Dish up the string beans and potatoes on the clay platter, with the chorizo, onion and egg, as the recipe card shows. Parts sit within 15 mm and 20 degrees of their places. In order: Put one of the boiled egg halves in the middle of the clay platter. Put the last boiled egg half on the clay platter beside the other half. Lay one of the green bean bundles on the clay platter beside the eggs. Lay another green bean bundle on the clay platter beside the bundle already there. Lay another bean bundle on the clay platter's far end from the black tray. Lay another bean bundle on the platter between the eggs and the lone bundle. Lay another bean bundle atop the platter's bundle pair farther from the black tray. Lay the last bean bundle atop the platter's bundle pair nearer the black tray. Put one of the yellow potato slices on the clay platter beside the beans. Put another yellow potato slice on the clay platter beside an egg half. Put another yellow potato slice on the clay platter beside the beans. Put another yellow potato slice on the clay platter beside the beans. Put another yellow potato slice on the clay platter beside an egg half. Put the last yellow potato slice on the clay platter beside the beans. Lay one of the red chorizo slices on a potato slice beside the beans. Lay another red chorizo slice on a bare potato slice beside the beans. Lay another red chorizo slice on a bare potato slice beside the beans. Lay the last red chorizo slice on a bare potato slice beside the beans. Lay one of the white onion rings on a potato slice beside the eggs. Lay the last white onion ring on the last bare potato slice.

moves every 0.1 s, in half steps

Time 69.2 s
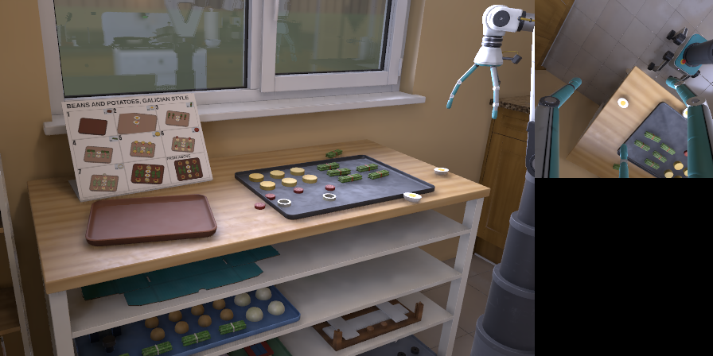C520 R681582654500600500418500443175t500404700i583548700m417548700e758515603

R499496497
hold
Re503506499
R499496496e503516499
R499496496e502526501
Re502532501
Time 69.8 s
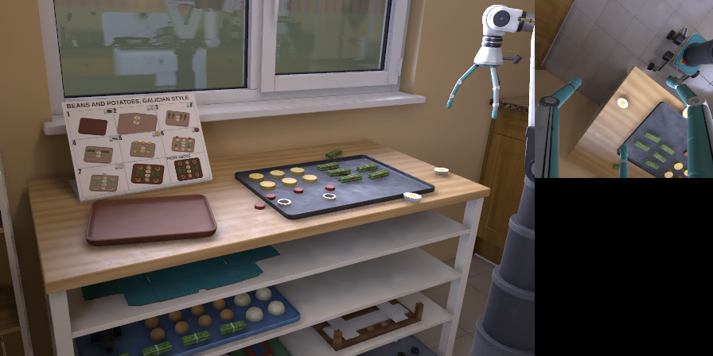C520 R681582654500600500418500443175t500404700i583548700m417548700e758517603

Re499534502
Re499534502
R499498497e499532502
Re499528502
Re502518501
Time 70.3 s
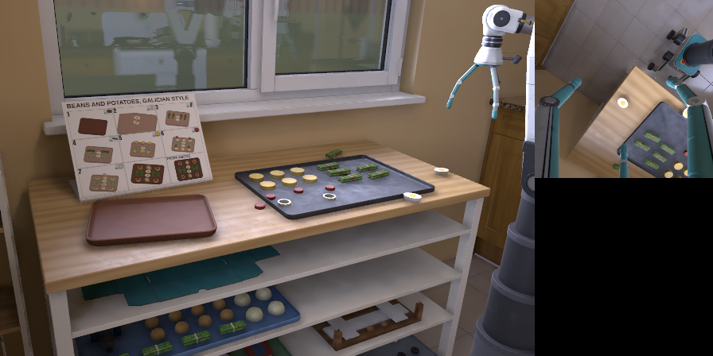C520 R681582654500600500418500443175t500404700i583548700m417548700e757524604

hold
hold
hold
hold
R499500496
R499506496e503508497
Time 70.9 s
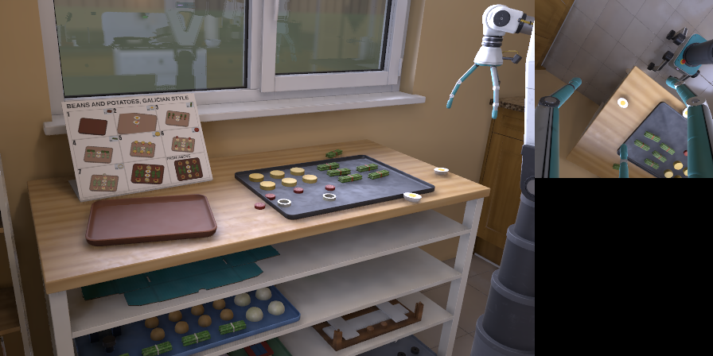C520 R681582654500600500418500443175t500404700i583548700m417548700e757525605

R499516496e501524498
R499530497e501540498
R499544497e501550498
R499556497e503554499
R499558497e503558499
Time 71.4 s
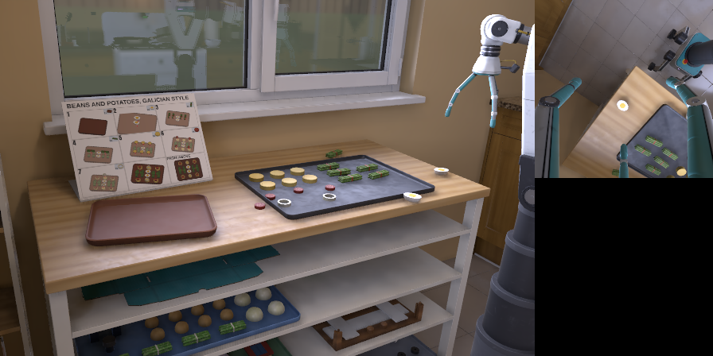C520 R681590654500600500418500443175t500404700i583548700m417548700e757533604

R499558497e503560499
R499554497e503558499
R499550496e503552499
R499546497e502548501
R501548498e502548501
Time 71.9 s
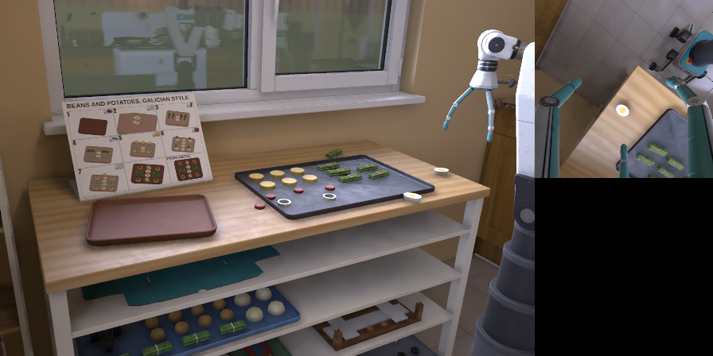C520 R681601654500600500418500443175t500404700i583548700m417548700e757545605

R499548497e502548501
R499544497e502546501
R499540497e504542501
R499546496e504546501
R499552497e504550501
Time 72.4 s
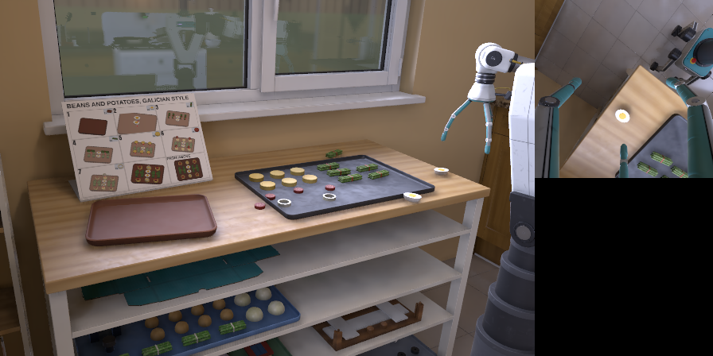C520 R681612654500600500418500443175t500404700i583548700m417548700e757554605

R499552497e504550501
R499550497e504548501
R499548496e504544501
R499544496e504542501
R499534497e503538503
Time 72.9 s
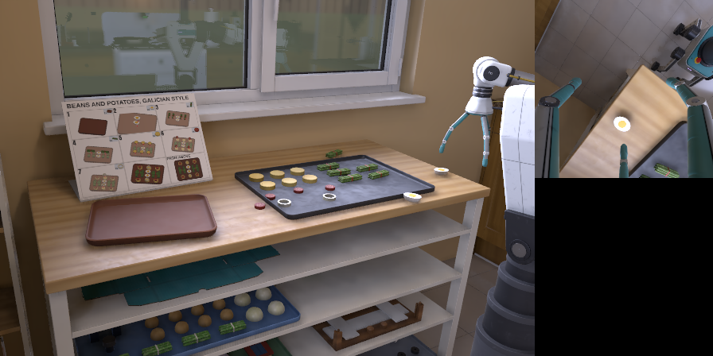C520 R681622654500600500418500443175t500404700i583548700m417548700e758564606

R501518498e504528501
hold
hold
hold
hold
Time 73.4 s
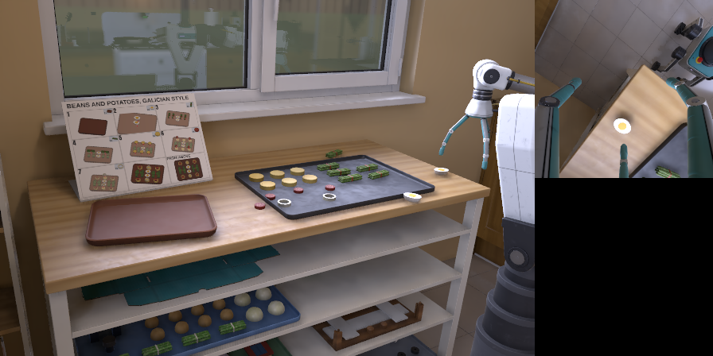C520 R681624654500600500418500443175t500404700i583548700m417548700e758568606

hold
R487496489500498500500t500505500i495497500m505497500
R475492482500494500500t500511500i491495500m509495500
R452492468500490500500t500512500i490494500m510494500
R435494457500486500500t500511500i491495500m509495500
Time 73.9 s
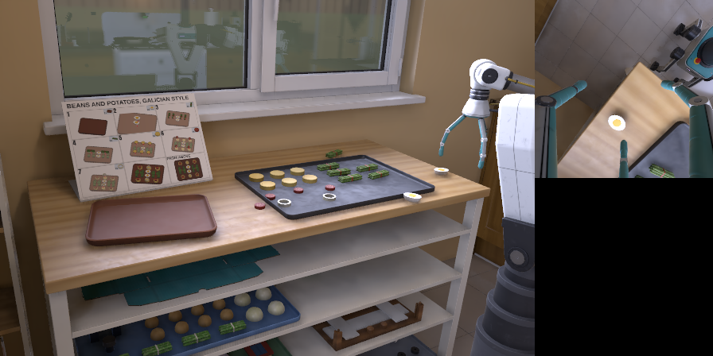C520 R677623651500600500420500440156t500416700i573542700m427542700e756570607

R412498438500484500500t500511500i490495500m510495500e449542535
R395498426500482500500t500511500i491495500m510495500e440530542
R386498416500482500500t500511500i491495500m509495500e434512548
R382496408500482500500t500511500i491494500m509494500e428498551
R384498403500482500500t500511500i491494500m509494500e424488551
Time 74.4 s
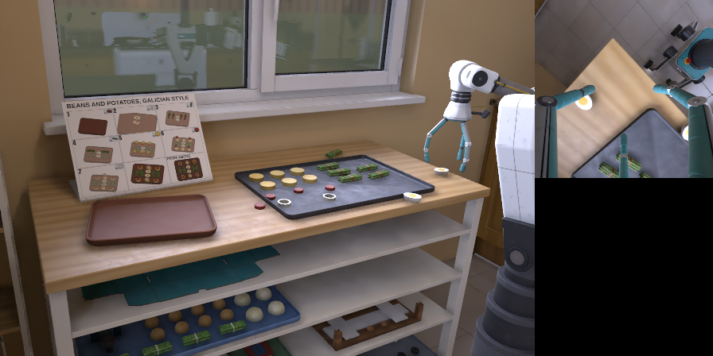C520 R655623636500600500428500431122t500434700i559534700m442534700e743576617

R387498401500482500500t500511500i490494500m510494500e418488551
R390498398500482500500t500511500i490495500m510494500e412482549
R391498396499484502500t500511500i490495500m510494500e406476547
R394500393499484502500t500512500i490494500m510494500e403470544
R400502394499484502500t500512500i490494500m510494500e395476538
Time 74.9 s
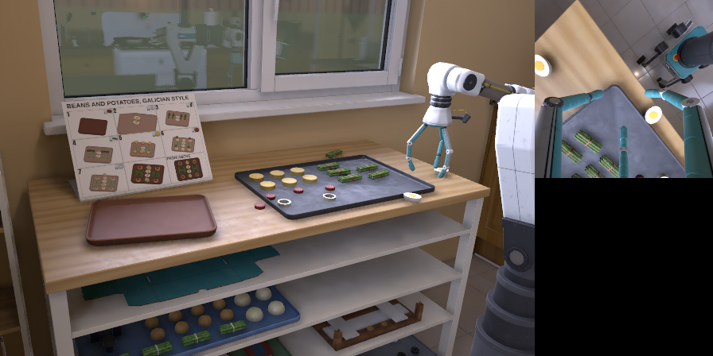C520 R632624615500600501437501422086t500452700i543525700m457525700e722572628

R411508400498482499500t500505500i490494500m509495500e397490531
R423512408498482499500t500511498i486492498m515492498e406492523
R440520425499484502500t500502500i499499500m501499500e427492514
R455528443499486502500t500506499i493496499m507496499e450498508
R473532463t500498501i503502501m496502501
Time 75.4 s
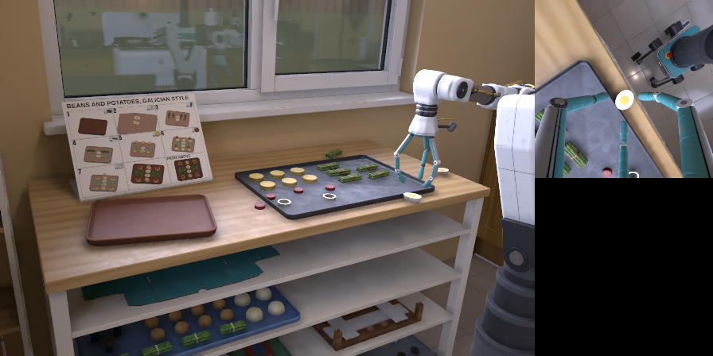C520 R618628599500600500446501416062t500461699i532518699m468518699e702570633

R486532480
R496524492
R499512497i502501500
hold
hold
hold
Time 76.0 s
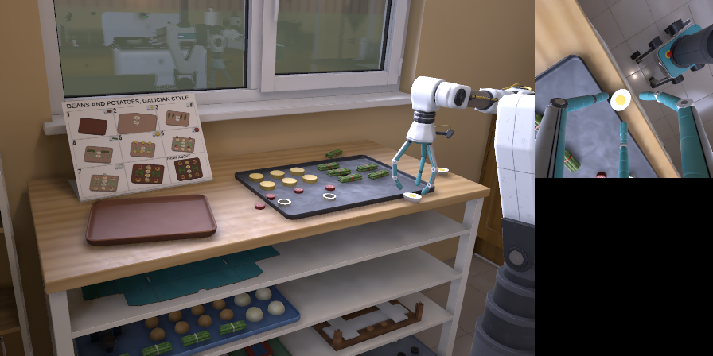C520 R617632598500600500447500415068t500460700i535520700m465520700e701572632

hold
hold
R499496496
hold
R498496495
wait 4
R499502496
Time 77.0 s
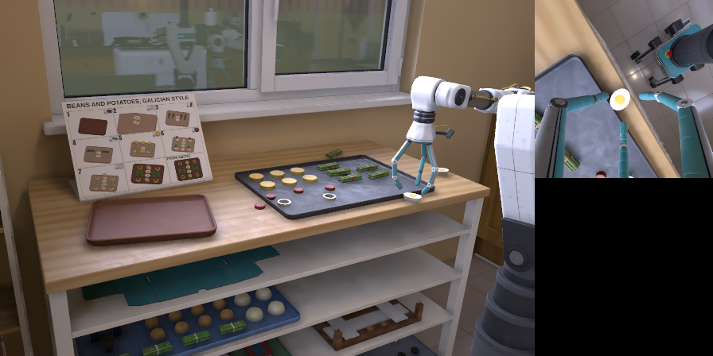C520 R617631597500600500447500415068t500460700i535520700m465520700e700572632

R499506496
R499510496
R499512496
R499512497
R499512497
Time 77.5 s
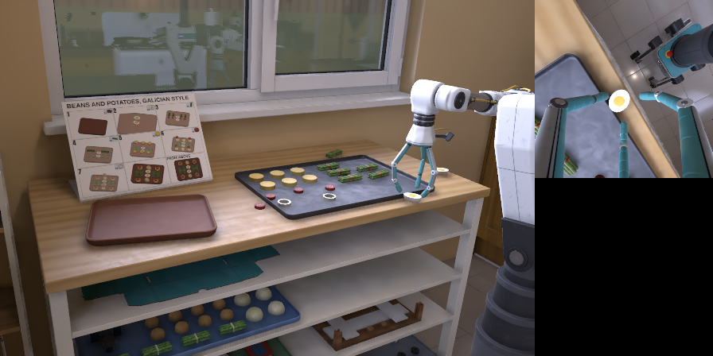C520 R617634597500600500447500415068t500460700i535520700m465520700e700573632

R499510497
R501510498
R501510498
R501512498
R499512497
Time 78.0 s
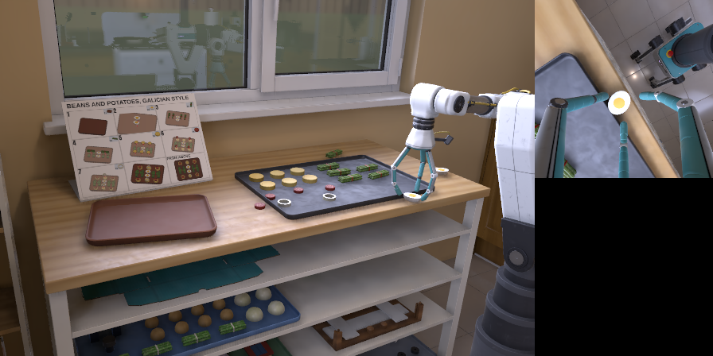C520 R617636597500600500447500415068t500460700i535520700m465520700e701575632

R499512496
R499512497
R499512497
R499512497
R499512497
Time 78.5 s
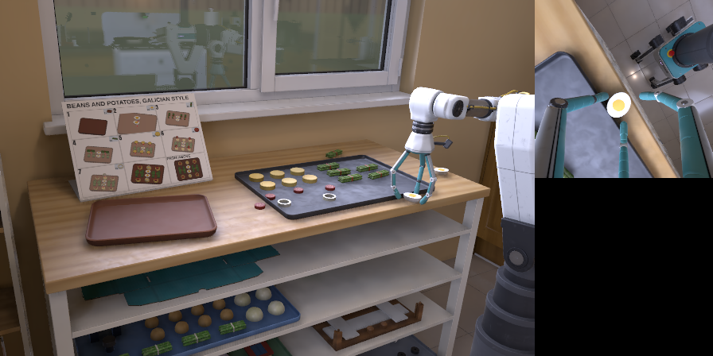C520 R617639597500600500447500415068t500460700i535520700m465520700e701577632

R499510497
R501510498
R501508498
R501508498
R499506497
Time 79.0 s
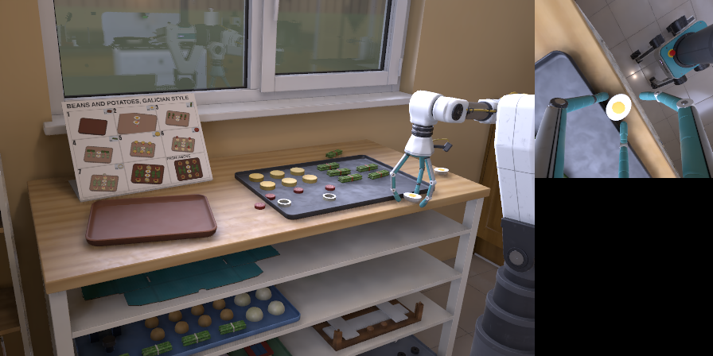C520 R617642597500600500447500415067t500460700i535520700m466520699e701578631

R499506497
R499498497
Rm499501500
hold
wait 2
Rm499501501
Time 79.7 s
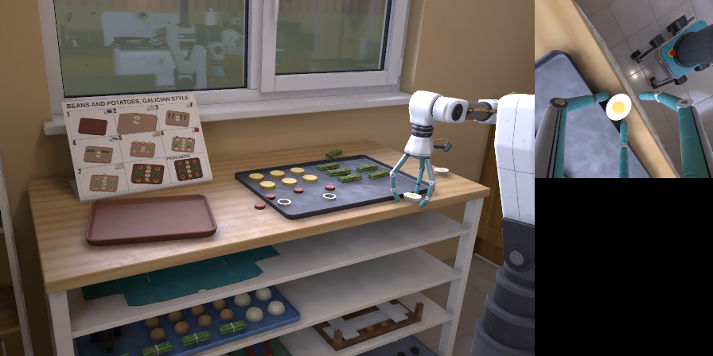C520 R617642597500600500447500415068t500460700i535520700m465520699e701578631

Rt500502500i499499500m500500501
R499494497t500507500i494496500m506497500
R498488499t500512500i490494500m510494500
R497488501t500512500i489494500m511494500
R497490503t500511500i489494500m510494500
R497494503t500504499i495497499m505497499
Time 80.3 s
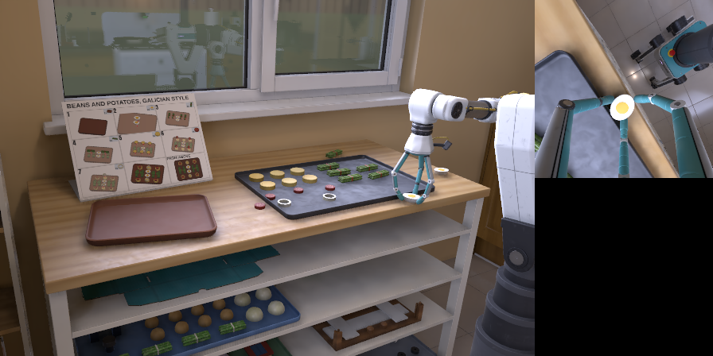C520 R617640598500600500447500415041t500474700i523513700m476514700e701577631

R497496503t500508498i491495497m510494497
Rt500511496i487492495m514491495
R498498499i488493496
hold
hold
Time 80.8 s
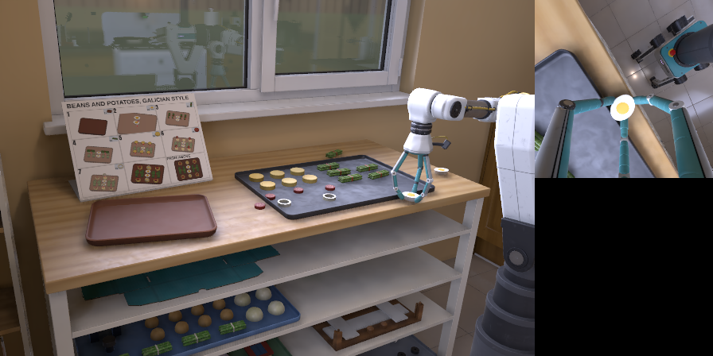C520 R616640598500600500447500415037t500476698i521512698m478513699e701577631

Rm512491496
hold
R499492497
R499478497
R497458503
R488440515
R474430535
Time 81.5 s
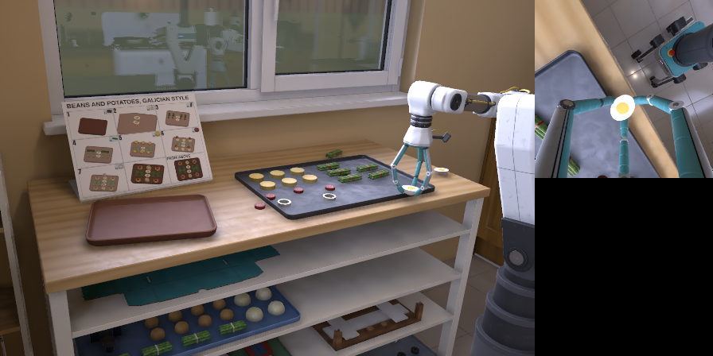C520 R615633600500600500447500415037t500476698i521512698m478513699e700574632

R454430562500498500500
R438440588501496498500
R428456606
R420472614502496501500
R416484619502496501500i490492497m511490496
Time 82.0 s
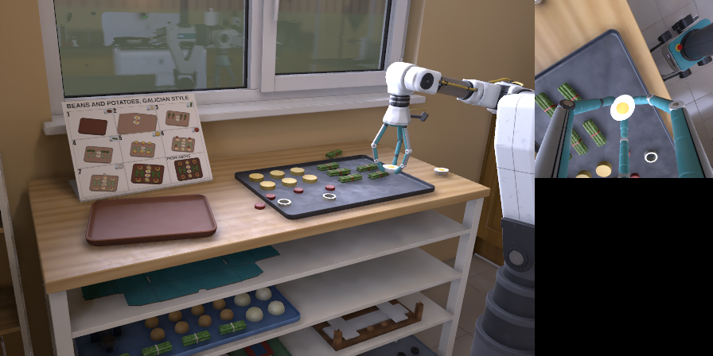C520 R602624620500600500449500414036t500476698i521512698m478513699e692568633

R418490621502496501500e441488500
R418496621502496501500e430486498
R418496621e426484494
R416498619504496501500
R420498614504496501500
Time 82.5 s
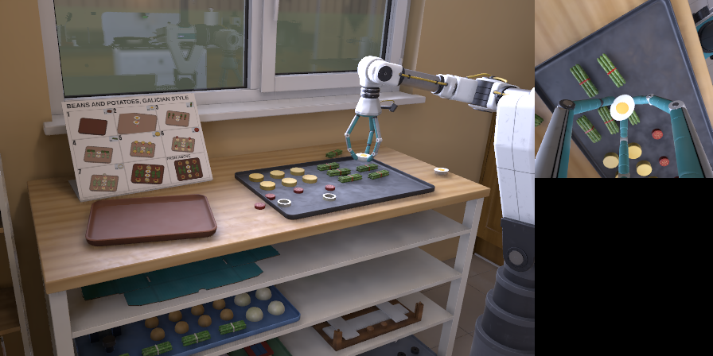C520 R585623645501600499452500412036t500475698i521512698m478513699e676565633

R426498605504496501500
R437498592504496501500
R446498578504496501500
R456498563504496501500
R466496547
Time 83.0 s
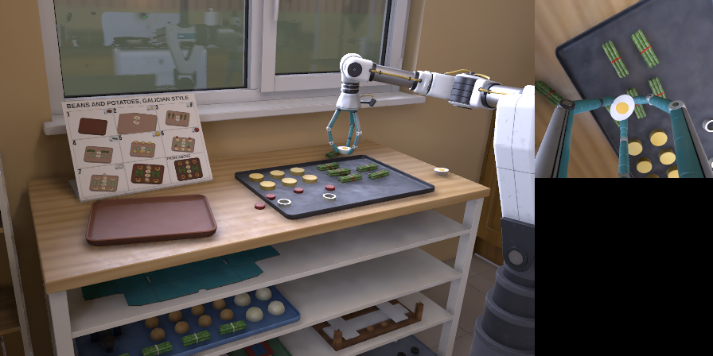C520 R573623663501600499454500411037t500475698i521512698m478513699e658563628

R476498532
R487498519
hold
hold
hold
hold
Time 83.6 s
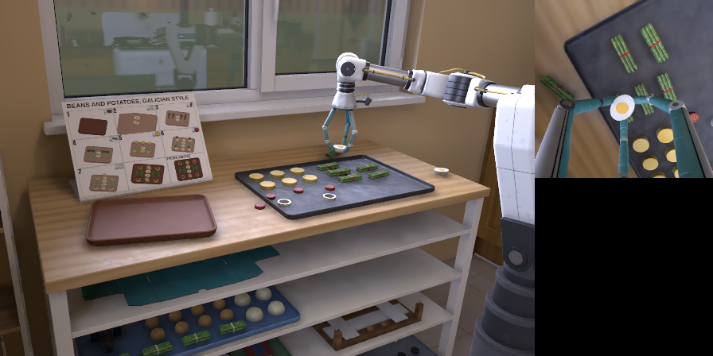C520 R570623667500600500454500411036t500475698i521512698m478513699e653562627

B500501502
B503504509
B506508520
B509513532
B512519543
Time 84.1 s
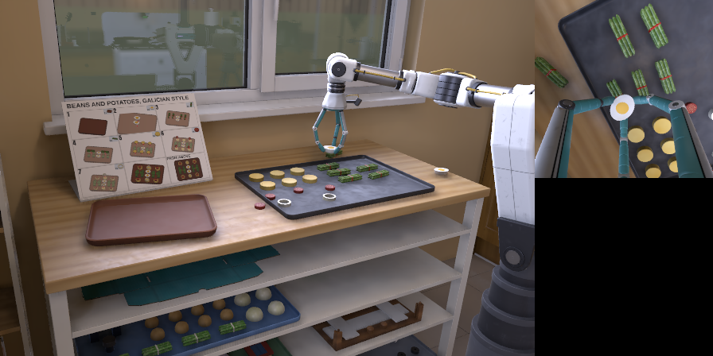C520 R558624662500600500459500409036t500475698i521512698m478513699e642562626

B515523553
B517527562
B518529569
B520531574
B521533578
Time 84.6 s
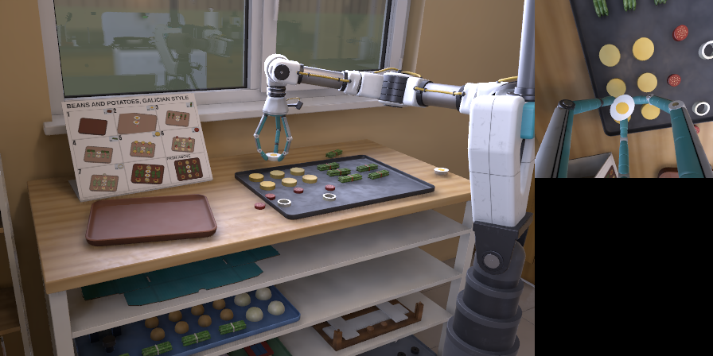C520 R505623632500600500482500402036t500475698i521512698m478513699e595561617

B521534579
B520533578
B519532576
B518530571
R504496499i491492497m511490496 B517527564
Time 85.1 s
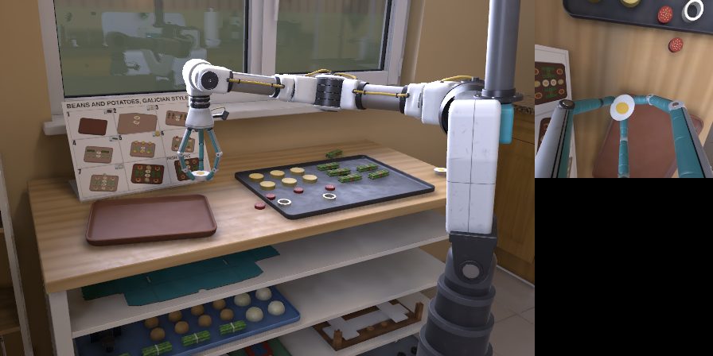C520 R453624580500600501510501401036t500475698i521512698m478513699e544561592

R504496499499498502500 B515523556
B513519547
B510515536
B507510524
B503505512
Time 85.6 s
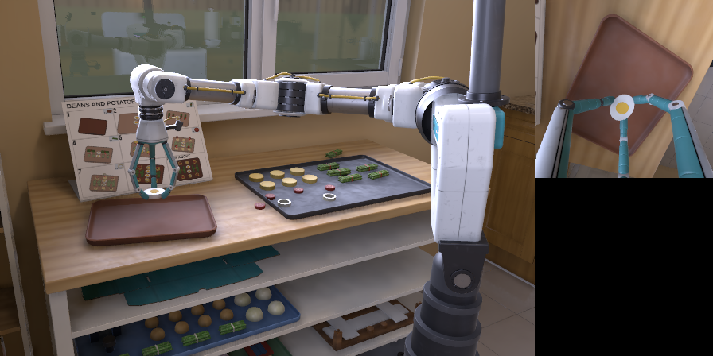C520 R431623546500600501527501404037t500475699i521511698m478512699e520562574

hold
hold
hold
hold
hold
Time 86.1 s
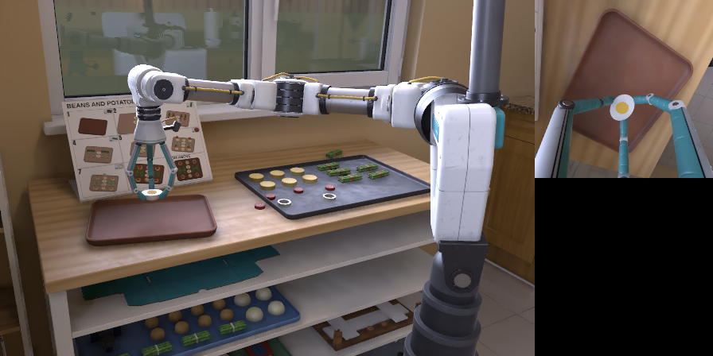C520 R431623546499600500528500404037t500475699i521511698m478512699e519562573

hold
hold
hold
R504510489
R505524481
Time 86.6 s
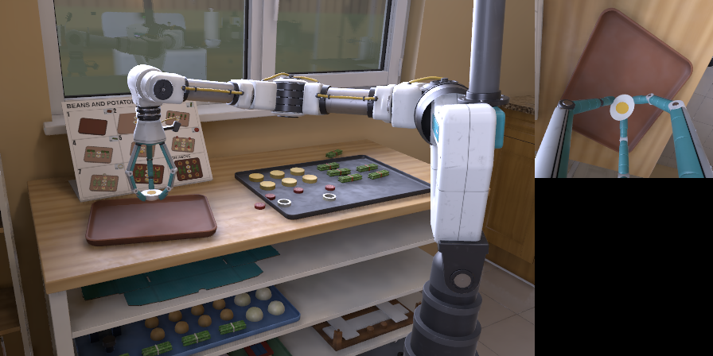C520 R431624545499600500527500404037t500475699i521511698m478512699e519562573

R507540475
R504546476
R504548484
R503544492
R503538497t500510498i491493497m510489496
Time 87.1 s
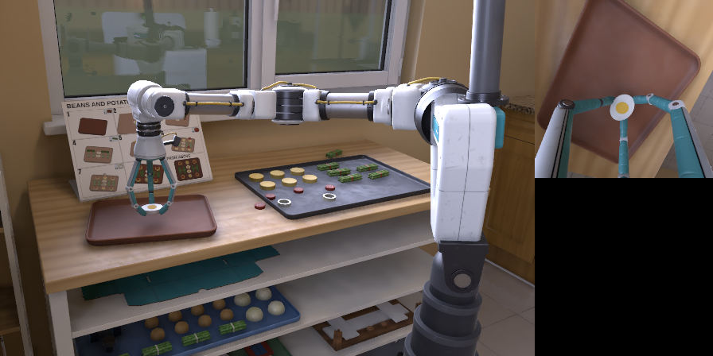C520 R431633542500600500528500404037t500475699i521511698m478512699e519567572

R503528497500500500500
R503520497
R501514496t500508498i494495498m508493497
R501506498t500503499i498498499m503498499
Rt500499500i501500500m500501500
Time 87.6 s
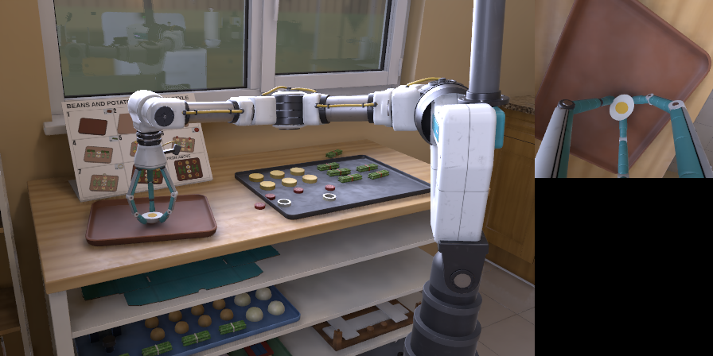C520 R431638542500600500527500404037t500474699i521511698m478512699e519570571

Rt500499500i501501500m499501500
Rt500499500i502501500m498501500
Rt500498500i502501500m498501500
Rt500494500i506503500m495503500
Rt500493500i506504500m495503500
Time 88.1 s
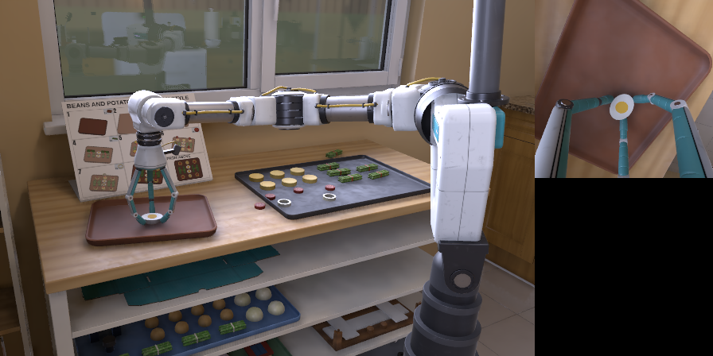C520 R431638542500600500528500404045t500470699i524513699m474514699e519570571

Ri506504501m496503501
hold
hold
Rm499501500
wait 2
R503482499
R506466500t500497501i503502500m498501500
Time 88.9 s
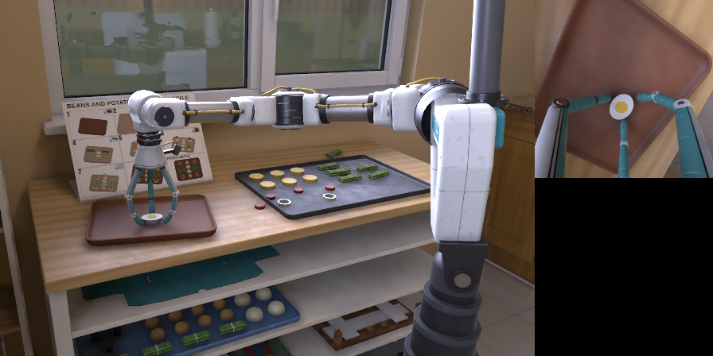C520 R431638542500600500528500404057t500465699i530517699m469518700e519570571

R518446509500502500500
R537436522501506498500t500498500m498501500
R565438543501516498500e538480576
R590446558500524500500e559486602
R611458570500530500500
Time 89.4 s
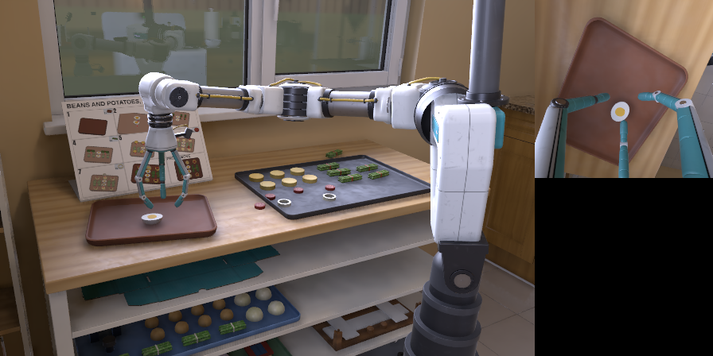C520 R440627548500600501521501402063t500462699i533519699m468519700e525566583

R621472576498532499500
R625484577499532497500
R625492577499532497500
R628496576499534497500
R628498576499534497500
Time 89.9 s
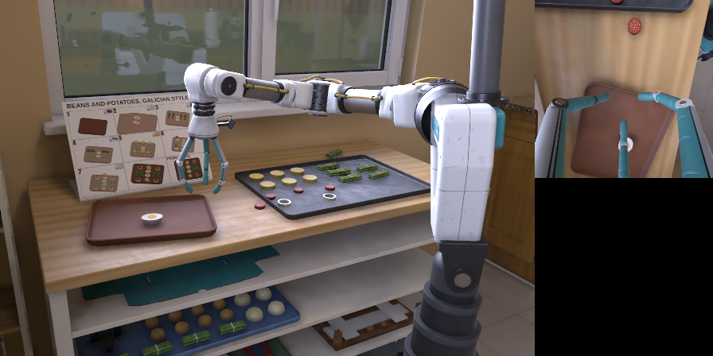C520 R464623564499600500498500400063t500462699i533519699m467519700e545567606

R628498576499534497500
R626498574501532498500e623492572
R626498574501532498500e629486566
R629498572501532498500
R629498572499532497500
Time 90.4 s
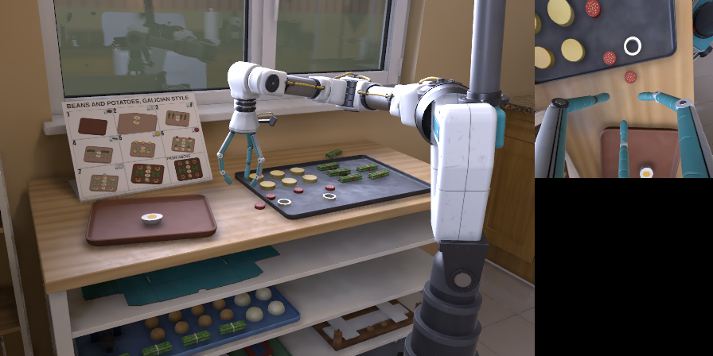C520 R491623580499600500474500403063t500462699i533519699m467519700e572566622

R629496572499532497500
R629496572499534497500
R628496570501534498500
R630498571501534498500
R628498568501532498500
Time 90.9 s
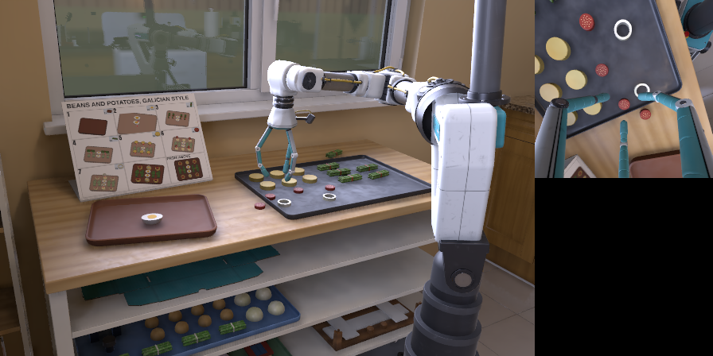C520 R517623595499600500452500412063t500462699i533519699m467519700e603561628

R630496569501532498500
R631496567499532497500
R631496567500532500500
R631496567500532500500e652454455
R632498565501532498500e647460447
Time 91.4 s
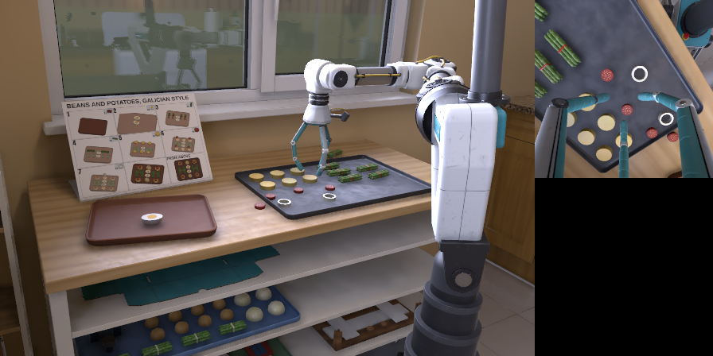C520 R544623610500600500433500426063t500462699i533519699m467519700e635551624

R632496565501534498500e635462438
R632498565501534498500e632464431
R632498563500534500500e624466424
R633496561500532500500e610468421
R633496561500532500500e600474419
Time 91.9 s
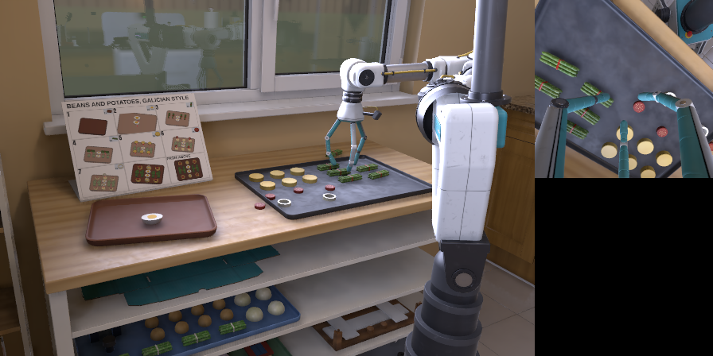C520 R571623624500600500417500444063t500462699i533519699m467519700e662543609

R633498561501532498500e589478420
R635498562501534498500e580482421
R636498560501534498500e570486423
R636496560500532500500e560488428
R636496558500532500500e552492434
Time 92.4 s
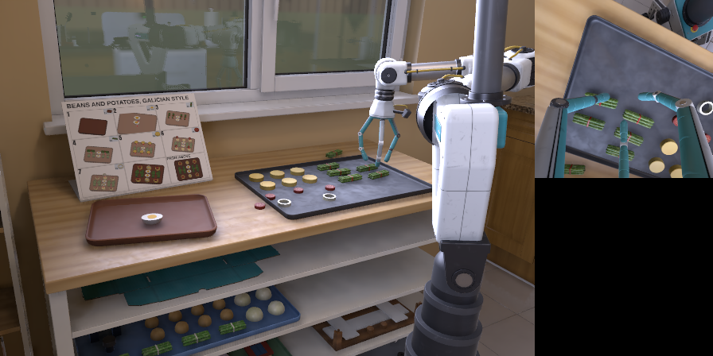C520 R599623637500600500406500465063t500462699i533519699m467519700e679539592

R636498558501532498500e543492441
R634498557501534498500e536496447
R634498557501534498500e529498455
R635496556503532499500e524502462
R635498556503532499500e520504469
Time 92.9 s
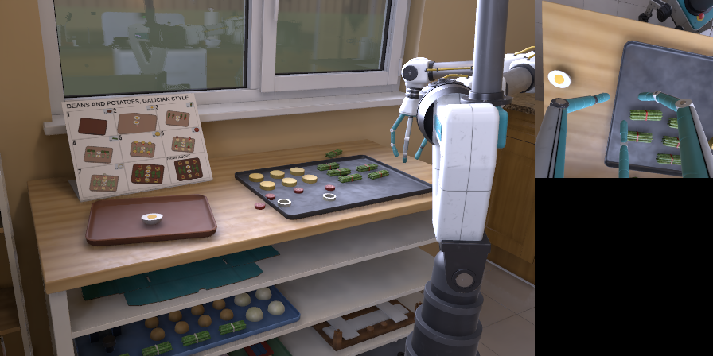C520 R627623650500600499401500488063t500462699i533519699m467519700e688538580

R636500554501532498500e515506478
R632504552501532498500
R621510546501532498500
R606516541501528498500
R585524531501522498500
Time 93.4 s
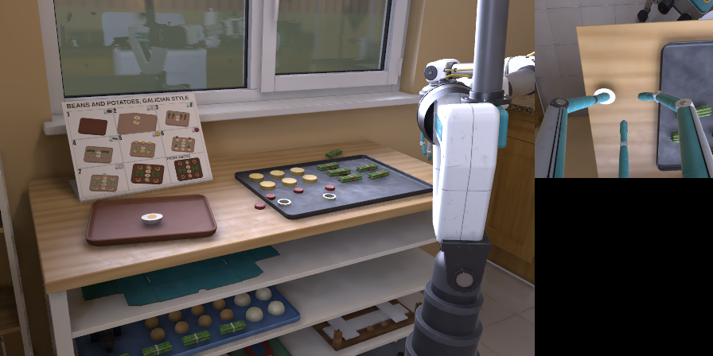C520 R653625660500600499401500510063t500462699i533519699m467519700e690539576

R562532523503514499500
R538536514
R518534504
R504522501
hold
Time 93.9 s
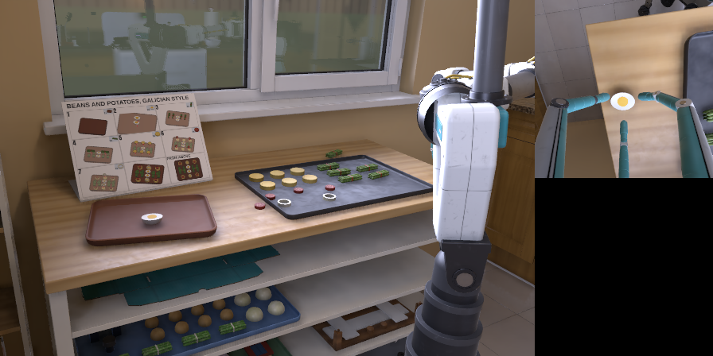C520 R662632664500600500401500516063t500462699i533519699m467519700e691542576

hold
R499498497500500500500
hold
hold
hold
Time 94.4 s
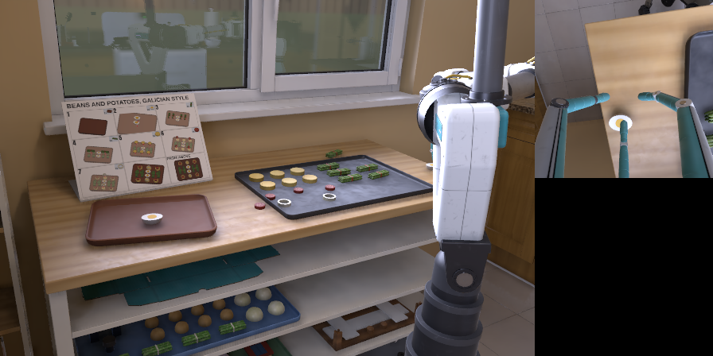C520 R662633664500600500401500516063t500462699i533519699m467519700e691542576

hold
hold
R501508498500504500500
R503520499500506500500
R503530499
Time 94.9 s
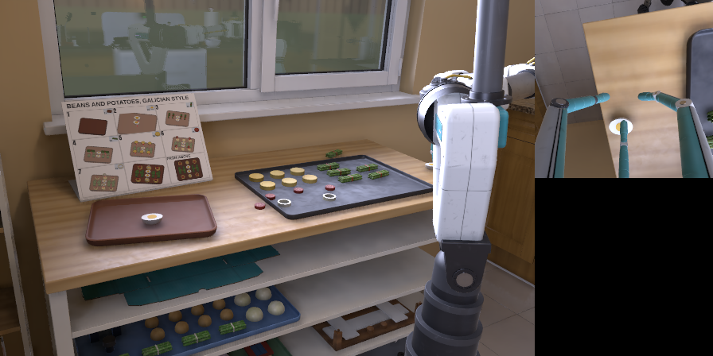C520 R662635664500600500402500518063t500462699i533519699m467519700e691542577

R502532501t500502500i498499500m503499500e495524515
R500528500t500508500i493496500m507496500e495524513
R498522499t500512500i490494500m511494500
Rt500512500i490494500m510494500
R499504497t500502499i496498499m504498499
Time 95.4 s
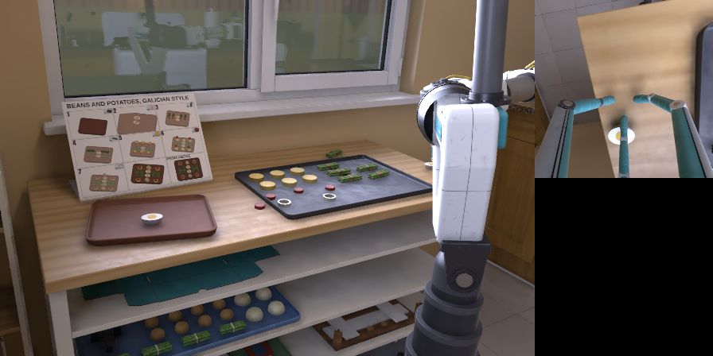C520 R662640664500600500402500519038t500475699i523513699m479513700e690545577

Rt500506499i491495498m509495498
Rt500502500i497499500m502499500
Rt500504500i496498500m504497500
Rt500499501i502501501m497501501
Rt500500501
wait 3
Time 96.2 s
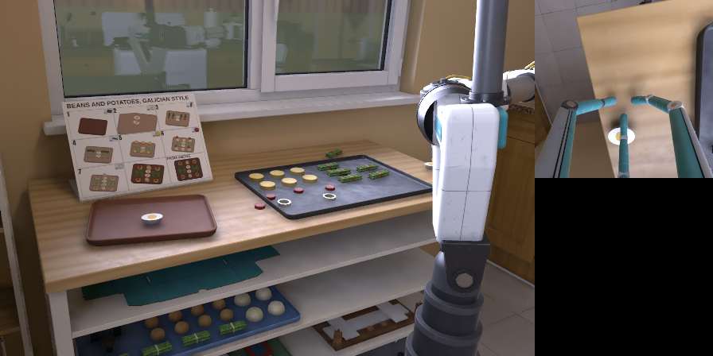C520 R662640664500600500402500519032t500478700i519511699m481511699e691545577

R496496499
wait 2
R499484497
R500472500t500497499i502501500m498502500
R497456509501498498500t500492499i507504500m493504500
R491450524501494498500t500487500i512507500m488507500
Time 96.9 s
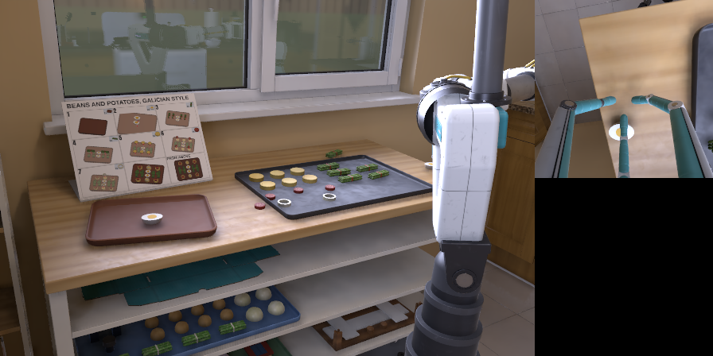C520 R662637665500600500402500519038t500474699i522512699m478513699e690544577

R482456544500490500500t500488500i511507500m489506500
R476470561500488500500
R474484565500488500500t500497500
R476494559500488500500
R483502541500490500500
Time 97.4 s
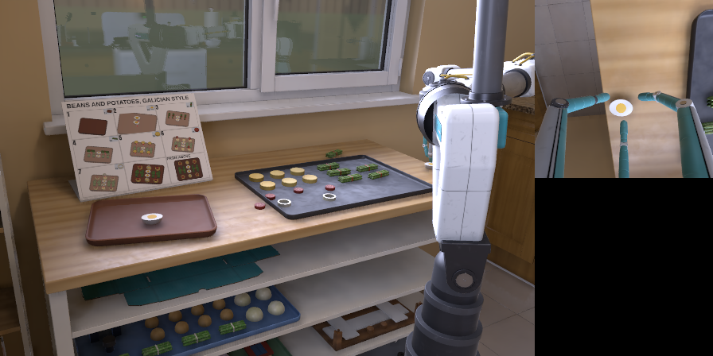C520 R658631676500600500401500511062t500462699i532519699m468519699e684543587

R489506524500490500500
R495506509
hold
hold
hold
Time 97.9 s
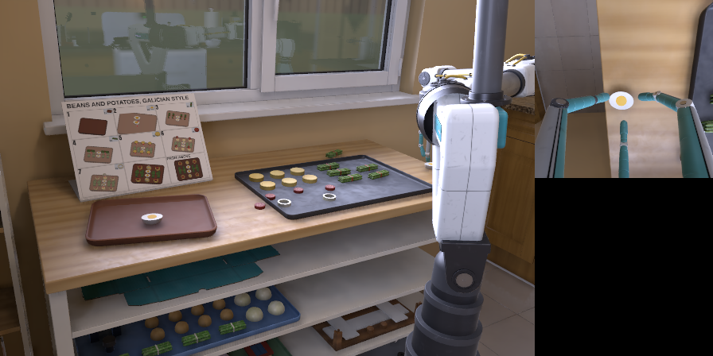C520 R657632679500600499400500507063t500462699i532519699m468519699e682544590

R503510499503508499500
R507520498503516499500
R507530498503516499500
R505532498502512501500t500503500i498499500m502499500
R501528498t500508500i493496500m507496500e495526513
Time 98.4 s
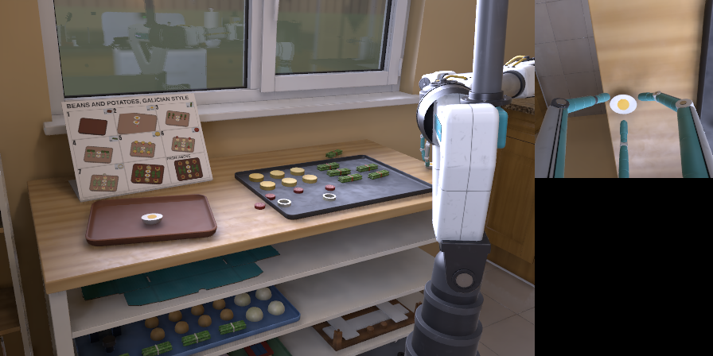C520 R658637679500600501401500515060t500464699i532519699m468518699e682545590

R501522498t500512500i490494500m510494500e493520512
R499512497t500512500i490494500m510494500e493516512
Rt500502500i497498500m503498500
R499500497t500504498i493496498m507496498
Rt500508497i488493496m513493496
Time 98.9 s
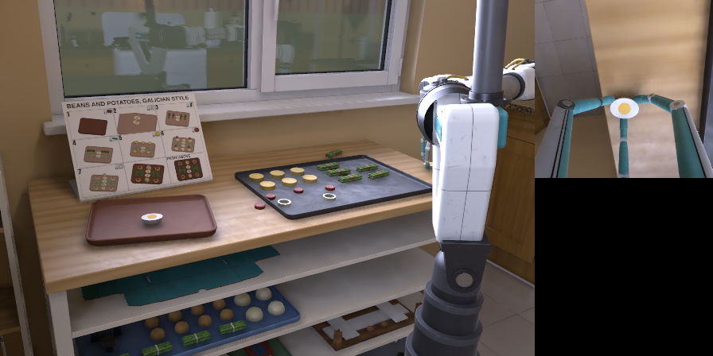C520 R658640679500600501401500515040t500474699i523513699m476513699e682547590

Rt500510497m513493496
Rt500508498
Ri489495497
Ri488495497
R499488497
R499474497498500499500
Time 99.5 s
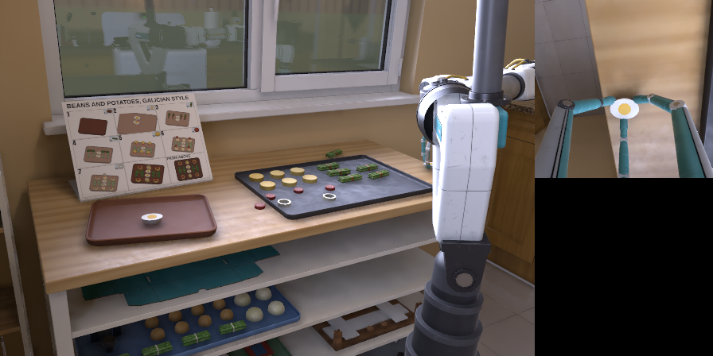C520 R658640680500600501401500515038t500475698i522512699m477513699e682547590

R492454493
R479438486
R455428473
R426430458
R400442442500502500500
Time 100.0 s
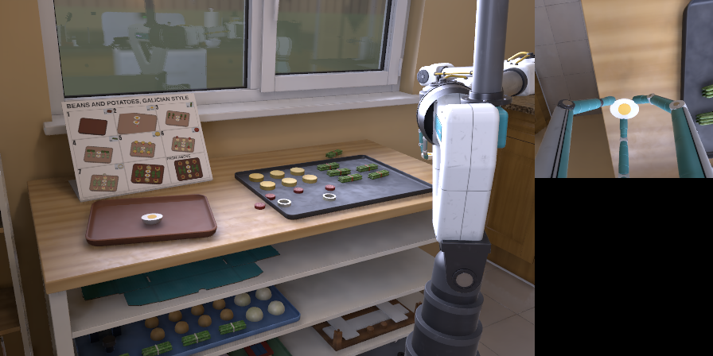C520 R652629676501600500401500515038t500475698i522513699m477513699e683542588

R383458434e497488501
R375474429
R371486428497502501500
R371492428
R369496427
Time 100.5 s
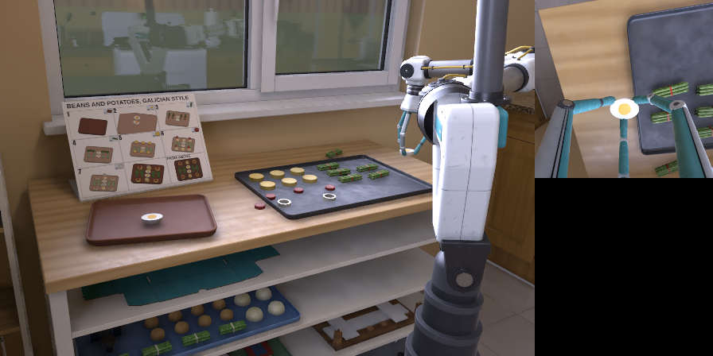C520 R627623662501600500401501517038t500475698i522513699m477513699e682539589

R372498426499502502500e472504535
R372498426e469508540
R372498426499502502500e462510546
R370498425t500507499i488496497m513493496e456508552
R370498425e447510559
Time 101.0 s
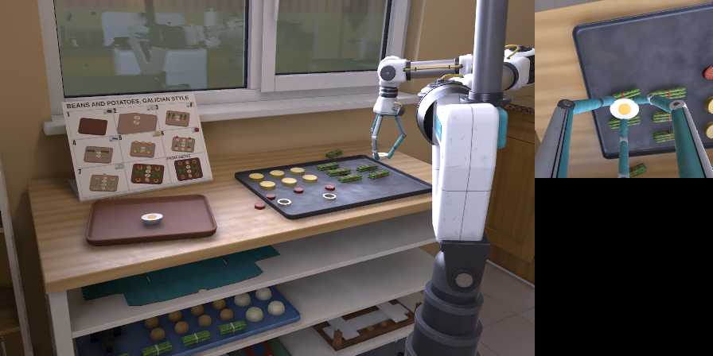C520 R600623648501600500402501518038t500475698i522513699m477513699e676539596

R370498425499502502500e439514563
R371496428e432514565
R371498428e422520567
R372496426500502500500e415526569
R372496426
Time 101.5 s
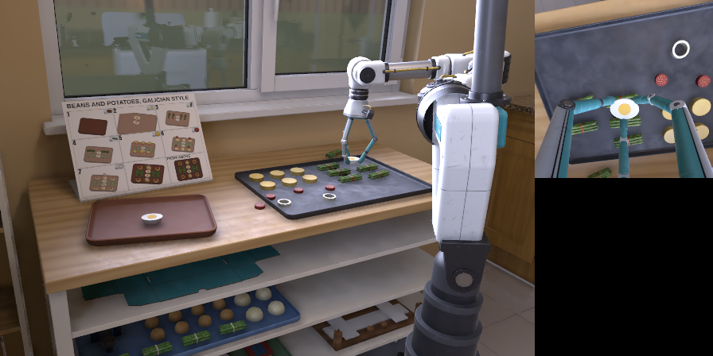C520 R573623633501600500402501519038t500475699i522513699m477513699e662542610

R372496426499502502500
R372498426
R372498426499502502500
R374498426
R372496426
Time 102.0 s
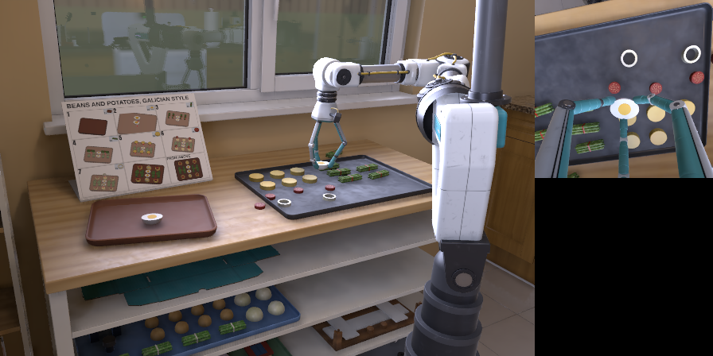C520 R546623618501600500402501520038t500475699i522513699m477513699e638549623

R372496426499502502500
R372498424
R372498424
R374498426
R374496426500502500500e351540495
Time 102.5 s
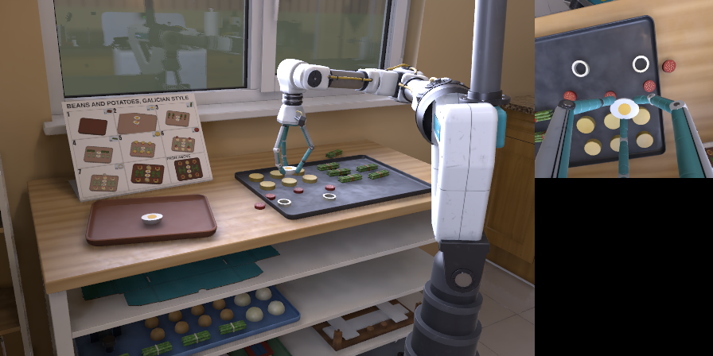C520 R519623603500600500402500521038t500475699i522513699m477513699e607560628

R374496426e352534485
R372496426e354530475
R372496424501502503500e359528466
R374498424e364520459
R374496426501502503500
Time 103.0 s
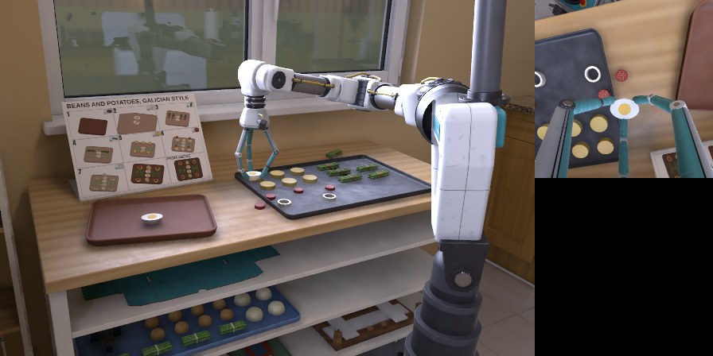C520 R492623588501600499403501523038t500475699i522513699m477513699e576567623

R374496426
R372496426
R374498426501502503500m514494496
R374496426
R374498426501502503500
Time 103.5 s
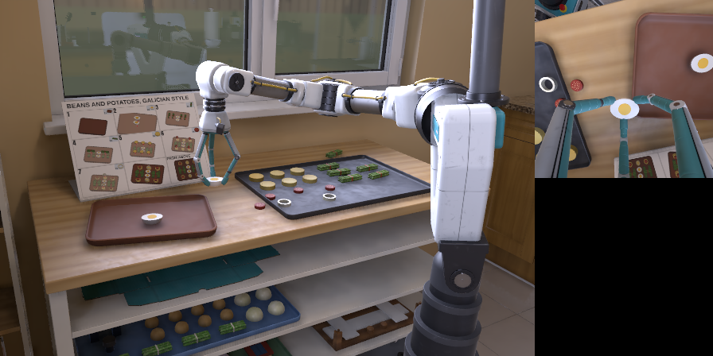C520 R466623574501600499403501524038t500476699i522513699m477513699e549568609

R374500426
R374504426501502503500
R377510428e400484383
R387518431501502503500
R402530441
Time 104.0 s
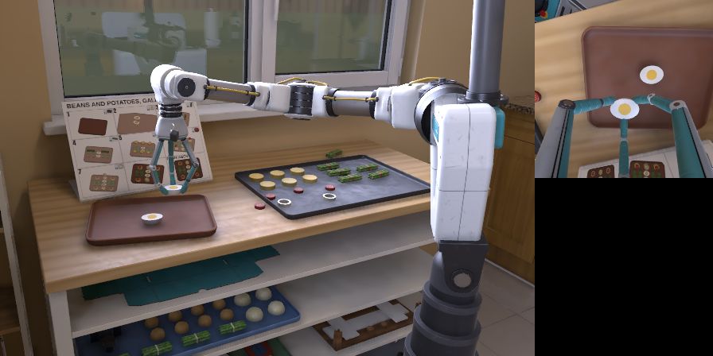C520 R440625559501600499403501525038t500476699i522513699m477513699e527566586

R421544454
R443552469
R468552482
R487544489
R498534495
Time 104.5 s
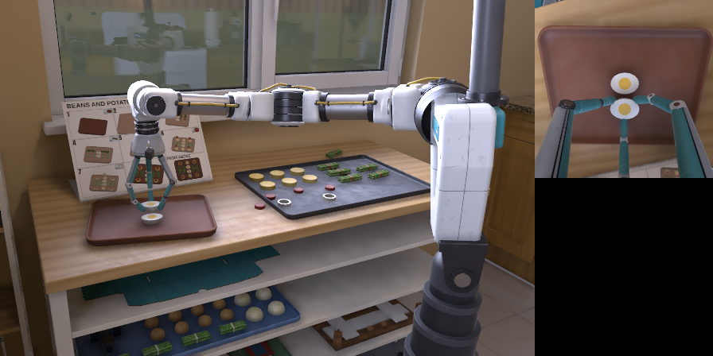C520 R428635553501600500403501525038t500476699i522513699m477513699e519568570

R501520498t500503499i494498498m507497498
Rt500501500i500500501m500500501
Rt500499500i501500500m499500500
Rt500498500i501501500m499501500
Rt500497500i501501499m499501499
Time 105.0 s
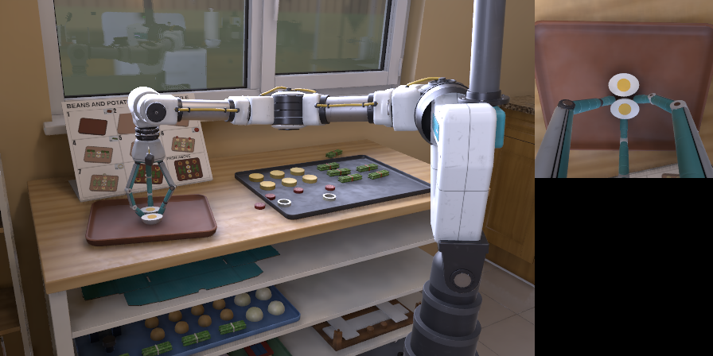C520 R427638553500600500403500525042t500474699i524514699m475514700e519570570

Rt500497500i502501500m498501500
Rt500493500i505503500m495503500
Ri505503500
Rt500495501i504502501
hold
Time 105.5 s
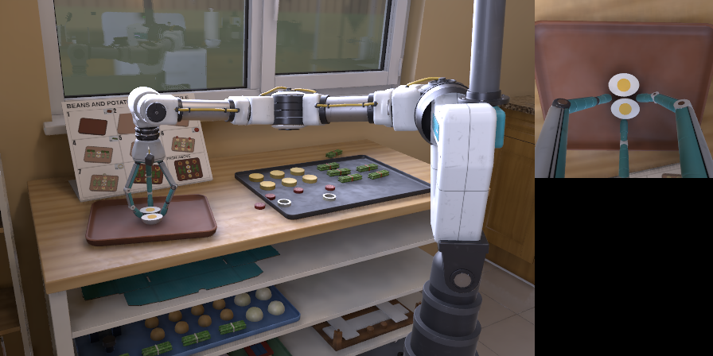C520 R427638553500600500403500525056t500465700i530517700m470517699e519570570

hold
hold
hold
hold
R503498497
R506498496
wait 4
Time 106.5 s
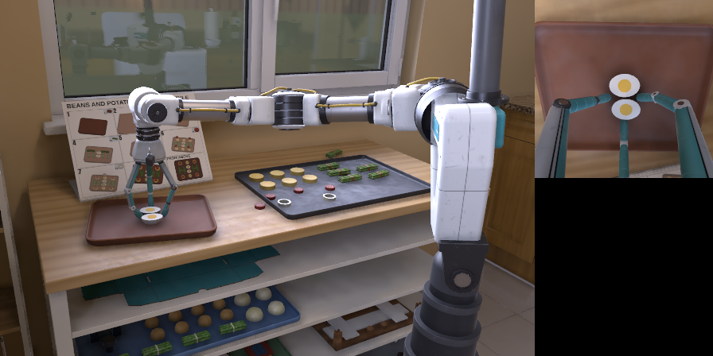C520 R428638553500600500403500525056t500465700i530517700m470517699e519570571

R503482497
R506466500501500498500t500499500i501500500m499500500
R518446509
R535436521
R562436540500498500500e539482580
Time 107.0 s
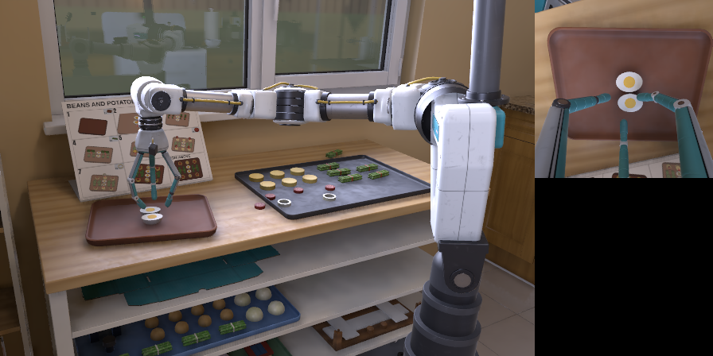C520 R431630555500600500403500525058t500465700i530517700m470517699e520568574

R585444559e561488607
R606458571500496500500
R614472578
R620484580499496497500
R620490580499496497500
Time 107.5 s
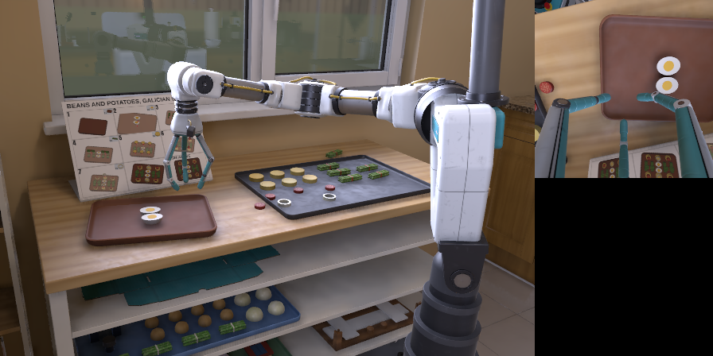C520 R452624570499600500403499523058t500465700i531517700m469517699e536567598

R620494580
R620496580501496498500
R620498580
R620498580501496498500e619492571
R620498580499496497500
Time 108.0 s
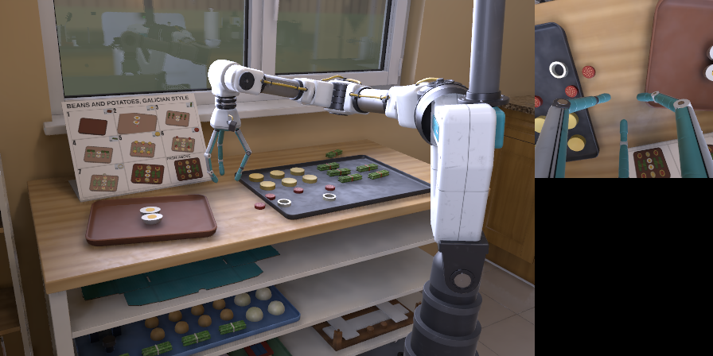C520 R477623587499600500402499520058t500465700i531517700m469517699e560568616

R620496580499496497500
R620498580499496497500
R618496579501496498500
R618496579
R620496580501496498500
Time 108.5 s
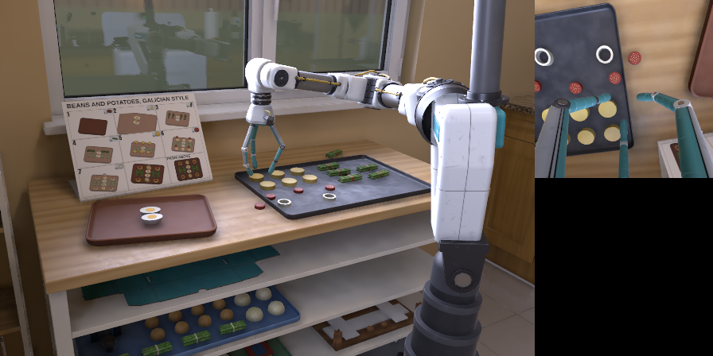C520 R501623604500600500402500518058t500465700i531517700m469517699e587565626

R620496580
R618496579500496500500
R618496579500496500500
R618498579
R620498580501496498500
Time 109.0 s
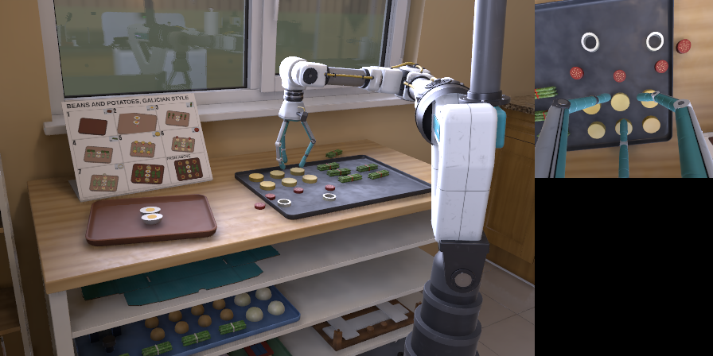C520 R526623621500600500401500515058t500465700i531517700m469517699e615558628

R620496580501496498500
R620496580
R620496580500496500500e605462468
R618500579500496500500e598470465
R614504578500496500500
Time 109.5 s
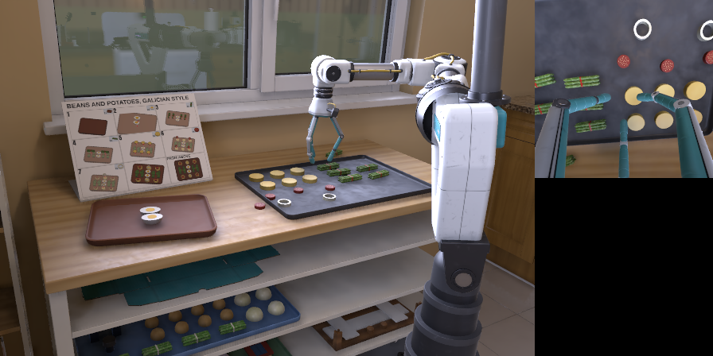C520 R548623637500600500401500512058t500465700i531517700m469517699e639549622

R606508571500496500500
R594514562
R576522549
R557530536501498498500
R535534521
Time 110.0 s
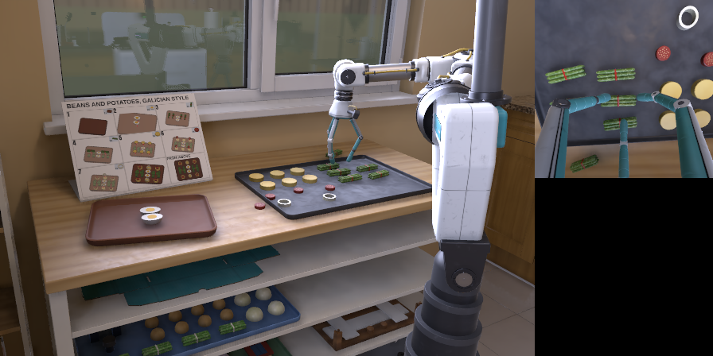C520 R567628650500600499401500510058t500465700i531517700m469517699e652544616

R518532509
R506520502
R503508499502500501500
hold
hold
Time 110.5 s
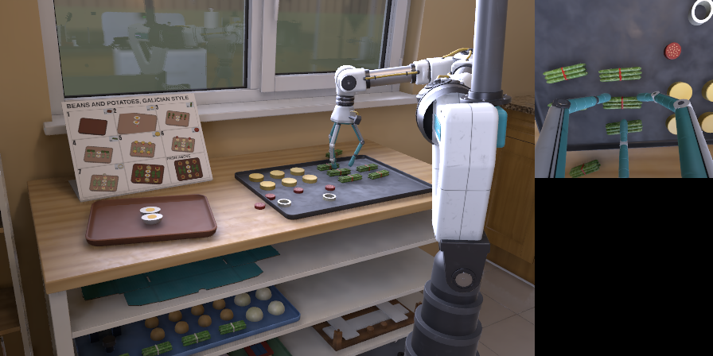C520 R568632651500600500400500510058t500465700i531517700m469517699e652544616

hold
hold
hold
R499498497
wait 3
R501496498
hold
hold
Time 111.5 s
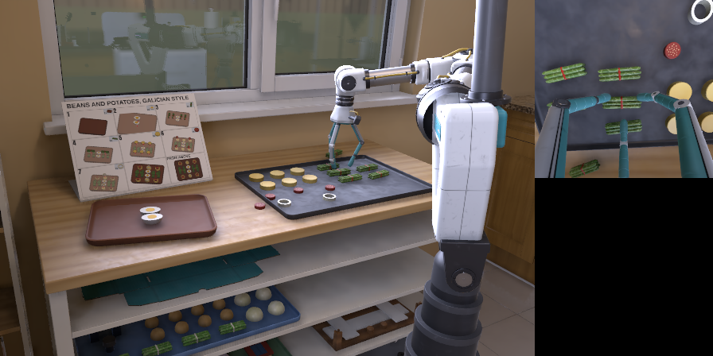C520 R568632651500600500400500510058t500465700i531517700m469517699e652544616

R504510495500498500500
R506522494500496500500
R506534494
R504534495
R501530496500498500500e494510504
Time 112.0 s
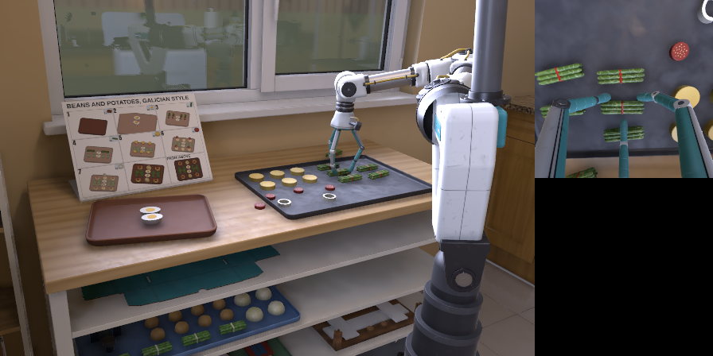C520 R568638650501600500400501508058t500465700i531517700m469517699e652544616

R501522498t500503500i497499500m502499500
R501512498t500509500i492496500m507496500
R501506498t500512500i489494500m510494500
R503500499t500512500i489494500m510494500
R504500501t500503499i497498499m503499499
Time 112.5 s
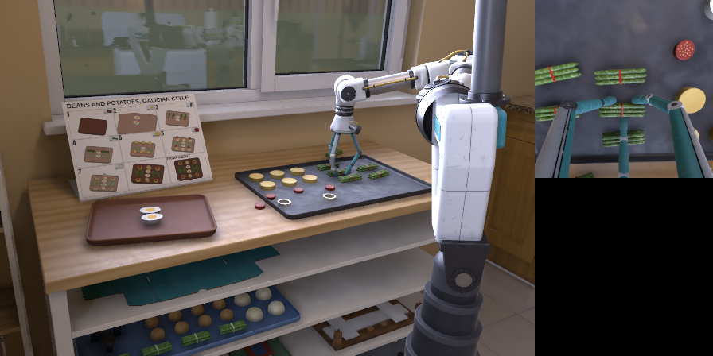C520 R568640651501600500400501507035t500477700i520511700m478512700e651545616

R504498501t500506498i492496497m507496498
R502498501t500509497i488493496m513492496
Rt500510497i487493496m514492496
Rt500509497m515491495
Rt500506499i491501498m517490495
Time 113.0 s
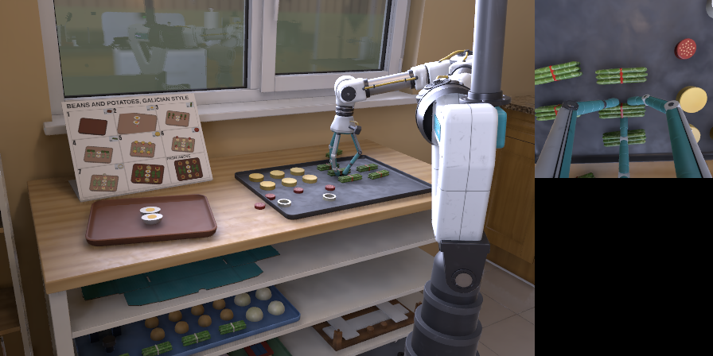C520 R569640651501600500400501507026t500483697i515505697m479512699e651545616

Ri491501498m516490495
R501488498i490502498m515491496
R501474496501500503500m514490496
R495454492501498503500i490502498
R485436484501494503500
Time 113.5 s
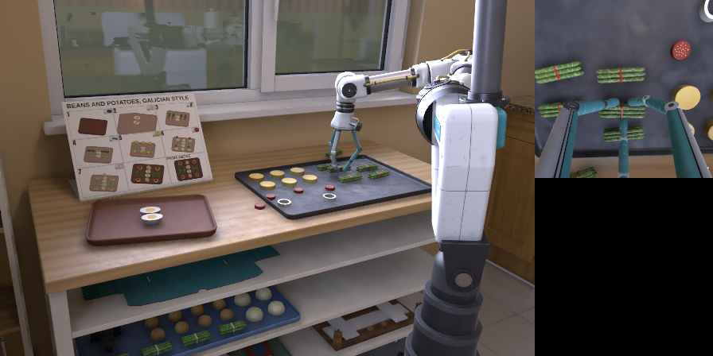C520 R568636651500600500400500507026t500483698i514508698m477512700e652544616

R465430468500488500500t500506498i491496497m516492495
R438430448500480500500
R415442429500472500500
R400456417500468500500
R394472412500466500500i492500498m515489495
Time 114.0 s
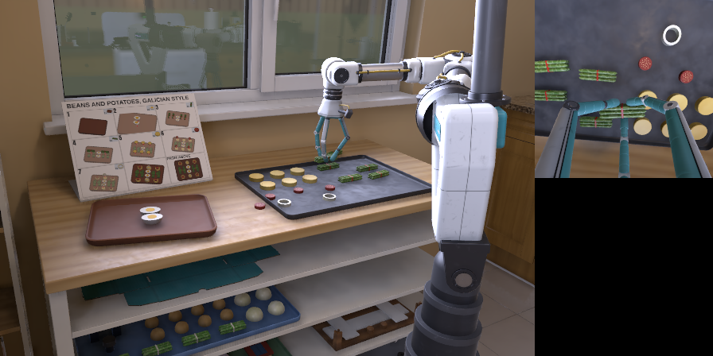C520 R553625639499600500400499490024t500484698i513504697m479513700e646546619

R390484409500466500500
R389490407500466500500
R389494407498466499500
R389496407498466499500i492501498m514489495
R390498409499466502500
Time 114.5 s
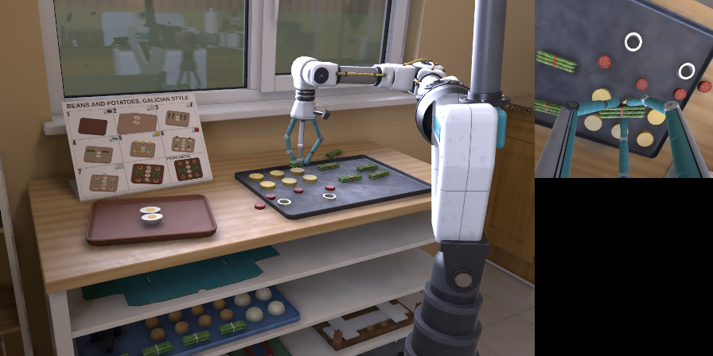C520 R530623620500600500406500466024t500484698i513505697m478512700e624554627

R389496408499466502500
R391496407499466502500e376538506
R389496407500466500500e367530498
R389496407502466501500i492502498m514489495e367528490
R389496407501464503500
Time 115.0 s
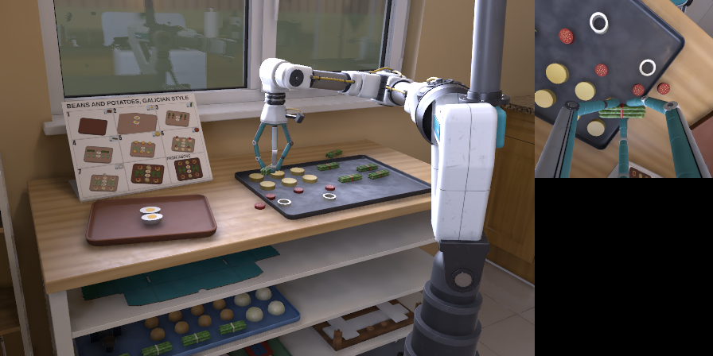C520 R507623602500600500417500444024t500484698i512506697m477512700e597562628

R391498407499466502500i493498498m516492495
R391498407499466502500
R389498407499466502500
R389496407502466501500
R389496407502466501500i492499498m514490496e377508445
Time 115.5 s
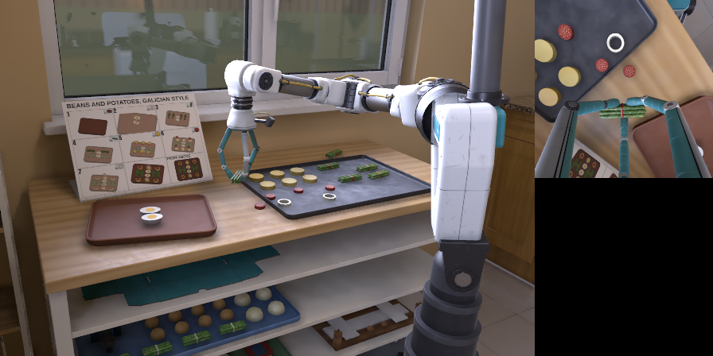C520 R484623583500600499433499426024t500484698i513504697m479513699e569568620

R391496407501466503500e378504437
R390498409499466502500
R390500409499466502500
R390506409501466503500i491500498m514489495
R396514411501466503500
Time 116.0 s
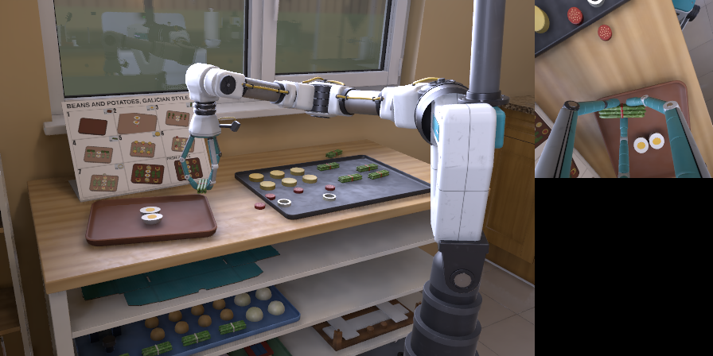C520 R460624565500600499453499412024t500484698i513504697m478512700e544568605

R402524418501466503500
R417536429501468503500
R435550444501476503500
R457556461499484502500
R477554477
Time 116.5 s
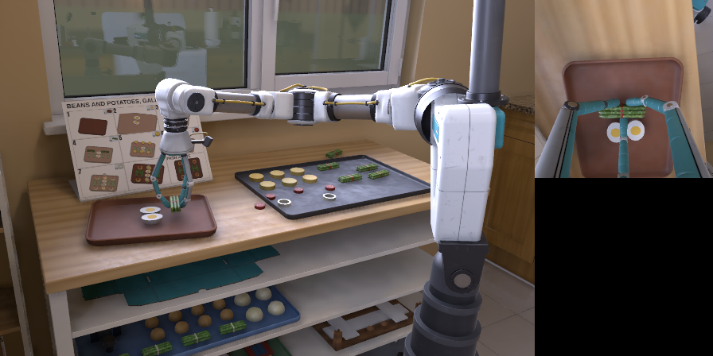C520 R445633552500600499470499405024t500484698i512504697m478512700e530571589

R490546488499496502500
R498532495
R501520498t500503499i496500499m508495498
Rt500501500i500500501m500500501
Rt500499500i501501500m499500500
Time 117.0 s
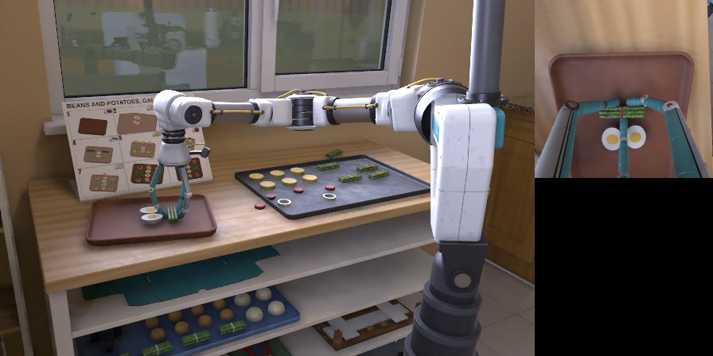C520 R444639552500600499471499404026t500483698i513505698m477513701e530575588

Rt500498500i501501500m499500500
Rt500497500i502501499m499500499
Rt500497500i503502500m498501499
Rt500490501i511508501m493504499
Rt500490501i511509502m494504500
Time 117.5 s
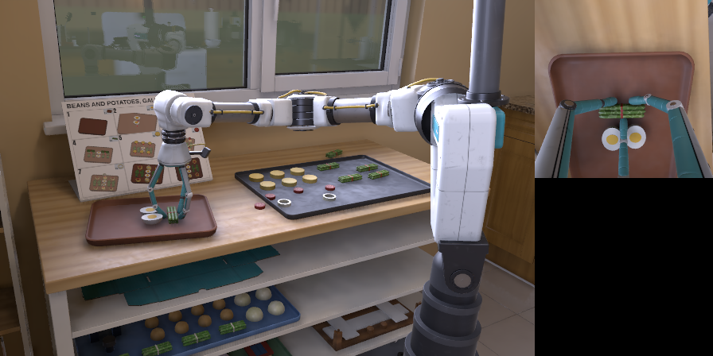C520 R444639552500600499471499404035t500478698i518507698m473515700e530575588

Rt500491501m497502500
Rt500496501i504504501m502499500
hold
Rm503499500
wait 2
R501482496503500499500e495484496
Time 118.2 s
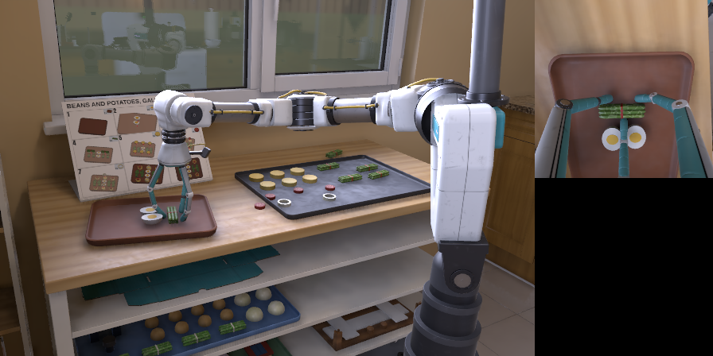C520 R444639552500600499471499404049t500469699i526515699m473516700e530575588

R503464499t500497500i503502500m498501500
R512442509t500491500i508504500m493504500
R527432525t500492500i507504500
R552432551500502500500
R576438572500504500500
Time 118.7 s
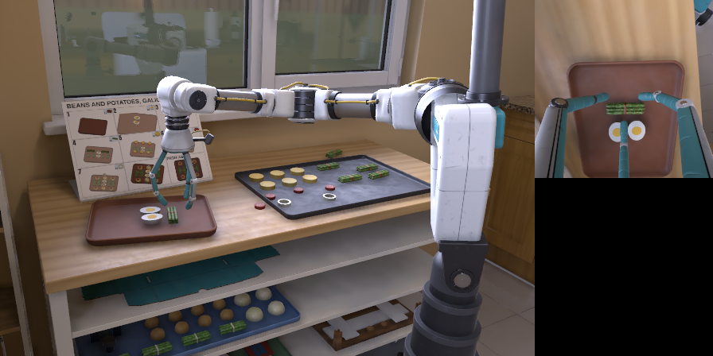C520 R448629555500600500471500404065t500461699i533519699m467520700e532569592

R593454589
R602470599501506498500
R604482602e601492586
R605490602501506498500
R605492602
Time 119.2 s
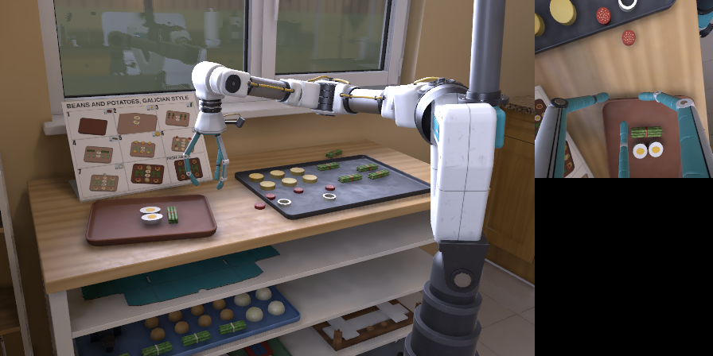C520 R468623576500600500468500405065t500461699i534519699m466520699e552567611

R607496603501506498500
R607498603
R607498603501506498500
R605496602
R605498602501506498500
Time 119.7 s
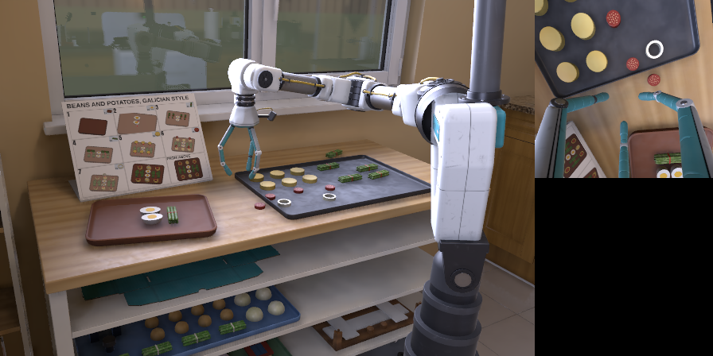C520 R489623598500600501464500407065t500461699i534519699m466520699e577566623

R605496602
R607496603501506498500
R607496603
R605496602500506500500
R605496602
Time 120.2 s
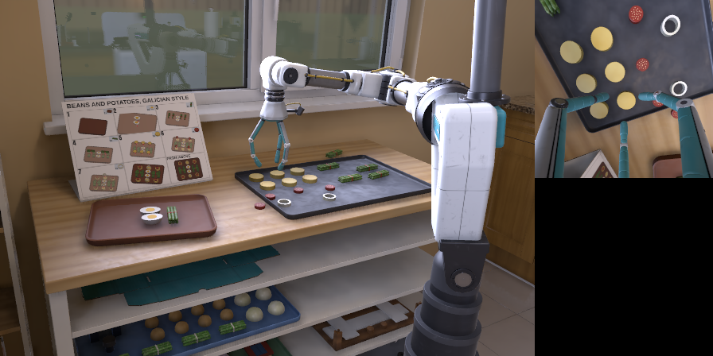C520 R511623619500600500461501408065t500461699i534519699m466520700e602561628

R605496604500506500500
R607498603
R607496603500506500500
R607496603
R605496602500506500500e583476483
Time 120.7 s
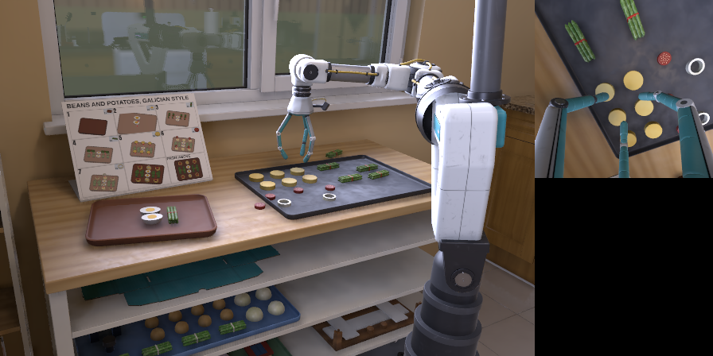C520 R533623641500600500458500409065t500461699i534519699m466520700e624554627

R605500602e573482482
R602504601501506498500
R596508592503506499500
R586512580
R569522563502504501500
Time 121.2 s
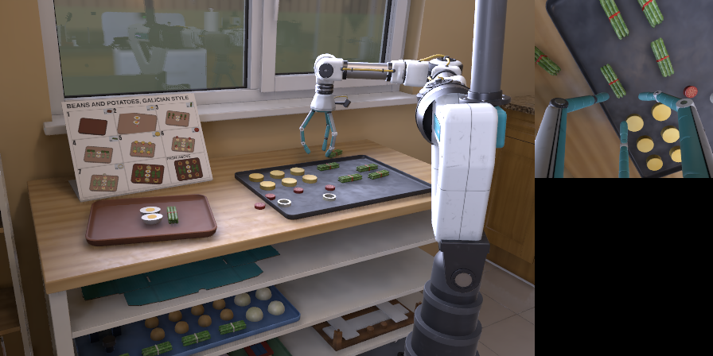C520 R553625662500600500454500411065t500461699i534519699m466520699e637550623

R551528548
R530534528
R517532512
R508522503
hold
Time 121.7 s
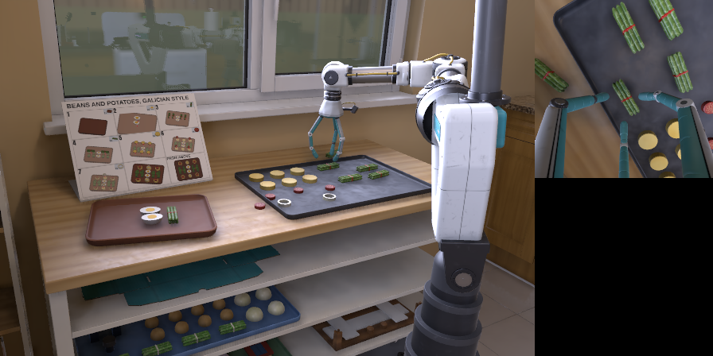C520 R560631668500600500453500412065t500461699i534519699m466520700e640549622

hold
hold
hold
R501510496500502500500
R501522496
R501534496
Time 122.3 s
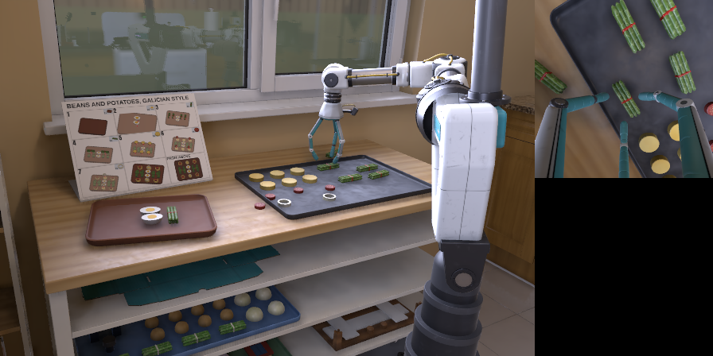C520 R560634668500600500453500412065t500461699i534519699m466520699e640549622

R503534497t500503500i498499500m502498500
R503530497t500508500i493496500m507496500
R503524497t500512500i490494500m510494500
Rt500512500i490494500m511494500
Rt500512500i490494500m511494500
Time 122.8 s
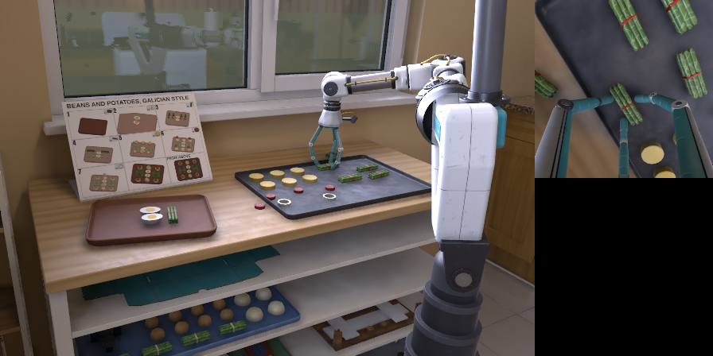C520 R560640668500600500453500412043t500473699i525514699m475514700e639549622

Rt500502499i497498499m503498499
Rt500506498i492495498m508495498
Rt500509497i487493496m512494496
Rt500511497i486492496
Rt500509498i485491496m511497497
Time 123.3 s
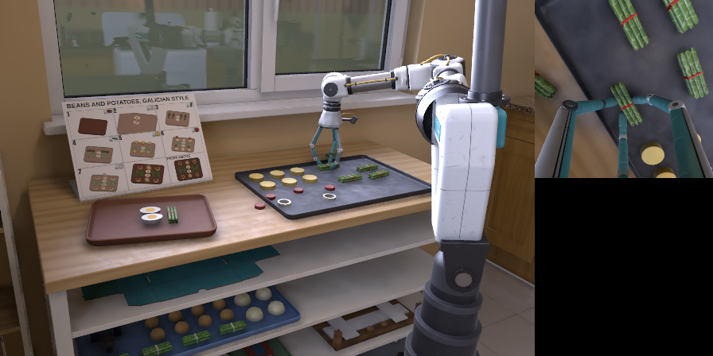C520 R560640668500600500453500412028t500482698i521512699m483507698e639549622

Ri483490495
Ri484490495m510500498
Ri486491495m510501498
R501490498
R499476496i485490495m510501498
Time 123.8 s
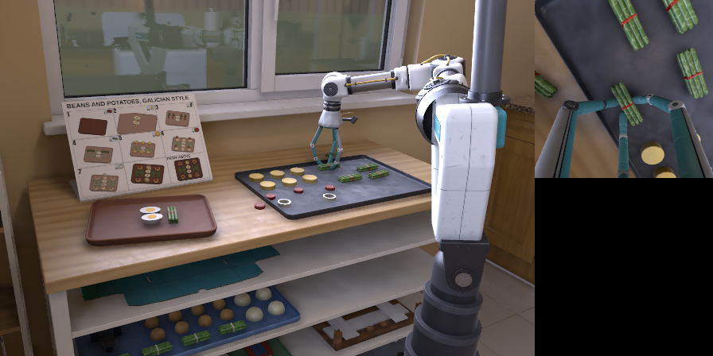C520 R560640668500600500453500412027t500483698i521512699m485508698e639549622

R495456492500498500500
R487436483500496500500
R471428464500488500500t500505499m510502497
R447430440500480500500
R429442419500472500500
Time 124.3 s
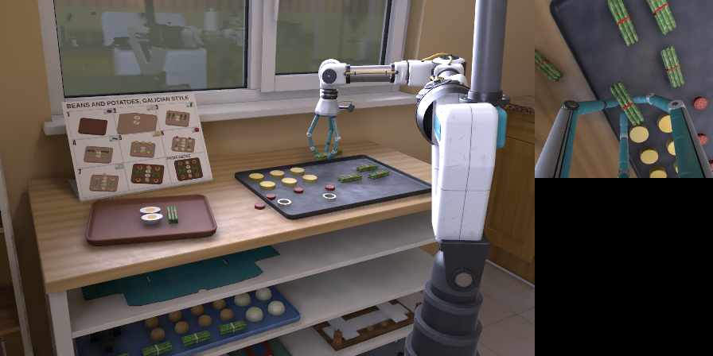C520 R554628662500600500459500409027t500483698i522511699m486509698e639549622

R415456405498468499500t500506498i484492495m508495497
R409470399498466499500
R406482396500466500500
R406490396500466500500m509499498
R406494396500468500500i485489495m508501498
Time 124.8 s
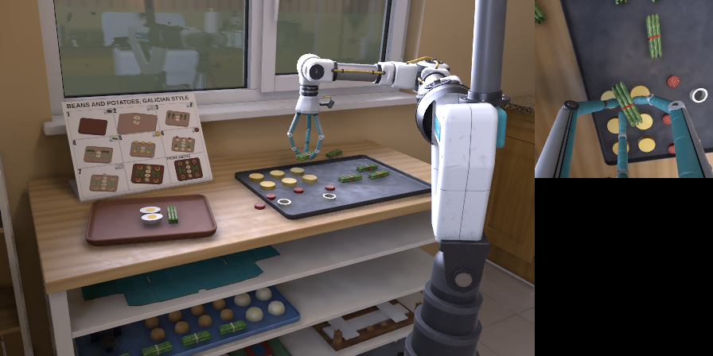C520 R535623642500600500482501402025t500483697i521513699m486505697e628553626

R406496396500468500500
R407498394498468499500i486488495m508502498
R407496394499466502500e407528509
R406496396499466502500e399528504
R406496396499466502500e398524499
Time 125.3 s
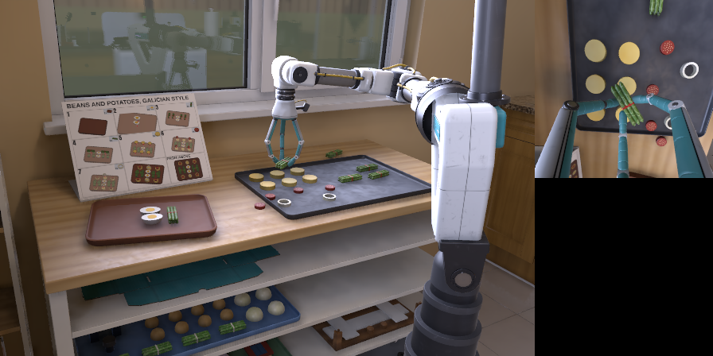C520 R515623621500600500506500400025t500483697i522512699m487506697e609559628

R407498394500466500500e389524494
R407498394500466500500
R406498396500468500500
R406496396499468502500m508502498
R406496396499468502500
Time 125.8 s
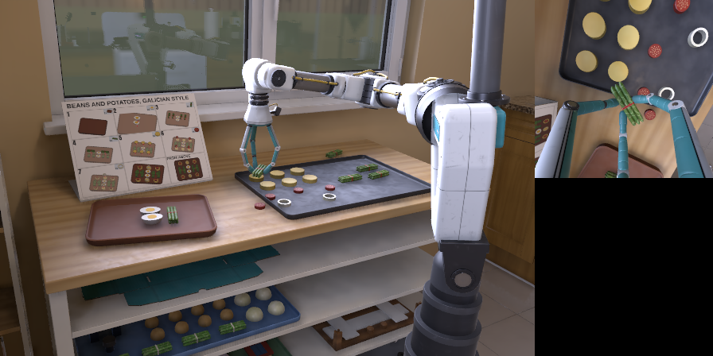C520 R495623599500600500529500404025t500483697i522512699m487506697e585564626

R407496394499466502500
R407496394500466500500i484492495m507497498
R407498394502466501500e383510447
R407498394501466503500e387504442
R406502396501466503500
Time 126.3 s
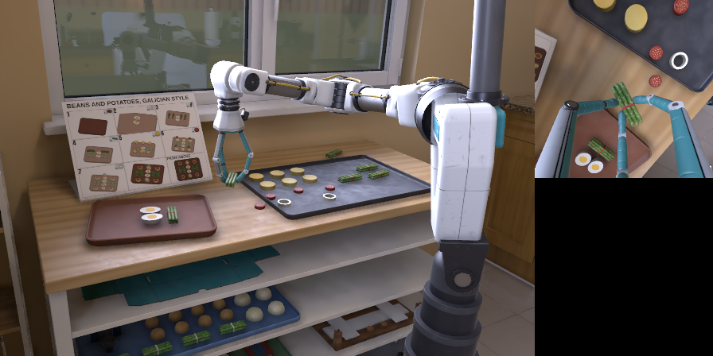C520 R476623578500600500552500414025t500484697i521513699m486504697e560567616

R406504396499468502500i486490496m508500498
R411516400499468502500
R417524406499468502500
R431538420501470503500
R445548435501476503500
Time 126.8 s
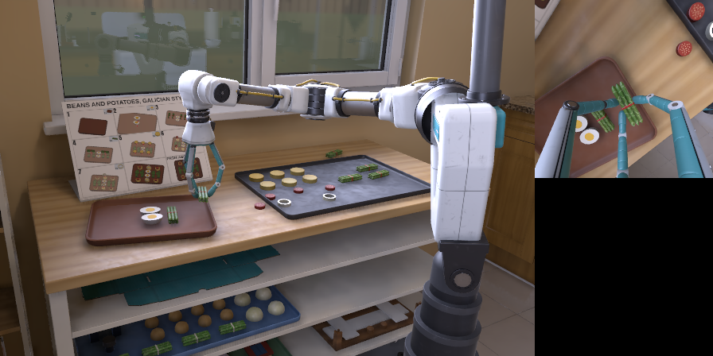C520 R458629559500600500569500428025t500483697i521513700m486505697e540570601

R463554457499484502500
R479554475i486489495m509501498
R493546489499496502500
R500532494
R501518496502500501500t500503499i492495498m504500499
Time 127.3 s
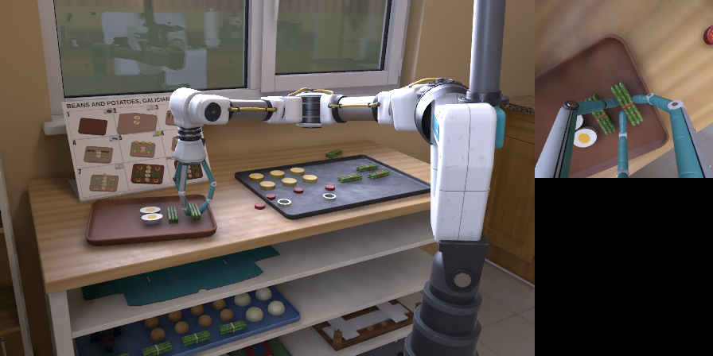C520 R454639555500600500573500432025t500483697i522512700m487505697e536574596

Rt500501500i499501500m499500500
Rt500499500i500501500
R501498498500500500500t500498500i501501500m498501500
Rt500497500i501500500m498501500
Rt500497500i502501499m497502500
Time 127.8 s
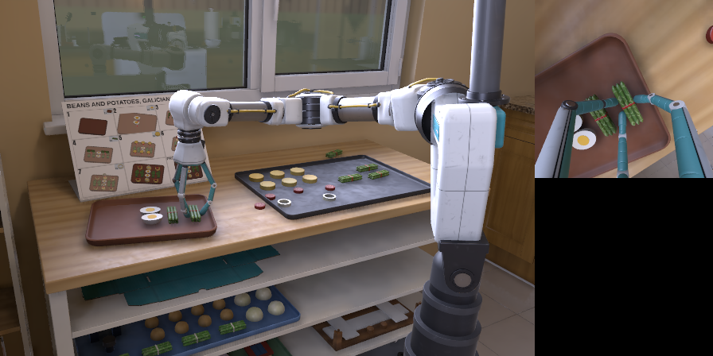C520 R454639555500600500573500432029t500481697i524514700m485506697e536575596

Rt500491501i506503499m490507501
Rt500490502m490508502
Ri502501500m492507502
Rt500496501i499499500
Rt500498500i498499500
Rm499501500
Rt500499500
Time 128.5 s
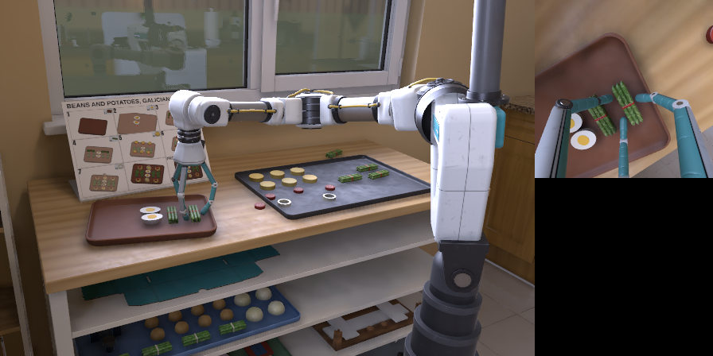C520 R454639555500600500573500432050t500469699i528516699m473515699e536575596

hold
hold
R503482499
R503466499t500497500i502501500m497502500
R511444510500504500500t500492500i507504500m493504500e504474512
R523434525500510500500e516468525
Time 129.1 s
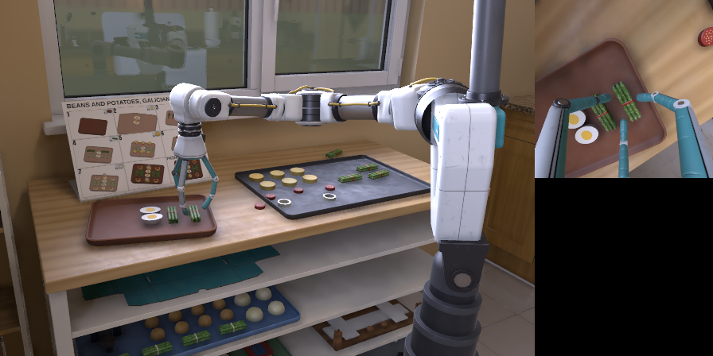C520 R455634556500600500572500431060t500464699i531518699m469518699e536573596

R543432552500520500500e539468546
R561438578500532500500
R578454596500540500500m499501500
R584468607500544500500
R587482611501544498500
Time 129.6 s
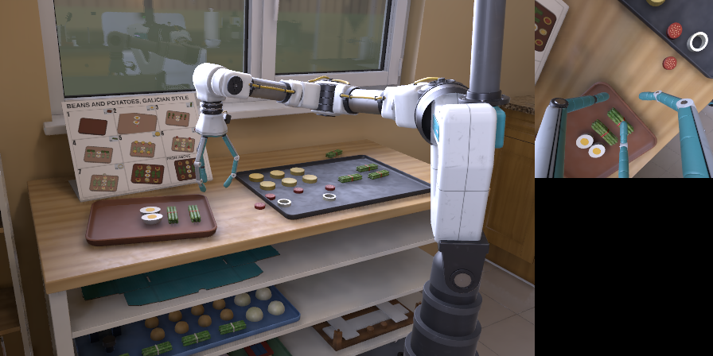C520 R468624573499600500554501416066t500461699i534520699m466520699e549568609

R589490613501544498500
R589494613501544498500
R589496611501544498500e610488555
R589496611500544500500e610484549
R589498611500544500500e610482542
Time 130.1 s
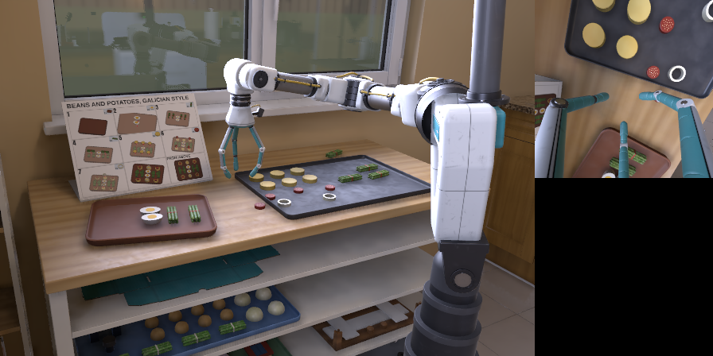C520 R486623597499600500525501403066t500461699i534520699m466520699e571566621

R589498611500544500500
R591496612499544497500
R589496613501544498500
R589496613500544500500
R589496613500544500500
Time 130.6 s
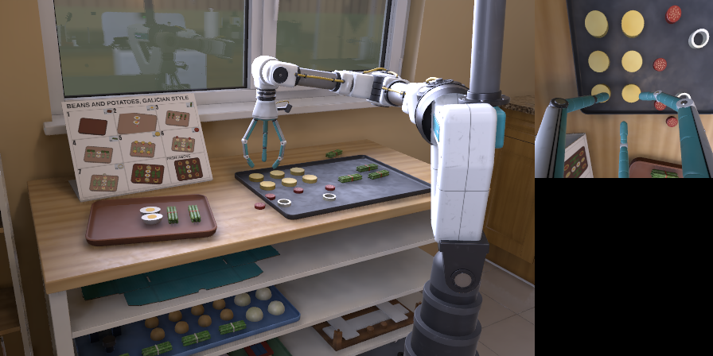C520 R504623621500600500493500400066t500461699i534520699m466520699e594563627

R589496611500544500500
R589496611501544498500
R589498613501544498500
R589496613501544498500
R589496613502544501500
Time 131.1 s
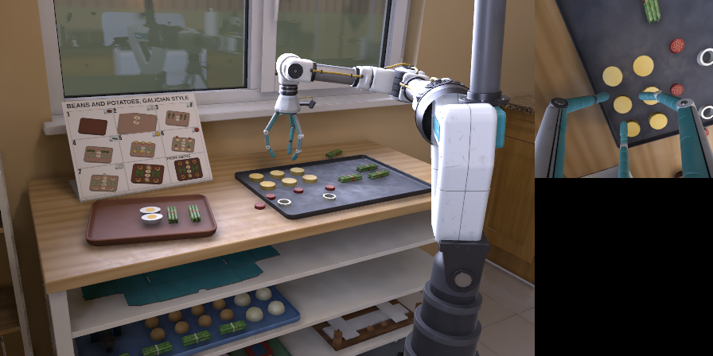C520 R522623645500600499462500407066t500461699i534520699m466520699e611559628

R589496611502544501500
R589496611502544501500
R589496611500544500500
R589498613501544498500
R591496614503544499500
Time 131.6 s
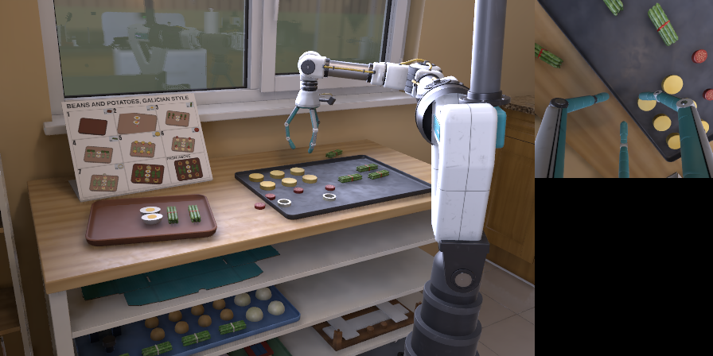C520 R540623669500600499435499424066t500461699i534520699m466520699e623555627

R589496613503544499500
R591496612502544501500
R589498611502544501500
R587500611502544501500
R586504608503544499500
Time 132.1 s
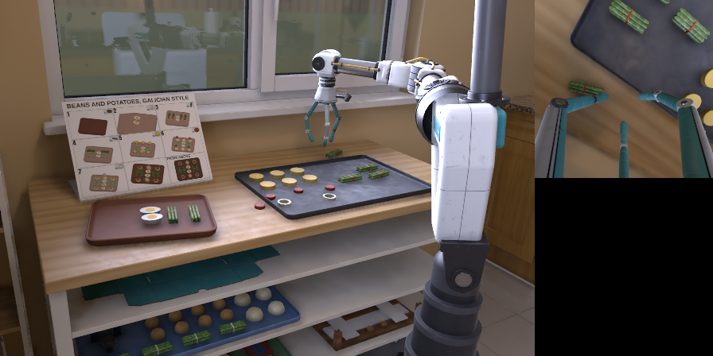C520 R558624693500600499415499448066t500461699i534520699m466520699e625554627

R579510599501544498500
R571516585501542498500
R557526565503534499500
R542532547503524499500
R526536527
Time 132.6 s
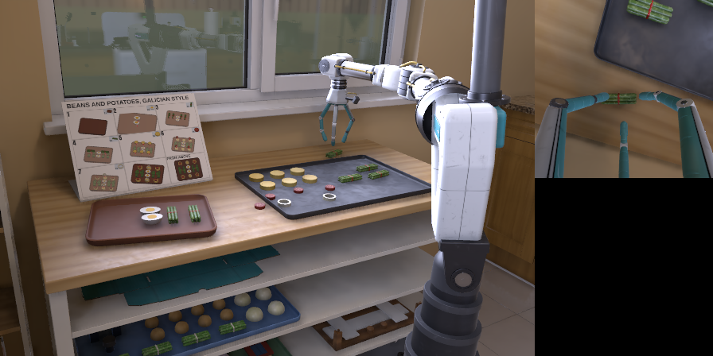C520 R571629709500600499404500471066t500461699i534520699m466520699e618557628

R513532511
R504522499
hold
hold
hold
R501496496
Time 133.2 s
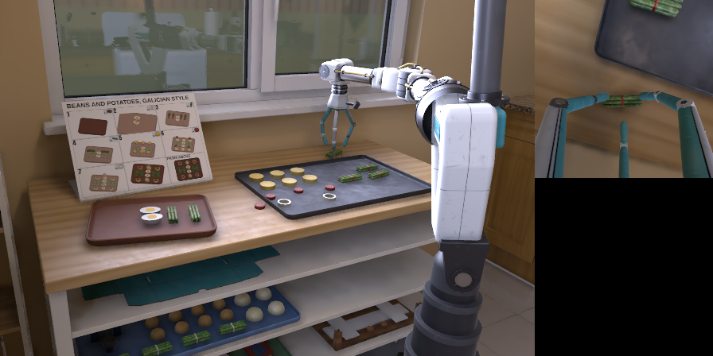C520 R572633710500600500404500472066t500461699i534520699m466520699e617558628

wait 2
R506510496502498501500
R510524495501496503500
R510534495
R508536496t500503500i498499500m502499500
R503530497502498501500t500508500i493496500m507496500
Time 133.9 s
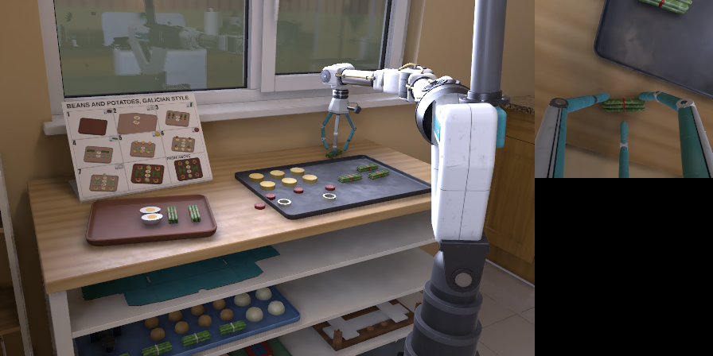C520 R573638710500600500405500470065t500461699i534520699m466520699e618558628

R502522494t500512500i490494500m510494500
R502512494t500512500i490494500m510494500
R504504495500500500500t500512500i490494500m510494500
Rt500502500i497499500m502499500
Rt500506498i492495498m508495498
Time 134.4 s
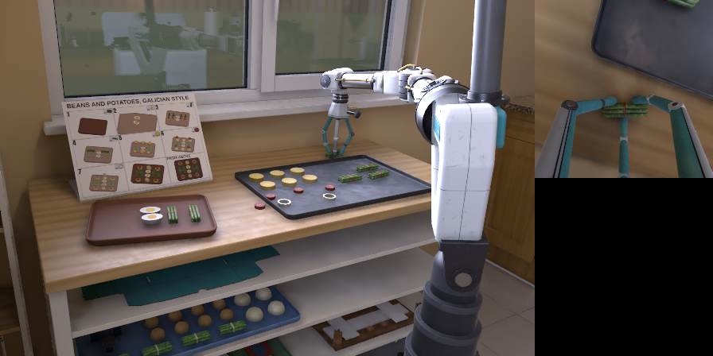C520 R573641710500600500405500469035t500478700i521512700m478513700e618559628

Rt500509497i488493496m513492496
Rt500511497i487493496m514492496
Ri489496497m515491495
Rt500508498i492500498m516489495
Rm515489495
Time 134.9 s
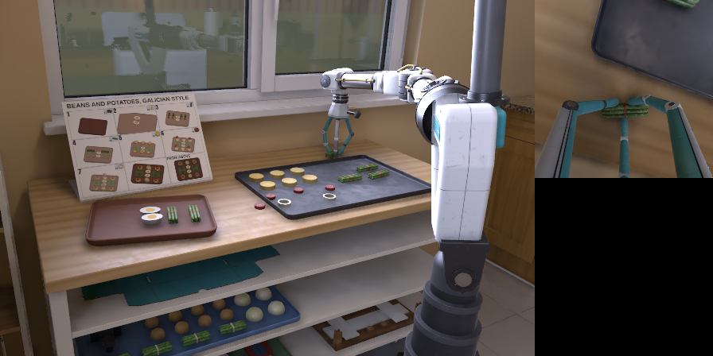C520 R573642710500600500405500469026t500482698i515506697m480513699e618559628

Ri492502499m514489496
R501488496m513489496
R499474496
R495454492500498500500i492502498m514488495
R487434483i492496497m515491495
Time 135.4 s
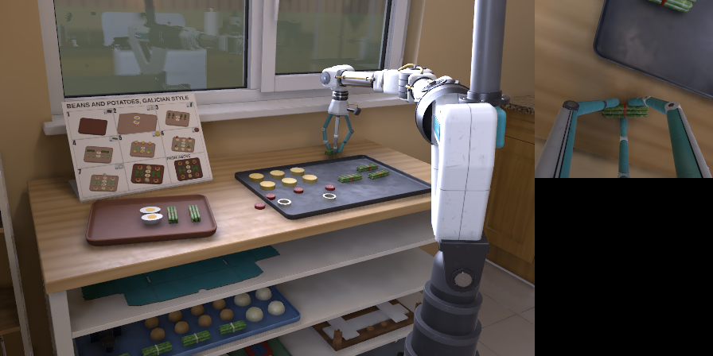C520 R573639710500600500405500469026t500483698i514508698m478512700e618558628

R469424463500494500500
R447424440500488500500
R423434419500482500500
R410450403500480500500t500507498i492499498
R403468397500480500500
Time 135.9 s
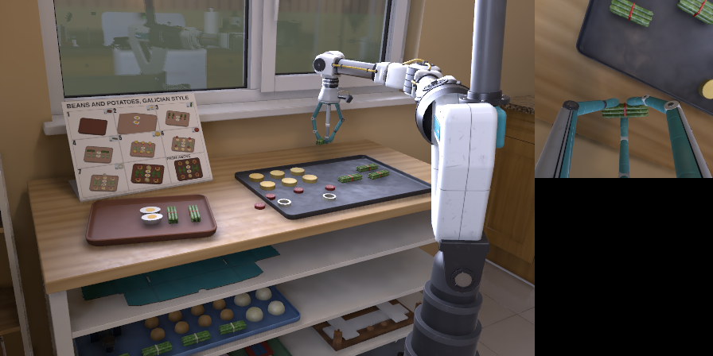C520 R559625697500600501408500460025t500483698i514505697m479513699e622555627

R400482394500480500500
R399490393498480499500
R399494393497478501500i491500498m514489495
R397496392497478501500
R399496393499478502500
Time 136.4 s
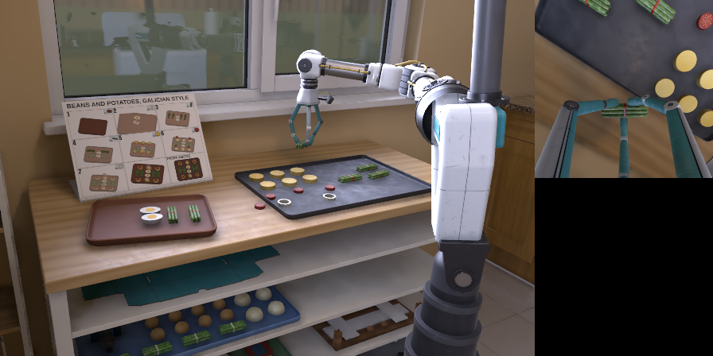C520 R538623675500600500416500446025t500483698i514506697m479512699e619556628

R399498393500480500500
R398496395500480500500
R398496395497480501500e431522503
R399496393497478501500e428524499
R399496393499478502500e422524497
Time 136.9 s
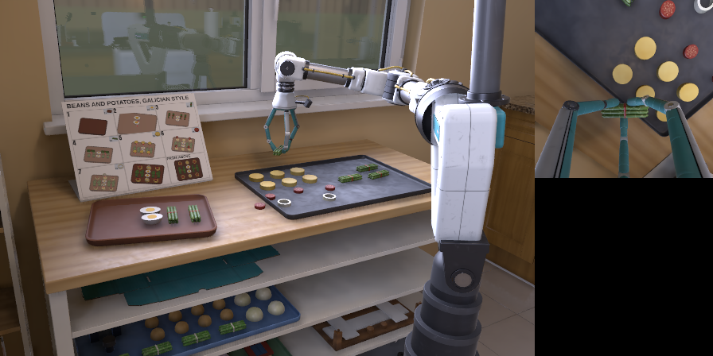C520 R516623654500600500424500434025t500483698i514506697m479512699e606561628

R399496393499478502500e413528494
R399498393500480500500e406528489
R396498394500480500500i491501498m514489495
R396496394500480500500
R399496393499480502500
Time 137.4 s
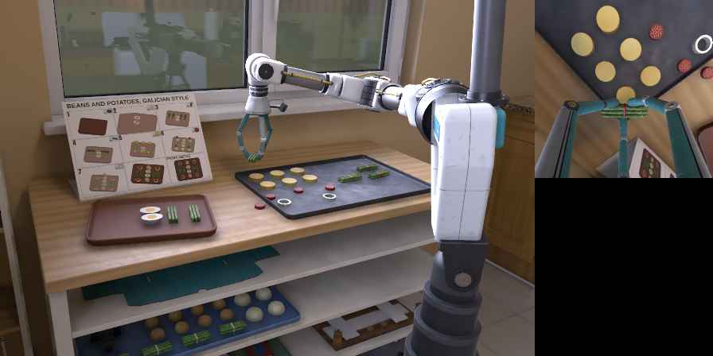C520 R494623632500600500435500424025t500483698i513506697m478512699e587567626

R399496393499480502500i493497497m516492495
R399496393500480500500
R399496393500478500500
R398498395502478501500e392508452
R399496393501478503500i492500498m514489495
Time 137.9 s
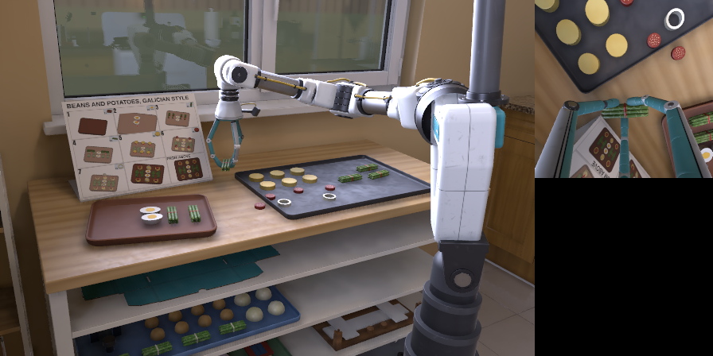C520 R473623611500600500447500415025t500484698i514505697m479513699e565571618

R399496393501480503500
R398496395499480502500
R400498395500480500500
R405496399501480503500
R415496407501478503500i492501498m514489495
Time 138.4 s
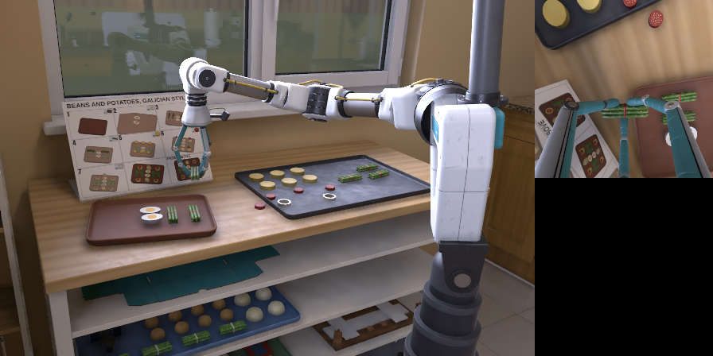C520 R452623590500600500460500408025t500484698i514505697m479513699e543571604

R427496420501480503500
R439496433502482501500
R451496446502486501500
R462496458499490502500
R476496472499494502500
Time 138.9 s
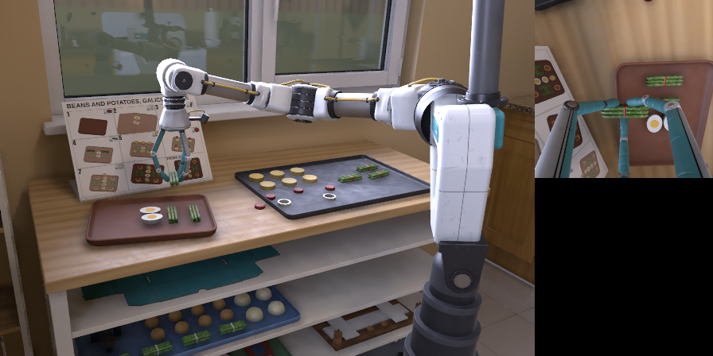C520 R440623577500600500471500404025t500484698i513505697m478512699e531569591

R488498485
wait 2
R501496496
hold
Ri492502498 B500501500
B504507500
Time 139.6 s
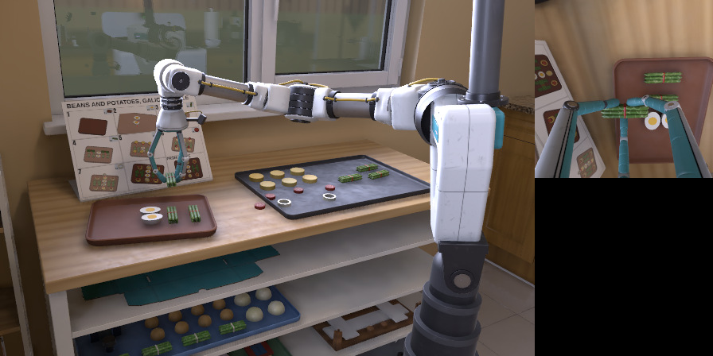C520 R439623576499600500471500404025t500484698i513506697m478512699e529569589

B511517500
B520529500
Ri493498498m516491495 B526540500
R498496489503498499500 B531547499
B533550500
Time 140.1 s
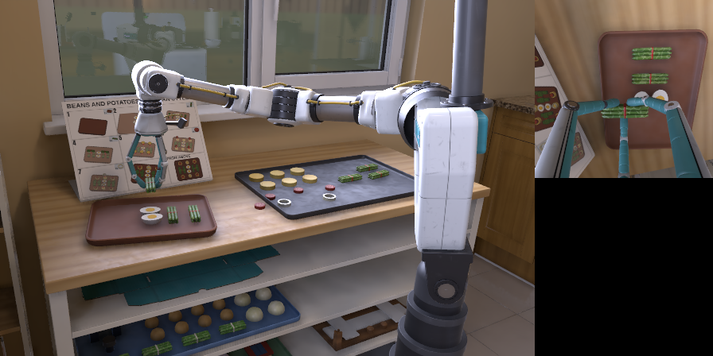C520 R425623563499600500471500404025t500484698i514505697m479513699e514568574

B533549500
B531545500
Ri492500498m514489495 B527539500
R506498506 B521530500
B513519500
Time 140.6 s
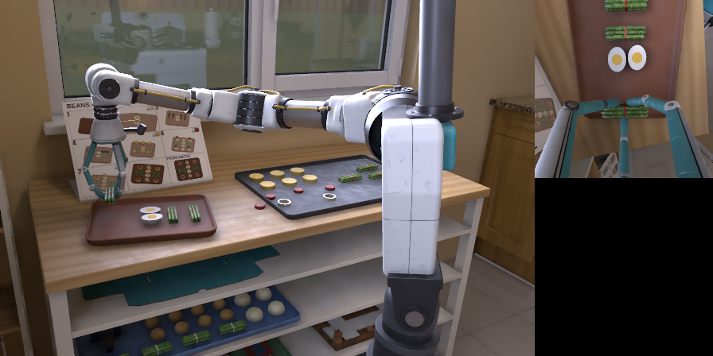C520 R404623543500600501472501404025t500484698i513505697m479513699e495569556

hold
hold
hold
hold
hold
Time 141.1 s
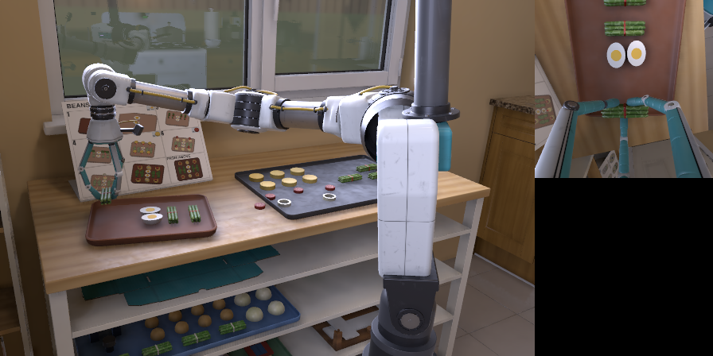C520 R403624543500600500472500404025t500484698i513505697m478513699e494569556

hold
hold
hold
Ri492501498m514489495
R503496499
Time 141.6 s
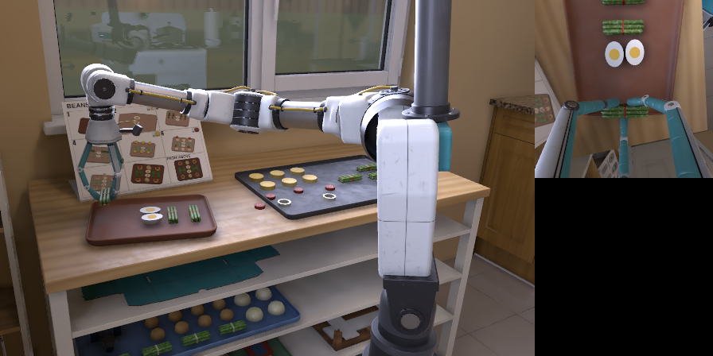C520 R403623542500600500472500404025t500484698i513505697m478513699e493569555

hold
hold
R505510498
R506526496
R508544496500498500500
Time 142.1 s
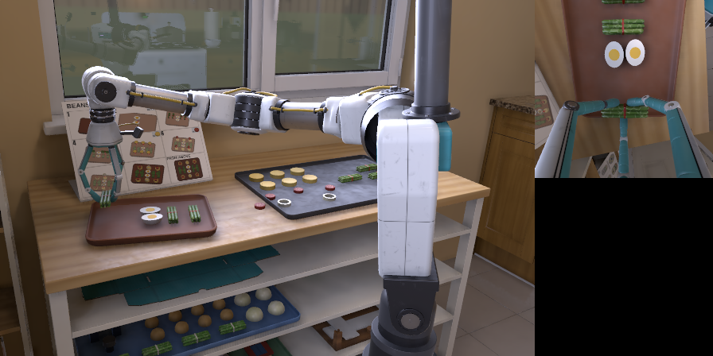C520 R404626542500600500472500404025t500484698i513506697m478512699e494569555

R506552496
R505554498
R503550497
R503542497
R503532499
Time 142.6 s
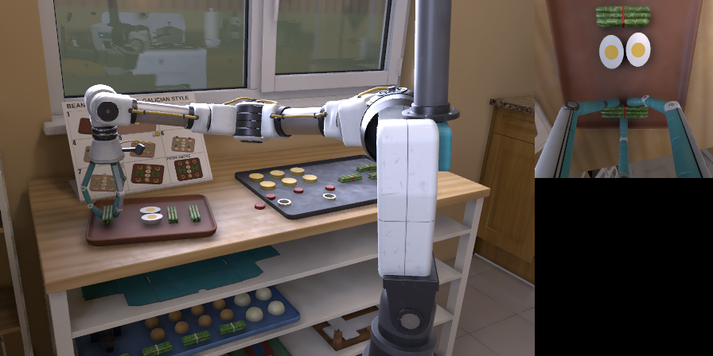C520 R404637542500600500473500404025t500484698i513506697m478512699e495575555

R503522497
R501514498t500504499i494501499m511492497
Rt500501500i498500500m504497499
Rt500499500i501500500m499500500
Rt500499500i501501500m499500500
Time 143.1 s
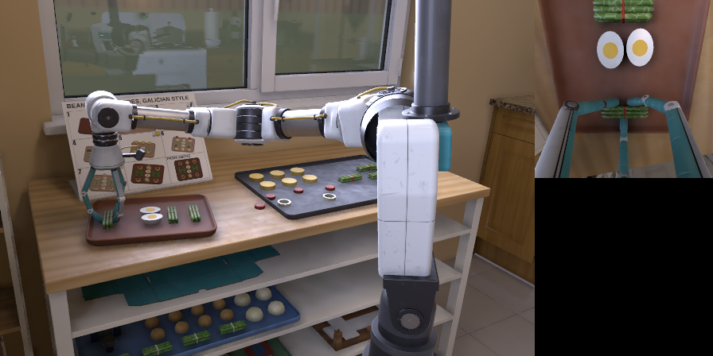C520 R404640542500600500473500404027t500482698i514506697m476513700e495577555

Rt500498500i502501500m499501500
Rt500498500i502502500m499501500
Rt500492500i507505500m496502499
Rt500490501i510507502m494503500
Rt500491501i509507502m496502500
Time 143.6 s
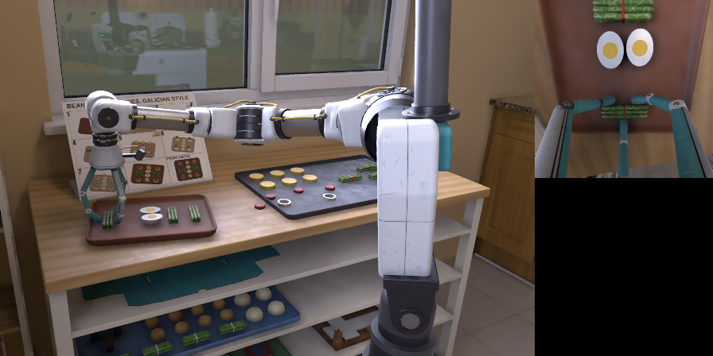C520 R404640542500600500473500404044t500473698i523512698m471516700e495577555

Rt500494501i506505502m500501500
Rm502499500
hold
Ri501501500
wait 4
R505498498
hold
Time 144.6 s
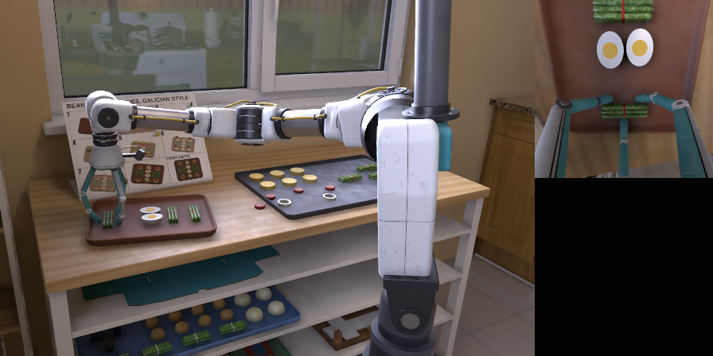C520 R404640542500600500473500404050t500469699i527516699m473516700e495577555

hold
hold
hold
R503482499
R506464500t500497500i503501500m498502500
R517444506t500492500i507504500m493504500
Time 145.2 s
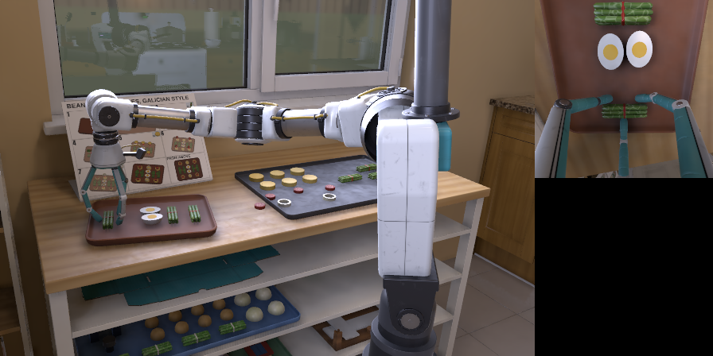C520 R405638542500600500473500404051t500468699i528516699m472516700e496576556

R535432515500502500500
R562430533
R589436547500504500500e566484575
R610452559501506498500e591480590
R621468565501506498500e606472596
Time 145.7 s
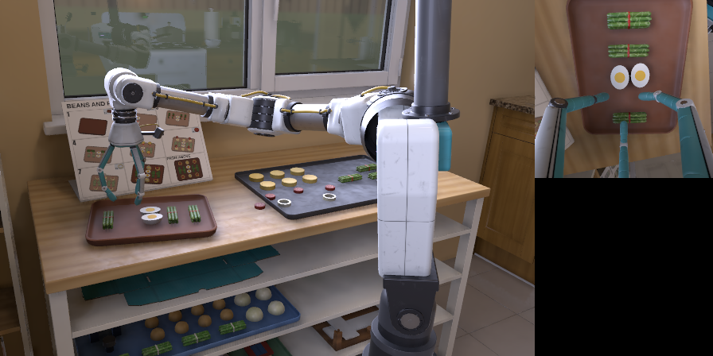C520 R417625550499600500471500404065t500461699i534520699m466520700e506573568

R627482567499506497500e614478590
R628490568499506497500
R628494568499506497500
R628496568499506497500
R628496568
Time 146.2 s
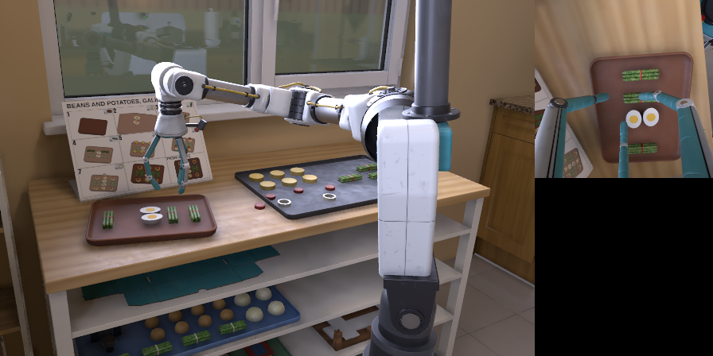C520 R443623564500600500467500406065t500461699i534520699m466520700e531569585

R628496568500506500500
R628496568500506500500
R628496568501506498500
R627496567499506497500
R627498567
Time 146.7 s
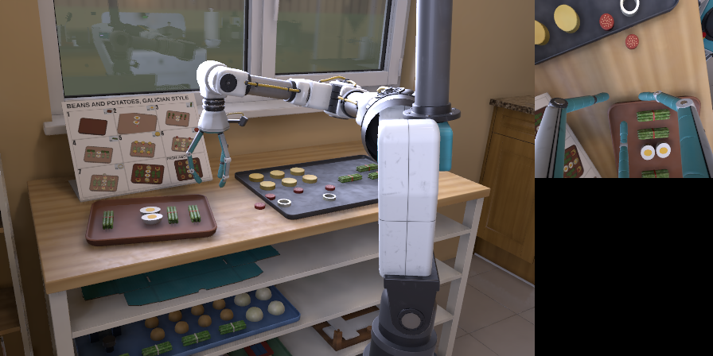C520 R470623579500600500463500407065t500461699i534520699m466520700e560565593

R628498568498506499500
R628496568500506500500
R628496568500506500500
R626496569501506498500
R628496570501506498500
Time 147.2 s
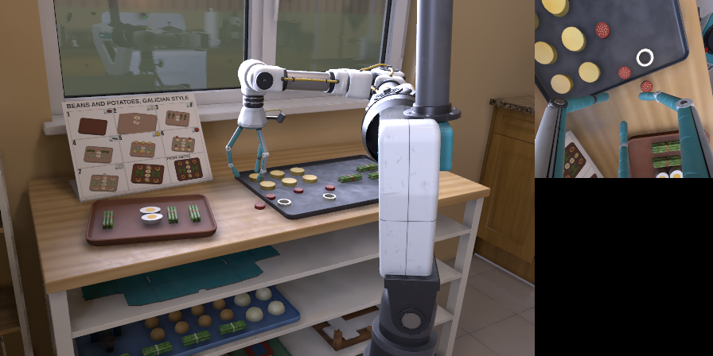C520 R496623594500600500459500409065t500461699i534520699m466520700e588554593

R626496569501506498500
R628496568500506500500
R628496568500506500500e601454456
R628496568500506500500e594460453
R628496568500506500500e583468454
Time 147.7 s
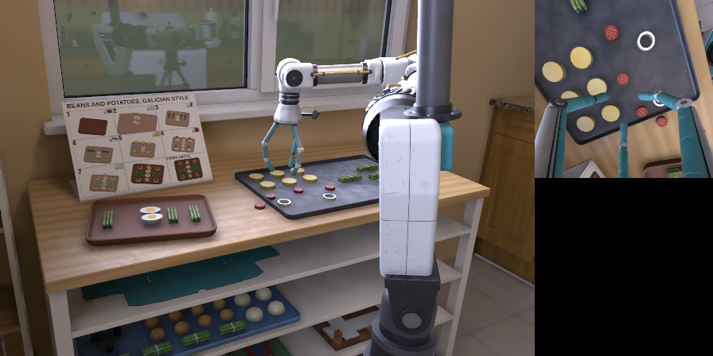C520 R522623608500600500455500410065t500461699i534520699m466520700e611543584

R628498570
R628498568501506498500
R628498568
R628498568501506498500
R626500569502506501500e545490463
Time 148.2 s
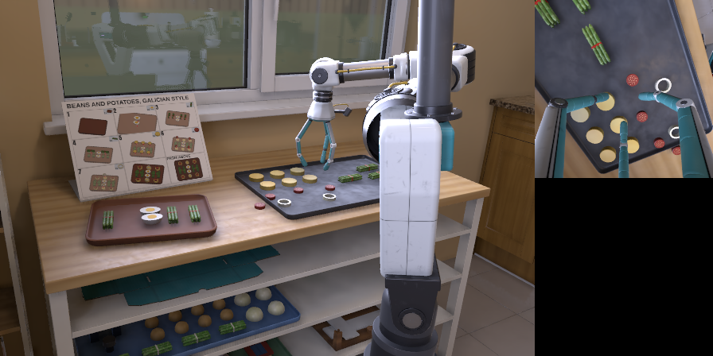C520 R548623623500600500452500412065t500461699i534520699m466520700e626537574

R623502566502506501500e539496469
R614506561502506501500
R602512554501506498500
R580522542
R561530531
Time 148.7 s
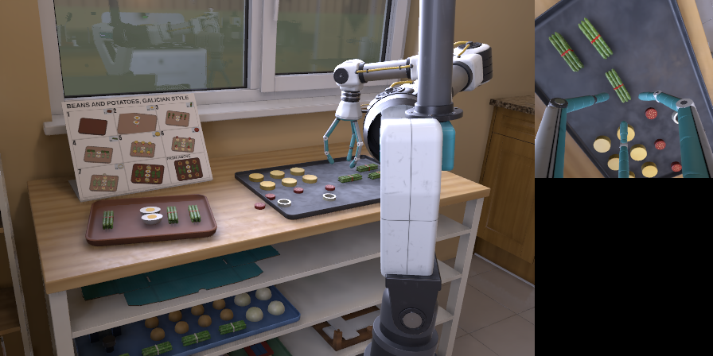C520 R571626636500600500448500414065t500461699i534520699m466520700e633536568

R536534517
R519532507
R506522500
hold
hold
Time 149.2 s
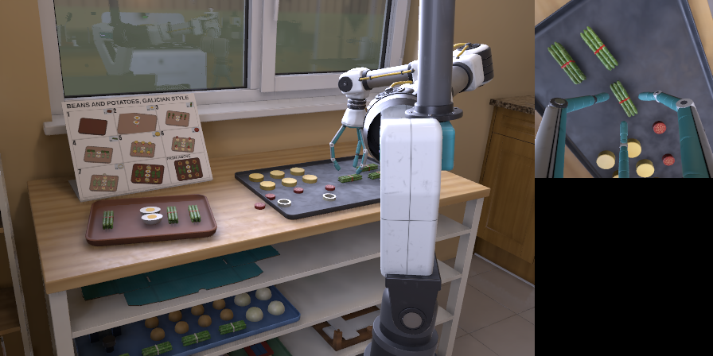C520 R575632639500600500448500414065t500461699i534520699m466520700e633536569

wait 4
R499498497
hold
hold
R497510501
R496522505501502503500
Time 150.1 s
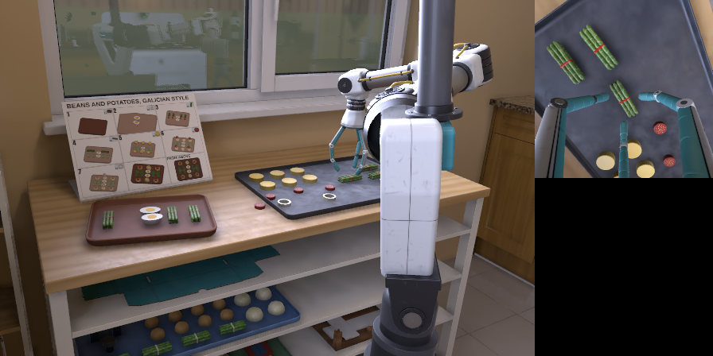C520 R575633639501600500448500414065t500461699i534520699m466520700e633537569

R496532505
R499534504t500502500i498499500m503499500
R501530498t500508500i493496500m508496500
R501524498t500511500i490494500m511494500
Rt500511500i490494500m511494500
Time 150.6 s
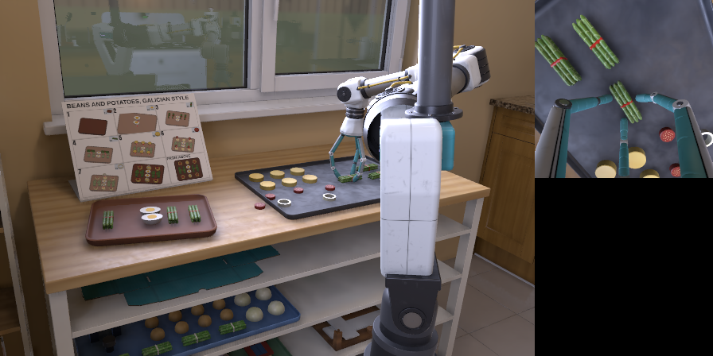C520 R575640640500600500447500415047t500470699i526515699m474515700e631538570

R501506498t500511500i490494500m511494500
Rt500502500i497498499m503498499
Rt500505499i492495498m508495498
Rt500508497i487493495m512493495
Rt500510497i486492496m513493496
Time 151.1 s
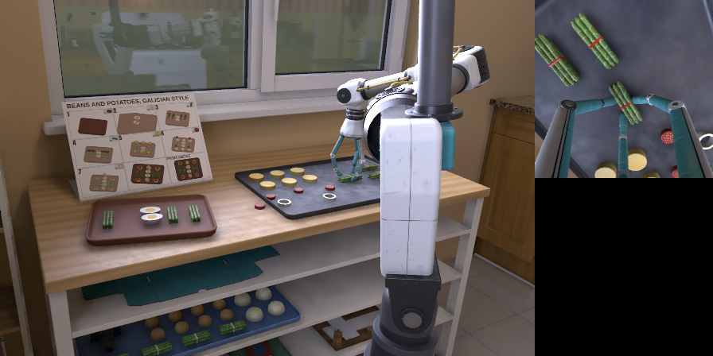C520 R575641640499600500447500415029t500479698i521512699m483507698e631538570

Ri487493496
Rt500507499i485491496m510498498
Rt500506499m509500498
Rm510500498
R499488497
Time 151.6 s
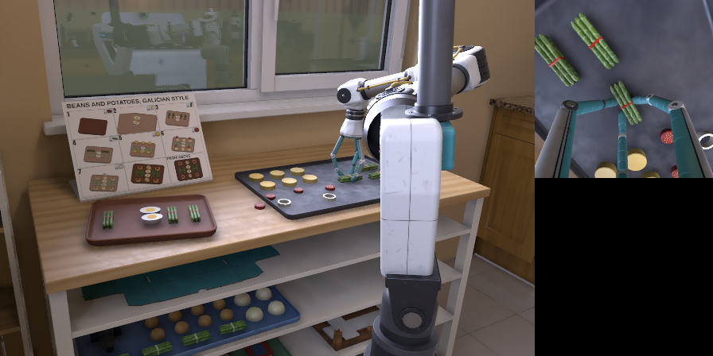C520 R575640640499600500448500415026t500481698i521512699m485505698e631538570

R497474497m510501498e496508505
R489456494499498497500e497504503
R479438486499496497500i486490495
R457428472498490499500
R431430456500482500500
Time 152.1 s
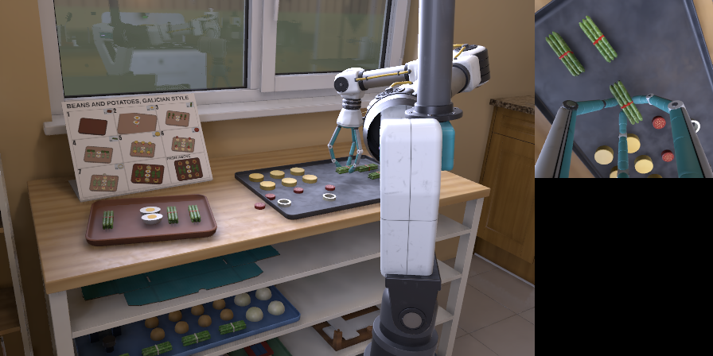C520 R570630637500600500450500413026t500481698i521512699m486506698e632537570

R407440441500474500500
R389456430500470500500i485492495m509497497
R378472426500470500500
R377484423500470500500e451524542
R375492423498470499500
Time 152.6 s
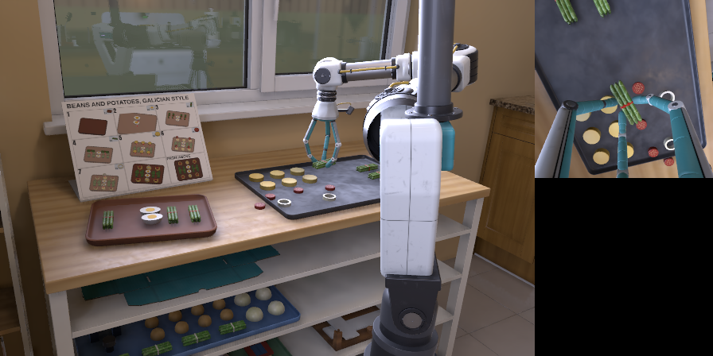C520 R547623623501600500469501405026t500482698i521512699m485505698e626537574

R375496423499470502500m510499497
R375496423499470502500
R375496423499470502500
R376496421500470500500i486491495
R377498421500470500500m510500497
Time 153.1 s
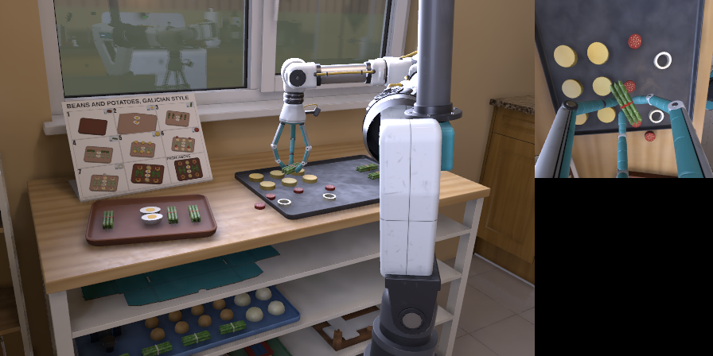C520 R521623608501600500491500400026t500481698i521512699m486505697e612544584

R377498421499468502500
R375498423499470502500t500506498
R375496423499470502500i486491496
R375498423499470502500
R376496421499470502500
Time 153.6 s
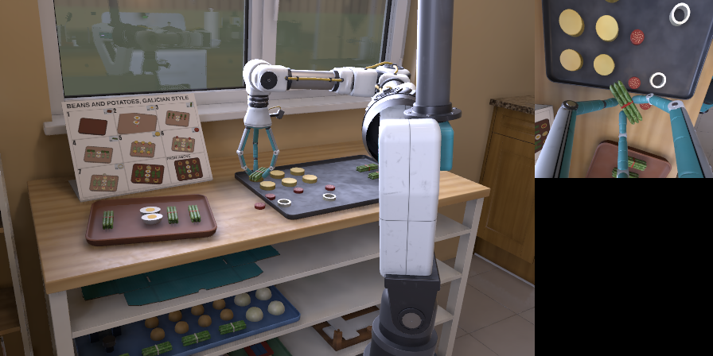C520 R494623592500600500512500401026t500482697i522512700m486506697e589554592

R377496421500470500500
R376496421500470500500e362552505
R375496423500470500500e361546496
R375496423501470503500t500505499i484490495m509500498e360538487
R377496421501470503500
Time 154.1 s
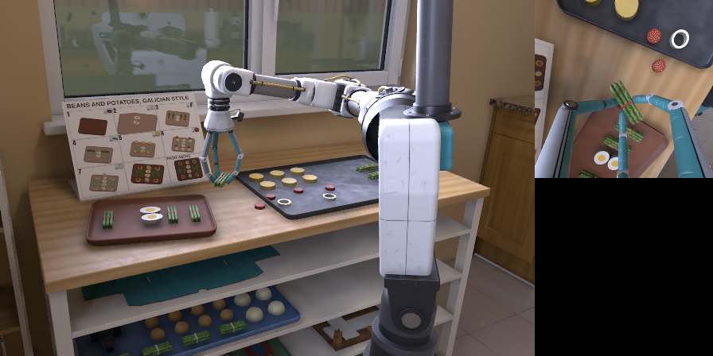C520 R468623577500600500533500406026t500482697i522512700m486506697e560565593

R377496421501470503500
R377496421500468500500
R377498423500468500500
R376498421502470501500
R377502421501470503500
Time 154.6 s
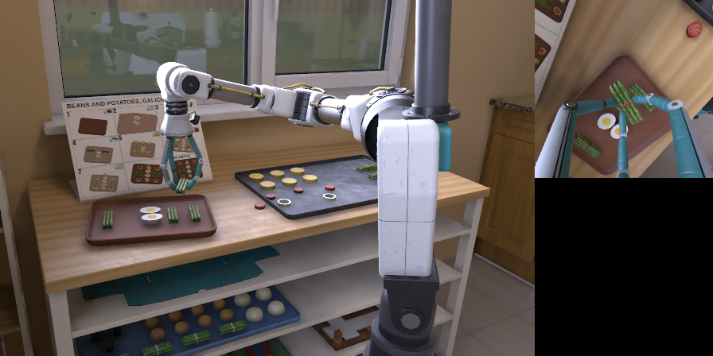C520 R442624561501600500553499416026t500482698i522511700m486506697e532570585

R377504421501470503500i484492495m508497497
R382512425501470503500
R389524430501470503500
R405538440501474503500i486491495m509499497
R426548452501480503500m509500498e436510443
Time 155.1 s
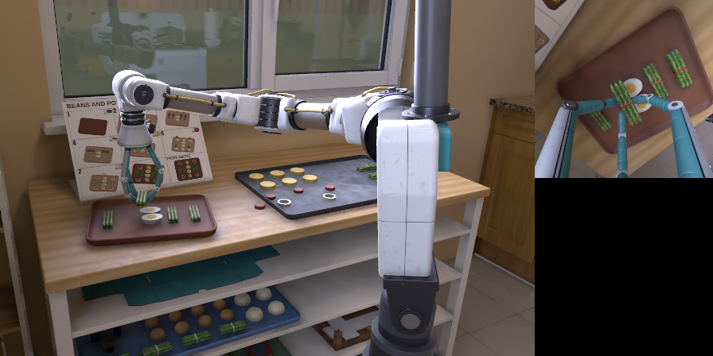C520 R419628547501600500570499428025t500482698i521512699m486504697e508572570

R450556467501486503500
R473554482m509501498
R489548490
R497534497
R501520496500500500500t500503499i493495498m505500499
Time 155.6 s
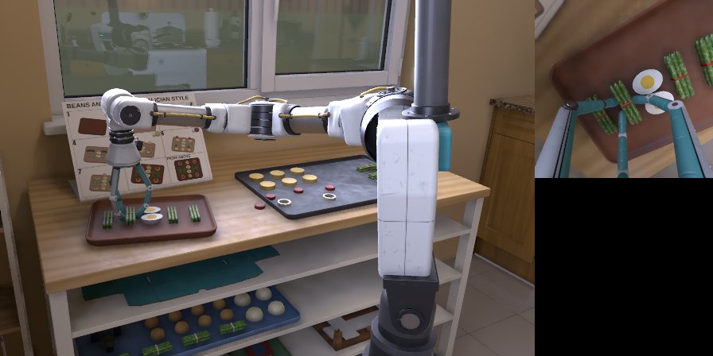C520 R414639544500600500573500432025t500482698i521512699m486505697e504576565

R503508497t500499500i499500500m500499500
Ri501500500m499500500
Rt500498500i501501500m498501500
Rt500498500i501501500m498502500
Rt500497500i502501500m498502500
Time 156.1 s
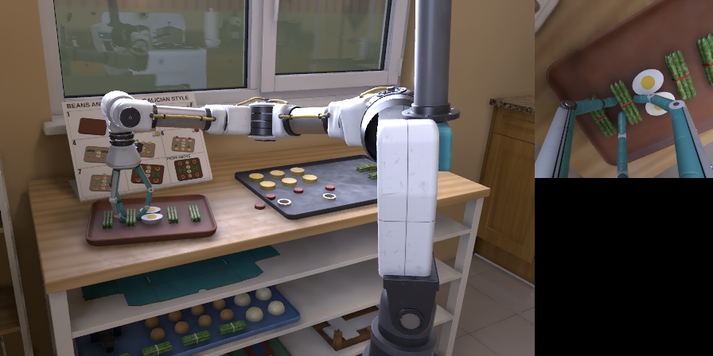C520 R414640544500600500573500432031t500479698i524513700m484506698e503576565

Rt500491501i506503500m491507501
Rt500491501i505503499m491508501
Rt500493501m492507501
Rt500497501i500501500m496504501
Rt500498501m498502501
hold
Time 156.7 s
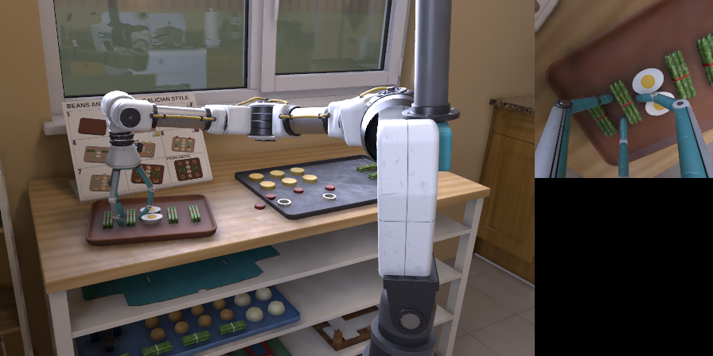C520 R414640544500600500573500432051t500469700i528516700m473515699e504576565

Ri499499500m499501500
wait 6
R503482499
R503466499t500497500i502501500m498502500
R512444507t500492500i506504500m493504500
R529432515500504500500
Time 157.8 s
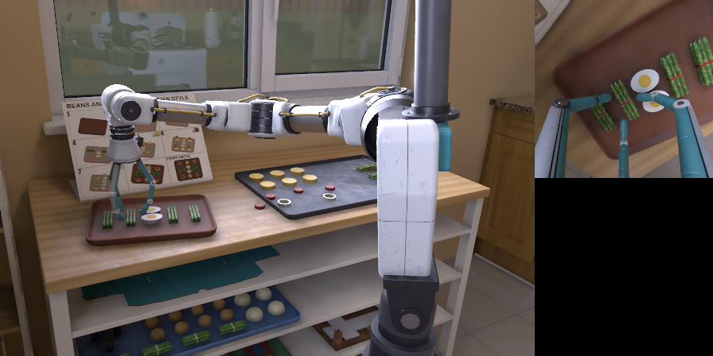C520 R415634545500600500573500432060t500463700i531518700m469518699e504575565

R559430532500510500500
R587438547500518500500i502501500
R609454559500520500500
R617466566500522500500
R622480568500524500500e614488571
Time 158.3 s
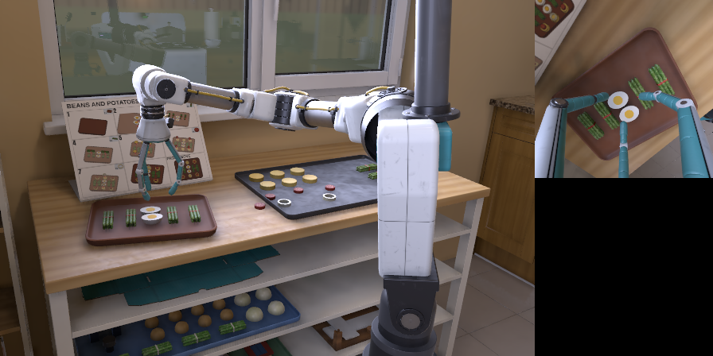C520 R433624556499600500564501423066t500461700i534520700m466519699e518572578

R624488569501524498500
R627494567499524497500
R625496567499522497500
R624496569499522497500
R624496569501522498500
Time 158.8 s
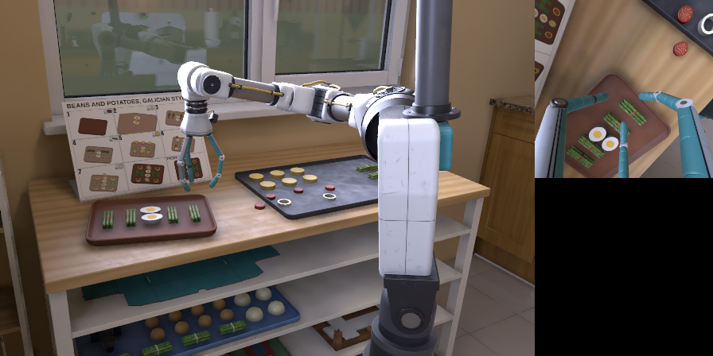C520 R459623570499600500550500413066t500461700i534520700m466519699e545569590

R626496569501524498500
R627496567500524500500
R624496569498524499500
R624496569498522499500
R624498569501522498500
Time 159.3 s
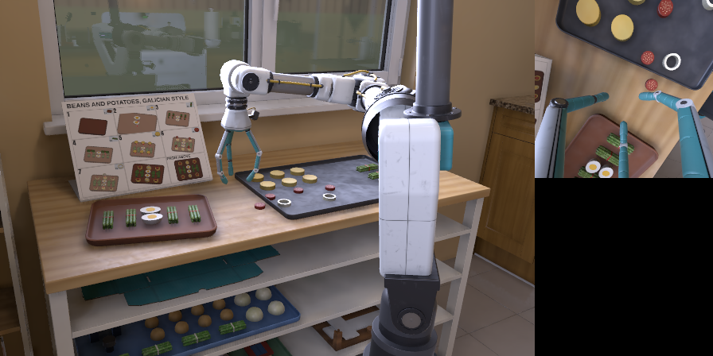C520 R485623585499600500535500406066t500461700i534520700m466519699e573561594

R625498567501524498500
R624496569501524498500
R624496569500524500500e622448470
R624496569500522500500
R624496569500522500500
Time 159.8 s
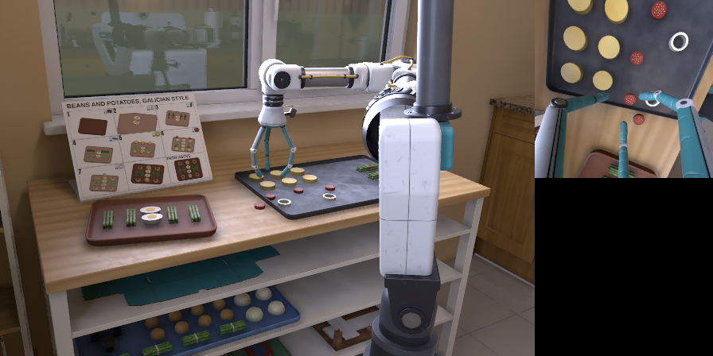C520 R510623600500600500519500402066t500461700i534520700m466519699e600549589

R626496569500524500500
R626498569500524500500
R626496569500524500500
R625496567501522498500
R624496569501522498500e566476454
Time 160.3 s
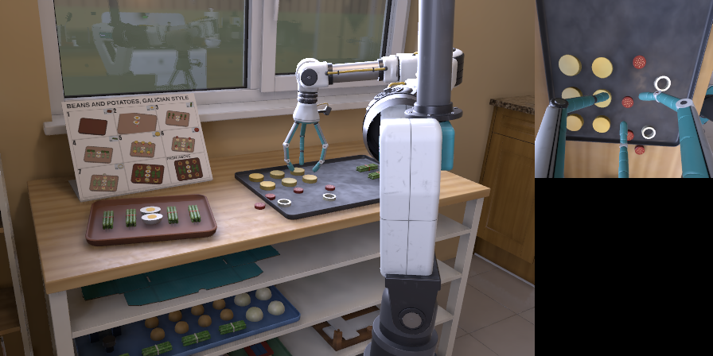C520 R536623615500600500502500400066t500461700i534520700m466519699e619540579

R624498569501524498500e558482457
R626496569500524500500e554486458
R624496569500524500500e545486463
R625496567500524500500e538490467
R624498569503522499500e531494473
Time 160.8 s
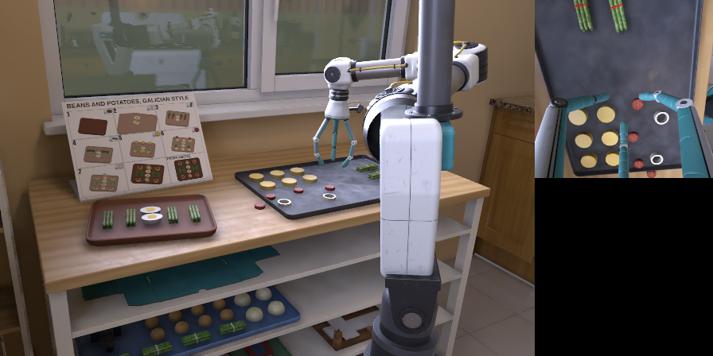C520 R561623629500600499485499401066t500461700i534520700m466519699e631536570

R626498569503522499500
R626498569503522499500
R625500567500524500500
R621504565500524500500
R610508559501524498500
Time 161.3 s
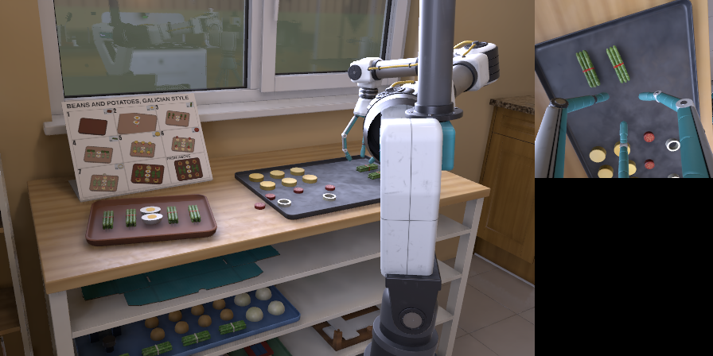C520 R587624644499600499469499405066t500461700i534520700m466519699e635535566

R597512555501522498500
R577522541503516499500
R557530531503510499500
R534534517
R516530508
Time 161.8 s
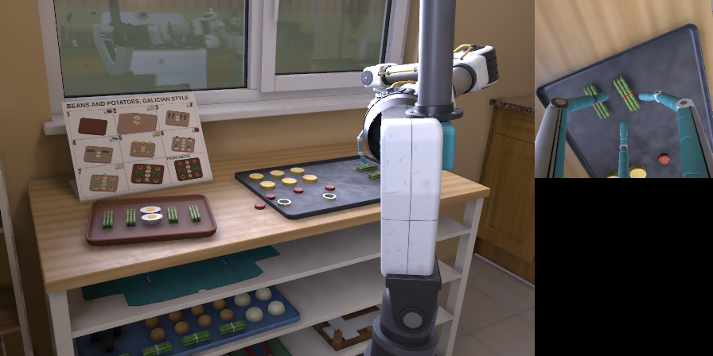C520 R600630652500600500460500408066t500461700i534520700m466519699e635537567

R504520499
hold
R501502498500502500500
hold
hold
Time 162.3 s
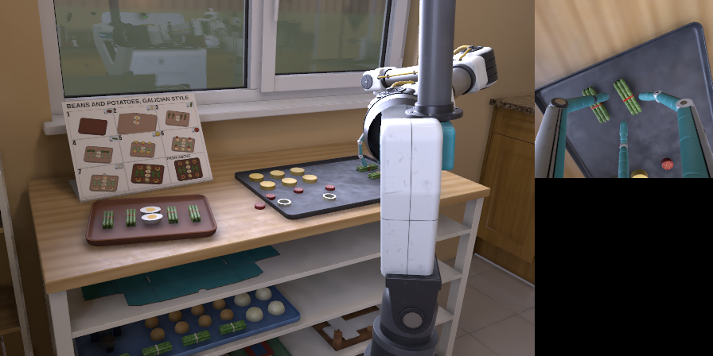C520 R601632652500600500460500409066t500461700i534520700m466519699e635538567

hold
R502510494
R505522491
R505534491
R505536493t500503500i498498500m502499500
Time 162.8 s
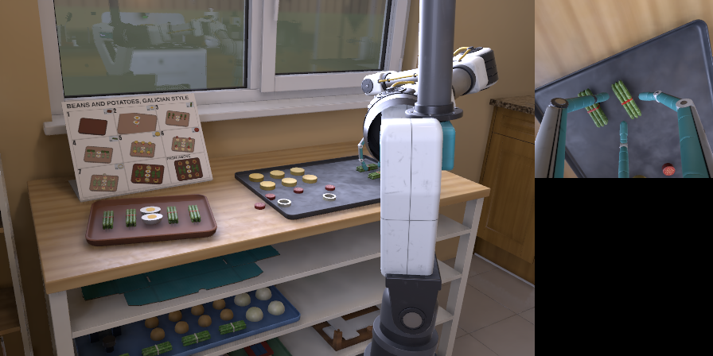C520 R601636651500600500459500409066t500461700i534520700m466519699e635538567

R501530496t500509500i493496500m507496500
R501524496t500512500i490494500m510495500
Rt500512500i489494500m510495500
Rt500512500i489494500m510494500
Rt500505500i495497500m508495500
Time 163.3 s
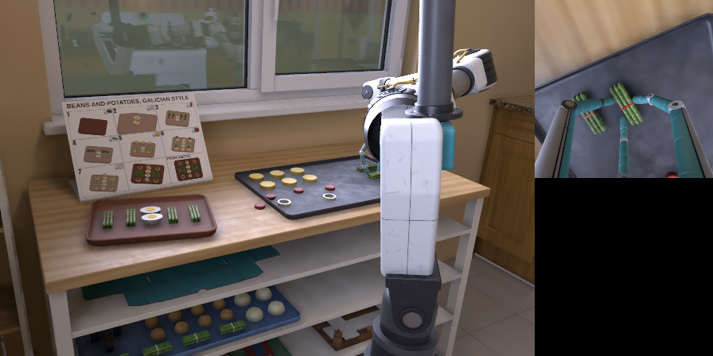C520 R602640651500600500459500409035t500477700i521513700m479512699e635540568

R499498497t500505500i499500500m504498500
Rt500503499i497498499m501500500
Rt500507498i491494497m505498498
Rt500510497i485490495m511494496
Rt500511496i483489494m513493495
Rt500510497m511496497
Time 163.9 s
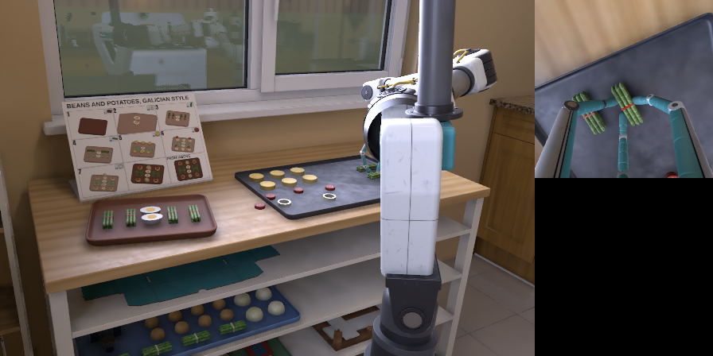C520 R601640651500600500459500409027t500482699i520513700m484507697e635540568

Rm508500498
Ri485488495m507503499
Rm508504499
R499498497
Rt500506499i485487495m509503499
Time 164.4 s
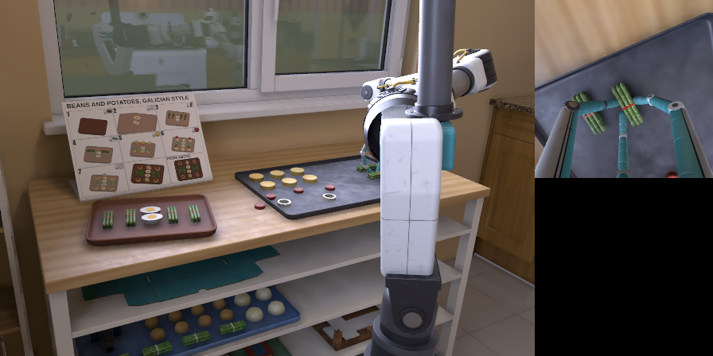C520 R601640651500600500459500409025t500484698i521514700m486507697e635540568

hold
Ri485486494m509504498
hold
Rt501505499i486487495m507505499
Rt500506498i484491495m506497498
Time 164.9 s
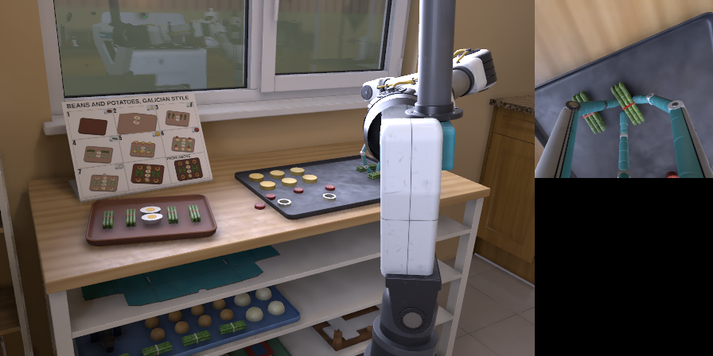C520 R601640651500600500459500409025t500484698i522512700m487508697e635540568

R499490497
R497476497e500510500
R490456492t500505498i485490495m506499498e501502498
R479436486502500501500
R458428474t500506498i485489495m508499498
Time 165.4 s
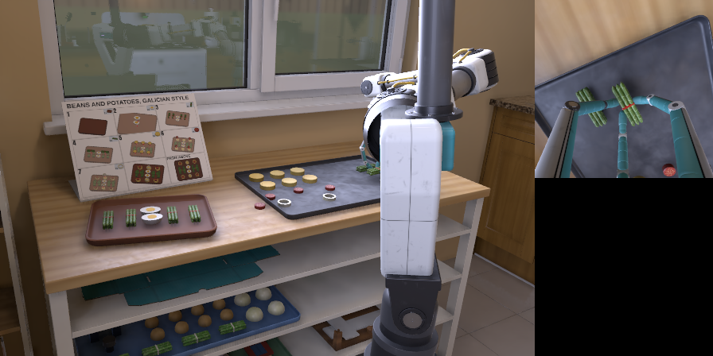C520 R600635651500600500459500409025t500484698i521514700m486505697e636539567

R431428460500502500500
R405440446500504500500t500507498i484488495
R388456438500506500500
R380472431500508500500m508499498
R377484428
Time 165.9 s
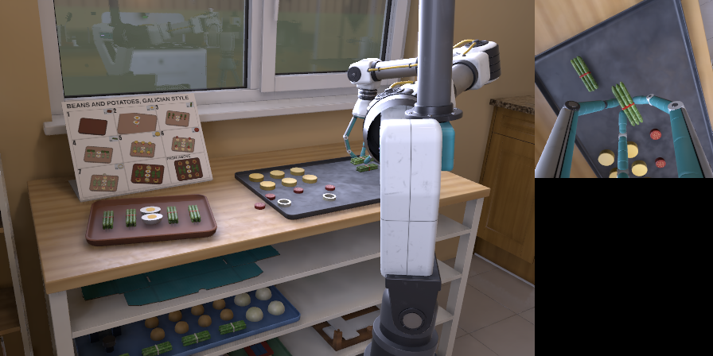C520 R581624641500600501457501410024t500484698i521513700m486505697e635534565

R375492427497506501500
R375496429497506501500e467510533
R375498429499506502500e463516538
R377498430499506502500
R377496428499506502500i485488495m509500498
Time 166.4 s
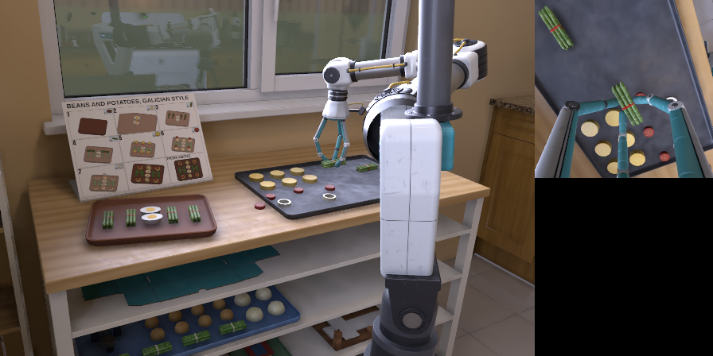C520 R555623626500600501453501412024t500484698i521513700m486505697e629534571

R377498428499506502500
R375498427500506500500
R375496429500508500500
R375496429
R375498427499506502500e415546552
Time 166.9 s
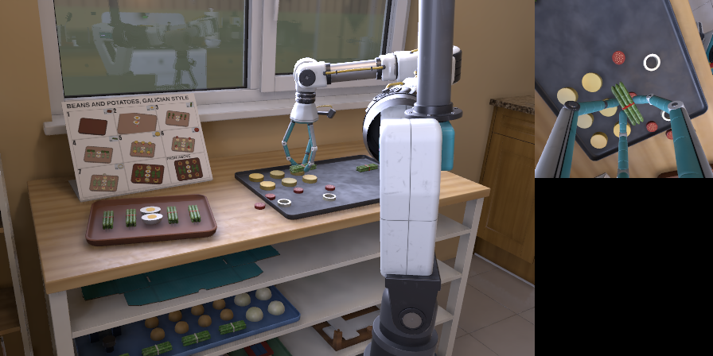C520 R530623612501600501449501414024t500484698i522513700m487506697e616539581

R377498428499506502500e409552550
R377496428499506502500
R377496430499506502500
R377496428499506502500
R377498428499506502500
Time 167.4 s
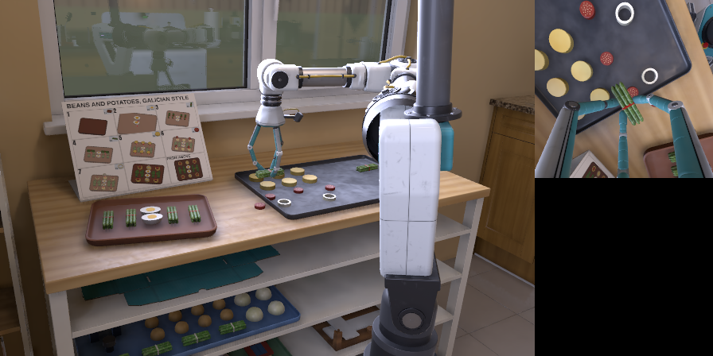C520 R506623599500600501445501416024t500484698i522513700m487506697e596550591

R377498428500506500500
R377496428500508500500
R375496427
R377496428499506502500e365556498
R377498428499506502500e364548489
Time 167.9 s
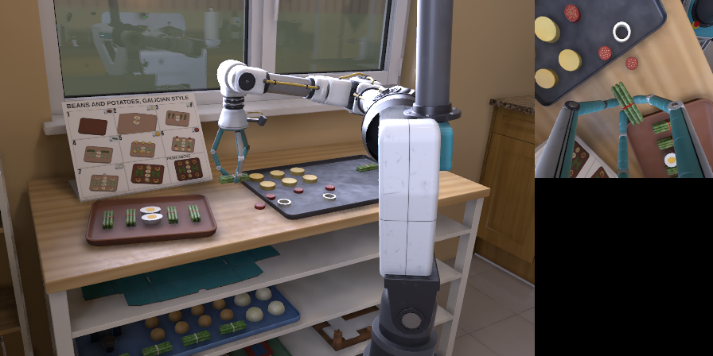C520 R478623583500600500441500419024t500484698i522513700m487506697e568564594

R377496430501506503500e363542480
R377498428502506501500e362538471
R375496427502506501500
R377496428502506501500
R377496428501506503500
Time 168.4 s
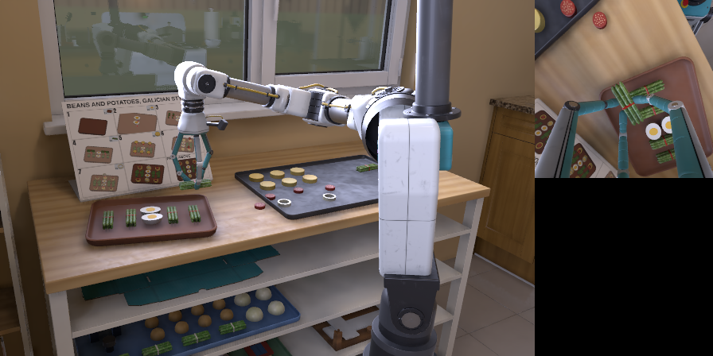C520 R452623569500600500438500422024t500484698i522513700m487506697e539571588

R377496428501508503500e376502444
R377500428e381488440
R377500428501506503500e382482434
R382504432499506502500
R388510434499506502500
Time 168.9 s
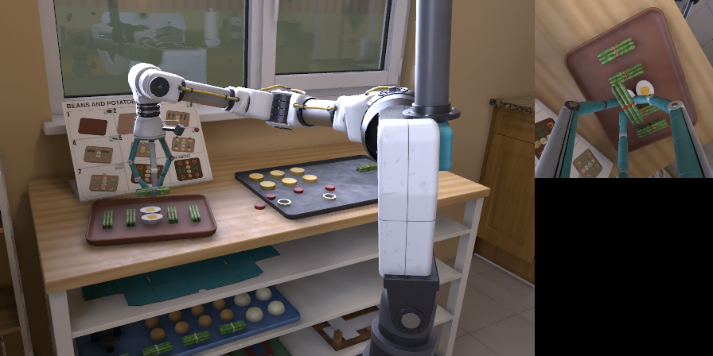C520 R428624556500600500435500424024t500484698i522513700m487506697e514570575

R402520443501506503500
R418528451t500506498i483488494
R440538461501504503500
R464542476
R483542488
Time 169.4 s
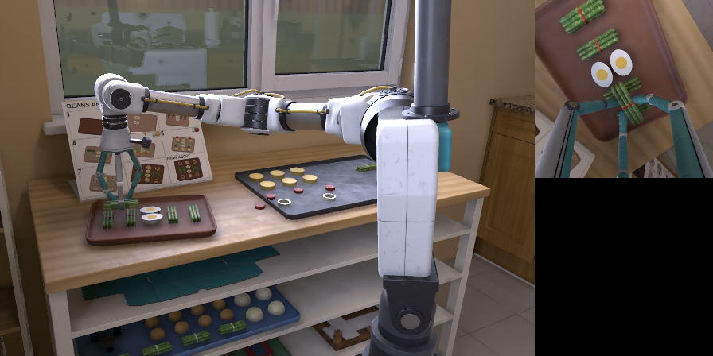C520 R409631545500600500432500427024t500484698i522512700m487506697e499572561

R496530494
R499518497t500503500i492494498m504500499
R501506496500500500500t500501500i500500501m500500501
Rt500499500i501500500m499501500
Rt500498500i501501500m499501500
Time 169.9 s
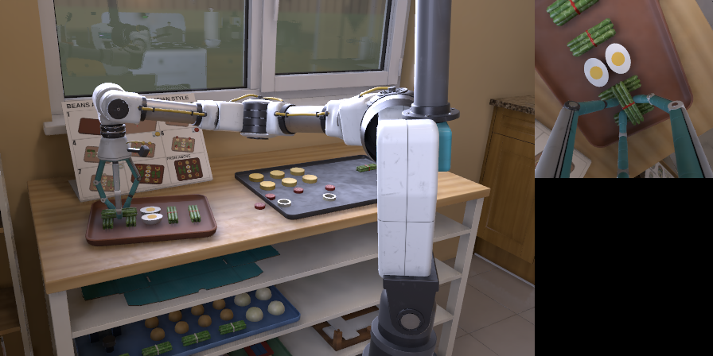C520 R408635545500600500432500427027t500483698i524514701m486506698e499574561

Rt500498500i501500499m498502500
Rt500497500i501501499m497502500
Rt500490500i506504499m490507501
Rt500489500i506503499m490507501
Rt500491501i503502500m491506501
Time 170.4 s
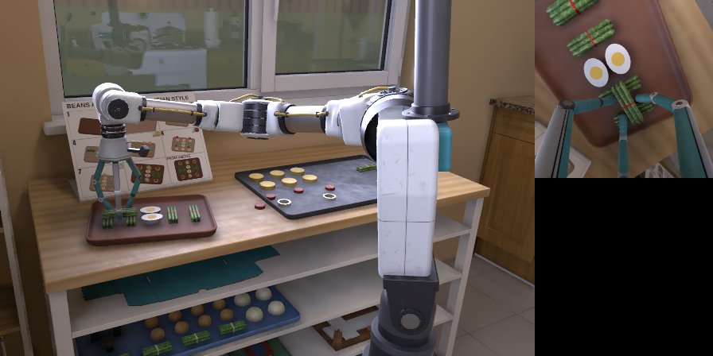C520 R408635545500600500432500427045t500473698i529517700m478512699e499574561

Ri499499500m496504501
Ri497499500m498502501
Ri498499500
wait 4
R503498499
hold
hold
R503482499t500494500i504502500m495503500
R504466499t500492500i507504500m493504500
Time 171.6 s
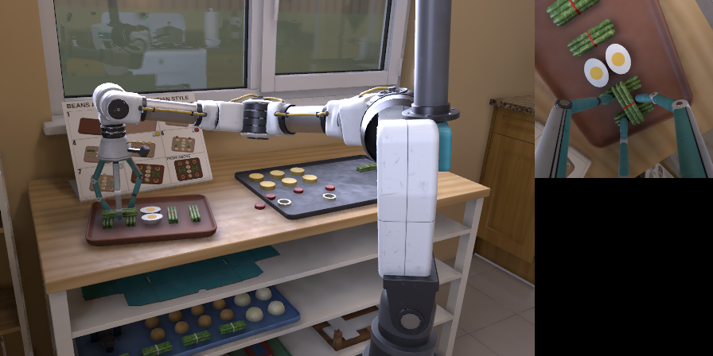C520 R409635545500600500432500427052t500468699i528516700m472516700e499574561

R520450509502502501500
R542444524502504501500
R573448546500508500500t500499500
R597458561500512500500e581490576
R613472571500514500500e600492583
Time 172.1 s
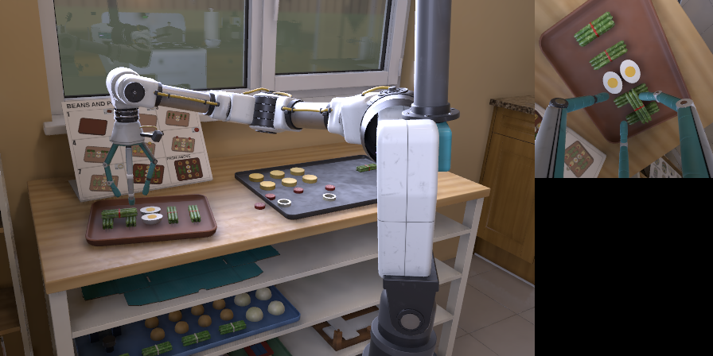C520 R418625551499600501429500430066t500461699i534520700m466519700e507571569

R622482574501514498500
R624490575499514497500
R626494576499514497500
R624494575499514497500
R626496576499516497500
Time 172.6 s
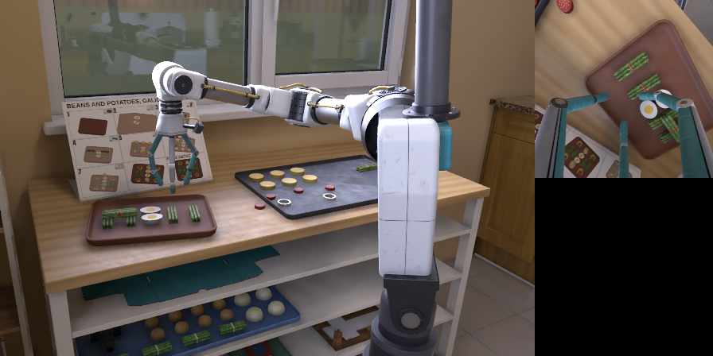C520 R443623568499600501422500437066t500461699i534520700m466519700e532570585

R624496575500516500500
R624498575500514500500
R624496575500514500500
R624496575499514497500
R623496577499514497500
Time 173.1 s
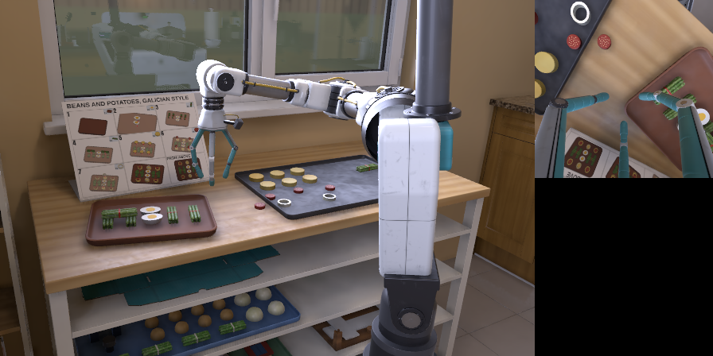C520 R468623584499600500416500446066t500461699i534520700m466519700e560565593

R623496577501514498500
R625496577500516500500
R626496576500516500500
R626496576500516500500
R624496575501514498500e610452478
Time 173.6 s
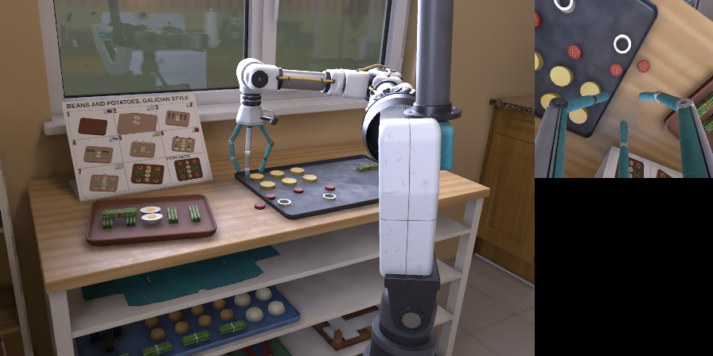C520 R494623600499600500410500456066t500461699i534520700m466519700e587555593

R623496577501514498500e601454473
R623496577500514500500e596460469
R625498577500514500500
R626496576500516500500
R626496576501516498500
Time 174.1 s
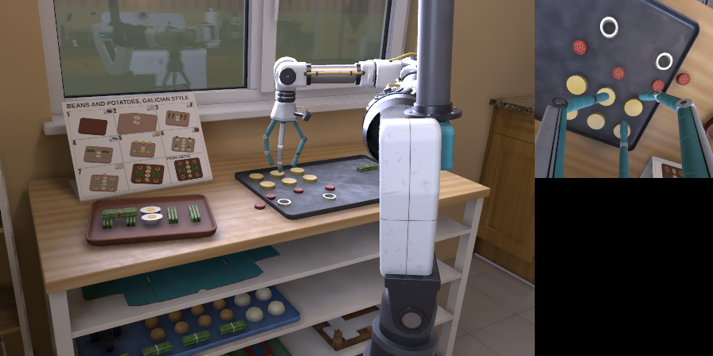C520 R520623617500600500406500465066t500461699i534520700m466519700e607546586

R624496575501516498500
R623496577501514498500
R623496577500514500500
R624498575500514500500e545486470
R625498577502514501500e537492475
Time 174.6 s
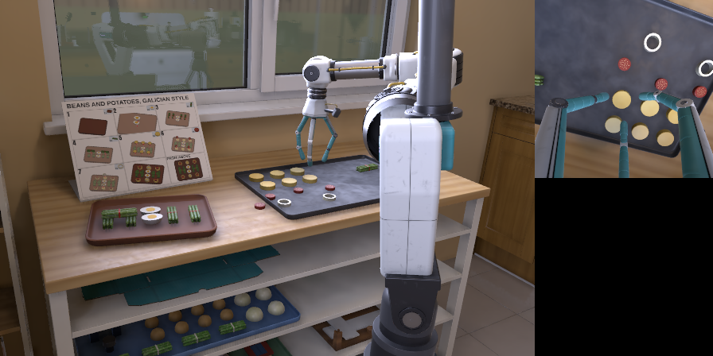C520 R545623633500600500403500475066t500461699i534520700m466519700e620539579

R624498575502514501500e528494481
R623496577503516499500e523498485
R623496577501516498500
R624498575501516498500
R624500575500514500500
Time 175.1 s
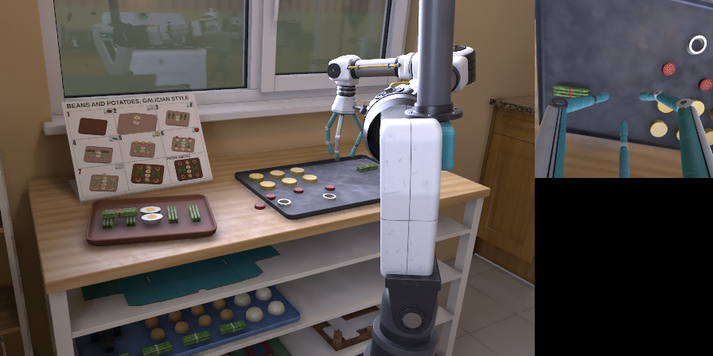C520 R570623649500600500401500486066t500461699i534520700m466519700e625538575

R621502572502514501500
R611506568503514499500
R598512559503514499500
R577522547
R560530535501508498500
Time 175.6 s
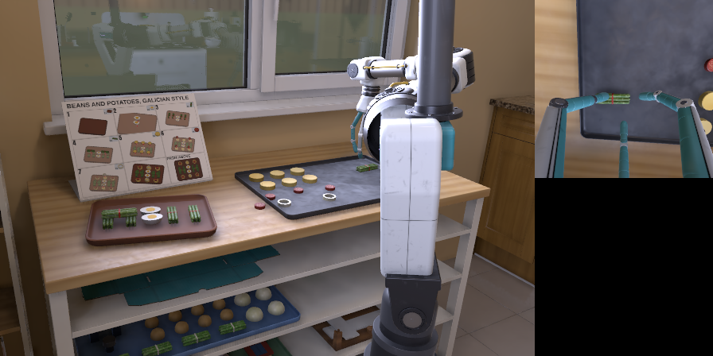C520 R592626663500600500400500495066t500461699i534520700m466519700e625540576

R536534519
R519532507
R506520500
hold
hold
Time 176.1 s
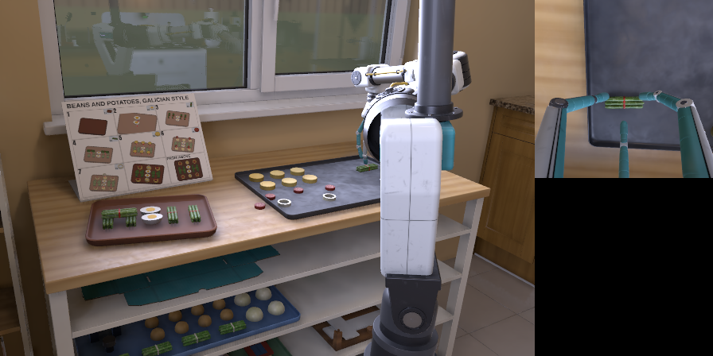C520 R597632666500600500400500497066t500461699i534520700m466519700e623542577

R499500496
hold
hold
R499510496
R499522496501498503500
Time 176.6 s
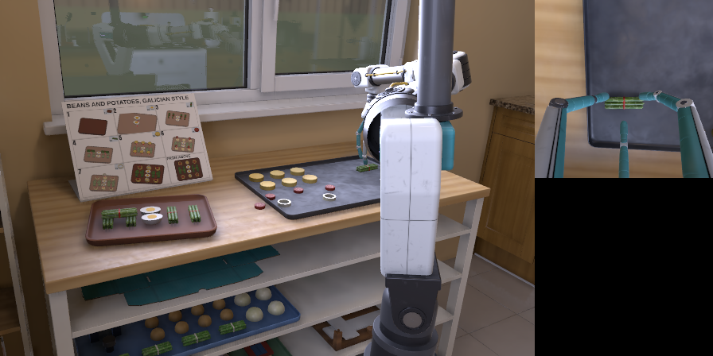C520 R597632666501600500400501497066t500461699i534520700m466519700e623542577

R498532495
R499534497t500503500i498498500m503498500
R499530496t500508500i493496500m508496500
R499524497t500512500i490494500m511494500
R499514496t500512500i489494500m511494500
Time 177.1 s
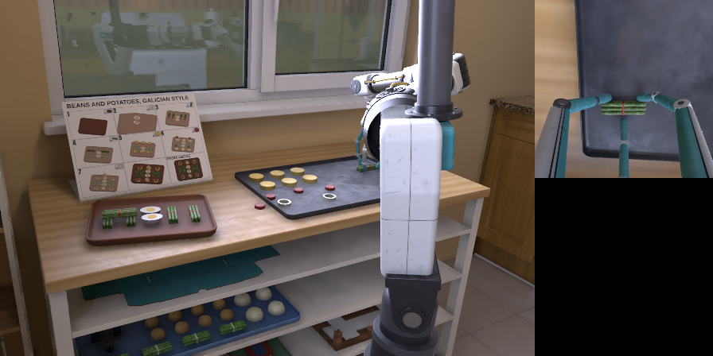C520 R596639666500600500400500496051t500469699i528516700m473516700e622544578

Rt500512500i489494500m510494500
Rt500503500i496498499m504497499
Rt500506498i492495497m509494497
Rt500509496i488493495m515491494
Rt500510497i488494496
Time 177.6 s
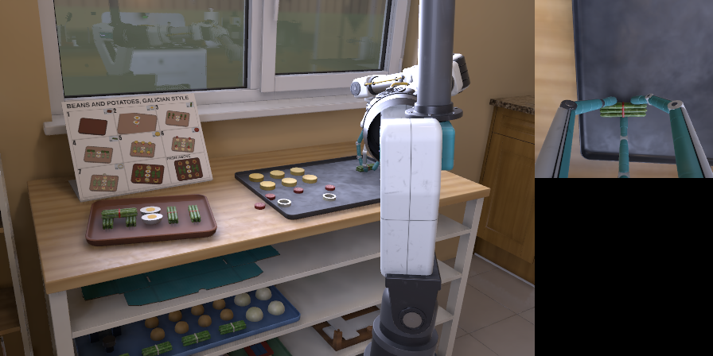C520 R596640666499600500400500496031t500479698i519509698m480512699e622544578

Rt500509498i490498498m516490495
Ri492502499m515489495
Ri492503499m513488495
hold
Rm513487495
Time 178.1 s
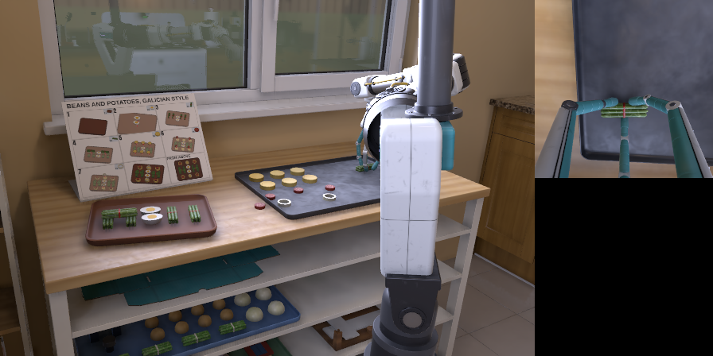C520 R596640666499600500400500496028t500481698i516508698m480513699e622544578

hold
Ri491496497m515491495
hold
hold
R499482496
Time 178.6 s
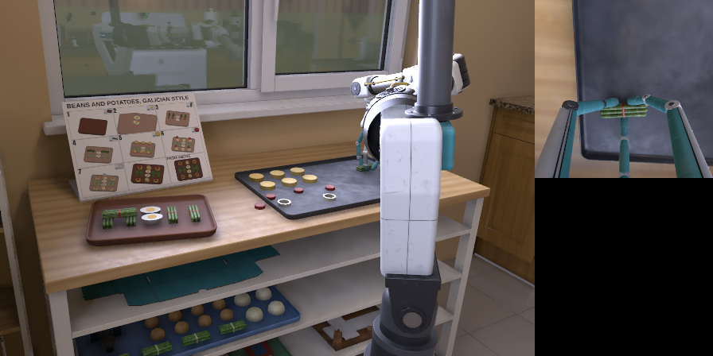C520 R596640666499600500400500496026t500482698i515505697m480513699e622544578

R496466494499500497500i491500498m515490495
R488444487
R472430477
R449428458500504500500e512486490
R426434439i491501498
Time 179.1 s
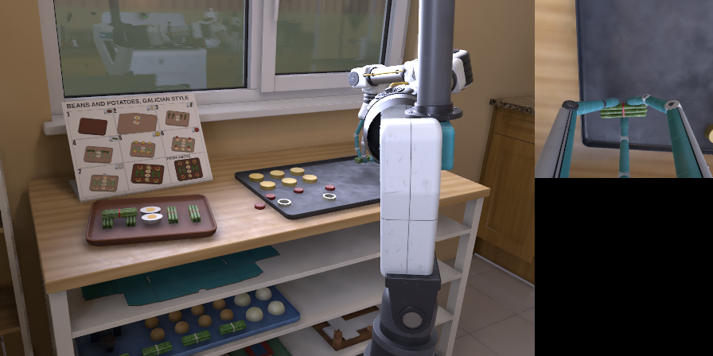C520 R592631663501600500400501497026t500482698i515505697m480513699e624540576

R407448423500506500500
R395464415499506502500
R390478411499508502500
R389488408499508502500
R389492408i490502498
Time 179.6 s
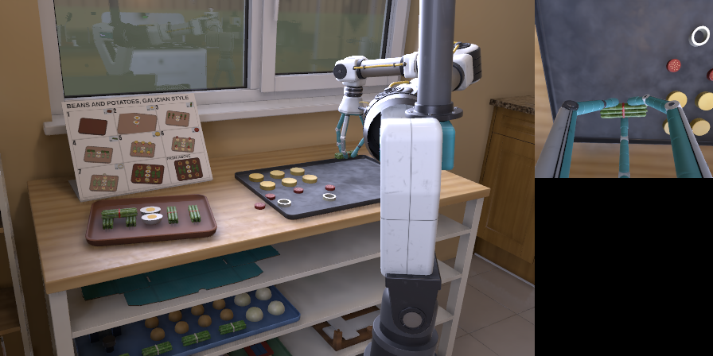C520 R571624647501600501400501502026t500482698i515506697m480513699e628536573

R387496408497506501500e482506515
R387498408497506501500e476512519
R389498408497508501500e470514523
R389496408500506500500e464514528
R389496408500506500500
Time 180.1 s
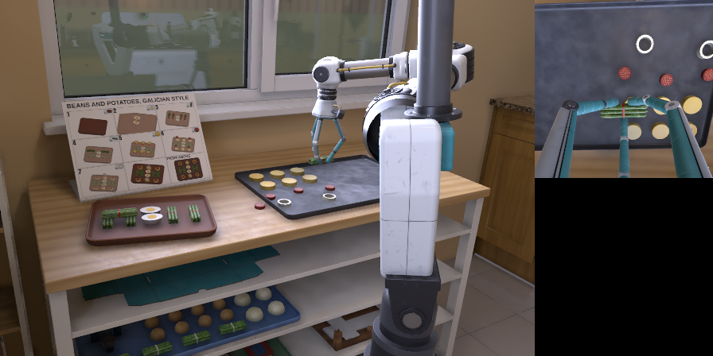C520 R548623628501600500400501506026t500482698i515506697m479513699e624537576

R389496408499506502500
R389498408499508502500
R388498410499508502500
R389498408
R389498408498506499500
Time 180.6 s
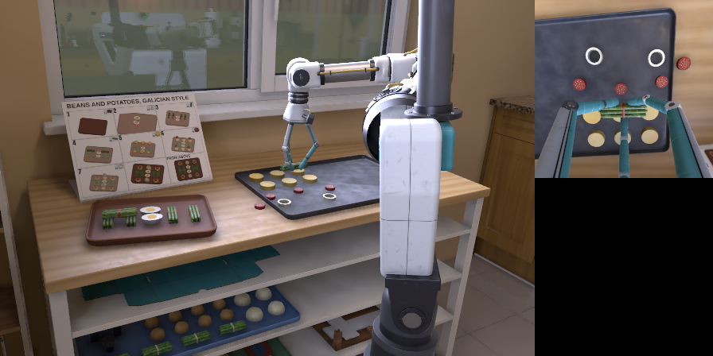C520 R524623610500600500401500511026t500482698i515507697m479513699e612541583

R389498408498506499500
R389496408499508502500
R389496408499508502500
R390496409
R389498408499506502500
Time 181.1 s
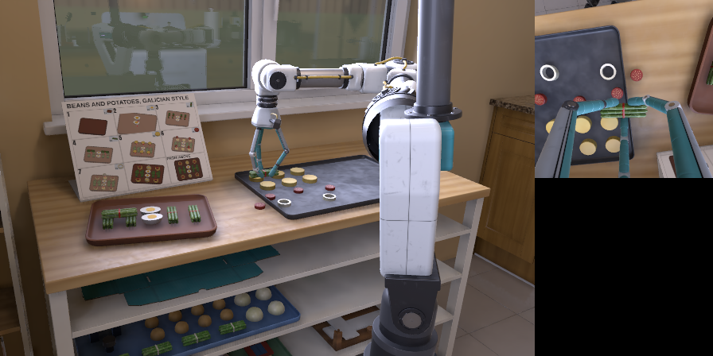C520 R501623591500600500401500516026t500482698i515507697m479513699e593551591

R389498408499506502500t500505499i490502498
R389496408499508502500
R389496408e369558503
R387496408500506500500e363552495
R389500408502506501500
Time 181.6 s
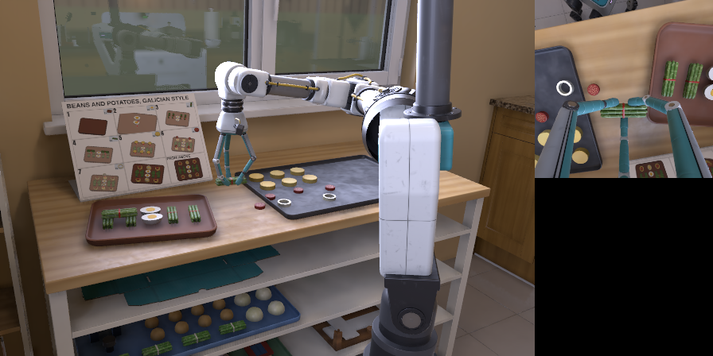C520 R478623573500600499402500521026t500482698i515507697m479513700e566564594

R390504409502508501500
R395510413
R403514420499506502500
R416524431499506502500
R433534444
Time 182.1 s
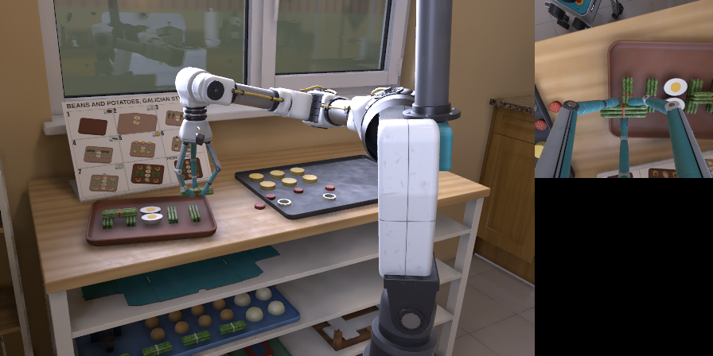C520 R456626556500600500403500525026t500482698i514507697m479513700e540573588

R457540461
R477542477
R491536488
R498526495500502500500t500503499i493502498m512493496
Rt500501500i498501500m504498499
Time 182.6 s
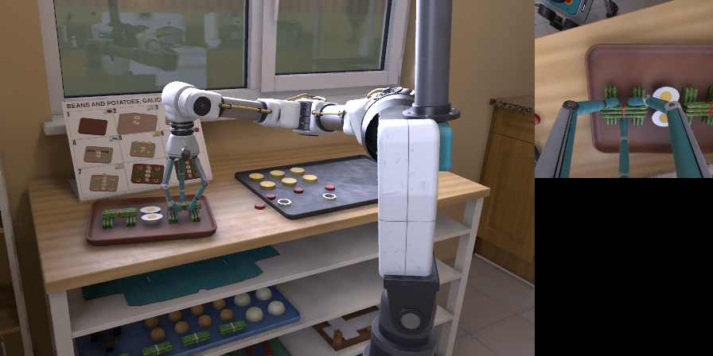C520 R450634551500600500404500526026t500482698i514507697m479513700e534577585

Rt500499500i501500500m499500500
Rt500498500i501501500m499500500
Rt500498500i502501500m499500500
Rt500497500i502502500m499501500
Rt500493500i506505500m496502499
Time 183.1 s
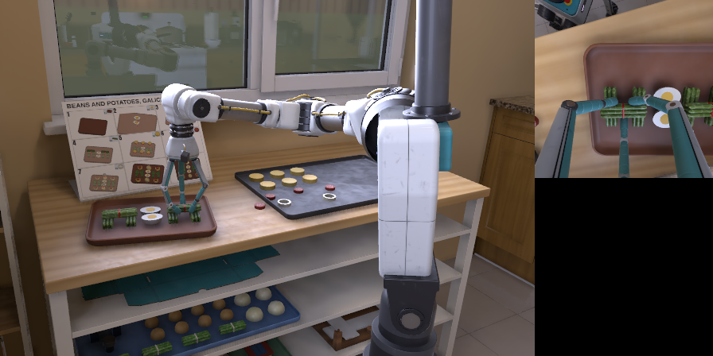C520 R450635551500600499404501527032t500480698i517508698m476514700e534578585

Rt500491501i509506501m494503500
Rt500492501i508506502m496502500
Rt500495501i505504502m499500500
Ri502502501m501499500
Ri501501500
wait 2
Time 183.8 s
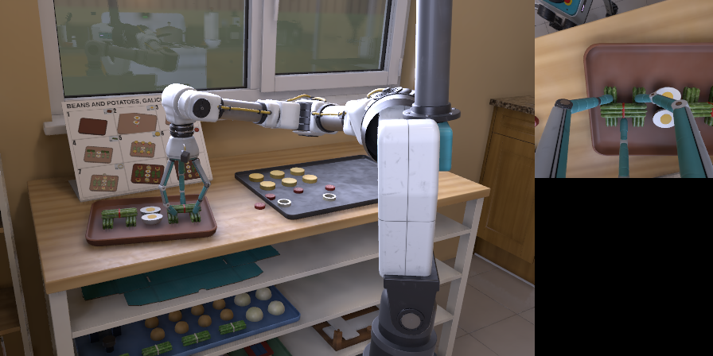C520 R450635551500600499404501527049t500469699i527515699m472516700e534578585

R501484498502500501500t500494500i505503500m496502500
R502468501t500493500i506503500m495503500
R514452514502498501500
R530446530t500498500
R552450557500496500500
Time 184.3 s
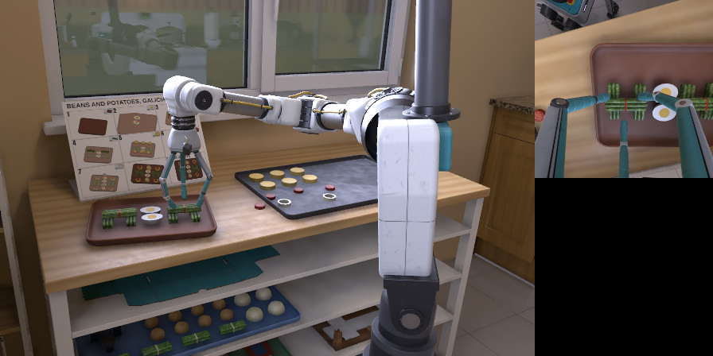C520 R452629554500600500404500526062t500463699i532518699m468519700e536575586

R570458577500496500500e585460535
R582470591500496500500
R588480598500496500500
R589488600500496500500
R591492601500496500500
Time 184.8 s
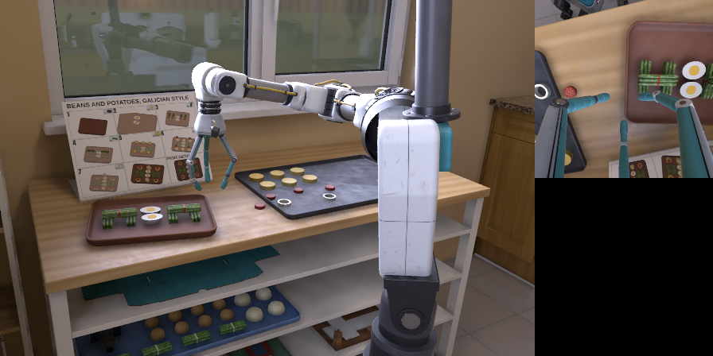C520 R467624572500600500403500524062t500463699i532518699m468519700e556567593

R591494601500496500500
R591494601500496500500
R589498600501496498500
R588498602501496498500
R589502600500496500500
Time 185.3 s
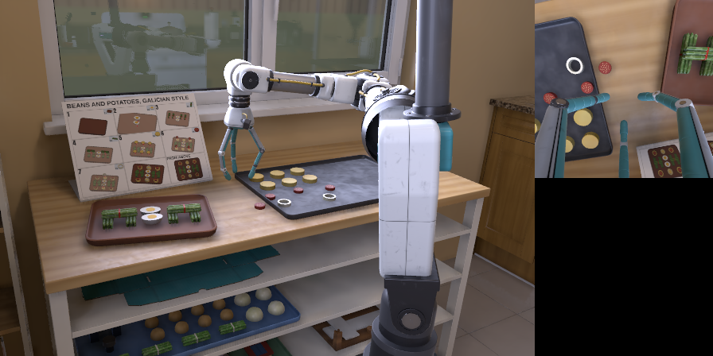C520 R486624593500600500402500521062t500463699i532518699m468519700e578559594

R587504600502496501500
R582510590502496501500
R571516579
R555526560500496500500
R539532544
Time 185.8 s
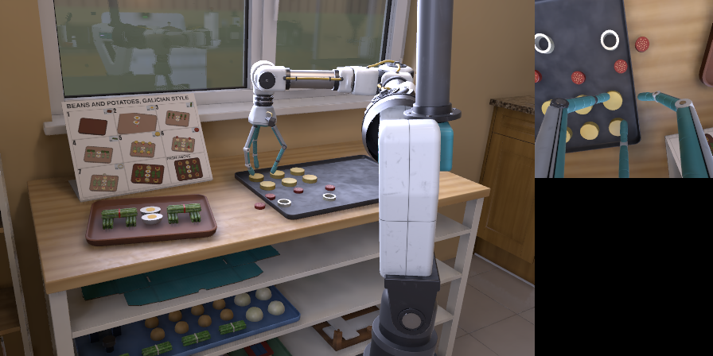C520 R501627612500600500402500518062t500463699i532518699m468519700e592552592

R523534523
R513532511
R506522502
hold
hold
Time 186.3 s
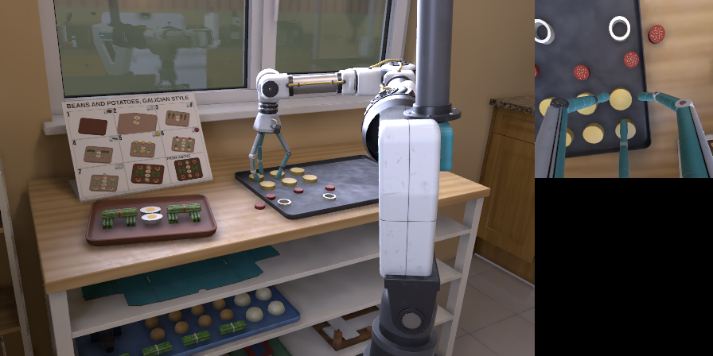C520 R504633616500600500402500517062t500463699i532518699m468519700e594551591

hold
hold
R506508496501500498500
R510520495
R512530496
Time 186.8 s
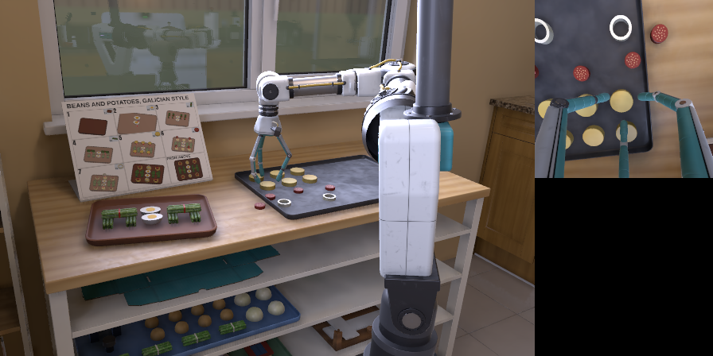C520 R505635615500600500402500517062t500463699i532518699m468519700e594551591

R510532497t500502500i498499500m503498500
R505528498t500508500i493496500m507496500
R503522497t500512500i490494500m510494500
Rt500504499i495497499m505497499
Rt500501500i499500500m501499500
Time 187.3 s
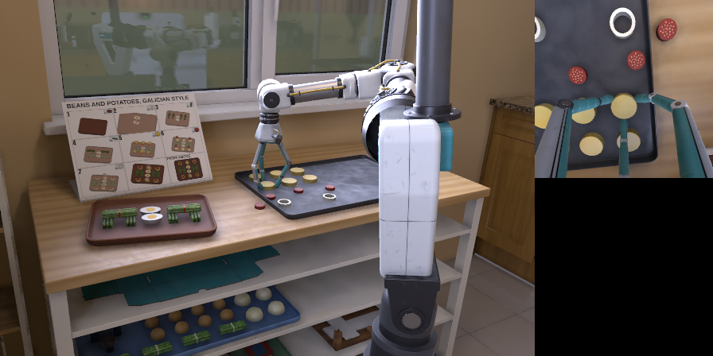C520 R506640615500600500402500517046t500470699i526514699m474515699e594551591

Rt500503499i495498499m505497498
Rt500509499i490494498m511494498
Rt500512497i485492496m515491496
Ri486492496
R501498498
Rm514492496
hold
hold
R501498498
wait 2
R501484498
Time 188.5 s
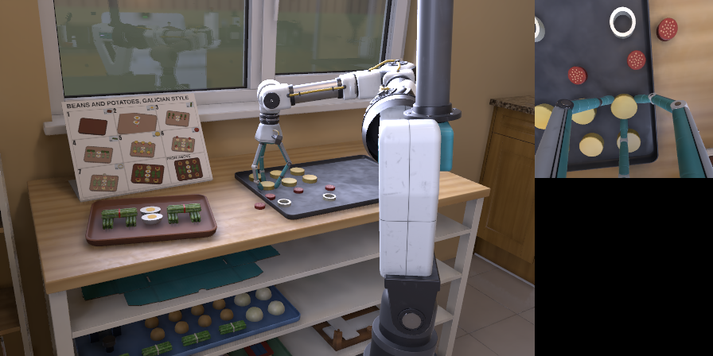C520 R506640615500600500402500517043t500473698i524514699m476514699e594551591

R497466497
R490444488
R479432475500502500500
R457428455500504500500
R437434434500506500500
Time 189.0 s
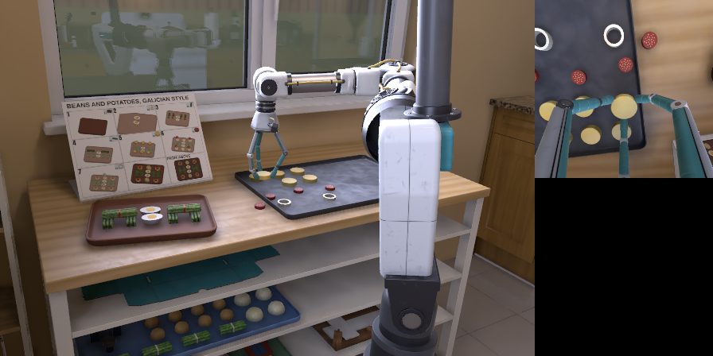C520 R501629611500600500402500519043t500473698i524514699m476514699e593552592

R420448416500506500500
R409462405500506500500
R404476401500506500500
R402486401500506500500e395546507
R402492401500506500500e393542502
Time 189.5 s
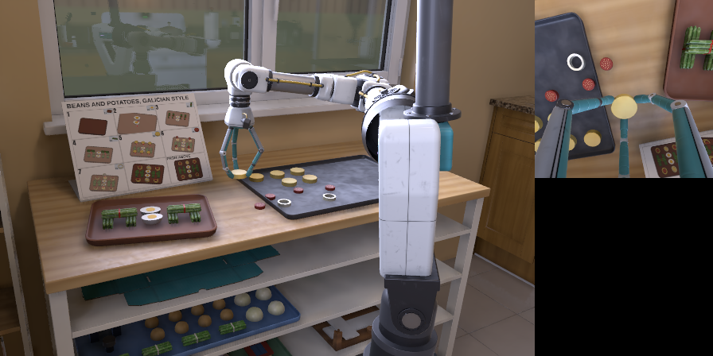C520 R482624592500600500403500523043t500473698i524514699m476514699e576561594

R403494399500506500500e389536496
R403496399500506500500e389540489
R401496398499508502500e387540482
R403498399e386538475
R403496399501506503500e383530470
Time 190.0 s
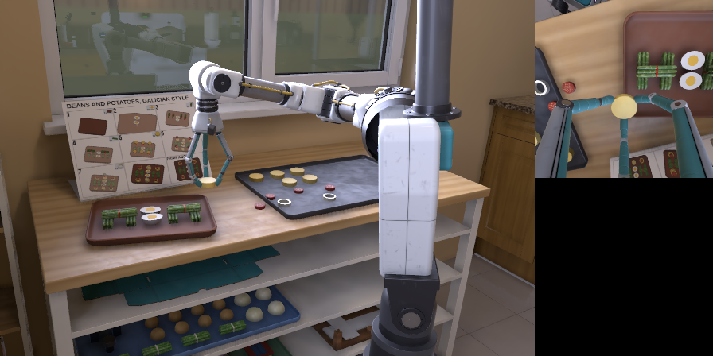C520 R461623572500600500404500528043t500473698i524514699m476514699e552569592

R403498399502506501500
R402498401502508501500
R403496399e386508452
R403496399499506502500e389496447
R403496399499506502500e393492442
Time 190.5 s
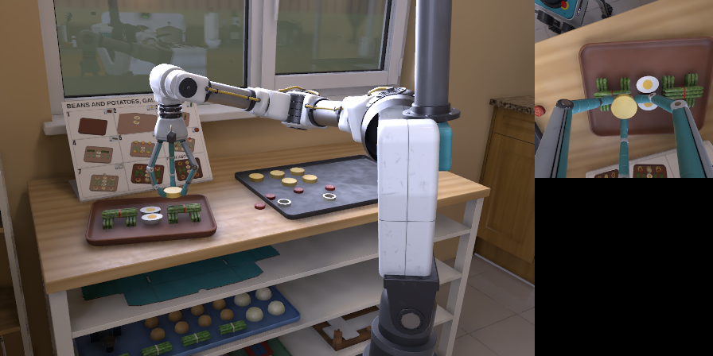C520 R443623553500600500405500532043t500473698i524514699m476514699e527572583

R403498399499508502500e392498433
R403504399e396502428
R404510401501506503500
R410520408501506503500
R420532416499506502500
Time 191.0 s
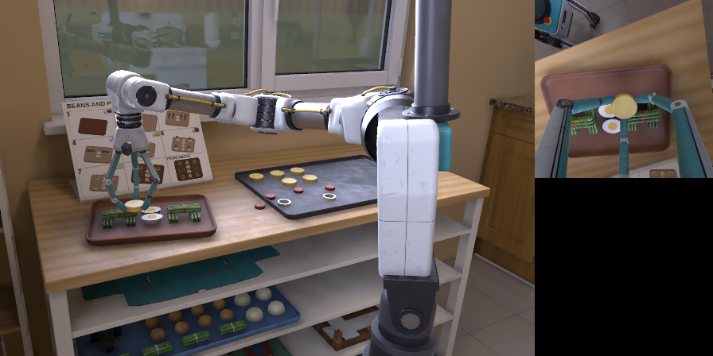C520 R421626531500600500407500536043t500473698i524514699m476514699e505572567

R435544432499506502500
R453554449
R471554468
R487550483501502503500
R496538492
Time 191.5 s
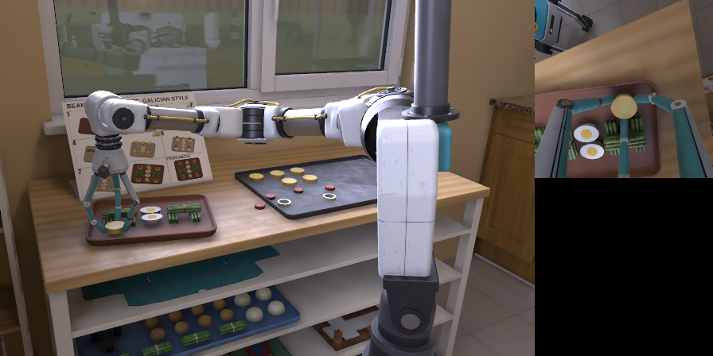C520 R412637523500600500408500539043t500473698i524514699m476514699e497577558

R499526496t500507499i489494497m510494497
R501514496500500500500t500502499i496498499m503498499
Rt500499500i501500500m499500500
Rt500499500i501501500m499501500
Rt500499500i502501500m499501500
Rt500498500i502501500m499501500
Rt500497500i502501500m498501500
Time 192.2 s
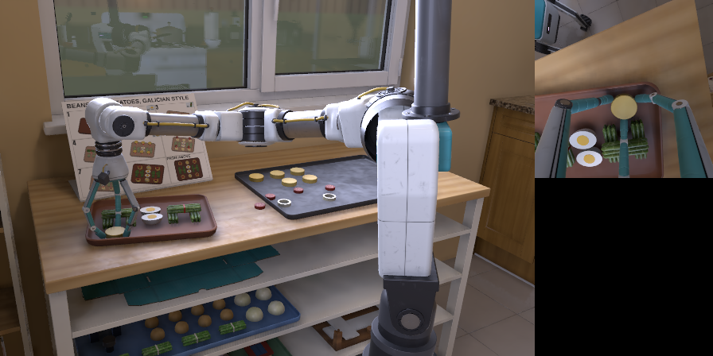C520 R412640523500600500408500539049t500470699i527516699m474516699e497578557

Rt500498500
Rm498501500
Rt500499500i501501500
hold
Rt500499500
Rt500499501
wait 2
R501482498
R502466501t500497500i503501500m497502500
R510444512t500496500i504502500m496502500e502472511
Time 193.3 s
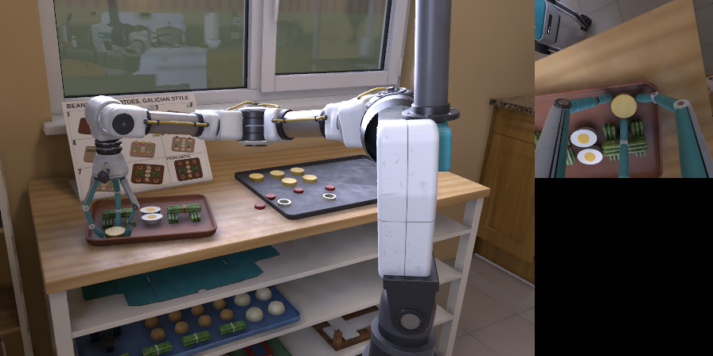C520 R412638523500600500408500539055t500466700i529517699m471517699e497578557

R524432528e514466526
R544430554500498500500
R563438578
R580454597
R588468609501498498500
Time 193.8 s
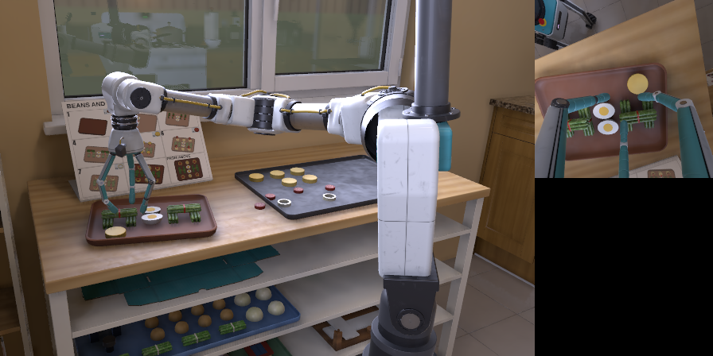C520 R421626535499600500408499538062t500463700i532519699m468519699e506572568

R593482613501496498500
R592490614
R592494614e605488568
R592494614501498498500
R592496614501498498500
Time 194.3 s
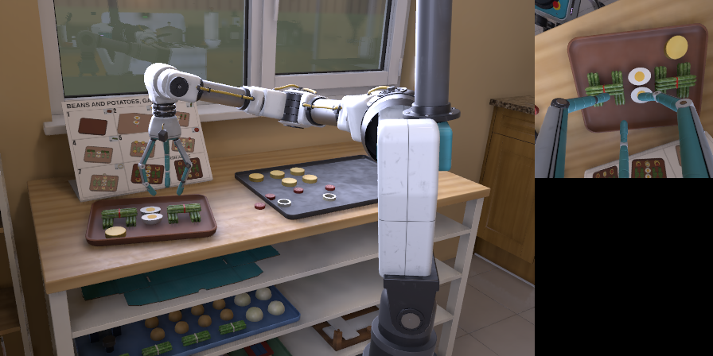C520 R440623559499600500407499536062t500463700i532519699m468519699e527570583

R592496614501496498500
R592496614
R592496614500496500500
R592498614
R592496614
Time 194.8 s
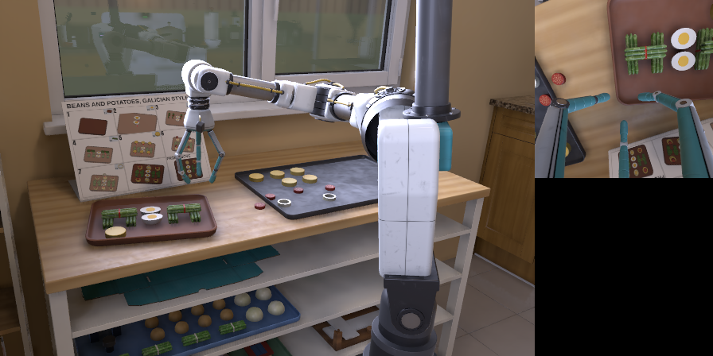C520 R458624584500600500406500534062t500463700i532519699m468519699e549567591

R592496614500498500500
R592496614
R592498614500498500500
R592498616501498498500
R591500614503496499500
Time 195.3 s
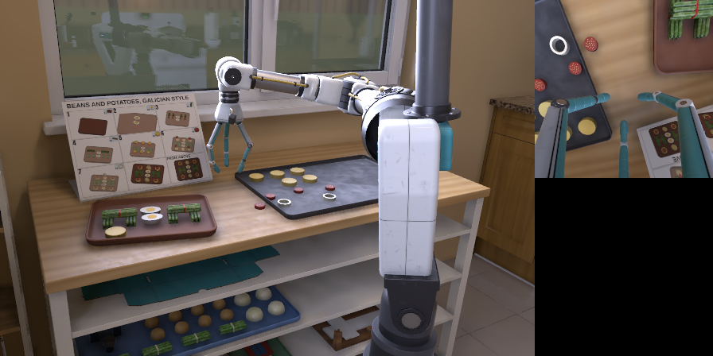C520 R477624608500600500406500533062t500463700i532519699m468519699e568562594

R589504611
R583508600
R574514589500498500500
R558524570
R543532552
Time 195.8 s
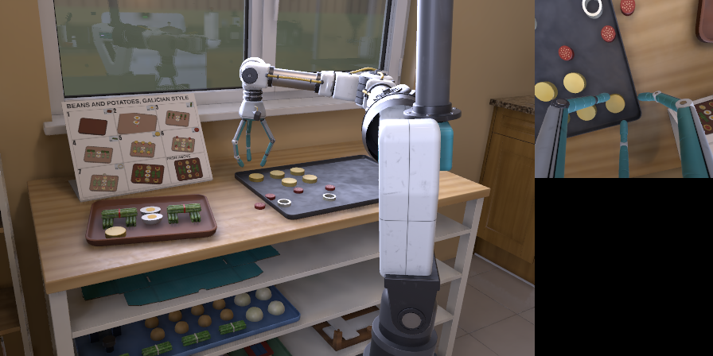C520 R493626629500600500405500531062t500463700i532519699m468519699e579559594

R527536531502498501500
R514534514
R506522502
hold
hold
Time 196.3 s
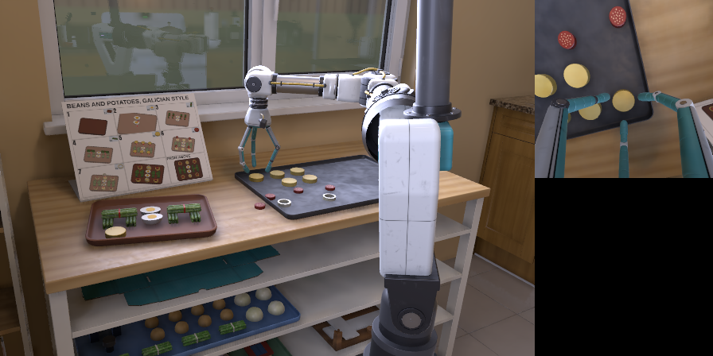C520 R497633633500600500405500530062t500463700i532519699m468519699e581558594

hold
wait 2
R501510498t500498500i502501500m498501500
R501522498
R501532498
R501532498t500503500i498499500m502499500
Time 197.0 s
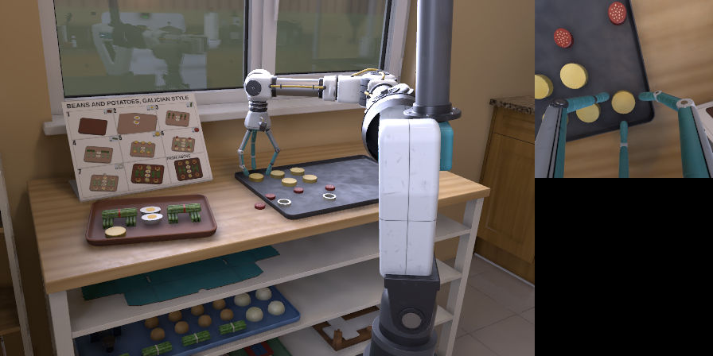C520 R496635633500600500405500530065t500461700i534519699m466519699e581559594

R501526498t500509500i493496500m508496500
R501520498500500500500t500512500i490494500m510494500
Rt500505500i490494500m509494500
Rt500504499i495497499m505497499
R503500497t500508498i491495498m509495498
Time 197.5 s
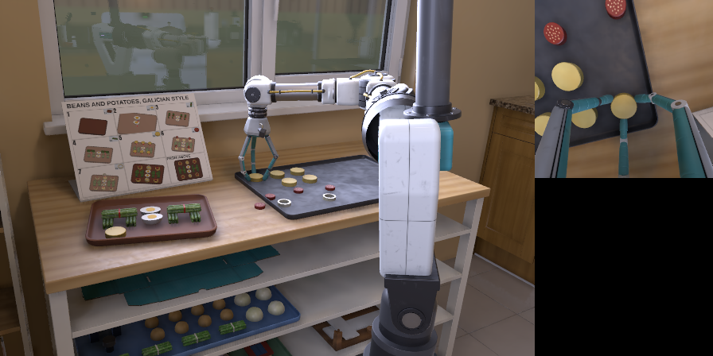C520 R496640633500600500405500530046t500470699i525514699m475514699e581560594

Rt500512497i488493497m513493497
Ri488493497m513493497
hold
Ri487492497
Rt500508498m512492496
R501490498
R499476497
R495456492
R489436479500496500500
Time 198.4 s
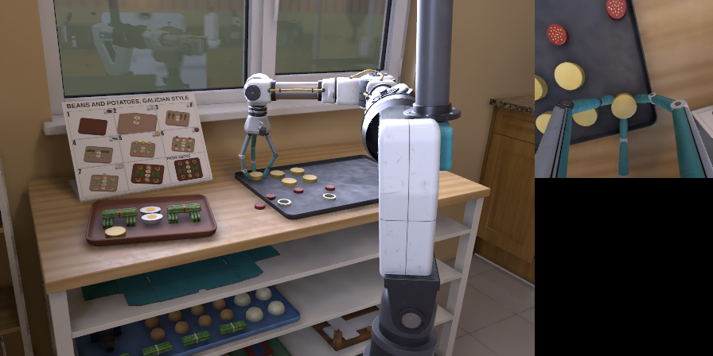C520 R496638633500600500405500530043t500473699i525514699m476514699e581559594

R477428458500492500500t500509498i488494497m513494497
R461428431500486500500
R447440406499482497500
R435454391499478497500e456508503
R430470383500478500500
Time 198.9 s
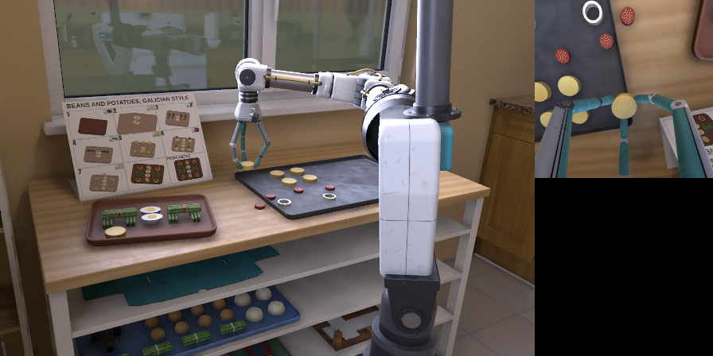C520 R488625619501600500402501521043t500473699i525514699m476514699e576560594

R429482380500478500500
R430490377500478500500
R428496376498478499500
R428496376498478499500
R428496376500478500500
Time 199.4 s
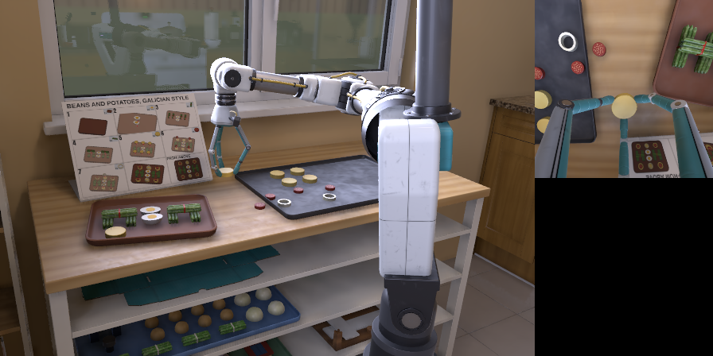C520 R474624597501600500400501507043t500473699i525514699m476514699e564563594

R428496376499478502500
R428496376499478502500
R427496378499478502500
R427496378500478500500t500508498i487493496e405518474
R429498379500478500500
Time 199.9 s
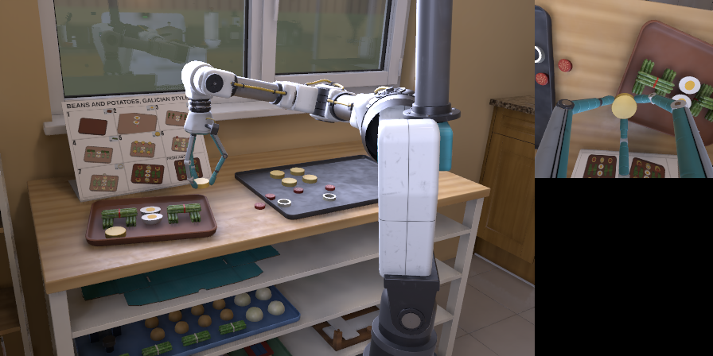C520 R457623570500600500401500489043t500473699i525514699m476514699e545568590

R430498377500478500500
R430502377499478502500
R428506376499478502500
R432514382499478502500
R436524389500478500500
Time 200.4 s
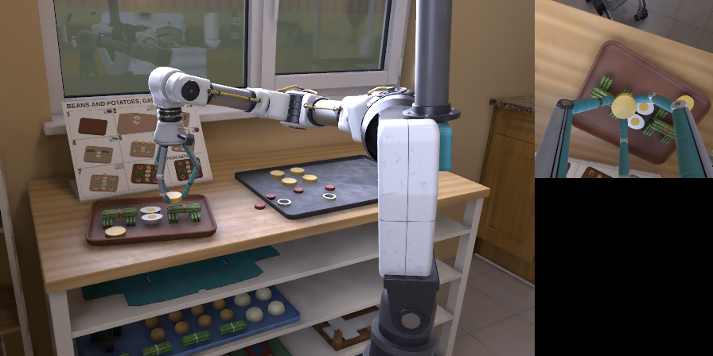C520 R442625545500600500404500474043t500473699i525514699m476514699e524572581

R447538406500480500500e430520451
R457550425500484500500
R472556449499488502500
R485554471
R495546485
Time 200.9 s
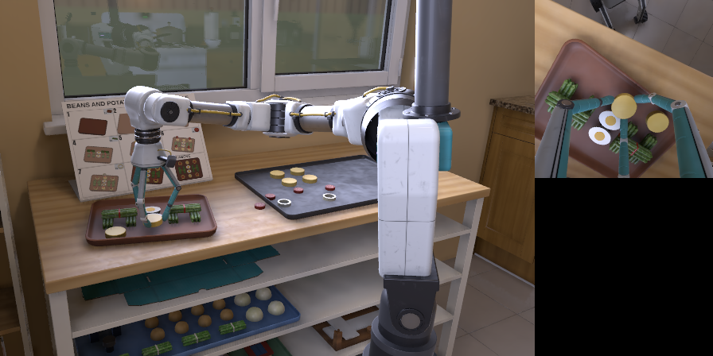C520 R433635530501600500407501463043t500473699i525514699m476514699e513577573

R500532494
R501518496500500500500t500504499i493497498m507497498
Rt500501500i500500501m500500501
Rt500499500i501500500m499500500
Rt500498500i501501500m499501500
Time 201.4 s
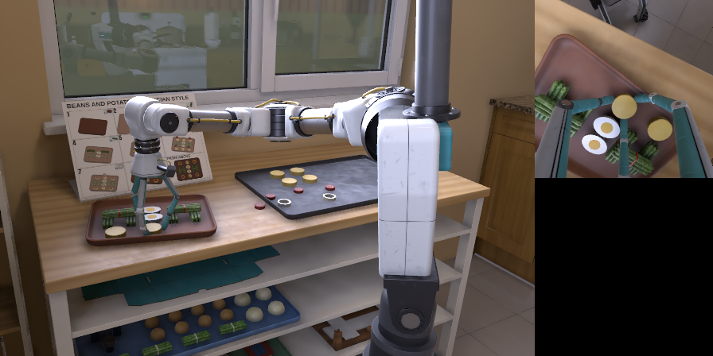C520 R433639530501600500407500463046t500472699i526515700m474515700e513579573

Rt500498500i501501500m498501500
Rt500497500i502501500m498501500
Rt500498500
Rt500498500
Rt500498500m499501500
Ri501501500
Rt500499501
Rt500499501m499500500
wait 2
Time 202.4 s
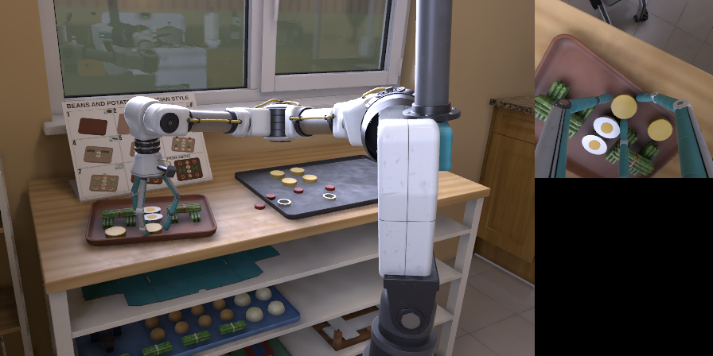C520 R433639530501600500407500463054t500466700i529517699m471517699e514579573

R501482498
R502466501501500503500t500498500i502501500m498501500
R512446509501498503500t500495500i505503500m495503500
R526434522502496501500
R547432545500492500500m497502500
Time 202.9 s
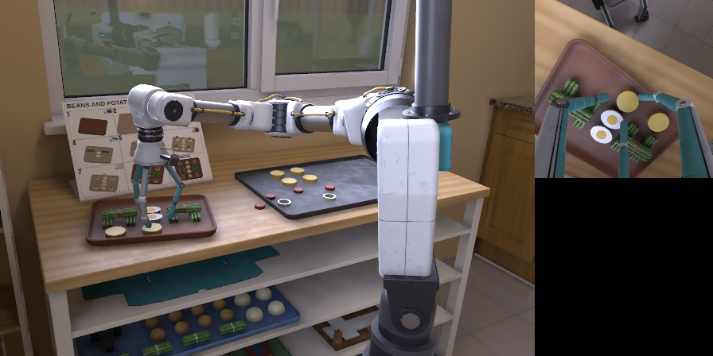C520 R435631532500600500408500462064t500462700i533519699m467519699e515576574

R567438567500488500500
R584454586500486500500
R593466596500486500500e607470562
R597480597501486498500
R599488598501486498500
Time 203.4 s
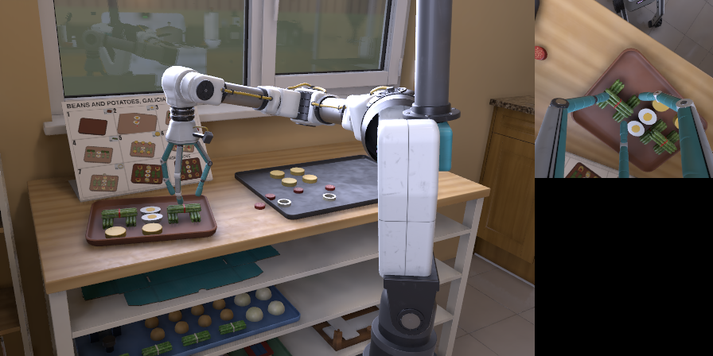C520 R452624550499600500412499453065t500462700i534520699m467519699e533570586

R599494598501486498500
R600496600501486498500
R600496600500486500500
R598496599500486500500
R599498598501486498500
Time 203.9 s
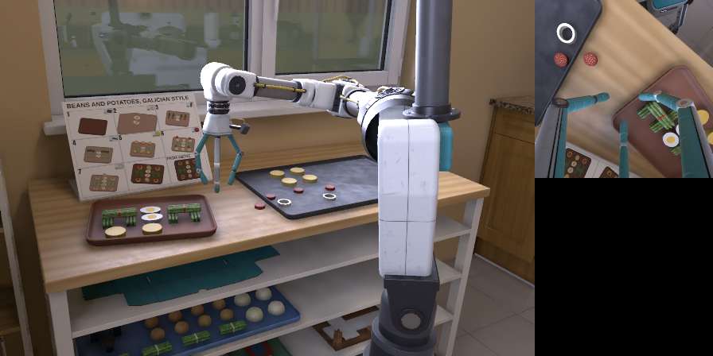C520 R473623572499600500417499444065t500462700i534520699m467519699e559565593

R598496599501486498500
R598498599501484498500
R598496599500484500500
R600496600500486500500
R600496600500486500500
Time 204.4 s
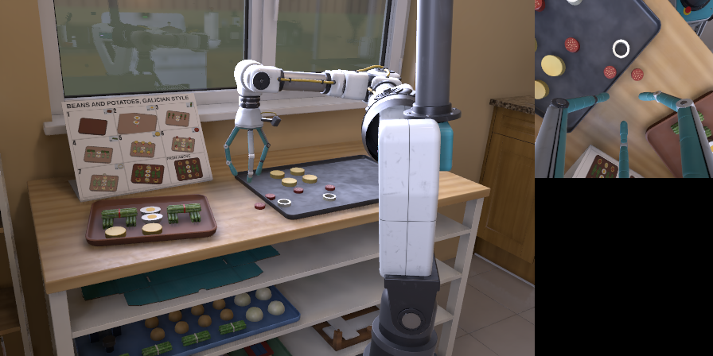C520 R493623593499600500424499436065t500462700i534520699m467519699e583557593

R600498598500486500500
R598498599502486501500
R599500598502486501500e574474478
R595504596503486499500e563478478
R587510587501486498500
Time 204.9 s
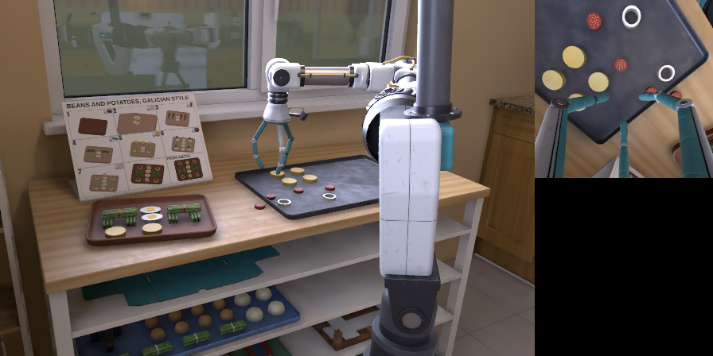C520 R513624614499600500431499428065t500462700i534520699m467519699e601549589

R578516577501486498500
R561524560500488500500
R546532544502492501500
R527536525
R514534509
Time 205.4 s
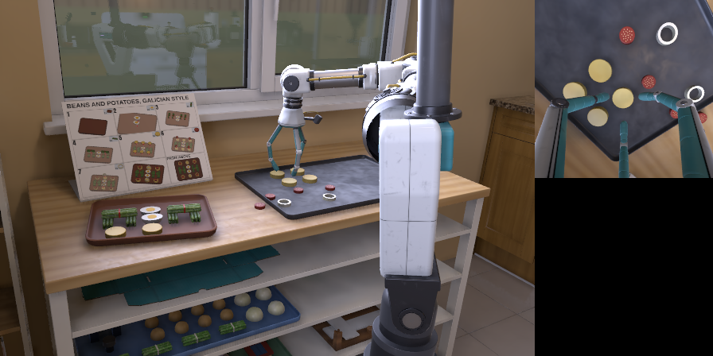C520 R523631625500600500435499424065t500462700i534520699m467519699e607546586

R504522501
hold
hold
hold
R501496496
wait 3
R501496496
hold
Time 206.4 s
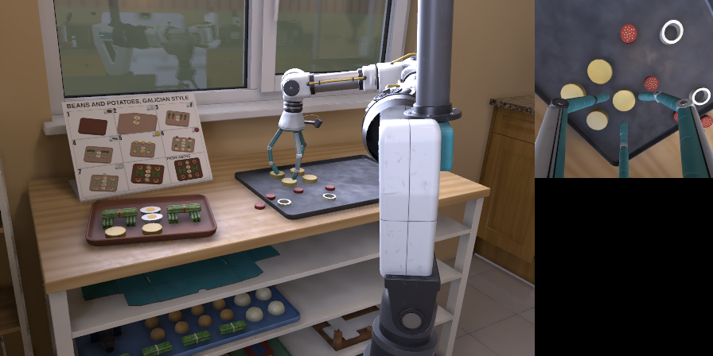C520 R523633625500600500435500424065t500462700i534520699m467519699e607546586

hold
R501508498
R501520498
R501530498
R501532498t500503500i498499500m502499500
R501528496t500509500i493496500m507496500
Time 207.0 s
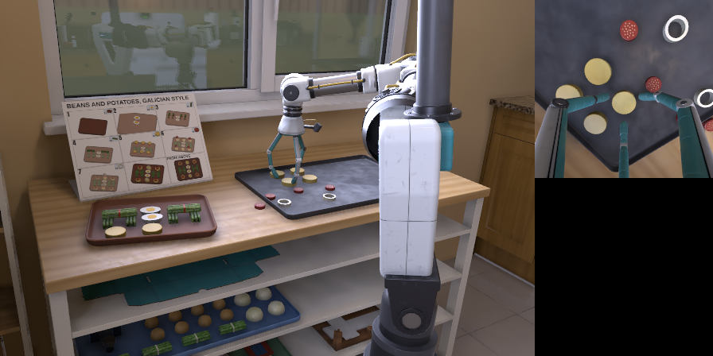C520 R523637625500600500435500424064t500462700i533520699m467519699e607546587

R501522496t500512500i490494500m510494500
R501512498500500500500t500506500i490494500m510494500
Rt500505500i496497500m504498500
Rt500503499
Rt500508498i492496498m507496498
Rt500511497i486492496m513493496
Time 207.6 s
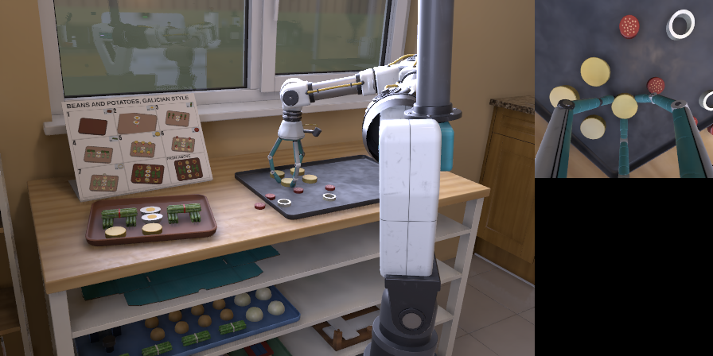C520 R523640625500600500435500424044t500473699i525515699m476514699e606546587

Rt500512497i485491496m514492496
hold
Ri486491496
R501490496
R499474496
R492454493
R481434487
R456428475
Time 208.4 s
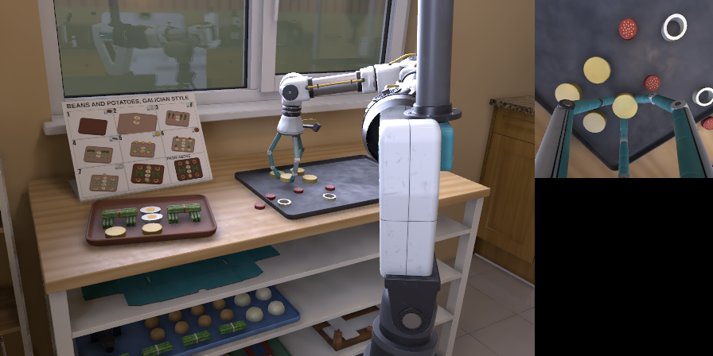C520 R522635624500600500435500424042t500474699i525515699m476514699e606546587

R427430461500498500500
R402442447
R386456439
R379472435
R376482431
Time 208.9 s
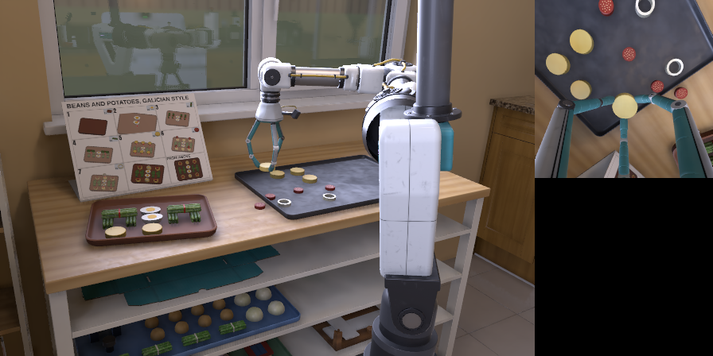C520 R503624614500600500436500423042t500474699i525515699m476514699e593552592

R374490431500498500500
R372494430e378546513
R372496430
R372496432
R374496431
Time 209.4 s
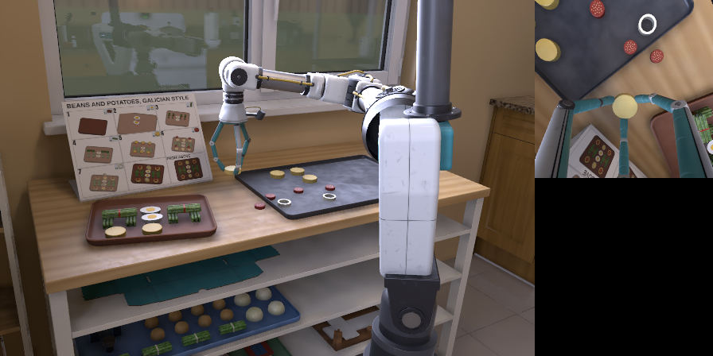C520 R476623601500600500437500423042t500474699i525515699m476514699e568562594

R374498431
R374496431501498503500
R374496431
R374496431e368516460
R374496431e368510452
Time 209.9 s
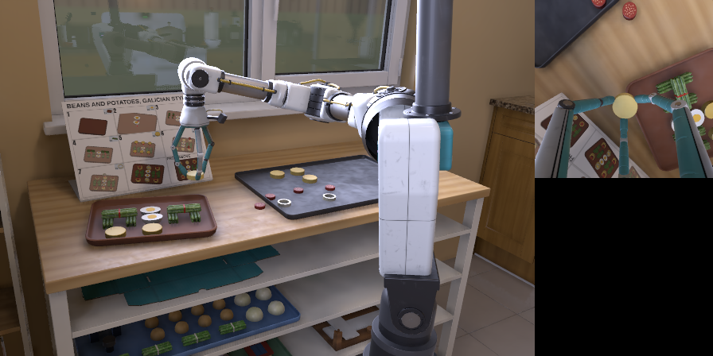C520 R450623587500600500437500422042t500474699i525515699m476514699e540568589

R373496433e367506443
R374498431502498501500e371504434
R374500431e374500424
R374506431
R379512435
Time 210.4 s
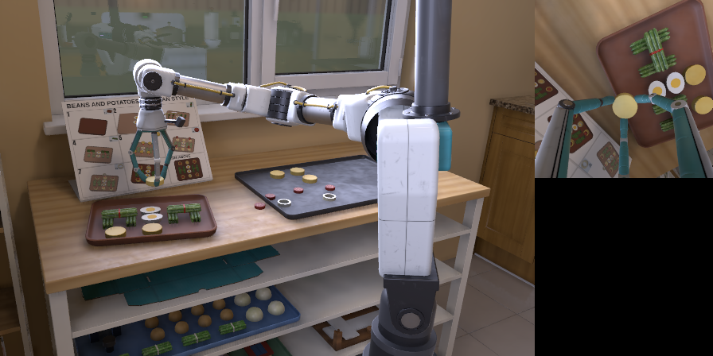C520 R423624574501600500438500422042t500474699i525515699m476514699e514568575

R388524438501498503500t500509498i485491496m514494496
R405536446
R426548458
R449554471
R472554483
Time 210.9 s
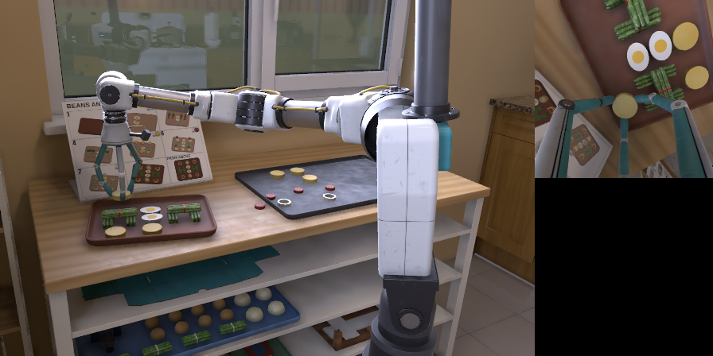C520 R404632563501600500439500421042t500474699i525515699m477514699e496569558

R488544491
R498532495
R501518496t500505499i492496498m506497498
R503508497500500500500t500501500i500500501m500500501
Rt500499500i501500500m499500500
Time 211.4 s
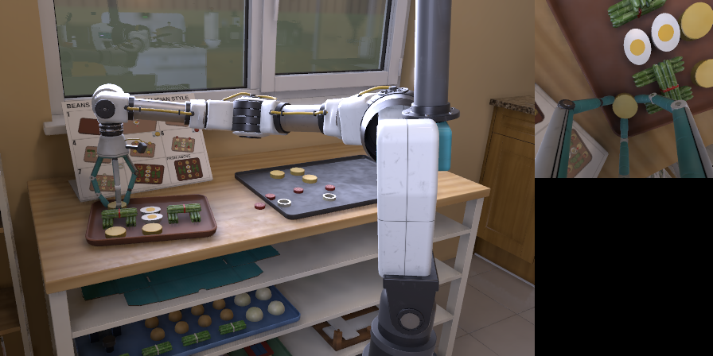C520 R402639563500600500439500421044t500474699i526515700m476515699e494572555

Rt500498500i501500500m499501500
Rt500497500i502500499m499501499
Rt500497500i502501500m498501500
Rt500497500i503502500m497502500
Rt500497500i501501500m498501500
Rm498501500
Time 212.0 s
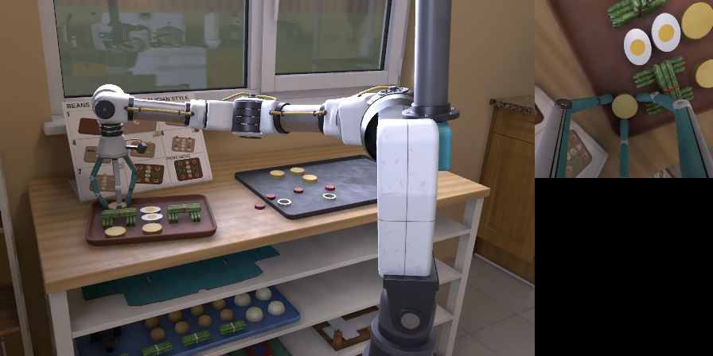C520 R402639563500600500439500421053t500468699i529517700m472517699e494572555

Rt500498500m499500500
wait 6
R503482497
R504464499t500497500i503501500m497502500
R516442508500504500500t500496500i503502500m496502500
R534432519500508500500e524474534
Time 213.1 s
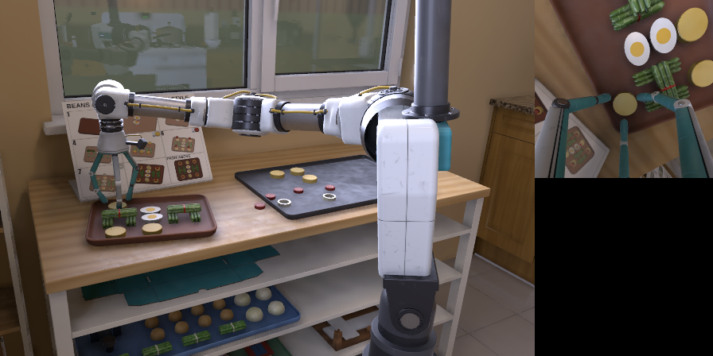C520 R402635563500600500438500421059t500464699i531518699m469518699e495570556

R560432539500516500500
R588440557500522500500
R608456571500526500500
R618470579500528500500
R622482580500528500500
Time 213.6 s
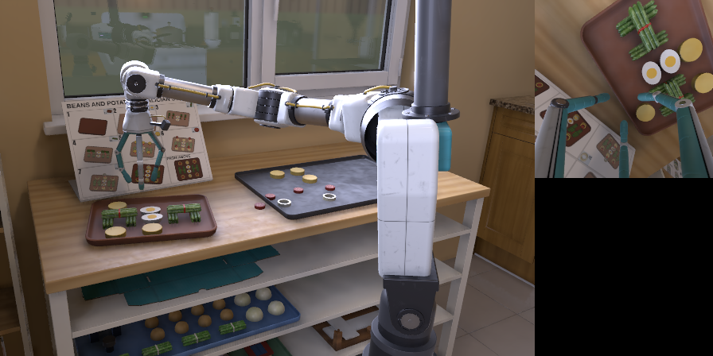C520 R419624575499600501427500431062t500463699i532519699m468519699e511569573

R621488582498528499500
R622494580499528497500e611496564
R621494582499528497500
R621496582501528498500
R623496583500528500500
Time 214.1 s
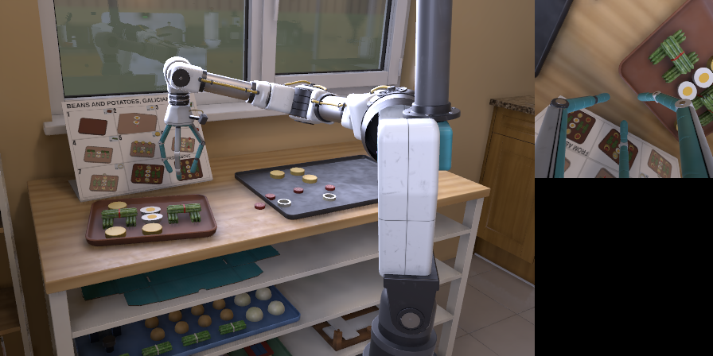C520 R444623593500600500415500447062t500463699i532519699m468519699e535568587

R624498581500528500500
R624496581498528499500
R621496582499528497500
R621496582499528497500
R621496582500528500500
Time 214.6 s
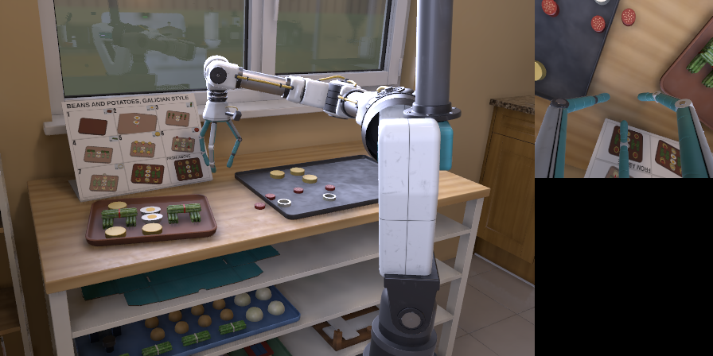C520 R469623610500600500406500465062t500463699i532519699m468519699e559565593

R623496583500528500500
R621496582500528500500
R621498582501528498500
R619500582501528498500
R618502579500528500500
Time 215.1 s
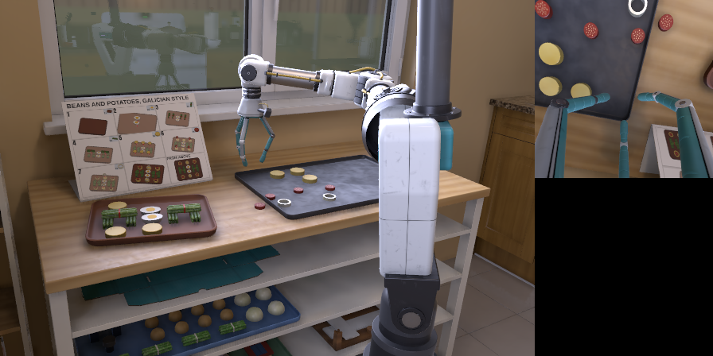C520 R494624628500600500401500485062t500463699i532519699m468519699e580558594

R608508571500528500500
R596514565500528500500
R577524551500524500500
R557532538502516501500
R535536521502510501500
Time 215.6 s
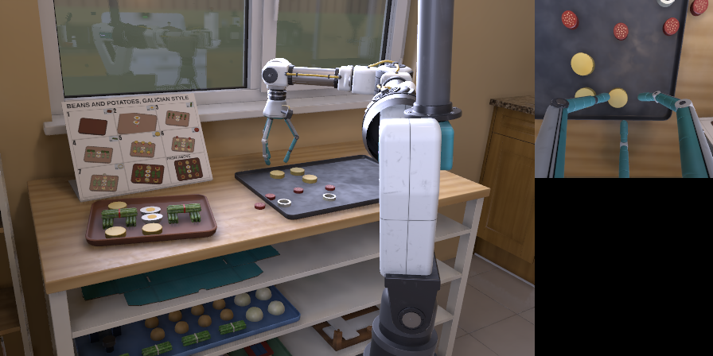C520 R512628641500600500400500503062t500463699i532519699m468519699e592552592

R519534507
R506522500
hold
hold
hold
R501498496
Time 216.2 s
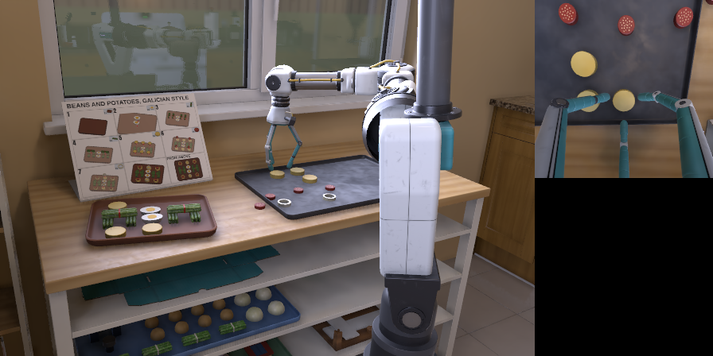C520 R514633642500600500400500505062t500463699i532519699m468519699e593552592

hold
R501504496
R503514499
R503526499
R501532498
R501530498t500505500i495497500m504497500
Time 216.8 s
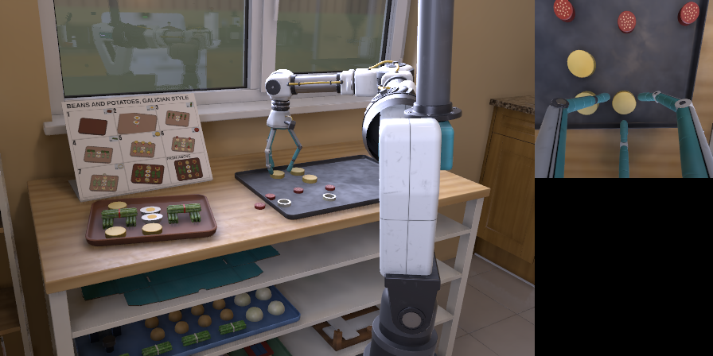C520 R514637642500600500400500505062t500463699i532519699m468519699e592552592

R501524498500500500500t500511500i490494500m509495500
R501516496t500511500m510494500
R501508496t500504499i495497499m505497499
Rt500506498i491494497m508495498
Rt500509497i487492495m512493496
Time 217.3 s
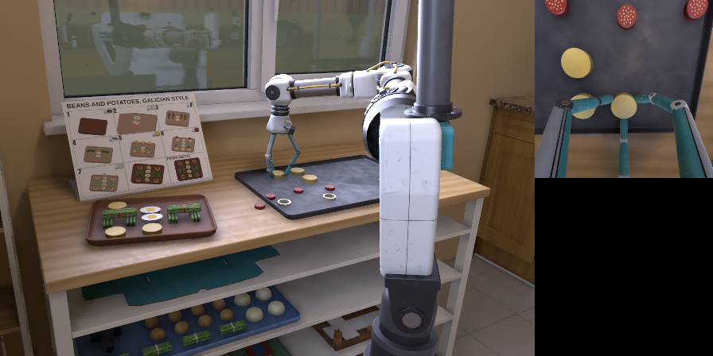C520 R514640642500600500400500505045t500471699i524514699m475514699e592553592

Ri488492497
hold
Ri489493497
hold
R501498496
R501484496
R500466494
R495442485
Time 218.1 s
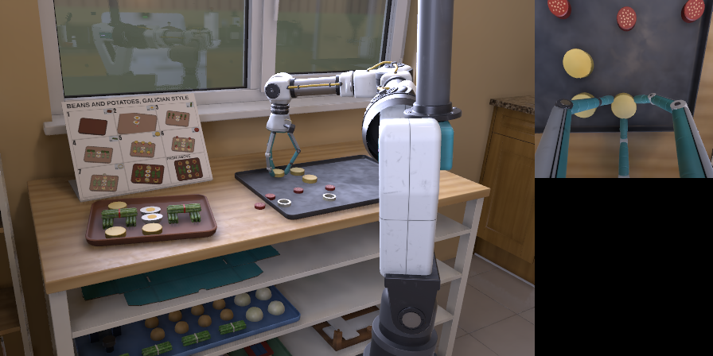C520 R514638642500600500400500505043t500472698i523514699m476514698e592553592

R486428469
R471426440e497506503
R457434414498502499500
R443448392
R437464379500504500500
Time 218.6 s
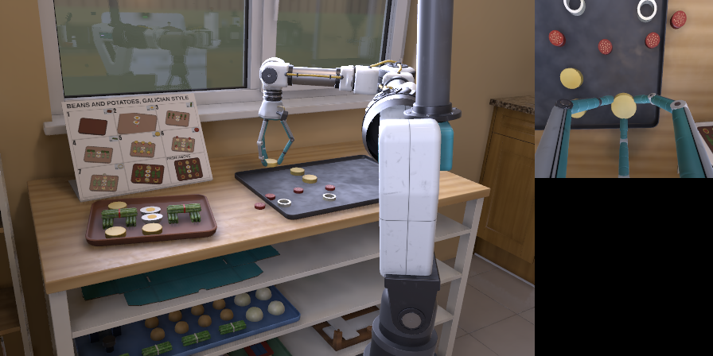C520 R506625628500600500400500506043t500472698i523514699m476514698e592553592

R435478374
R434488372
R434494372498502499500
R434496372498502499500
R434496372498504499500
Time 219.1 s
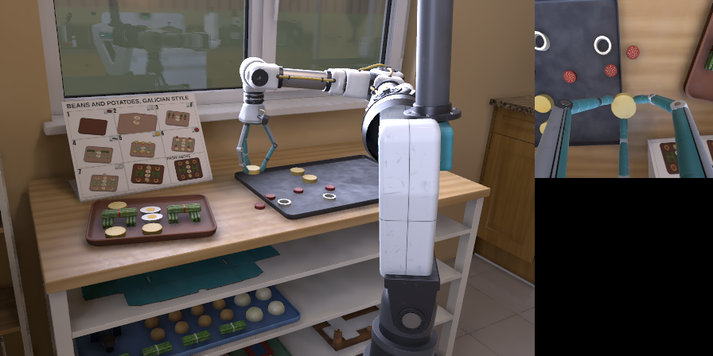C520 R492623602500600500400500508043t500472698i523514699m476514698e585556593

R434498372
R434498372
R434498372500502500500e420528503
R434496372498504499500
R434496372
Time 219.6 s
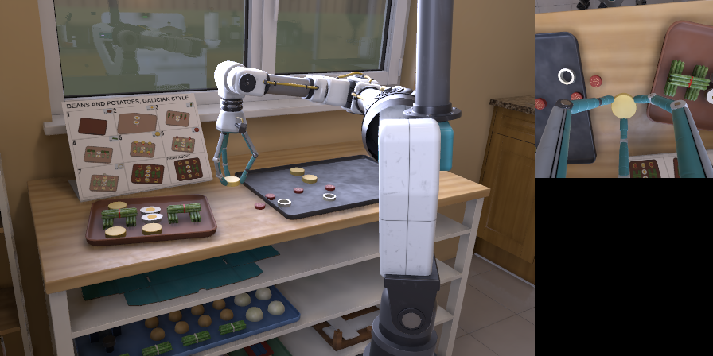C520 R478623576501600500401501510043t500472698i523514699m476514698e569562594

R434496372
R434500372499502502500
R433502374499502502500
R435510374499504502500
R439520382
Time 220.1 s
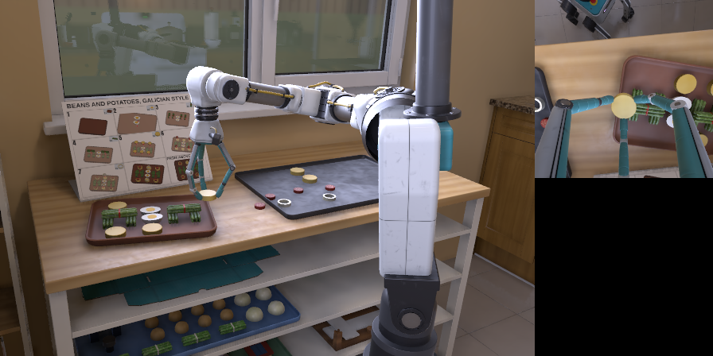C520 R464624550500600500401500512043t500472698i523514699m476514698e547569591

R444530390e412528468
R456542411500502500500e430530470
R467550433e453528477
R482554457
R491552478
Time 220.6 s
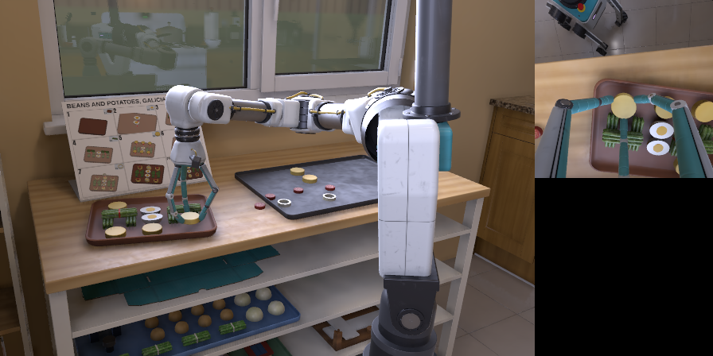C520 R456633535501600500401501513043t500472698i523514699m476514698e532575584

R497540490
R499528496t500506499i492495498m509495498
Rt500502500i497498500m503498500
Rt500499500i501500500m499500500
Rt500499500i501501500m499501500
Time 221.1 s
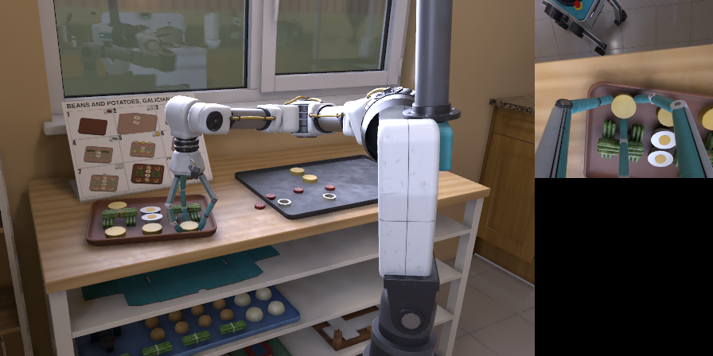C520 R456639534501600500401501513046t500470699i525514699m474515699e532578584

Rt500498500i501501500m498501500
Rt500498500i501501500
Rm499501500
Rt500500499
Rt500499500i502501500m499501500
Ri503501500m499501500
Rt500498501m498501500
Rm499501501
Rt500499501
hold
Ri500501500
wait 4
R501482498
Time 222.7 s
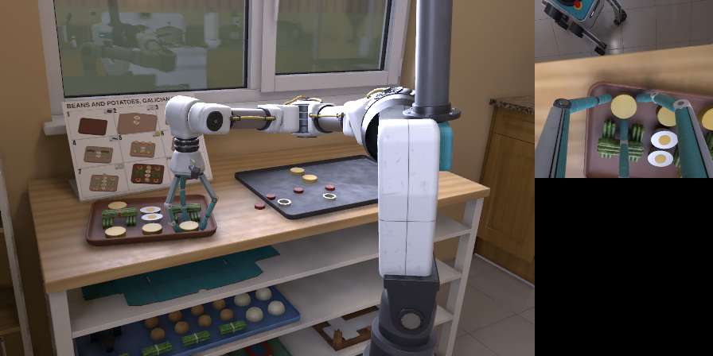C520 R456639534500600500401501513054t500467700i529517699m471517700e532578584

R503466499502500501500t500497500i503501500m497501500
R512446509t500495500i505502500m495502500
R523436523t500495500
R545434551
R565440573500498500500m499501500
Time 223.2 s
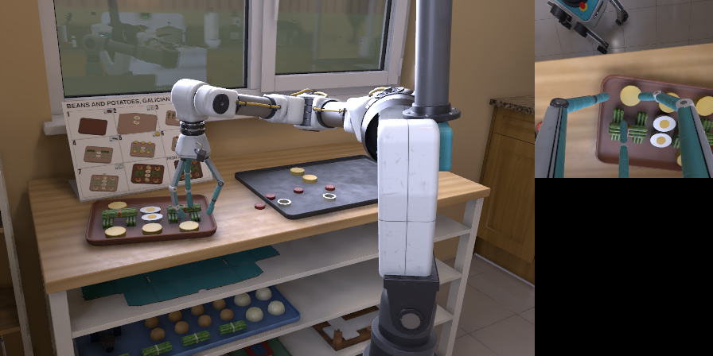C520 R460628540500600500401500513064t500461700i533519699m467519700e535574586

R582454590
R590468599500498500500
R591482601500498500500
R592490604
R592492604500498500500
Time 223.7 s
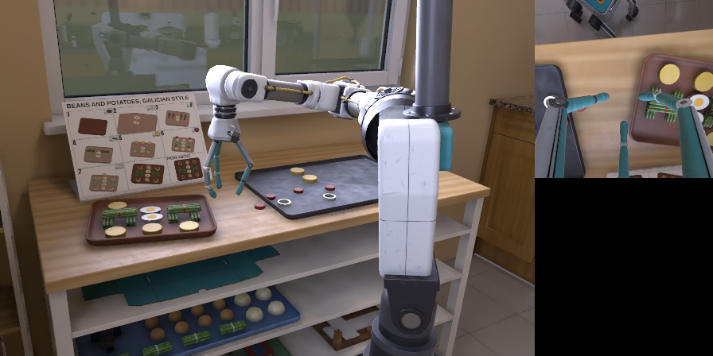C520 R478624561499600500401499512064t500461700i533519699m467519700e560566593

R594494604501496498500
R594496604
R592496604
R592496604500498500500
R594496604
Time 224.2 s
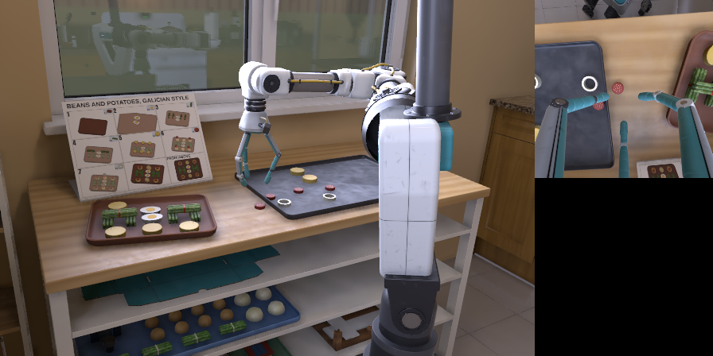C520 R497623583500600500400500510064t500461700i533519699m467519700e586555593

R594496604500498500500e603456474
R594496604
R594498604502498501500
R594498604503496499500
R594498604
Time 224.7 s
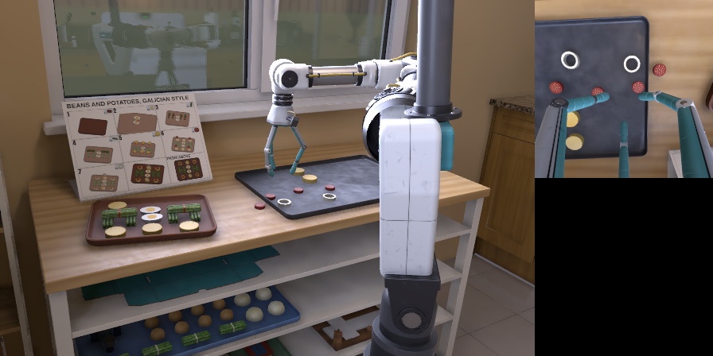C520 R516623605500600500400500508064t500461700i533519699m467519700e606546587

R592498604
R592502604500498500500
R591504601e535488481
R585510593502498501500e527492484
R574514582502498501500e519498490
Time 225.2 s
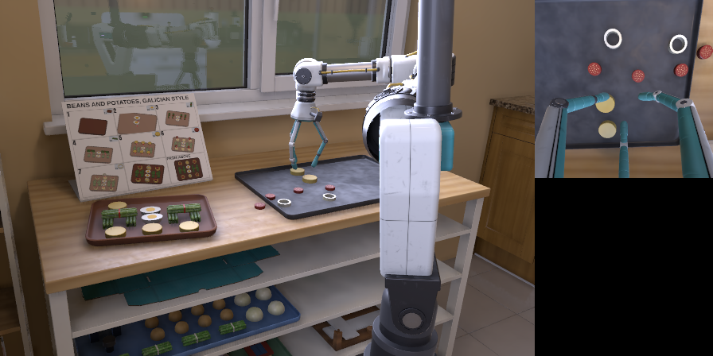C520 R534625626499600499400499506064t500461700i533519699m467519700e615542582

R558524564503498499500
R543532545
R525536524
R513534511
R504522501
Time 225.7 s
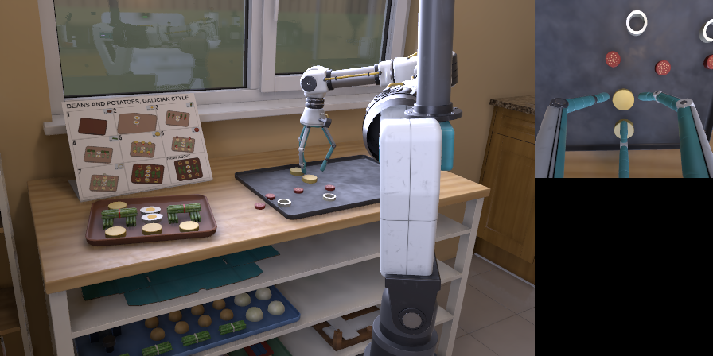C520 R541632634500600500400500505064t500461700i533519699m467519700e616541581

hold
hold
hold
hold
R503508497
R503520497
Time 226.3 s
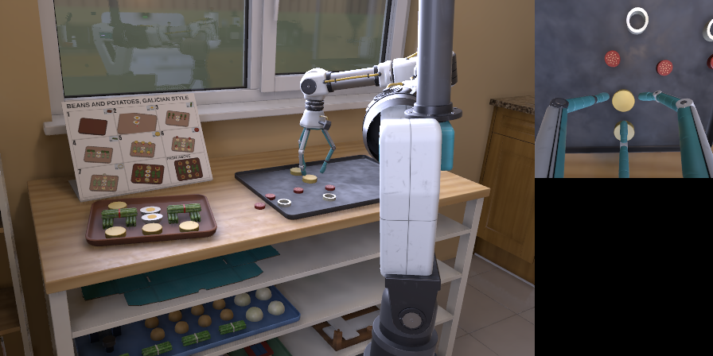C520 R541633634500600500400500505064t500461700i533519699m467519700e616541581

R503530497
R501532496t500503500i498499500m503499500
R501528498t500508500i493496500m507496500
R501520498t500512500i490494500m511494500
R501512498499500502500t500501500i499500500m501499500
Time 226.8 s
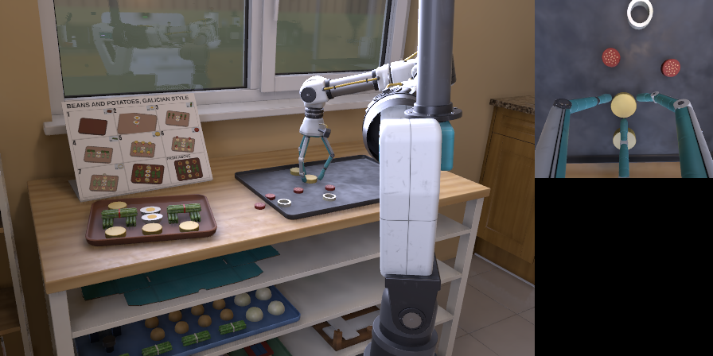C520 R541640634500600500400500506050t500469700i527516699m473516700e615542582

Rt500505499i494497499m507496498
Rt500509497i489494497m511493496
Rt500514497i484491496m516491496
hold
Rt500510498
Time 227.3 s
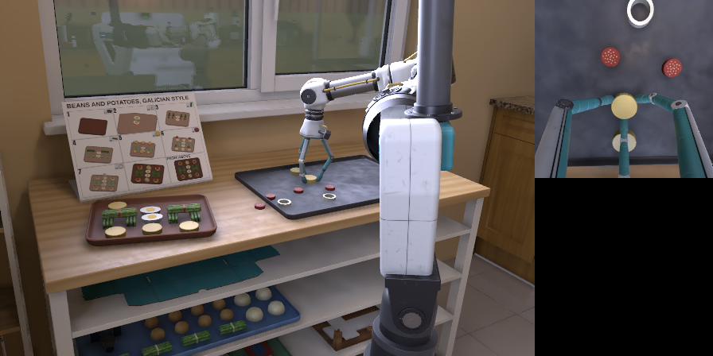C520 R541641634499600500400499505043t500472699i525515699m476514699e615542582

hold
hold
R501482496501498498500
R498466495
R487444489
R473432482
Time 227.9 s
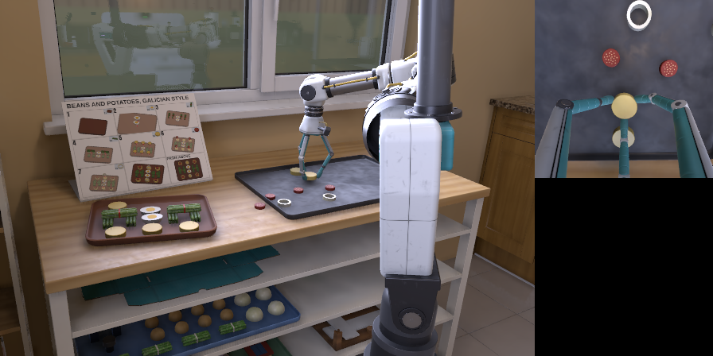C520 R541637634500600500400500505043t500473699i525514699m477514699e615541582

R446426468500498500500e481514512
R420432452500496500500e465524521
R397448439
R385462430500494500500
R379478428
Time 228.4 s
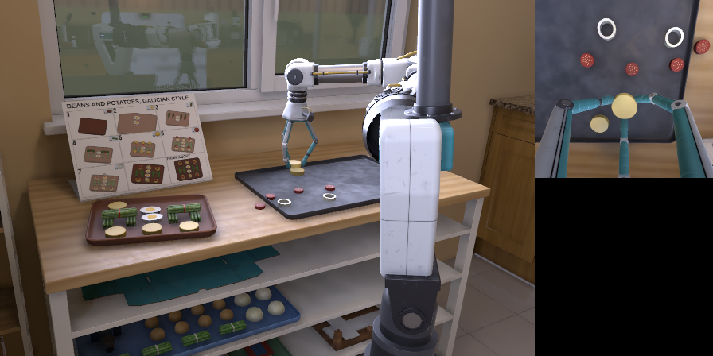C520 R524625625500600500400500503043t500473699i524514699m477514699e608545586

R376486425500494500500
R376494425500494500500
R376496425
R376498425500494500500
R376496425
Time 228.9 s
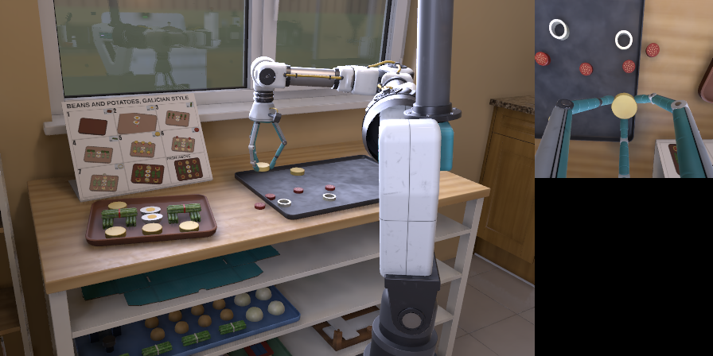C520 R498623610501600500400501499043t500473699i524514699m477514699e589554592

R376496425499494502500
R378496426
R378496426499494502500e375544499
R376496425e371538491
R376496425502494501500e369534484
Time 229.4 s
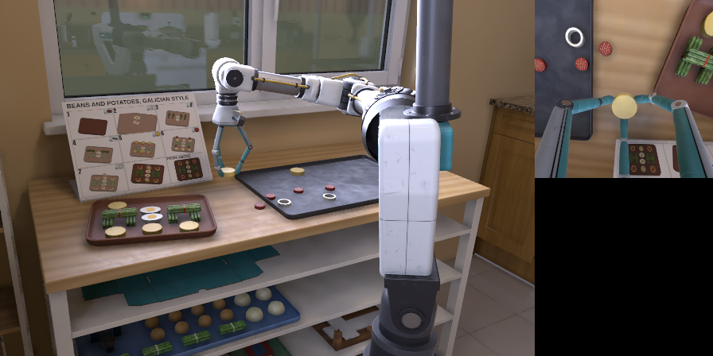C520 R473623595500600500400500495043t500473699i524514699m477514699e564564594

R376496425e370532476
R376498425502494501500e371530468
R376498425e369520461
R378504426499494502500e372518454
R379510428501494503500
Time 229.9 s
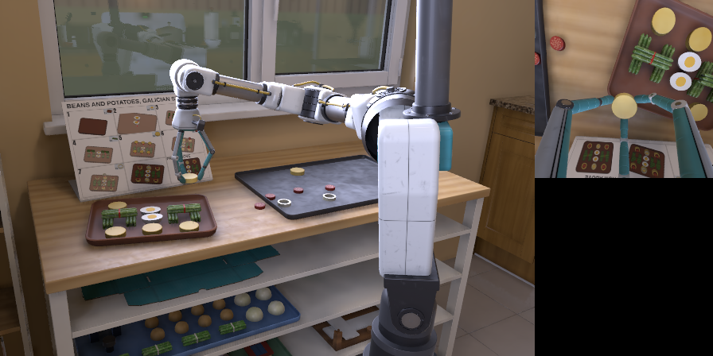C520 R446624580501600500400501491043t500473699i524514699m477514699e536569587

R387520431501494503500
R397530437
R418544449502496501500
R440552461
R464556476
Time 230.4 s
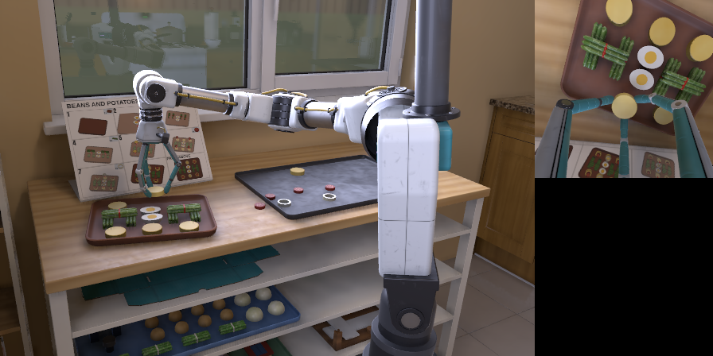C520 R426631568501600500401501488043t500473699i524514699m477514699e517573576

R482552485
R494540494
R499526496t500507499i490494498m510494498
R501512498t500502499i496498499m503498499
Rt500499500i501500500m499500500
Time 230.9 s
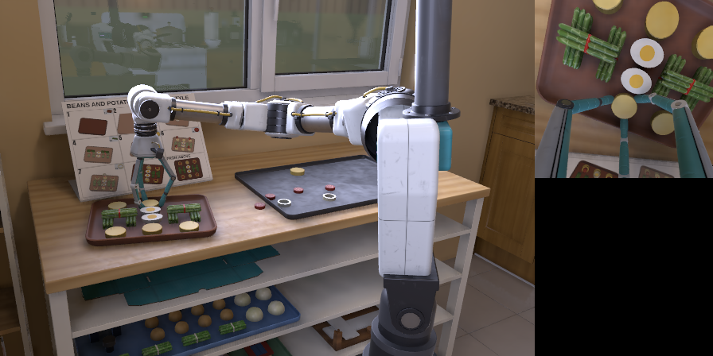C520 R423639567500600500401500488043t500472699i525515699m476514699e515577574

Rt500499500i501501500m499501500
Rt500498500i502501500m499501500
Rt500498500i502501500m498501500
Rt500498500i502501500m498501500
Rm498501500
Rt500499500m498501500
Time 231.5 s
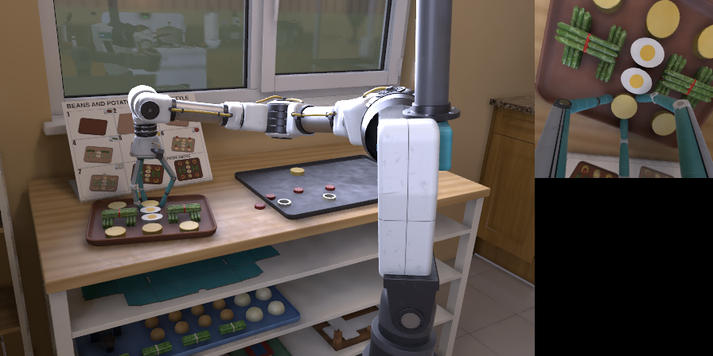C520 R423640567500600501401500488051t500468699i528517699m473516699e515577574

Rm498501500
Rm497501500
hold
Rm497501500
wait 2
R501482498m497502501
R504466499498500499500t500497500i502501500m494503501
R514444507497498501500t500494500i505503500m490505501
R529430519497496501500
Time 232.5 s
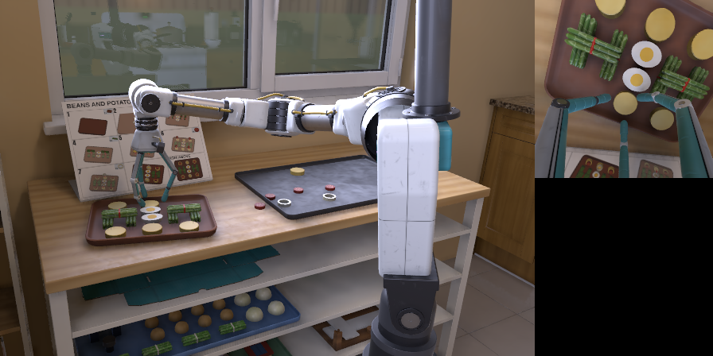C520 R424634568500600500401500487062t500464699i531518699m466520700e515576575

R555430541500494500500t500496501m498501500e546468538
R580436561500492500500m502499500
R600452577501490498500
R612466583500490500500
R615482587500490500500
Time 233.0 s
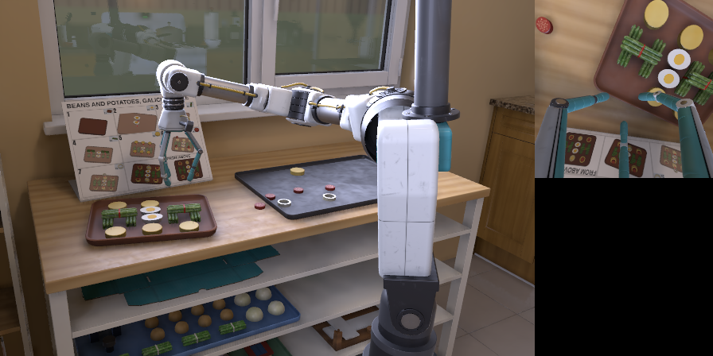C520 R442624582499600500402499481065t500461700i533519699m466520700e530570585

R617490587500490500500
R615494589499490497500
R615496587499490497500
R617496589501490498500
R617496587500490500500
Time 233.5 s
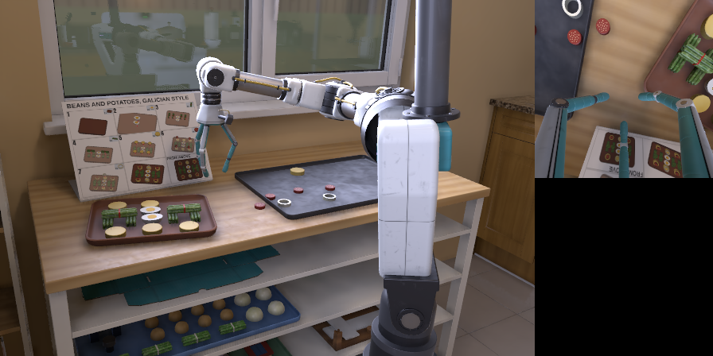C520 R466624601500600500403500474065t500461700i533519699m466520700e554566593

R617494589500488500500
R617496589500488500500
R617496589501490498500
R617496589501490498500
R617496587500490500500
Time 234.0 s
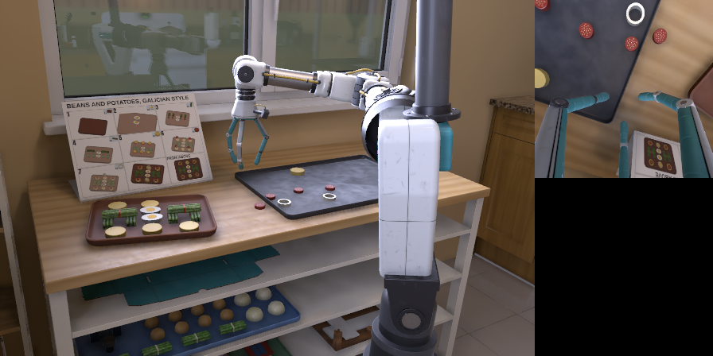C520 R489623620500600499406500467065t500461700i533519699m466520700e576560594

R617496589500490500500
R617496589500490500500
R617498589500490500500
R615500587502490501500
R614504584503490499500
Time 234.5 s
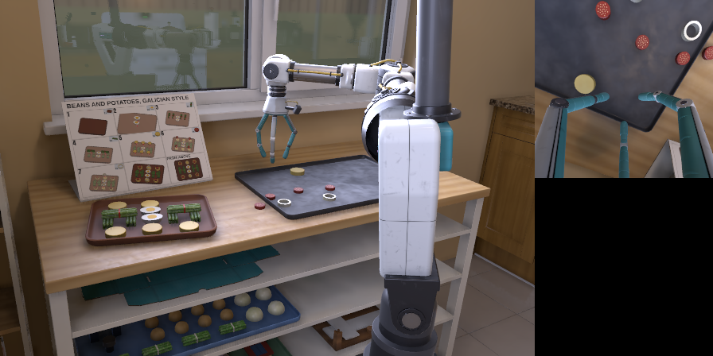C520 R513624639500600499408499460065t500461700i533519699m466520700e592552592

R604508578503490499500e538488488
R590514569500490500500
R572524554500492500500
R556534539500494500500
R534536523
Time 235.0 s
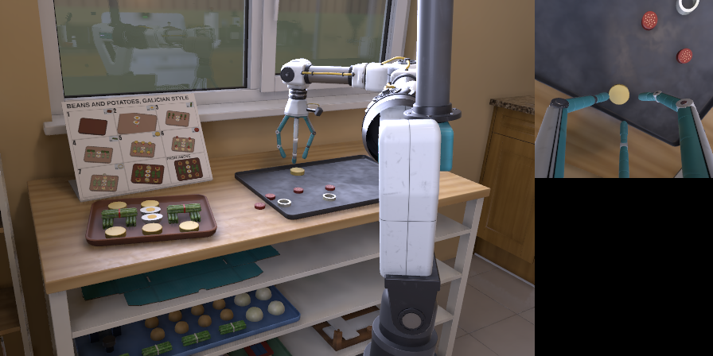C520 R529628651500600499411499455065t500461700i533519699m466520700e599550590

R516534510
R506522500
R501510496
hold
hold
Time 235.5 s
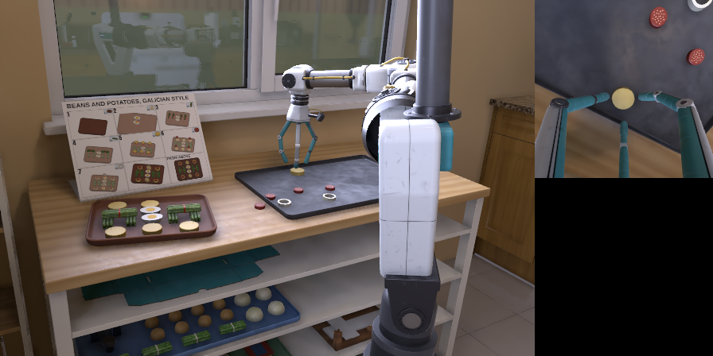C520 R531633652500600499411500454065t500461700i533519699m466520700e599550590

hold
R506508496503500499500
R511520493
R511530493
R508532495t500503500i498499501m503498500
R505528498t500509500i493496501m507496500
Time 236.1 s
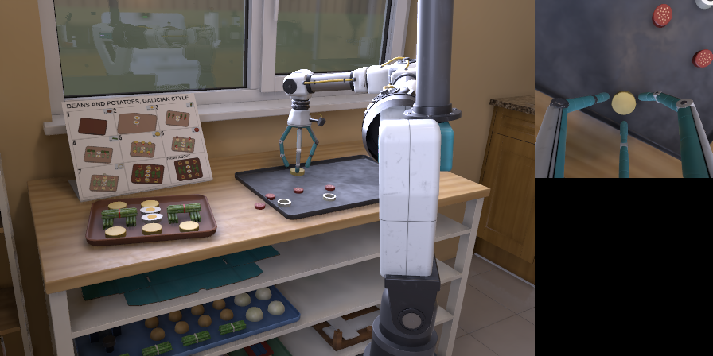C520 R532637652501600500411501454064t500462700i533519699m466520700e600549589

R503522497t500512500i490494501m511494500
Rt500502499i498498499m503498499
Rt500507499i492495498m509495498
Rt500510497i487493496m512493496
Rt500513497i485492496m515491496
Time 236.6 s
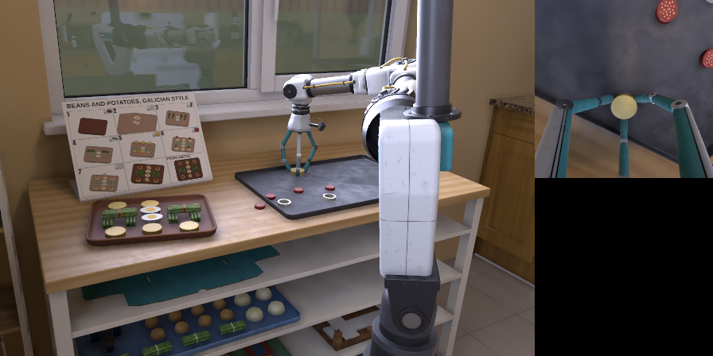C520 R532640652501600500411501454045t500472699i525514699m475515699e599549590

hold
Rt500510498
Rt500509498i487492496
hold
R501490496
R501476496
R496456492499500502500
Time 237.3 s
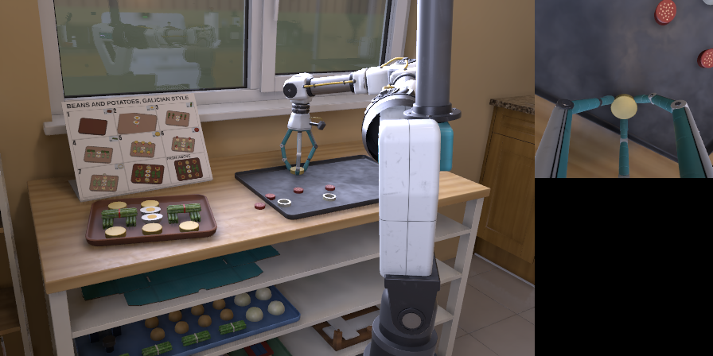C520 R532639652501600500411501454043t500473699i524514699m476514699e600549589

R487438484499498502500
R469430469
R446428449500496500500
R425440430500496500500
R411454417500494500500
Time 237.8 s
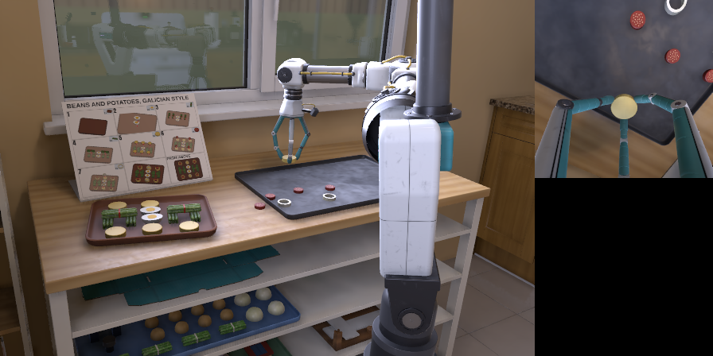C520 R522626643500600500412500452043t500473699i524514699m476514699e599549589

R405470410500494500500
R402482407500494500500
R400488406500494500500
R401494404
R400496406500494500500
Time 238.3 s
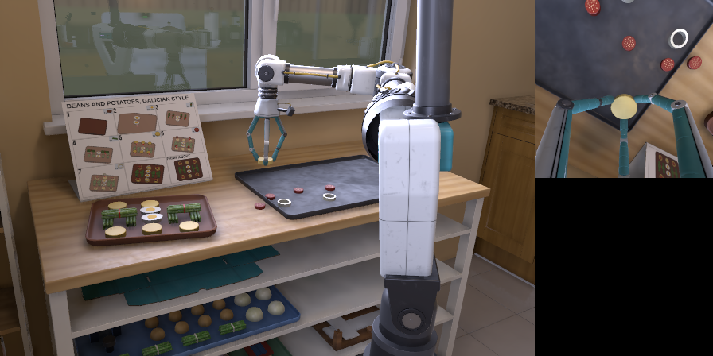C520 R502623625500600501414500449043t500473699i524514699m476514699e590553592

R399496404
R400496406499494502500
R400496406499494502500e416532508
R401496404
R400496406500494500500m514493496
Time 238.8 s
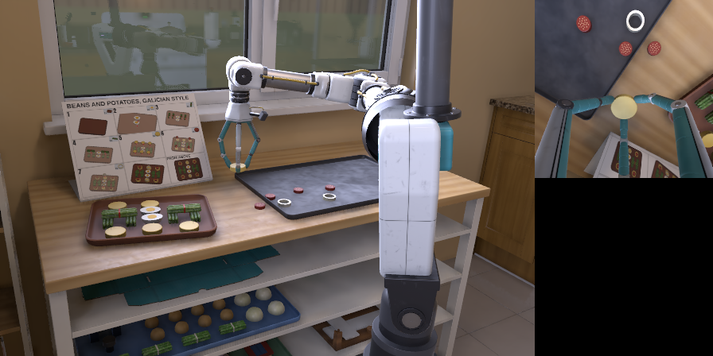C520 R481623606500600500416500446043t500473699i524514699m476514699e574560594

R401498404500494500500
R400500406
R400502406499494502500
R400506406
R405514410499494502500e398526476
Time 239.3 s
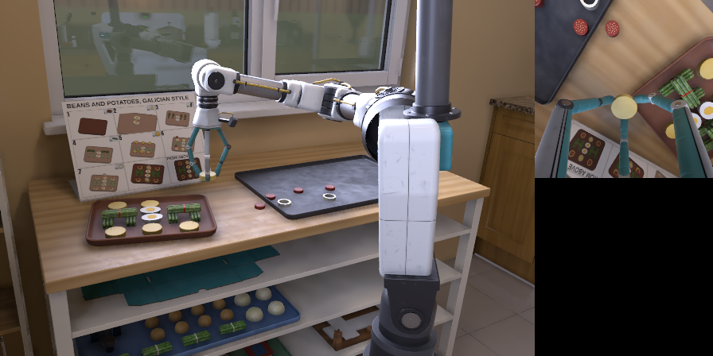C520 R460624587500600500418500442043t500473699i524514699m476515699e553567592

R412526415500494500500e406526472
R426538428e422526474
R442550443502496501500e442528477
R461554460
R480552478
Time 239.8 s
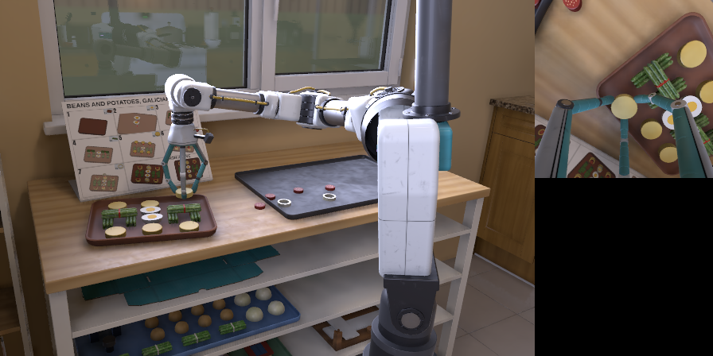C520 R446634574500600501420500440043t500473699i524514699m476515699e537573587

R493544489499498502500
R499532496
R501518496t500505499i493497498m507496498
R501508496500500500500t500501500i500500501m500500501
Rt500499500i501500500m499500500
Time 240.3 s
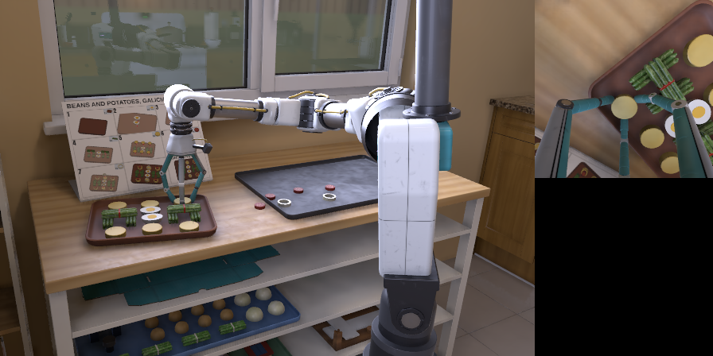C520 R445639574500600500420500439045t500472699i526515699m475516699e537575586

Rt500498500i501500500m499501500
Rt500497500i501501499m499501499
Ri502501500m498501500
hold
Rt500499500
Rt500498500i501501500m498500500
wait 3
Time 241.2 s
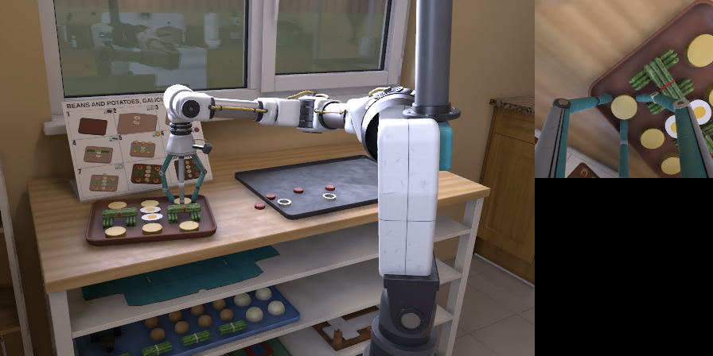C520 R445640574500600500420500439053t500467699i528516699m471517699e537575586

R501484498t500499501
R503468497
R511448498500494500500i501500500
R526436499500488500500
R554430503500482500500
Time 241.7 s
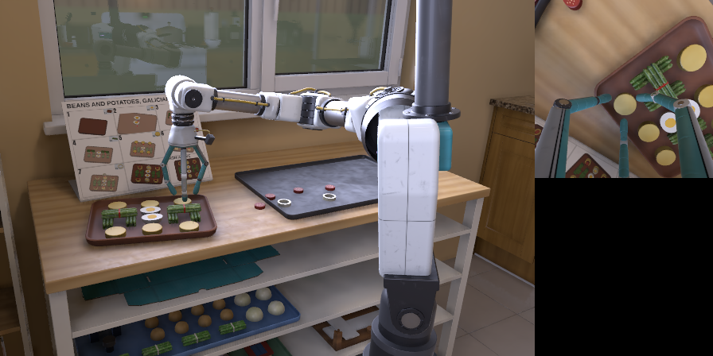C520 R448632574500600500423500436054t500466700i529516699m471517699e538573587

R581434506500478500500
R608448507500476500500
R621464508500474500500t500503500i498499501m502499501
R627480508501474498500t500505500i496498501m504498501
R629488509501474498500i496498500m504498500
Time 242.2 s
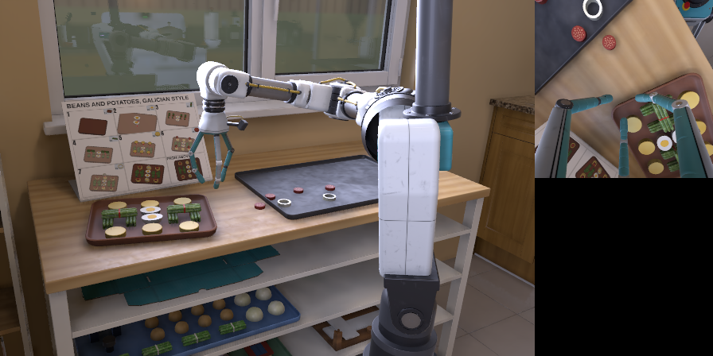C520 R470624576499600501435500424048t500470700i527515700m474515700e557567593

R629498509499474497500t500504499i496498499m504498499
R627504508499474497500t500501500i498499500m501499500
R617510506499474497500
R600516505498474499500
R577526505498476499500
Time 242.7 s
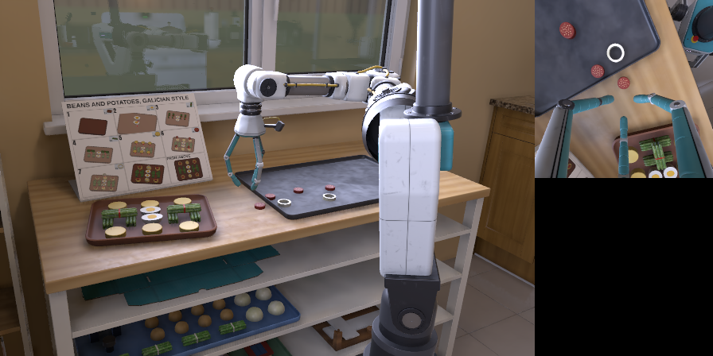C520 R494626578499600500451500413044t500472700i524514700m475514700e583557594

R554534503500480500500
R532536501
R515532499500494500500
R505520498
R503510497
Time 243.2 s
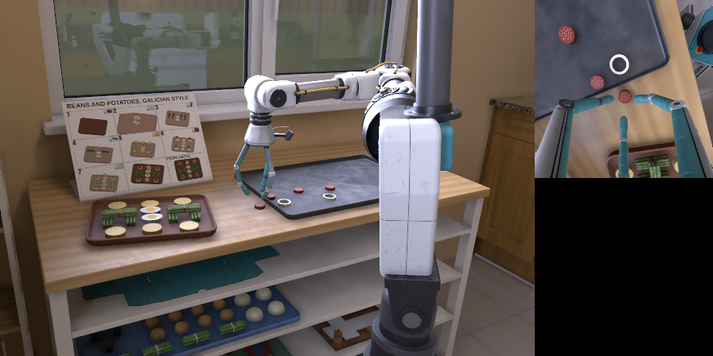C520 R499632578499600500457500410044t500472700i524514700m475514700e590553592

hold
hold
hold
R502500494501484498500t500498500i502501500m498501500
R502502490501470498500t500496500i504502500m497502500
R502512490501458498500
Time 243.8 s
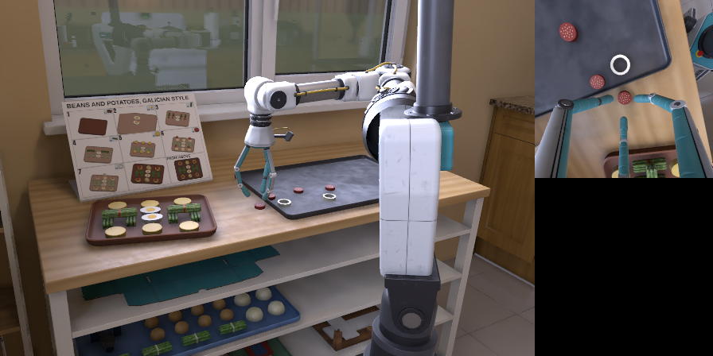C520 R499633578500600500463500407047t500470700i526515700m474515700e590554592

R501520492500458500500
R502528494500468500500
R501530496
R501528498
R501524498
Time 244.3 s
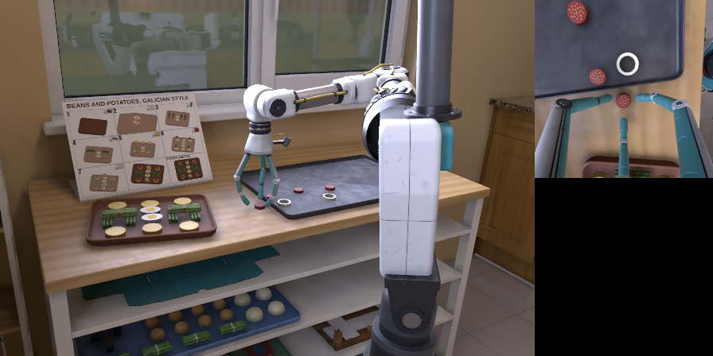C520 R499639577501600500483500402052t500468700i528516700m472516700e589554592

R501516498
R501510496t500503500i497499500m503498500
Rt500509500i492496500m508495500
R503502499t500513500i489494500m511494500
R506500500t500512500i489494500m510494500
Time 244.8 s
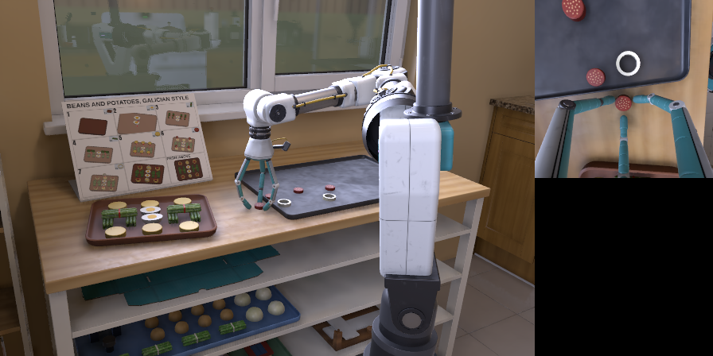C520 R499641577500600500483500401036t500476700i521512700m479512700e589555593

R512500502t500504498i494497498m506497498
R512500502t500506497i490493496m508495496
Rt500509496i488489494m511494495
Rt500508498i492491497m508496498
Rt500508498i493491497
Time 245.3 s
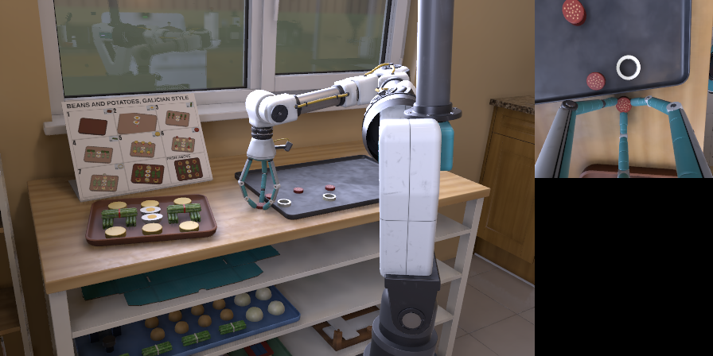C520 R501642578500600500483500401025t500480698i516511698m486508698e590554592

Rm506497498
hold
R501488498t500506499i495494498m503498499
R499474497
R494454494i494494498
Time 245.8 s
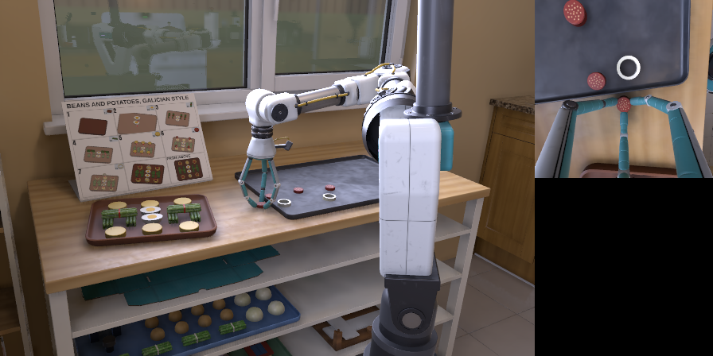C520 R501641578500600500483500402024t500480699i517510698m486508698e590554592

R484434486
R463426472502502501500
R433424456
R407436441500504500500e391548513
R387450429
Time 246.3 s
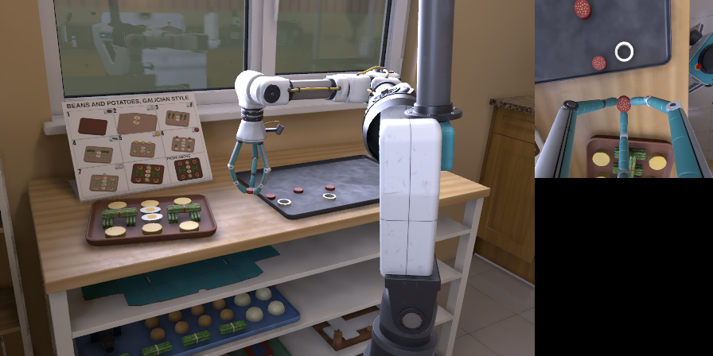C520 R491627572500600501482500402024t500480699i517510698m486508698e580558594

R379468422500504500500
R378480420
R376490419500504500500
R376494419500504500500
R374496418
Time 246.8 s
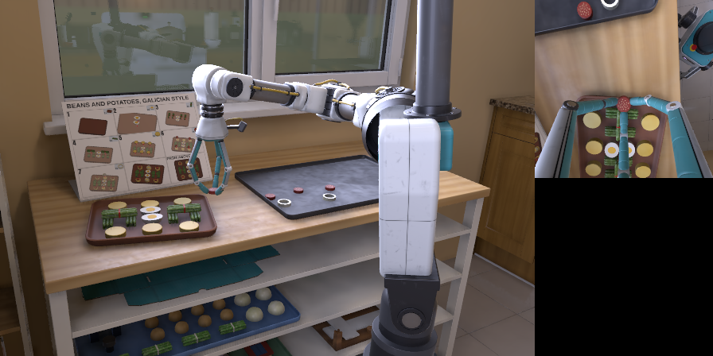C520 R466623556500600500479500402024t500480699i517510698m486508698e548569591

R374498418502504501500t500506498i495494498m502497499
R376498419501504503500e367514443
R376498419501504503500e377492440
R376498421501504503500e382484434
R376500421i494493498m504497499e383488423
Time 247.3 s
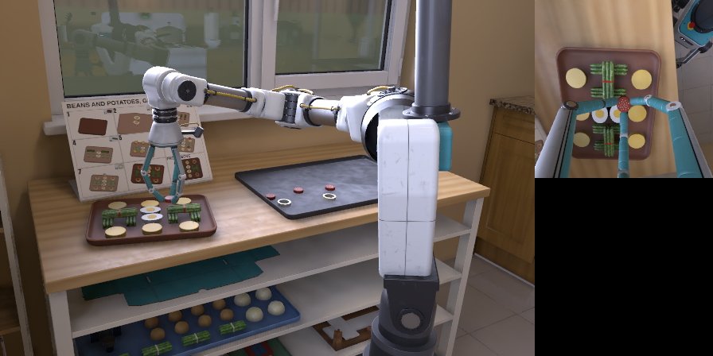C520 R439623540501600500476500403024t500481698i517510698m486508698e520570579

R379506422501504503500t500507498i493492497m505496498e392496418
R386514427t500508498i492491497m506495498
R401524434501504503500t500509497i491491496m507494497
R418536445
R440542459
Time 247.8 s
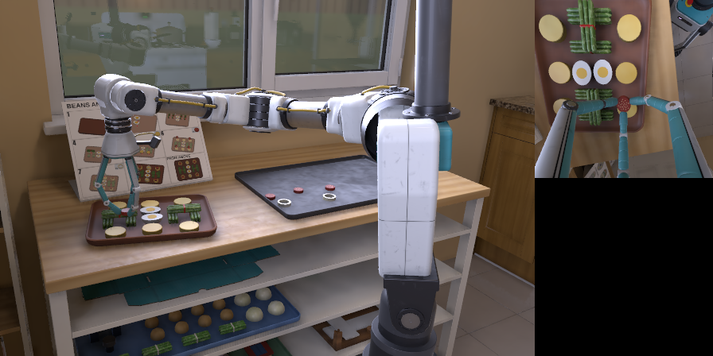C520 R416627526501600500474501403023t500481698i517509698m486507698e499570562

R465546474499502502500i491492497m506495498
R483542488t500507498i493493498m504497499
R496534494t500506499i495495499m502498500
R501520498t500503499i497497499m501499499
Rt500500499i500500499m501500500
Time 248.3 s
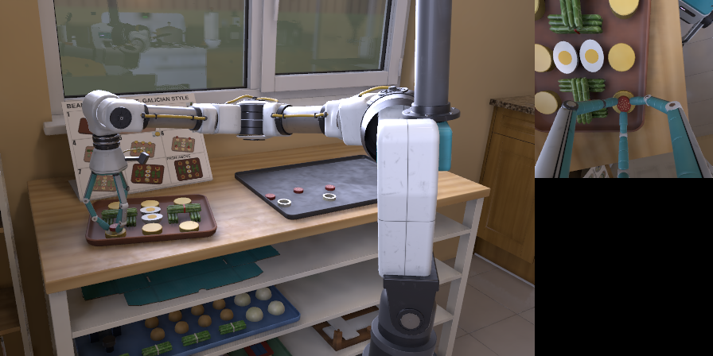C520 R412636523501600500473500404024t500481698i517509699m486507698e496574557

Rt500499500m500500499
Rt500499500i501500500m499500500
Rt500498500i502500500m498501500
Rt500498500i502501500m498501500
hold
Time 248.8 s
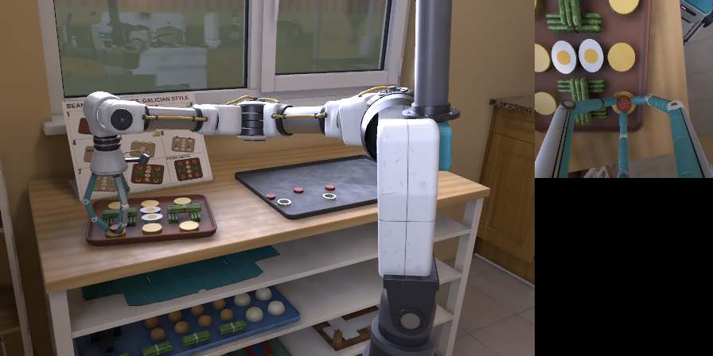C520 R412636523500600500473500404029t500477698i520510699m484508698e497574557

hold
Rm496502500
Rt500499501i501501501m496503501
hold
hold
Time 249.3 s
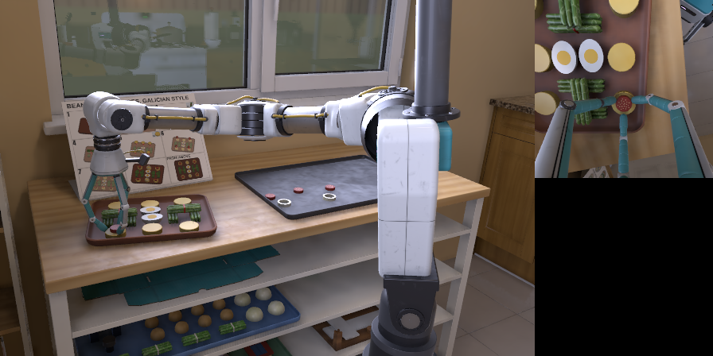C520 R412636523500600500473500404035t500476699i521512699m480511699e497574557

R501482498t500494500i505503500m494504500
R504466499t500492500i507504500m492505500
R517450511501506503500
R538442524502510501500
R565444545500516500500i501501500
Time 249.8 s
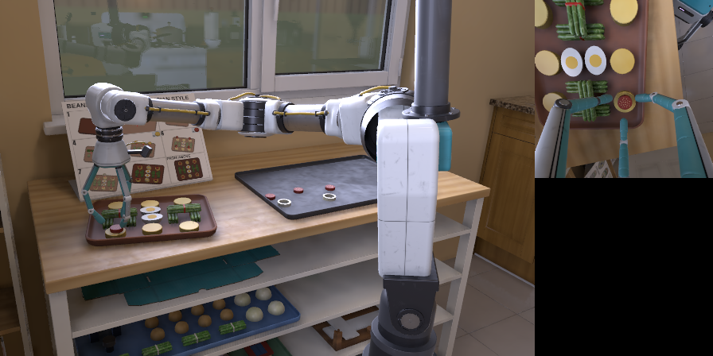C520 R414630525500600501471500404051t500468699i528516699m472516699e498572560

R587452559500522500500e569486574
R604466572500524500500e590490586
R612478577500526500500e601492586
R616488580499526497500
R617492581499526497500
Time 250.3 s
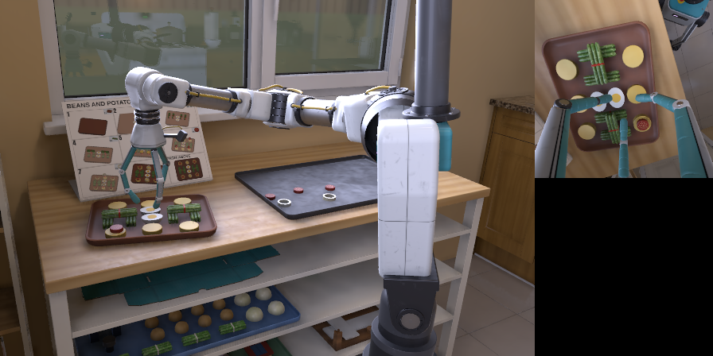C520 R434623539499600501455500411052t500468699i528516699m472516699e516570577

R617496581499526497500
R616496578501526498500
R616496578501526498500
R616498578501526498500
R616498580501526498500
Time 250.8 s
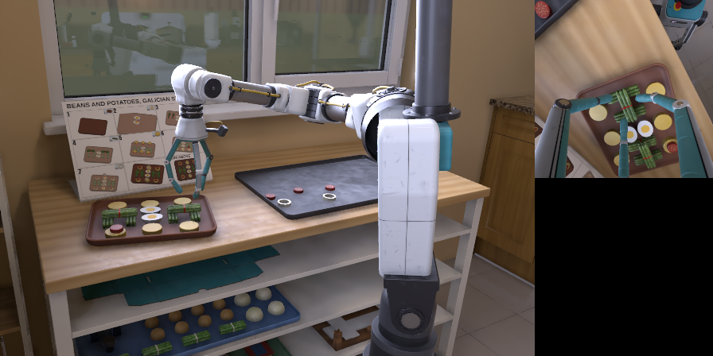C520 R457623556499600501439500420052t500468699i528516699m472516699e542568589

R617498581499526497500
R616496580500526500500
R616496580500526500500
R616496580500526500500
R616498580501526498500
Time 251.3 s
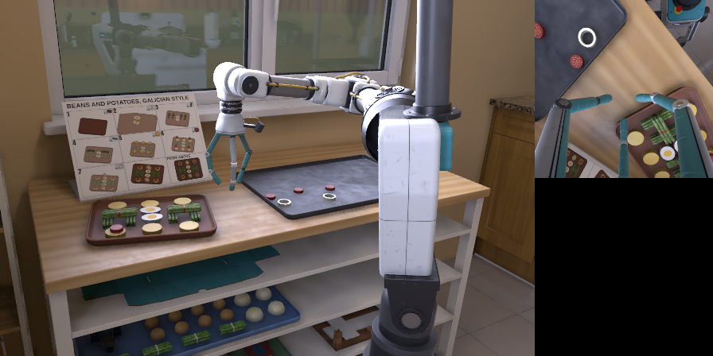C520 R481623574499600501426500433052t500468699i528516699m472516699e571561594

R614500578501526498500
R612504577501526498500
R604510570500526500500
R592516563500524500500e592466476
R571526549500520500500e570474478
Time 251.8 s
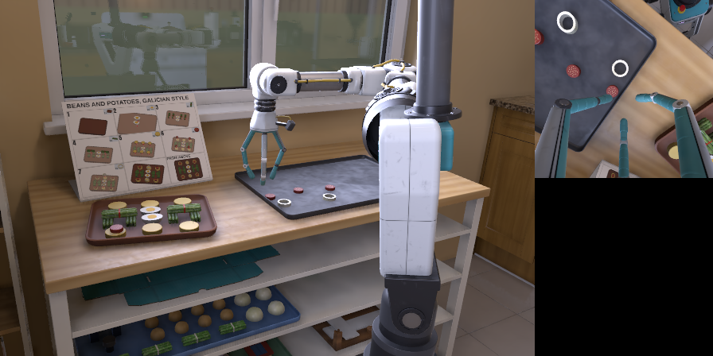C520 R504625590500600501415500448052t500468699i528516699m472516699e596551591

R551532536500514500500e546488485
R531536520e522490491
R516532508500504500500
R508522501
hold
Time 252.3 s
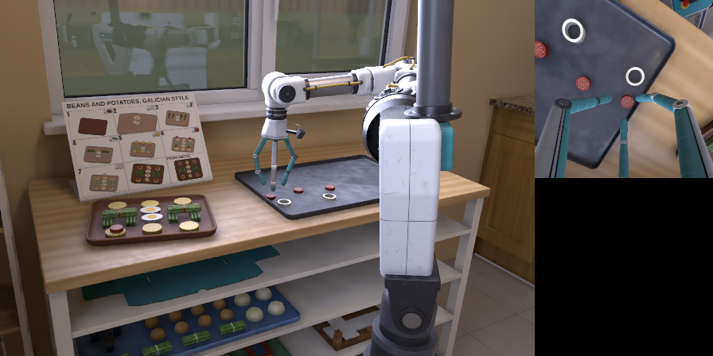C520 R510632595500600500411500454052t500468699i528516699m472516699e602549589

hold
hold
R501510498
R503522499
R503532499
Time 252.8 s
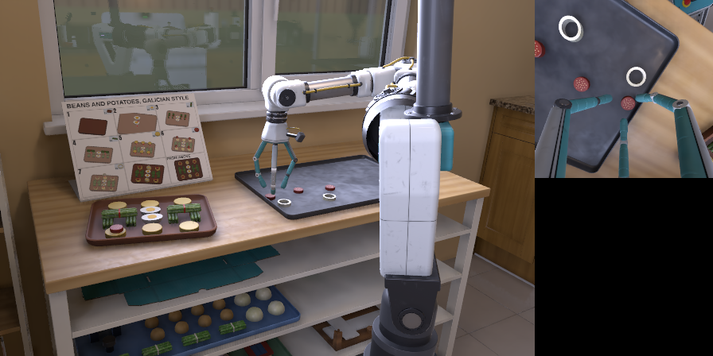C520 R510635595500600500411500454052t500468699i528516699m472516699e602549589

R503534497
R503528497
R503520497t500502500i498499500m501499500
R501512498t500508500i493496500m506496500
Rt500511500i490494500m509495500
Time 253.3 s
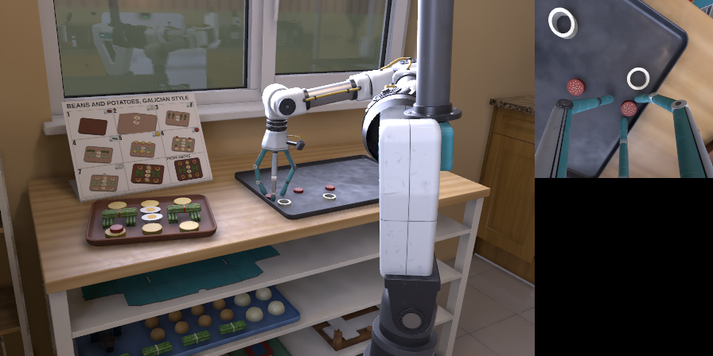C520 R511640595500600500411500454043t500473699i524514699m475514699e601549589

R496502494t500511500i490494500m509495500
R492498493t500504500i496498500m509495500
Rt500504501i499500500m499501501
R495500496t500502499i495499498m503499499
Rt500506498i490497497m508497497
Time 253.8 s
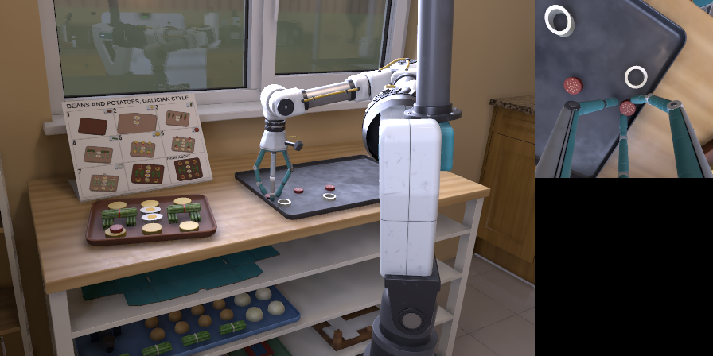C520 R509641594500600500411500454029t500482699i520510699m480510699e600550589

Rt500509496i485493495m514493495
hold
Ri486495496
R501490498
R499474497501500498500
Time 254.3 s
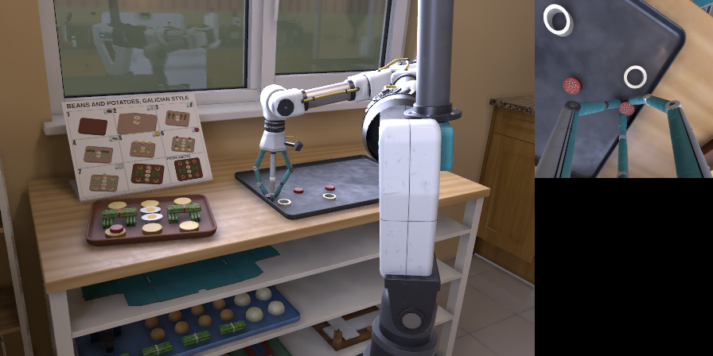C520 R509640594500600500411500454022t500487697i517507698m482508698e600550589

R491454495
R480436491i489496497
R457428484
R425428477
R399440468t500504499
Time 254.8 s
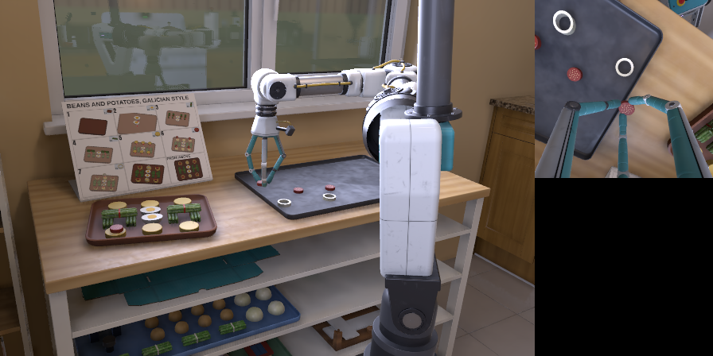C520 R501628592500600500411501454021t500487697i517507698m483508698e595552591

R380456463
R370470459500498500500
R366482458i489495497e357544508
R366490458500498500500e360542498
R366494458e357534489
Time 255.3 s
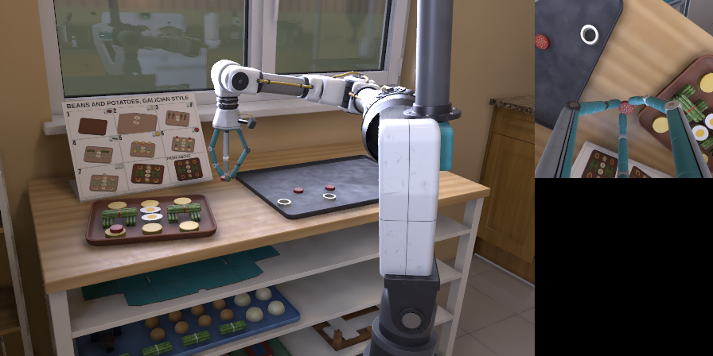C520 R474623584501600500412501453021t500487697i516507698m483508698e567562594

R367496456
R365496455
R365496455501498503500m511495497
R365498457i490496496
R366498458
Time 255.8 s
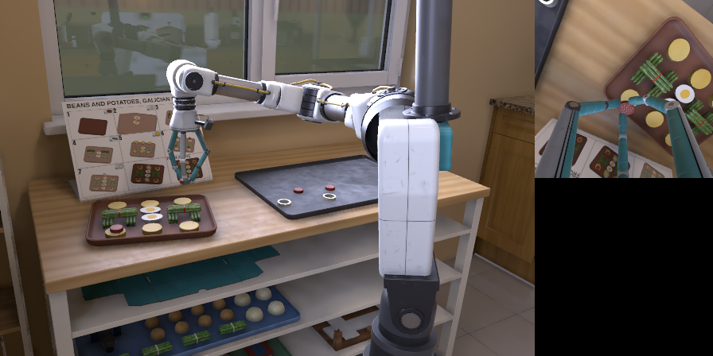C520 R445623576501600499412501452021t500487697i516507698m483507698e538568588

R366498458
R366498458502498501500
R369496457e372488419
R375498459i490495497
R386498463
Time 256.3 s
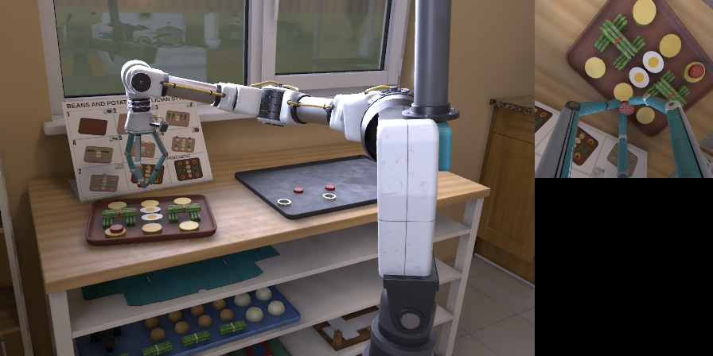C520 R418624567502600499413501451021t500487697i516506698m483507698e510567573

R403500469m510495497
R420504473
R443510481
R468518488501498503500
R488520493
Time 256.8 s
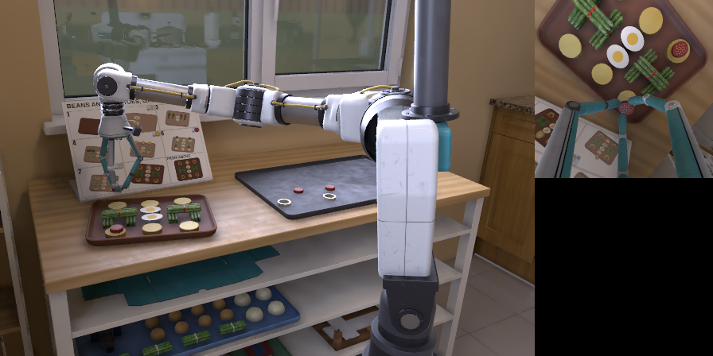C520 R404626563501600500413501451021t500487697i517506698m483507698e495565558

hold
hold
hold
hold
hold
R503508497
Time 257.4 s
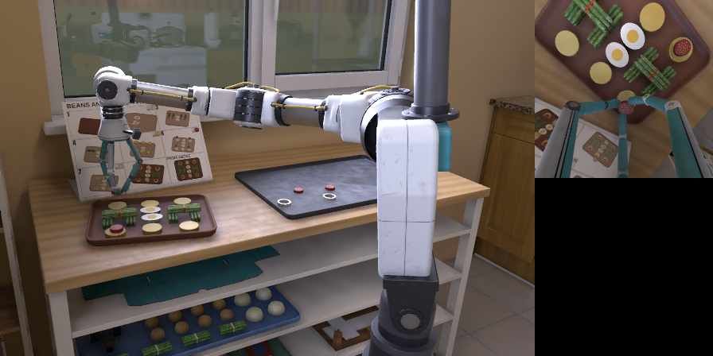C520 R404628563501600500413500451021t500487697i517506698m482507698e495566558

R503518497501500503500
R503528497
R503532499
R503528499
R503524497
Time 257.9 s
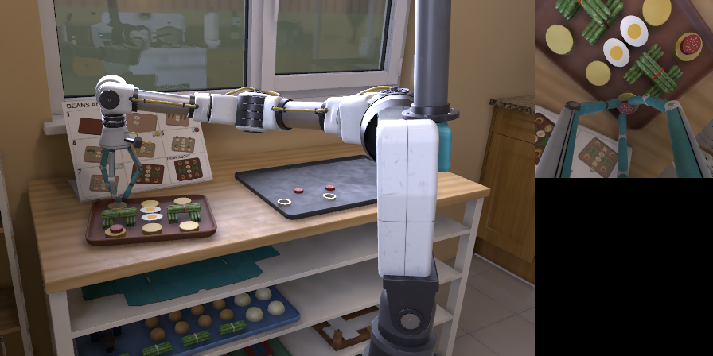C520 R404634563500600500413500451021t500487697i517506698m482507698e496569559

R503518497
R503514497t500503499i493497498m508496497
Rt500501499i498499499m503499499
Rt500499500i501500500m499500500
Rt500499500i501501500m499501500
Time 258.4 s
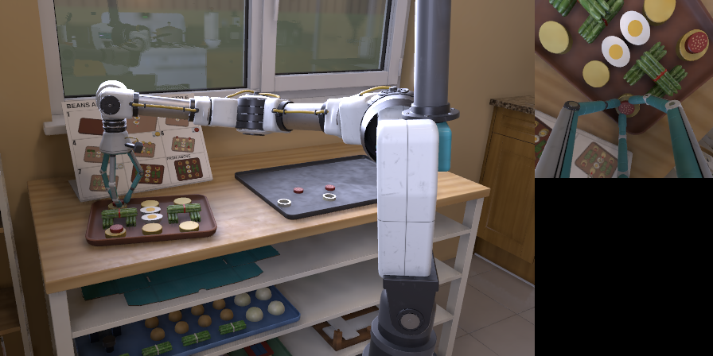C520 R404636563500600500413500451023t500485697i518507698m481508698e497571558

Rt500498500i501501500m498501500
Rt500497500i502501500m498501500
Rt500493501i505503500m496503500
Rt500490502i506505501m495505501
Rt500491502i504505501
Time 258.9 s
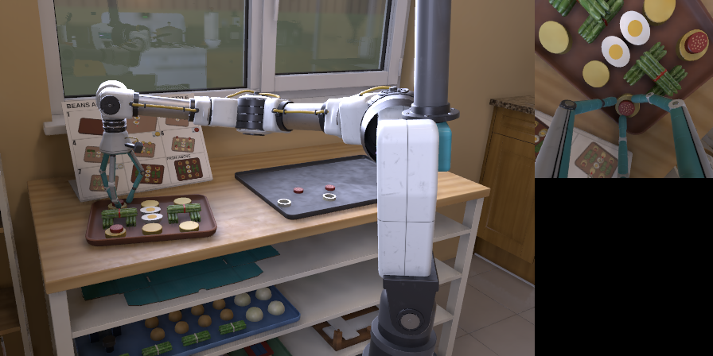C520 R404636563500600500413500451038t500476699i523511699m476512699e497571558

Rt500494501i502504501m498503501
Ri501503500m499502500
Rt500498500i501503500m500501500
hold
hold
Ri500499500
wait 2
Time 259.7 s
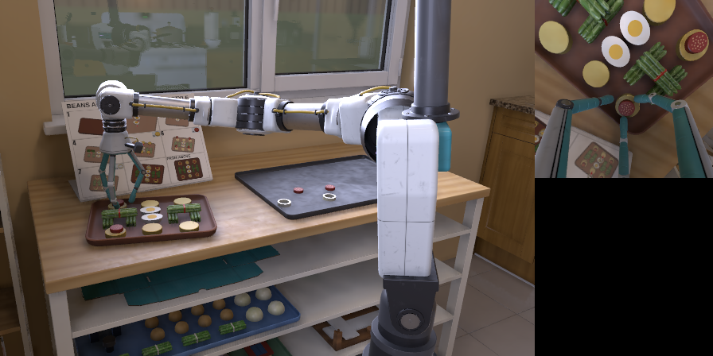C520 R404636563500600500413500451045t500471699i525514699m475514699e497571558

R503482499t500499500i501501500m499501500
R506466500
R521448506
R543442511500502500500e529478538
R574444525
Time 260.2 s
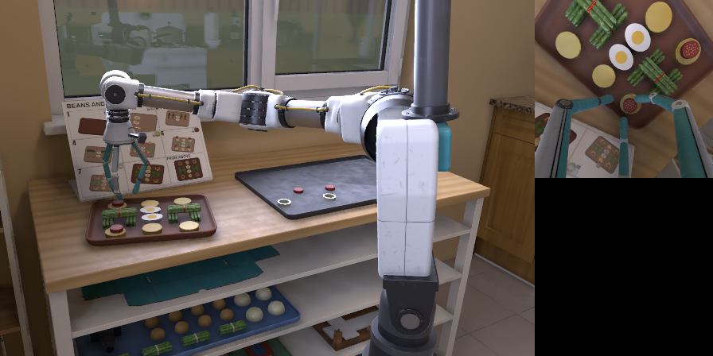C520 R407629565499600501413500451047t500470699i526515699m474515699e499569562

R603452533
R624466541
R634478542
R635486543499502497500
R635492543
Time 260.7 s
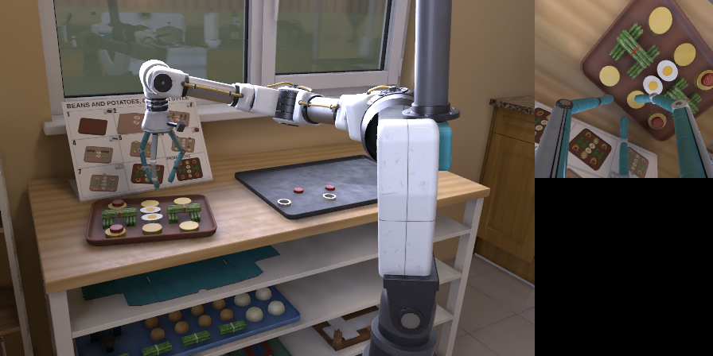C520 R432624574499600501412500452047t500470699i526515699m474515699e521569580

R635494545
R637496545e629486555
R637496545
R637498544
R635498543
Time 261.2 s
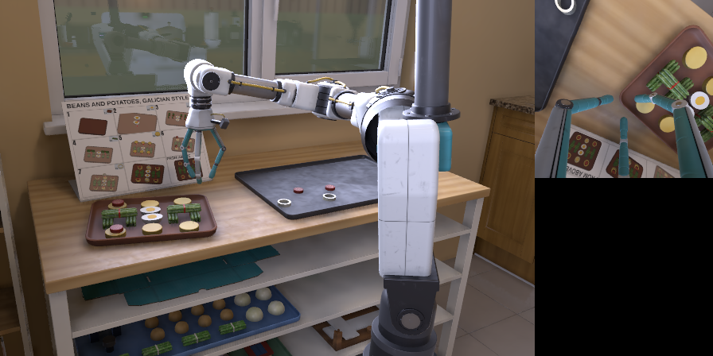C520 R460623584499600501412500452047t500470699i526515699m474515699e549566591

R635496543498502499500
R637496545
R637496545
R635496545
R635496543501502498500
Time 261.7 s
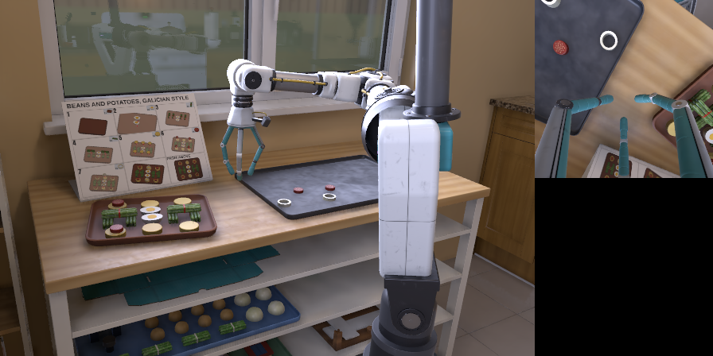C520 R488623593499600500412499453047t500470699i526515699m474515699e578559594

R635496545
R635498543
R635500545e623450462
R631506543
R620510539498502499500
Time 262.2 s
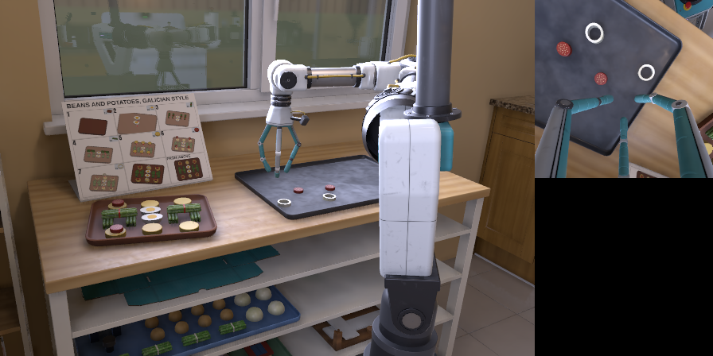C520 R513624602500600500411500454047t500470699i526515699m474515699e605548588

R607516535
R584526526
R563534519
R537536509
R518534502
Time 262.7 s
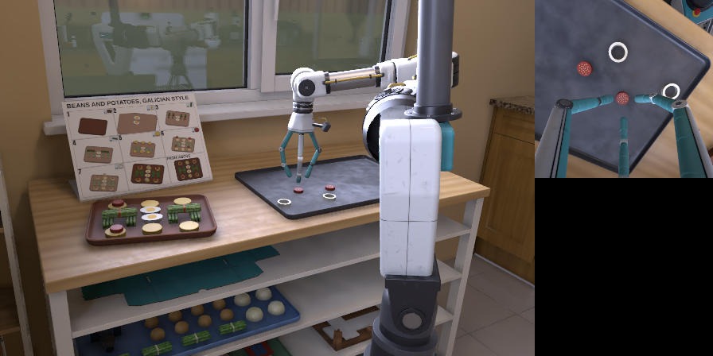C520 R530631608500600499411500454047t500470699i526515699m474515699e617542581

R507522498
hold
hold
hold
hold
R500510500
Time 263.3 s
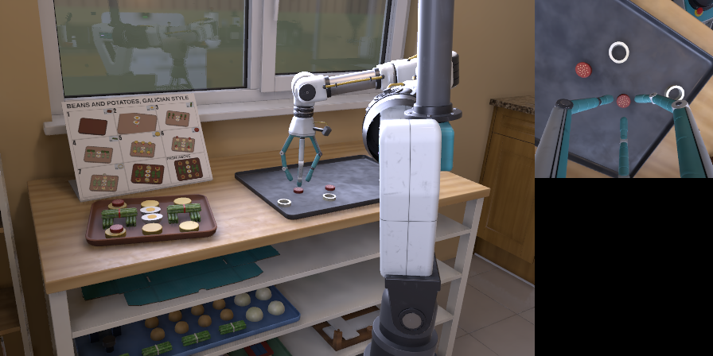C520 R531633608500600500411500454047t500470699i526515699m474515699e617541581

R500522500502500501500
R500532500e494512506
R502534501
R503526499
R501520498t500502500i498499500m502499500
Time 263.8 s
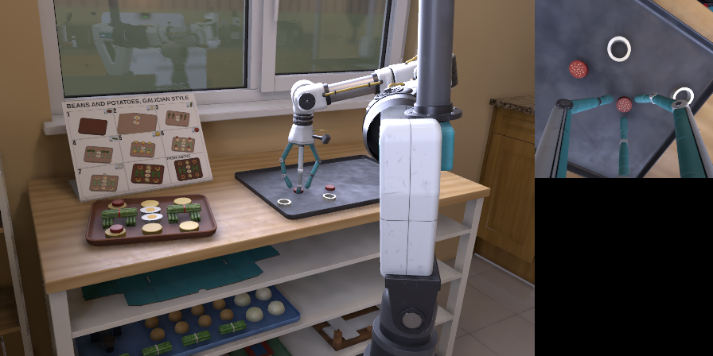C520 R531639609500600500411500454047t500470699i526515699m474515699e616543582

Rt500508500i493496500m507496500
R501506498t500511500i490494500m510494500
Rt500511500i490494500m510495500
Rt500503499i496497499m505497499
Rt500506498i491495497m510494497
Rt500509497i486492495m514492495
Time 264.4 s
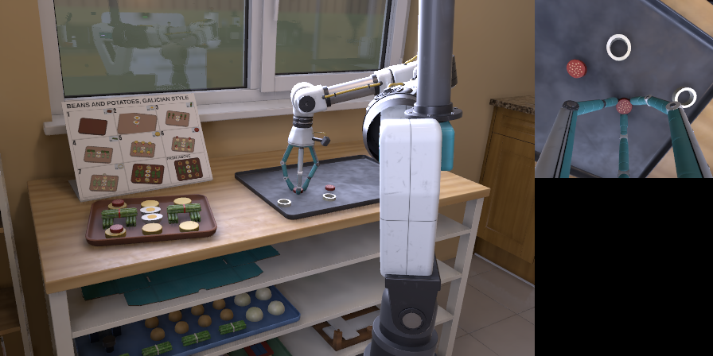C520 R530641609500600500411500454027t500480699i517510699m482510699e616543582

Rt500510497i487493495
Ri488493496
hold
Rt500508498
R501490496
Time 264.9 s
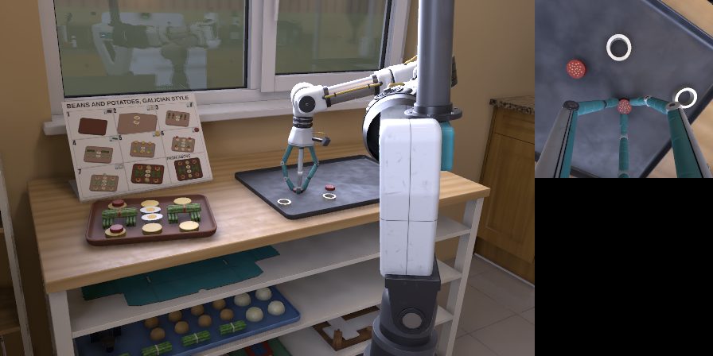C520 R530641609500600500411500454024t500483698i516510699m483510699e616543582

R499474497
R492454493499500497500t500506499i491495497m510494497
R483434483t500504499i493496498m507496498
R464426464
R442428438500498500500
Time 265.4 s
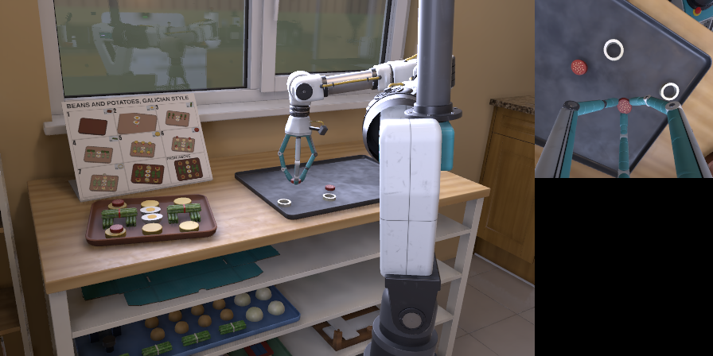C520 R528632606501600500411501454024t500482699i516509699m484509699e615543582

R421440418
R407456404
R401472398
R399484393500498500500
R397492392
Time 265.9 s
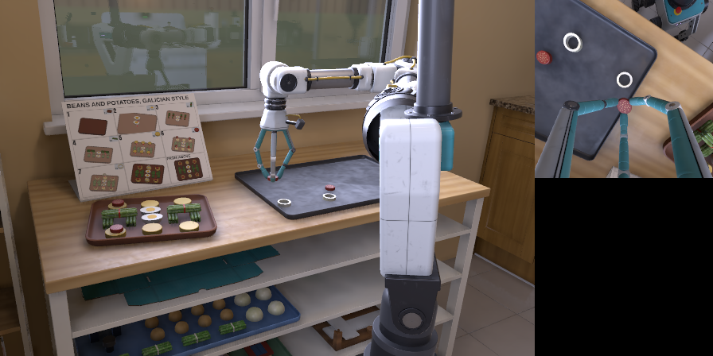C520 R507623586501600500412501453024t500482699i516509699m484509699e601549589

R397496392
R397496392
R397498392499498502500
R397496392e365550508
R397498392
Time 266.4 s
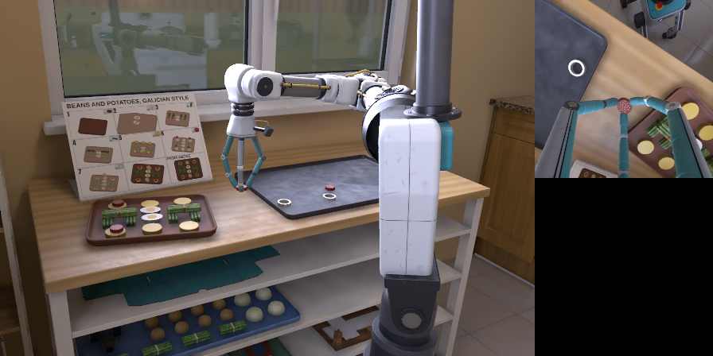C520 R486623564501600500412501452024t500482699i516509699m484509699e574560594

R397498392500498500500
R397502392
R400506395499498502500
R406514402499498502500
R419522413e396530464
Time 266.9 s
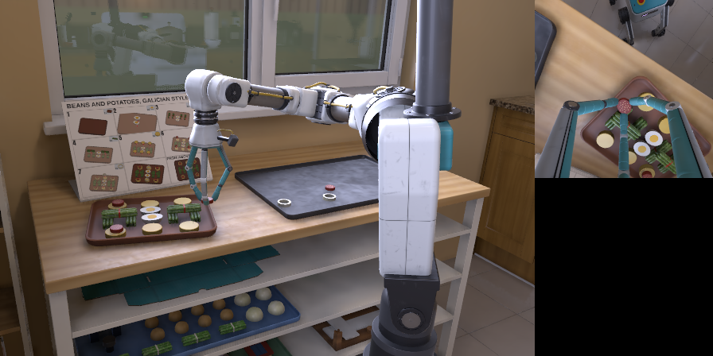C520 R464625543501600500413501451024t500482699i516509699m484509699e544569590

R433534427i493497498m507495498e418524468
R450542445e442526472
R472548466e470526483
R487544483
R496534492
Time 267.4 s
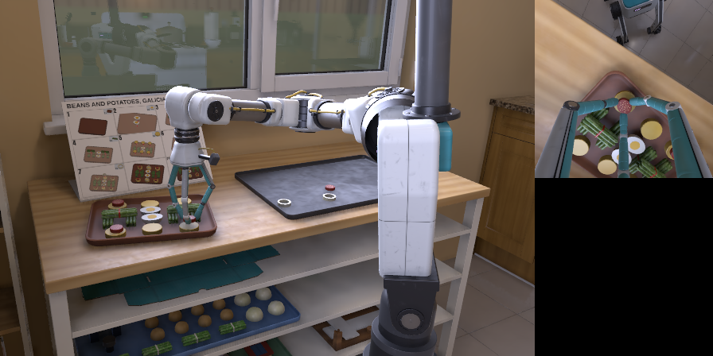C520 R456634535501600500413501451024t500482699i516509699m484509699e532575584

R499520496t500502499i497498499m504498499
R501508496500498500500t500501500i500499500m501500500
Rt500499500i501501500m499500500
Rt500498500i501501500m498501500
Rt500498500i502501500m498501500
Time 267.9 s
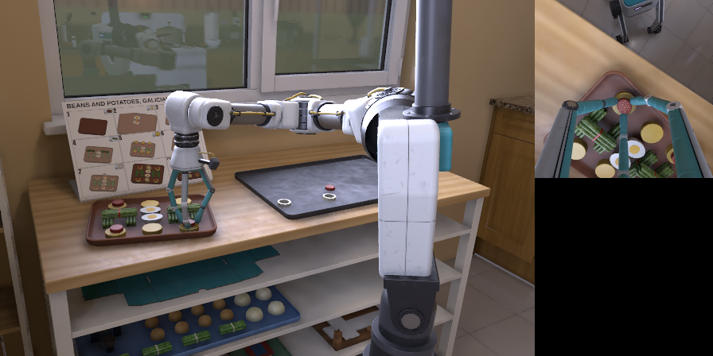C520 R456636534501600500413500450028t500480699i518510699m482510699e532576584

Rt500497500i502501500m498501500
Rt500497500i503502500m497502500
Rt500497500
hold
Rt500498501i501501501m499501500
hold
Ri501500500
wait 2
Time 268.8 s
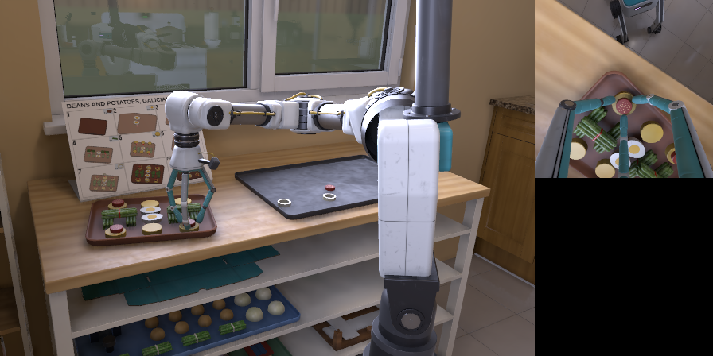C520 R456636534501600500413500450038t500475700i522512699m478513700e532576584

R503484499t500496500i504502500m496502500
R504468501
R517450511t500496500
R534442523m499501500
R558444545502502501500
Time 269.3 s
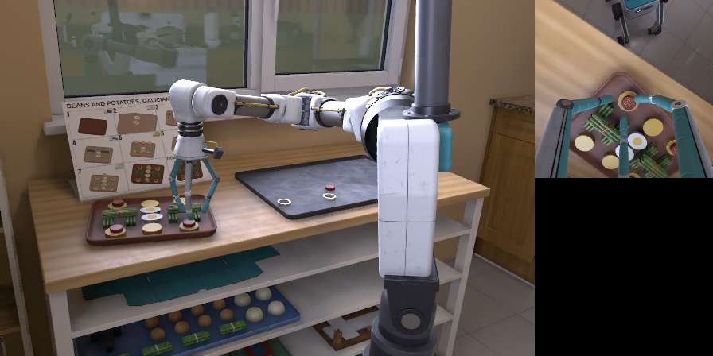C520 R459629537500600500413500450047t500470700i525514699m474515700e534573586

R580454561
R596466575500502500500
R604478583
R608486584
R608492584
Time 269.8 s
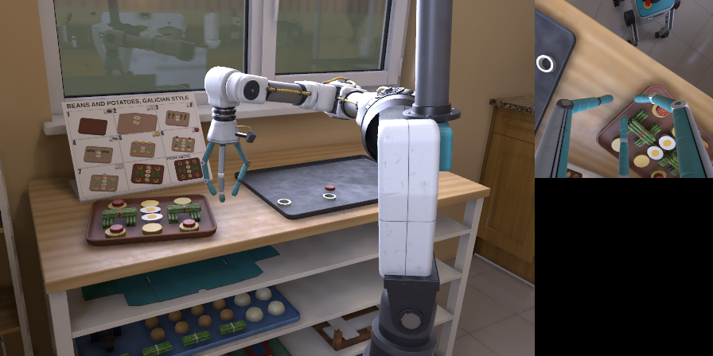C520 R479623553500600500413500451047t500470700i525514699m474515700e557566593

R608496584501502498500
R608496584
R608496584
R608496584500502500500
R608496584
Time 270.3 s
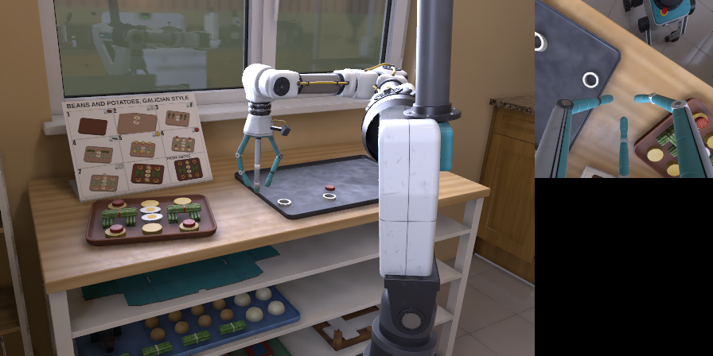C520 R501623571500600500412500452047t500470700i525514699m474515700e587555593

R610498585e631446461
R607496586
R608496584
R608496584
R608498584501502498500
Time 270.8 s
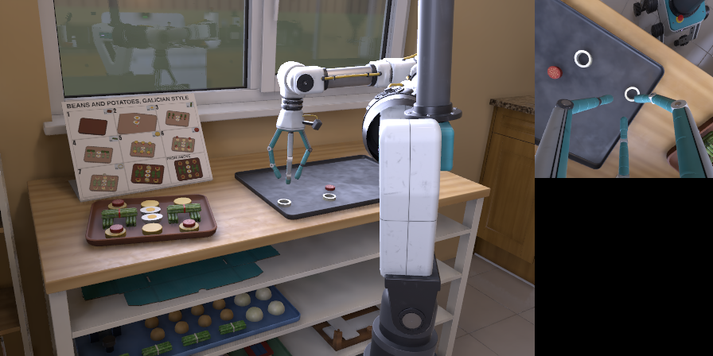C520 R523623589500600500412500453047t500470700i525514699m474515700e613544584

R610498585e583470447
R608500584e574474448
R608502584502502501500e567482450
R604504583e557484455
R596510575e543488463
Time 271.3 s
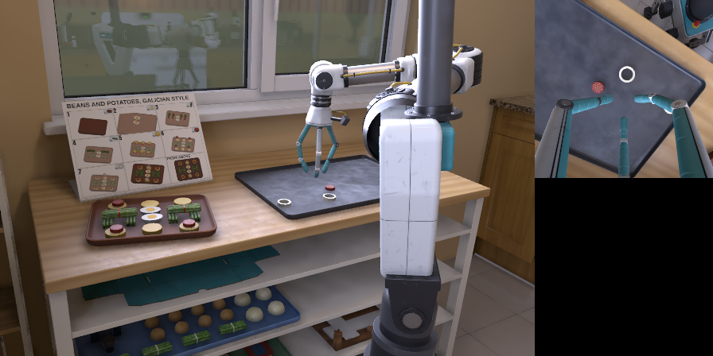C520 R545624607500600500411500454047t500470700i525514699m474515700e628538573

R585516565e531492473
R567526550e519498483
R548532537
R529536521
R514532509
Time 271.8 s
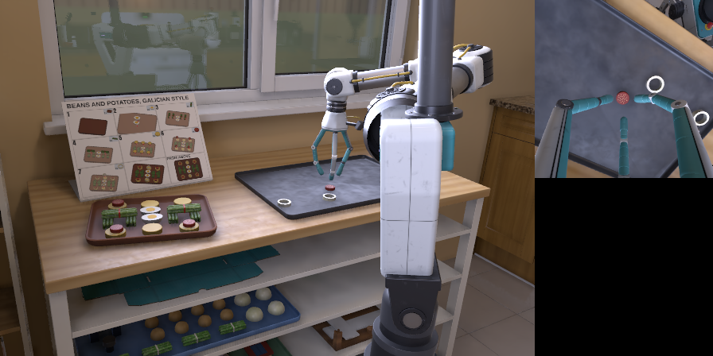C520 R556630616500600500411500454047t500470700i525514699m474515700e633537568

R506522500
hold
R501502496500502500500
hold
hold
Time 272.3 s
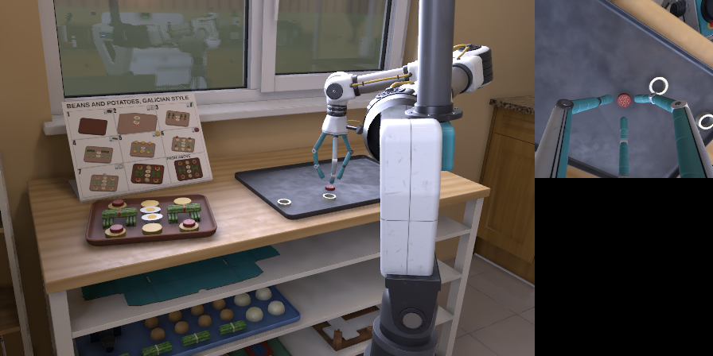C520 R556633617500600500411500455047t500470700i525514699m474515700e633537569

hold
R499508497
R499522497
R501532498
R501534498
R501528498
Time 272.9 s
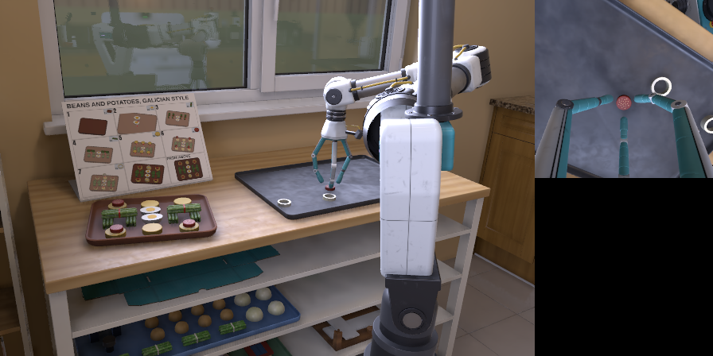C520 R556638617500600500411500455047t500470700i525514699m474515700e632538570

R501520498t500503500i498499500m503498500
R501512498t500509500i493496500m508496500
Rt500513500i490494500m511494500
Rt500502500i498499500m502499500
R501500496t500506498i493496498m509495497
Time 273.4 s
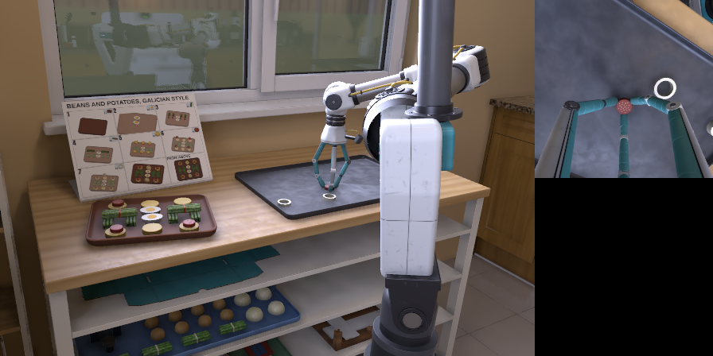C520 R556640617500600500411500455029t500480700i518510700m481511700e631538570

Rt500510497i488493496m513492496
Rt500513496i485492495m516491495
Rt500511497
Ri487492496
hold
hold
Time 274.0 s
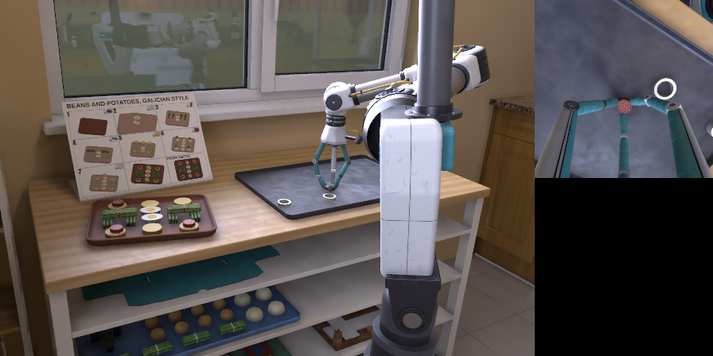C520 R556641617500600500411500455024t500482699i516509699m484509699e631538570

R499484497
R497466497e503504499
R488446493e503504499
R475432487e496504505
R447428476501498498500e481506518
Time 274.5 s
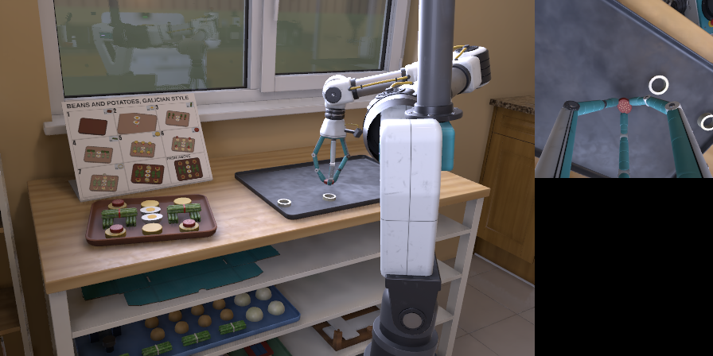C520 R555634616500600500411500455023t500482699i516509699m485509699e632538570

R419432466
R396448458
R383462453
R378476449
R374486448499498502500
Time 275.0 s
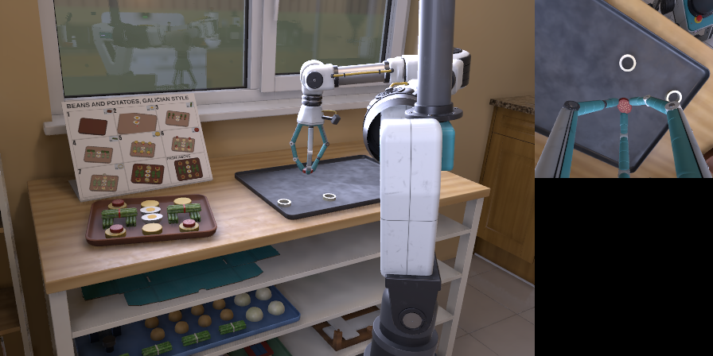C520 R534624608501600500411501454023t500482699i516509699m485509699e621541578

R372492447
R374496448
R374496448
R374498448500498500500
R374498448
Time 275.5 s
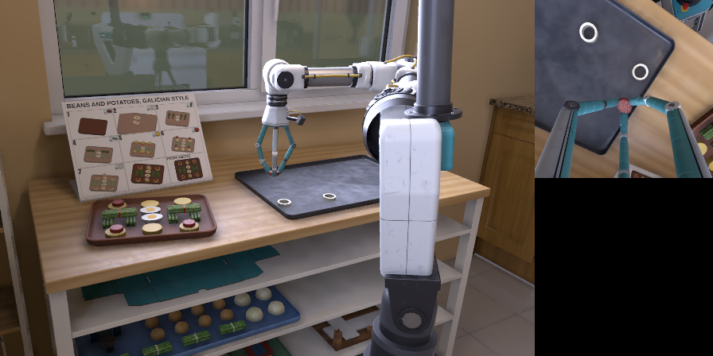C520 R508623598500600500412500453023t500482699i516509699m485509699e599549590

R372498447i487494496
R373496445
R375496446501498503500
R374496448e366548505
R374498448e369540497
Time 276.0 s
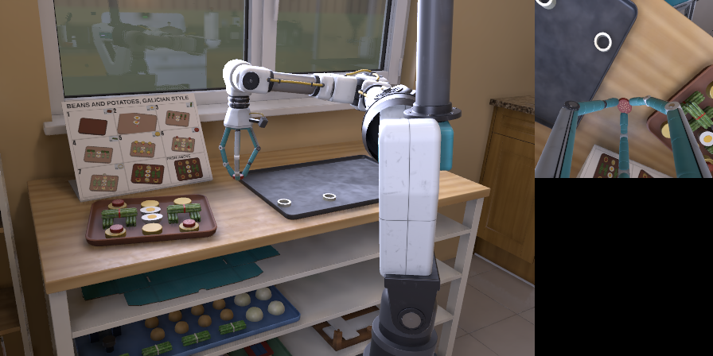C520 R481623588500600500412500452023t500483699i515509699m485509699e572561594

R374502448
R376504449
R382512449500498500500
R391518454
R410530461
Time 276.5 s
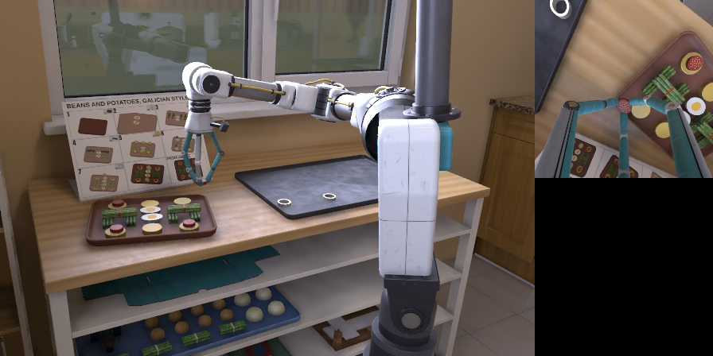C520 R456626578501600500413501451023t500483699i515509699m485509699e545568590

R428538470
R454544479
R475544487
R492538493
R499526496t500506498i491495497m509494497
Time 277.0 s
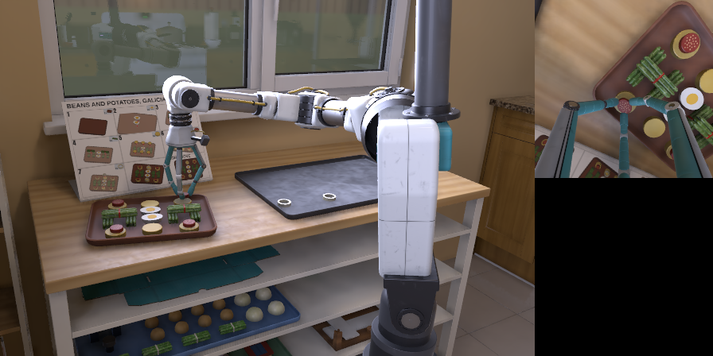C520 R446634574501600500413501451023t500483699i515509699m485509699e536573587

Rt500502499i497498499m503498499
Rt500499500i501500500m499500500
Rt500499500i501501500m499501500
Rt500498500i501501500m499501500
Rt500498500i502501500m498501500
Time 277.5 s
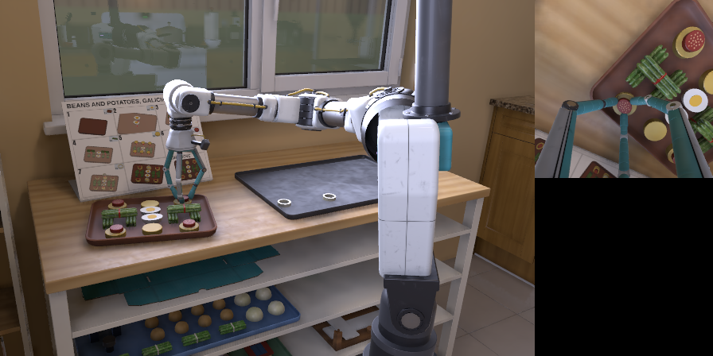C520 R446636574500600500413500451028t500480699i518510699m483510699e536574587

Rt500496500i503502500m497502500
Rt500498500
Rt500498500i502501500m497502500
Rt500498500i502501500
hold
hold
Rt500499501
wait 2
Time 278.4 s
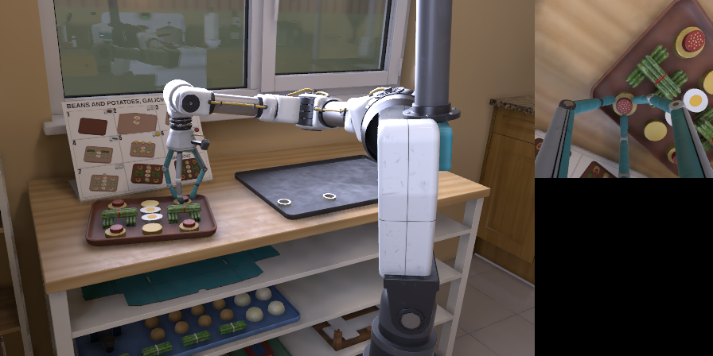C520 R446636574500600500413500451038t500474700i522513699m479513699e536574587

R501482498t500494500i506503500m494503500
R505468498t500492500i508504501m492504501
R522450499
R544442503i503502500m497502500
R576444508t500499500e569468527
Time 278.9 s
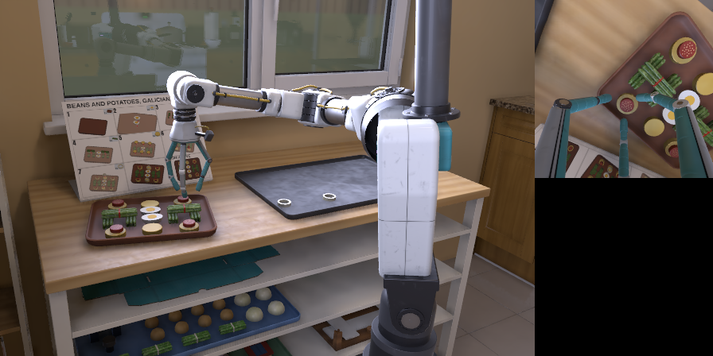C520 R450629574500600500413500451054t500467700i529517700m471517700e538571588

R604452512500502500500
R626466512500502500500
R636476513
R638486514500502500500
R639492515
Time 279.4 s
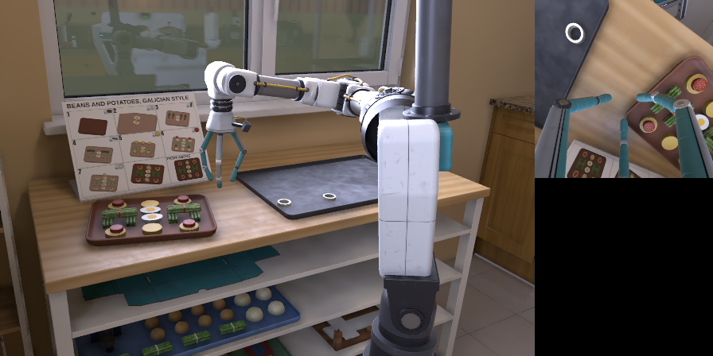C520 R475623578499600501412500452055t500466700i529517699m471517699e562564594

R640496513
R640498513499502497500
R638502512
R634504512
R623510513498502499500
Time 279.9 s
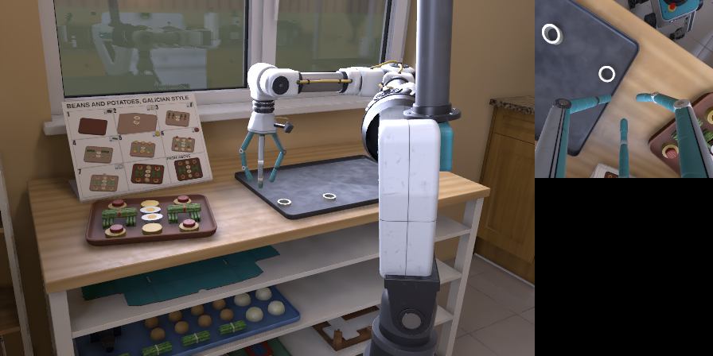C520 R503624581500600501412500453055t500466700i529517699m471517699e592552592

R609516510e610452461
R586526508
R563534504500502500500
R537536503
R517532500
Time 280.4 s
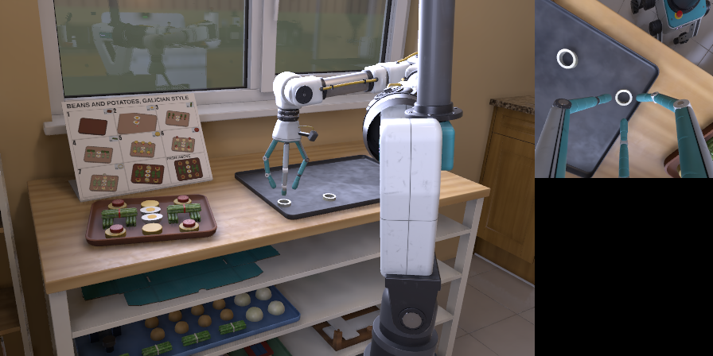C520 R518631583499600500411500454055t500466700i529517699m471517699e609545585

R507522498
hold
hold
hold
hold
R501508496501500498500
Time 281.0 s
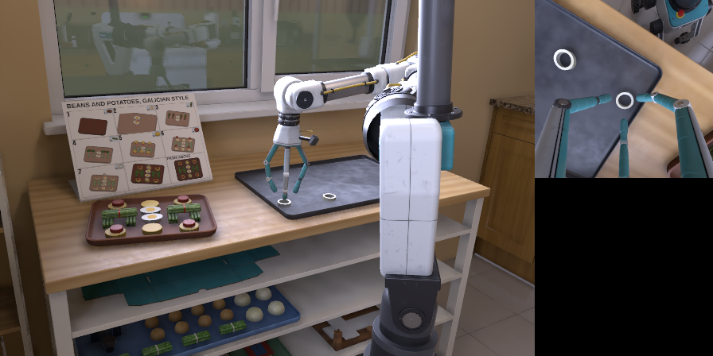C520 R519633583500600500411500454055t500466700i529517699m471517699e610544585

R502522494
R500532494
R499534496
R501528498500500500500
R503520499t500503500i498499500m502499500
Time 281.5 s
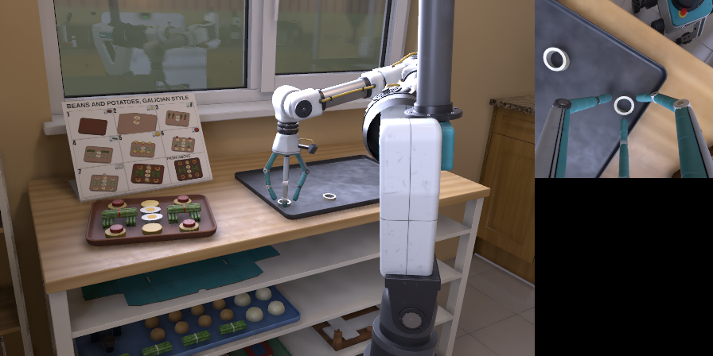C520 R519639582501600500411501454054t500466700i529517699m471517699e608545586

R501510498t500509500i493496500m507496500
R501504496t500512500i490494500m510494500
Rt500501500i495497500m505497500
Rt500505499i494497499m506496499
Rt500509497i490494497m511494497
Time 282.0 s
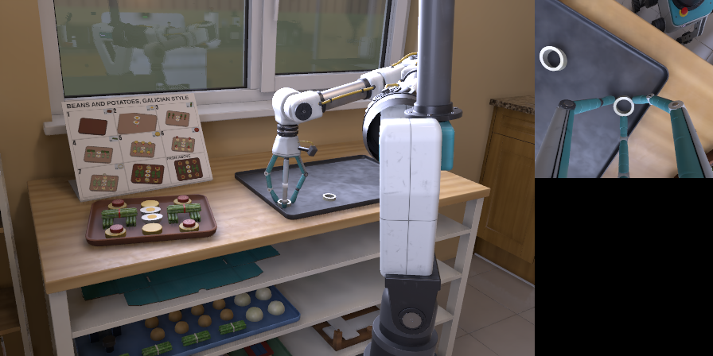C520 R518641582500600500411501454036t500476699i521512699m479512699e607545586

Rt500513497i486492496m514492496
Rm514492495
hold
hold
R501482498
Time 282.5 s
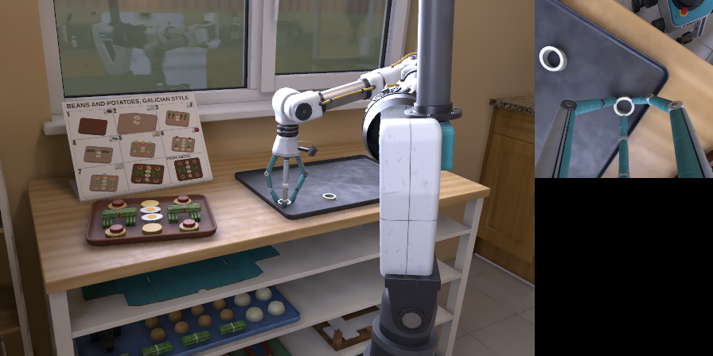C520 R519641582501600500411501454034t500478699i520512699m480512699e607545586

R497466497499500502500i487493496m513493496
R488444491
R475430482
R447428464
R421434448500498500500
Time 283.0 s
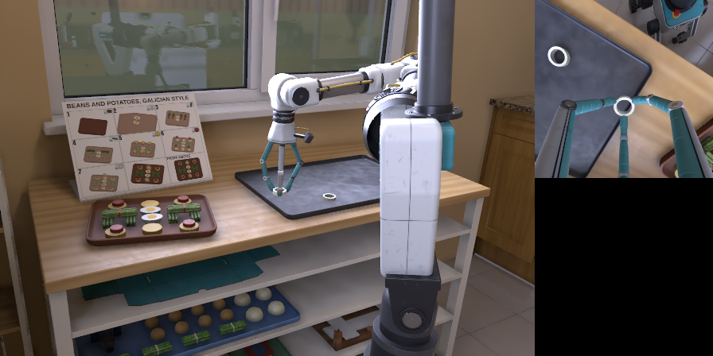C520 R513629579499600500411500454034t500478699i520512699m480512699e606546587

R400448436
R390464428
R385478424
R381488423500498500500
R379492422
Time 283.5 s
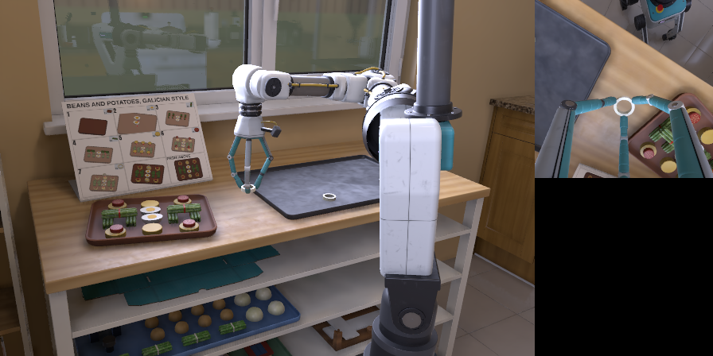C520 R490623565500600500412500453034t500478699i520512699m480512699e580558594

R379496422e350554497
R382496421e352544486
R382496421500498500500e355536477
R382496421
R381498423
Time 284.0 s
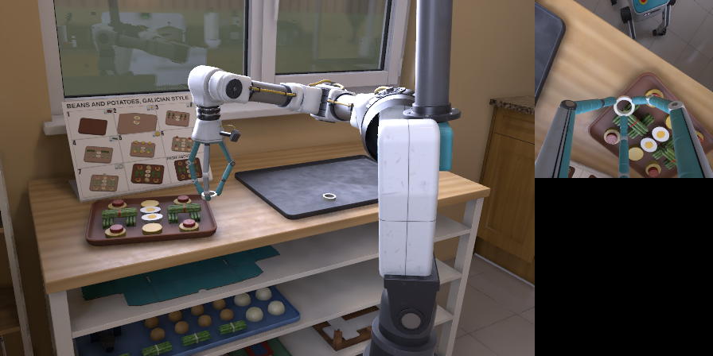C520 R465623549501600499412500452034t500478699i520512699m480512699e547568591

R383502423
R383506423
R389512425501498503500
R397518431
R415528441
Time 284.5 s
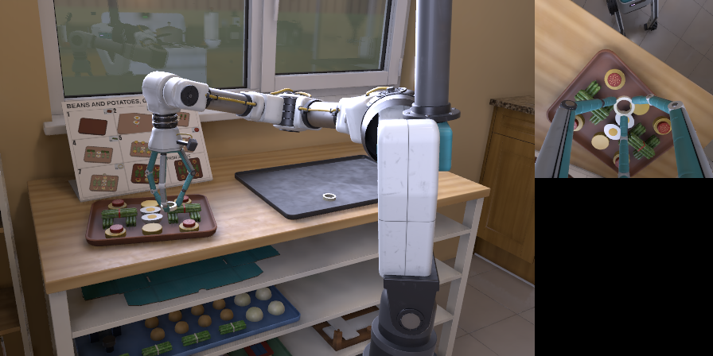C520 R441626534501600500413501451034t500478699i520512699m480512699e521573579

R432536454
R456544469
R476546483
R490538492
R498526495t500507498i490495497m510495497
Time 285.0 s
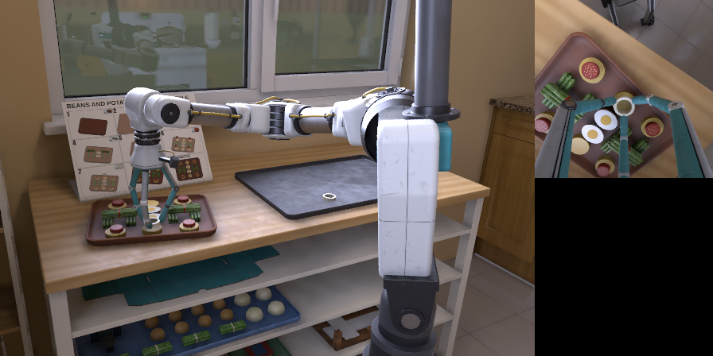C520 R433635529500600500413500451034t500478699i520512699m480512699e513577573

R501512496t500502499i497498499m503498499
Rt500499500i501500500m499500500
Rt500499500i501501500m499501500
Rt500498500i501501500m499501500
Rt500498500i502501500m498501500
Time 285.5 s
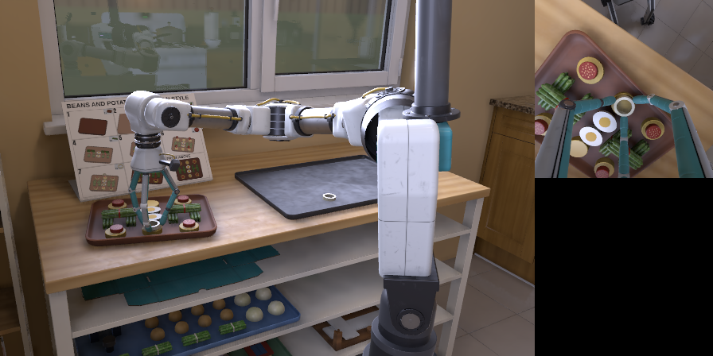C520 R433636529500600500413500451038t500475699i522513699m478513699e513578573

Rt500497500i503501500m497501500
Rt500497500
hold
Rt500498500m499501500
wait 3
R501482498t500495500i504503500m496502500
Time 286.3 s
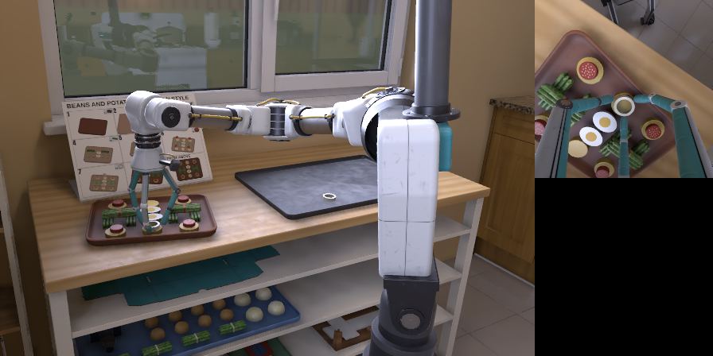C520 R433636529500600500413500451045t500471699i525514699m475515699e513578573

R504466499e499480504
R520450509i504502500
R542442519501502498500
R573446539501506498500
R596454552500508500500
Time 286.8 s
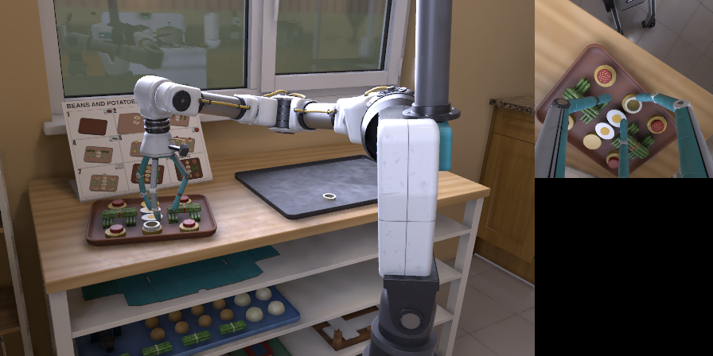C520 R441627533500600500412500452055t500466699i529517699m471517699e517574576

R615466563500508500500
R625478567500508500500
R628488568499508497500
R628494568501508498500
R629496566501508498500
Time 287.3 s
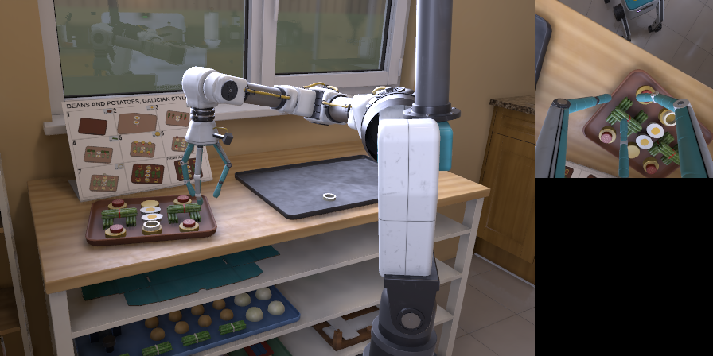C520 R463623547499600500410499457055t500466699i529517699m471517699e543570589

R627496565501508498500
R627496567499510497500
R627496567499510497500
R628498568501510498500
R628498568501508498500
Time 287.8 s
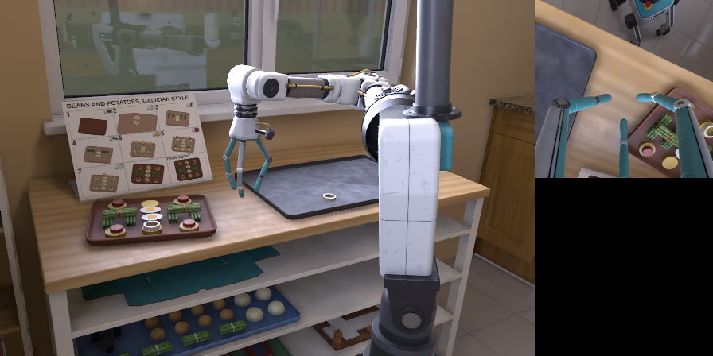C520 R492623563500600500407500464055t500466699i529517699m471517699e575560594

R628496568501508498500
R627496567500508500500e657432461
R628496568500508500500
R628498568500508500500
R628498568500510500500
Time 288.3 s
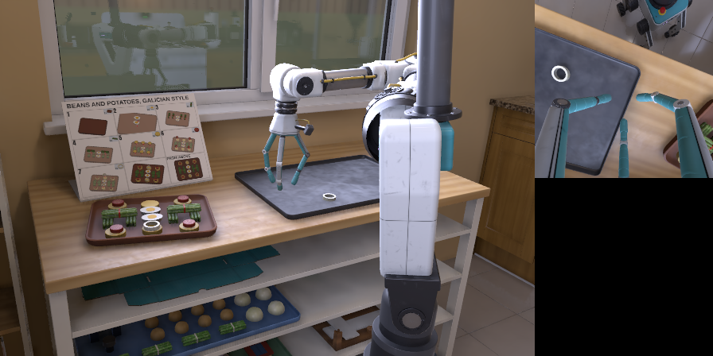C520 R516623576500600500405500469055t500466699i529517699m471517699e607546586

R627498565500510500500
R627500567501508498500e611458423
R623504566501508498500e598468425
R614510561501508498500
R600516553500508500500
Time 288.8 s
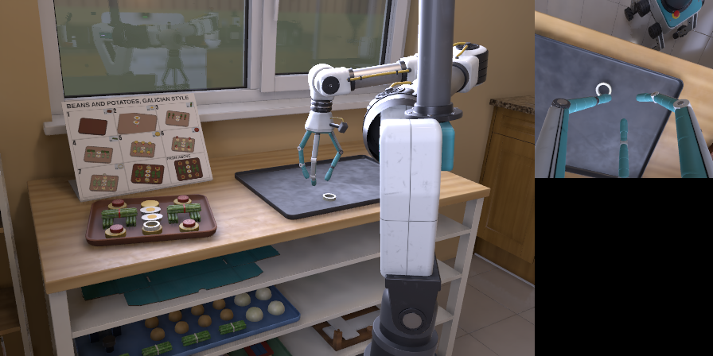C520 R544625591500600500403500475055t500466699i529517699m471517699e631537571

R580524542500508500500
R559532530
R534536517
R517534506
R506524500
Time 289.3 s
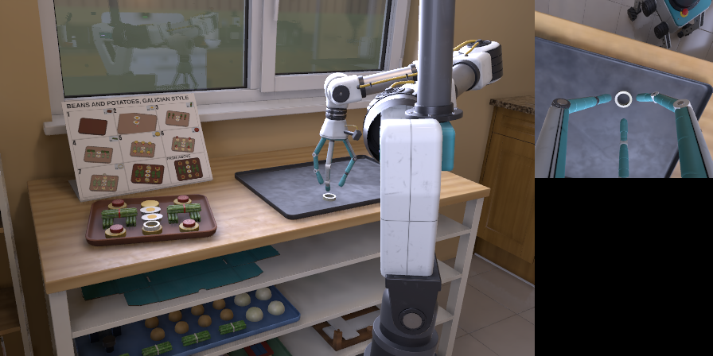C520 R553632596500600499402500478055t500466699i529517699m471517699e637534564

hold
hold
hold
hold
R501510496e498510506
R501522496
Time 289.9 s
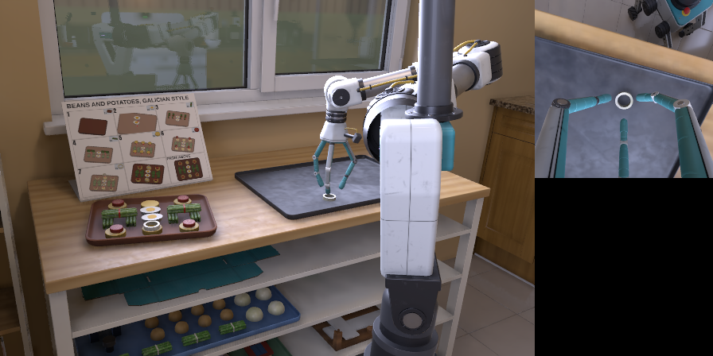C520 R553634596500600500402500478055t500466699i529517699m471517699e636534565

R501532496503500499500
R501534498
R501528498
R501520498t500502500i498499500m502499500
R501512498t500507500i493496500m507496500
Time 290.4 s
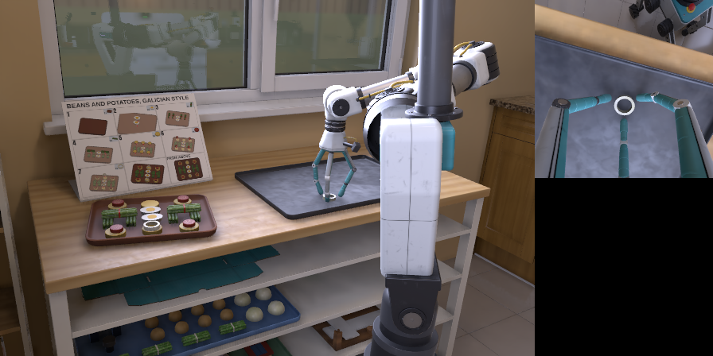C520 R554640596501600501402501478053t500467699i529516699m472516699e635535566

Rt500511500i490494500m510494500
Rt500511500i490495500m509495500
Rt500502500i496498499m504498499
Rt500505498i490494497m508495497
Rt500509497i485491495m514492495
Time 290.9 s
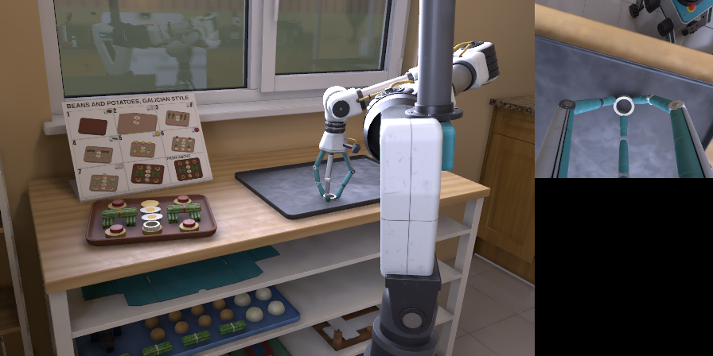C520 R554641596501600501402501478035t500476699i521512699m480511699e635535566

Ri487493496m513493496
Ri487493496
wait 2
R501484498499500502500
R497466497
R487444495e503504497
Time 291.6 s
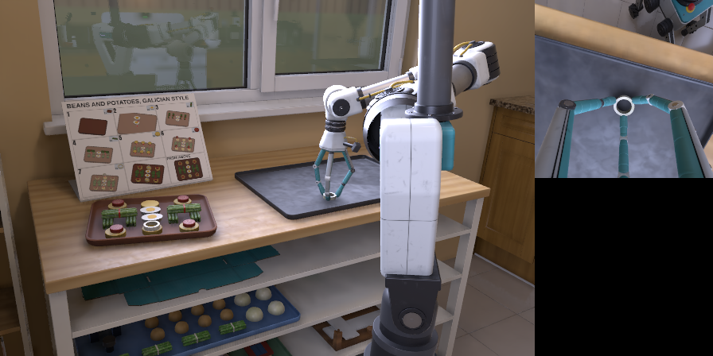C520 R553639596500600500402500478034t500477698i521512699m480511699e635535566

R471432492e494508506
R442428485498502499500e473514528
R413434477e447518551
R387448472498504499500e423526570
R373464469e406534578
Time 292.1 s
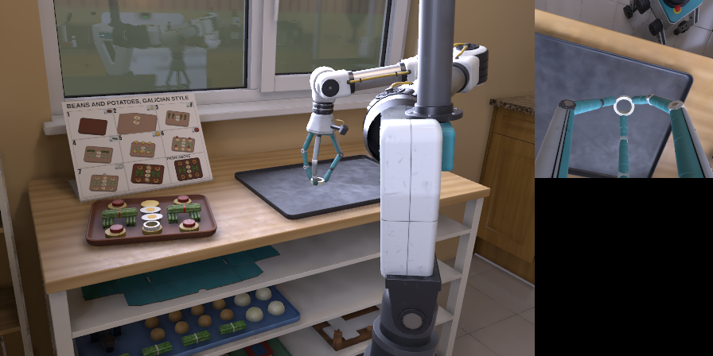C520 R541626593500600500402500479034t500477698i521512699m480511699e629537572

R367478469e392540580
R365486468500502500500i488492496e383548577
R364492465
R364496465501504503500
R364498465
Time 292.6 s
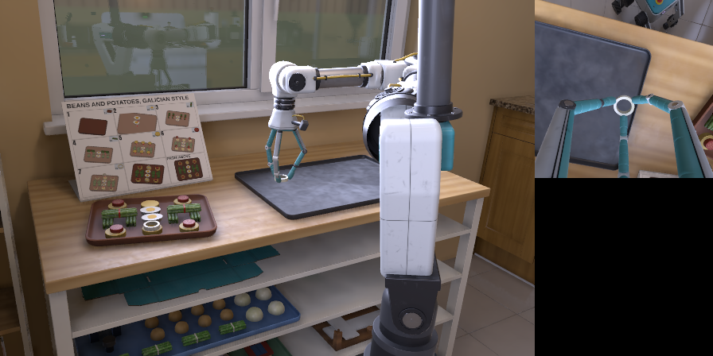C520 R513623587500600500402500481034t500477698i521511699m480511699e604547588

R366498466499504502500
R366496466
R366496466500504500500
R366498464
R366496466
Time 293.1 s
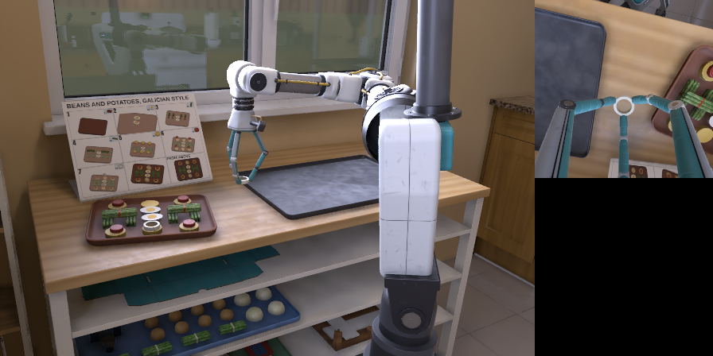C520 R484623581500600499401500483034t500477698i521511699m480511699e575560594

R366498464502502501500e357544490
R366496466
R364496465501504503500
R366498466
R366500466501504503500
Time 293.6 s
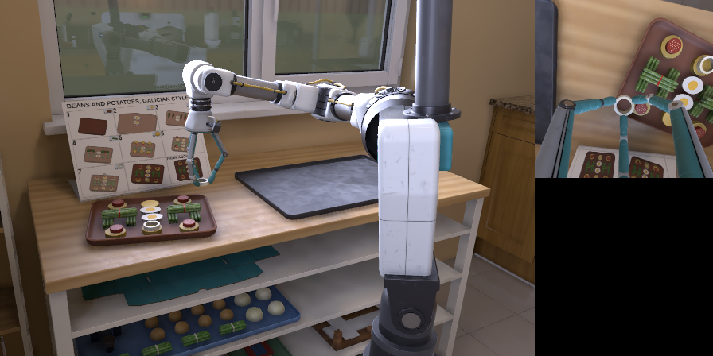C520 R456623574500600499401500485034t500477698i521511699m480511699e545568590

R367506467
R374510467
R383520470502502501500
R403530473
R423538478
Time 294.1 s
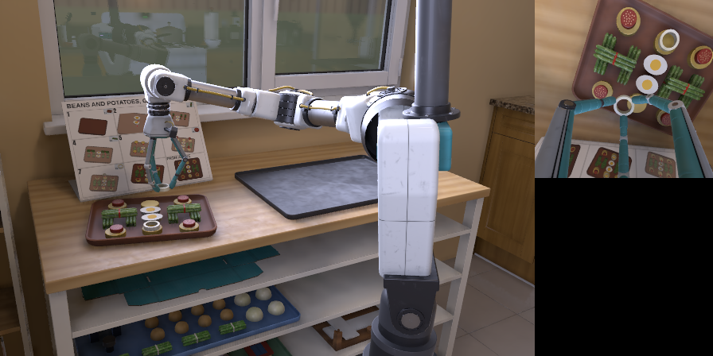C520 R430627568501600499401501487034t500477698i521511699m480511699e520572579

R452544487503502503500e460514470
R473544492e482512485
R491536497501502503500
R497524497t500506498i491494497m509495497
R501512496t500502499i497498499m503498499
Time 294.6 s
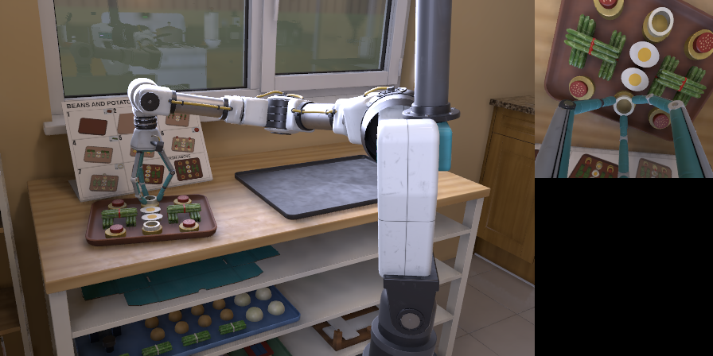C520 R423635567500600500401500488034t500476698i521511699m480511699e515574575

Rt500499500i501500500m499500500
Rt500499500i501501500m499501500
Rt500498500i501501500m498501500
Rt500498500i502501500m498501500
Rt500498500
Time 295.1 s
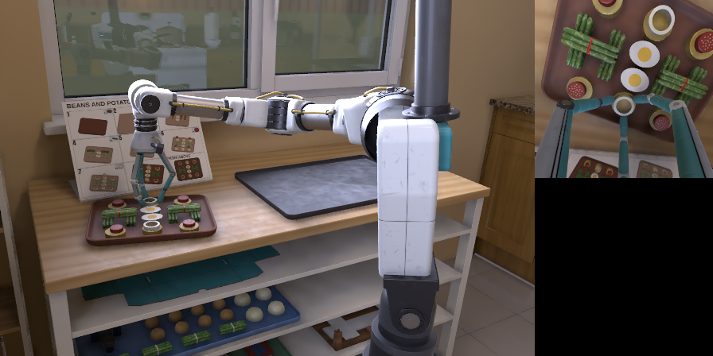C520 R423636567500600499401500488039t500474698i523513699m478512699e515575575

Ri502501500m498502500
Rt500499501i501501500m498502500
Rt500498501i501501500
Rm499501501
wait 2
R501482498i500501500
R501466496503500499500t500497500i503502500m497501500
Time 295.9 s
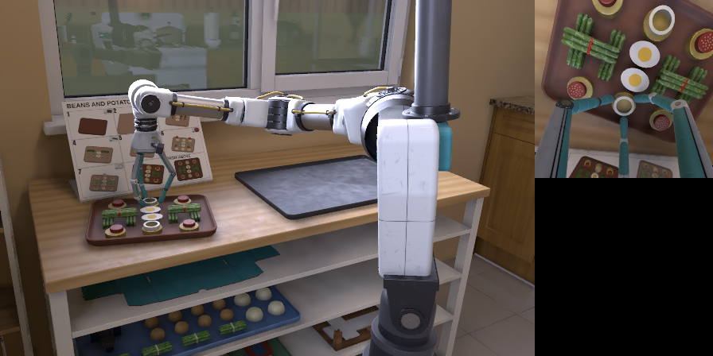C520 R423636567500600499401500488045t500471699i525514699m475515700e515574575

R500442494t500491500i508505500m492504500
R503424491t500486500i512507500m488507500
R508402484i510506500m490506500
R511386474e493444502
R519378458e499420508
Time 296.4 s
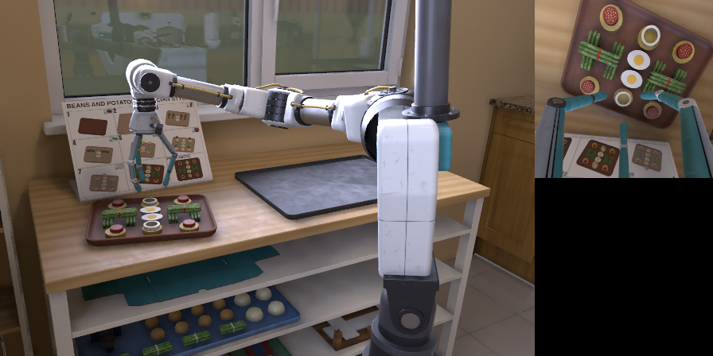C520 R424620565500600501401500488074t500457699i537522699m463521700e514568575

R528380442e507404511
R538396420e513410511
R545416406e516418508
R552440391e514444507
R556460382e508466503
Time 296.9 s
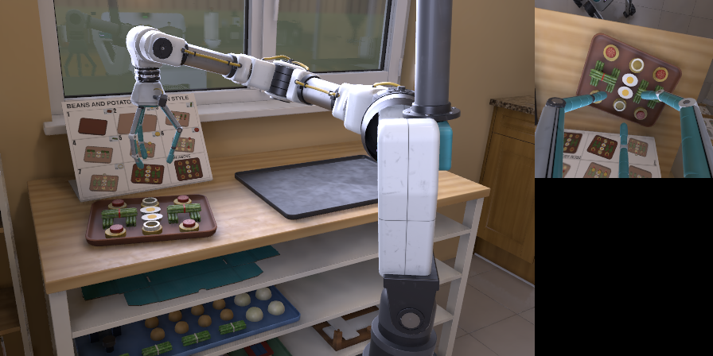C520 R431600549499600501401500488075t500457699i538522699m462522700e516550577

R558478376e502488501
R557488374498500499500e501482498
R557494378e498472495
R555496384e493474491
R549498394e489482490
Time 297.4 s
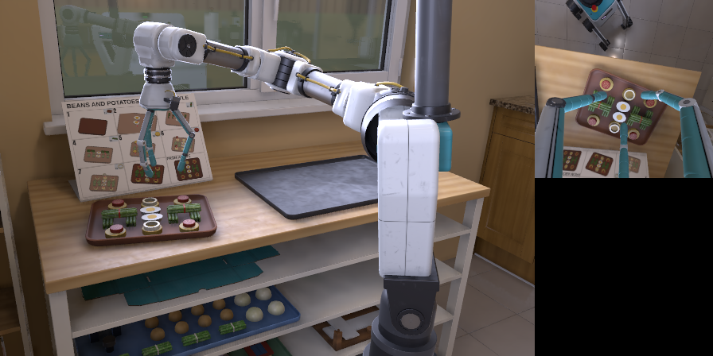C520 R442598525499600501401499488075t500457699i538522699m462522700e515545576

R542498407
R536498424
R529498438
R519498458
hold
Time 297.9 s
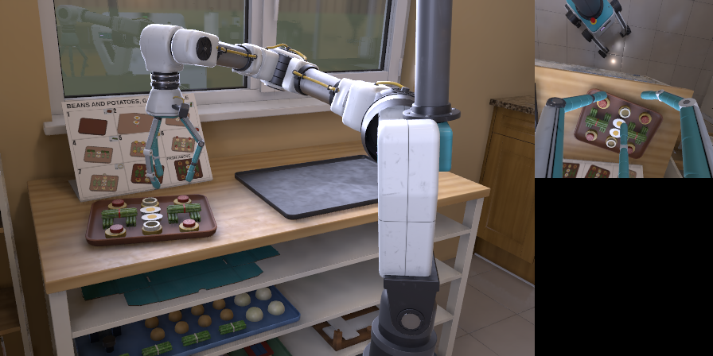C520 R449598509500600501401500488075t500457699i538522699m462522700e512543573

hold
hold
hold
hold
hold
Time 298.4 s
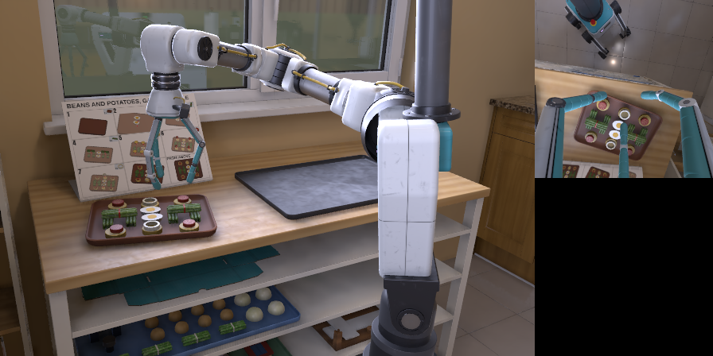C520 R450598509500600500401500488075t500457699i538522699m462522700e512543573

hold
hold
hold
hold
hold
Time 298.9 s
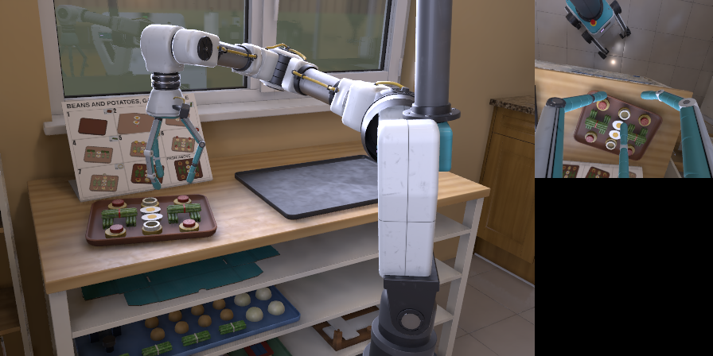C520 R450598509500600500401500488075t500457699i538522699m462522700e512543573

done
